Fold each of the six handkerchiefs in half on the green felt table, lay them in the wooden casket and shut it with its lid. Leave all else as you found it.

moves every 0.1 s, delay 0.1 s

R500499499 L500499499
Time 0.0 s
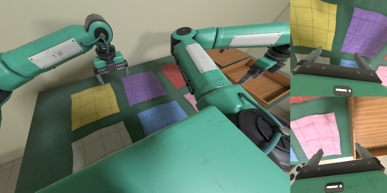C554 R629588338499600500591501542110e541550359 L463586336500600500590500543110e385550289

R499497499 L499498499
R499494499e498496500 L499494498e500496500
R499489498e498491500 L499489498e500491500
R500485498e499487500 L500485498e500486500
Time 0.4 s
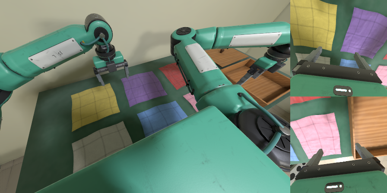C554 R629589338499600500591501542110e541551359 L463586335500600500590500543110e385551289

R500481498e499483500 L500482499e500483500
R500476499e498479500 L500477499e500479500
R500473499e499477500 L499473499e501477500
R499475499e499480500 L499475499e501479500
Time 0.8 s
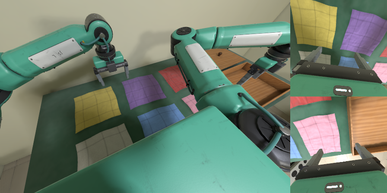C554 R629587338499600500591501542110e541550359 L463585336500600500590500543110e385549289

R499478499e498482500 L500478499e501481501
R500478499e498480500 L500478498e501480501
R500477498e498478500 L500478498e500479500
R500477498e498479500 L499477498e500479500
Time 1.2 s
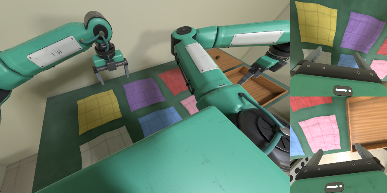C554 R629587338499600500591501542110e541550359 L463584336500600500590500543110e385549289

R499477498e498480500 L499477499e500479500
R499476499e498479500 L499477499e501478500
R500480499e498482500 L500480499e500482500
R500481499e499483500 L500481498e500483501
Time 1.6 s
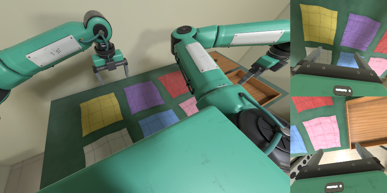C554 R629586338499600500591501542110e541549359 L463584336500600500590500543110e385548289

R500479499e498481500 L500479498e500481500
R499480498e498482500 L500481498e500482500
R499478498e498481500 L499478499e500480500
R500477498e498479500 L499477499e500479500
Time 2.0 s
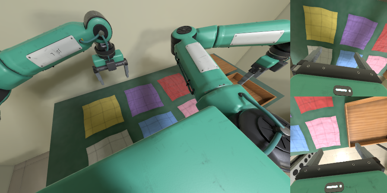C554 R629587338499600500591501542110e541551359 L463584335500600500590500543110e385550289

R500478499e498480500 L499478499e500480500
R500479499e498481500 L500480498e500481500
R499479499e498482500 L500480498e500482500
R499478498e498481500 L500479498e500481500
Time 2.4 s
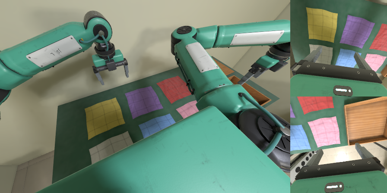C554 R629587338499600500591501542110e541550359 L463584336500600500590500543110e385550289

R499479498e498481500 L499479498e500480500
R500477498e498479500 L499477499e500479500
R500478498e498480500 L499478499e501480501
R500479499e498481500 L500479498e501481501
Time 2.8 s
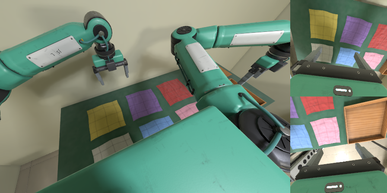C554 R629587338499600500591501542110e541551359 L463584336500600500590500543110e385550289

R499483499e497483500 L500483498e500482500
R499486498e497486500 L500487499e500486500
R499491498 L499492499e500491500
Le500497500
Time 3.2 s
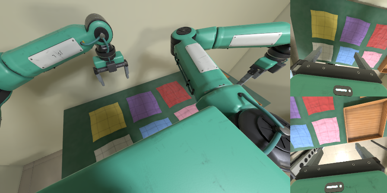C554 R629588338499600500591501542110e541551359 L463586336500600500590500543110e385550289

hold
hold
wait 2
L500499497
L502500497500499498500
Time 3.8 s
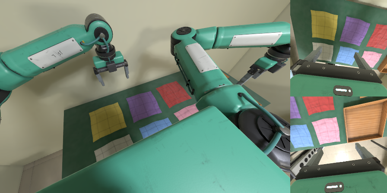C554 R629588338499600500591501542110e541550359 L463586336500600500590500543110e385549289

L506501496499499495500e498504499
L509502494497498492500e497501498
L513503492496497490500e497502498
L517502491495496487500e495506497
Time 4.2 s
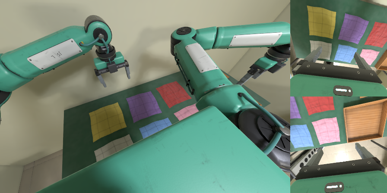C554 R629588338499600500591501542110e541550359 L466587334508600497589494546110e384550288

L521501489493494484500e494505496
L524499488492492481500e493505495
L526496488490490479500e490508493
L528491488488488477500e491509493
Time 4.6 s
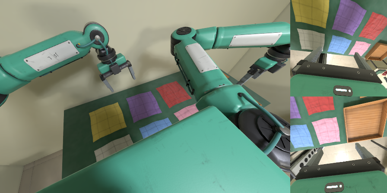C554 R629588338499600500591501542110e541550359 L476587330533594489580478556110e381552286

L529486490487486475500e491508493
L529481493485484473500e488510491
L527474498482481472500e487509490
L523470503479478471500e487511489
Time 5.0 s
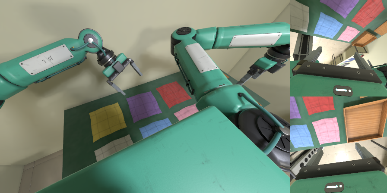C554 R629589338499600500591501542110e541551359 L488581327568571483554466577110e376556282

L517465511477475470500e487512488
L509464520475473470500e488511488
L500466529473472471500e487511487
L490470537470470472500e488512487
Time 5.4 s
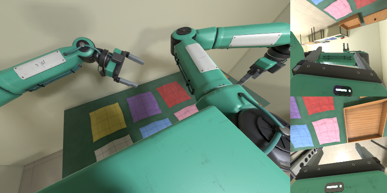C554 R629589338499600500591501542110e541551359 L495568334595531497508484598110e370560277

L479476545468468472500e487515485
L468485551466466473500e487511485
L457500553464466474500e487513484
L447512551463465475500e488512484
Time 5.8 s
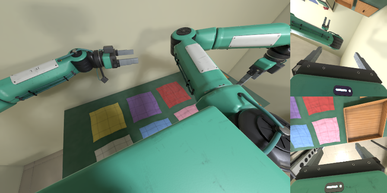C554 R629589338499600500591501542110e541551359 L486559352595502532469530590110e366562272

L439527548462464477500
L434543540461464479500
L432553528461465481500e490510484
L432564515460466483500e490511483
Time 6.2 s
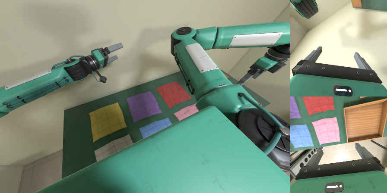C554 R629588338499600500591501542110e541550359 L458573374561507579456586527110e360567262

L435571501461468485500
L438575487462469487500
L444574474462470489500e492506485
L450571463463472491500e493506486
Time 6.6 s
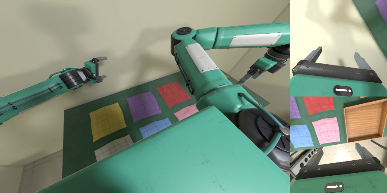C554 R629589338499600500591501542110e541550359 L430604373527546585481589458110e355571255

L458565454464474493500e494504488
L465557448466477495500e495504489
L471549444468480496500
L477541443470482497500
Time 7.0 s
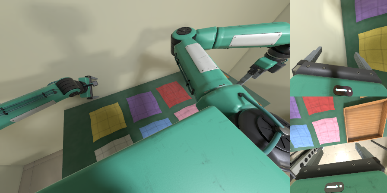C554 R629588338499600500591501542110e541550359 L413631353507582557513556418110e353573248

L482532445473485498500
L486525449476487499500
L489518454479489499500
L493512461482492500500
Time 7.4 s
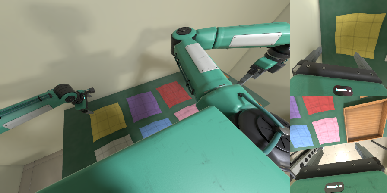C554 R629588338499600500591501542110e541550359 L406645330501598522534521408110e351573244

L495508468485494500500
L496506475489495500500
L497503483493497500500
L499501491496499500500
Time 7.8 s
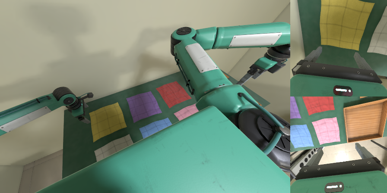C554 R629588338499600500591501542110e541550359 L404648317500600502543502410110e350573242

hold
hold
L500499499
hold
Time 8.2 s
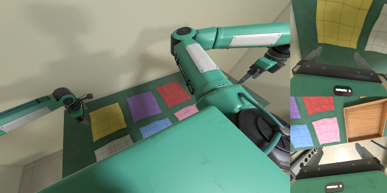C554 R629588338499600500591501542110e541550359 L404648316500600500543500410110e350573243

L500499498
L500498498
L500498498
hold
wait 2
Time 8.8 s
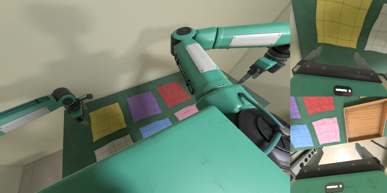C554 R629588338499600500591501542110e541550359 L404648316500600500543500410110e350573242

hold
R500500498
R501500498499499500500
R501500498498497499500
R501501497498496499500e498510500
R501502496498496499500
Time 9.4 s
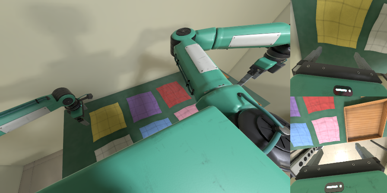C554 R629589338500600497589501546110e541552359 L404648316500600500543500410110e350573242

R501502496497496499500e498513500
R501502496496495498500e498515499
R502502495495493498500e497517499 Le501503501
R502503495495492498500e496516499
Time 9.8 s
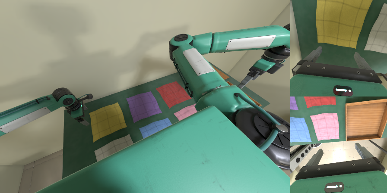C554 R630591337503600493586501551110e541557359 L404649316500600500543500410110e350574242

R502504495494492498500e499520498
R503503494493491498500e498522498
R503504493493491498500e497523498
R503504493492490499500e499526497
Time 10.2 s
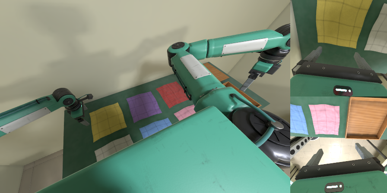C554 R631592334507598483578505563110e540566359 L404648316500600500543500410110e350574242

R503504493491489499500e498526496
R504505492490488499500e498527495
R504506491490487499500e500532493
R504505491489487500500e501532492
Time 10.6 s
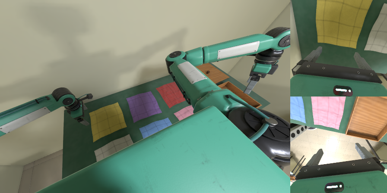C554 R633594332513595471566514574110e541579357 L404648316500600500543500410110e350574242

R504505491488487500500e501533491
R504505491487487500500e501534489
R504505490486486501500e502535487
R504506489485486502500e503537485
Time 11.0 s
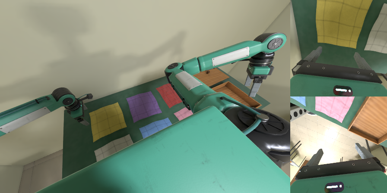C554 R634597328520588456549530582110e542593352 L404648316500600500543500410110e350574242

R505506488484486503500e504537484
R505505488483485504500e505536482
R505505488483485504500e506537479
R505506487482486505500e507538477
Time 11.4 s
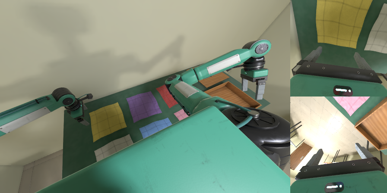C554 R636599324526578443532549581110e544605347 L404648316500600500543500410110e350574242

R505506486480487506500e508537475
R505505486479487506500e509536472
R505505486479487507500e510536469
R505506485478488509500e512536467
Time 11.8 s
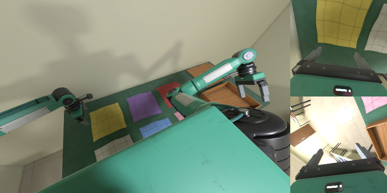C554 R638601319533561428511574567110e548621336 L404648316500600500543500410110e350574242

R506505485477489509500e514533465
R507500486475490508500e515531463
R508488489472491504500e519529461
R509465499466491494500e525526461
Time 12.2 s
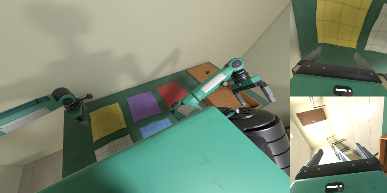C554 R641601313542531415492595531110e557638317 L404648316500600500543500410110e350574242

R504435518459490480500e532520463
R489416540455489469500
R468414560453489463500
R446426574453491460500
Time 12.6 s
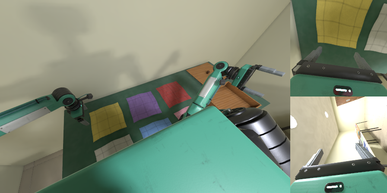C554 R636570329551458425530590470110e571645302 L403648316500600500543500410110e350574242

R426449583453492459500
R407475588453494457500
R391507589453496455500
R383542580455497454500
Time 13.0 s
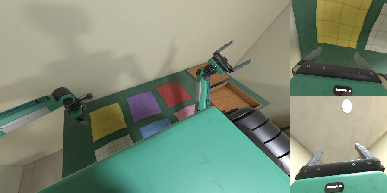C554 R605557361517406471568533435110e584646293 L404648316500600500543500410110e350574242

R378576567457497451500e535494471
R376594545464494451500e531491480
R372581519475486456500e522490499
R372535493489476467500e507490525
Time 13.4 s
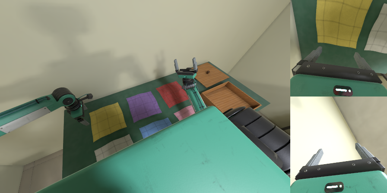C554 R546593386445420524563442449110e599643282 L403648316500600500543500410110e350574242

R376491475499469477500e495488545
R386468462503468483500e489485554
R398466452505470484500e488482555
R410470445506472483500e488478554
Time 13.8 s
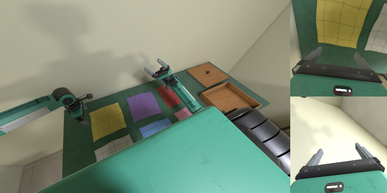C554 R498587372421439493560425474110e595638301 L404648316500600500543500410110e350574242

R421476440506474481500e488474552
R432484437507476480500
R443492435508479479500
R454499437508482479500
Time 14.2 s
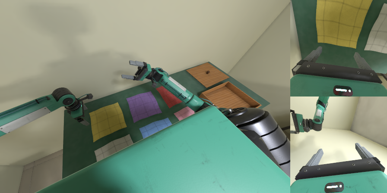C554 R471581349416461463547413485110e591630316 L404648316500600500543500410110e350574242

R464505440509484479500
R473511443509486479500e492462539
R481516446510489479500e495459537
R489519453509492480500e496460531
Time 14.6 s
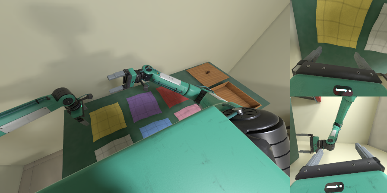C554 R455587322420497440520404479110e587612336 L404648316500600500543500410110e350574242

R494519458506494483500e496460527 L501499499
R495515463500497486500e496461524
R492506471491502492500e496469518
R486497484482508497500e495482511
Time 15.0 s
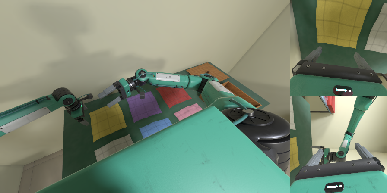C554 R452594306423511437502402481110e586598346 L404648316500600500543500410110e350574242

R482494499478513500500e495494505
R481497510478516500500e495502501
R482505516480517497500e495505499
R483515518482517494500e495506499
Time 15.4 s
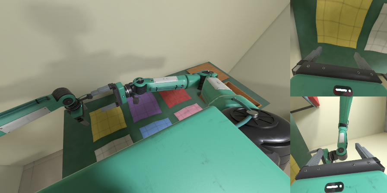C554 R445593308413495452500400509110e585596347 L404648316500600500543500410110e350574242

R485523519483517490500e495506499
R487530519484517487500e495505500
R489534519486517484500
R489537519486516481500
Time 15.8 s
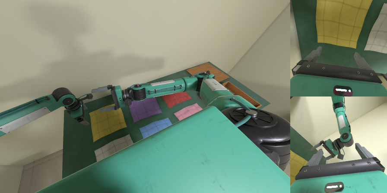C554 R438603317403501476490407535110e583598346 L404648316500600500543500410110e350574242

R490537521486516479500e485494507
R491535522487515478500e482491509
R494533520488514477500e480488510
R498530517489513477500e480486511
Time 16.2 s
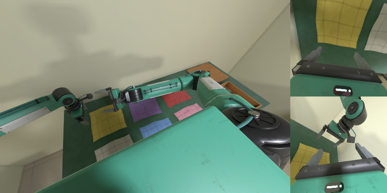C554 R434619326404528495474422556110e577597349 L404648316500600500543500410110e350574242

R502528514490512477500e480485511
R507527511490512477500
R510524507492511478500
R514523505493509478500
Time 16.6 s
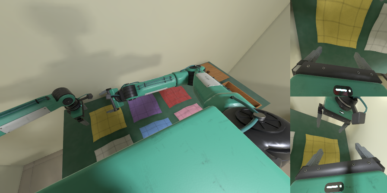C554 R435633333422562505462445574110e568590354 L404648316500600500543500410110e350574242

R516519503493508479500
R518517501494507479500
R519514499495506480500
R520511498496506481500
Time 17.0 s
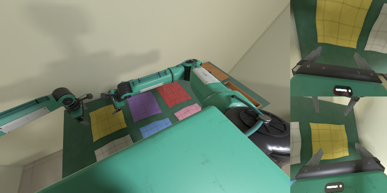C554 R441640334442581506457463582110e563585356 L404648316500600500543500410110e350574242

R521508497496505482500
R521506497496504483500
R520504497497503483500
R519502496497503485500
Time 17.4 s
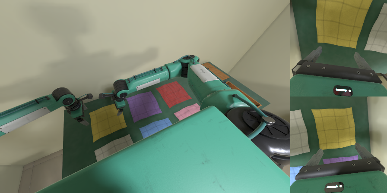C554 R451644333468595504455481587110e556579358 L404648316500600500543500410110e350574242

R518500496498503486500
R518499497498502488500
R516498497498502489500
R514498497498502490500
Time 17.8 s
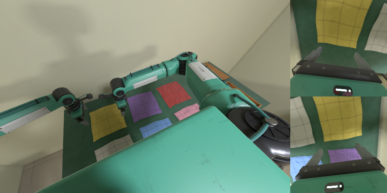C554 R458644332484599502456491589110e554576358 L404648316500600500543500410110e351574242

R512497497499501491500
R510497498499501493500e494492501
R509497498499501494500
R507498498500500496500
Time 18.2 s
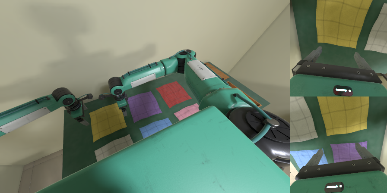C554 R462644331497600500457499590110e551573359 L404648316500600500543500410110e351574242

R505499498500500497500
hold
R501499499
hold
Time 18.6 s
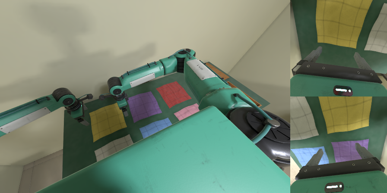C554 R463644330500600500457500590110e550573359 L404648316500600500543500410110e350574242

hold
hold
hold
R502498499
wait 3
R496503501500500500496 L501502500500500500496
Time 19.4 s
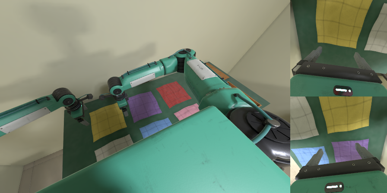C554 R464643330500600500457500590110e550572359 L404648316500600500543500410110e350574242

R491508503500500500489 L501505500500500500489
R485514505 L500509501
R482518507500500500489 L500512502500500500489
R478522508 L500516503
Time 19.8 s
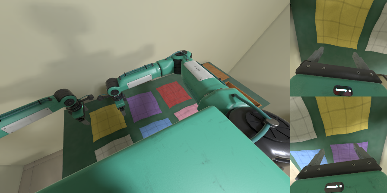C554 R459648332500600500457501590089e547574358 L404651316500600500543500410089e351575242

R476524509501500501489 L501519502500500500489
R478525508 L501521502
R481525507500500501489 L500521502500499500489
R485525506 L501520501
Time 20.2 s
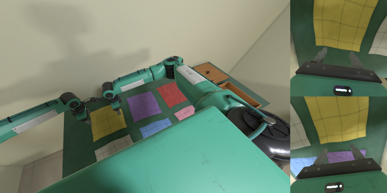C554 R449658336500600500457500590067e538581356 L404660317500600500543500410068e353579244

R489525505501500500494e485513493 L501521501500500500494
R494524502e489511494 L501521500
R497524501e493513494 L501522500
R500524500500500501500e497512495 L502522500
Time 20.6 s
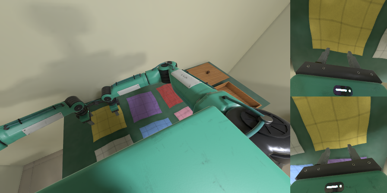C554 R444669338501600500457500590060e532586353 L404669318501600499543499410060e354584245

R501523499 L502522500
R501519500 L501519499
R501516499 L501517499e504506504
R501512499 L501513499
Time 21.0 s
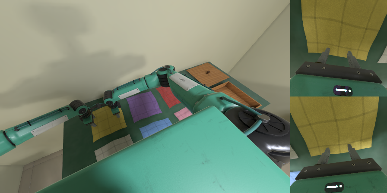C554 R444680338500600500457500590060e530592350 L404680318501600499543499410060e357589246

R501508499 L501508500
R501504500 L501504500
hold
L501499499
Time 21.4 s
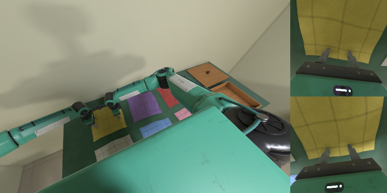C554 R444682338500600500457500590060e530593350 L404682318501600500543499410060e357590247

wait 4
L502499500
hold
hold
hold
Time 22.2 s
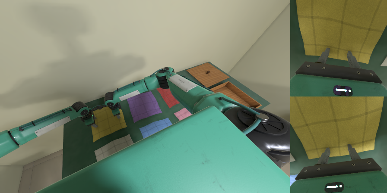C554 R444682338500600500457500590060e530593350 L404682318501600500543499410060e357590247

R502500499
R502501499 L501501500
R501502499 L501502500
R501502500 L501502499
R501502500 L501502499
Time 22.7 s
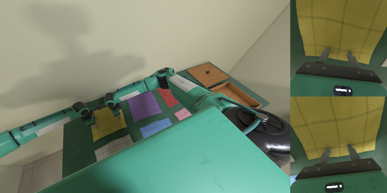C554 R444683338500600500457500590060e530594349 L404683318501600500543499410060e358590247

R501502500 L501502499
R501502499 L501502499
R501502499 L501502500
R501502499 L501502500
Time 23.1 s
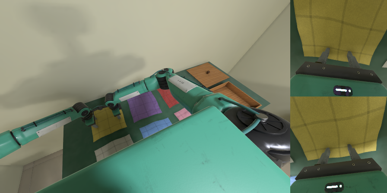C554 R444684338500600500457500590060e530594349 L404684318500600500543499410060e358591247

R501502500 L501502500
R501502500
hold
hold
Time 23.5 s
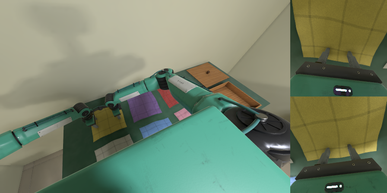C554 R444685338500600500457499590060e530595349 L404685318500600500543499410060e358591248

L501500500
L501501499
L501502499
L501502500
hold
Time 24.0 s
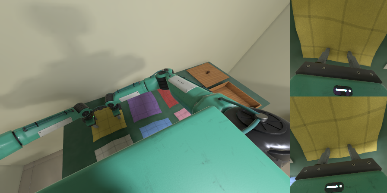C554 R444685338500600500457499590060e529595349 L404686318500600500543500410060e358592248

hold
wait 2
R501502500500500500494 L501502499500500500494
hold
hold
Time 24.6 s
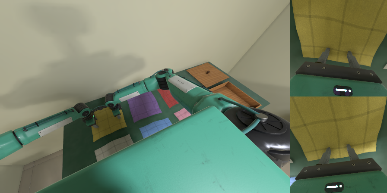C554 R444685338500600501457499590055e529595349 L404686318500600500543500410055e358592248

hold
R501502499499500500493 L501502500500500500492
hold
R501503499
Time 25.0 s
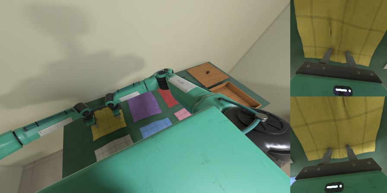C554 R444685338500600500457500590048e529595349 L404686318500600499543499410047e358592248

R501503499500500500500
R501502499500500500493 L501501499500500500493
hold
L500502499
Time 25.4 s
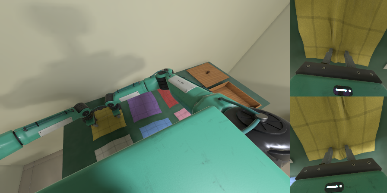C554 R444685338500600500457499590041e529595349 L404686318500600500543500410041e358592248

hold
R501502499500500500493 L501502499500500500493
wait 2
R501503499
R501502499499500500492 L501502499500500500493
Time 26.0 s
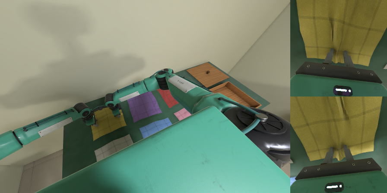C554 R444685338500600501457499590034e529595349 L404686318500600500543500410034e358592248

hold
hold
hold
R502503499500500500494 L501502499500500500493
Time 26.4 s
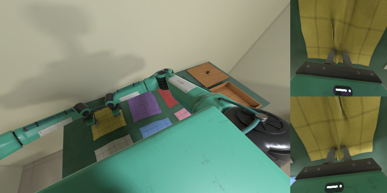C554 R444685338500600500457500590026e529595349 L404686319500600500543500410027e358592248

hold
R502502499
hold
R502502499500500500492 L501503498500500500493
hold
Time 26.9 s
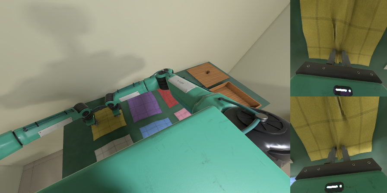C554 R444685338500600500457499590021e529595349 L404686319500600500543500410021e358592248

R502503499 L501502498
hold
R502502499499500500495 L500502498499500500495
hold
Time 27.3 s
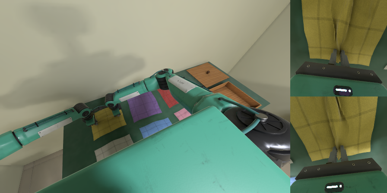C554 R444685338499600500457500590007e530595349 L404686319500600500543500410008e358592248

L500502499500500500497
hold
R501503499500500500495
hold
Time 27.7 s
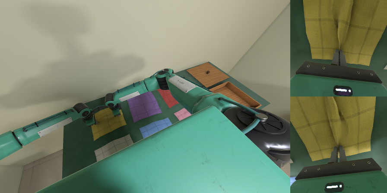C554 R444685338499600500457500590002e530595349 L404686319501600500543500410002e358592247

L501503498
R501502500
hold
hold
L501502498
hold
R501503500
hold
R501502500
L501503498
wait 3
L501502498
hold
hold
L501503498
hold
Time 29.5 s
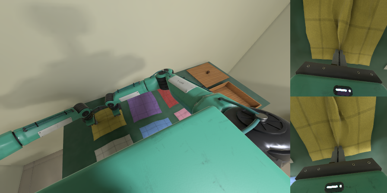C554 R444685338500600500457500590002e529595349 L404686319500600501543500410002e358592248

hold
R501503500 L501502498
hold
R501502500
L501503498
hold
hold
L501502498
hold
hold
L501503498
hold
hold
R501503500 L501502498
hold
hold
R501502500 L501503498
hold
hold
hold
L501502498
hold
hold
L501503498
hold
hold
R501503500 L501502498
hold
R501502500
L501503498
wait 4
R501500500 L501500498
R501497500 L501497498
R501492500 L500492499499500501500
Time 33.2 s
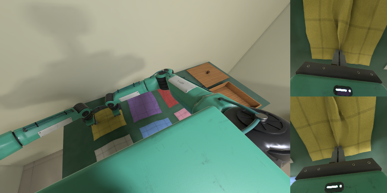C554 R444685338500600500457500590002e530595349 L404686318501600500543500410002e358592247

R502487499 L500487500
R502484499500501499500 L501483500
R501482500 L500482500
R500481501 L500481501500501500500
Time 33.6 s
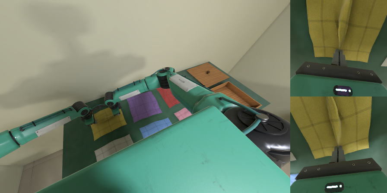C554 R444680338500600500457500590002e531593350 L404681318500600500543500410002e357590247

R500480501 L500480502
R500480501 L500480503
R500480501 L500480502
R500481502e499488504 L499480503
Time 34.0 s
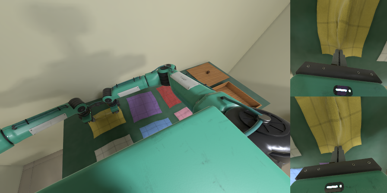C554 R444671339500600500457500591002e532588352 L404672319500600500543500409002e356585246

R499481504 L499480504
R499480505 L499480504e499489505
R499480505 L498480505
R498480506 L498480506
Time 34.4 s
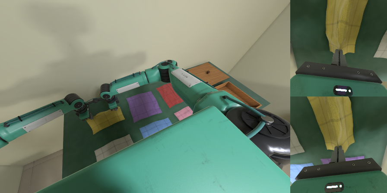C554 R443663341500600500457500591002e532583354 L403664321500600500543500410002e355581247

R498481506 L498481506
R498483506 L498483506
R498486505 L499486505
R499490504 L500489503
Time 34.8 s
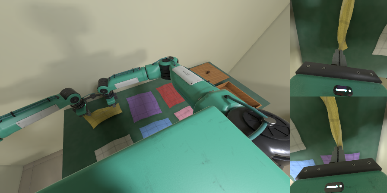C554 R442655343500600500458500591002e531579355 L401657324500600500543500410002e354578248

R500492503 L500492502
L500496501
R501498500
hold
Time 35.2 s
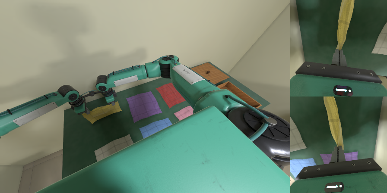C554 R441653344500600500457500591002e531578355 L401654325500600500543500410002e354577248

hold
hold
hold
hold
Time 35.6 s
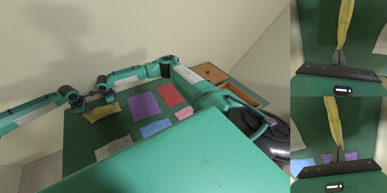C554 R441653344500600500458500591002e531578355 L401654325500600500543500410002e354577248

hold
hold
hold
hold
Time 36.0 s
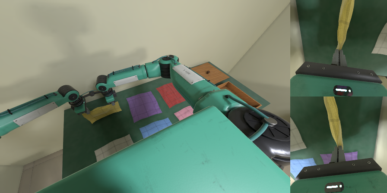C554 R441653344500600500458500591002e531578355 L401654325500600500543500410002e354577248

hold
hold
hold
R501501499501500501500 L502500499501500501500
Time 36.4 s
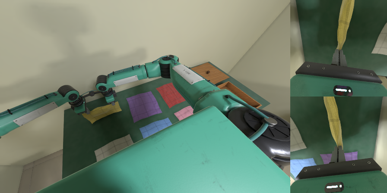C554 R441653344500600500458500591002e531578355 L401654325500600500543500410002e354577248

R502503498503500501500 L502502498502500501500
R503505496504500502500 L502504496504500502500
R503506495505499502500 L503506495505499503500
R503508494506499503500 L504508493506500503500
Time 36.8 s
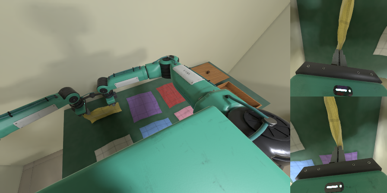C554 R442655343498600504458496590002e532579355 L401656324498600504543504410002e354578247

R504509493507500503500 L504509493507500503500
R505509491507500504500 L504509492507500503500
R505509491507500504500 L505509491507500503500
R506509490507500503500 L506508490508500503500
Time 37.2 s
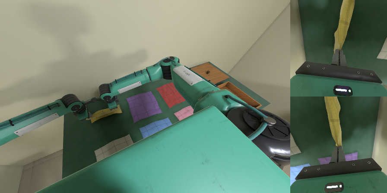C554 R443660340493599515457483589002e534581355 L403661321493599515542516411002e352581242

R506509489508500503500e500503499 L506509489508500503500
R506509489508500504500e500503499 L506509488507500504500
R506509489507500504500 L506509488507500504500
R507509488507500503500 L507509488507500503500
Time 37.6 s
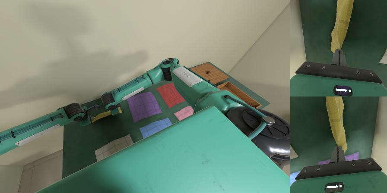C554 R445663336488596525459472587002e534582355 L405664317488596524541527413002e352583239

R507509488507500503500 L506509488507500503500
R507510488507500503500 L506510488507500504500
R507511487507500503500 L507510487507500504500e501509494
R507511487507500504500 L507510487507500503500e502509494
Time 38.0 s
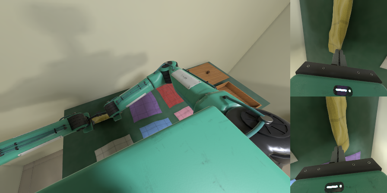C554 R447668331484592535460462583002e534586353 L407669312483592534539538416002e352587234

R507510488507500504500 L507511487507500503500
R507511487507500503500 L507511487507500503500
R507511487507500503500 L506511487507500503500
R507511487507500503500 L506511487506500504500
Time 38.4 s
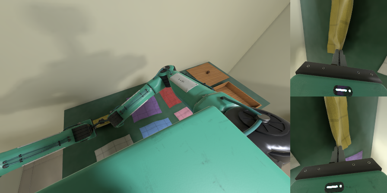C554 R450674325479587545463450578002e532593351 L410674306479587545537550422002e352593229

R507510488507500503500 L507510488506500504500
R506510489507500503500 L507510489507500503500
R506510489507500503500 L506510488507499503500
R506509489506500503500 L505509489506499503500
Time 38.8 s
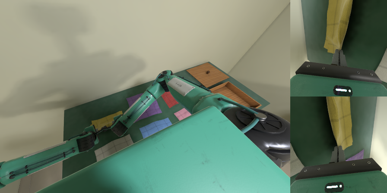C554 R452678320475581553465441573002e531599347 L412679301474581553535559427002e354600226

R506507491505500502500 L505507491505500502500
R504505493504500502500 L504505493504500502500
R503504495 L503504495
R503502497501500501500 L502502497501500501500
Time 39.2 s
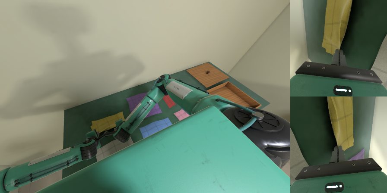C554 R454681317473577558467436569002e530603345 L414682298472577557533564431002e356603224

hold
R501499500
hold
R501499500500500500520 L501499500500500500520
hold
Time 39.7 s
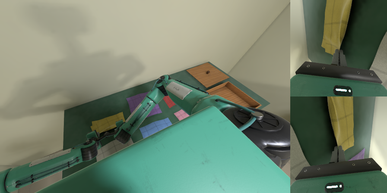C554 R454681317472577558467436569006e530603345 L414682298472577558533564431002e356603224

hold
hold
R501499499 L501498499
R503497496e497497501 L502497496
R505496493 L503496493
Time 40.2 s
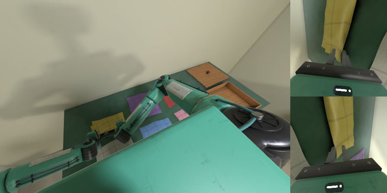C554 R454681317472577558467436569022e529603345 L414682298472577558533564431022e356603223

R506495490 L505496490e499498499
R507495487 L507495488e499498499
R507494486 L508494487
R507493487500500500503 L507493487500501500503
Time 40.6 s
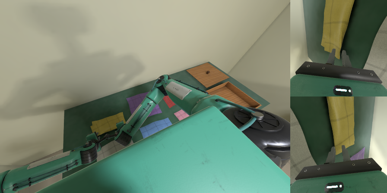C554 R456679313472577558467436569022e529604345 L416680293472577558533564431022e355603222

R505490492498500499500 L505489491498501499500
R502487496495500497500 L502487497495500498500
R501483500492500496500 L501483500492500497500
R500481501490500496506 L500481501490500496506
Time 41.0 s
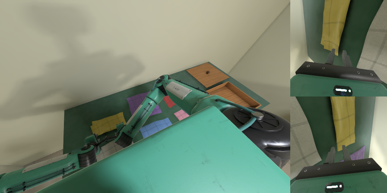C554 R458675310475580554465440572025e530601347 L417676291474580554534560427025e354600222

R500480502490500496500 L500480502490500495500
R500480502489500495505 L500480503489500495505
R500481504488500494500 L500480504488500495500
R500481506488500494505e507481510 L500481506488500495505
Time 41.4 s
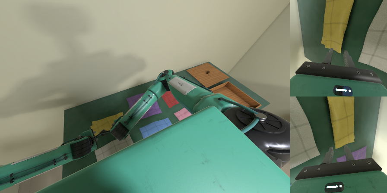C554 R457667311481589541461455580036e534595350 L417668292481589541538545419036e351592225

R500481510488501494500e509480510 L500481509487500494500e496480516
R499481512487501494506 L500480512487500494505e498480519
R500481515487500494500 L500480514487500494500
R500481515487500495503 L501482515487500494504
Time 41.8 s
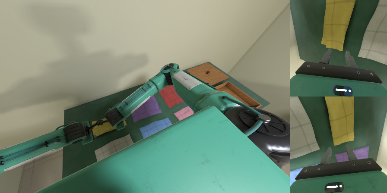C554 R457659315490597523458475587047e538587354 L416660296489597523541526412046e350584231

R500483515489500495500 L501483515489500495500
R500487512491500496500 L501487513491500496500
R500492507495500498500 L500492507
hold
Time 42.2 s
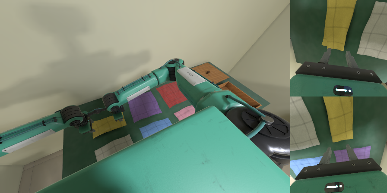C554 R456653321496600508457491590050e541583356 L416654302496600508542509410050e350581237

L501499499500500500500
hold
hold
hold
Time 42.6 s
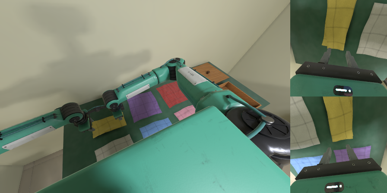C554 R456652321496600508457491590050e541583356 L416653302496600508542509410050e350581237

hold
R507499504 L506499505
R513499510 L513499511
R520500517499501500500 L520499518499501500500
R526500522498502499500 L524499524
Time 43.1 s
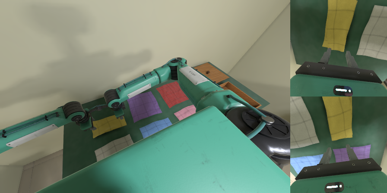C554 R459652324496600508457491590050e544583357 L418654305496600508542509410050e352582241

R532500527e537491504 L530500529498501499500
R536501530498501500500e541490502 L535501533498501499500e526505544
R538502531498502499500 L536501534498502499500
R538502531498502499500 L537501534
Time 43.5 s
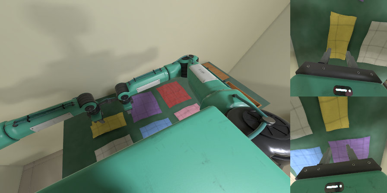C554 R473653336497600505459494591050e564579357 L432654319498600505541505409050e364585261

R537503531498502499500 L536503532499502499500
R536503529498502499500 L535504531498502499500
R534504526498502499500 L532504529498502499500
R532504525499502499500e527494494 L531504527499502499500
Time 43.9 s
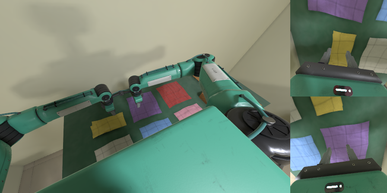C554 R488655349499600502462498592050e580577355 L447656333499600501538502408050e378588276

R530505524499502499500e523495494 L529505524
R528507522e522498493 L528506522500501499500
R527511521e520499493 L527510521
R525514519 L526513520
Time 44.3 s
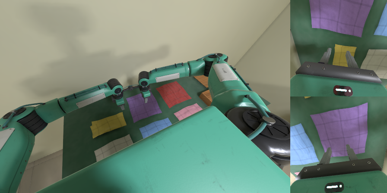C554 R500657359500600500464500593050e588575352 L458658343500600500536500407050e388590283

R524516518 L524516518
R522517515500500500500 L521518516e530507513
R517516512 L517517512
R514514510 L514514509
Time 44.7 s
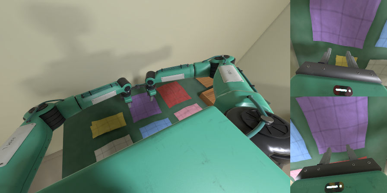C554 R511665368500600500464500593050e596576349 L469666352500600500536500407050e403593290

R510510506 L509510505
R506507503 L506507503
R502503501 L503503501
hold
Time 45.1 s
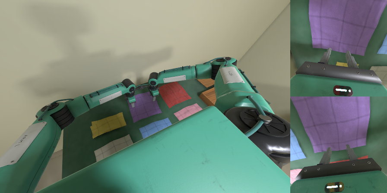C554 R515670371500600500464500593050e597577348 L473671355500600500536500407050e407595291

hold
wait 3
R499498498 L498499498
hold
hold
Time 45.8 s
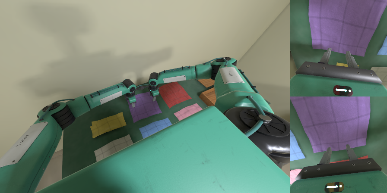C554 R515670371500600500464500593050e597577348 L473671355500600500536500407050e407595291

R499499499
hold
L500500499
R500502499 L500502499
R500506499 L500506498
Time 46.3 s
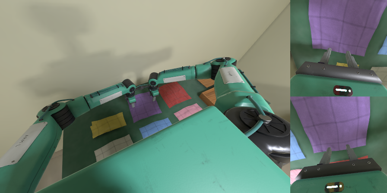C554 R515670371500600500464500593050e597578348 L473671355500600500536500407050e407596291

R501511498 L501511498
R502515499500501500500 L501514498
R502516499 L502515498
R502515499 L502516497
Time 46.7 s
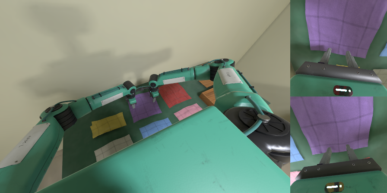C554 R515675371500600500464500593050e596580348 L473676354500600500536500407050e409599291

R502516499 L501516497
R501515499e494505501 L501514498
R501512499 L501512498500500500500
R500507499 L501508498
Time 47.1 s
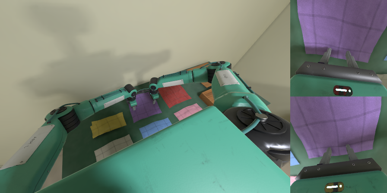C554 R516682371500600500465500593050e594583348 L474683354500600500536500407050e411601290

R501504498 L500503499
L500500499
R500499499
hold
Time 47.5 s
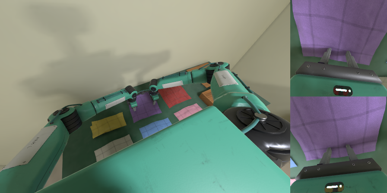C554 R516684371500600500464500593050e594584348 L474685354500600500536500407050e412603290

hold
R499500499 L499500499
R499501499 L499501499
R500502498 L499502498
R500501499 L500502498
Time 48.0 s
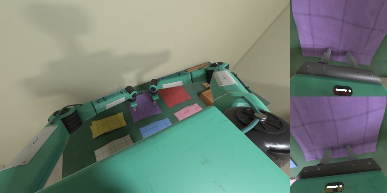C554 R516685371500600500465500593050e594584348 L474686354500600500536500407050e412603289

R500502499500501500500 L500502499
L500502499
R500502499500500500500 L500503499
hold
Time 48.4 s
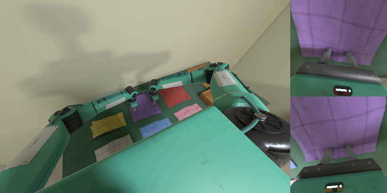C554 R516685371500600501465499594050e594584348 L474686354500600500536500407050e413603290

L500502499
hold
hold
R500502498500500500495 L500502499500500500495
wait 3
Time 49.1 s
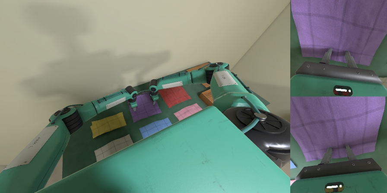C554 R516685371500600501465499594045e594584348 L474686354500600500536500407046e413603290

R500501499499500500495 L500502499500500500494
hold
R500502498
L500501499
R500502498500500500495 L500501499501500499495
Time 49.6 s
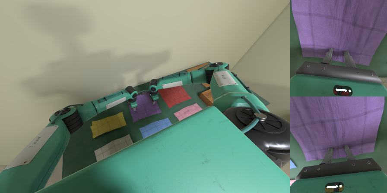C554 R516685371500600500465500594040e594584348 L474686354499600499536500407040e413603290

L500502499
R500502498500500500497
hold
R500502499499500500497 L500502499500499500495
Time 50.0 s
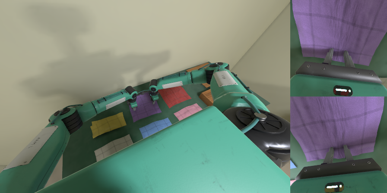C554 R516685371500600501465499594033e594584348 L474686354500600500536500407035e413603290

hold
L500502499500500500500
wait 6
R500501498
hold
R500502499
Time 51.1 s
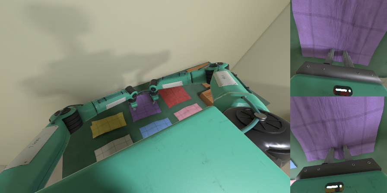C554 R516685371499600500465500594030e594584348 L474686354500600500536500407031e413603290

hold
hold
hold
hold
L500503499
hold
L500502499
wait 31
R500502498500500499495 L500503499500500500494
hold
R500501498500500500494 L500502499
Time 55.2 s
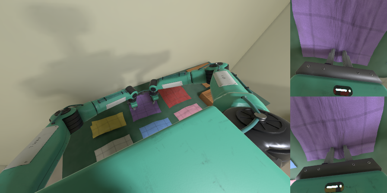C554 R516685371500600501465499594026e593584348 L474686354499600499536500407025e413603290

R500502498
R500502499499500500495 L500502499501500500495
hold
hold
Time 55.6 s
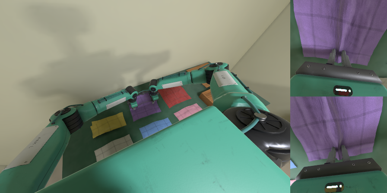C554 R516685371500600500465500594020e593584348 L474686354499600500536500407020e413603290

hold
R500502498500500500495 L500502499500500499495
hold
L499502499500499500497
hold
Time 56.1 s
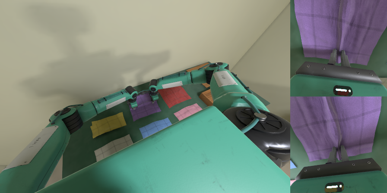C554 R516685371500600501465499594015e593584348 L474686354500600500536500407016e413603290

R500502498500500500495 L499502499500500500497
hold
hold
R500502498499500500497 L500503499
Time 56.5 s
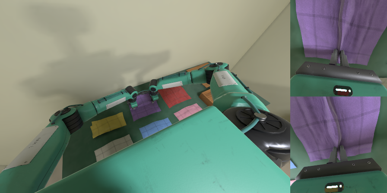C554 R516685371500600501465499594011e593584348 L474686354500600500536500407011e413603290

L500502499500500500497
hold
hold
hold
R500502498500500500495 L500503499500500500495
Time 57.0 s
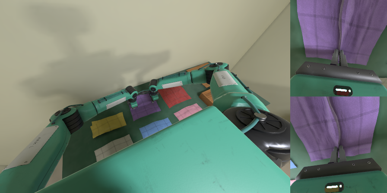C554 R516685371500600500465500594006e593584348 L474686354500600500536500407006e413603290

hold
L500502498
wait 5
R500500498 L500501498
R500499498 L500499498
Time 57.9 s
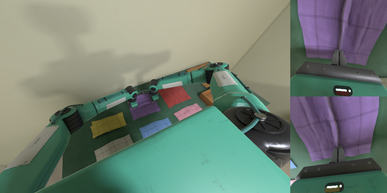C554 R516685371500600500465500594002e594584348 L474686354500600500536500407002e413603290

R500496499 L500496499
R500492499 L500492499
R499488499 L499488499
R499486499 L499486499
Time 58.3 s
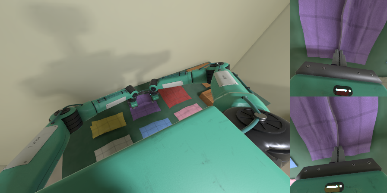C554 R516683371500600500465500594002e595583347 L475684354500600500536500407002e412602290

R499486500500500499500 L499486500
R499485501 L499485500
R499485501 L499485500500500499500
R499484501 L498484500
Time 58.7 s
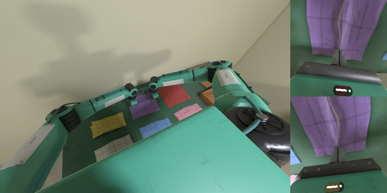C554 R516677371500600500465500594002e596581348 L474678354500600500536500407002e410600290

R499483501 L498483501
R499482502 L499481502
R498480503 L498480503
R497479504 L498480504
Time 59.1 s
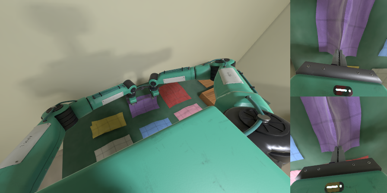C554 R515670373500600500465500594002e597578348 L474671355501600500536499407002e409597291

R497479504 L497480504
R498480504 L497480504
R498482504 L498481503e499488505
R498483504e498491503 L498483503
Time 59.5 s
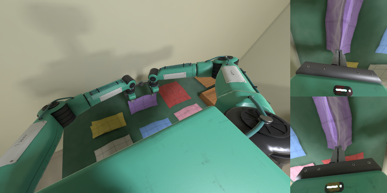C554 R515662375500600500465500594002e598575348 L473663358501600500536499407002e408592293

R498485502 L498486502501500501500
R498487502501500500500 L498487502502500501500
R499490501502500501500 L498489501
R499492501502500501500 L499492500502500500500
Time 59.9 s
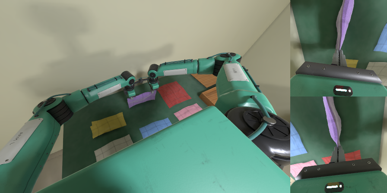C554 R514656376500600501465500594002e598572349 L472657359500600501536501407002e407589294

R499495500503500501500 L500496499503500501500
R500499499504500501500 L500500499504500502500
R501505496505500502500 L500504496505500502500
R502508493506500502500 L501508494506500502500
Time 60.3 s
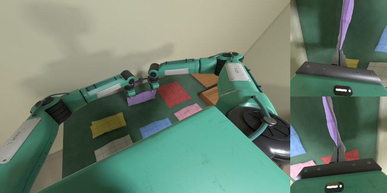C554 R514655377498600506465494593002e600572348 L472656359498600506536506407002e405589293

R502510491506500502500 L502511492506500502500
R502511491506500502500 L503511491506500502500
R503511491506500502500 L503510491507500502500
R503509490507500502500 L502509490507500503500
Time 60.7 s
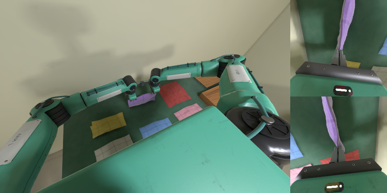C554 R515660374495599514465485593002e603574346 L473661357495599515536516408002e404591292

R503507490507500503500 L503508489507500503500
R504507489507500503500 L504508489507500502500
R504508488507500503500 L504508488507500502500
R504508487507500502500 L503508487507500503500
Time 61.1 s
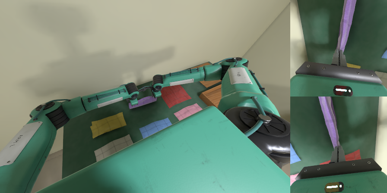C554 R516664370491597524466474590002e607576343 L475665353491596525535526410002e403594290

R504509487507500502500 L503508487507500503500
R504509487507500503500 L504509488507500502500
R504510487508500503500 L504510487507500502500e502506498
R504510487508500502500 L504510486507500503500
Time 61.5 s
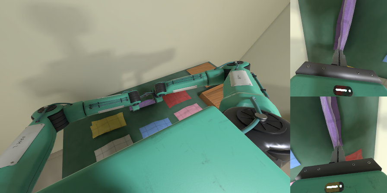C554 R518668365487593534467464587002e610579340 L477669348487593535534537413002e402597289

R505510486507500502500 L504510486507500503500
R505511486507500503500 L504511486507500503500
R505511486507500503500 L504511486507500503500
R504511486507500503500 L505511486507500503500
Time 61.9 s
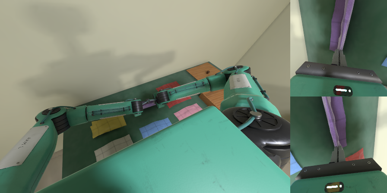C554 R520673359484588544469453583002e613584337 L479674342483588544532547418002e404601288

R504510486507500502500e501509496 L504511486507500503500
R505510487507500502500 L504511487507500502500
R504509488507500502500 L504510488506500502500
R504509487507500502500 L504509487506500502500
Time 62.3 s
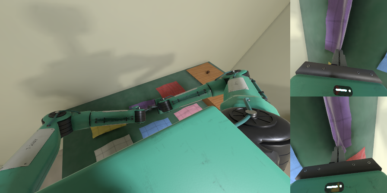C554 R522677355481584551471445578002e613587335 L480678338480583552530555422002e406604286

R504508489506500502500 L503507489506500502500
R503507491505500502500 L502506491505500502500
R502504493504500501500 L502505493503499502500e506503500
R501502495 L501504495502499501500
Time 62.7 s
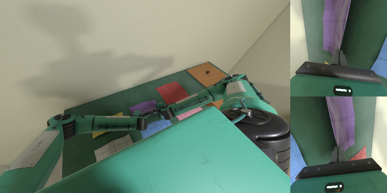C554 R524681350478578559473437573002e614592332 L482682333478578559528563427002e409609285

R500501497501500500500 L500501497
hold
hold
R500499499
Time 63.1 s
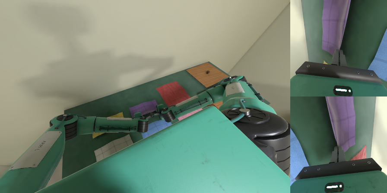C554 R524682349478577560473436572002e614592332 L482683332477577559528564428002e409609285

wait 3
R501499499
L500499499501500500500
hold
hold
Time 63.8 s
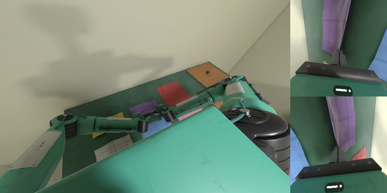C554 R524682349478577560473436572002e614592332 L483683332477577560528564429002e409609285

hold
R500499499500500500520 L499499499500500500520
hold
R499499499
hold
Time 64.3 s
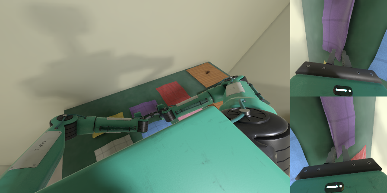C554 R524682350478577560473436572022e615592332 L482683332477577560528564429022e409609285

R500499497 L500498497
R500496494 L502495494500501500500
R501494490501500501500 L503494490500501501500
R503494487 L503494487
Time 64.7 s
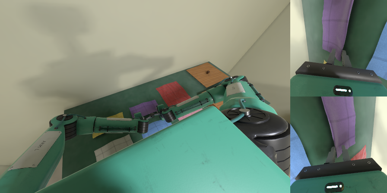C554 R525681347477577560473436572022e615592331 L483682330477577560527564428022e409609285

R505494486 L505494486
R505493485 L504493486
R503490488498500499503 L504491488498500499503
R501488493496500498500 L501488493496500498500
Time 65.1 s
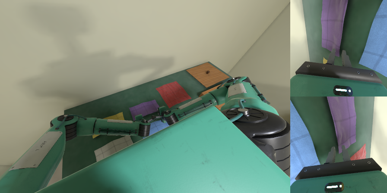C554 R527679342477577560473436572022e617592329 L485679325477577560527564428022e409610285

R500485499493500497500 L500485498493500497505
R499482500491501496500 L499482500491500497500e492487505
R499480501490501496506 L499480501490500496504e492486506
R499480501489500496500e501481507 L499481501489500496500
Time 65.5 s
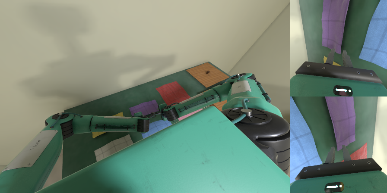C554 R527671342482585550471447580031e619585331 L485672325481585549530553420031e406605286

R498482503488499495505e499481509 L498482502488499495505
R497482506486498494500e497481510 L497482505486498494500
R495483509484497494505e494482511 L495484508485497494505
R493483513484497494500 L494484511484497494500
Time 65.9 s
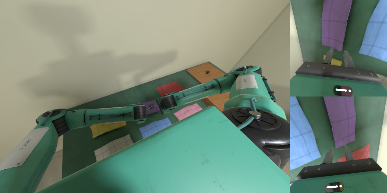C554 R526663345488594531465467588041e618577335 L484664327487594531536533413041e402600287

R492483518484497493506 L494483515484497493506
R491484521484497493500 L493483518485498493500
R490485522485497494503 L492485519486498493503
R491488519487498495500 L492488516488498494500
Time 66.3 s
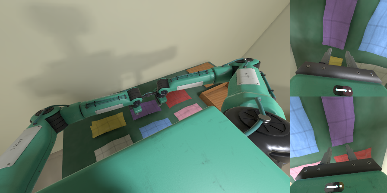C554 R523658353496599511459488591050e613573339 L482658334496599510541511409050e401598288

R493491513491499497500 L494491511492498496500
R496495504
L500498500499500500500
hold
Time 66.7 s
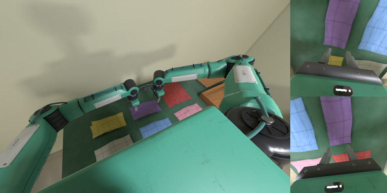C554 R520655358499600500457500591050e608571343 L480656338500600499543499410050e401596288

hold
hold
L498500499
L498501499
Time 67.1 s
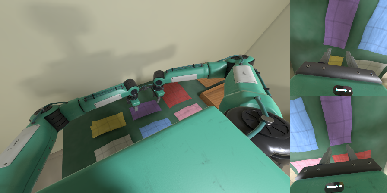C554 R520655358500600500458500591050e608572343 L480656338500600499543499410050e401596289

hold
R499499499
hold
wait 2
B500494500
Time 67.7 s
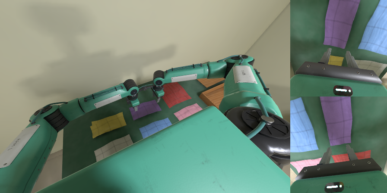C554 R520655358500600500458500591050e608572343 L480656338500600499543499410050e401596289

B500485500
B500474500
B500464499
R503500500 B500454499
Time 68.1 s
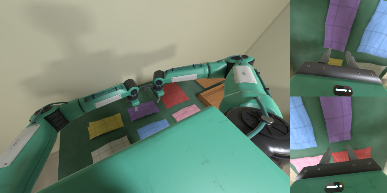C554 R521655358500600500458500591050e607572343 L480656339501600500543499410050e401596288

B500446499
B500441499
B500437498
B500437498
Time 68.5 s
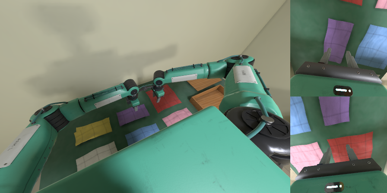C554 R520655358499600500458500591050e608572343 L480656338500600499543499410050e401596289

B500435498
B500439499
B500442499
B500447499
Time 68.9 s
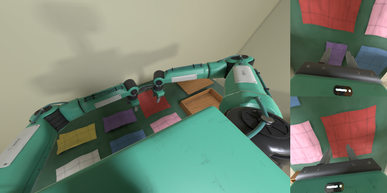C554 R520655358499600500458500591050e604572342 L479656338500600499543499410050e398596287

B500456499
B500464499
B500474500
B500485500
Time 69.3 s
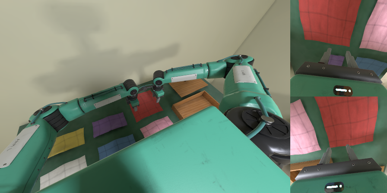C554 R519655357499600500458500591050e606572343 L479656338500600499543499410050e400596288

hold
hold
hold
hold
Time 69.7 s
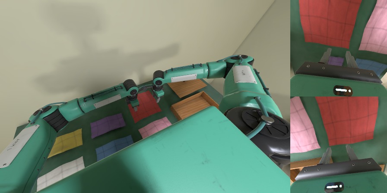C554 R520655358500600500458500591050e608572344 L479656338500600500543499410050e401596289

hold
hold
hold
hold
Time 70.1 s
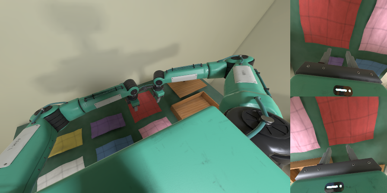C554 R520655358499600500458500591050e607572343 L480656338500600499543499410050e401596288

R498501502 L498502502
R497505506 L497505506
R496509511 L496509510
R494512515 L494511512
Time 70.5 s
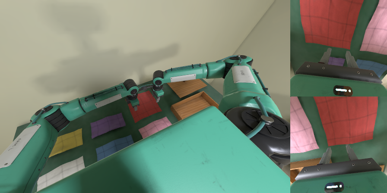C554 R519657361500600500458500591050e606573344 L479659341500600499543499410050e402597289

R493514517 L492514514
R492516517 L492517516
R493517516 L493518515
R494518515 L495518513
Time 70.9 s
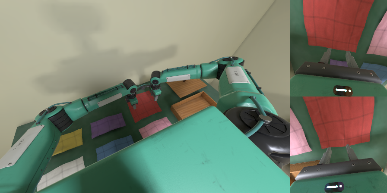C554 R517664367500600500458500591050e602575346 L476665347500600499543499410050e404598289

R496518512 L496517510501500500500
R496517509 L496517507
R497517505 L497517504
R498517502 L498517502
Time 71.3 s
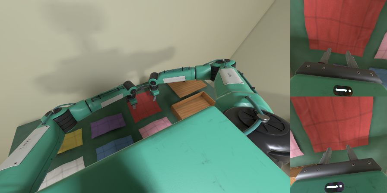C554 R515673373500600500457500591050e596580347 L474674352500600499543499410050e408602288

R500517500e492506502 L499517501
R500517499 L500517499
R500515499 L500515498
R499512498 L499513499
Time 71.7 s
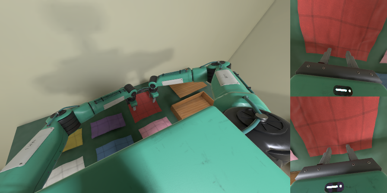C554 R515681373500600500458500591050e594583348 L474682352500600500543500410050e410605287

R500509499 L499509499
R500506499 L500506499
R500502499 L500503499
hold
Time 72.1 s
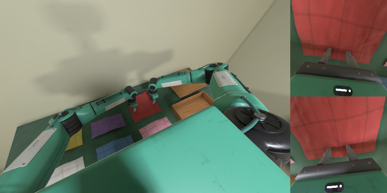C554 R515684373500600500458500591050e593585348 L474685352500600500543500410050e411606287

hold
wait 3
R500498499 L501497498
hold
hold
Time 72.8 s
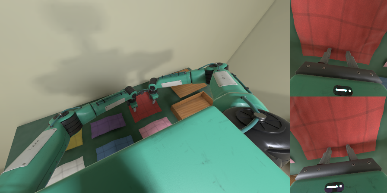C554 R515684373500600500458500591050e593585348 L474685352500600500543500410050e412606287

hold
L499500499
R500501499 L500501499
R500502499 L500502499
R500502498 L500502499
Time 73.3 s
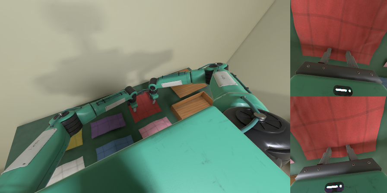C554 R515684373500600500458500591050e593585348 L474685352500600500543500410050e412607287

R499502498 L499502499
R499502499 L500502499
R500503499 L500502499
L499503499
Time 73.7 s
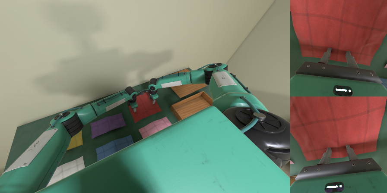C554 R515685374500600501458499591050e593585348 L474686353500600500543500409050e412607288

R499502499
hold
R499502499500499499493 L499502499500500500493
hold
R500502498499500500500
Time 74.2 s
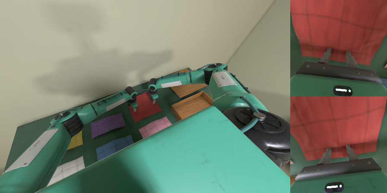C554 R515685374500600501457499590043e592585348 L474686353500600500542500409044e412607288

hold
R500502498500500500492 L499502498500499500492
hold
hold
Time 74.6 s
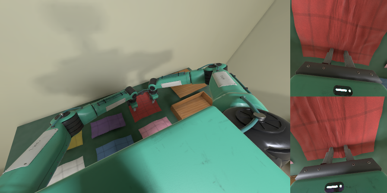C554 R515685374500600501457499590035e592585348 L474686353500600500543500410036e412607287

hold
R500502498499500500493 L499502499500500500493
hold
hold
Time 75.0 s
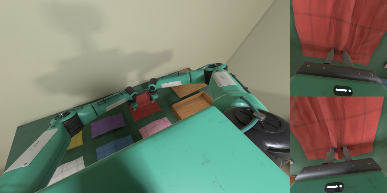C554 R515685374500600500457500590029e592585348 L474686353500600500543500410029e413607288

hold
R500502498500500500493 L499502499501500500492
hold
hold
hold
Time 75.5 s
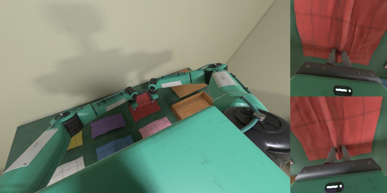C554 R515685374500600501457499590022e592585348 L474686353500600500543500410022e412607287

R500502498499500499492 L499502498500500500493
hold
R500502498500500500500
hold
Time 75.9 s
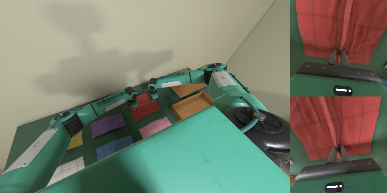C554 R515685374500600500457500590014e592585348 L474686353500600501543500410015e412607287

R501502497500500500494 L499502498500500500494
hold
R500503498 L499502498499500500497
hold
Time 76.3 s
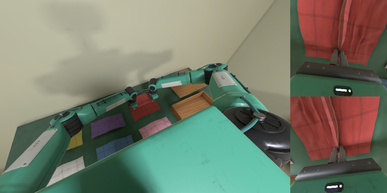C554 R515685374500600501457499590007e592585348 L474686353500600500543500410002e412607287

R500502498499500500495
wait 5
L499503498
hold
hold
L499502498
hold
hold
hold
L499503498
hold
L499502498
hold
hold
L499503498
hold
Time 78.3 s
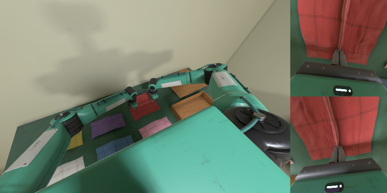C554 R515685374500600500457500590002e592586348 L474686353500600500543500410002e412607287

L499502498
hold
hold
hold
L499503498
hold
hold
L499502498
hold
hold
hold
L499503498
hold
hold
L499502498
hold
hold
hold
L499503498
hold
hold
L499502498
hold
hold
L499503498
hold
hold
L499502498
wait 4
R500500499 L499501498
R500499499 L499499498
R500496499 L499496498
R500492499 L499492499
R499488499 L499488499
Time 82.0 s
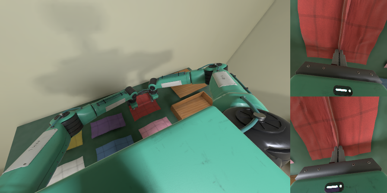C554 R515684373500600500457500590002e593585348 L474686352500600500543500410002e412607287

R499486500 L499486499
R499485500 L499486500
R499486500 L499486500
R499486500500500499500 L499485500
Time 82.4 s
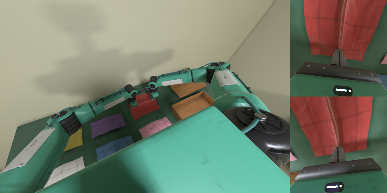C554 R515679374500600500457500590002e594583348 L474680352500600500543500410002e410605288

R499484500 L498484501
R499482501 L498483501
R498482502 L498482501
R498480503 L498480503
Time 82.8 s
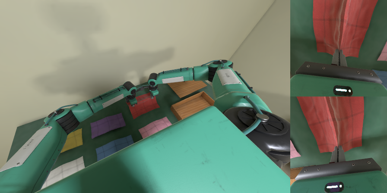C554 R514672374500600500457500590002e595580348 L474673353500600500543500410002e408602289

R497479504 L497479504
R497479505 L497479504
R497481504 L497481503
R497481504e498490503 L497481504e499488506
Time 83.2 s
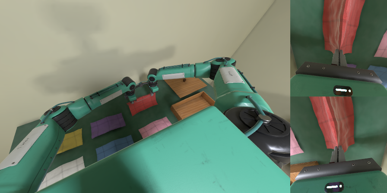C554 R513664377500600500457500590002e596577349 L473665355500600500543500410002e407598290

R498483503 L498483503
R498485502501500500500 L498485502
R498488501 L498487501501500501500
R499489501502500501500 L499490500502500501500
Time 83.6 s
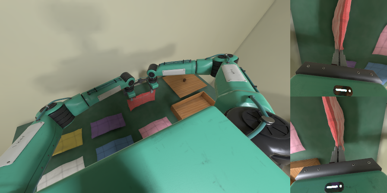C554 R513657378500600500457500590002e596574349 L472658357500600500543500410002e406594291

R499491501503500501500 L499492500503500501500
R499495500503500501500 L499495500503500501500
R500499498504500502500 L499499499504500502500
R501505496505500502500 L500505496505500502500
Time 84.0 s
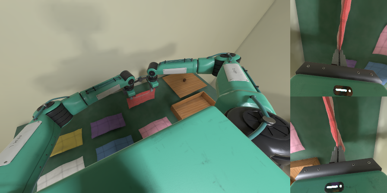C554 R512654379499600504457496590002e597572349 L472655358498600503543504410002e405593292

R502509494506500503500 L502509494506500503500
R503510492506499503500 L503511492506500503500
R504511491506500503500 L503511491505500502500
R503510491506500502500 L503510491505500502500
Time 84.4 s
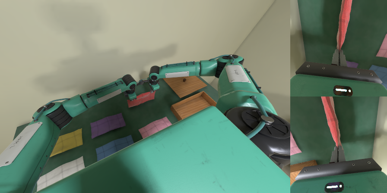C554 R513658377495599512457487590002e601574347 L472659356494599511543513410002e404595291

R503509491506500502500 L502509491506500503500
R504508490506500503500 L503508490507500503500
R505508489507500504500 L504508489507500503500
R505508488507500503500 L505508488507500503500
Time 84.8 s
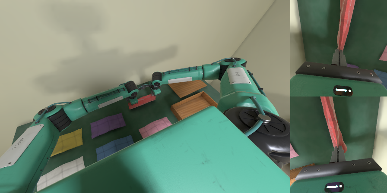C554 R515662373490597521458477588002e606576343 L474664352490597521542524412002e403598288

R505508488507500503500 L505508487507500503500
R505508488507500503500 L505508487506500503500
R505509488507500503500 L504509488506500504500
R506510487507500503500 L505510487507500504500
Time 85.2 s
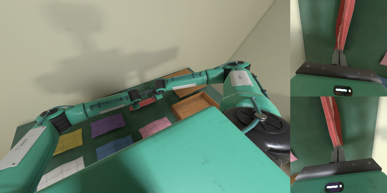C554 R517666369486594530459467585002e609578341 L476667348486595530541533415002e403600287

R506510487507500503500 L505510487507500503500
R505510487507500503500 L505510487507500503500e504506498
R505511487507500503500 L505511486507500503500e505506498
R506511487507500503500 L505511486507500503500
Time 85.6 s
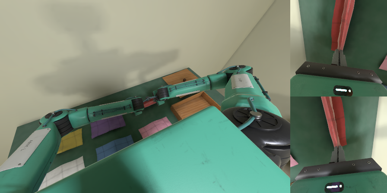C554 R519671364482590539461457581002e613582337 L478672343481590539539543419002e405604286

R506511486507500503500 L505511486507500503500
R506510487507500503500 L505511487506500503500
R506510488507500503500 L505511487506500503500
R505510488507500503500 L504510487506500504500
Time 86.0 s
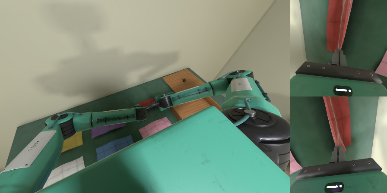C554 R522676358477584549464446576002e616587332 L481678337477584549536554424002e408609285

R505510488506500503500 L504509488506500503500
R505508489506500502500 L504508489506500502500
R504506491505500502500e500505497 L503506491505500502500
R502504493503500501500 L502505493503500502500
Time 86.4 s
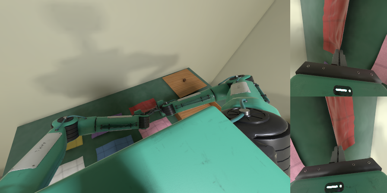C554 R524680354474579555466439571002e618590330 L483681333474579555534561428002e410612283

R502503496502500501500 L501503495502500501500
R501502497 L500502497501500501500
L499500498
hold
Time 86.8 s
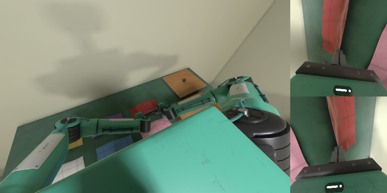C554 R525682352472577558467436569002e618591329 L484683331473577558532564430002e412613283

hold
hold
R500498499501501500520 L499499499500500500520
hold
hold
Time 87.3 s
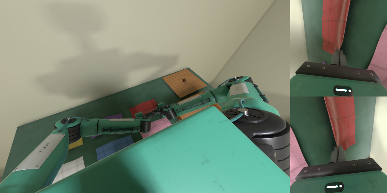C554 R525682353472576559467435569021e618591329 L484683332473577558532564430021e412613283

hold
R500499496 L501498497
R502495493 L503495493500499500500
R503493490 L504493490
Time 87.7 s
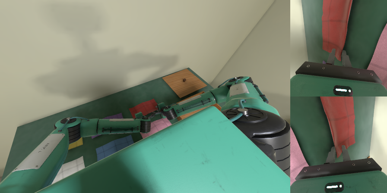C554 R525682352472576559467435569022e618591329 L484683331473577558532564430022e412613283

R505494488 L505493488
R506494486 L505494487e503500502
R506493486 L506493486e503499502
R504490489499500499503 L505490489499500499503
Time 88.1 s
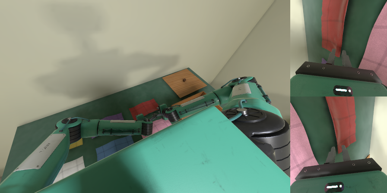C554 R528678346472576558467435569022e621589327 L487679325472577558533564431022e413614283

R502488494496500497500 L503488494497500498500
R500485498493500496505 L500485498494500497500
R499482500491501496500 L499482499491500496500
R498480501490501496504 L499480500490500495506
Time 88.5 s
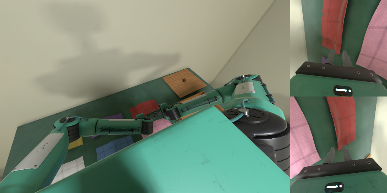C554 R528674345476581553465442574027e622586327 L487675324475581553535558427025e412612284

R498480501490500495500 L498480501490500495500
R497481503488499494505 L497482503488500494505
R496482506486500493500 L496483506486500493500
R493483510485500493505 L494483511485500493505
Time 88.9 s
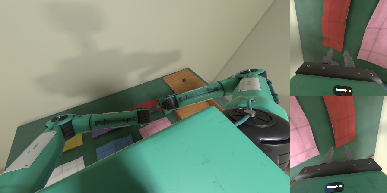C554 R527665347484592536461461583036e621579331 L486666326483592535540539417036e406608284

R491483513484500493500 L491483515485499493500
R489483517484500493506 L489483519485499493505e492487505
R487484520484499493500e475491523 L487484523485500492500e494486506
R486485521486499493503 L487485524486500493504
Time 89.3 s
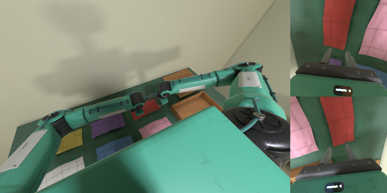C554 R524659353493598516458482589047e616576336 L483660333492598516543518412046e403604285

R487487521488500494500 L487487522488499494500
R491491513491500496500 L492491515492500496500
R496495505 L496495506
hold
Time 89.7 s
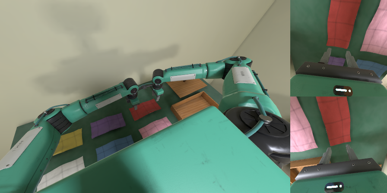C554 R519654361500600500456500590050e607573343 L479655341500600500544500410050e403600287

L500499498
hold
hold
L499500499
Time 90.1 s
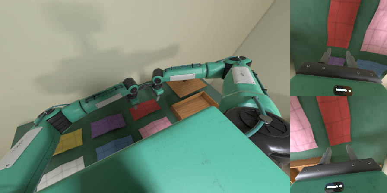C554 R519655361500600500456500590050e606573344 L479655341500600500544500410050e403600287

R500500499 L499501499
hold
L499500499
hold
R499499499 L499499499
hold
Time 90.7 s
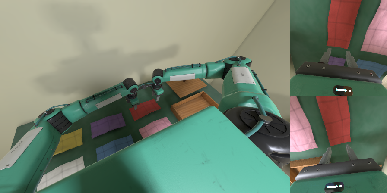C554 R519655361500600500456500590050e606574344 L478656341500600500544500410050e403600287

B494500500
B483500500
B470499500
B459499500
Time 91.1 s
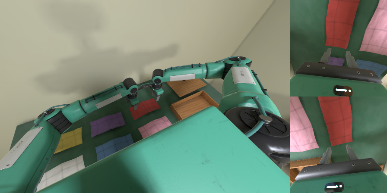C554 R520655360500600500456500590050e607573343 L479656340500600500544500410050e403600287

B449499500
B443499500
B439499500
B435499500
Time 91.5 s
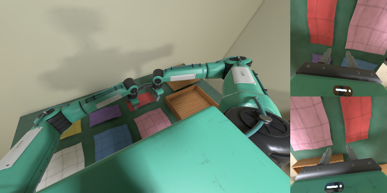C554 R519655361500600500456500590050e607573343 L479656341500600500544501410050e403600287

B435499499
B436499499
B441499500
B449499500
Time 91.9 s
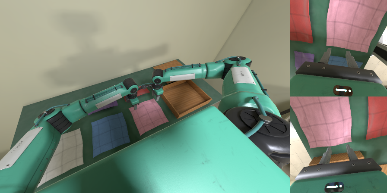C554 R519655361500600501456499590050e605574347 L478656341500600501544501410050e401600291

B457499500
B467500500
B479500500
hold
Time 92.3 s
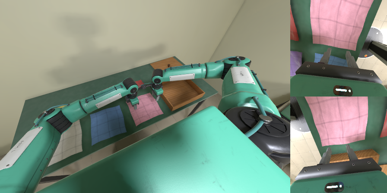C553 R519655362500600501456499590050e605574346 L478656342500600501544501410050e402600289

hold
hold
hold
hold
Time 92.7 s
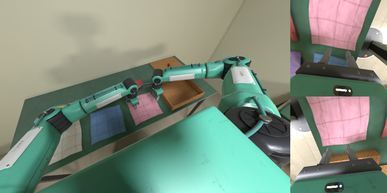C554 R519655361500600500456500590050e607574343 L479656341500600500544500410050e403600286

hold
hold
hold
hold
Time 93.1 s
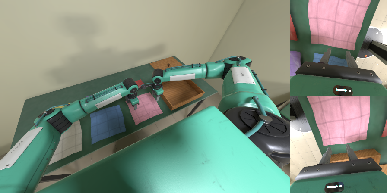C554 R519655361500600501456500590050e606574344 L478656341500600501544501410050e403600287

hold
R499501500 L499501500
R499504502 L498505501
R498509504 L498509503
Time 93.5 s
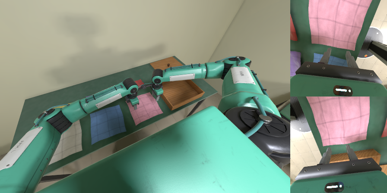C554 R519655362500600501456500590050e606574344 L478657342500600501544501410050e403600287

R497512506 L497512505
R497515507 L497515507
R497517508 L496517507
R497518507500501500500 L497517506500501500500
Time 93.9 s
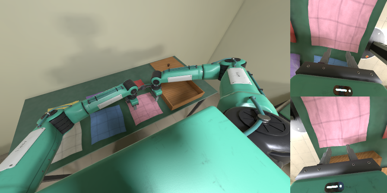C554 R518662365500600500456500590050e604576345 L477663344500600500544500410050e404602287

R497517506 L497518505
R497517504 L498518504
R498518504 L498518503
R499518502 L498517501
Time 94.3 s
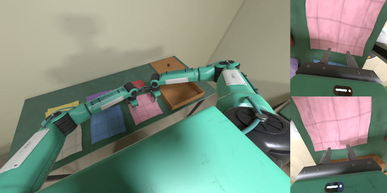C554 R517670368500600500457500590050e601580345 L476671347500600500543500410050e406605286

R499518500 L499517500
R499517499 L500517499
R500516499 L500517499
R500515499e494506501 L499516499
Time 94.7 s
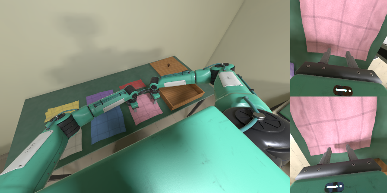C554 R517679368500600500457500590050e598585345 L476680347500600500543500410050e409609285

R499513499e494504502 L499513499
R499509499 L500509499
R500506499 L500506499
hold
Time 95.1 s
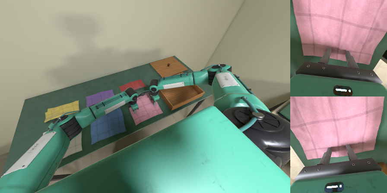C554 R517683368500600500457500590050e596586346 L476684347500600500543500410050e410610284

hold
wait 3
L500498498
R500498499
hold
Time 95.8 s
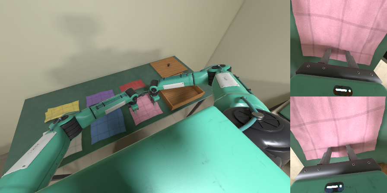C554 R517683368500600500457500590050e596586346 L476684347500600500543500410050e410610284

hold
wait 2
R499501498 L499501499
R499502498 L499502499
R500502499 L500502499
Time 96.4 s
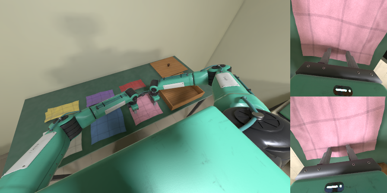C554 R517684368500600500457500590050e596586346 L476685347500600500543500410050e410611284

R500502499 L500502499
R500502499 L500503499
R500503499 L499503499
L499503499
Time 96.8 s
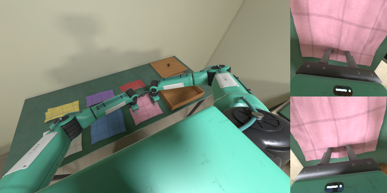C554 R517685369500600501457500590050e596587346 L476686348500600500543500410050e411611284

R500502499
hold
R500502499500500500493 L500503499500500500493
L500502499
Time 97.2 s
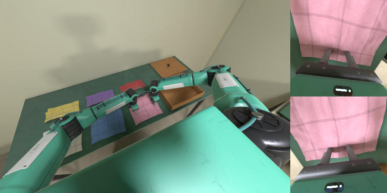C554 R517685369500600501457499590043e596587346 L476686348500600500543500410049e411611285

hold
L499502498
R500502498499500500492 L499502498501500500492
hold
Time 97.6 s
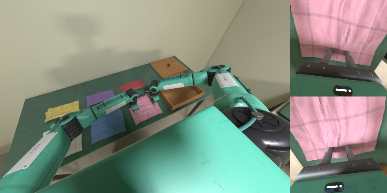C554 R517684369500600500457500590036e596587346 L476686348500600500543500410036e411611284

hold
hold
R500502498500500500493 L499502499500500500493
hold
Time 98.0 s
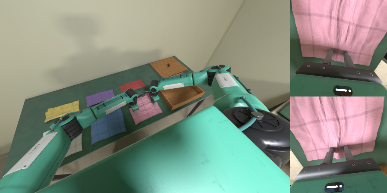C554 R517684369500600501457499590029e596587346 L476686348500600500543500410029e411611284

hold
hold
R500503498499500500492 L499502500501500500492
R500502498
hold
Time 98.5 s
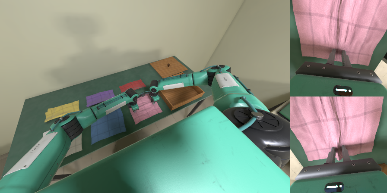C554 R517684369500600500457500590021e596587346 L476686348500600500543500410022e411611284

hold
R500502498500500499493 L499502499500500500492
hold
hold
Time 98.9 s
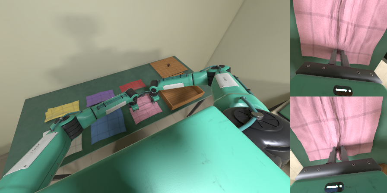C554 R517684369500600501457499590015e596587346 L476686348500600500543500410014e411611284

hold
R500503498499500500494 L498502499501500500495
hold
R501502498500500500497 L498502499500500500497
hold
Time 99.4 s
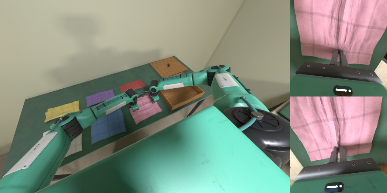C554 R517684369500600500457500590008e596587346 L476686348500600500543500410009e411611284

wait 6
L498503500
hold
R500503499 L498502500
hold
hold
R500502498
hold
hold
hold
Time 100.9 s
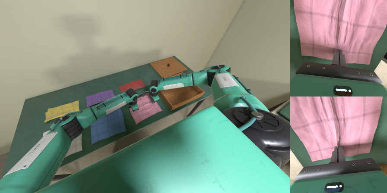C554 R517684369500600501457499590002e596587346 L476686348500600500543500410001e411611284

hold
hold
hold
hold
hold
hold
hold
hold
hold
hold
R500503499
hold
R500502498
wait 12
R500503499
hold
R500502498
hold
hold
hold
hold
hold
hold
hold
hold
hold
L499495500
L499492500501500500529
L499491500
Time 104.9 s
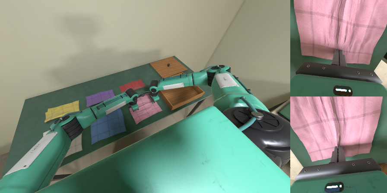C554 R517684369500600501457499590002e596587346 L476685348500600500543500410001e411611284

L499492499500501499540
L500494499500501499536
L500497499
L500500499
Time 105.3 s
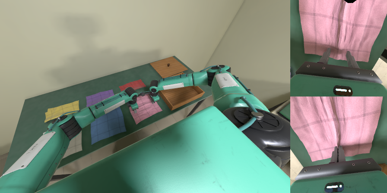C554 R517684369500600501457500590002e596587346 L476682348501600500542500409060e410610284

L500502499
L500504499
L500505499
L500506499
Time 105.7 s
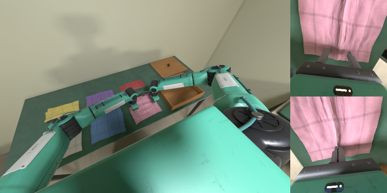C554 R517684369500600501457499590002e596587346 L476683348501600500542500409060e410611284

L499505499
L499503499
hold
hold
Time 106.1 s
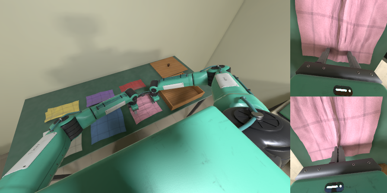C554 R517684369500600501457499590002e596587346 L476685348501600500542500409060e411611284

hold
hold
L500501499
L500503499
L500504499
hold
L499503499
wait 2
L500502499
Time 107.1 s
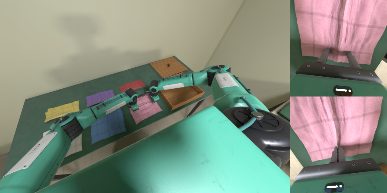C554 R517684369500600501457499590002e596587346 L476686348500600500542500409060e411611284

hold
L500502499501500500494
hold
L499503499
hold
L499502499
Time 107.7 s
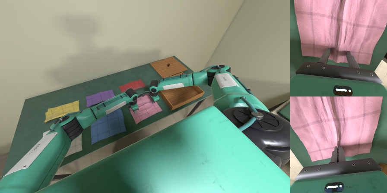C554 R517684369500600501457499590002e596587346 L476686348500600500542500409055e411611284

hold
L499503500500499500493
hold
L499502499501500500500
hold
L499503498500500500494
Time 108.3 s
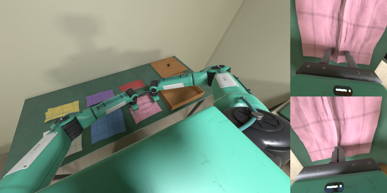C554 R517684369500600501457499590002e596587346 L476686348500600500543500410048e411611284

hold
hold
hold
L499502499501500500494
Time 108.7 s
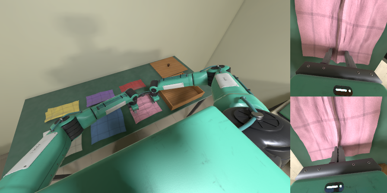C554 R517684369500600501457499590002e596587346 L476686348500600500543500410042e411611284

hold
L499503499
hold
L498503499500500500493
hold
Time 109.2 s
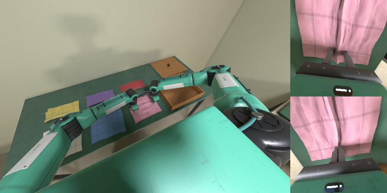C554 R517684369500600501457499590002e596587346 L476686348500600500542500409030e411612284

L498502500
hold
L498503500501500500494
hold
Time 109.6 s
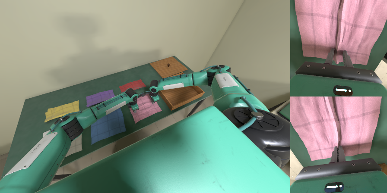C554 R517684369500600501457499590002e596587346 L476686348501600500542500409024e411612284

hold
hold
L498502499500500500494
hold
L499503499
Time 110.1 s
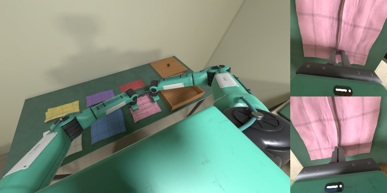C554 R517684369500600501457499590002e596587346 L476686348501600500542500409019e411612284

hold
L499503499500500500493
hold
hold
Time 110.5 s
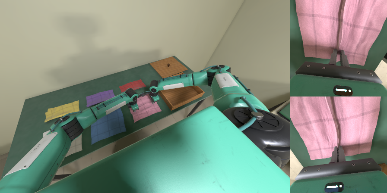C554 R517684369500600501457499590002e596587346 L476686348501600500542500409013e411612284

L498502499
L498502499501500500496
hold
L500503498500500500497
hold
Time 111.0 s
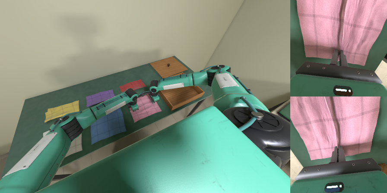C554 R517684369500600501457499590002e596587346 L476686348500600500542500409002e411612284

L500503498
L500502498
hold
hold
L500503498
hold
hold
hold
L500502498
hold
hold
L500503498
hold
hold
hold
L500502498
hold
hold
L500503498
hold
hold
hold
L500502498
hold
hold
L500503498
hold
hold
hold
L500502498
hold
hold
L500503498
hold
hold
hold
L500502498
hold
hold
L500503498
hold
hold
hold
L500502498
hold
hold
L500503498
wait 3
L500502498
hold
hold
R500501499 L500501498
R500499499 L500499498
R500496499 L500496498
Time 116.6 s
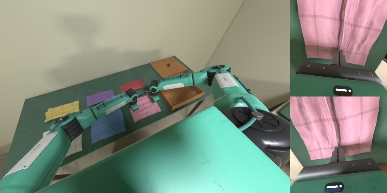C554 R517684369500600500457500590002e596587346 L476686348500600500542500409002e411612284

R500493499 L499492499
R500489499 L499488499
R499486499 L499487499500499500500
R499485500 L499486500
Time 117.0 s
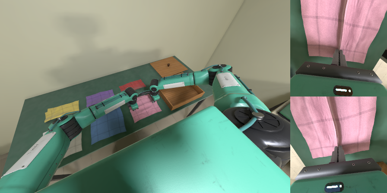C554 R517680368500600500457500590002e597585346 L476682348500600500543500410002e410610284

R499486501 L499485500
R499485501499500500500 L499484500
R499484500 L499484500
R499483501 L498483501
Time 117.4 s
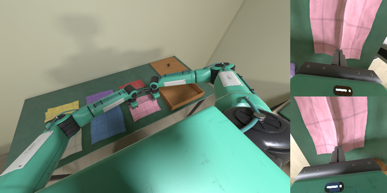C554 R516675369500600500457500590002e598583346 L476676348500600500543500410002e409609285

R498482502 L497482502
R497480503 L497480503
R498480504 L497480503
R498479504 L497480504
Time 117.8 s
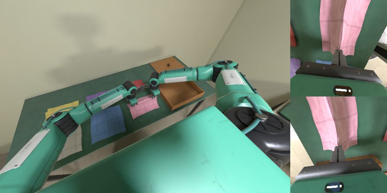C554 R516668370500600499457500590002e599580346 L475668350500600500543500410002e407605286

R497479504 L497480504
R497481504 L497481503
R498484503e498492503 L498483503
R498486502501500500500 L498485502500500501500
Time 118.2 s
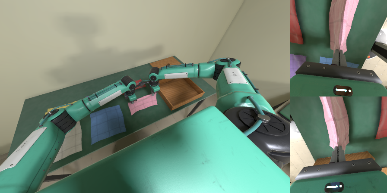C554 R515659373500600499457500590002e600577347 L474660352500600500543500410002e406602288

R498488502 L498488501501500501500
R499489502502500500500 L498490501502500501500
R499491501502500501500 L498492501502500501500
R499495499503500501500 L499495500503500501500e498495502
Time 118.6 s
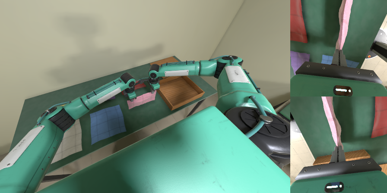C554 R514654374499600502457498590002e600574347 L473655353499600502543502410002e406599289

R500500498504501502500 L500500498504500502500
R501505496505500502500 L501505496505500503500
R502508494506500502500 L502508494505500503500
R503510492506500502500 L502510492506500502500
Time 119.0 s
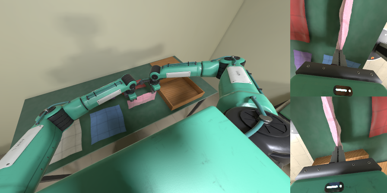C554 R514656373496600508457492590002e602575346 L474657353496600508543509410002e405598289

R503511492506500503500 L503511491506500502500
R503510491506500503500 L503510491506500503500
R504509491506500503500 L503509491506500503500
R504508490507500503500 L504508490507500503500
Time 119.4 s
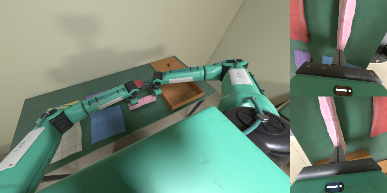C554 R516660370492598516458482589002e606577343 L475661350492598517542519411002e404601287

R504508489507500503500 L504508489507500503500
R505508488507500503500 L504508488506500503500
R505508488507500503500 L505509487506500503500
R505508488507500503500 L505509487507500503500
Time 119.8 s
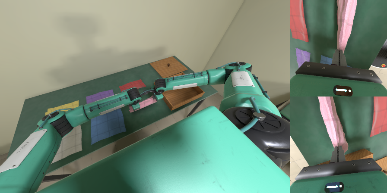C554 R518664366488596526459471587002e610579340 L477665345488596526541529414002e403604285

R505509488507500503500 L504509488507500503500
R506510486507500503500 L505509487507500503500
R506510487507500503500 L505510487507500504500
R506510487507500503500 L505511486507500504500
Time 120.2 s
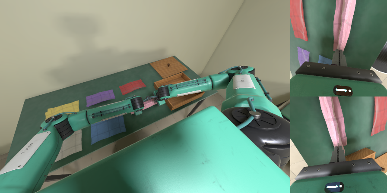C554 R521669360483591537461459583002e615582335 L480670340483591537539541418002e405608283

R505511486507500503500 L505511487507500503500
R505511486507500503500 L505511486507500503500
R506510487507500503500e504506494 L505511486506500503500e507506498
R506510487507500503500 L505511487506500503500
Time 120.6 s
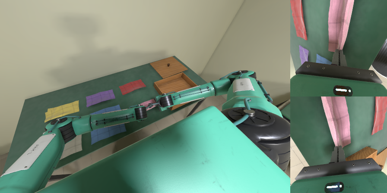C554 R523674355478586546463449578002e618585332 L482675334478586546537551422002e407612282

R505510487506500503500 L505510488506500503500
R505510487506500503500 L505510487506500503500
R505509488506500503500 L505509488506500503500
R504508490506500502500 L504508490506500503500
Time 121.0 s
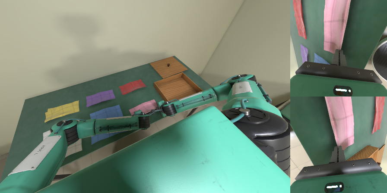C554 R525679350474581553466441573002e619589329 L484680330475581553535559427002e410616280

R504507492505500502500 L503506491505500502500
R503505493503500501500 L502504493503500501500
R502503495502501501500 L501503495502500501500
L500502497
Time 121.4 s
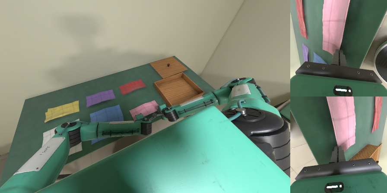C554 R526682348473577557467436570002e620592327 L486682327473577558533564430002e412618279

R500499499501500500500 L500500498
hold
hold
R500499498500500500520 L499499499500500500520
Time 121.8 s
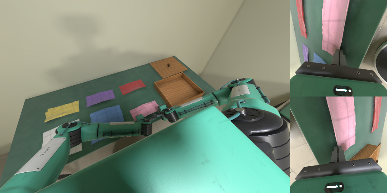C554 R527682348472577558467436569002e620592326 L486683327473577558533564431002e412618279

hold
R499499499
hold
R500500498 L500499498
R501498495 L501497496501499500500
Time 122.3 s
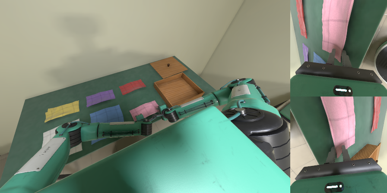C554 R527681348472577558467436569022e620592327 L486682327473577558533564430022e412618279

R503495491 L502494492
R504493488 L504493489
R505494487 L505494487
R506494486 L506494486
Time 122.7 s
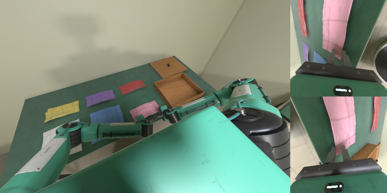C554 R528680344472577558467436570022e622591325 L487681324472576558534564431022e413619279

R505492487500500499503 L506492486500500500503e503499502
R503489491498500498500 L503489491497500499500
R501486496495500497500 L501486497494500498500
R499483500492500496500 L499483500492500496500
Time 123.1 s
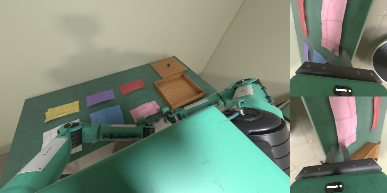C554 R530676340474579556466438571025e624588324 L489677320473578556534562429025e413618280

R498481500490500496506 L499481500491500495506
R498480501490500496500 L499481500490500495500
R498481501489500495505 L498482501489500495505
R497483502487500493500 L496483502488500494500
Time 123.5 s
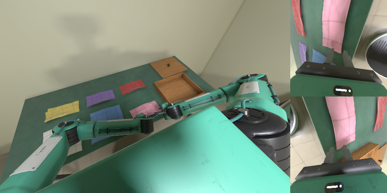C554 R530668341479587544463451579036e625582326 L489669320479587544538549421036e409615280

R493483503486500493505e489488516 L493484503486500493505
R489484504485500493500 L490485504485500493500
R487485505484499492505 L487485506485499493506
R483486506484499492500 L484485508485499492500
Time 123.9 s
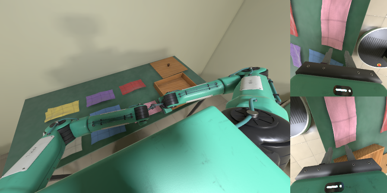C554 R527662343489596525458473587046e619578334 L486663322488596524542527413047e403612280

R482486506484500493504 L483486508485500492503
R482488506486500494500 L483488508487500494500
R485490505489500495500 L486490506489500495500e492492501
R491494502494500497500 L492494503e495494501
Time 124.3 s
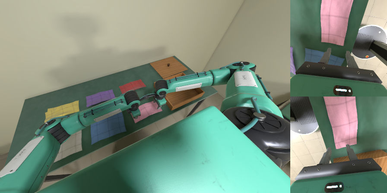C554 R520657346499600503456497590050e609577341 L479657326498600504544504410050e399609279

Le498497501
L500499498500500500500
hold
hold
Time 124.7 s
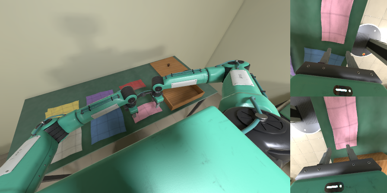C554 R518656346500600500456500590050e607577342 L478657326500600500544500410050e398608279

hold
hold
L500500499
hold
hold
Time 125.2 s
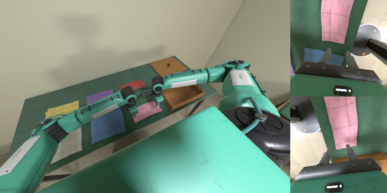C554 R518656346500600500456500590050e607578342 L478657326500600500544500410050e398609279

hold
R492499498 L492499498
R484499496 L483499497
R474499494500501500500 L473499496500501500500
R466498493500501500503 L465500496500501500503
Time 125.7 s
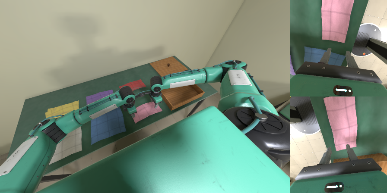C554 R515656346500600500456500590050e604579344 L474657326500600500544500410050e395608278

R459498492501501500500 L457500495500501500500
R453499491501502500500e454510517 L452499494500502500500
R451499490500502500500 L450498493500502500500
R453499490500502500500 L452499493500502500500
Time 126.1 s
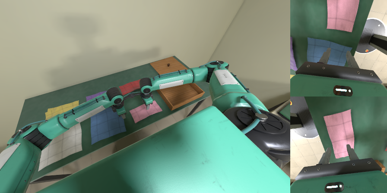C554 R496656342500600500459500591053e584584352 L455657324500600500542500409053e379605267

R455499490 L454499493500502500500
R457499491501502500500 L456499494500502500503
R459499492501502500503 L458499494500502500500
R460500492 L460500493
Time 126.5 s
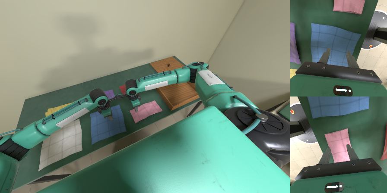C554 R479656339501600500461500592053e569588354 L437657322500600500539500408056e370602258

R462502492500501501500e461504501 L462503493
R464505492 L464506493
R466509493 L465510493
R469513493 L468513493
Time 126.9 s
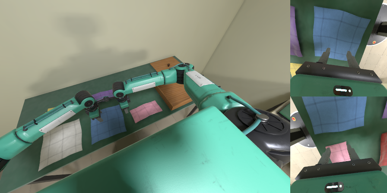C554 R460658336500600500462500593056e549591354 L419659319500600500538500408056e360598245

R474513494 L473513494e491495485
R479512495 L479511495
R485509496 L486508497
R491506497 L491506497
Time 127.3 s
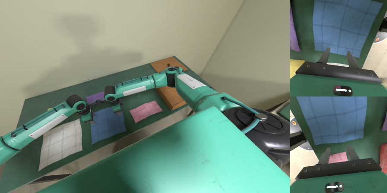C554 R451663334500600500462500593056e541594352 L409664317501600500539500408056e358597240

R496502499 L496502498
L499500499
R501499500500500500500
hold
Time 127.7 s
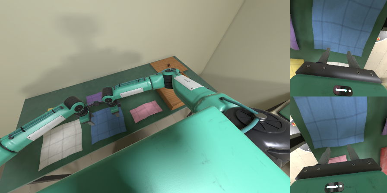C554 R448665333500600500462500593056e537595351 L406666316500600500538500408056e357597238

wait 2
L502498500
R502499500 L503498500
L503498500
R502499500
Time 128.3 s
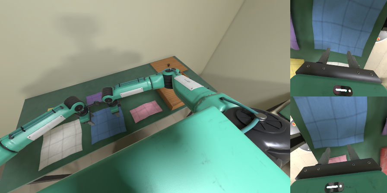C554 R448665333500600500462500593056e538595351 L406666316500600500539500408056e357597239

hold
hold
R501503498 L500503499
R500507498 L499507498500501501500
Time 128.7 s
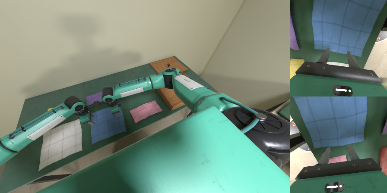C554 R448665334500600500462500593056e538595351 L406666316500600500538500408056e357597239

R499511497 L498512496
R499515497500501500500 L498515495500501500500
R499517497 L497517496500501500500
R500518497 L498518497
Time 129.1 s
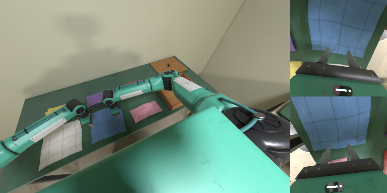C554 R447671332500600500463500593056e537598349 L405672315500600500537500407056e358599237

R500517498 L500517498501501500500
R501517499 L501517498
R501517499500501501500 L500517499
R501516499 L501517499
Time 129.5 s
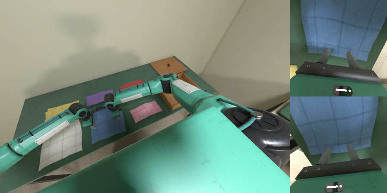C554 R447678332500600500463500593056e536602347 L404679314500600500536500407056e359602236

R501513499 L502513500
R501508499 L501508500
R501504500
Re497497501
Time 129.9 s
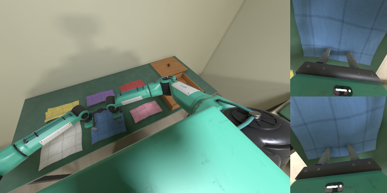C554 R447684332500600500464500593056e536605345 L404685314500600500536500407056e360605236

hold
hold
hold
R501500500 L501500500
R501501500 L501502500
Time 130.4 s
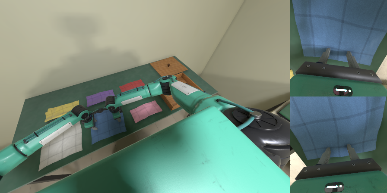C554 R447684332500600500464500593056e535604346 L404685314500600500536500407056e360605236

R501502499 L501503499
R501503499 L501502499
R501503499500500500497 L501502499
R501503499500500500496 L501503499
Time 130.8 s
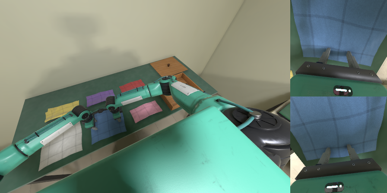C554 R447685332500600500464500593056e535604346 L404686314500600500536500407056e360605237

R501502499500500500490
L501502499500500500497
R501502499500500500509
R501502499500500500504 L501502499500500500493
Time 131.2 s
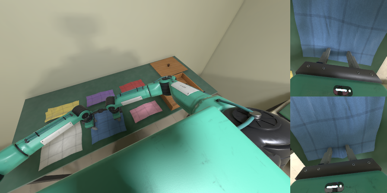C554 R446685332500600501464499593054e535604346 L404686314500600500536500407053e360605237

L500502500
L500502500
hold
R501502500499500500494 L500502500501500501495
hold
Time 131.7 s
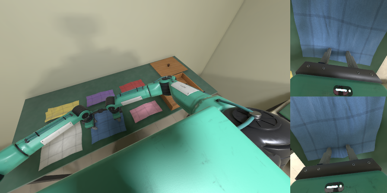C554 R446685332500600501464499593050e535604346 L404686314500600500536500407049e360605237

R502502499500500500494 L500502500500500500494
hold
R502502499500500500494 L500501500501500500494
hold
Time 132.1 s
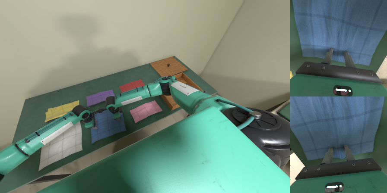C554 R446685332500600501464499593038e535604346 L404686314500600499536499407039e360605237

R502502499500500499494 L500502500500500500494
hold
R501502499499500500495 L500502500501500501494
hold
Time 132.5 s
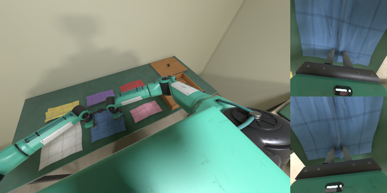C554 R446685332500600501464499593023e535604346 L404686315500600500536500407022e360605237

R501503499500500500494 L501502499500500500494
hold
R502502499500499500494 L500502500500500500494
hold
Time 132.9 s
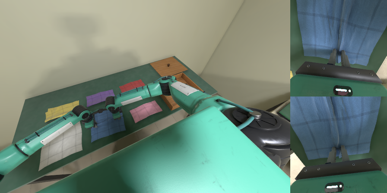C554 R446685332500600501464499593012e535604346 L404686314500600500536500407011e360605237

R502502499499500500496 L500502500501500500497
hold
L500502499500499500497
hold
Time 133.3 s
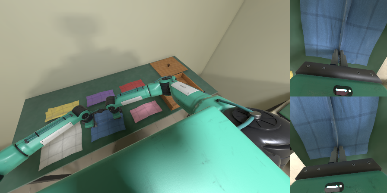C554 R446685332500600500463500593006e535604346 L404686315500600500536500407002e360605237

R502503499500500500495
hold
R502502499
hold
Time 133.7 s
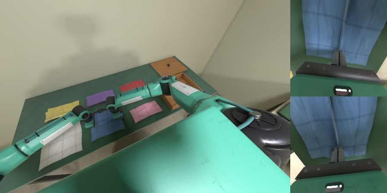C554 R446685332499600500463500593002e535604346 L404686315500600500536500407002e360605237

hold
hold
R502503499
hold
hold
R502502499
hold
hold
hold
R502503499
hold
hold
R502502499
L501503499
hold
L500502499
R502503499
hold
hold
R502502499
hold
hold
hold
R502503499
hold
hold
R502502499
hold
L501503499
R502503499
L500502499
hold
R502502499
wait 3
R502503499
hold
hold
R502502499
hold
hold
R502503499
hold
hold
R502502499
L501503499
hold
hold
R501499500500500500500
hold
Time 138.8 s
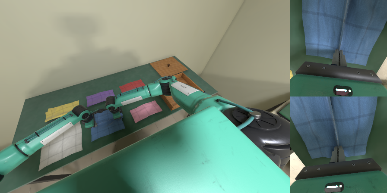C554 R446685332499600500463500593002e535604346 L404686315500600500536500407002e360605237

R501500500
hold
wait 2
R501500500500500500510
R501500500500500500508
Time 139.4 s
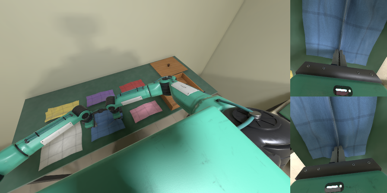C554 R446685332499600500463500593004e535605346 L404686314500600500536500407002e360605237

hold
hold
R501500500500500500510
hold
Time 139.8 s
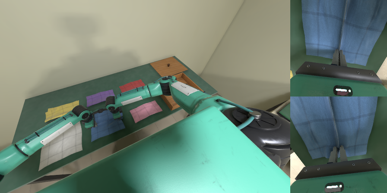C554 R446685332499600500463500593016e535605346 L404686314500600500536500407002e360605237

hold
hold
R501499500500500500510
hold
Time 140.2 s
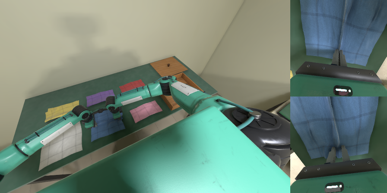C554 R446685332499600500463500593030e535604346 L404686314500600500536500407002e360605237

hold
hold
R501500499500500500510
hold
hold
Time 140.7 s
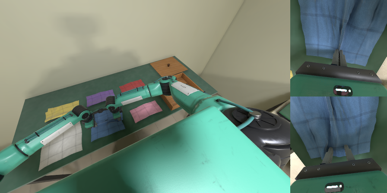C554 R446685332499600500463500593040e535605346 L404686314500600500536500407002e360605237

hold
R500500499500500500510
hold
R501500500
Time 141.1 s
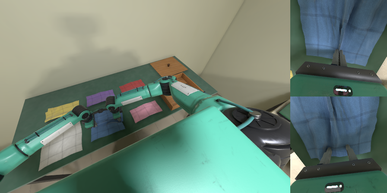C554 R446685332500600500463500593050e535605346 L404686314500600500536500407002e360605237

hold
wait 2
R501497499500501500500
R502495498500501499496
R503494496
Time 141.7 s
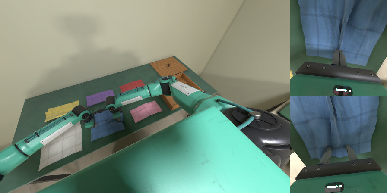C554 R447684332500600500464500593046e535604346 L404686314500600500536500407002e360605237

R503495494
R504497493
R504500492
R503504494
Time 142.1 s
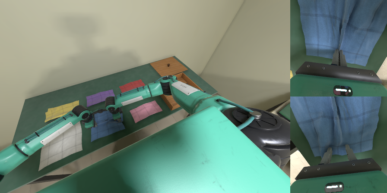C554 R448683329500600500464500593046e536604346 L404686314500600500536500407002e360605237

R502506498
R501504499
hold
hold
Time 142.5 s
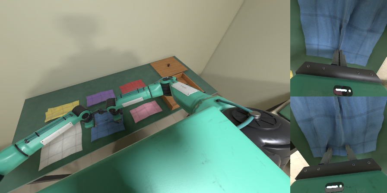C554 R448685329501600500464500593046e536605345 L404686314500600500536500407002e360605237

hold
hold
R501501500
R501502500
R501503500
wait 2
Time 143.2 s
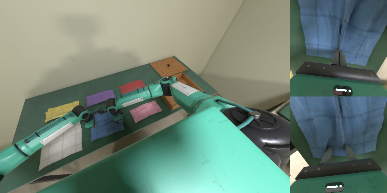C554 R448685329500600500464500593046e536605346 L404686315500600500536500407002e360605237

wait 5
R501503500500500500495
hold
R501502500
hold
R501503499499500500495
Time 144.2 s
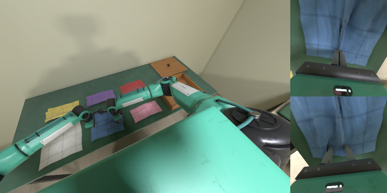C554 R448685329500600501464500593041e536605346 L404686315500600500536500407002e360605237

hold
R501502499500500500497
R501502499500500500490
R501503499499500500497
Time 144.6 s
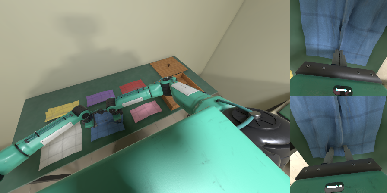C554 R448685329500600501464499593027e536605345 L404686315500600500536500407002e360605237

hold
hold
hold
R501503500500500500495
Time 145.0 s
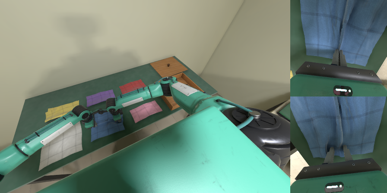C554 R448685329500600500464500593030e536606346 L404686315500600500536500407002e360605237

hold
hold
hold
R502502499500500500495
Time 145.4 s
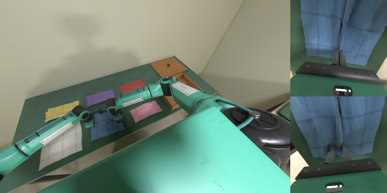C554 R448685329500600500464500593026e536606346 L404686315500600500536500407002e360605237

hold
R502503499499500499497
hold
R501503499500500500497
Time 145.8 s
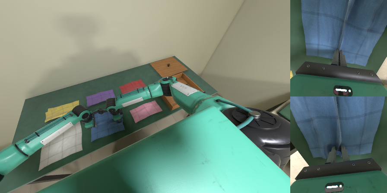C554 R448685329501600500464500593018e536606345 L404686315500600500536500407002e360605237

hold
hold
hold
R502503499499500500494
hold
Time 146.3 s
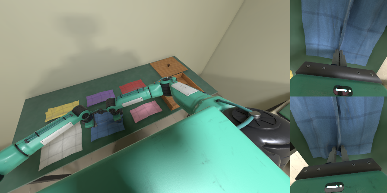C554 R448685329500600501464500593016e536606345 L404686315500600500536500407002e360605237

hold
hold
R502503499500500499497
hold
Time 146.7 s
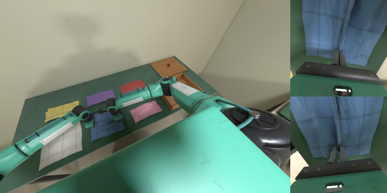C554 R448685329500600500464500593006e536606345 L404686315500600500536500407002e360605237

R502503499500500500500
hold
R502503499500500500495
hold
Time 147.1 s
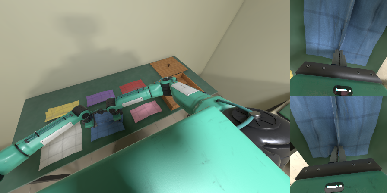C554 R448685329500600500464500593002e536606345 L404686315500600500536500407002e360605237

hold
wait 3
R502502499 L500501499
R501500500 L500499499
R501497500 L500496499
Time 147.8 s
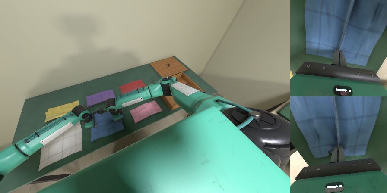C554 R448685329500600500464500593002e536605345 L404686314500600500536500407002e360605237

R501493501 L501493500
R500489502 L501489500
R500487503499500500500 L501487500
R499486503 L500485501
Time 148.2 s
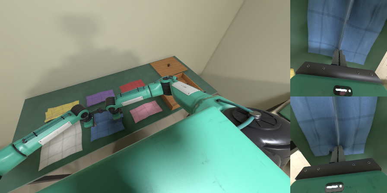C554 R448682329500600500464500593002e536604346 L404682314500600500536500407002e360604236

R499486503 L500485502
R499485504 L500485502
R499484504 L500485501
R498483505 L500483502
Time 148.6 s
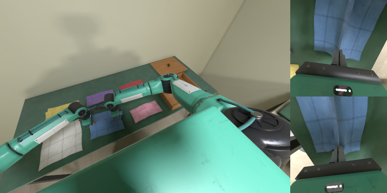C554 R447675331500600499464501593002e536601348 L404676315500600500536500407002e358601237

R498482506 L500481504
R498480507 L499480504
R498479508 L499479504
R498479509 L499479505
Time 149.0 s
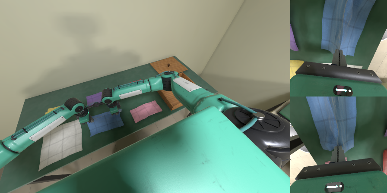C554 R446666335500600499464501593002e536597349 L403667317500600500536500407002e357598238

R498480508 L499479506
R498481506e497487505 L499481505
R498483505e497488504 L499482504
R499485504 L500485502
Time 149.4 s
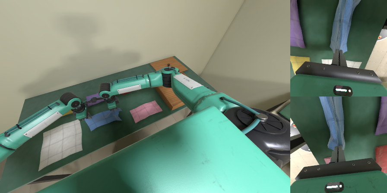C554 R444659338500600499464501593002e535592351 L402659320500600500536500407002e356595239

R500486503501500501500 L500486502501500501500
R500489502502500501500 L500488502502500501500
R500491502503500501500 L500490502502500501500
R501495501503500501500 L501495501503500501500
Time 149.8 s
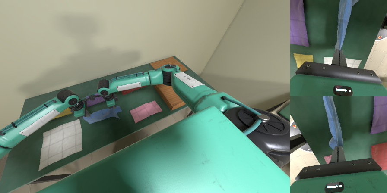C554 R444654339500600501464499593002e535590352 L402655320499600502536502407002e356594240

R502499499504500502500 L501500499504500502500
R502505496505500502500 L502505496505500502500
R503509495506500502500 L503509494506500502500
R503512492506500502500 L504511493506500502500
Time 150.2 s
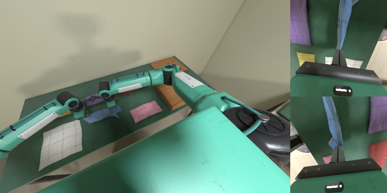C554 R444656338497600509464491593002e536591352 L402657320496599509536510407002e355594236

R504512492506500502500 L504512492506500503500
R505511491506500502500 L504511492506500503500
R505509491507500503500 L504510491506500502500
R504509491507500503500 L505509490507500502500
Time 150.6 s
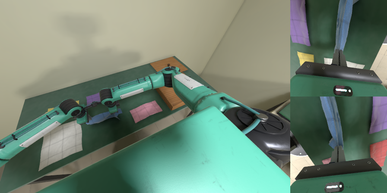C554 R446661334493598518465481592002e537593351 L404662316493598518535519408002e355597231

R505509490507500503500 L505509489507500503500
R505509488507499503500 L505508488507500503500
R506509488507500503500 L505508488507500503500
R505509488507500502500 L505509488507500503500e499503489
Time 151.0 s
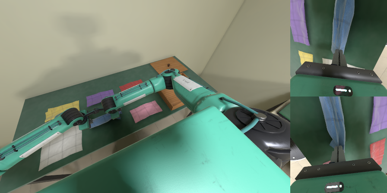C554 R447665330489595528466470589002e537597350 L405666312489595528534530411002e354599225

R506509488507500502500 L506510488507500503500
R506510488507500503500 L506510488507500503500
R506511487507500503500 L506511487507500502500
R506511486507500503500 L506511487507500502500
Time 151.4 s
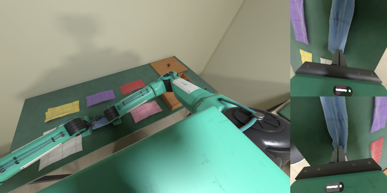C554 R449670325486592537467460585002e537601348 L407670307485591538533541415002e354601219

R506510487507500503500 L506511487507500503500
R506510487507500503500e495508494 L506511487507500503500
R506511487507500503500 L505511487507500503500
R506511487507500502500 L505510487507500503500
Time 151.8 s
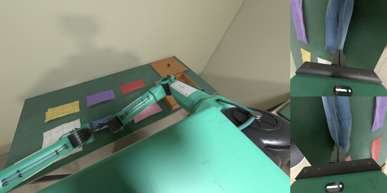C554 R451674320482587545469451581002e536604346 L409675302482587546531550419002e355604215

R506510488507500502500 L506510488507500503500
R506509488507500503500 L506509488507500503500
R506509488507500503500 L505509488506500502500
R505508490506500502500 L505508490505500502500
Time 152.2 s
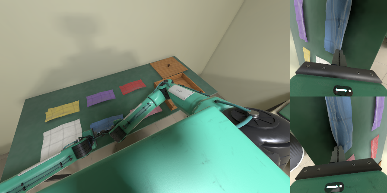C554 R453679315479581554471442576002e534609343 L411680297479581555529559424002e357608209

R504507492504500501500 L504507492505500502500
R503505494503500501500 L503505494504500502500
R503503496503500501500 L502503495
hold
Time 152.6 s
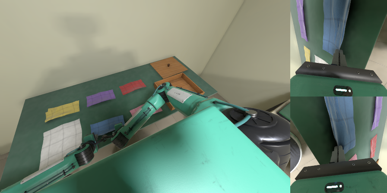C554 R454682312477577559472436572002e532613340 L412683294477577560527564428002e359610204

R501500499
hold
hold
L501499499501500500500
R501499500500500500520 L501499499501500500520
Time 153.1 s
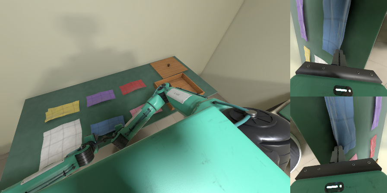C554 R454682312477577560472436572002e532613339 L412683294477577560527564428002e359610204

hold
L501499500
hold
R502499499 L502500499
R503497496500500501500 L503497496
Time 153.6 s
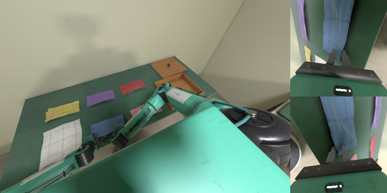C554 R454682312477577560472436572022e532613339 L412683294477576560527565429022e358610204

R504494493 L505495492
R505493490 L506494489
R506494488e496500499 L506494487500499500500
R506494486 L506493486
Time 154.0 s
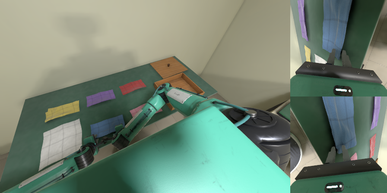C554 R456680309477577559472436572022e532614339 L414681291477576560527565429022e358610202

R506491487500500500503 L506492487500500500503
R504489491497500499500 L504489492497500499500
R502486497495500498505 L502486496494500498500
R501482500492500497500 L501482500492500497500
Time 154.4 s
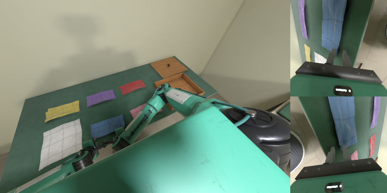C553 R458676304477579557472438573027e531613340 L416677286477578558529562427025e357608201

R501481501490500496503 L500481501491500497505e491487513
R501481502489500496500 L501481502490500496500
R500483503489499496503 L500483503488500496503
R499485505487498495500 L499484504486499495500
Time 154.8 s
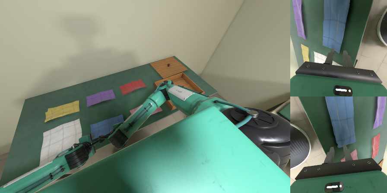C554 R457668305482587545468451581033e535608343 L415669286482587546532550419033e354602206

R497487507485498494503e507484511 L498486506485498494503
R496487511484498493500e507483511 L497487510485497493500
R494488515484497493500 L496488514484497493500
R492488518484497494500 L495488516484497493500
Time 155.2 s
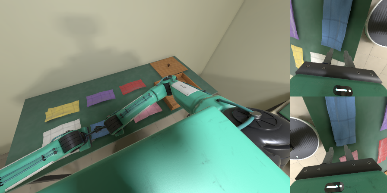C554 R456662309490596524462474589036e538602348 L414664290489596526539528412036e352599215

R491489521485497494504 L494489518484497493504
R492491520487497494500 L494491517486497494500
R493494516489498496500 L496493514489498495500
R496496509493499498500 L498496508
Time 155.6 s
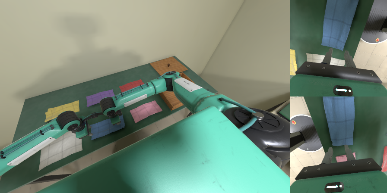C554 R452659316498600505457494590040e538599349 L411660296497600506543506410040e353597223

hold
L501499499500500500500
hold
hold
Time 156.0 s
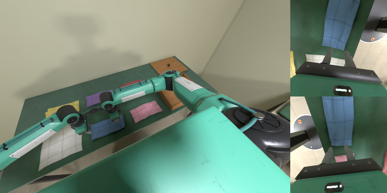C554 R451658319500600499456501590040e538598350 L410659299500600501544500410040e353597226

hold
R501499500
B500503500
B500510500
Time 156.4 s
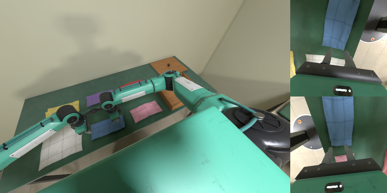C554 R451658319499600499456500590040e538598349 L410659299500600500544500410040e353597226

B500521500
B500533500
B500544500
B500552500
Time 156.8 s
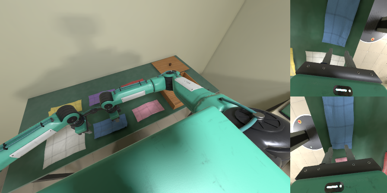C554 R450658318499600499456500590040e534598348 L410659298500600500544500410040e349597224

B500558500
B500563500
B500566500
B500567500
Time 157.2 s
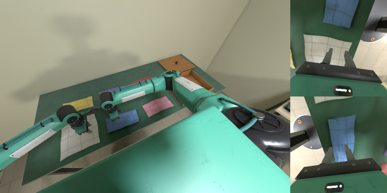C554 R451658319499600499456500590040e535598348 L410659299500600500544500410040e350597224

B500565500
B500562500
B500556500
B500549500
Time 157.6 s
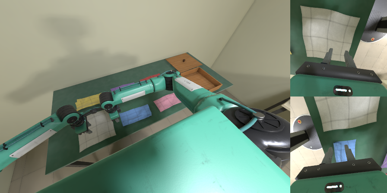C554 R451658319500600499456500590040e537598349 L411659299500600501544500410040e352597225

B500540500
B500530500
B500520500
hold
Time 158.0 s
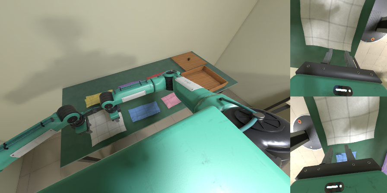C553 R452658319500600499456500590040e539598350 L411659299500600501544500410040e354597226

hold
hold
hold
hold
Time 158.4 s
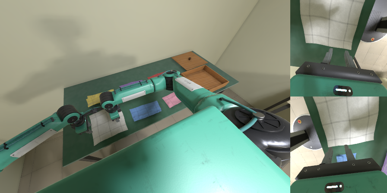C554 R451658319499600499456500590040e539598350 L410659299500600500544500410040e353597226

hold
hold
hold
hold
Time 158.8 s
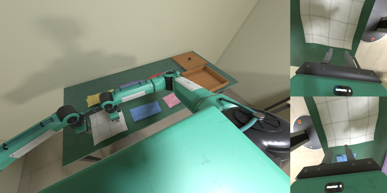C554 R451658319500600499456500590040e539598350 L410659299500600501544500410040e353597226

R500503504 L500503503
R499508508500500500503 L498508507500500500503
R497513513 L497513512
R496517518500500500503 L496516516
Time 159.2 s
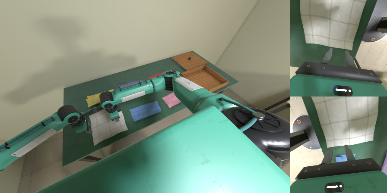C554 R450661321500600499456501590043e538599349 L409662301500600500544500410043e354598228

R496520520 L496519517
R496521520 L496520517500500501503
R496520517501500500500 L496519515
R497519513501500500503 L498518511
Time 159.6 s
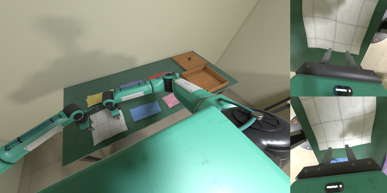C554 R448670330500600499456501590044e538601348 L407671308500600500544500410046e357602232

R498518508 L499518507
R500517504 L500517504
R501516502 L500516501
R501514500 L500514500
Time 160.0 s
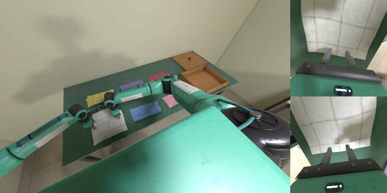C554 R447677333500600499456501590047e537604346 L406678311500600500544500410046e359605233

R501512499 L501512500
R501510499 L501509500
R501507500 L501507499
R501503500 L501504499
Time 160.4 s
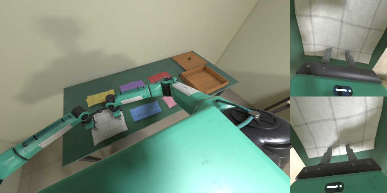C554 R447683333500600500456500590047e536606345 L406683311500600500544500410046e361607233

R501501499
hold
hold
hold
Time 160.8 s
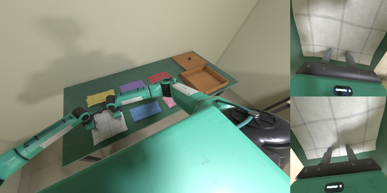C554 R447684333500600500456500590047e536607344 L406685311500600500544500410046e361607233

R501499500 L501500500
R501501500 L501501500
R501502500 L501502499
R501502499 L501502499
R501502499 L501502499
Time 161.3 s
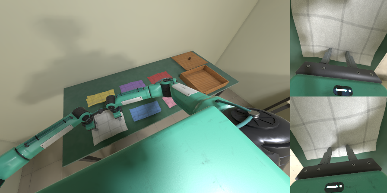C554 R447684333500600500456500590047e536607344 L406686311500600500544500410046e361608233

R501503499
hold
R501502499500500500500
L501503500
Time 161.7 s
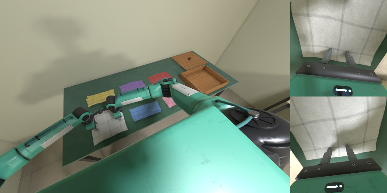C554 R446685334500600501456499590047e536607344 L406686311500600500544500410046e361608234

hold
R501502499499500500495 L501502499500500500496
hold
hold
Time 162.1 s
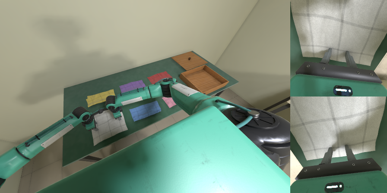C554 R446685334500600500456500590042e536607344 L406686311500600499544500410043e361608234

hold
R501503499500500500495 L500501500501500500495
R501502499
L500502500
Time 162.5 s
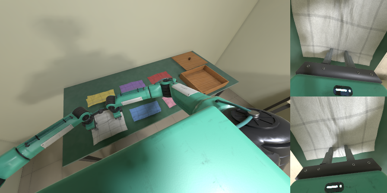C554 R446685334500600501456499590038e536607344 L406686311500600500544500410038e361608234

R501502499499500500500
R501502499499500500495 L500502500500499500495
hold
R502503499
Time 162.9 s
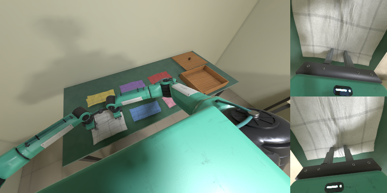C554 R446685334500600500456499590033e536607344 L406686311500600499544499410033e361608234

hold
R502502499500500500495 L500502500501500500495
hold
R501503499
hold
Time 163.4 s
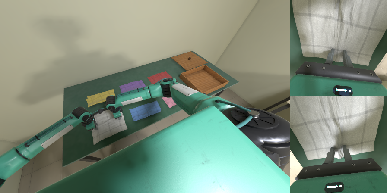C554 R446685334500600501456499590028e536607344 L406686312500600500544500410029e361608234

R501502499499500500495 L500501500500500500495
hold
L500502500
R502503499
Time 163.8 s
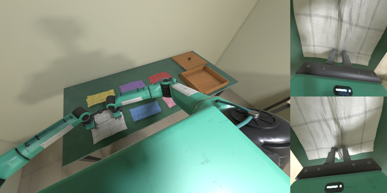C554 R446685334500600500456500590023e536607344 L406686312500600500544500410024e361608234

R502503499500500500495 L500502499500500501495
hold
L501502499500500500500
R502502499
R502502499499500500495 L500502499500500500495
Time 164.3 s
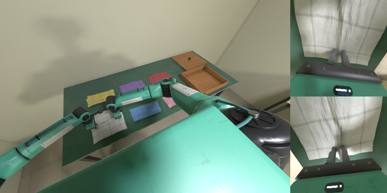C554 R446685334500600501456499590019e536607344 L406686312500600500544500410019e361608234

hold
R501503499500500500500
hold
R502502499500500500495 L501502499500500500495
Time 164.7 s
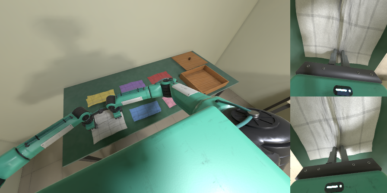C554 R446685334499600500456499590014e536607344 L406686312500600500544500410015e361608234

L501503499
hold
L501502498
R501503499500500500497 L501502498500500500497
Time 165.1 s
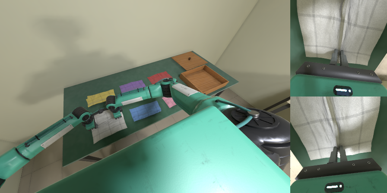C554 R446685334499600500456499590009e536607344 L406686312500600500544500410009e361608234

hold
R501502500499500500504 L500502499500500500505
hold
R502502500500500500495 L501503499499500500495
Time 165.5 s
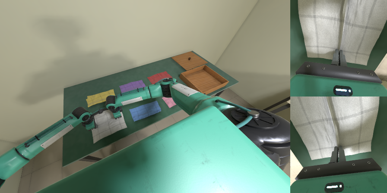C554 R446685333500600500456500590004e536607344 L406686312500600501544501410005e361608234

hold
L501502499
R501503500
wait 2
R501501500 L500501499
R501499500 L500499499
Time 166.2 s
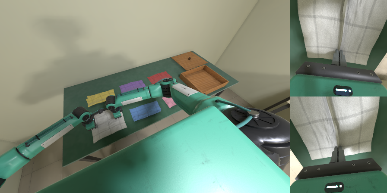C554 R446685334500600500456500590002e536607344 L406686312500600500544500410002e361608234

R501496500 L501496499
R501493500 L501492499
R501489500 L500488499501499500500
R501487500 L500486500
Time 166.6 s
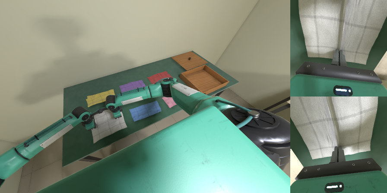C554 R447683333500600500456500590002e537606345 L406684311500600500544500410002e360607233

R501486500 L500486501
R501486501500500499500 L500486501
R500485501 L500485501
R500484501 L500484501
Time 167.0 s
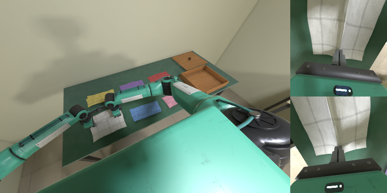C554 R446677334500600500456500590002e537604346 L406678312500600501545500410002e359605233

R500483502 L500483501
R500481503 L500481502
R500480503 L499480503
R499479504 L498479504
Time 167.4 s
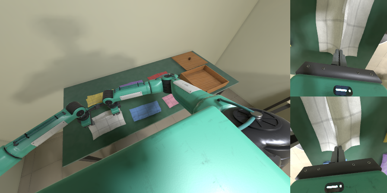C554 R446670335500600500456500590002e537601348 L405670313500600501545500410002e358602234

R498479505 L498479505
R498480505 L498479505
R499481504 L499481504
R500482504 L499482503
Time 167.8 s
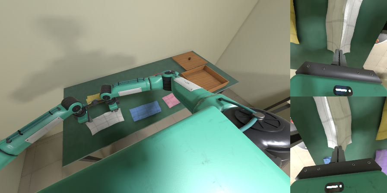C554 R445661337500600500456500590002e536597350 L404662315500600500545500410002e357599235

R500484503e498490504 L500484502
R500487503501500500500 L500486502501500501500
R500489503502500501500 L499488502502500501500
R500491501502500501500 L500491502502500501500
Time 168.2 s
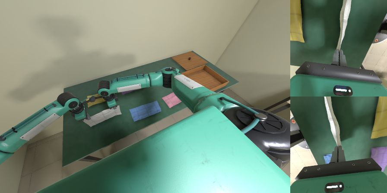C554 R444655338500600501456499590002e536593351 L404656316500600502545502410002e356597236

R501495500503500502500 L501495500503500502500
R502499499504500502500 L501499499504500502500
R503505497505500502500 L502505497505500502500
R503509495506500502500 L503509495505500503500
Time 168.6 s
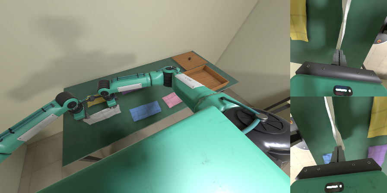C554 R444654339497600506456494590002e537593351 L403654317498600506544507411002e355597234

R504512493506500503500 L504512493505500503500
R505512492506500503500 L504512492506500503500
R505511492506500503500 L505512491506500503500
R505509492506500503500 L505509491506500503500
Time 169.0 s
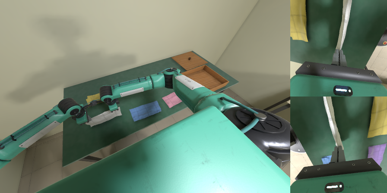C554 R445659336493599514456484589002e539596350 L405660314493599514544516412002e355599230

R506510491506500503500 L505509491507500504500
R506509490507500503500 L506508490507500504500
R507509489507500503500 L507509489507500503500
R507509488507500504500 L506509489507500503500e499503490
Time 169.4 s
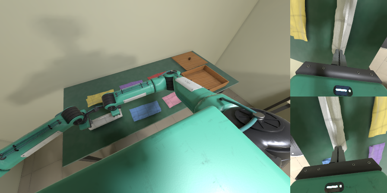C554 R447663333490597522457475587002e540598350 L407663311489597523543525413002e355601226

R507510488507500504500 L506510488507500504500
R506509489507500503500 L506509488506500504500
R507510489507500503500 L507510488506500503500
R507511488507500503500 L506510488507500503500
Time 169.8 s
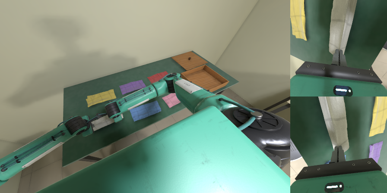C554 R449667328484593532459464584002e541602348 L409668306484593532541536416002e355603221

R507511487507500503500 L507511487507500504500
R507510487507500503500 L507511487507500504500
R508511487507500503500e500508495 L507511487507499503500
R507511488507500504500 L506511487507500503500
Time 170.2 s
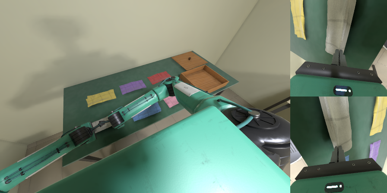C554 R452672323480589542461454580002e542607346 L411672301480589542539546420002e357607216

R507510488506500503500 L506510488506500504500
R507510488506500503500 L507510488506500504500
R507510489507500503500 L507510488506500503500
R507510488506500503500 L506510489506500503500
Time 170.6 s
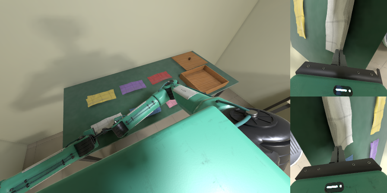C554 R455677317475583551463444574002e541612342 L414678295475583551537556426002e359611209

R506508490505500503500 L505508490506500503500
R505506492505500502500 L505507492505500502500
R504505494504500501500 L503505494503499502500
R503503496502500501500 L502503496502500501500
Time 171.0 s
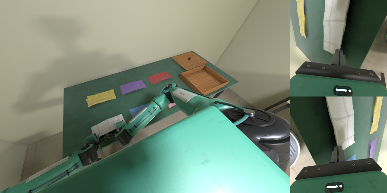C554 R456681313472578557465437569002e540616339 L416682292472578557535563431002e361614206

R502501498501500501500 L502500498501500501500
hold
L501499499
hold
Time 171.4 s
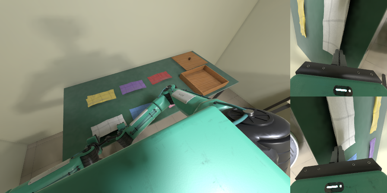C554 R457682313472577558466436569002e541617339 L416682291471577558534564431002e361615206

hold
R501499500
hold
L500500499
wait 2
L500499500
hold
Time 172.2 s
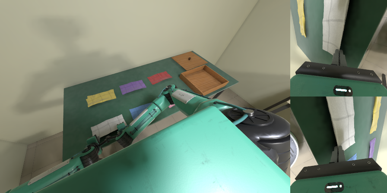C554 R457681313472577558466436569002e541617339 L416683291472577558534564431002e361615205

hold
R501499500500500500520 L501499499500500500520
hold
hold
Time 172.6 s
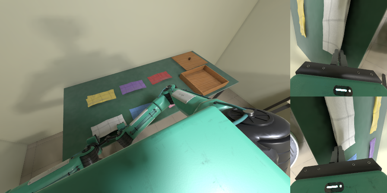C554 R457681313472577558466436569022e541617339 L416682291472577558534564432022e361614205

hold
R501500499
R503498497 L503498497
R504495493 L505495494500500500500
R506493490 L506493490
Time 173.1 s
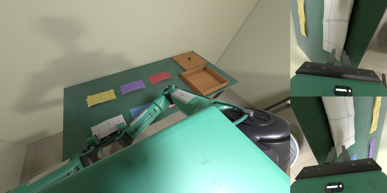C554 R458681311472577558466436569022e541617339 L417682290472577558534564431022e361614205

R507494488 L507494488
R507494487e497501498 L507494487
R507493487500501500503e496501499 L508492487500500500503
R505490491498501499500 L505489490498500499500
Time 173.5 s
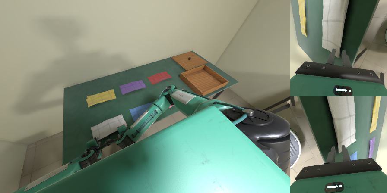C554 R460678306472577558466436569025e540618338 L419679285472576558534564432025e361614202

R503487495495500498500 L503487495495500498500
R501483500493500497500 L501484500493500497500
R501481501491500496506 L501481501491500496506e492488512
R500481501490500495500 L500480502490500495500
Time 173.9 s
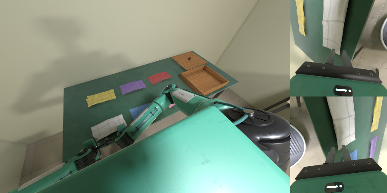C554 R461672305475582551464443574031e541616340 L420673284475582552536557427031e360612203

R500482502489500495500 L500482502489500495500
R498484505488500494500 L498483505487500494500
R496485508486500493505 L496484509486500493505
R493486513485500493500 L494486514485500493500
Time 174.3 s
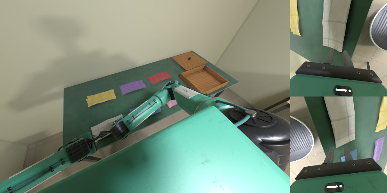C554 R459665308484593534459463583036e542610344 L418665286483593534541538417036e355605211

R491486518484500492500 L491486519484500493500
R489487522484500493500 L489487525484500493500
R486487525485500493504 L487487529485500492504
R486489525487500494500e492486507 L488489527487500493500
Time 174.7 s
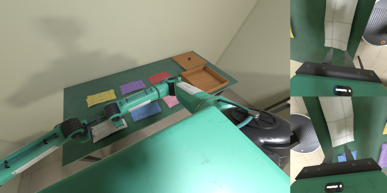C554 R455660315493599514457485589040e543606346 L414661295492599514544516412040e354602219

R488491521488500495500e491488505 L489491523489500494500
R493494513493500497500 L493494514493500496500
hold
hold
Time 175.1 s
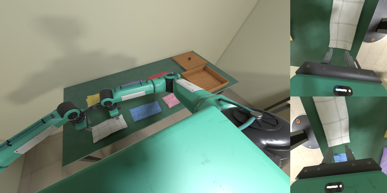C554 R450657323500600500456500590040e540601348 L410658303501600500544500410040e355599228

L502499499
hold
hold
R501500501
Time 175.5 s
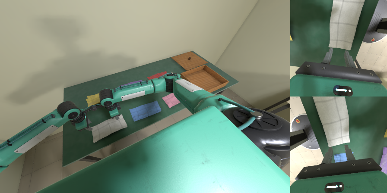C554 R450657323500600500456500590040e540601348 L410658303500600500544500410040e355600228

R501501501 L501500500
hold
hold
hold
B502500500
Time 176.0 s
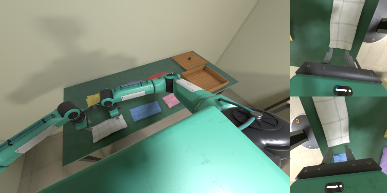C554 R450657323500600500456500590040e540601348 L410658303500600500545500410040e355600228

B509500500
B521500500
B533500500
B543500500
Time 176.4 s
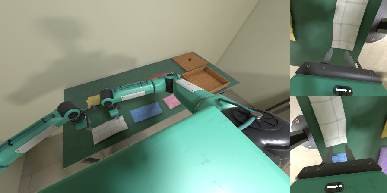C553 R450657324500600501456499590040e539602350 L409658304500600501545501410040e354600230

B548500501
B549500501
L502498497500500501500 B547500500
B541500500
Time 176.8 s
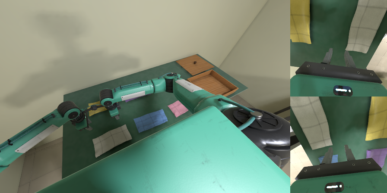C554 R450658323500600500456500590040e540601348 L410658303500600500545500410040e355600228

B532500500
B520500500
B508500500
hold
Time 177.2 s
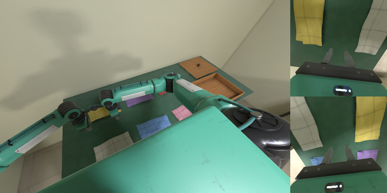C554 R451657322500600500456500590040e540601347 L410658302500600500544500410040e356599227

hold
hold
hold
hold
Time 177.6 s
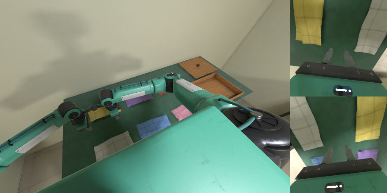C554 R450657323500600500456500590040e540601348 L410658303500600500545500410040e355600229

hold
hold
R499499504 L498499506
R496500510 L494500515
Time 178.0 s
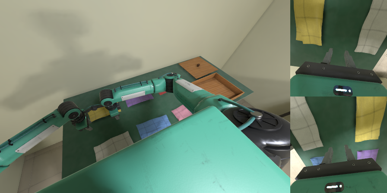C554 R450657324500600500456500590040e539601349 L409658304500600500545500410040e355600229

R493501516 L489500525
R491501520 L486501530500500500497
R491502521 L485502532
R491503521 L485503532
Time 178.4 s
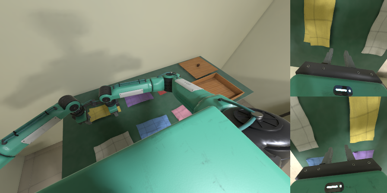C554 R447658331500600500456500590040e538600348 L404659314500600500544500410037e357600234

R492505519 L486504530
R492506517 L488506526
R493509515 L489509522
R494512514 L491512520
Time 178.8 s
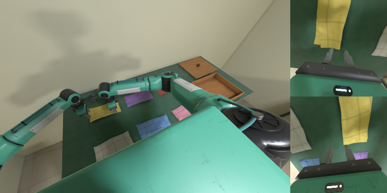C554 R443661339500600500456500590040e535600348 L398662327500600500544500410037e360600241

R496517512 L493516517
R497519510 L495518514
R499516506 L496516509
R499511503 L498511505
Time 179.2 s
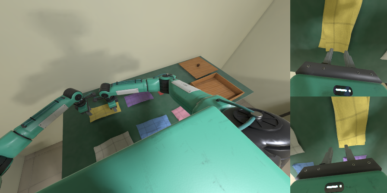C554 R440669344500600500456500590040e533602346 L394670334500600500544500410037e364603247

R500505501 L500505502
hold
hold
hold
L501499499
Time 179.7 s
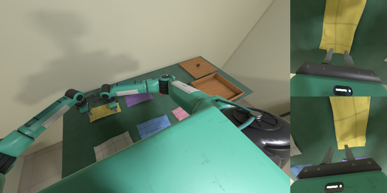C554 R440671345500600500456500590040e532603346 L394672335500600500544500410037e365603247

hold
R501498499 L501498498
hold
R501498499
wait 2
L501503500
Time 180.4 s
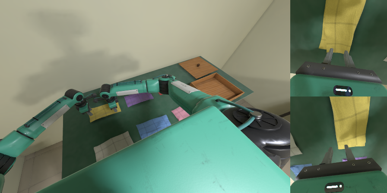C554 R440670344500600500456500590040e532603346 L394671334500600500544500410037e364603247

L501508501500501500500
L500513501
L500516502
L500517502
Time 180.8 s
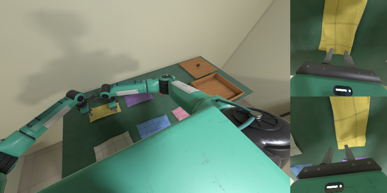C554 R440670344500600500456500590040e532603346 L394675335500600500544500410037e365605248

L500516502
L500514502
L500511501
hold
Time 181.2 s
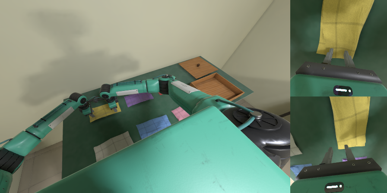C554 R440670344500600500456500590040e532603346 L393683336500600500544500410037e368608249

hold
hold
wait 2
L501500500
hold
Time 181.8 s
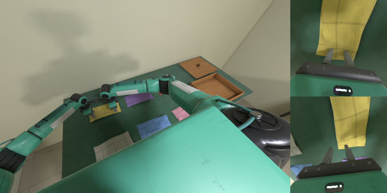C554 R440670344500600500456500590040e532603346 L393684336500600500544500410037e368608249

L501500499
L501500499
L501501499
hold
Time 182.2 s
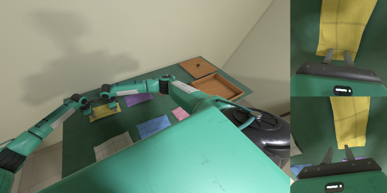C554 R440670344500600500456500590040e532603346 L393684336500600500544500410037e369608249

hold
L501500500
hold
L501500499
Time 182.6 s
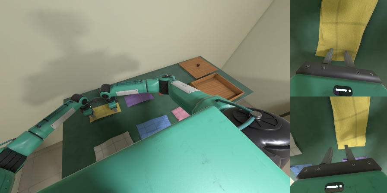C554 R440670344500600500456500590040e532603346 L393685336500600500544500410037e369609249

L501500500
L500501501500501500500
L500500503500502500500
L500501504500502500500
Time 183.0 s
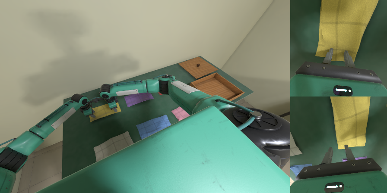C554 R440670345500600500456500590040e532603346 L393685337500600500542500409037e369609250

L500501505500502500500
L500500505500503500500
L500500505
L500500505501502500500
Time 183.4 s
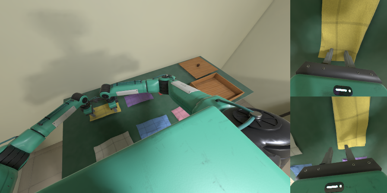C554 R440670345500600500456500590040e532603346 L393686339500600500539499408037e370608252

L500500505501503501500
L500500505500503501500
L500500505500502500500
L500500504500502500500
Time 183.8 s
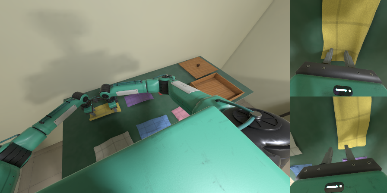C554 R440670345500600500456500590040e532603346 L392686341500600500536500407037e371608253

L500500503501502500500
L500500502
L500500501500501500500
hold
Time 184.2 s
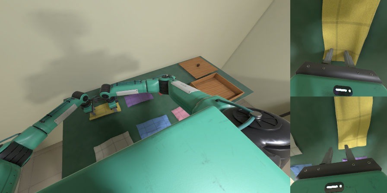C554 R440670345500600500456500590040e532603346 L392686342500600500534500406037e371608254

hold
hold
R501500500 L501496499
R501501500500501500500 L501491499501499500503
R500503501 L501486498
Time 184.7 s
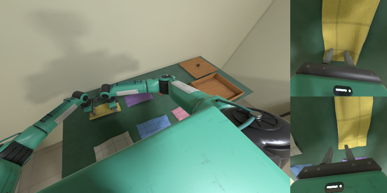C554 R440670345500600500456500590040e532603345 L392685342500600500534500406037e371607254

R500504502500502500500 L502484496500498501500
R500505502 L503487494
R500505501500502500500 L504492492500499500500
R500506501 L505495487500499500500
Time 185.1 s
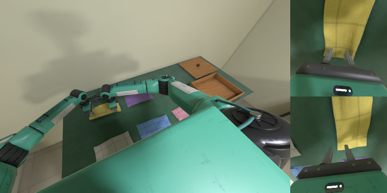C554 R440672345500600500458500591040e532604345 L393680341499600500536500407040e369606253

R500506501500502501500 L507497483500498500500
R500506501500502501500 L509498480
R501507501500502500500 L509498480500499500500
R501507500 L508498483500499500500
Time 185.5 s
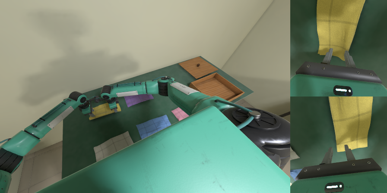C554 R439676346500600500461500592040e531605344 L396678334499600501538501407040e366607246

R501508499500501500500 L506499487
R501508499 L504502493500499500500
R501508500e497501499 L503506495
R501508500e496500499 L502510497
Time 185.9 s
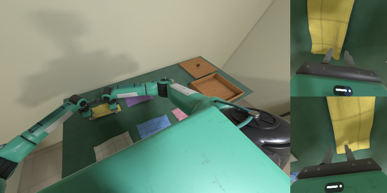C554 R440680346500600500462500593040e531607343 L398679329499600501539501408040e365608244

R501508500 L502513498
R501507499 L502511498
R501505499 L502508498
L501503500
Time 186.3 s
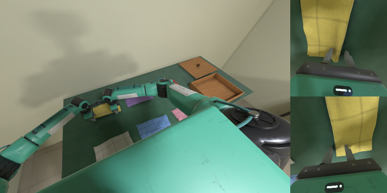C554 R439683346500600500462500592040e530607342 L398684328500600500539501408040e366609243

hold
L501499500
hold
R501500500
L501500499
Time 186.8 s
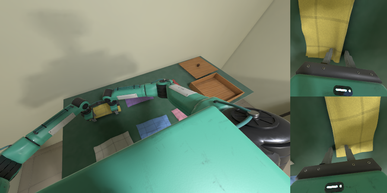C554 R439684346500600500462500593040e530608342 L398685329500600501539501408040e367610243

R501501499 L501501499
R501502499 L501502499
R501502499 L501502500
R501502499
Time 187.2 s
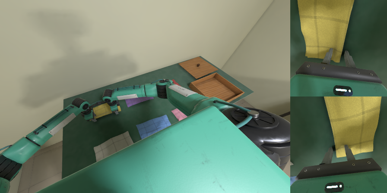C554 R439684347500600500462500593040e530608342 L398686329499600501539501408040e367610243

L501502499
hold
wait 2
R501502500499500500496 L501502500499500500496
R501502501 L500501501
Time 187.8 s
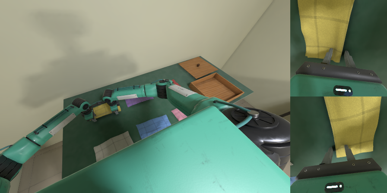C554 R439684347500600500462500593039e529608342 L398686329499600501540501408039e367610244

R500502501500501500494 L500501501500500499494
R500502501 L500502501
R501502501499500500496 L500501501500500500496
R500501502 L500501502
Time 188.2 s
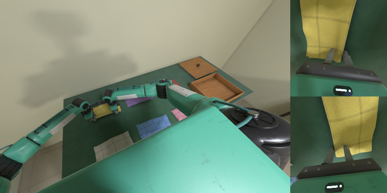C554 R439684348500600501463499593028e529608342 L398686330500600501540501408028e367610244

R500502502500500500496 L500502502499500500496
R500502503500500500500 L499502502
R501502502500500500496 L499501501500500500496
R500501503 L499501502
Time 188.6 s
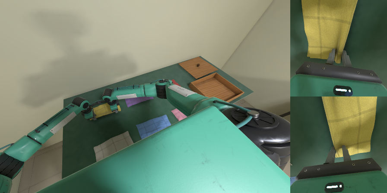C554 R438684349500600500463500593020e529608342 L397686331499600501539501408020e367610245

R500502502500500500497 L499502502500500500497
R500502502 L499501502
R500501502499500500496 L499501502500500500496
R500502503
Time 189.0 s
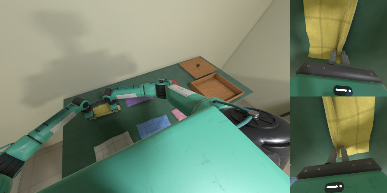C554 R438684349500600500463500593013e528608342 L397686332499600501539501408014e367610246

R500502502500500500496 L499501502500500500496
R500502503 L499502503
R500501503500500500497 L499501503500500500495
R499501504 L499501503
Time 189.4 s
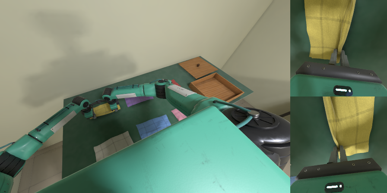C553 R438684350500600499463501593004e527608342 L396686332499600500539501408011e368610247

R499502504 L499501503500500500495
R500502503 L499502503500500500495
R500501503 L499501502500500500495
L500501501501500500495
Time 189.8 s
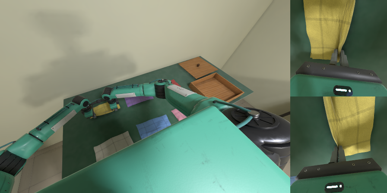C553 R437684351500600499463501593003e527607342 L396685334500600500539500408006e368610248

L499503500
hold
hold
R501500501 L500500500
R501498502501500501500 L499498500
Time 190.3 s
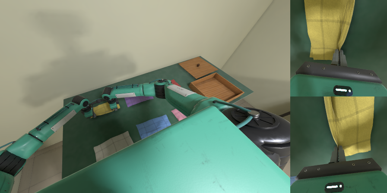C554 R437684351500600499463501593003e527607342 L396685333500600501539501408003e368610247

R501494503501500501495 L499495501
R501491502 L500492501
R500488501 L500489501
R500486501 L500486501499500500500
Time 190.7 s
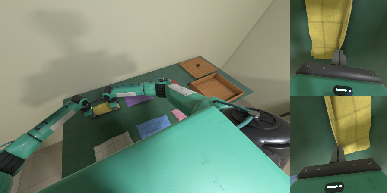C554 R437681352499600500463500593002e528606342 L396683334500600501539501408002e368609247

R500483502501499500500 L499483502
R500481503 L499480504
R499477504 L499476504
R499474505 L499474504
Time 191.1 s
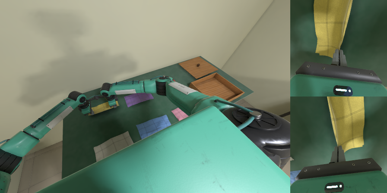C554 R437673353499600501462499592002e528603344 L395675335500600500539500408002e366606248

R498471506 L498471506
R498470506 L497470507
R499471506 L498471505
R500472504 L500471504
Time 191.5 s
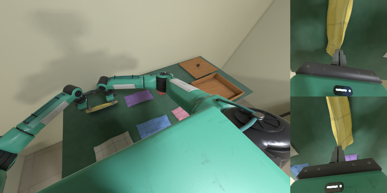C554 R436663356499600501462499592002e528599346 L394664338500600500539500408002e365602250

R503473502e501485507 L503473502
R508475501 L507474501500499500500
R515475501500499500500 L514475501
R521476502 L520475501
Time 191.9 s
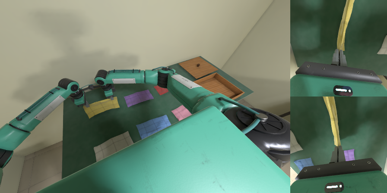C554 R437652357499600501462499592002e530593350 L396653339500600500540500408002e364598251

R524479502 L525479501
R526482502500499500500 L527482501500499500500
R526486502 L527486501
R526490502500499499500 L526490502500499500500e508497515
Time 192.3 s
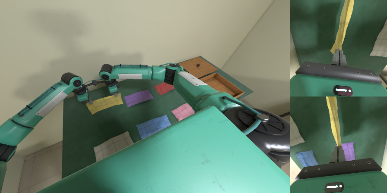C554 R448643358499600501460499592002e542589354 L407644340500600500541500409002e366597257

R526493502 L526492501
R526493502499499500500 L526493501
R527493502 L527494501500499500500
R528494502500499500500 L529494502
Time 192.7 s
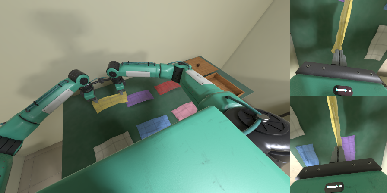C554 R458640359499600500459499591002e550588355 L417641341500600500541500409002e369596261

R529495502 L530494501
R530495503500499500500 L530494501
R531496503e528493500 L531495502500499500500
R532496502500499499500 L532496502
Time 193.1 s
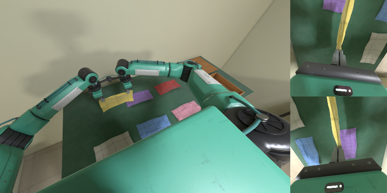C554 R472638361499600501458499591002e565586355 L431639342500600500543500410002e376597269

R532496502 L533496501
R533496503500499500500 L534496501
R533497503 L534497502500499500500
R531498502500499500500 L532498502
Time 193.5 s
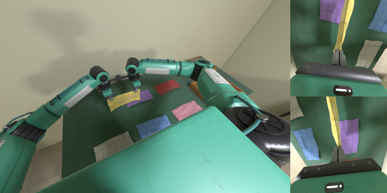C554 R486637362499600501457499590002e579584353 L445638343500600500544500410002e384599276

R528498502 L529498501
R525498502 L525498500
R522498501 L522499500
R518499500 L518499500
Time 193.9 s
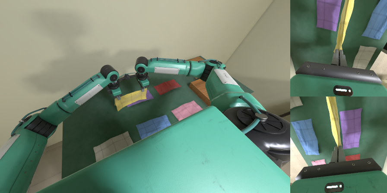C554 R497636363499600501457499590002e589583350 L456637344499600500544500410002e391599281

R514499500500499500500 L514499500
R510499500 L510499499500499499500
R505499499 L506499499
L501499499500500500500
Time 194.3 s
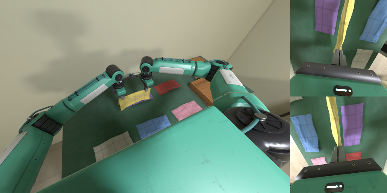C554 R502636364499600501456499590002e594582348 L461637345500600500545500410002e394600283

hold
hold
hold
hold
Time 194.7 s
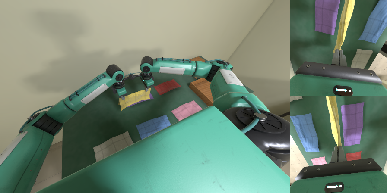C554 R502636364499600501456499590002e594582348 L461637345500600500544500410002e395600283

R499499499 L499499498
R498499498
L498500498
hold
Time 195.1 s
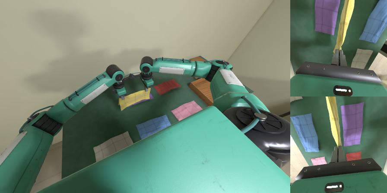C554 R501636364499600501456499590002e593582349 L461637345500600500544500410002e394600283

R500499499
hold
hold
hold
hold
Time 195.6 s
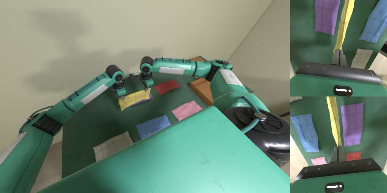C554 R501636364499600501456499590002e593582348 L461637345500600500544500410002e394600283

hold
hold
B500496500
B499491500
B499484500
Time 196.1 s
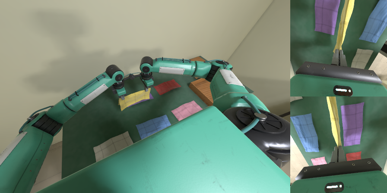C554 R502636364499600501456499590002e595582349 L461637345500600500544500410002e396600283

B499478500
B499472500
L502499500 B498467499
B497461499
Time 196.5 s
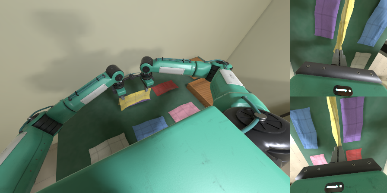C554 R502636364499600501456499590002e594582349 L461637345500600500544500410002e395600283

B497456500
B497451500
B497446499
B497442499
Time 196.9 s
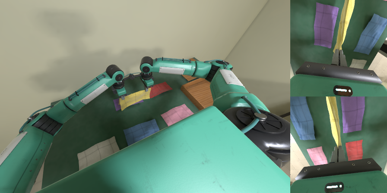C554 R502636364499600501456499590002e597582350 L461637345500600500544500410002e398600284

B497438499
B496435500
B496433500
B496430499
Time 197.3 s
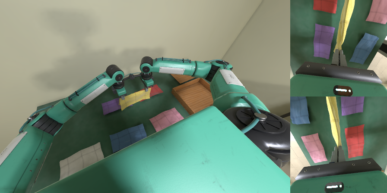C554 R502636364499600501456499590002e597582350 L461637345500600500544500410002e398600284

B496428499
B495427499
B495427499
B496427499
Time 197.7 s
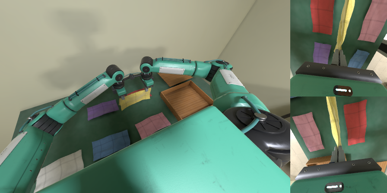C554 R501637364499600501456499590002e597582350 L461637345500600499544500410002e398600284

B496427500
B496428499
B496429499
B496431499
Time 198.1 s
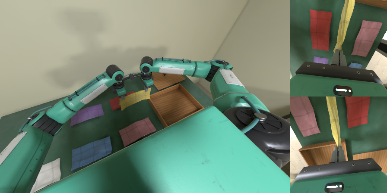C554 R501636364499600501456499590002e597582350 L461637345500600500544500410002e398600284

B496434500
B496437500
B497442499
B497445499
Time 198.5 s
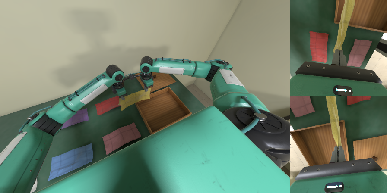C554 R501636364499600501456499590002e593582348 L461637345500600500544500410002e394600282

B497448499
B497453500
B497458500
B498464500
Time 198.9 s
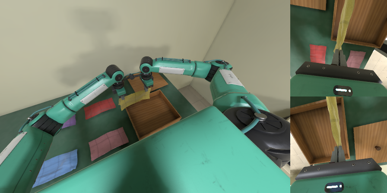C554 R501636364499600501456499590002e593582348 L461637345500600500544500410002e394600282

B498470499
B499476499
B499482500
B499488500
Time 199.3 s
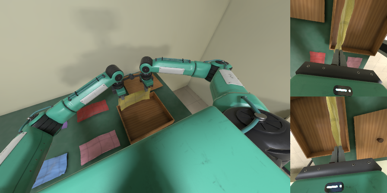C554 R501636364499600501456499590002e593582349 L460637345500600500544500410002e394600283

hold
hold
hold
hold
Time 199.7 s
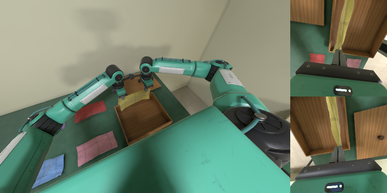C554 R501636364499600501456499590002e593582348 L460637345500600500544500410002e394600282

hold
hold
hold
hold
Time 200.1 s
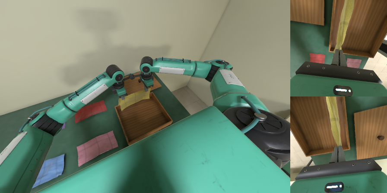C554 R501636364499600501456499590002e593582348 L461637345500600500544500410002e394600283

hold
hold
hold
hold
R500501500 L500501499
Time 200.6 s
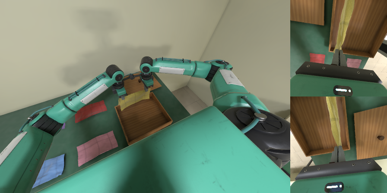C554 R501636364499600501456499590002e593582348 L461637345500600500544500410002e394600283

R500503500 L500503500
R500505501 L501506501
R500507502 L501508501
R500510504 L500509502
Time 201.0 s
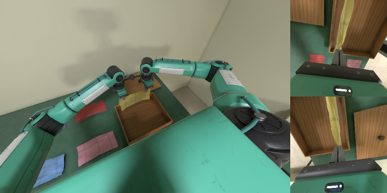C554 R502638365499600501456499590002e593582348 L461640345500600500544500410002e395600283

R500511504500499500500 L500511503
R499512504 L500512503
R499512504 L500512503501499500500
R499511504500500499500 L499511503
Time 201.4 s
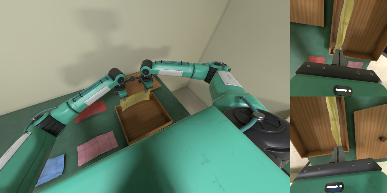C554 R502645367499600500455500589002e593585348 L461645347500600500545500411002e397602282

R498511504 L499512503
R497511504 L498512504
R497512505 L497511504
R497511504 L496511504
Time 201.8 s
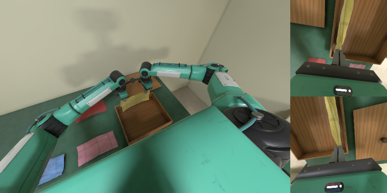C554 R501649369500600500455500589002e591586348 L461650349500600500545500411002e397604282

R497511504 L497511504
R498509501502500501500 L498510502501500500500
R499509499503500501500 L500509499503500501500
R502508495504500502500 L502508494504500502500
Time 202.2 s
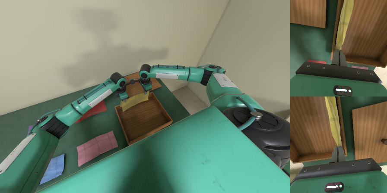C554 R500654371500600501455499589002e590589348 L460655351500600501545501411002e398605281

R504507491505500503500 L503507491505500502500
R505506489506500503500 L504507489506500502500
R505506488506500503500 L505506488506500503500
R504507488506500503500 L505507488506500503500
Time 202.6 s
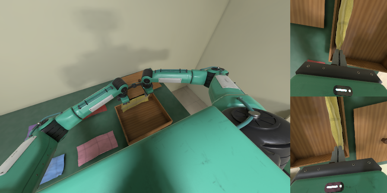C554 R502658367495599510455489589002e595590345 L462659347495599510545511411002e397608279

R505507488506500503500 L504507488506500503500
R505508488506499503500 L504507488506499503500
R506508488507500503500 L505508488506499503500
R506509488507500503500 L506509488507500503500
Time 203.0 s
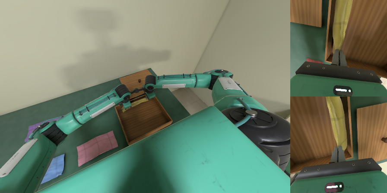C554 R504661363491598517455480587002e599592342 L464662343491598517545519413002e396611276

R505509487506500503500 L506510487507501503500
R506510487506500503500 L505510487506500503500
R505510487507500503500 L505511487506500503500
R505510487507500503500 L505510488506500504500
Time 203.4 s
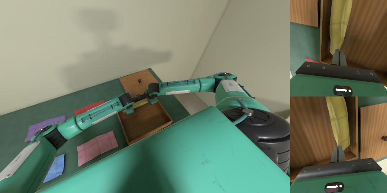C554 R507666358487595527457470585002e604594339 L467667338487595527543530415002e396614274

R505510488507500503500 L505510488506500504500
R506510489506500503500 L505510488507500503500
R505511489506500503500 L505511488507500503500
R505511488507500503500 L504511489506500503500
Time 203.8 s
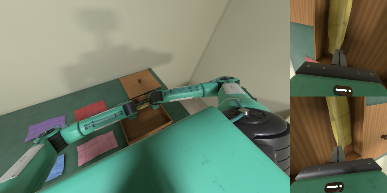C554 R509670354482592535458460582002e608596335 L469671334482592536541540418002e397618271

R505510489507500504500 L505510489506500503500e503505497
R505509489506500503500 L505509489506500503500
R505509489505500503500e504504494 L504509489506500503500
R503507490505500502500 L503508490505500502500
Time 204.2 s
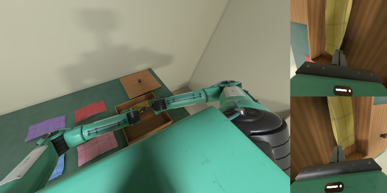C554 R511675349478587544460451578002e611599331 L471676329478587544539549422002e398620269

R503505492504500502500 L503506492504500501500
R502504493503500501500 L502504494502500501500
R502503496502500501500 L502502495502500501500
hold
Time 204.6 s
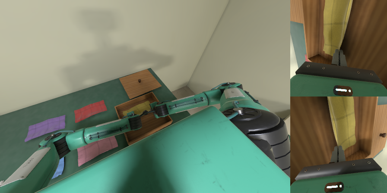C554 R512678347475584548462446575002e613601328 L472679326476584549538554425002e399623268

hold
hold
R500499498500500500520 L499499499500500500520
hold
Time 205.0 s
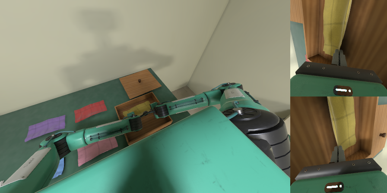C554 R513678347475584548462446575012e613601328 L472679326476584549538555425004e399623267

hold
R499499499
R500498497 L501499497
R503496493501500500500 L503497493500499500500
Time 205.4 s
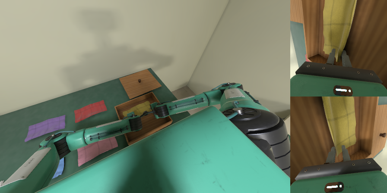C554 R512678346475584548462446575022e613601328 L472679326476584549538555425022e399623267

R505495490 L505495490
R506494488 L506494488
R506493487 L506493487
R505491486 L506491486
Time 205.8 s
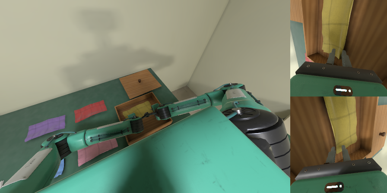C554 R515676342475584549462445575022e615600327 L475677322475584549538554425022e400624267

R504489489499500499500 L504489489499500500500
R502488494497500498500 L502488494497500499500
R500485498495500497504 L500486498494500497504e497493505
R500482499493500496500 L500483499492500496500
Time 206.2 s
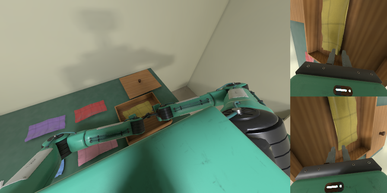C554 R516672339477586546461448576022e617598326 L476673319476586546539552424022e401624267

R500480499492500496500 L500480499492500496506
R499480498491500496500 L500481498492500496500
R499481499491500495505 L499481499492500496500
R499483500491500495500 L498482500491500495500
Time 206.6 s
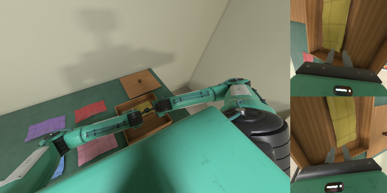C554 R516664339482592535458460582031e616594329 L476665319482592535542539418028e399622269

R497484500491500495503 L498483501491500495505
R496484501490500495500 L496484501490500495500
R494484502490500495500 L494485501490500495503
R492485503490500495500 L491486502490500495500
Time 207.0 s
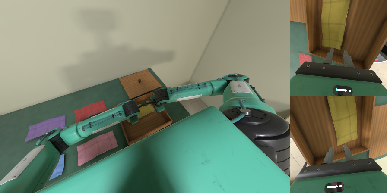C554 R515657340489597522456475586034e613591333 L475658320489597521544524414037e398620270

R489485503489500495505 L490486503490500495500e491488505
R488486504489500494500 L488486504489500495500e487481509
R488488504491500495500 L488487504490500495504e487481508
R490490503493500496500 L490490503492500496500e491489503
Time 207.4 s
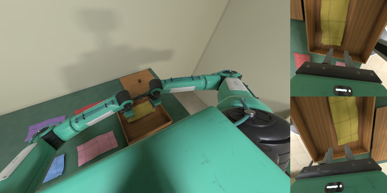C554 R511651342498600505455495589039e604590340 L471652322497600504545505411040e393613273

R493493501495500497500 L493493501495500497500e495495501
Re494497505
R499498499 L499499499
hold
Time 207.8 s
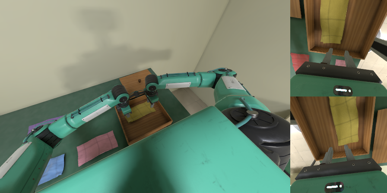C554 R509649342500600500454500589039e601589342 L469650322500600500545500411040e392611273

hold
hold
hold
L499500499
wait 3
B496501500
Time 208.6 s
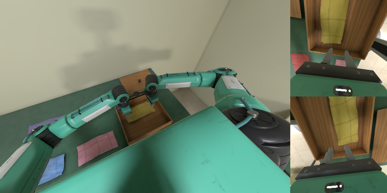C554 R509649342500600500454500589039e601589343 L469650322500600500545500411040e392611273

B484503500
B468506500
B456509500
L501497494 B450511500
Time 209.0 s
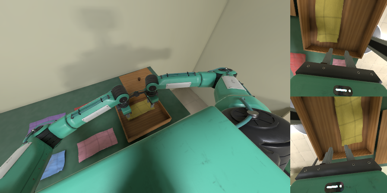C554 R509649341500600500455500589039e602588341 L469650321500600499545499411040e392611271

B452510500
B461508500
B476505500
hold
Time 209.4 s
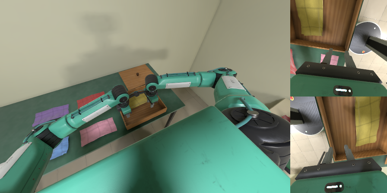C553 R509649344500600501454499589039e600589346 L468650324500600500545500411040e391612277

hold
hold
hold
hold
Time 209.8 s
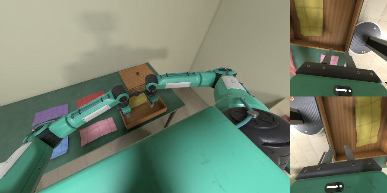C554 R509650342500600500455500589039e601589342 L469651322500600499545499411040e392611272

hold
hold
hold
hold
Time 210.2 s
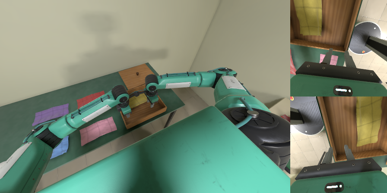C554 R509649342500600500455500589039e601589343 L469651322500600500545500411040e392611273

hold
R494499495 L493499495
R486499492 L486499492
R478499489 L478500489
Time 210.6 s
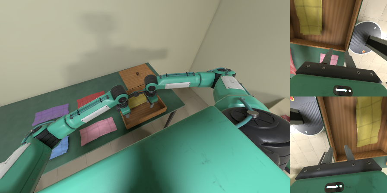C554 R506649341500600500454500589039e598590343 L466651321500600500546500411040e389611271

R472499486 L473500486
R467500483 L467500483
R463500480 L462500480
R459500478 L458501478
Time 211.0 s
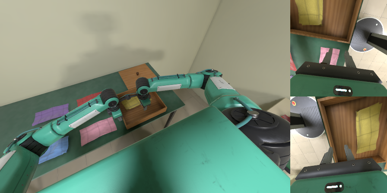C554 R493650335500600500455500589039e584595347 L453651314500600500545500411040e378610261

R456501477 L456501478
R456501477 L456501478
R458502478 L458502479
R461502480 L461503480500501500500
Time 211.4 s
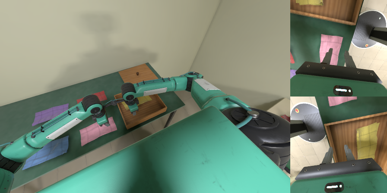C554 R477650326501600500455500589039e569600349 L436651306500600500545500411040e368608249

R463502481e458507498 L463503481
R466503482500501501500e461505497 L466503482
R468504483 L468503483
R471504485 L470503485
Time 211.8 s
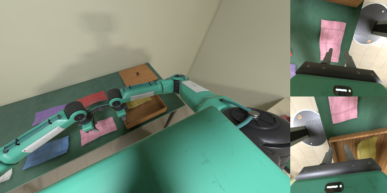C554 R459652318500600500455500589039e547605347 L419653298501600500545500411040e356602230

R472504486 L472504486
R474505487 L474505487
R477506487 L477506488
R479510488 L478509489
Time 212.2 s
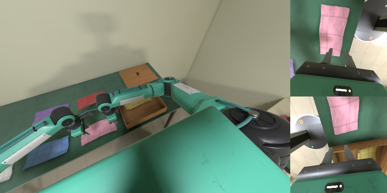C554 R449654313500600500455500590039e537606345 L409655293500600500545500411040e353598221

R481513490 L481513490
R484516491 L484516491
R487517492 L487518492
R491516494 L490516494
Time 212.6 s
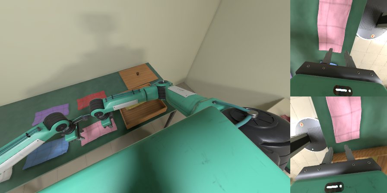C554 R440662308500600500455500589039e527610340 L400663289501600500545499410040e351596211

R493513496 L492513496
R495510497 L495510497
R498507498 L498507498
R500504499
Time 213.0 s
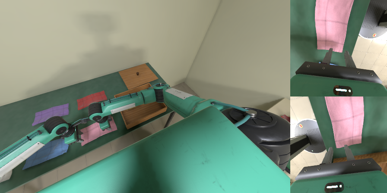C554 R437666307500600500455500589039e525612338 L397667287501600500545500411040e351596209

L501500499
hold
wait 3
R502499500 L503498500
hold
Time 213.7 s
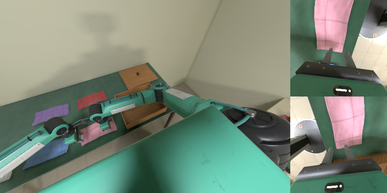C554 R437667307500600500455500589039e525612338 L397668287500600500545500411040e351596209

R502499500
hold
hold
R502502499 L502502498
R503506498 L503506497
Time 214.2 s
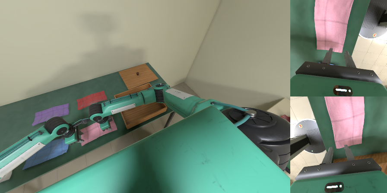C554 R438667307500600500455500589039e525612338 L397668287500600500545500410040e351596209

R504511497 L504512495
R504514497 L504515494501500501500e501502499
R504516497 L503516494
R503516497 L503515495
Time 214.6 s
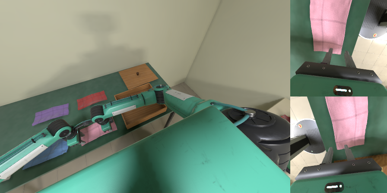C554 R439673306500600500455500589039e527615336 L398674285500600500545501410040e352598208

R502515498 L502515497
R502514499 L502515499
R502514499 L501514499
R501513499 L501512499
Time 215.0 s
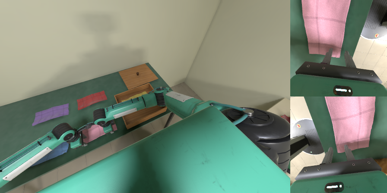C554 R439680306500600500455500589039e527618334 L399681284500600500545501410040e353600208

R501509500 L501509499500499500500
R501506500 L501506500
L501502500
L501500500
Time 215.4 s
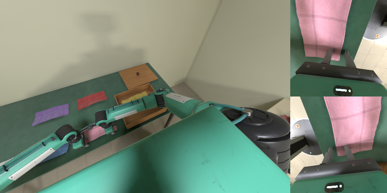C554 R439684306500600500455500589039e527619333 L399685284500600500545500411040e354602208

hold
hold
R501500499
R501501499 L501500500
R501501499 L501501500
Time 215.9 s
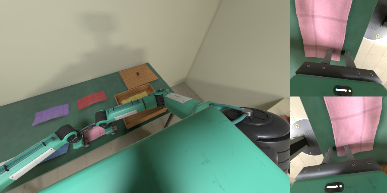C554 R439684306500600500455500589039e527619333 L399685284500600500545500411040e354602208

R501501500 L501502499
R501502500 L501501499
R501502500 L501502499
R501502500
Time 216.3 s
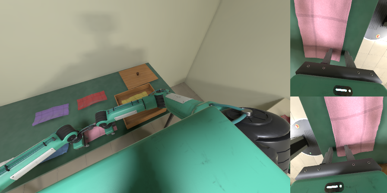C554 R439685306500600500455500589039e527619333 L399685284500600501545501411041e354602208

hold
R501502500500499500497 L501501500499500500496
R501502501 L501501501
R501502501499500500496 L500501501500500500495
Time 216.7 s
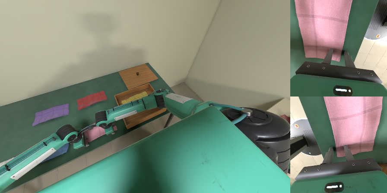C553 R439685306500600501455499589036e527619333 L398685285499600500545501411037e354602209

R500501502 L500501501
R500501502499500500496 L500501501500500500496
L500501502
R500502502500500500496 L500501502499500499496
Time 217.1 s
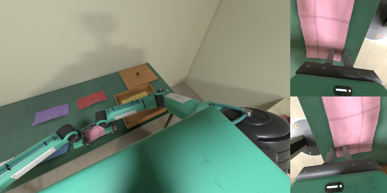C553 R438685307500600500455500589028e527619333 L398685285499600501545501411028e354602209

R500501502 L499501502
R500501502500500500496 L499501502500500500496
R500501503 L499501503
R500501503500500500496 L499501503500500500495
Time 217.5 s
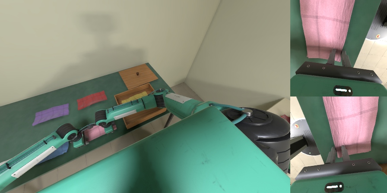C553 R438685308500600500455500589020e526619334 L398685286500600500545500411021e354602210

R500502503
R500501504500500500495 L499501502500500500495
R500501504 L499501503
R500502504500500500497 L498502503500500501496
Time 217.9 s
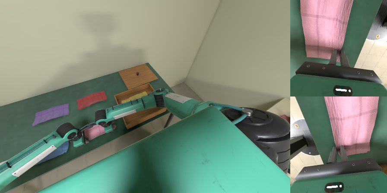C553 R437685309500600500455500589013e526618334 L398685287500600500545500411013e354603210

R500501504 L498501503
R500501504501500500497 L499501501500500500497
R500502504 L500501501
R500502502500500500495 L500502501
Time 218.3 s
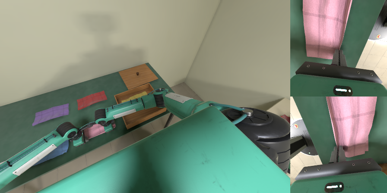C554 R437685310500600500455500589004e526618334 L397685288500600500545500411002e354603211

L499502502
R500501502 L499501502
hold
hold
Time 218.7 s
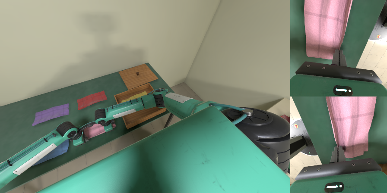C553 R437685310500600500455500589002e525618334 L397685289500600500545500411002e354603211

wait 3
R500499502 L500499501
R500496502 L500497501
R500493502 L500494501
R501490501 L500490500500501501500
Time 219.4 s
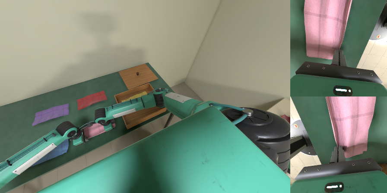C554 R437683310500600500455500589002e526617334 L397684289500600500545500411002e354602211

R501487501 L500487501
R501485502 L500485502
R500482503 L499482503
R499479504 L499479503
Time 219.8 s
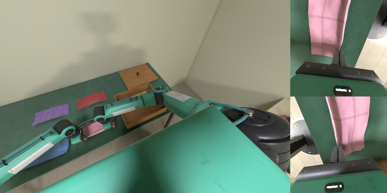C554 R436677311500600500455500589002e526615336 L396678290500600500545500411002e353600211

R498474505 L498474505
R498470506 L497470506
R498467507 L497467506
R498467507 L498466506
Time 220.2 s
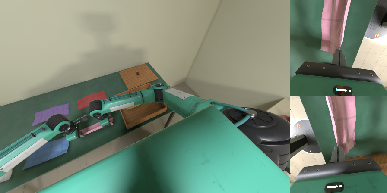C554 R435665314500600500455500589002e524610339 L395666292500600500545500411002e351596212

R500468505 L500467504
R502468503 L502468503
R508468503 L507468503
R513467505 L513468504
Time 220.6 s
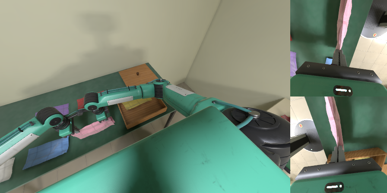C554 R435653316500600500455500589002e524606341 L395654294500600500545500411002e350593213

R518471507e512486512 L518470506
R521474508500500500500 L521474507
R523482508 L523481508
R523489508 L523489508
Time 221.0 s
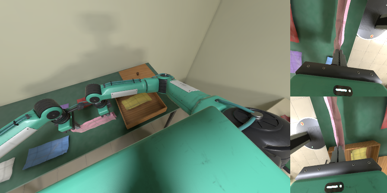C554 R443641319499600500455500589002e531600347 L403642297500600500545500411002e350592222

R524493508 L523494508
R524496508 L524496508
R525497509 L525496509
R526497510 L526496510e509505525
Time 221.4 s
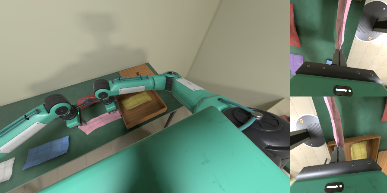C554 R453639323500600500455500589002e541600349 L413640301500600500545500411002e354595231

R528497510 L527497510
R528497510 L528497510
R530497511 L530497510
R531497511 L531497511
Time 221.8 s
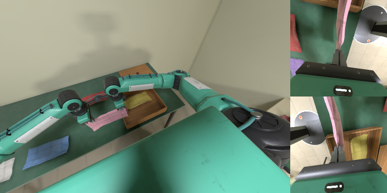C554 R465638328500600500455500589002e553598351 L425639306499600500545500411002e359598243

R532498511 L532497511
R533498512 L533497512
R534498513 L534498513e517494534
R535498513 L535498513e516490534
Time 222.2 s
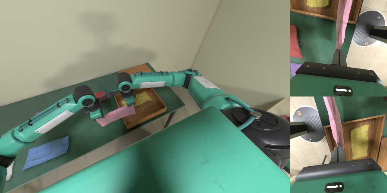C554 R477637332500600500455500589002e564597351 L437638311499600500545500411002e365600252

R536498513 L535498513e521496532
R538498514 L538498513e526501531
R539498514 L539498514e525492533
R539499514 L539498514e526489533
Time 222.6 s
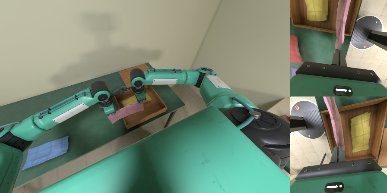C554 R492636338500600500455500589002e581593349 L452638317499600500545500411002e374598267

R537499514 L537499514e527494528
R535499513 L534499513
R532499512 L531499511
R528499510 L528499509
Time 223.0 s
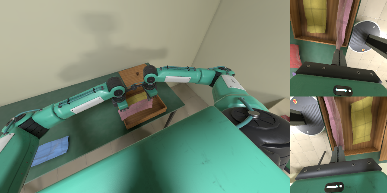C554 R509636345500600500455500589002e602587343 L469638324499600500545500411002e388595281

R524499508 L524499508
R520499507 L519499507
R516499505 L515499505
R511499503 L511499504
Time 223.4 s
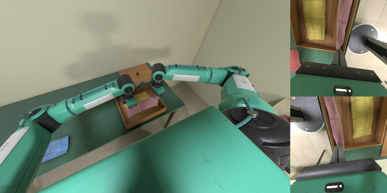C554 R518636349500600500455500589002e609584339 L477638328499600500545500411002e395595286

R506499501 L506499501
hold
hold
hold
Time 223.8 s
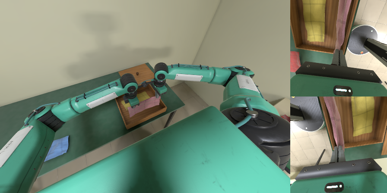C554 R520636350500600500455500589002e612583337 L480638329499600500545501411002e398595287

hold
hold
R498499499 L498500498
hold
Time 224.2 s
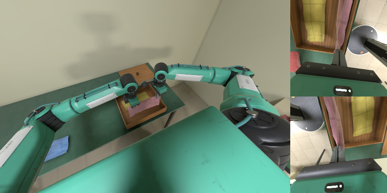C554 R520636350500600500455500589002e612583338 L480638328499600500545501411002e398596287

hold
hold
R500499498
hold
R500500498 L499500499
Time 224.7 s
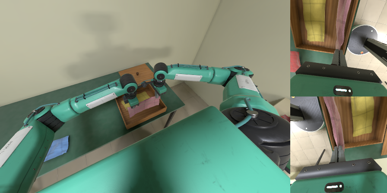C554 R520636349500600500455500589002e612583338 L479638328499600500545501411002e398596287

R500503498 L499502498
R500506498 L499505498
R500507497 L500508498
R500509496 L501510498
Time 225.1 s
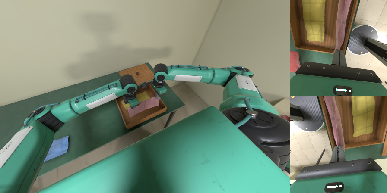C554 R520639349500600500455500589002e612584337 L479640328499600500545501411002e398597287

R500511495 L501511497
R501512495 L501511496
R501512495 L501512496
R501512495 L501512496500499499500
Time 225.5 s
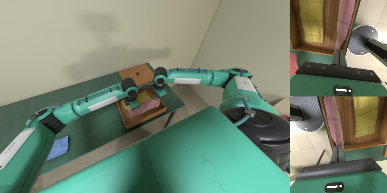C554 R520644348500600500455500589002e612586336 L480645327499600500545500411002e398599285

R501512494 L501512496
R502512494 L502511495
R502512493 L502511493
R503511493 L503511493
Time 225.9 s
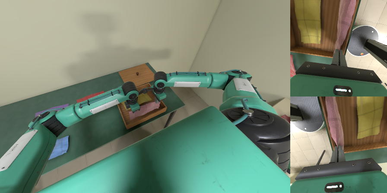C554 R521649346500600500455500589002e613587335 L481650326500600500546500411002e399602284

R502510493e502500499 L502511493
R501510495498500500500 L501510496499500499500
R500509499497500499500 L500509499498500499500
R497508503496500498500 L497508503497500498500
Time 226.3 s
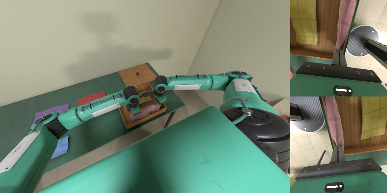C554 R522654344500600499455501589002e613588335 L482655324501600499546499411002e399605283

R496507506496500498500 L496508506496500497500
R495506508495500498500 L495507508495500497500
R494506508495500497500 L495506508494500497500
R495506509494500497500 L495506509494500497500
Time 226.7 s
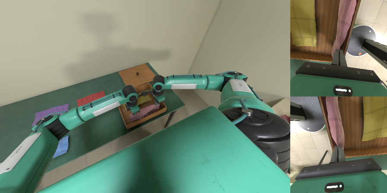C554 R520658347503600491455509589002e608591337 L480659327504600492545491411002e400606282

R494507509494500497500 L495507509494500497500
R494507509494500497500 L494507509494500497500
R494507509494500496500 L494507509494500497500
R494508510494500496500 L494508510494500497500
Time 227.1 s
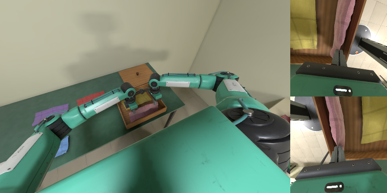C554 R518661352508598482455519587002e602593340 L478662332509598482545480413002e402607283

R494508510494500497500 L494509510494500497500
R494509510494500497500 L494509510494500497500
R494509510494500497500 L494509510495500497500
R494509509494500497500 L494509510495500497500
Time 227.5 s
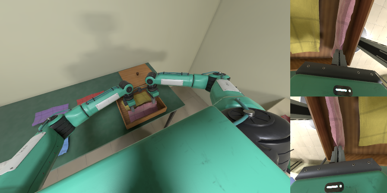C554 R516665356512596474457529585002e596596342 L476666336513596474544471415002e404607283

R494508509494500497500 L494509509494500497500
R495508509494500497500 L495509509494500497500
R495509509494500496500 L495509509494500497500
R495509509494500496500 L495509509494500497500
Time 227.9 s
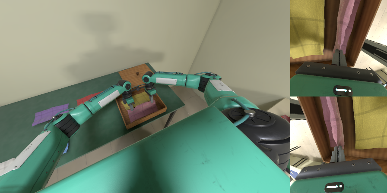C554 R513670361517592464458540582002e586599345 L473671341518592465542461418002e410608286

R494509509494500497500 L495508509494500497500
R495508508495500497500 L495508508495500497500
R495507508495500497500 L494508508495500497500
R495505507496500498500 L495506507496500498500
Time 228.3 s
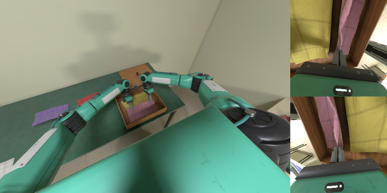C554 R511674365522587456461549578002e577601346 L471675345522587457540451422002e418607288

R496504506497500498500 L496504506497500498500
R497503504498500498500 L497503504498500499500
R498502502498500499500 L498502502498500499500
R499501501
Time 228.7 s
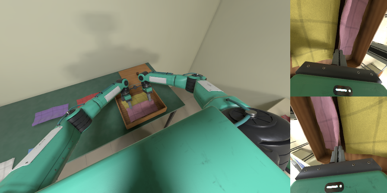C554 R510676368524584452462554575002e572602347 L470677348524585453538447425002e422606290

L499499499
hold
hold
R500498498500500500520 L500499499500500500520
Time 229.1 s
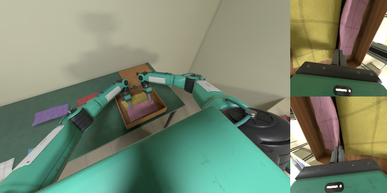C554 R510677368524584451462554575002e571603347 L470677348525584452538446425002e423606291

hold
R500499499
hold
R499499499
R497497502 L498497501
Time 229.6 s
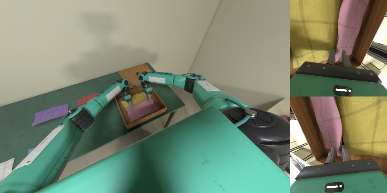C554 R510676368524584451462554575022e571603347 L470677348525584452538446425022e424606291

R496495506500499499500 L496496505
R494494509 L495495509
R493494511 L494494510
R494492512 L494491510
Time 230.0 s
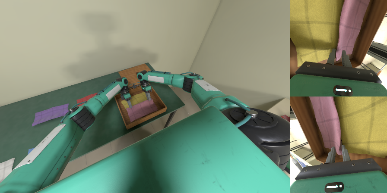C554 R508675371525584451462555574022e567602348 L468676352525584452538446425022e428603293

R494489511 L493489510
R496487506502500501500 L495487506502501501500
R498486502505500502504 L498486501504501502504
R499483499507500503500e514490503 L498483498507500504500e475497497
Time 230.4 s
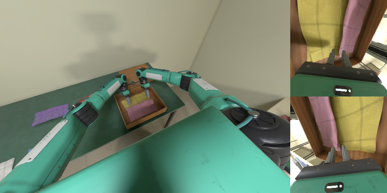C554 R506671375524585453461553575022e567599349 L466672356524585453538447424022e427600294

R499480499508500504507e517488503 L499480498508500504503e473496497
R500480499508500504500 L499480498508500504500e477495497
R500481498508500504500 L501481497508499504503
R500482498509501505500 L501482497509500504500
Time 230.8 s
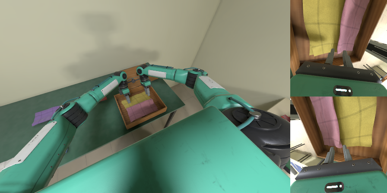C554 R506663376519591463459542581029e575594350 L466664356518591463541459419031e415598293

R500484498509500505505 L500484497509500504500
R499485497509500505500 L498485497509500504500
R498485496510500505500 L497485496510500505505
R498486495510500505500 L497486494511500505500
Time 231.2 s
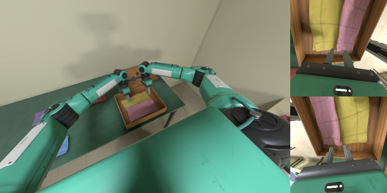C554 R505656375512596476456527586034e584592349 L466658355512596476543473414037e407596291

R497487493510500505505 L497487493510500505500
R496488492510500505500 L495488492510500505500
R495489492510500505500 L495489492510500505504
R495491493509500504500 L495491492509500504500
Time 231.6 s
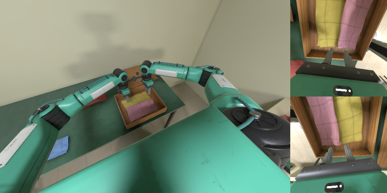C554 R504652373505599489455512588039e589590347 L465653353505599490545489411036e401595289

R496493493507500504500 L496493493507500503500
R498496495504500502500 L497496495
hold
R499499499500500500500 L500499499500500500500
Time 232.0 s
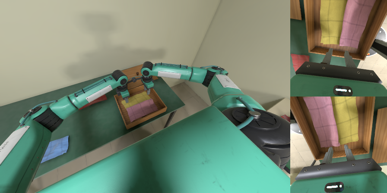C554 R503649371500600500455500589039e592590346 L463650351500600500545500411040e396594287

L500500499
hold
R500499498 B506500500
B517500500
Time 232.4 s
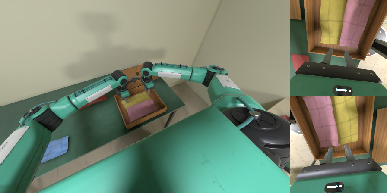C554 R503649371500600500455500589039e592590347 L463650351500600500545500411040e396594287

B529501500
B539501500
B545501501
L499499499 B546501501
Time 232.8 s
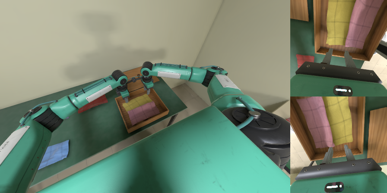C554 R503649372500600500455500589039e590590349 L463651352500600500545500411040e395594289

B543502500
B536501500
B525501500
B513500501
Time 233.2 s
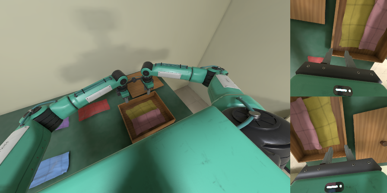C554 R503649370500600500454501589039e593589346 L464650350500600500545499411040e396594286

hold
hold
hold
hold
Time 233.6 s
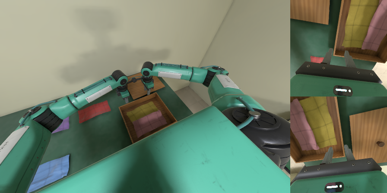C554 R503649371500600500455500589039e592590347 L463650351500600500545500411040e396594287

hold
hold
hold
hold
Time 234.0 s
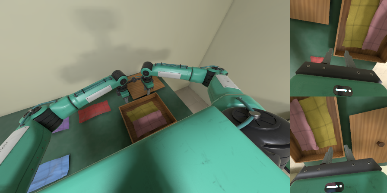C554 R503649371500600500455500589039e593590346 L463650351500600500545500411040e396594286

hold
R492499497 L492499497
R483499495 L483499495
R474499492 L474500492
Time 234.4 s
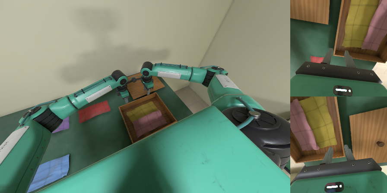C554 R501649370500600500454500589039e589590347 L461650350500600500545500411040e393594285

R467499489 L467500490
R461499487 L460499488
R455500486 L454499487
R450500485 L450501486
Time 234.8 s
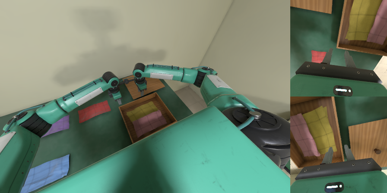C554 R489649367500600500455500589039e580593349 L449650347500600500545500411040e385594279

R447501485 L447501485e467494472
R447501485 L447501485e468492471
R449502485500501500500 L448502485
R453502485 L452503486500501500500
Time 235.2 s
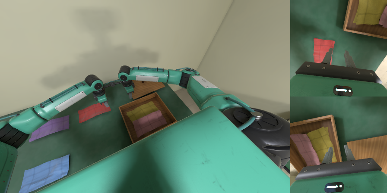C554 R467650361500600500455501589039e560597351 L427651341500600500545500411040e371592267

R456502486e455500497 L456503487
R458503488 L458502488
R461503489 L460503489
R464504489 L463504490
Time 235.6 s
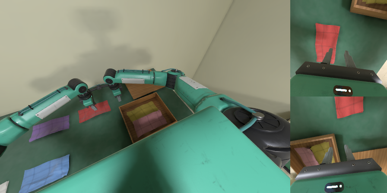C554 R446652355501600499455501589039e536598349 L405653335501600500544500410040e360590252

R466504490501500501500 L466505490
R469505491 L469505491
R473506491 L472506492
R475509492 L475509492
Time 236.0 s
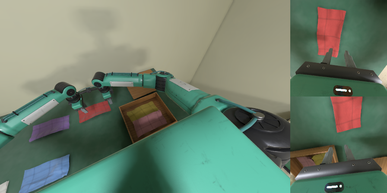C554 R431654351500600500455500590039e523598345 L391655331501600500544500410040e356589245

R477513493 L477513493e496499491
R480516494 L480516494
R484517494 L483517495
R489516496 L488516496
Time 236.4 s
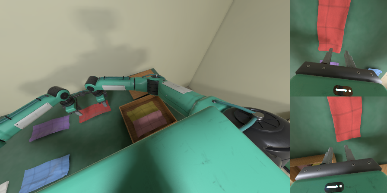C554 R421661348500600500455500590039e513600339 L381662328501600500544499410040e355590240

R492513497 L492513497
R495510497 L495509498
R497507498500501500500 L497506499
R499503499 L499503499
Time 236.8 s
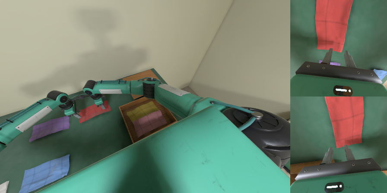C554 R418666347500600500455500589039e510601337 L377667327501600500544500410040e355591240

hold
hold
hold
hold
hold
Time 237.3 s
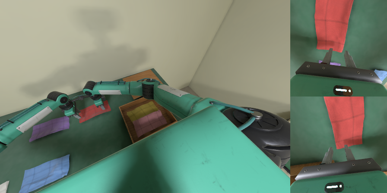C554 R417667347500600500456500590039e509602336 L377668327501600500544500410040e355591239

R502498500 L502498500
R503498500 L503498501
hold
hold
hold
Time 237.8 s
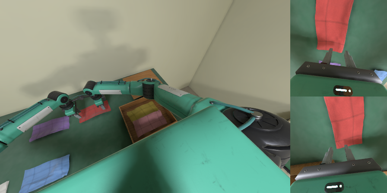C554 R418667347500600500456500590039e509602336 L377668328501600500544500410040e355591240

R502503498 L502502497
R503507498 L503506495
R504511497500499500500 L504511493
R505514496 L504514492500499501500
R504516496501499501500 L504516492
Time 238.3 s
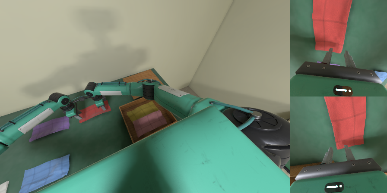C554 R418670347501600500456501590039e510603336 L378671326501600500544500410040e355593239

R504515497 L503516493
R503515498500499500500 L502515496501499500500
R502515499 L502514498
R501514499e495502495 L502514499
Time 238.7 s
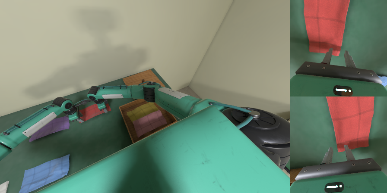C554 R419678346500600500454500589039e510607333 L379679323500600500546500411040e356596237

R502513500 L501513500
R502509500 L501510499
R501506499 L501506499
hold
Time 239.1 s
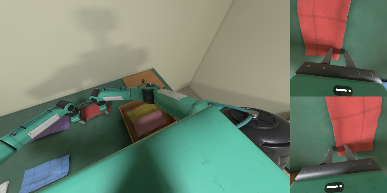C554 R420683346500600500454500589039e510608332 L379684323500600500546500411040e358598238

hold
hold
R502500500 L501499500
L501501500
R501501499
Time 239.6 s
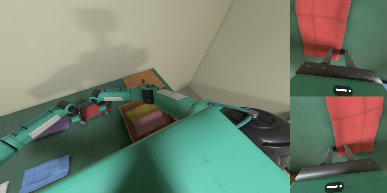C554 R419684346500600500454500589039e509608332 L379685323500600500546500411040e358599238

R501502499 L501501499
R501502499 L501502499
hold
L501503499
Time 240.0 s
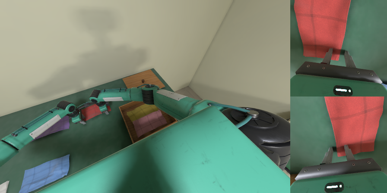C554 R419684346500600501454500589039e509608332 L379686324500600501546501411040e358599238

hold
R501501500499500500497 L501502500499500500496
hold
R500502501500500500494 L500502501499500500496
R500501501 L500502501
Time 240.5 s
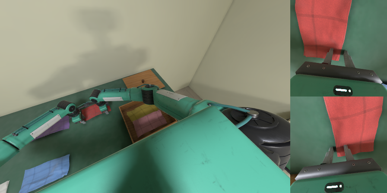C554 R419684346500600500454500589032e508608332 L378686324499600501546501411032e358599239

R500501502499500500497 L500501501500500500496
L500501502
R501501502500500500496 L500501502500500499496
R501501502 L500501502
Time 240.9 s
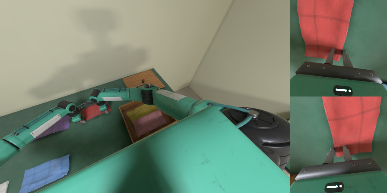C554 R418684347500600500454500589028e508608332 L378685325499600501546501411028e358599239

R501501502500500500496 L500502501499500500497
R500501503 L499501502
R500502503500500500495 L499501502500500500495
R500502503
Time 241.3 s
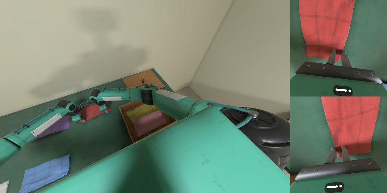C554 R418684348500600500454500589016e507608331 L377685326500600500546500411016e359599241

R501501503500500501496 L500502501500500500496
R501501504 L499502502
R501501504500500500496 L499502502500500500497
R501501504 L499502502
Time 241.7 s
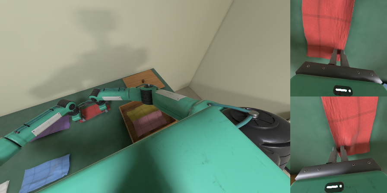C554 R417684349499600500454500589009e506607331 L377685327500600500546500411009e359599241

R501502504500500500497 L499501502500500500497
R501502505 L499501502
R501501504500500500495 L500502502
R501501504 L500502502
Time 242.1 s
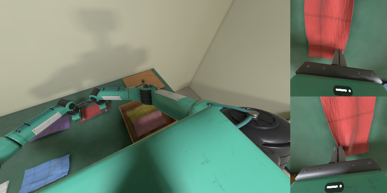C554 R417684349500600500454500589003e506607331 L377685327500600500546500411001e359599242

L500502502
L500501501
R501502502
hold
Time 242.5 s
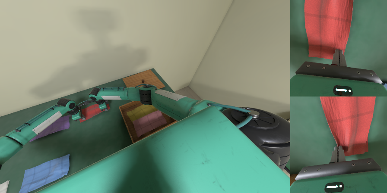C553 R417684350500600500454500589002e505607331 L376685328500600500546500411001e359599242

L500502500
hold
hold
L500496500
L500492500500500500519
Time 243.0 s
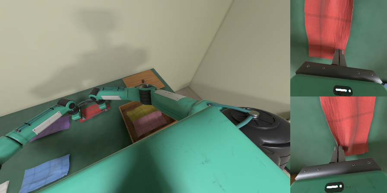C553 R416684350500600500454500589002e505607331 L376685328500600500546500411001e359600242

L501490499
L503490497500501501529
L503492496
L503495495500500500500
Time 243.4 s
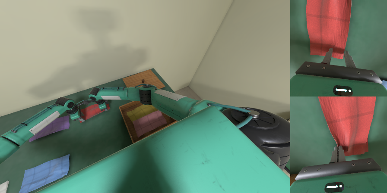C554 R417684350500600500454500589002e505607331 L377681327499600500545500411040e358598241

L503499495
L504502497
L503505499
L501506499
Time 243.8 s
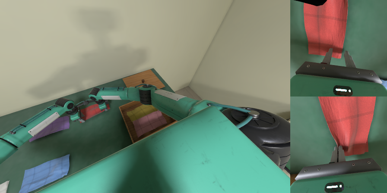C554 R417684350500600500454500589002e505607331 L378682326500600500546500411040e358598240

L501507499
L501507500
L501504500
hold
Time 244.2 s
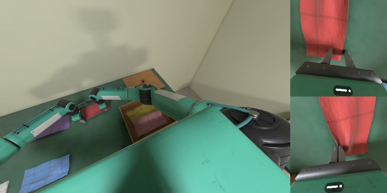C554 R417684350500600500454500589002e505607331 L378685326500600500545500411040e359599240

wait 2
L501500500
L501501500
L501502500
L501502500
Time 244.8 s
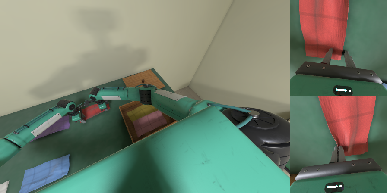C554 R417684350500600500454500589002e505607331 L378685326500600500545500411040e359600240

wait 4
L501502500
L500502501
L500502502
L499502502
L499501502
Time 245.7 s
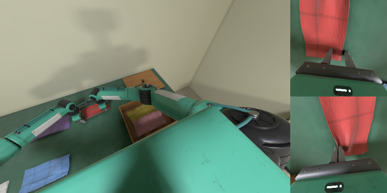C553 R416684350500600500454500589002e505607331 L377686326499600500546500411040e359600241

L500501503
L500502503500500500496
L500502502
L500501501500500500495
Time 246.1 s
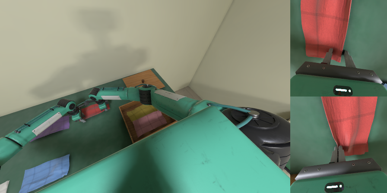C554 R417684350500600500454500589002e505607331 L377686327499600500546501411036e359600241

L500501502
L500502502500500500496
L500502502
L500501502499500500496
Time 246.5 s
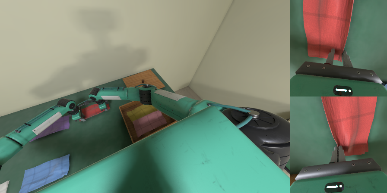C554 R416684350500600500454500589002e505607331 L376686328499600501546501411027e359600242

L500501502
L500502502500500500496
L500502502
L499502502500500500495
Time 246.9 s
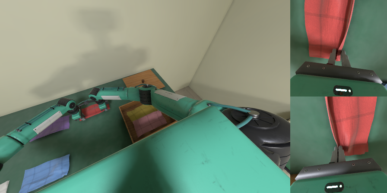C554 R416684350500600500454500589002e505607331 L376685329499600500546500411019e360600243

L499501503
L499501503500500500495
L499501503
L499502503501500500497
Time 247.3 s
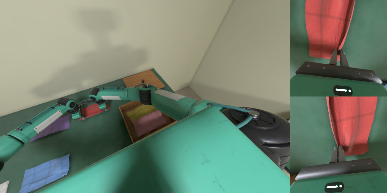C553 R416684350500600500454500589002e505607331 L375685330499600500546500411010e360600244

L499502503
L499502503
L499502504
L499501503
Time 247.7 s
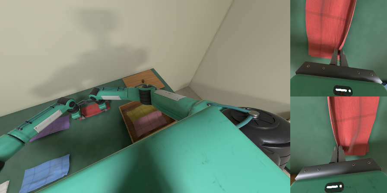C553 R416684350500600500454500589002e505607331 L375685331500600500546500411008e360600244

hold
hold
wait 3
R502500502 L500500502
R502497502 L500498502
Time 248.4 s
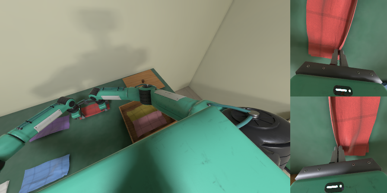C554 R417684350500600500454500589002e505607331 L375685331500600500546500411007e360600245

R501493503501501500500 L499494503
R500489503 L499490502
R500486502 L500487502500500500495
R500484501 L500485502
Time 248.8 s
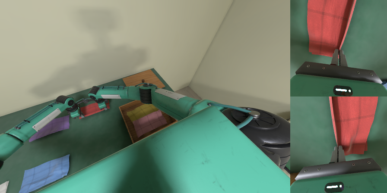C554 R417681351500600501455499589002e506606331 L374682331500600500546500411004e360599244

R500483502 L500484503
R500483503 L500483503
R500482503 L499481503
R500481503 L499480503
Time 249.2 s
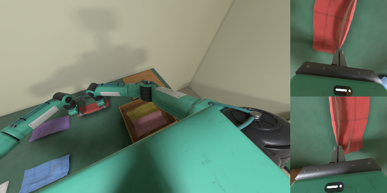C554 R416673352500600501455499589002e506603334 L374674333500600500546500411002e359596244

R500484502 L500484502
R500488501 L501488501
R501494501 L501493500
R501497500
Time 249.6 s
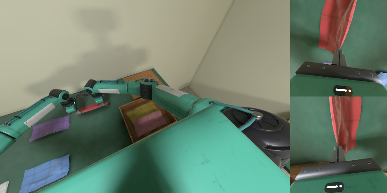C554 R415669353500600501455499589002e506601335 L373670334500600500546500411002e358594244

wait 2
R501496500 L501496500
R501492501 L500492501
R501487501 L500487501
R501484501 L500484501
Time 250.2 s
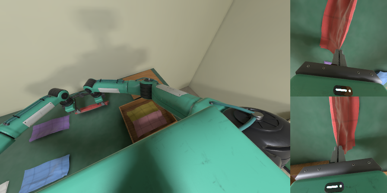C554 R415667354500600501455499589002e506599336 L373668334500600500546500411002e358593245

R500481501 L501481501
R500479501 L501479501
R501476501 L500476501
R502474500499499500500e498486506 L501473500e496488502
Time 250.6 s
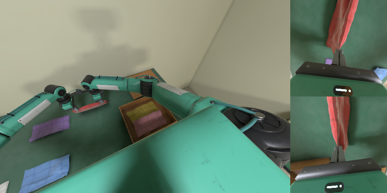C554 R415660354500600501455499589002e507597337 L373661335500600500546500411002e357590245

R505471500 L505471500e497488503
R508469501 L508469500500501500500e497487503
R514468502 L514468501
R519469502 L519469501
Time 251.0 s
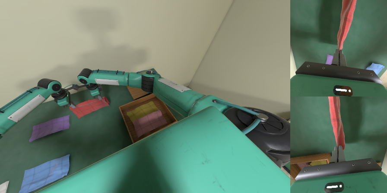C554 R416648355500600500454500589002e509592341 L374649335500600500545500411002e355585245

R523476502 L523475501
R524482502 L524482501
R523489502 L524490502
R523494502 L524494502
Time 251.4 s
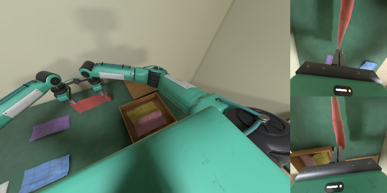C554 R426637356500600500454500589002e519589347 L384638336500600500545500411002e355582248

R525497502 L525496502
R527497502500501500500 L527496501
R528497502 L528496501
R528497502 L529497502
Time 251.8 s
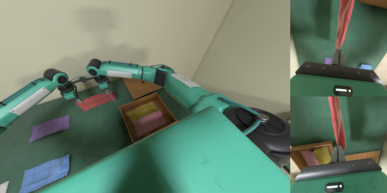C554 R436636357500600500455500589002e530591350 L394637337500600500545500411002e358583252

R530497503 L530497502
R531497503 L531497502
R532498503e528497506 L532497502
R533498503e529498505 L534498503
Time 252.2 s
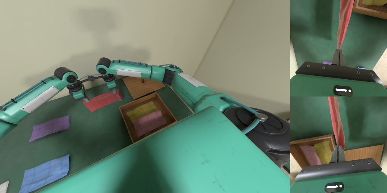C554 R447635358499600500455500589002e539592352 L405636338500600500545500411002e361584257

R535498504 L535498503e514501519
R536498504 L537498502e515501520
R538498503 L538497502e517503520
R539498503 L539498502e519504521
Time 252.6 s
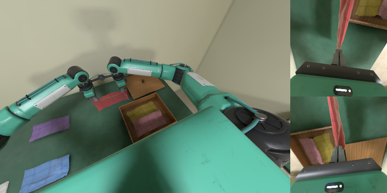C554 R461634360499600500455500589002e553591354 L420635340500600500545500411002e366585264

R539498504 L540498503
R540499504 L541499503
R542499504 L542499503
R543498504 L543499503
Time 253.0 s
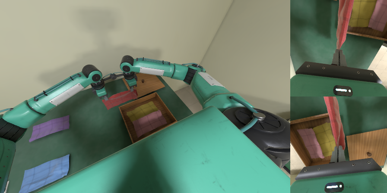C554 R480634362499600500455500589002e574590352 L439635342500600500545500411002e377587276

R542498504 L543498503
R541499503 L542498502
R538499503 L538499502
R533499503 L534499502
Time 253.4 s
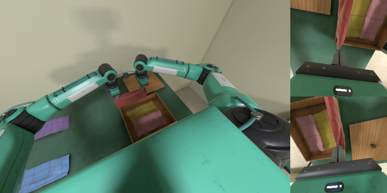C554 R498634364499600500455500589002e591588348 L457635344500600500545500411002e388589284

R527499502 L528499501
R523499501 L523499501
R518499501 L518499500
R513499500 L514499500500501500500
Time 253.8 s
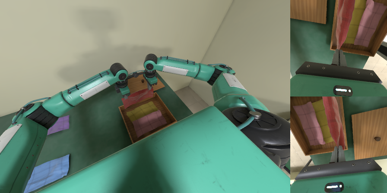C554 R509634366500600500455500589002e600585344 L469635345500600500545500411002e396589289

R507499499 L507499499
R502498499 L502499499
hold
hold
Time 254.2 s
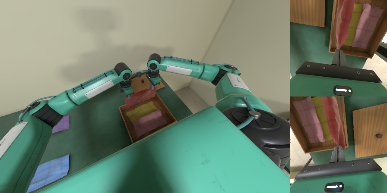C554 R512634366500600500455500589002e602585343 L471635345500600500544500410002e398590290

hold
hold
R499499498 L499499498
R498500498 L498499498
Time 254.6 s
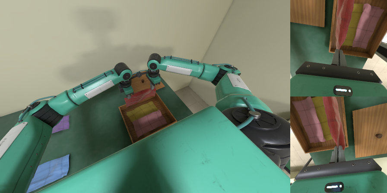C554 R512634366500600500455500589002e602585343 L471635345500600500544500410002e398590290

hold
L499499498
hold
hold
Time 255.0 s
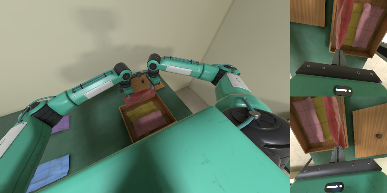C554 R512634366500600500455500589002e602585343 L471635345500600500544500410002e398590289

hold
hold
hold
R499500499 L499501499
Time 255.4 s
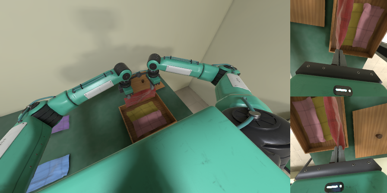C554 R512634366500600500455500589002e602585343 L471635345500600500544500410002e398590289

R499502499 L499503500
R499505500 L499506501
R498508501 L499508501
R498510501 L499510502e501502500
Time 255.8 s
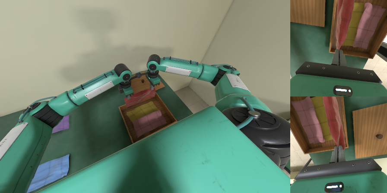C554 R511636367500600500455500589002e601586343 L471637346500600500544500410002e398591289

R498511501 L498511503500499499500e501502500
R498512502500501500500 L498512503
R497511503 L498512503
R497511503 L497512503
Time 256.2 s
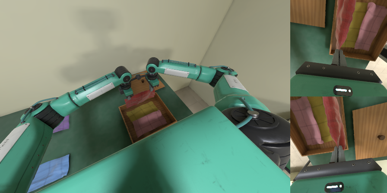C554 R511641368500600500455500589002e600588343 L470642347500600500545500411002e398591289

R497511503 L497511504
R497512503 L497511505
R497511504 L497511505
R497511504e494502502 L497512504
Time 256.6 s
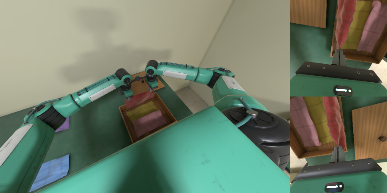C554 R510646370500600500455500589002e599590343 L469647350500600500545500411002e399593289

R497511504 L497512503501500500500
R498510502502500500500 L498510501502500501500
R500508499503500501500 L499508499503500501500
R502507494504500502500 L502507495504500502500
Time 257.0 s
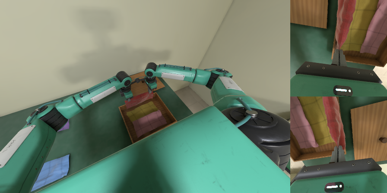C554 R509652372499600502455498589002e598591343 L468653351499600502545502411002e400596288

R504507491505500502500 L504507491505500502500
R504507489505500503500 L505507489505500502500
R504507489506500503500 L504507489506500503500
R505507489506500503500 L504507490506500503500
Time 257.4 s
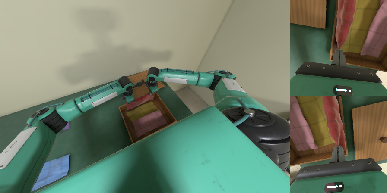C554 R511655368495599509456490589002e603592340 L470657348496599510545511411002e399598286

R505506489506500503500 L504507489506500503500
R505507488506500503500 L505507488507500503500
R505507488507500503500 L505507488507500503500
R504508488507500503500 L505508488506500503500
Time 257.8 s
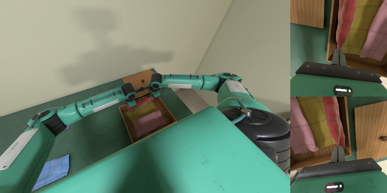C554 R513658364491598517456481588002e607593337 L472660344492598518544520413002e398600285

R505509488507500503500 L505509488506500503500
R505510488506500503500 L505510488507500503500
R505509488506500503500 L505510488507500504500
R505509488507500503500 L505509488506500503500
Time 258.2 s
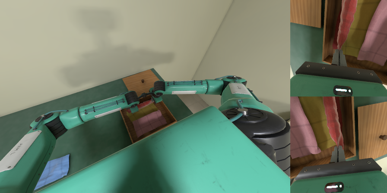C554 R515663360487596526457471586002e612594333 L474664339487595527543530415002e399603284

R505510488507500504500 L505509488506500503500
R505510488507500504500 L505510489507500503500
R505509489506500503500 L505510489507500503500e505505500
R504509489506500503500 L505510489506500503500
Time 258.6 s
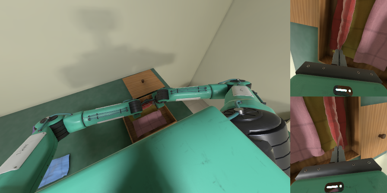C554 R517668354482591536459459582002e617595327 L477669334482591537541541419002e401607282

R504509490507500503500 L504509489506500503500
R505509489507500503500 L504509489506500503500
R505508489506500502500 L504508489506500503500
R504506490505500502500 L504506491505500503500
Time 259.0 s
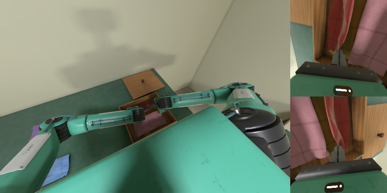C554 R519672350478587545461450577002e620597323 L479673330478587545539550423002e403610282

R503505492504500502500 L503505492504500502500
R502504494 L502504494
R501502496502500501500 L501502495502500501500
hold
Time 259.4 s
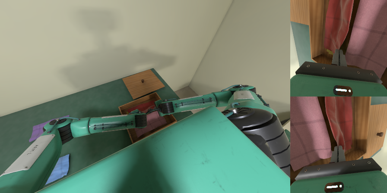C554 R520674348476584548462446575002e621598321 L480675328476584548538554425002e405611281

R500499498
hold
hold
R499499499500500500520 L500500499500500500520
hold
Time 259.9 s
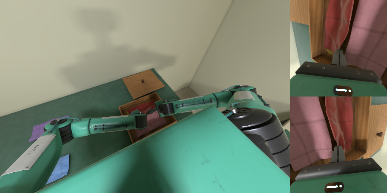C554 R521674348476584548462446575002e622598321 L480675328476584549538554425003e405612281

hold
R500499499
hold
R502497496 L501497495
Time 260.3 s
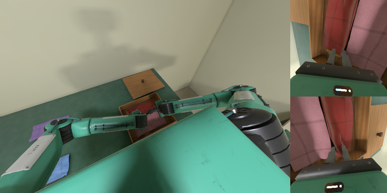C554 R521674348476584548462446575022e622598321 L480675328476584549538554425022e405612281

R503496492 L503495491
R504495489 L504495488500499500500
R506494487 L505494487
R506492486 L506492487
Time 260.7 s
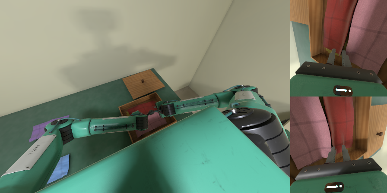C554 R522673346476584548462446575022e623597320 L482674325475584549538554425022e405612281

R506490487 L506490487
R503487491499500499500 L504488491498500499500
R501486497496500498504 L501486496496500498504e496492504
R499483499493500497500 L499482499493500497500
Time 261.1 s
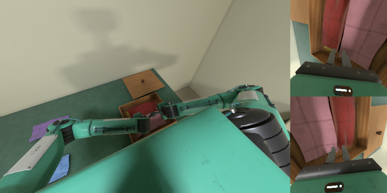C554 R524669341476584548462446575022e625595319 L484670321476585548539553425022e406613281

R499480499492500496500 L499480499492500496507
R499480499492500495500 L499480499492500496500
R499481499492500495505 L499481499492500496500
R499482499491500496500 L500483499491500495500
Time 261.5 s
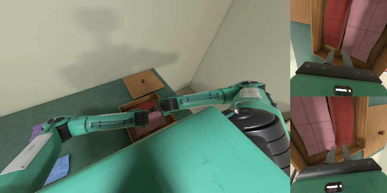C554 R524660341482591537459459581031e624590323 L484661320481591537541541419029e403608283

R499485499490500496500e494491511 L499486499491500495505
R498487499490500495500 L498487499491500495500
R496488499490500495505 L496488499490500495500
R495489498490500495500 L495489499489500495500
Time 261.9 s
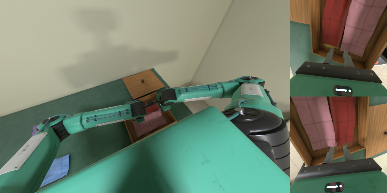C554 R524655341487596525457472586031e622588326 L484656321487596525544528415034e401607282

R494489498490500494503 L494490498489500495505
R492490497490500494500 L493491498490500495500
R491491498490500495500 L492492498491500495500
R492493498491500496500 L492493498492500495500
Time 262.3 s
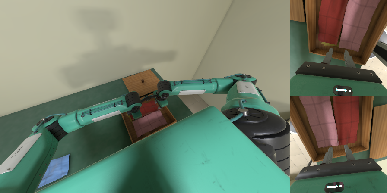C554 R521651340496600509455491589039e614590333 L481652320496600508545509411039e397606281

R494496498493500497500 L494496498493500496500
R497498498496500498500 L497498498
hold
hold
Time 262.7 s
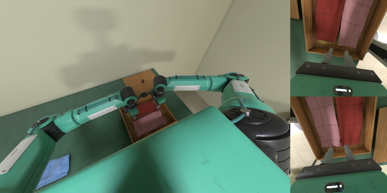C554 R519649340500600500455500589039e612590335 L479650320500600500545500411039e396606280

hold
B499502500
B497508500
B494518500
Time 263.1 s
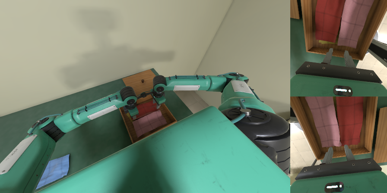C554 R519649340500600500455500589039e611590335 L479650320500600500546500411039e396606280

B490528500
B486536500
B483543500
B481550501
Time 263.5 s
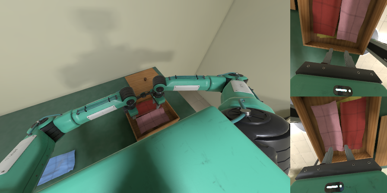C554 R519649339500600500455500589039e611591334 L478650319500600500546500411039e395606279

B479556501
B478559500
B477562500
B476564501
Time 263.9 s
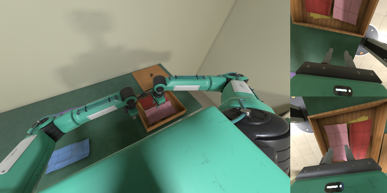C554 R519649340500600500455500589039e609591332 L479650320500600500546500411039e393606277

B475565501
B476564500
B477561500
B478557501
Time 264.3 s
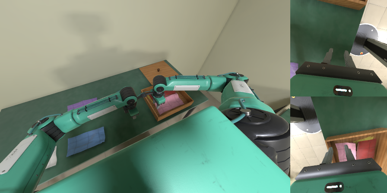C554 R519649340500600500455500589039e609590333 L479650320500600500546500411039e394606278

B481551501
L501499500 B483545500
B486537500
B490528501
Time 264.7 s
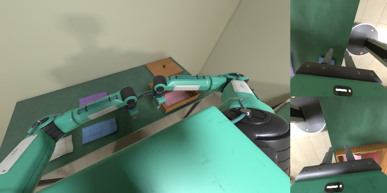C554 R519649340500600500455500589039e612590335 L479650320500600500546500411039e397606281

B493519500
R501500501 B496510500
hold
hold
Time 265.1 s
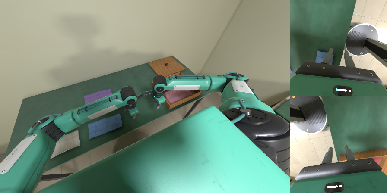C554 R519649341500600500455500589039e612591335 L479650320500600500546500411039e397606281

hold
hold
hold
R492499496 L492499496
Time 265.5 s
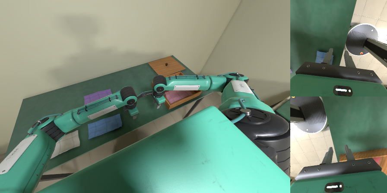C554 R519649340500600500455500589039e611590335 L479650320500600500546500411039e396606280

R485499494 L484499494
R476499491 L476500492
R469499488500501500500 L469500489500501500500
R463500485 L462500487
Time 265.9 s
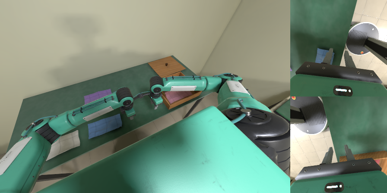C554 R513649338500600500455500589039e606594337 L473650318500600500546500411039e391606277

R458500483501501500500 L457500485500501500500
R454500482 L453501483500501500500
R453501482500501500500 L453502483500502500500
R455502482500501500500 L454502484
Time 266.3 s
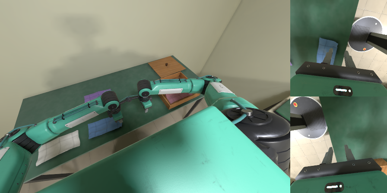C554 R496650332500600500457500590039e588602342 L456651312500600500544500410039e376604265

R457502483500501500500 L456502485500501500500
R460502484 L459503486500501500500
R463503485500501500500 L462504487
R466504486 L465504488500501500500
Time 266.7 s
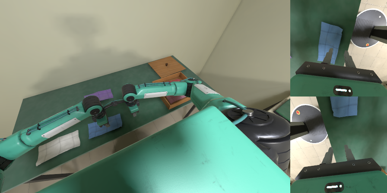C554 R476651324500600500458500591039e563610344 L435652306501600500542500409039e361599246

R468504487501501501500 L467504488500502501500
R470505488501502501500 L470505489
R473506489 L472506490500501500500
R476508491 L475508492e490491480
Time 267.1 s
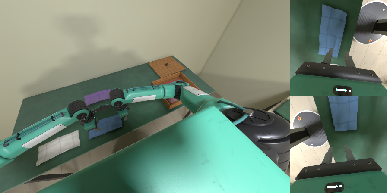C554 R462654319500600500460500592039e549613342 L421655301500600500540500408039e355596234

R478512491 L477511492
R481516492 L480516493
R485518493 L484519494
R488518495 L488518495
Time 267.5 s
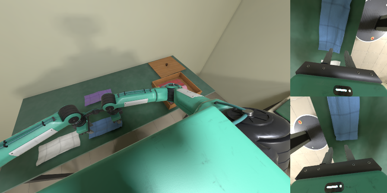C554 R454659316500600500460500592039e542615340 L412660298501600500540500408039e352594228

R492515497 L491515497
R495511497 L495511498
R497508498 L497508498
R499504499
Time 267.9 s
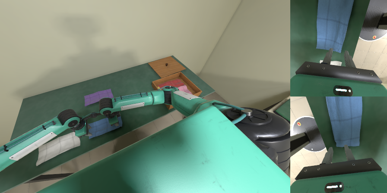C554 R449665315500600500460500592039e539618337 L408667297501600500540500408039e352595224

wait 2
R501499499
hold
L502499500
R502499500 L503499501
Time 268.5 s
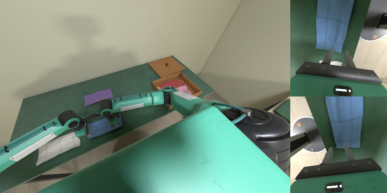C554 R448667314500600500460500592039e538618337 L407668296501600500540500408039e352595224

hold
hold
hold
R502503499 L502502498
R502507498 L503506497
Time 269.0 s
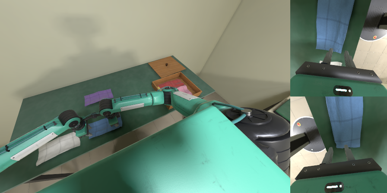C554 R449667314500600500460500592039e538618337 L408668297501600500540500408039e352595224

R502512497 L503512496
R502514496 L504515495
R502516496 L504516495500500501500
R502516496e501503497 L503516497
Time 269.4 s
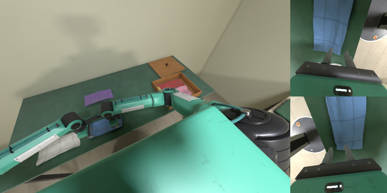C554 R449672313500600500460500592039e539620336 L409673295501600500540500408039e353597224

R502515498e500502498 L501515498
R501515500 L501515499
R501514499 L501514499
R502513499 L501513499
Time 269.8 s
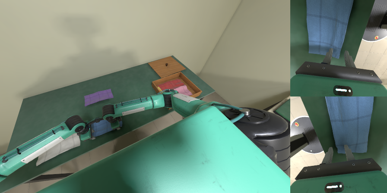C554 R449680313500600500460500592039e539622334 L409681295500600500540500408039e355601224

R501510499 L502509499
R501507499 L502506500
hold
L501500500
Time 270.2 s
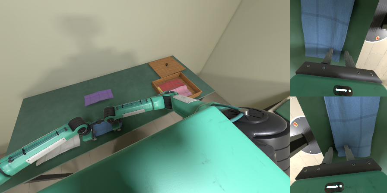C554 R449684312500600500460500592039e540623333 L409684294500600500540500408039e355602224

hold
hold
R501499500
hold
R501499501
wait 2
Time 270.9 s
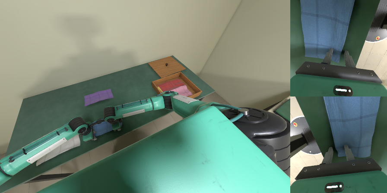C554 R449684313500600500460500592039e540623333 L409685294500600500540500408039e356603224

hold
L501500499
R501501500
R501502500 L501501500
R501502499 L501502500
R501501499 L501502499
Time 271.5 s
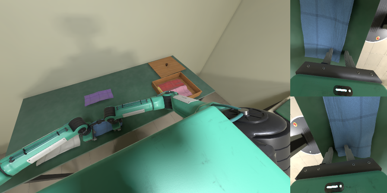C554 R449684313500600500460500592039e540623333 L409685295500600500540500408039e356603224

R501502499 L501502499
hold
hold
R501501499499500500500
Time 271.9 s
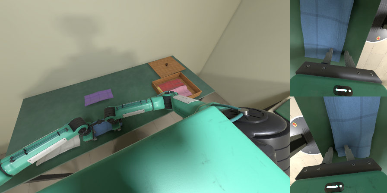C554 R449684313500600501460499592039e539623333 L409686295499600501540501408039e356603224

R501501500 L500501500
L500501501
R501501501
R500502502 L500502501
R500501502 L500501502
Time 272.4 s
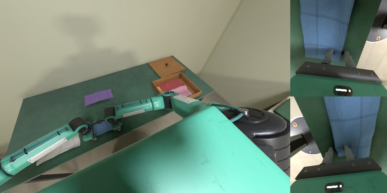C553 R449684314500600500460500592039e539623333 L409685295500600500540501408039e356603225

R500501502500500500497 L500501502499500500497
L499502502
R500501502499500500495 L500502501500500500496
L500501501
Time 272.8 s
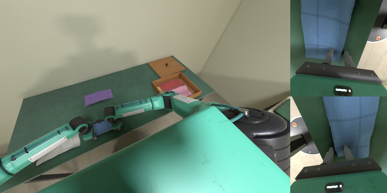C554 R449684314500600500460500592032e539623333 L408685296499600500540500408032e356603225

R500502502500500500496 L500501501500500500496
L500501502
R501501502500500500496 L500502502499500500497
R501501502
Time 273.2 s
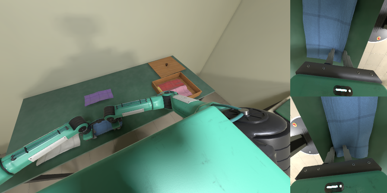C553 R448684315500600500460500592028e539623333 L408685297499600500540501408028e356603225

R500502502500500500496 L500501501500500500496
R500502502 L500501502
R501502502500500500496 L500501501500500500496
R501502502 L500501502
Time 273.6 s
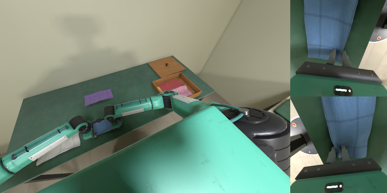C553 R448684316500600501460499592016e539623333 L408685297499600500540501408016e356603226

R501501502499500500497 L500502502500500500496
R500502503 L500502502
R500502502500500500496 L499501502500500500497
R500502502 L499501503
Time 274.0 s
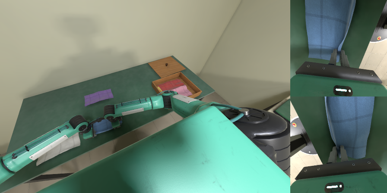C553 R447684317500600500460500592010e538623334 L407685298499600500540500408011e356603226

R501502502500500500497 L499502503500500500497
R501502503
R500502503 L500501503500500500495
R500502503 L499501503
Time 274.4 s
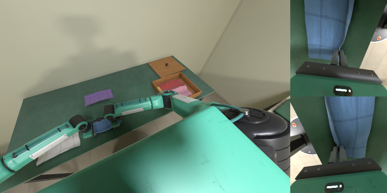C553 R447684317500600500460500592009e538622334 L407685299500600500540500408002e356603227

L499502503
R501502502
hold
L500501501
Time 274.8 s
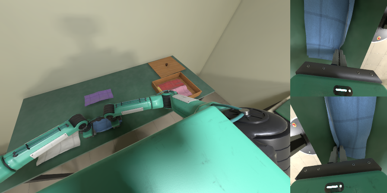C553 R447684318500600500460500592009e538622334 L407685299500600499540500408002e356603227

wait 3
R501499502 L500499501
R501497502 L500496501
R501493502 L500492501
R501489501 L501488501
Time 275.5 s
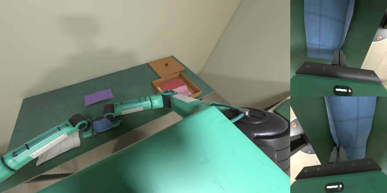C554 R447684318500600500460500592008e538622334 L407685300500600500540500408002e356603227

R500485502 L501485501
R500482503 L500482502
R499478504501501500500 L499477504
R499474504 L499474505
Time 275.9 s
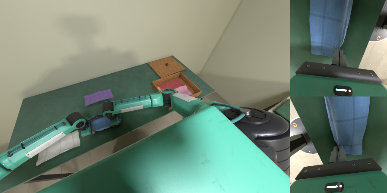C554 R447677319500600500460500592007e538619336 L406678300500600500540500408002e355600227

R498469506 L498469506500500500500
R497466508 L497465508
R498464507 L498464507
R499463506 L500463505
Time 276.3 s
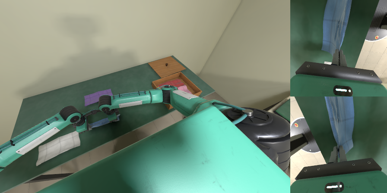C554 R445664322500600501461499592007e536614340 L405664304500600500540500408002e353594228

R503463504 L503463504
R507462503500499500500 L508463503
R513463504e506480515 L513463504500499500500
R517467505e511470520 L517466504e501489517
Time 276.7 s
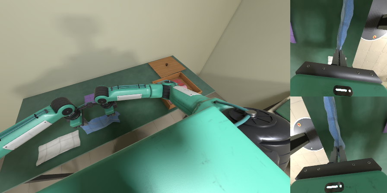C554 R446650324500600501460499592007e536610343 L406651305500600500540500408002e352591230

R519475507500499500500e514468520 L519475505
R519484507e516473516 L520484506
R519492506e518485510 L520491506500499500500
R520494507 L520494506
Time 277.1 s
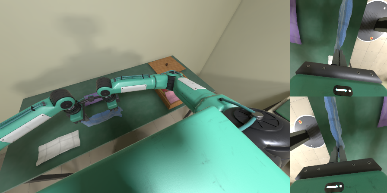C554 R453639326500600501459499591007e542598350 L413640308500600500541500409002e353588238

R521496507 L521496507
R522496507499499500500 L522496507
R523497508 L524496507
R525497508 L525497508500499500500
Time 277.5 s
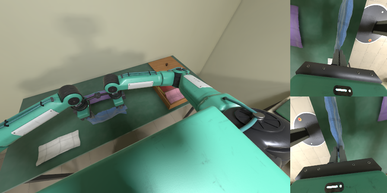C554 R463637330500600500459500591004e553595352 L423638311500600500542500409002e358590248

R525497508500500500495 L525497508
R526497509 L526497508
R527497510500499500500 L528497509
R528498510 L529498510
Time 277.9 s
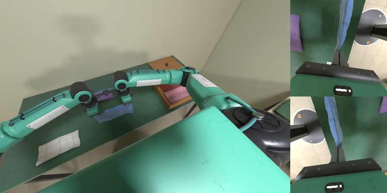C554 R472636333500600500458500591002e562594353 L432637315500600500542500409002e362591255

R530498510 L530498510501499500500
R531498510 L531498509
R531498511500499499500 L532498509
R532498511 L533498510
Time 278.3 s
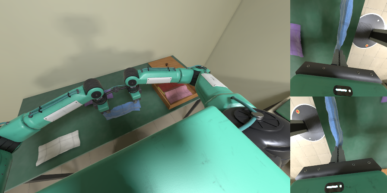C554 R485635338500600500458500591002e576592351 L445636319500600501543501410002e370593265

R531499511 L532498511500499500500
R531499511 L531499510
R529498510 L529499509
R525498508 L526499508e520498517
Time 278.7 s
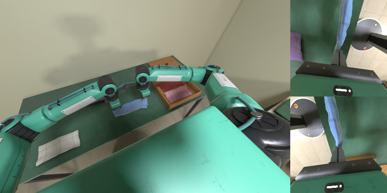C554 R498635343500600500457500590002e590588348 L458636324499600500544500410002e381595276

R521499507501499500500 L522499507
R518500506 L518499505
R514499504500500500500 L514499504
R510499503 L510498502
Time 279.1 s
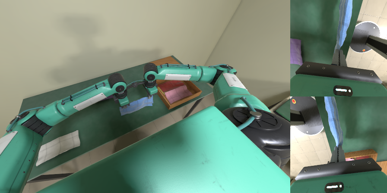C554 R508635348500600500456500590002e601585344 L469636328499600500544501410002e390595283

R505499501 L505499501
hold
L499499499500499499500
L499499498
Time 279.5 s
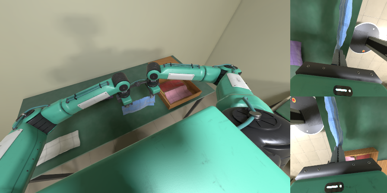C554 R510635348500600500456500590002e603584343 L471636329500600500544501410002e391595284

L499499498500500500500
hold
L500499499
R499499498 L499499498
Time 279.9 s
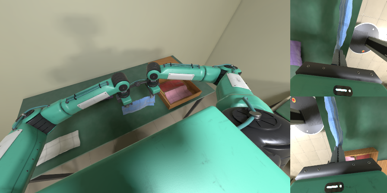C554 R510635348500600500456500590002e603584343 L471636329500600500544500410002e391595284

L498499498
R498499498
R499499498
hold
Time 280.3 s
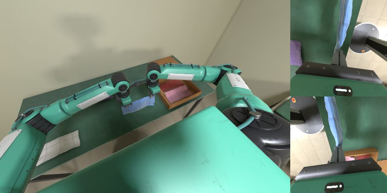C554 R510635348500600500456500590002e602584343 L470636329500600500544500410002e391595283

hold
hold
hold
B500496500
B500488500
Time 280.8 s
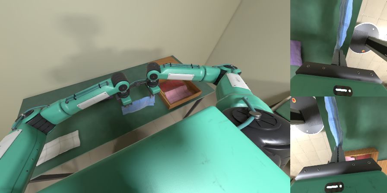C554 R510635348500600500456500590002e602584343 L471636329500600500544500410002e391595283

B500478500
B500468500
B500459500
B500452500
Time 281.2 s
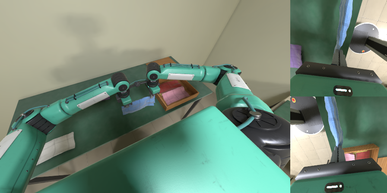C554 R510635348500600500456500590002e603584344 L471636329500600500544500410002e392595284

B500446500
B499440500
B499436500
B500434500
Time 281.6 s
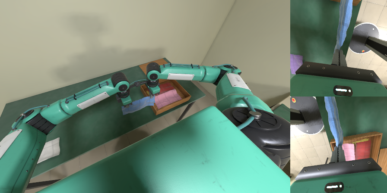C554 R510635348500600500456500590002e603584343 L471636329500600500544500410002e391595283

B500432500
B500431500
B499432500
B499437499
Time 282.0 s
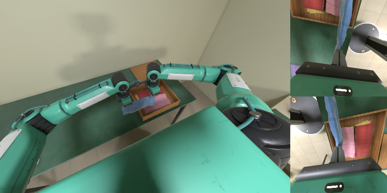C554 R510635348500600500456500590002e602584343 L470636329500600500544500410002e391595283

B500441499
B500446500
B500452500
B500459500
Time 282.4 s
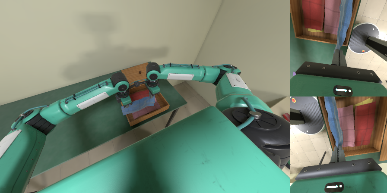C554 R510635348500600500456500590002e599584342 L470636329500600500544500410002e388595282

B500468500
B499477500
B500487500
hold
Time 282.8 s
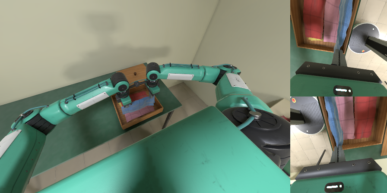C554 R509635348500600500456500590002e600584342 L470636328500600500544500410002e389595282

hold
hold
hold
hold
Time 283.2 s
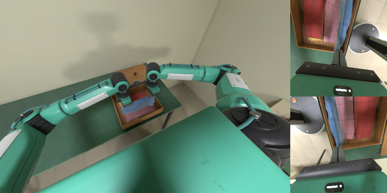C554 R510635348500600500456500590002e603584343 L471636329500600500544500410002e391595283

hold
hold
hold
hold
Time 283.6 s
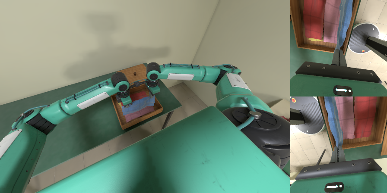C554 R510635348500600500456500590002e602584343 L470636329500600500544500410002e391595283

hold
hold
hold
hold
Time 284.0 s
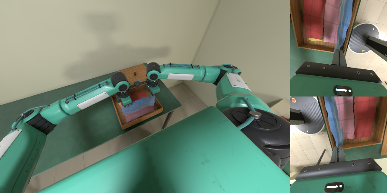C554 R510635348500600500456500590002e602584343 L470636329500600500544500410002e391595283

hold
R500501498 L500501498
R501504497 L501504497
R502507497 L503507497
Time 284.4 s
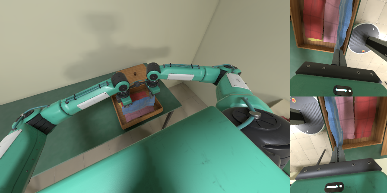C554 R510636348500600500456500590002e603585343 L471637328500600500544500410002e391595283

R503509496 L504509496
R504511495 L505512496
R504513495 L505514495
R503513495500499500500 L505514494
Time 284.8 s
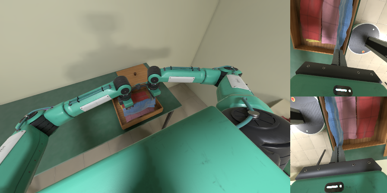C554 R512641347500600500456500590002e604586341 L473642327500600500544500410002e392598283

R503513494 L504513494
R503513494 L504513494
R503512494 L503513494
R503512493 L503512494
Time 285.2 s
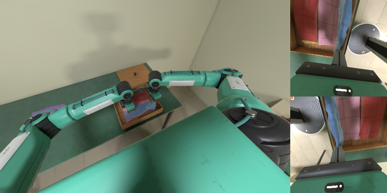C554 R513647345500600500455500590002e606588340 L475648325500600500544500410002e394602281

R503512493 L503511493
R502511493 L503511493
R502511493 L502511493
R501510495499500500500 L501510495499500499500
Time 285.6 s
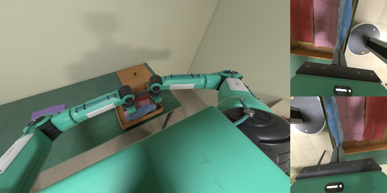C554 R514652343500600500455500590002e606590339 L476653323500600500544500410002e394604280

R500509499498500499500 L499509499497500499500
R498508503496500498500 L497508503496500498500
R496507505495500498500 L496507506495500497500
R494506507495500498500 L495507507495499497500
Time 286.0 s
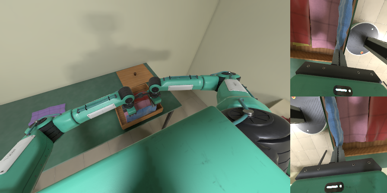C554 R514656343502600495456505589002e605592339 L475657324502600496544495410002e394606279

R495507508495500497500 L496507507495500497500
R495507508494500497500 L496507508495500497500
R495507508494500497500 L495507509494500497500
R495506508494500497500 L495507509494500497500
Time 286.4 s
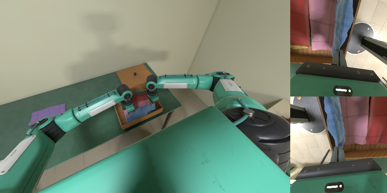C554 R512660347506599487456515589002e601594340 L474660328507599487544486411002e395607279

R495507509494500497500 L494507509494500497500
R495507509494500497500 L494507508494500497500
R494507508494500497500 L495507509494500497500
R494507508494500496500 L495507509494500497500
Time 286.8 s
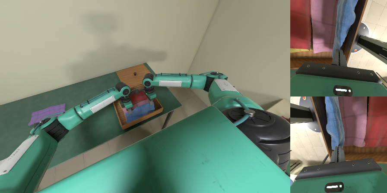C554 R510663351510597477457525587002e595596343 L471664332511597478543475413002e398607280

R495507509494500496500 L495508509494500497500
R495507509494500497500 L494508509494500497500
R495508509494500497500 L495508508494500497500
R495508508494500497500 L495507508494500497500
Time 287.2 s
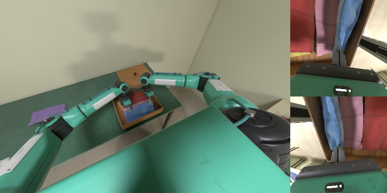C554 R508667355515594468458535584002e588598344 L469668336515594469542465416002e401608282

R495507508494500497500 L495507508494500497500
R495507508494500497500 L495507508494500497500
R495506508494499497500 L495507508494500497500
R495506508495500497500 L495507508494500497500
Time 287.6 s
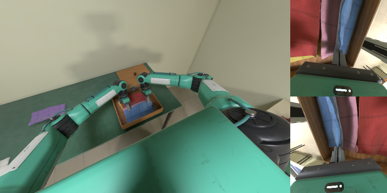C554 R506671360520589458460546579002e578601346 L467672341520589459539454420002e408608285

R495505507496500497500 L495506507495500498500
R496504506496500498500 L497504506496500498500
R497503504496500498500 L497503505497500498500
R497502503 L498502503498500499500
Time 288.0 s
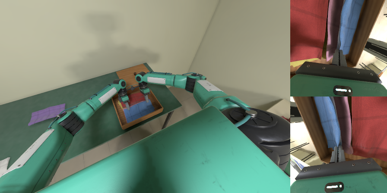C554 R504673363523585453462553576002e571602347 L466674344523585453538447424002e414607287

R498501502499500499500 L498501501498500499500
R499500500 L499500500
L499499499500500500500
R500499499
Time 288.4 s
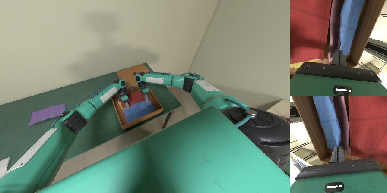C554 R504674364524584452462554575002e569602347 L465675345524584451537446425002e416607288

R500499499499500500500
hold
hold
hold
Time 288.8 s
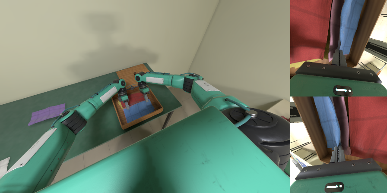C554 R504674364524584451462555575002e569602347 L465675345524584451537446425002e415607288

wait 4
R500499499500500500520 L499499498500500500520
hold
hold
hold
R498497500e494496503 L498498500
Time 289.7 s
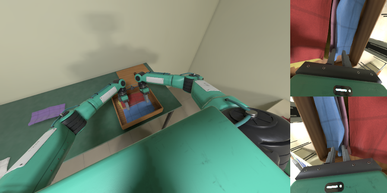C554 R504674364524584451462555575022e569602347 L465675344524584451537446425022e415607288

R495495504501500499500 L496496504
R493494508 L494494508
R493494510 L493494510
R493493511 L493493510
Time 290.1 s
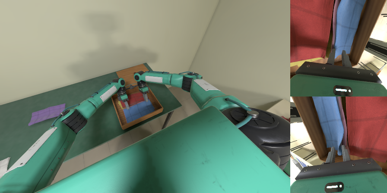C554 R502673367525584451463554575022e566601349 L463674347524584451537446425022e417605290

R493490511 L494490510
R495488508502500501500 L495488508501500500500
R497486503504500502500 L497486503503500501500
R500484499505500503504 L499484499506500503504
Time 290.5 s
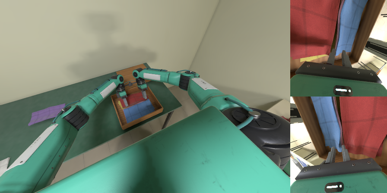C554 R500669371524585453462553576022e565599350 L461670352524584452537446424022e418602291

R500480498507500503500 L499480498508500504500e479494497
R500479499509500504505 L499479498509500504500e478492497
R500480499509500504500 L500480498508500504500
R500483499508500504503 L500483498508499504505
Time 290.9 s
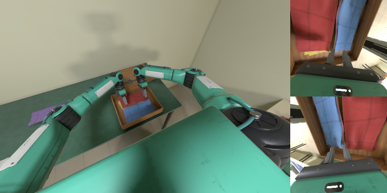C554 R500661371519591463460542581028e572595350 L461662352519591462540458419026e408599290

R499485499509500504500 L499485499509499504500
R499487498509500505500 L498486499510500504503
R498488498510500505500 L497487498510501504500
R497489498510500505505 L496489497510500505500
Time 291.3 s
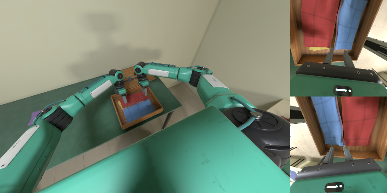C554 R500655371513596475457528586031e579592350 L460656352513596475543472414034e401597288

R495489498510500505500 L494490496510500505500
R495490498510500505500 L492491496510500505505
R494492497511500505500 L492492496510500505500
R494494497510500505504 L492493496510500504500
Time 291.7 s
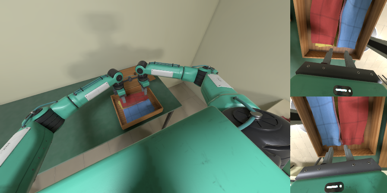C554 R498651371506599488456513589036e583591349 L458652351506599488544487411039e396596286

R495495497508500504500e504497500 L493495496508500504500
R496497497505500502500 L495497497505500503500
R498498498502500501500 L498498498502500501500
hold
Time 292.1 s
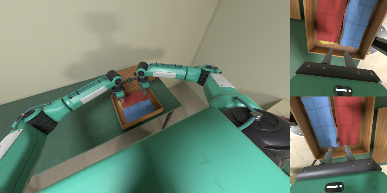C554 R496649370500600500456500590040e586590349 L456650350500600500545500410039e391595283

hold
B501502500
B502508500
B505517500
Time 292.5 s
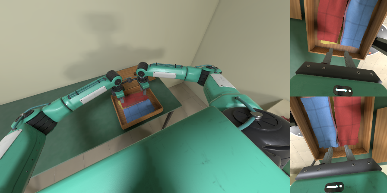C554 R495649370500600500456500590040e585590348 L455650350500600500545500411039e390595283

B508526500
B511535499
B513542499
B515549499
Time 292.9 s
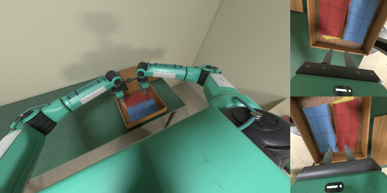C554 R495649370500600500455500590040e585590349 L455650350500600500545500411039e390595283

B517555500
B519559499
B520562499
B521566499
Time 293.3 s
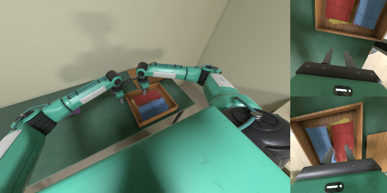C554 R495649370500600500455500590040e585590349 L455650350500600500545500411039e390595283

B520567500
B521567499
B520565499
B520563499
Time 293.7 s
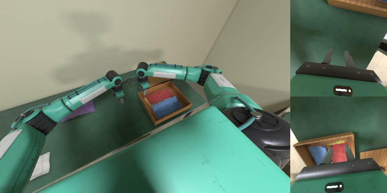C554 R496649370500600500455500590040e583590348 L456650350500600500545500411039e387595283

B518559500
B517554500
B515549499
B513541499
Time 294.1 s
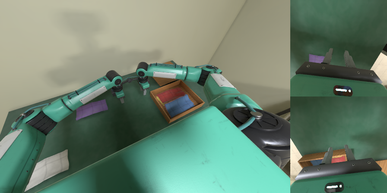C554 R496649370500600500456500590040e585590348 L456650350500600500545500410039e389595283

B511535500
B508526500
B505517500
B503508500
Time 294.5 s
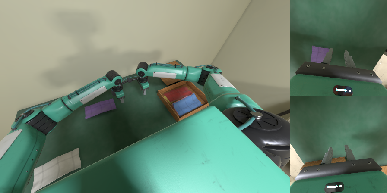C554 R496649370500600500456500590040e587590349 L456650350500600500545500411039e391595283

hold
hold
hold
hold
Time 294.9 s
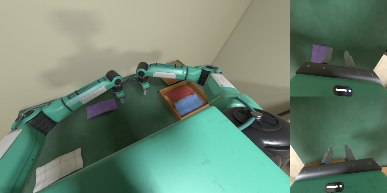C554 R496649370500600500456500590040e586590349 L455650350500600500545500411039e391595283

hold
R492499497 L492499497
R485499495 L484499495
R475499492 L474499493
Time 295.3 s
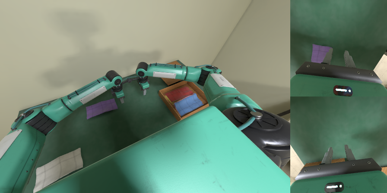C554 R495649370500600500456500590040e585590349 L454650350500600500545500410039e390595283

R467499490500501500500 L467500492500501500500
R460500489 L460500490
R456500488 L455501489500501500500
R454501487500501500500 L454501489
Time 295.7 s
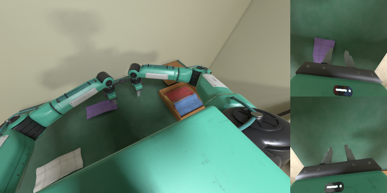C554 R479650366500600500456500590040e569594352 L439650346500600500544500410039e378594273

R455502486 L454502489500501500500
R457503487501501500500 L456503490
R459503488501501500500 L458503490500501500500e479494478
R461503489500501500500 L461504491500501500500e482493481
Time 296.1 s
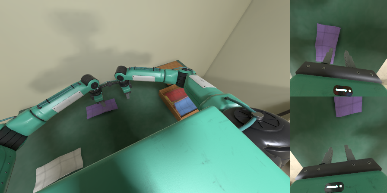C554 R460651361500600500458500591040e551596351 L420652342500600500542500409039e368592263

R465504490500501500500 L464504492500501500500
R468505491e467500495 L468505492500501501500
R471505492500501501500 L470505492500501501500
R474506492 L474507493500501500500
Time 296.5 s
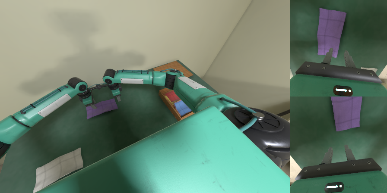C554 R445653357501600500459500591040e537597349 L405654338500600500541500409039e362591255

R476510492500501500500 L476510494
R480515494 L479515495
R483519495 L481519496
R487520496501500501500 L486520497
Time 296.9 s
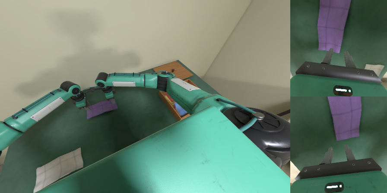C554 R435659354501600500460501592040e527600346 L394660336501600500540500408039e360592250

R490518496 L490518497
R494513497 L494513498
R497508499 L497508499
R499504499 L500504499
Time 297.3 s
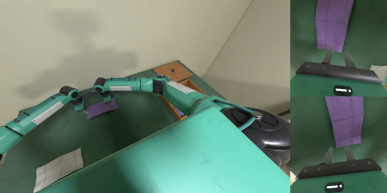C554 R431666353500600500460500592040e523602343 L390667335501600500540500408039e361595249

L501501499
hold
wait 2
R502499500
R503499500 L502498500
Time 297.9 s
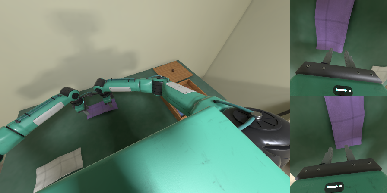C554 R431667353500600500460500592040e523602343 L389668335500600500540500408039e361595249

R503499500
hold
L502499500
hold
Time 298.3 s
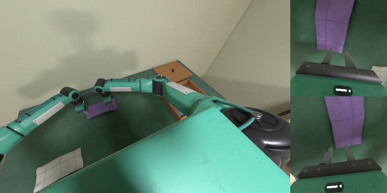C554 R431667353500600500460500592040e523602343 L390668335500600500540500408039e361595249

hold
R502502499 L502502498
R502506498 L502506496
R503511496 L503511494
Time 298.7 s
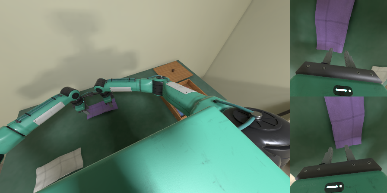C554 R431668353500600500460500592040e523603342 L390669335500600500540500408039e361596249

R504514495 L503514494
R504515496 L503515494
R503515497 L503515495
R503516497500499500500 L503515496501500501500
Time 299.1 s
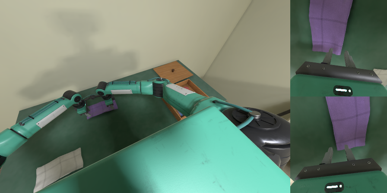C554 R432674352500600500460500592040e524606341 L391675333500600500540500408039e362598247

R502515499 L502515498
R501513500 L502514499
R501513499 L501513500
R502510499 L501509500
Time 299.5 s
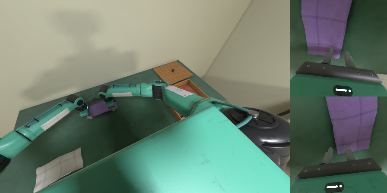C554 R432681351501600500459500591040e523609339 L391682332500600500540500408039e363601247

R501506499e497500499 L501506499
R501502499 L501503499e501499504
R501500500
hold
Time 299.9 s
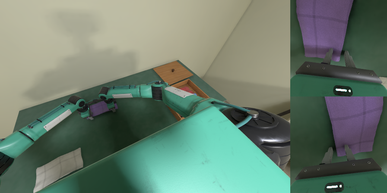C554 R433683351500600500459500591040e523609339 L391685332500600500540501408039e364601248

hold
R501499499
R501500499 L501499499
R501501499 L501501500
R501502499 L501502500
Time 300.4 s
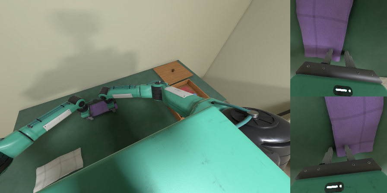C554 R433684351500600500459500591040e523609339 L391685332500600501540501408039e363601248

L501502499
R501502499 L501501499
L501502499
hold
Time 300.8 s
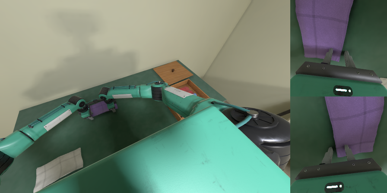C554 R432684352500600501459499591040e522609339 L391686333499600501540501408039e363602248

hold
R501502500 L501502500
R501501501 L501502501
R500501502 L500502501
R500502502 L500502501
R500502502 L500501502
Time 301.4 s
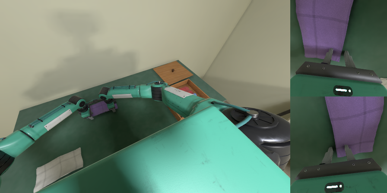C554 R432684352500600501459500591040e522609339 L391685333499600501540501408039e364602249

R500501502499500500496 L500501502500500499497
L500501502
R501502502500500500495 L500502501499500500497
R501502502 L500502501
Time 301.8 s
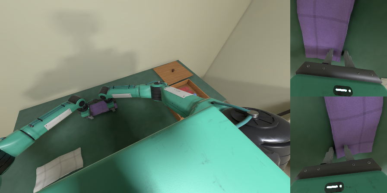C554 R432684353500600500459500591036e521609338 L390685334500600501540501408035e364602249

R501501502499500500496 L500501501500500500496
R501501503 L500501502
R501502502500500500497 L500501502500500500496
R501502502
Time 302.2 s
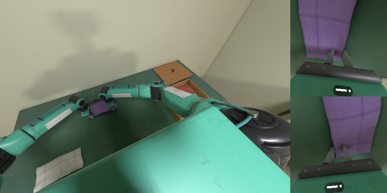C554 R431684354500600500459500591024e521608338 L390685335500600501540501408024e364602250

R501501502500500500496 L500502501499500500496
L500502502
R501501502500501500496 L500501501500500500497
R500502503 L500501502
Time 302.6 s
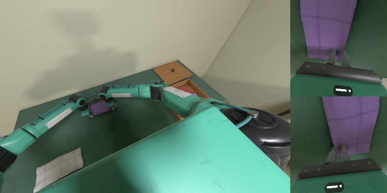C554 R431684354500600500459500591020e520608338 L390685335500600500540500408019e365602251

R501502502500500500496 L500501501500500500496
R501501502 L500501502
R501501502499500500497 L500502502500500500496
R500502503 L500502502
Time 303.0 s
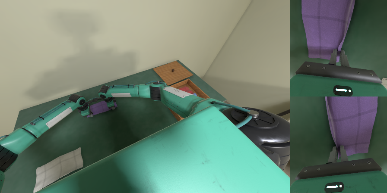C554 R431684355500600500459500591010e520608338 L389685336500600500540500408009e365602251

R500502503500500500497 L499501503500500500497
R500502503
R501501504 L500501503
R501501504 L500501503
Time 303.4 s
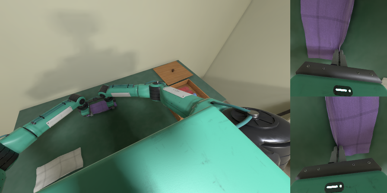C554 R430684356500600500459500591005e519608338 L389685337500600500540500408003e365602252

R500502504 L500501503
hold
R501501502
hold
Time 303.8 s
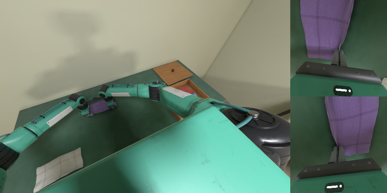C554 R430684357500600500459501591005e518608338 L389685338500600500540500408003e366602252

hold
L500502501
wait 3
R501499502 L500499501
R501496502 L500496501
R501492502500500500495 L500492502501499500495
R501488501 L501488501
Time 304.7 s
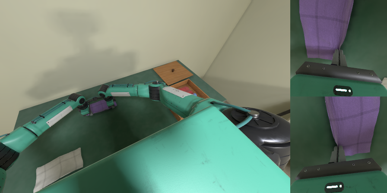C554 R430684357500600500459501591004e519607338 L389685337500600500540500408002e366601252

R501484502501500501500 L501484501
R500481503 L500482502
R499478504 L499478504
R499474505 L498473505
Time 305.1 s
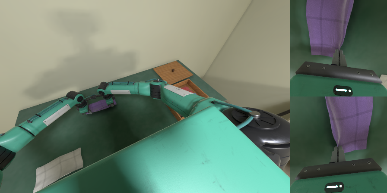C554 R430677358500600500459499591002e520604340 L388678339500600501541501409002e364598252

R498469506 L498468506
R497464507 L497464507
R498463507 L498462507
R500463506 L500463505
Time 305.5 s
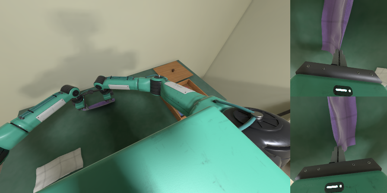C554 R428663361500600500459499591002e520598343 L387665342500600501541501409002e362593253

R504464503e502482509 L504463502e496483506
R508462501 L508462501500499500500
R514463500500499500500 L514463499
R519466500 L518466499
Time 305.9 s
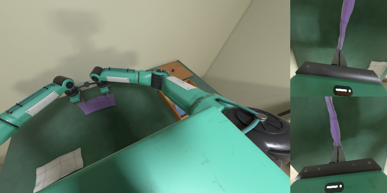C554 R430648362500600501459499591002e524592348 L389649343500600501542501409002e360586254

R521474501 L520474500499499500500
R521484501 L522484501
R521492501500499499500 L522491501
R522495501 L522494501
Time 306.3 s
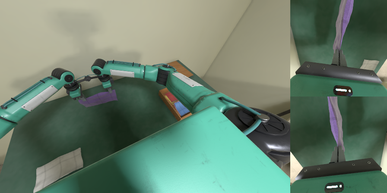C554 R438638363499600500459499591002e532590351 L397640343500600500542500409002e361584258

R523496501500499500500 L523496500500499500500
R524496501 L525496500
R526497501 L526496500
R527497501 L527496501
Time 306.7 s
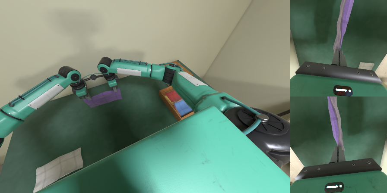C554 R446637363500600501457499591002e539590353 L405638344500600500543500410002e364585261

R528497501500499500500e525498504 L528497501500499500500e510500513
R528497501e526497503 L529497500
R529497501 L530497500
R531498501 L531498500
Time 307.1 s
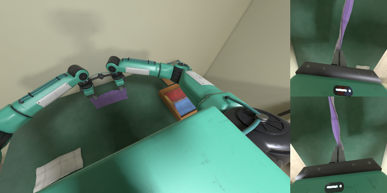C554 R459636364500600501457499590002e554589354 L418637344500600500544500410002e369585267

R532498501499499500500 L533498501
R533498502 L534498501500499499500
R535498502 L535498501
R535498501 L536498500
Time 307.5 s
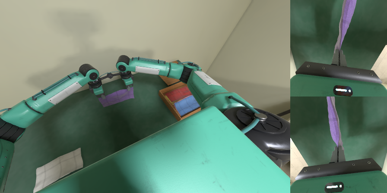C554 R472635365499600500456500590002e564589354 L431636345500600500544500410002e373587272

R536498501 L536498500
R534499502500499500500 L535499501
R531499501 L531499501501499500500
R528499501 L528499500
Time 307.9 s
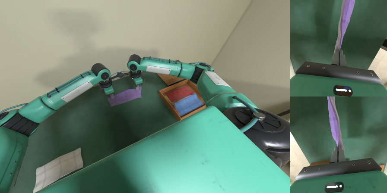C554 R486635366499600500456500590002e578588352 L445636346500600500545500411002e381588279

R523499500 L524498500
R520499500 L520499500
R515499500 L515499500e511498509
R511499500e509495498 L511499499
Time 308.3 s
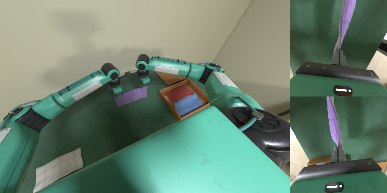C554 R498635367499600500455500589002e590587349 L457636347500600501546501411002e389589285

R506499499 L506499499
L502499498
hold
hold
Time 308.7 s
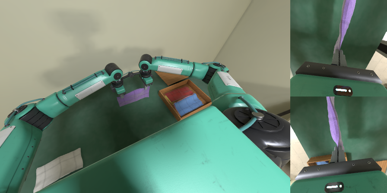C554 R500635367499600500455500589002e591586348 L460636347500600501546501411002e390589285

hold
hold
R499499498 L498499498
R498499498 L498500498
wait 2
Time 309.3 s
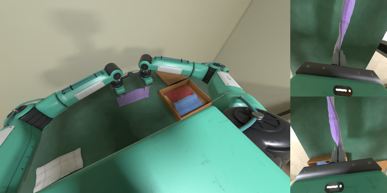C554 R500635367499600500455500589002e591586348 L459636347500600501545501411002e390589285

hold
hold
hold
B500498500
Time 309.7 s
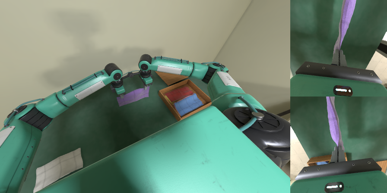C554 R500635367499600500455500589002e591586348 L459636347500600501545501411002e390589285

B500491500
B499482500
L502499500 B499472501
B499464501
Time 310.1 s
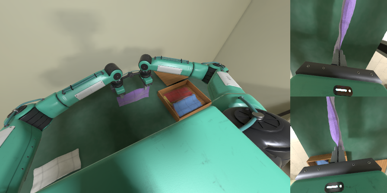C554 R500635367500600500455500589002e591586348 L460636347501600501545501411002e390589285

B499455501
B498449500
B498443501
B498438501
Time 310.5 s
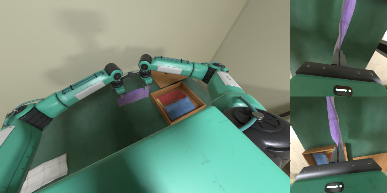C554 R500635367500600500455500589002e589586347 L459636347500600501545501411002e387589284

B498434501
R500499499 B498432501
L500499499 B498431501
B498430500
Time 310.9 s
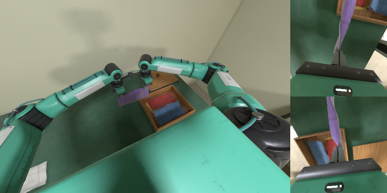C554 R500635367499600500455500589002e591586348 L459636347500600501545501411002e390589285

B498433500
B498437501
B498441501
B498446501
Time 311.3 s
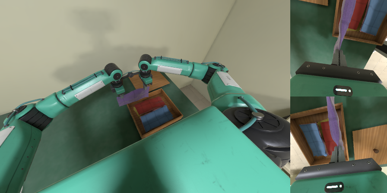C554 R499635367499600500455500589002e590586348 L459636347500600501546501411002e389589285

B498453501
B499461501
B499469500
B499478500
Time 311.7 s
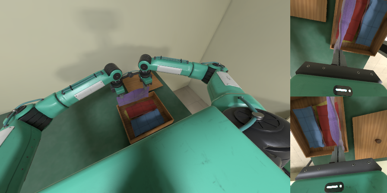C554 R499635367499600500455500589002e588586347 L459636347500600501545501411002e387589284

B499489500
hold
hold
hold
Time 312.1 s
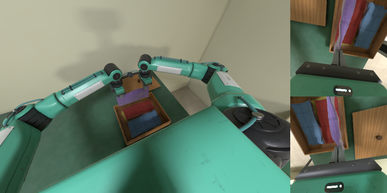C554 R499635367500600500455500589002e590586349 L459636347500600501546501411002e389589285

hold
hold
hold
hold
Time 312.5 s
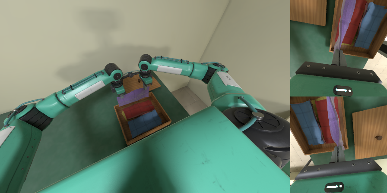C554 R500635367499600500455500589002e591586348 L459636347500600501545501411002e389589285

hold
hold
hold
hold
hold
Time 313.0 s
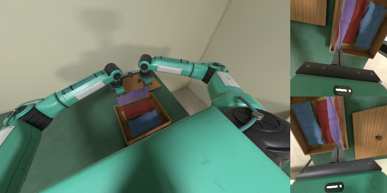C554 R500635367499600500455500589002e591586348 L459636347500600501545501411002e390589285

R500501499 L500501499
R500503499 L500503499
R500505500 L501506500
R501507500 L502507501
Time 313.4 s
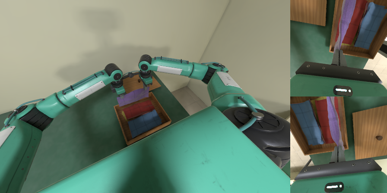C554 R500636367499600500455500589002e591586348 L459637347500600501545501411002e390589285

R501510501 L502510502
R501511502 L501511502500501500500
R500512502 L501512502
R499512502 L501512502
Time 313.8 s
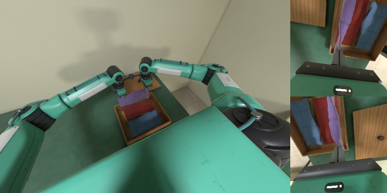C554 R500641368500600500455500589002e591588347 L460642348500600501545500411002e392591285

R499511502 L500512502500500500500
R499511502 L498511503
R498512503 L497511504
R497512504 L497512504500500500500
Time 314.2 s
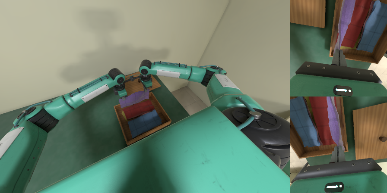C554 R500647370500600500455500589002e590590347 L460647350500600500545500410002e393594285

R497511504 L497512504
R497510503 L497511504
R498509502502501500500 L498509502501500501500
R499509499503500501500 L500508499503500501500
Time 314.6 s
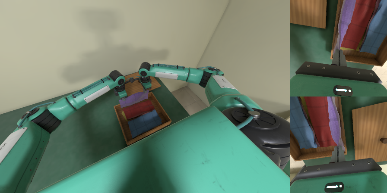C554 R499652372500600500455500589002e589592347 L459653352500600500545500410002e395595285

R501508495504500502500 L502508495504500502500
R504507492505500502500 L503507491505500502500
R505506490506500502500 L503506490506500502500
R504506489506500503500 L503507490506500503500
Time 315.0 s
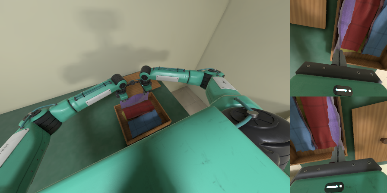C554 R500655371498600505456494589002e591593345 L460656351497600505544506411002e394597284

R503507489506500503500 L504508489506500503500
R504508489506500503500 L505507489506500503500
R505507489506500503500 L505507489506500503500
R505507489506500503500 L505507489506500503500
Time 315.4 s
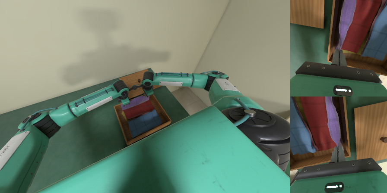C554 R502659366493599515456483588002e598595341 L462660346492599515544517412002e393600281

R505507489507500503500 L504508488507500503500
R505508488507500503500 L504508488507500503500e499503497
R505508488507500504500 L504508489507500503500
R505508488506500503500 L505508489506500503500
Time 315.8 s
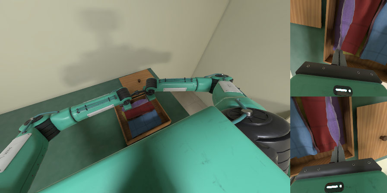C554 R504663362488596525457473586002e603597338 L464664342488596525543527414002e392602280

R504508489506500503500 L505508488506500503500
R504508489507500503500 L505507489506500503500
R504508489507500503500 L504509489507500503500
R504507489507500503500 L504508489507500503500
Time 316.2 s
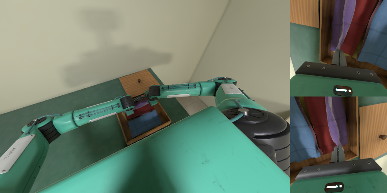C554 R506667357483593534459462583002e607599334 L466668338484593533541537417002e393605278

R505508490506500503500 L504508489507500503500
R505508490506500503500 L504507490506500503500
R504507490506500503500 L504507490506500503500
R504506490506500503500 L504507490505500503500
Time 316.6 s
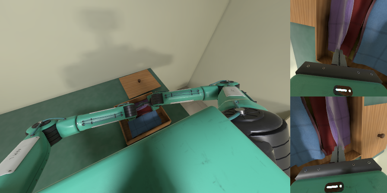C554 R508670354480589541461454580002e609600331 L468671334480589541539546420002e394608277

R503505491505500502500 L503505491505500503500
R502503492504500502500 L503503492504500502500
R502502494503500501500 L502502494503500501500
R502501496503500501500 L501502496502500501500
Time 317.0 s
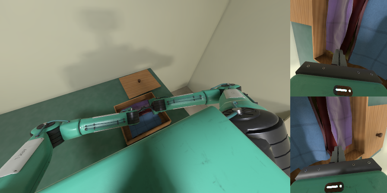C554 R509673350476585548463447576002e612603327 L470674331476585548537553424002e396611276

R501501497
hold
hold
hold
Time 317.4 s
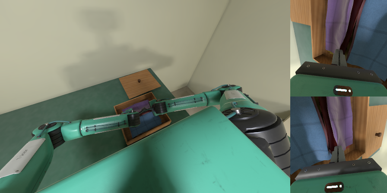C554 R510673350476584549463445575002e612603327 L470674330476584549537554425002e396611276

R499499500500500500520 L500499499500500500520
hold
R500499499
hold
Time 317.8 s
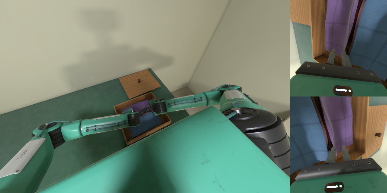C554 R510673350476584549463445575022e612603327 L470674330476584548537554424022e396611276

R501497497 L500498496
R502495494 L502497492501499499500
R504494490 L504495489
R505494487 L506494487
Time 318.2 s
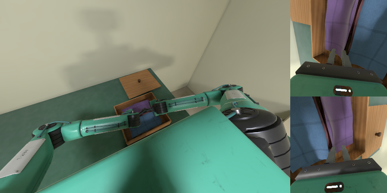C554 R511672349476584549463445575022e613603326 L471674328476584549538554425022e396612276

R506493486e504495500 L506493486e502499503
R506491486 L506492487
R504489490498500499500 L504489490499500500500
R501487494496500498500 L502487494497500499500
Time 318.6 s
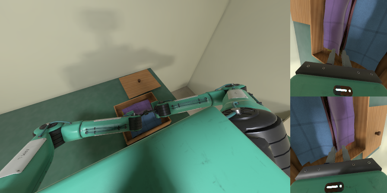C554 R513668343476584548463446576022e616600326 L473670323476584548538554425022e397612277

R500483498495500497504 L500483497495500497504
R500481499493500496500 L499480499493500496500
R499479499492499496505 L499479499492500496503
R499480499492500496500 L500481499491500496500
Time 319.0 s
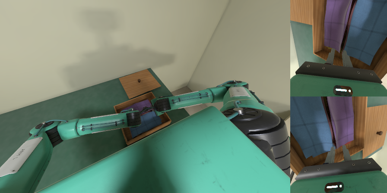C554 R513661343480590540460456580028e615596329 L474662323480589540540545420028e395609277

R500482499491500496503 L500483499491500496503
R499485499491500495500 L499485499491500496500
R499488499490500495500 L498488499491500495500
R497489499490500495500 L497489498490500495500
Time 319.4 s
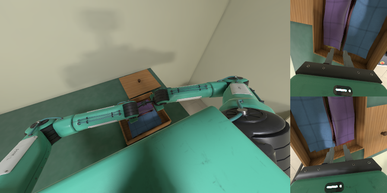C554 R513655343486595529458468585031e613593332 L474656323486595529542533416031e394607278

R495489498490500495505 L496490498490500495505
R494490497490500495500 L495490498490500495500
R494491498489500495500 L493491497489500494500
R493492497489500495500 L492493497490500495500
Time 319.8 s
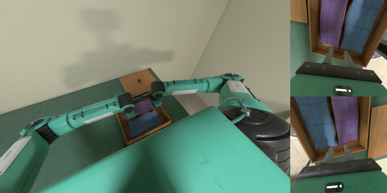C554 R511651342494599512456487589036e607592337 L471652322494599512545513412036e391605277

R493494497491500495504 L492495497491500495504
R494496497493500496500 L494496497492501496500
R496498498495500497500 L496498497495500497500
L498499498498500499500
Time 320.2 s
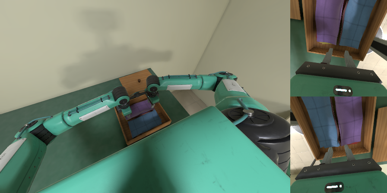C554 R510649342499600501455499590040e603593340 L469650321500600501545501410040e389605276

R499499499
hold
hold
B500501500
B499506500
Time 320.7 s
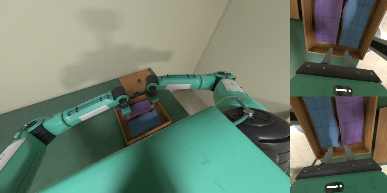C554 R509649342500600500455500590040e601593340 L469650321500600500545500410040e388605276

B498512500
B497519500
B496525500
B494531500
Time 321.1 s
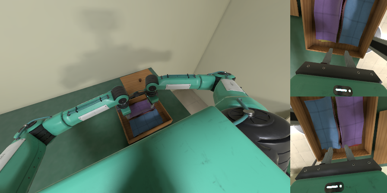C554 R508649341500600500455500590040e600593340 L468650321500600500545500410040e387605275

B493537500
B493542500
B492548499
B491552500
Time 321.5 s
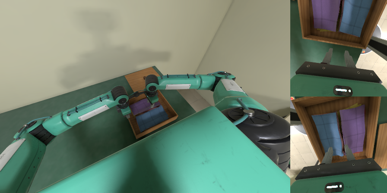C554 R509649341500600500455500590040e599593339 L468650321500600500545500410040e386605274

B490557500
B490560500
B489564500
B489567500
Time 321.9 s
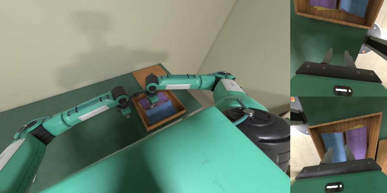C554 R509649341500600500455500590040e601593340 L469650321500600500545500411040e388605275

B488570500
B488572500
B488571500
B487574500
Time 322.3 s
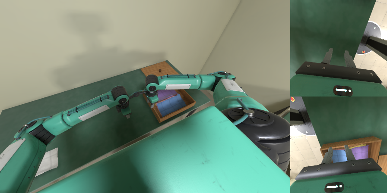C554 R509649342500600500455500590040e598593338 L469650321500600501545500411040e385605273

B487573500
B487573500
B488572500
B489569500
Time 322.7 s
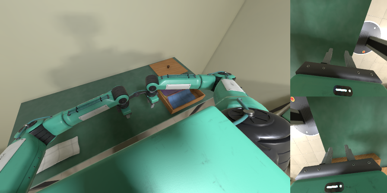C554 R509649342500600500455500590040e601593340 L469650321500600500545500410040e388605276

B489568500
B489564499
B489561500
B490558500
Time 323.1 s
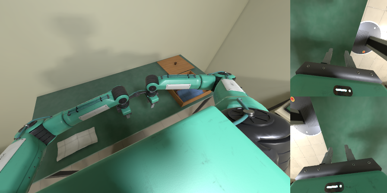C554 R509649342500600500455500590040e599593338 L469650321500600501545500410040e386605274

B491553500
R500499499 B492548500
B492544500
B494537500
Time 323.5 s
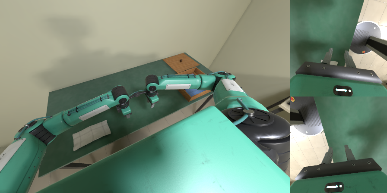C554 R509649342500600500455500590040e602593340 L469650321500600501545500410040e389605276

B495532500
B496526500
B496519500
B497513500
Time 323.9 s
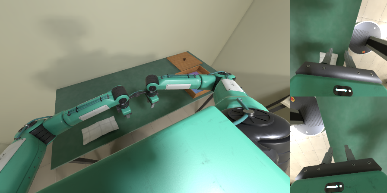C554 R509649342500600500455500590040e602593341 L469650321501600501545500410040e389605276

B499507500
hold
hold
hold
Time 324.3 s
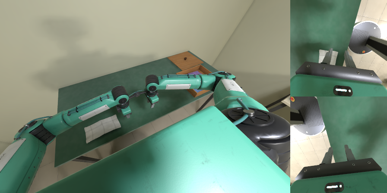C554 R509649342500600500455500590040e602593341 L469650321500600501545500410040e389605276

hold
hold
hold
hold
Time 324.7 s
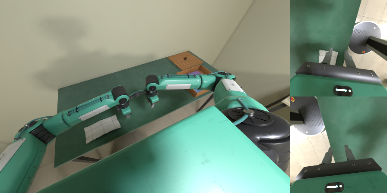C554 R509649342500600500455500590040e602593340 L469650321500600501545500410040e389605276

R499499498 L499499498
R493499496 L493499495
R484499492 L484499492
R475499488 L475500488
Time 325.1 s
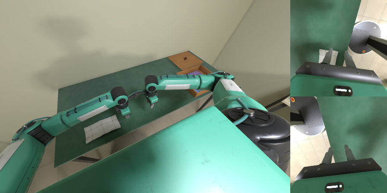C554 R507649341500600500456500590040e600594341 L467650320500600500545500410040e387605275

R468499484 L468500485
R460500481 L461500481
R456501479500499500500 L456501479500499500500
R454501478 L453502478
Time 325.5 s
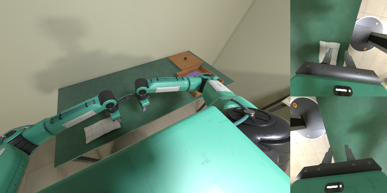C554 R490650333500600500455500589040e582601345 L450651313501600501545500411040e373603261

R454502478 L454502478
R456503479 L457503479
R460503480501499500500 L460504481
R462503482 L462504482
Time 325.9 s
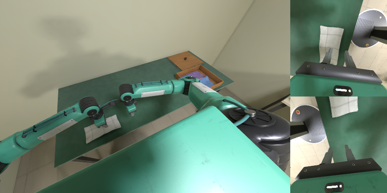C554 R474651325500600500455501589040e566606346 L434652305501600501545500411040e363600249

R465504483 L465504483500499501500
R469505485 L469505485
R471506486 L471506486
R473507487 L473507487
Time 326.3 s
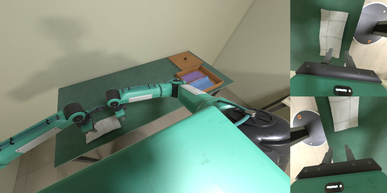C554 R457654318501600500454500589040e545610344 L417655297500600501546500411040e353595230

R476510488 L476509488e491491478
R480515490 L480515490e494494482
R483519491 L483519492
R488520493 L487519493
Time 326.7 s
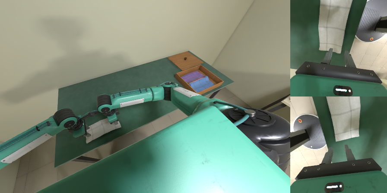C554 R449659314501600500454500589040e538613341 L409660293500600501546500411040e351593223

R491518495 L491517495
R494513497 L494514496
R496509497 L497510497
R499505498
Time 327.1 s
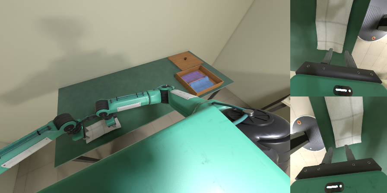C554 R444666312501600500454500589040e534616338 L405668291500600500546500411040e351594219

L500500500
L501499500
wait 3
R502499500 L502499500
L503499500
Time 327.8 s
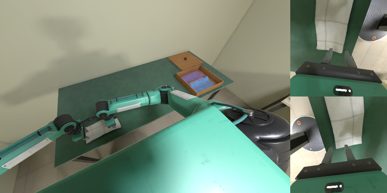C554 R444667312500600500454500589040e533616337 L404668291500600500546500411040e351594218

R502499500
hold
hold
R501499500
R502501500 L501500499
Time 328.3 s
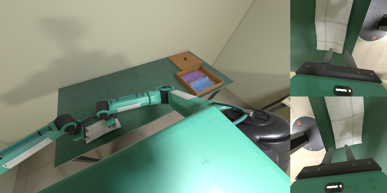C554 R444667312500600500454500589040e533616337 L405668291500600500546500411040e351594218

R502504499 L502503498
R503508497500499500500 L503508496499499500500
R503512496 L503513494
R503516496 L503516494
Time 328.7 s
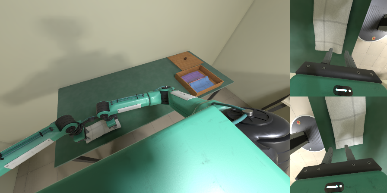C554 R445671312500600500453500588040e534617337 L405672290500600499547499412040e351596218

R503516496 L503515494
R503515497500500501500 L502515496
R502515499e502503499 L502515497
R502515500 L502514499
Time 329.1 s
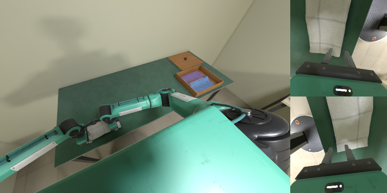C554 R446677311500600500453500588040e535620335 L406678288500600499547499412040e352598217

R501513500 L501513499
R501511499 L501512499
R501508499 L501508500
R501505499 L501504500
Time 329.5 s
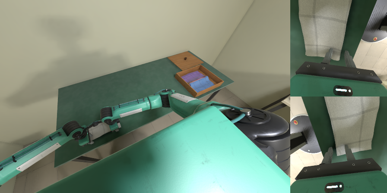C554 R446682311500600500453500588040e535621334 L406684288500600499547499412040e353600217

L501501500
hold
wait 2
R501500500 L501500500
R501501500 L501501500
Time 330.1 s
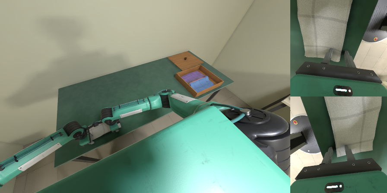C554 R446684311500600500453500588040e535621334 L406684288500600500547500412040e354601217

R501502499 L501501499
R501502499 L501501499
L501502499
R501502499
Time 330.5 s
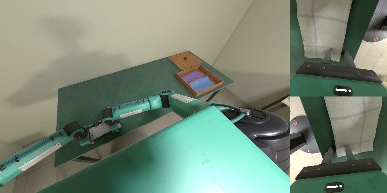C554 R446684311500600500453500588040e535621334 L406685288500600500547500412040e354601218

L501502499
hold
R501501500 L501502500
R500501501
L500501501
R500501502499500500500 L500501502
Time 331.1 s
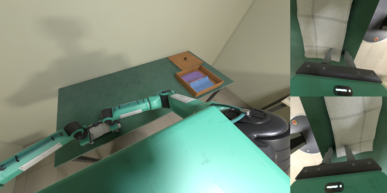C553 R445684311500600501453499588040e535621334 L405685289500600500547500412040e354601218

R500501502 L500501502
R500502502499500500496 L500501502500500500496
R500501502 L499501502
R500501502500500500496 L500501502500500500496
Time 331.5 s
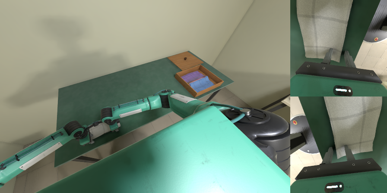C553 R445684312500600500453500588036e535621334 L405685290500600500547500412036e354601218

L500501502
R501501502500500500496 L500501501500500500497
R500501503 L499501502
R500502502500500500497 L499501502499500499496
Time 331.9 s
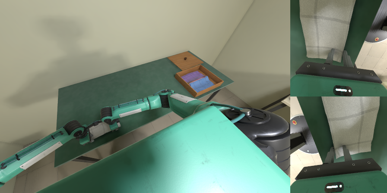C554 R444684313500600500453500588027e534621334 L405685290500600500547500412028e354601219

R500502502
R501501502499500500496 L500502501500500500496
R500501503 L500501502
R500502502500500500496 L500501502500500500496
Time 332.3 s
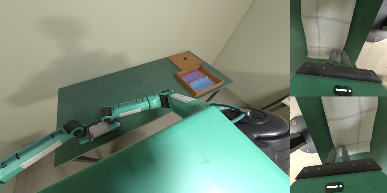C554 R444684313500600500453500588020e534621334 L404685291500600500547500412020e354601219

R500502502
R500501502500500500496 L500501502500500500496
R500501503 L499501503
R500501503500500501496 L499501503500500500497
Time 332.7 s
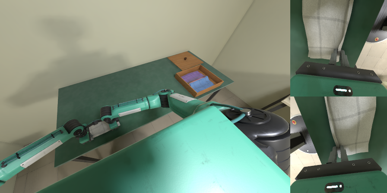C553 R444684314500600500453500588013e533621334 L404685292500600500547500412012e354601220

R500501503
R500502503500501500497 L500501503500500500497
R500502503 L499501503
R500501504 L499501503501500500495
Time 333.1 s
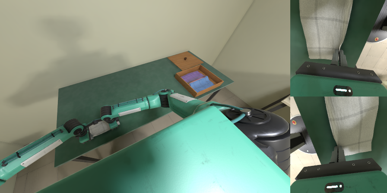C553 R443684315500600500453500588002e533620334 L404685292500600499547499411004e354601220

R499501504 L499501503
L499501503
R500502503
hold
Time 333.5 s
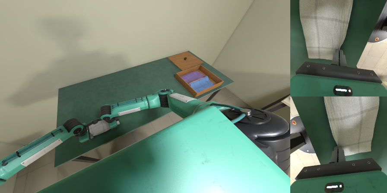C553 R443684315500600500453500588002e533620334 L403685293501600499547499411002e354601220

R501501502
hold
L500502501
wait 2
R501499502 L500499501
R500496503 L500497502
R500492503 L500493502
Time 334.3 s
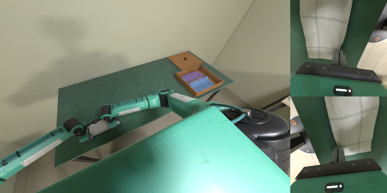C554 R443684316500600500453500588002e533620334 L403685293501600500547500411002e354601220

R500488501 L501489501500500501500
R501485501 L500485501
R500482502 L500482502
R499478504 L499478504
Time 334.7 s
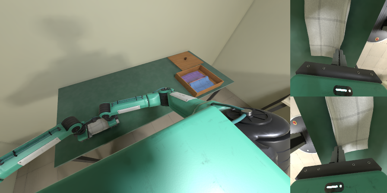C554 R443679316500600500453500588002e533619335 L403680294500600500547500411002e354600220

R498474505 L498473505
R497469507 L497468506
R497465508 L497465507
R498464507 L498464507
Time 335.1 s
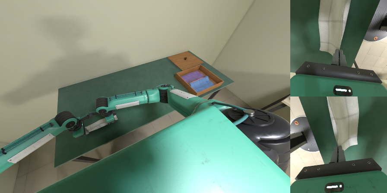C554 R441665320500600500453500589002e532613339 L401666297500600500547500412002e351594221

R499464505 L499464506
R503463504 L503463504
R507463503 L508463502
R513464504 L513463503e499488514
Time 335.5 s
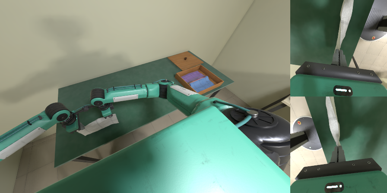C554 R442650322500600500453500589002e531607343 L402651299500600500547500412002e350589223

R517466505e511477516 L517466506
R519475507e514473518 L519475507500501500500
R520484507500501500500e517481514 L520484507
R520491507 L520491508
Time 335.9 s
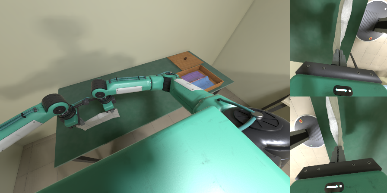C554 R449639324500600500454500589002e537598349 L409640302500600500546500411002e350587230

R521494507 L520494507
R521496507 L521496508
R522497507 L523496508
R524497509 L524496509
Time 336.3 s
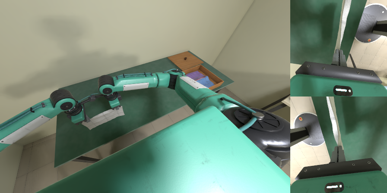C554 R457637328500600500454500589002e546597351 L418638306500600500546500411002e354589239

R525497509 L524497509
R526497509 L525497510
R527497509 L526497510500501500500
R528497510 L528497510
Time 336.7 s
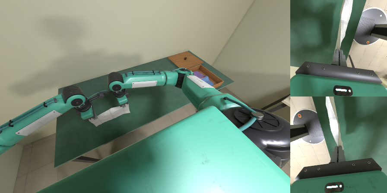C554 R467636331500600500454500589002e554596352 L426637310500600500546500411002e357591246

R529498510500501500500 L529498511
R530498511 L530498511
R530498511 L530498511
R532498511 L532498512
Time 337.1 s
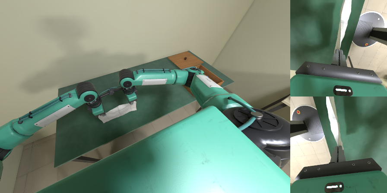C554 R480635337499600500455500589002e571594351 L440636315500600500545500411002e367594260

R533499511 L533498513
R533499512 L532499513
R531499511 L531499512
R528499510 L528499511e522499522
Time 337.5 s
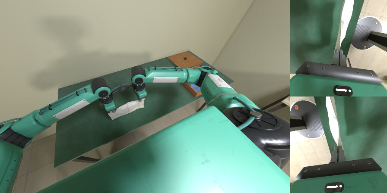C554 R494635342499600500455500589002e586591348 L454636321500600500545500411002e377596272

R525499509 L525499509
R522499508 L522499508
R518499506 L518499506
R514499504 L514499505
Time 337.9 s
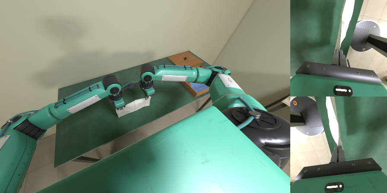C554 R504635346500600500455500589002e596588345 L463636325500600500545500411002e385595279

R510499502 L510499503
R506499501 L505499501
hold
hold
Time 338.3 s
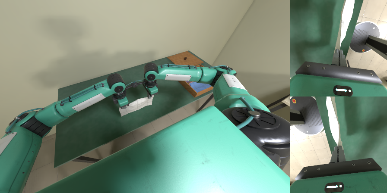C554 R507635347500600500455500589002e599587344 L466636327500600500545500411002e387595280

L499499498500501500500
hold
hold
hold
hold
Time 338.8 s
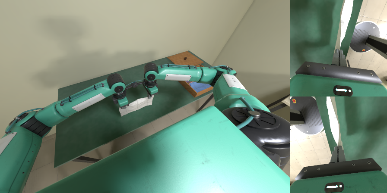C554 R507635347500600500455500589002e599587344 L466636327500600500544500410002e387595281

R498499498 L499500499
L498500498
R498499498
hold
hold
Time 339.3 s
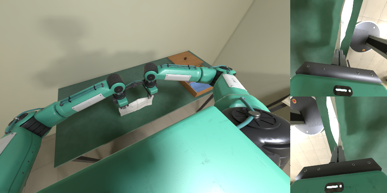C554 R506635347500600500455500589002e599587344 L466636326500600500544500410002e387595280

hold
hold
hold
B500499500
B500495500
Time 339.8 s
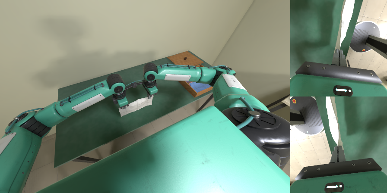C554 R506635347500600500455500589002e599587344 L466636327500600500544500410002e387595280

B500489500
B500482501
B500476501
B500470501
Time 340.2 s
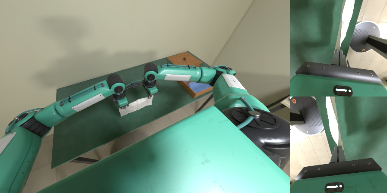C554 R507635347500600500455500589002e598587344 L466636327500600500544500410002e387595280

B500464500
B500459501
B500454501
B500450501
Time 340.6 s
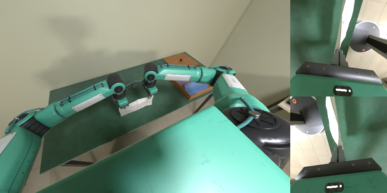C554 R506635347500600500455500589002e599587345 L466636327500600500544500410002e387595280

B500445501
B500440501
B500436501
B501434501
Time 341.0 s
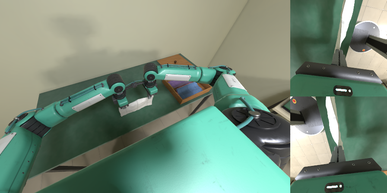C554 R506635347500600500455500589002e599587344 L466636327500600500544500410002e387595280

L500499499 B501431502
B500428502
B500429502
B500426501
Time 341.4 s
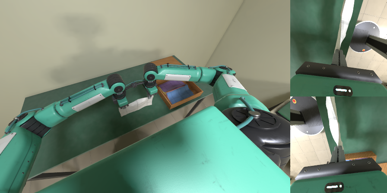C554 R506635347500600500455500589002e595587342 L466636326500600500544500410002e384595278

B500426501
B500426501
B500427502
B500428502
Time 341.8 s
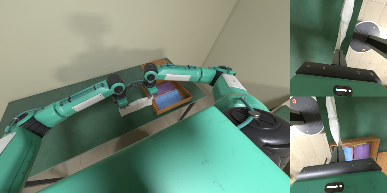C554 R506635347500600500455500589002e598587344 L466636326500600500544500410002e387595280

B500430501
B501432501
B501435501
B500437501
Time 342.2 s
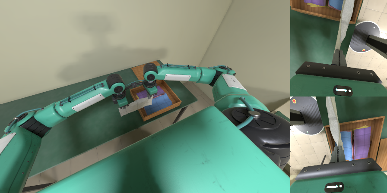C554 R506635347500600500455500589002e598587344 L465636326500600500544500410002e386595280

B500440502
B500446502
B500450501
B500455501
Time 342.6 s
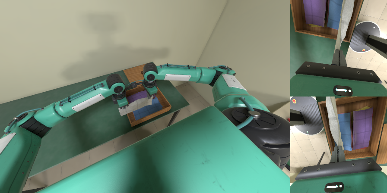C554 R506635347500600500455500589002e596587343 L465636326500600500544500410002e384595279

B500460501
B500466501
B500471500
B500477500
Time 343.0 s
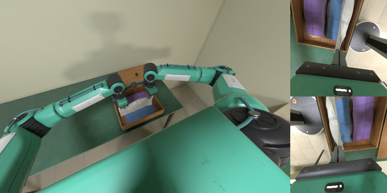C554 R506635347500600500455500589002e598587344 L465636326500600500544500410002e386595280

B500483500
B500490500
hold
hold
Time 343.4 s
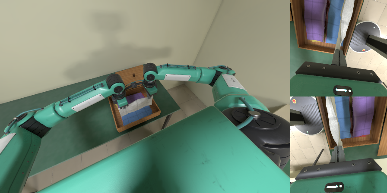C554 R506635347500600500455500589002e597587344 L465636326499600500544500410002e386595280

hold
hold
hold
hold
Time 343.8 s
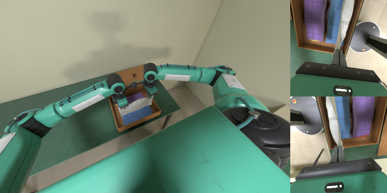C554 R506635347500600500455500589002e599587344 L466636327500600500544500410002e387595280

hold
hold
R499500496 L499501497
R500503495 L500503496
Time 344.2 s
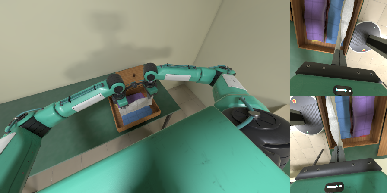C554 R506635347500600500455500589002e599587344 L466637326500600500544500410002e387596280

R501506493 L501505494
R502507491500501500500 L502507492500501500500
R503509489 L503509491
R503511489500501500500 L503510490
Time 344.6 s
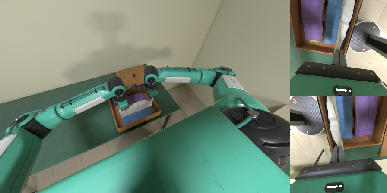C554 R507638344500600500456500590002e599588344 L466639324500600500544500410002e387597279

R502512489500501500500 L502511490500501500500
R502511489500502500500 L502512491
R503511490 L502512492500501499500
R503512491 L503511492
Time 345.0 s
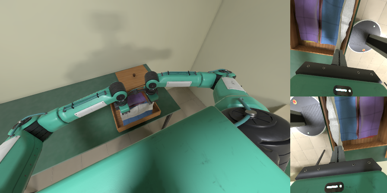C554 R508643340500600500457500590002e601591342 L468645321500600500543500410002e387600278

R502512492 L503511492
R502511492 L503512492
R503511493 L502512493
R502511493 L501511494
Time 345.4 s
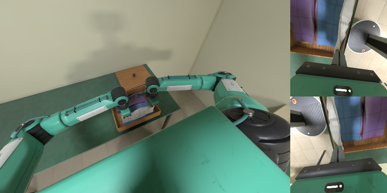C554 R510649337500600500457500590002e602593340 L469651318500600500542500409002e387604275

R501510495499501499500 L501510496499500500500
R499509499498501499500 L500509498498500499500
R498508503496500498500 L498508503496500498500
R496507506495500498500 L496507506495500498500
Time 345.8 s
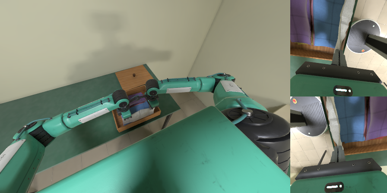C554 R510654336501600497458503591002e602595339 L469654317501600498542497409002e388605275

R495506508495500498500 L496507508495500497500
R495506508495500497500 L495507508495500497500
R495506508494500497500 L495506508494500497500
R495507508494500497500 L495507509494500497500
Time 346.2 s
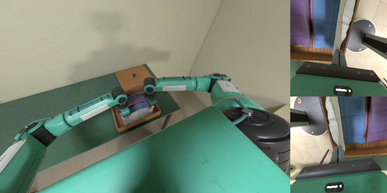C554 R508657340505599488459513590002e597597341 L467658321506599488542487410002e389606275

R495507509494500497500 L495507509494500497500
R495507509494500497500 L495507509494500497500
R495507509494500497500 L495507509494500497500
R495508509494500497500 L495508509494500497500
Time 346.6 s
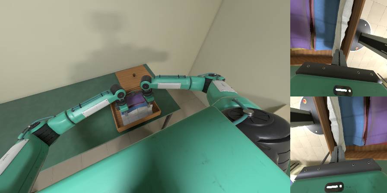C554 R506660344509597480459522589002e593598342 L466661325510597480541478412002e390607275

R495508509494500497500 L495508509494500497500
R495507509494500497500 L495508509494500497500
R495507509494500497500 L495507509494500497500
R495507509494500497500 L495507509494500497500
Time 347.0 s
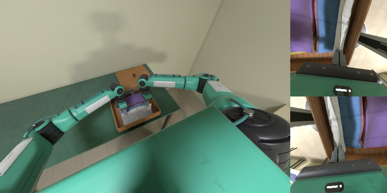C554 R504665349514594469461534585002e585600344 L463665330515594469540466415002e394608277

R495507509494500498500 L495507509494500497500
R495507508494500498500 L496507508494500498500
R495507508494500497500 L495507508494500498500
R495507508494500497500 L495507508494500497500
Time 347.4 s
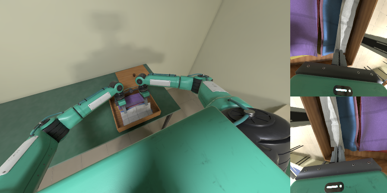C554 R502668353518590460462544582002e578602345 L461669334518590460538457418002e399608280

R495506508495500497500 L495507508494500497500
R495505507495500497500 L496506508495500498500
R496504507496500498500 L496504507496500498500
R497503505497500498500 L497503505497500498500
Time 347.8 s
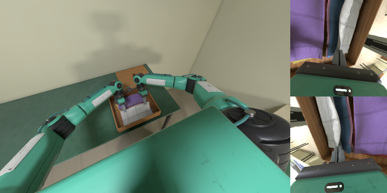C554 R500671356521586454464551578002e573604346 L460672338521586454537449422002e403608282

R498502503498500499500 L498502503497500499500
R498501502498500499500 L498501502498500499500
hold
hold
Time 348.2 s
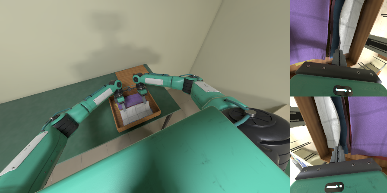C554 R499672358523584450465555576002e569604346 L459673340523584451535446424002e407608284

hold
hold
R500499499500500500520 L500499498500500500520
hold
L499499499
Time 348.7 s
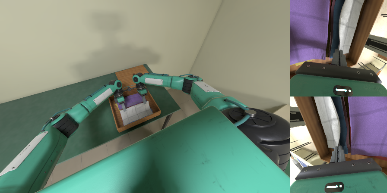C554 R499672358523584450465554576010e569604346 L459673340523584451535446424012e407608284

hold
R498498500 L498498501
R496496504500499500500 L496497504
R494495508 L494496507
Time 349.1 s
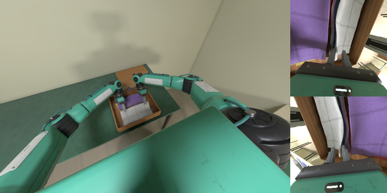C554 R499672359523584450465555576022e568604346 L459673340523584451535446424022e407607285

R493494510 L493494510
R494493511e488493505 L494492511
R494491512501500500500 L495490511
R495488509502500500500 L496489508501501501500
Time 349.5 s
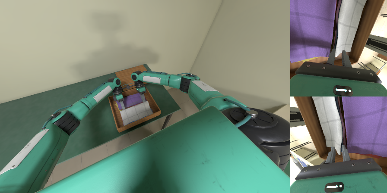C554 R497670363523584450464555576022e565602348 L456671344523584451535445424022e409605287

R498486502503500501500 L497487503503500502500
R500483499506500503504 L499483498506500503504e486492499
R500480497508500504500 L500480497508500503500
R500479498508500504500 L500479498508500503500
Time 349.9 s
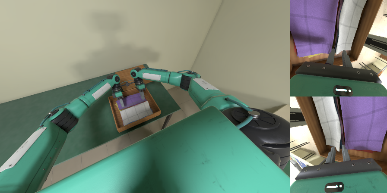C554 R496663365521587456463548579026e568598349 L455664346520587456537451421026e404601287

R500481499508500504500 L500480499508500504500
R500483500509500504505 L499483499509500504505
R499486500509500504500 L499486499509500504500
R498488500509500504500 L498488500509500504503
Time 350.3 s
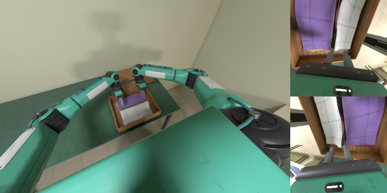C554 R496656366516593467460537584031e573596350 L455657347515593466539463416031e399599286

R498489501510500504500 L498489501510500504500
R497490501510500505505 L497490501511500504500
R496491500510500505500 L496491500511500505500
R496492500511500505500 L495492500511500505505
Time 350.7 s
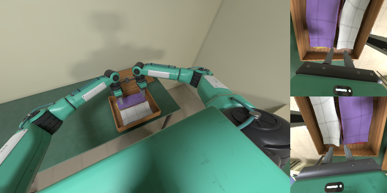C554 R495652367508598482458520589036e579594349 L454653348508598482541480411034e393596283

R496493500511500505500 L495494500510500505500
R496495501510500504504 L495495500509500504500
R496497500508500504500 L496497500508500503500
R497498500505500503500 L497498499505500502500
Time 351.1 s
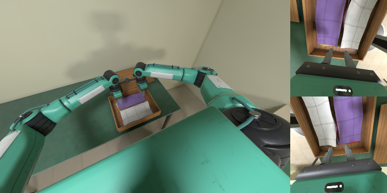C554 R493649367502600496457505590040e582593349 L452651348502600495542495409039e389595282

R499499499 L498499499
L499499499501500500500
hold
hold
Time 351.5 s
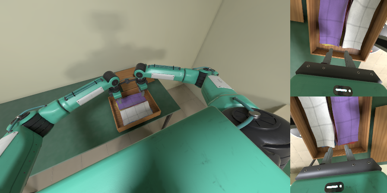C554 R493649367500600500457500590040e584593348 L452650348500600500542500409039e388595281

B503500500
B510500500
B522500500
B533500500
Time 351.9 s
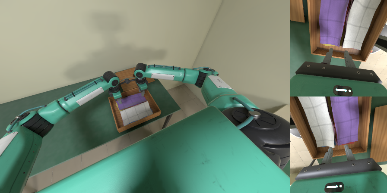C553 R492649368499600500457499590040e582593351 L451650349500600500542500409039e387595284

B541500499
L499501501 B546499499
B548499500
B547499500
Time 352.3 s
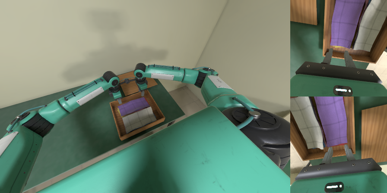C554 R492650367500600500457500590040e583593350 L452651349500600500542500409039e387595283

B544500499
B538500499
B530500500
B518500500
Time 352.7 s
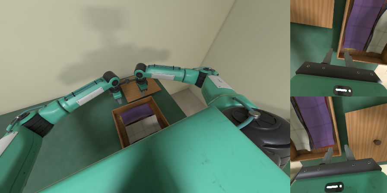C554 R493649367500600500457500590040e584593348 L452650348500600500542500409039e388595280

hold
hold
hold
hold
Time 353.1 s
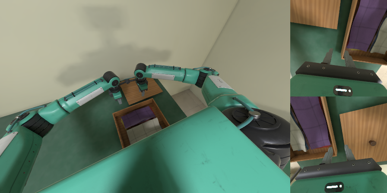C554 R493649367499600500457500590040e584593348 L452650348500600500542500409039e388595281

hold
R498500501
hold
hold
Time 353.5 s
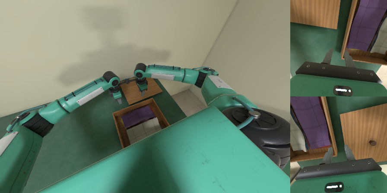C554 R492649367500600500457500590040e584593348 L452651348500600500542500409039e388595281

hold
hold
R499499504 L497500495500500499500
R498499509500500500503 L493499489501500498500
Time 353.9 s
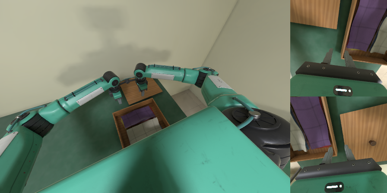C554 R492649368500600500457500590040e583593348 L452650348500600500542500409039e387596280

R496499515 L489499482502500497500
R495499519 L486500477502500497500
R495500524 L483501472502500496500
R495500528500500500503 L481500468502500494500
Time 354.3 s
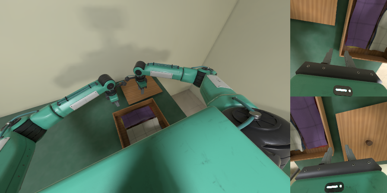C554 R491649375500600500457500590043e580592350 L447651341504600503542501409039e378598271

R495501530 L479500465502500494500
R495502530501499500500 L477500463503500494500
R495502528 L477501463503500494500
R496502527501500500504 L478501463502500494500
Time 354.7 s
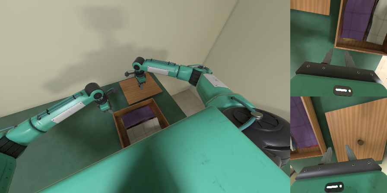C554 R489651388500600499456500590046e574592351 L438651326513599507542501409039e365600253

R496503526 L478501463502500494500
R496504524 L478500463502500494500
R497504522 L478500463503500494500
R497504521501499500503 L478500463503500494500e480487450
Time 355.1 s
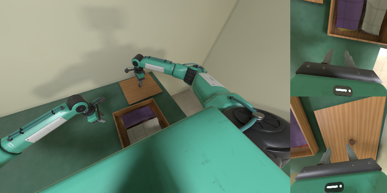C554 R487652400500600500457500590050e567591353 L429651310522597510542500409039e355598231

R498506519 L478501463502500494500
R498509517 L478501464502500493500
R498513516 L479501465503500494500
R498514514 L480500466503500494500
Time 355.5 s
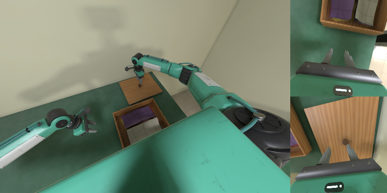C554 R486656408500600500456500590053e560592353 L419652295531594515542500409039e348591208

R499513511 L483500471502500495500
R499511508 L486500476501500496500
R500509506 L490499482501500497500
R500506504 L493499487
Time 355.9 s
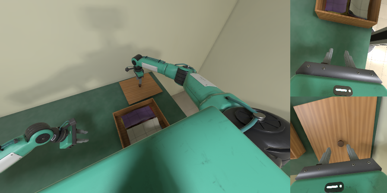C554 R485662413500600500456500590053e555593353 L412652283537591517542500409039e347583193

R501503501 L497499493
hold
hold
hold
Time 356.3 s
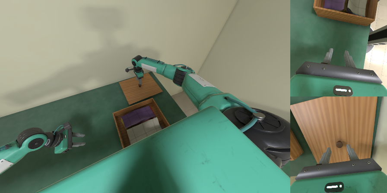C554 R485663414500600500456500590053e555594353 L411652281538591518543500410039e347581191

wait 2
R502498500 L502500500
hold
R502499500
hold
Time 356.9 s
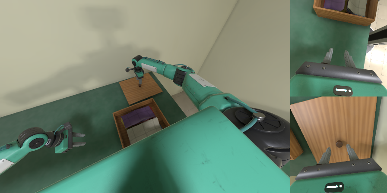C554 R485663414500600500456500590053e555594353 L411652281538591518543500410039e347582192

hold
R501503499
R502508500
R502513500
R501515501
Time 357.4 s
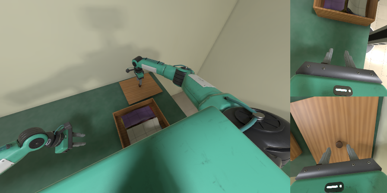C554 R486666415500600500456500590053e554594353 L411652281538591518543500410039e347582192

R501516500e490503499
R502516500
R502513501
R502511500
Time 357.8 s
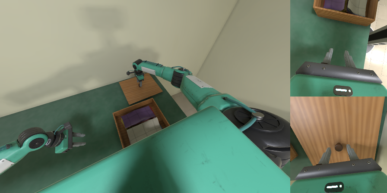C554 R486674415500600500456500590053e551597352 L411652281538591518543500410039e347582192

R501505499
hold
hold
hold
R501500499500500500497
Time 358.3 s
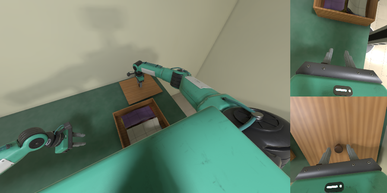C554 R486675415500600500456500590053e551597351 L411652281538591518543500410039e347582192

R501502499500500500497
R501504499
R501504500
R501504500500499500495
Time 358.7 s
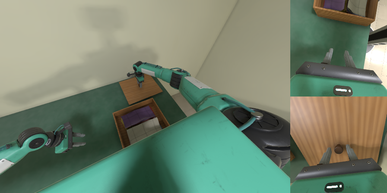C554 R486677415500600500456500590050e550598351 L411652281538591518543500410039e347582192

R502504499
R502505499
R502504500
R501504500
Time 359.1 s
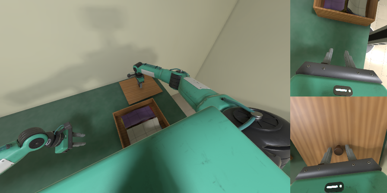C554 R486679415500600500455500589045e549599351 L411652281538591518543500410039e347582192

R501503499
R501501499500500500497
hold
R501499499
hold
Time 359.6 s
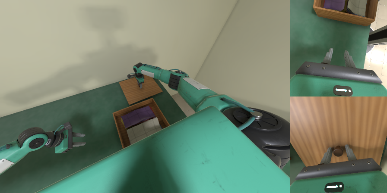C554 R487680416500600500455500589045e548599350 L411652281538591518543500410039e347582192

hold
R501499499500500501497
hold
hold
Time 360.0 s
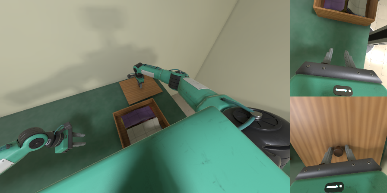C554 R487680416500600500455500589042e549599350 L411652281538591518543500410039e347582192

R501499499500500500492
hold
hold
R501499499500500500466
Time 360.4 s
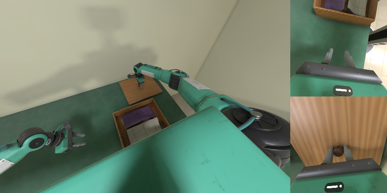C554 R487680416500600500455500589034e549599350 L411652281538591518543500410039e347582192

hold
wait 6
R501497499
R501496499
R501494499
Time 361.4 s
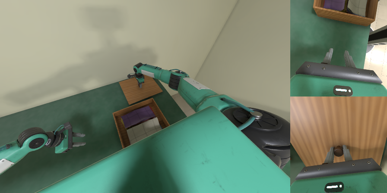C554 R487680415500600500455500589029e549599350 L411652281538591518543500410039e347582191

R501492499
R501490499
R501490499
R501488499
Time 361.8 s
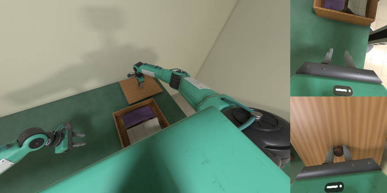C554 R487677415500600500455500589029e550598351 L411652281538591518543500410039e347582192

R501487499
R501485499
R501484498
R501481498
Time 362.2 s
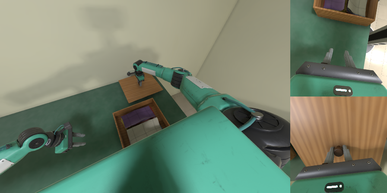C554 R487672415500600500455500589029e553597352 L411652281538591518543500410039e347582191

R501479497
R501477496
R501476494
R501477493
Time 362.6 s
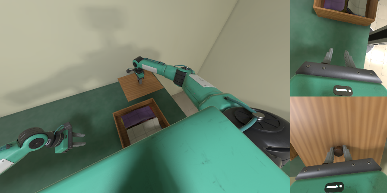C554 R487665414500600500455500589029e555594353 L411652281538591518543500410039e347582191

R501480492
R501484489e507493503
R502488485
R502490480
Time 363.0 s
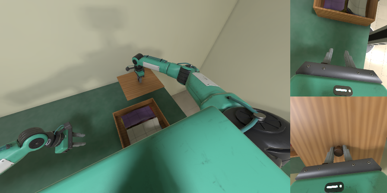C554 R487657410500600500455500589029e560592354 L411652281538591518543500410039e347582191

R503491477
R503492474
R503494473
R502495472
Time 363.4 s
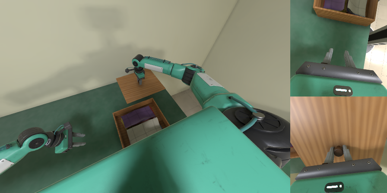C554 R488654399500600500455500589029e569592353 L411652281538591518543500410039e347582192

R502497472
R503498470
R503498469
R502498467499500500500
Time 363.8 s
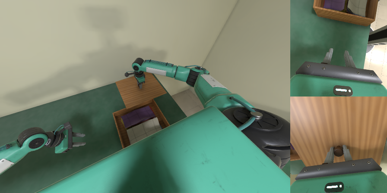C554 R488654388500600500455500589029e573593351 L411652281538591518543500410039e347582192

R503499465
R503498464e509501497
R503498464500500500500
R503498463
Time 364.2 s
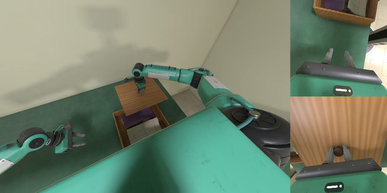C554 R489654373500600500456500590029e579595349 L411652281538591518543500410039e347582192

R503499462
R503498463500501499500
R503498462
R502498463
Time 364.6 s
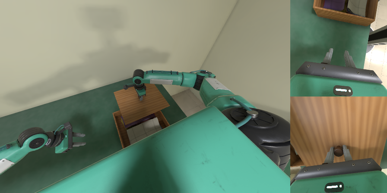C554 R490654358500600500457500590029e582597348 L411652281538591518543500410039e347582192

R503499464
R503499465
R503499467
R502498469
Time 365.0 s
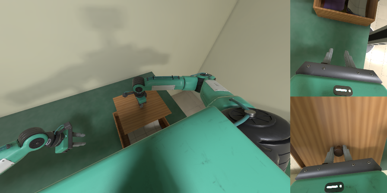C554 R491655341500600500457500590029e584601345 L411652281538591518543500410039e347582192

R502499471
R502499474
R502500477
R502501480
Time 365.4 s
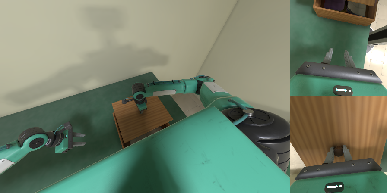C554 R492655330500600500457500590029e583603344 L411652281538591518543500410039e347582192

R502502483
R502503486e499502500
R502503487
R502504489
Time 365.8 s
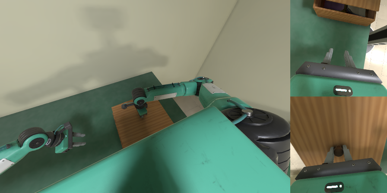C554 R492657324500600500457500590029e583605343 L411652281538591518543500410039e347582192

R501504490
R501504491
R501503492
R502503494
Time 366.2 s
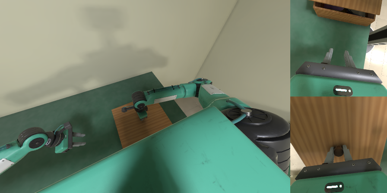C554 R492659320500600500457500590029e582607342 L411652281538591518543500410039e347582192

R501502495
R501501496500501500500
R501500497
R501500498
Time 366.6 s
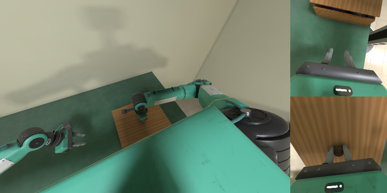C554 R493660319500600500457500590029e582608342 L411652281538591518543500410039e347582192

hold
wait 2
R501499499
R501501500500500501500
R501503500
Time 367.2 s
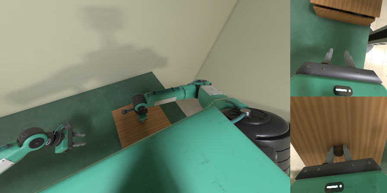C554 R493661318500600500457500590029e582608341 L411652281538591518543500410039e347582192

R502504499
R501503499
R501502499
R501501499
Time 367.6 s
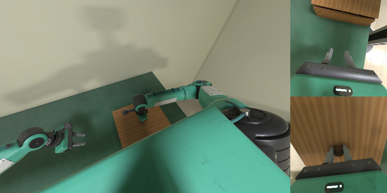C554 R493663318500600500457500590029e583609341 L411652281538591518543500410039e347582192

R501501499
R501501500
R501501500
R501501500
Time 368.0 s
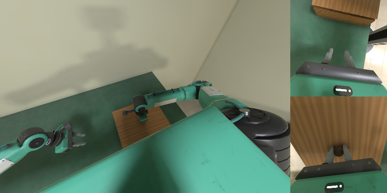C554 R493664318500600500457500590029e583609341 L411652281538591518543500410039e347582192

R501501499
R501501499
R501501499
R501501500
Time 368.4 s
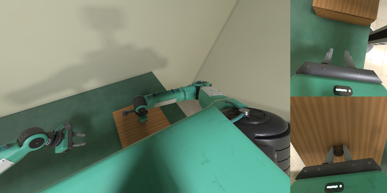C554 R493665318500600500457500590029e583610340 L411652281538591518543500410039e347582192

R501501500
hold
R502502500
R501498500
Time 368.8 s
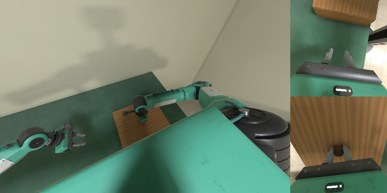C554 R493666319499600500457500590029e583610340 L411652281538591518543500410039e347582192

hold
R501497499
hold
hold
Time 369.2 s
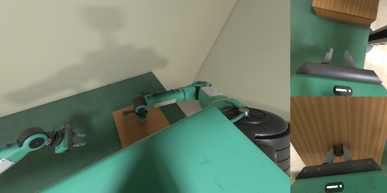C554 R493666318500600500457500590029e583610340 L411652281538591518543500410039e347582192

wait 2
R501500500
R502502500
R502503499
R502503499
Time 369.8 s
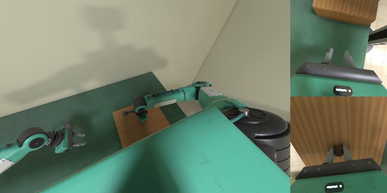C554 R493666319499600500457500590029e583610340 L411652281538591518543500410039e347582192

R502504499
hold
R502503499
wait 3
R502502499
hold
R502503499
hold
hold
R502503499500500500526
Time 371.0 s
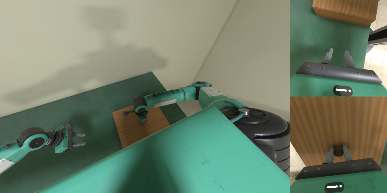C553 R492666319499600500457500590029e583610340 L411652281538591518543500410039e347582192

R502502499500500500536
hold
R501498499501500500509 L501499499500500500503
R501495499 L500498499
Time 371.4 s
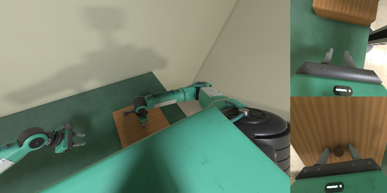C554 R493667319500600500457500590068e583610340 L411652281538591518543500410039e347582192

R500491499500500500506 L500497498500500500505
R501487500 L499496498
R501484500500500500509 L499495498500500500507
R502481500 L498494497
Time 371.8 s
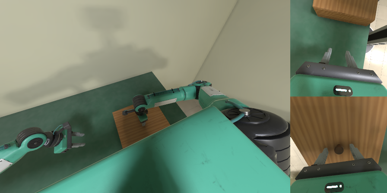C554 R493662319500600500457500590083e583609341 L410651281538591518543500410054e347581191

R502478500500500500508 L497494496500500500508
R502476500 L497493496
R503475500500500500503 L497492496500500500508
R505477501 L497492496
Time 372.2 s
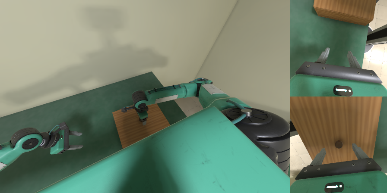C554 R493653319500600500457500590094e583606343 L409649280538591518543500410070e346579190

R508477502500500500504 L497493495500500500509
R512478503 L497493496
R515478504500500500503 L497493496500500501508
R518479505 L496492496
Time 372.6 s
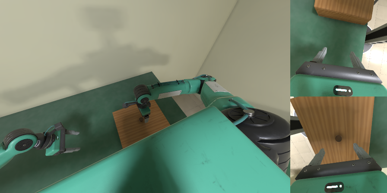C554 R497644320500600500457500590101e585602345 L407646278538591518543500410087e346576187

R521479506500500500503 L496492496500500500508
R524480506 L497493496
R526480507500500500503 L497493496500500500508
R528481508 L497493496
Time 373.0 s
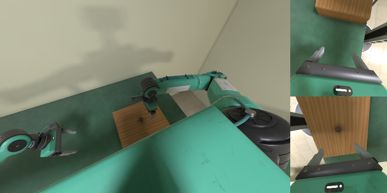C554 R507634323500600500457500590107e597593344 L405643276538591518543500410103e346573184

R528482508 L497493496500500500505
R526485507500500499500 L498494496
R522489506500500499503 L498495497
R517491504 L498496498
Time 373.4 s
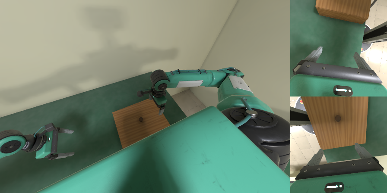C554 R518628327500600500457500590110e608585340 L403640275538591517543500410108e346571182

R513493503 L499497498
hold
hold
hold
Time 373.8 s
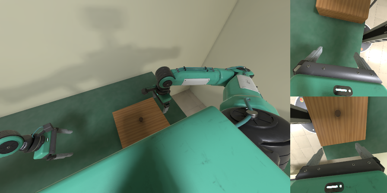C554 R521626327500600500457500590110e612583338 L403640275538591517543500410108e346570182

hold
hold
hold
hold
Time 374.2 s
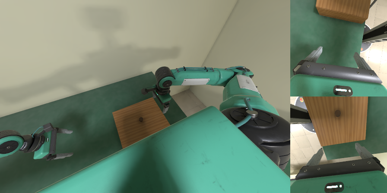C554 R521626327501600500457500590110e612583338 L403640275538591517543499410108e346570182

hold
hold
hold
hold
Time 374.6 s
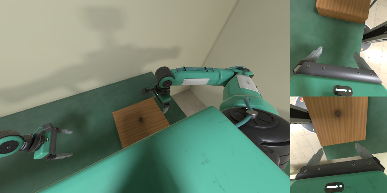C554 R521626327501600500457500590110e612583338 L403640275538591517543500410108e346570182

done
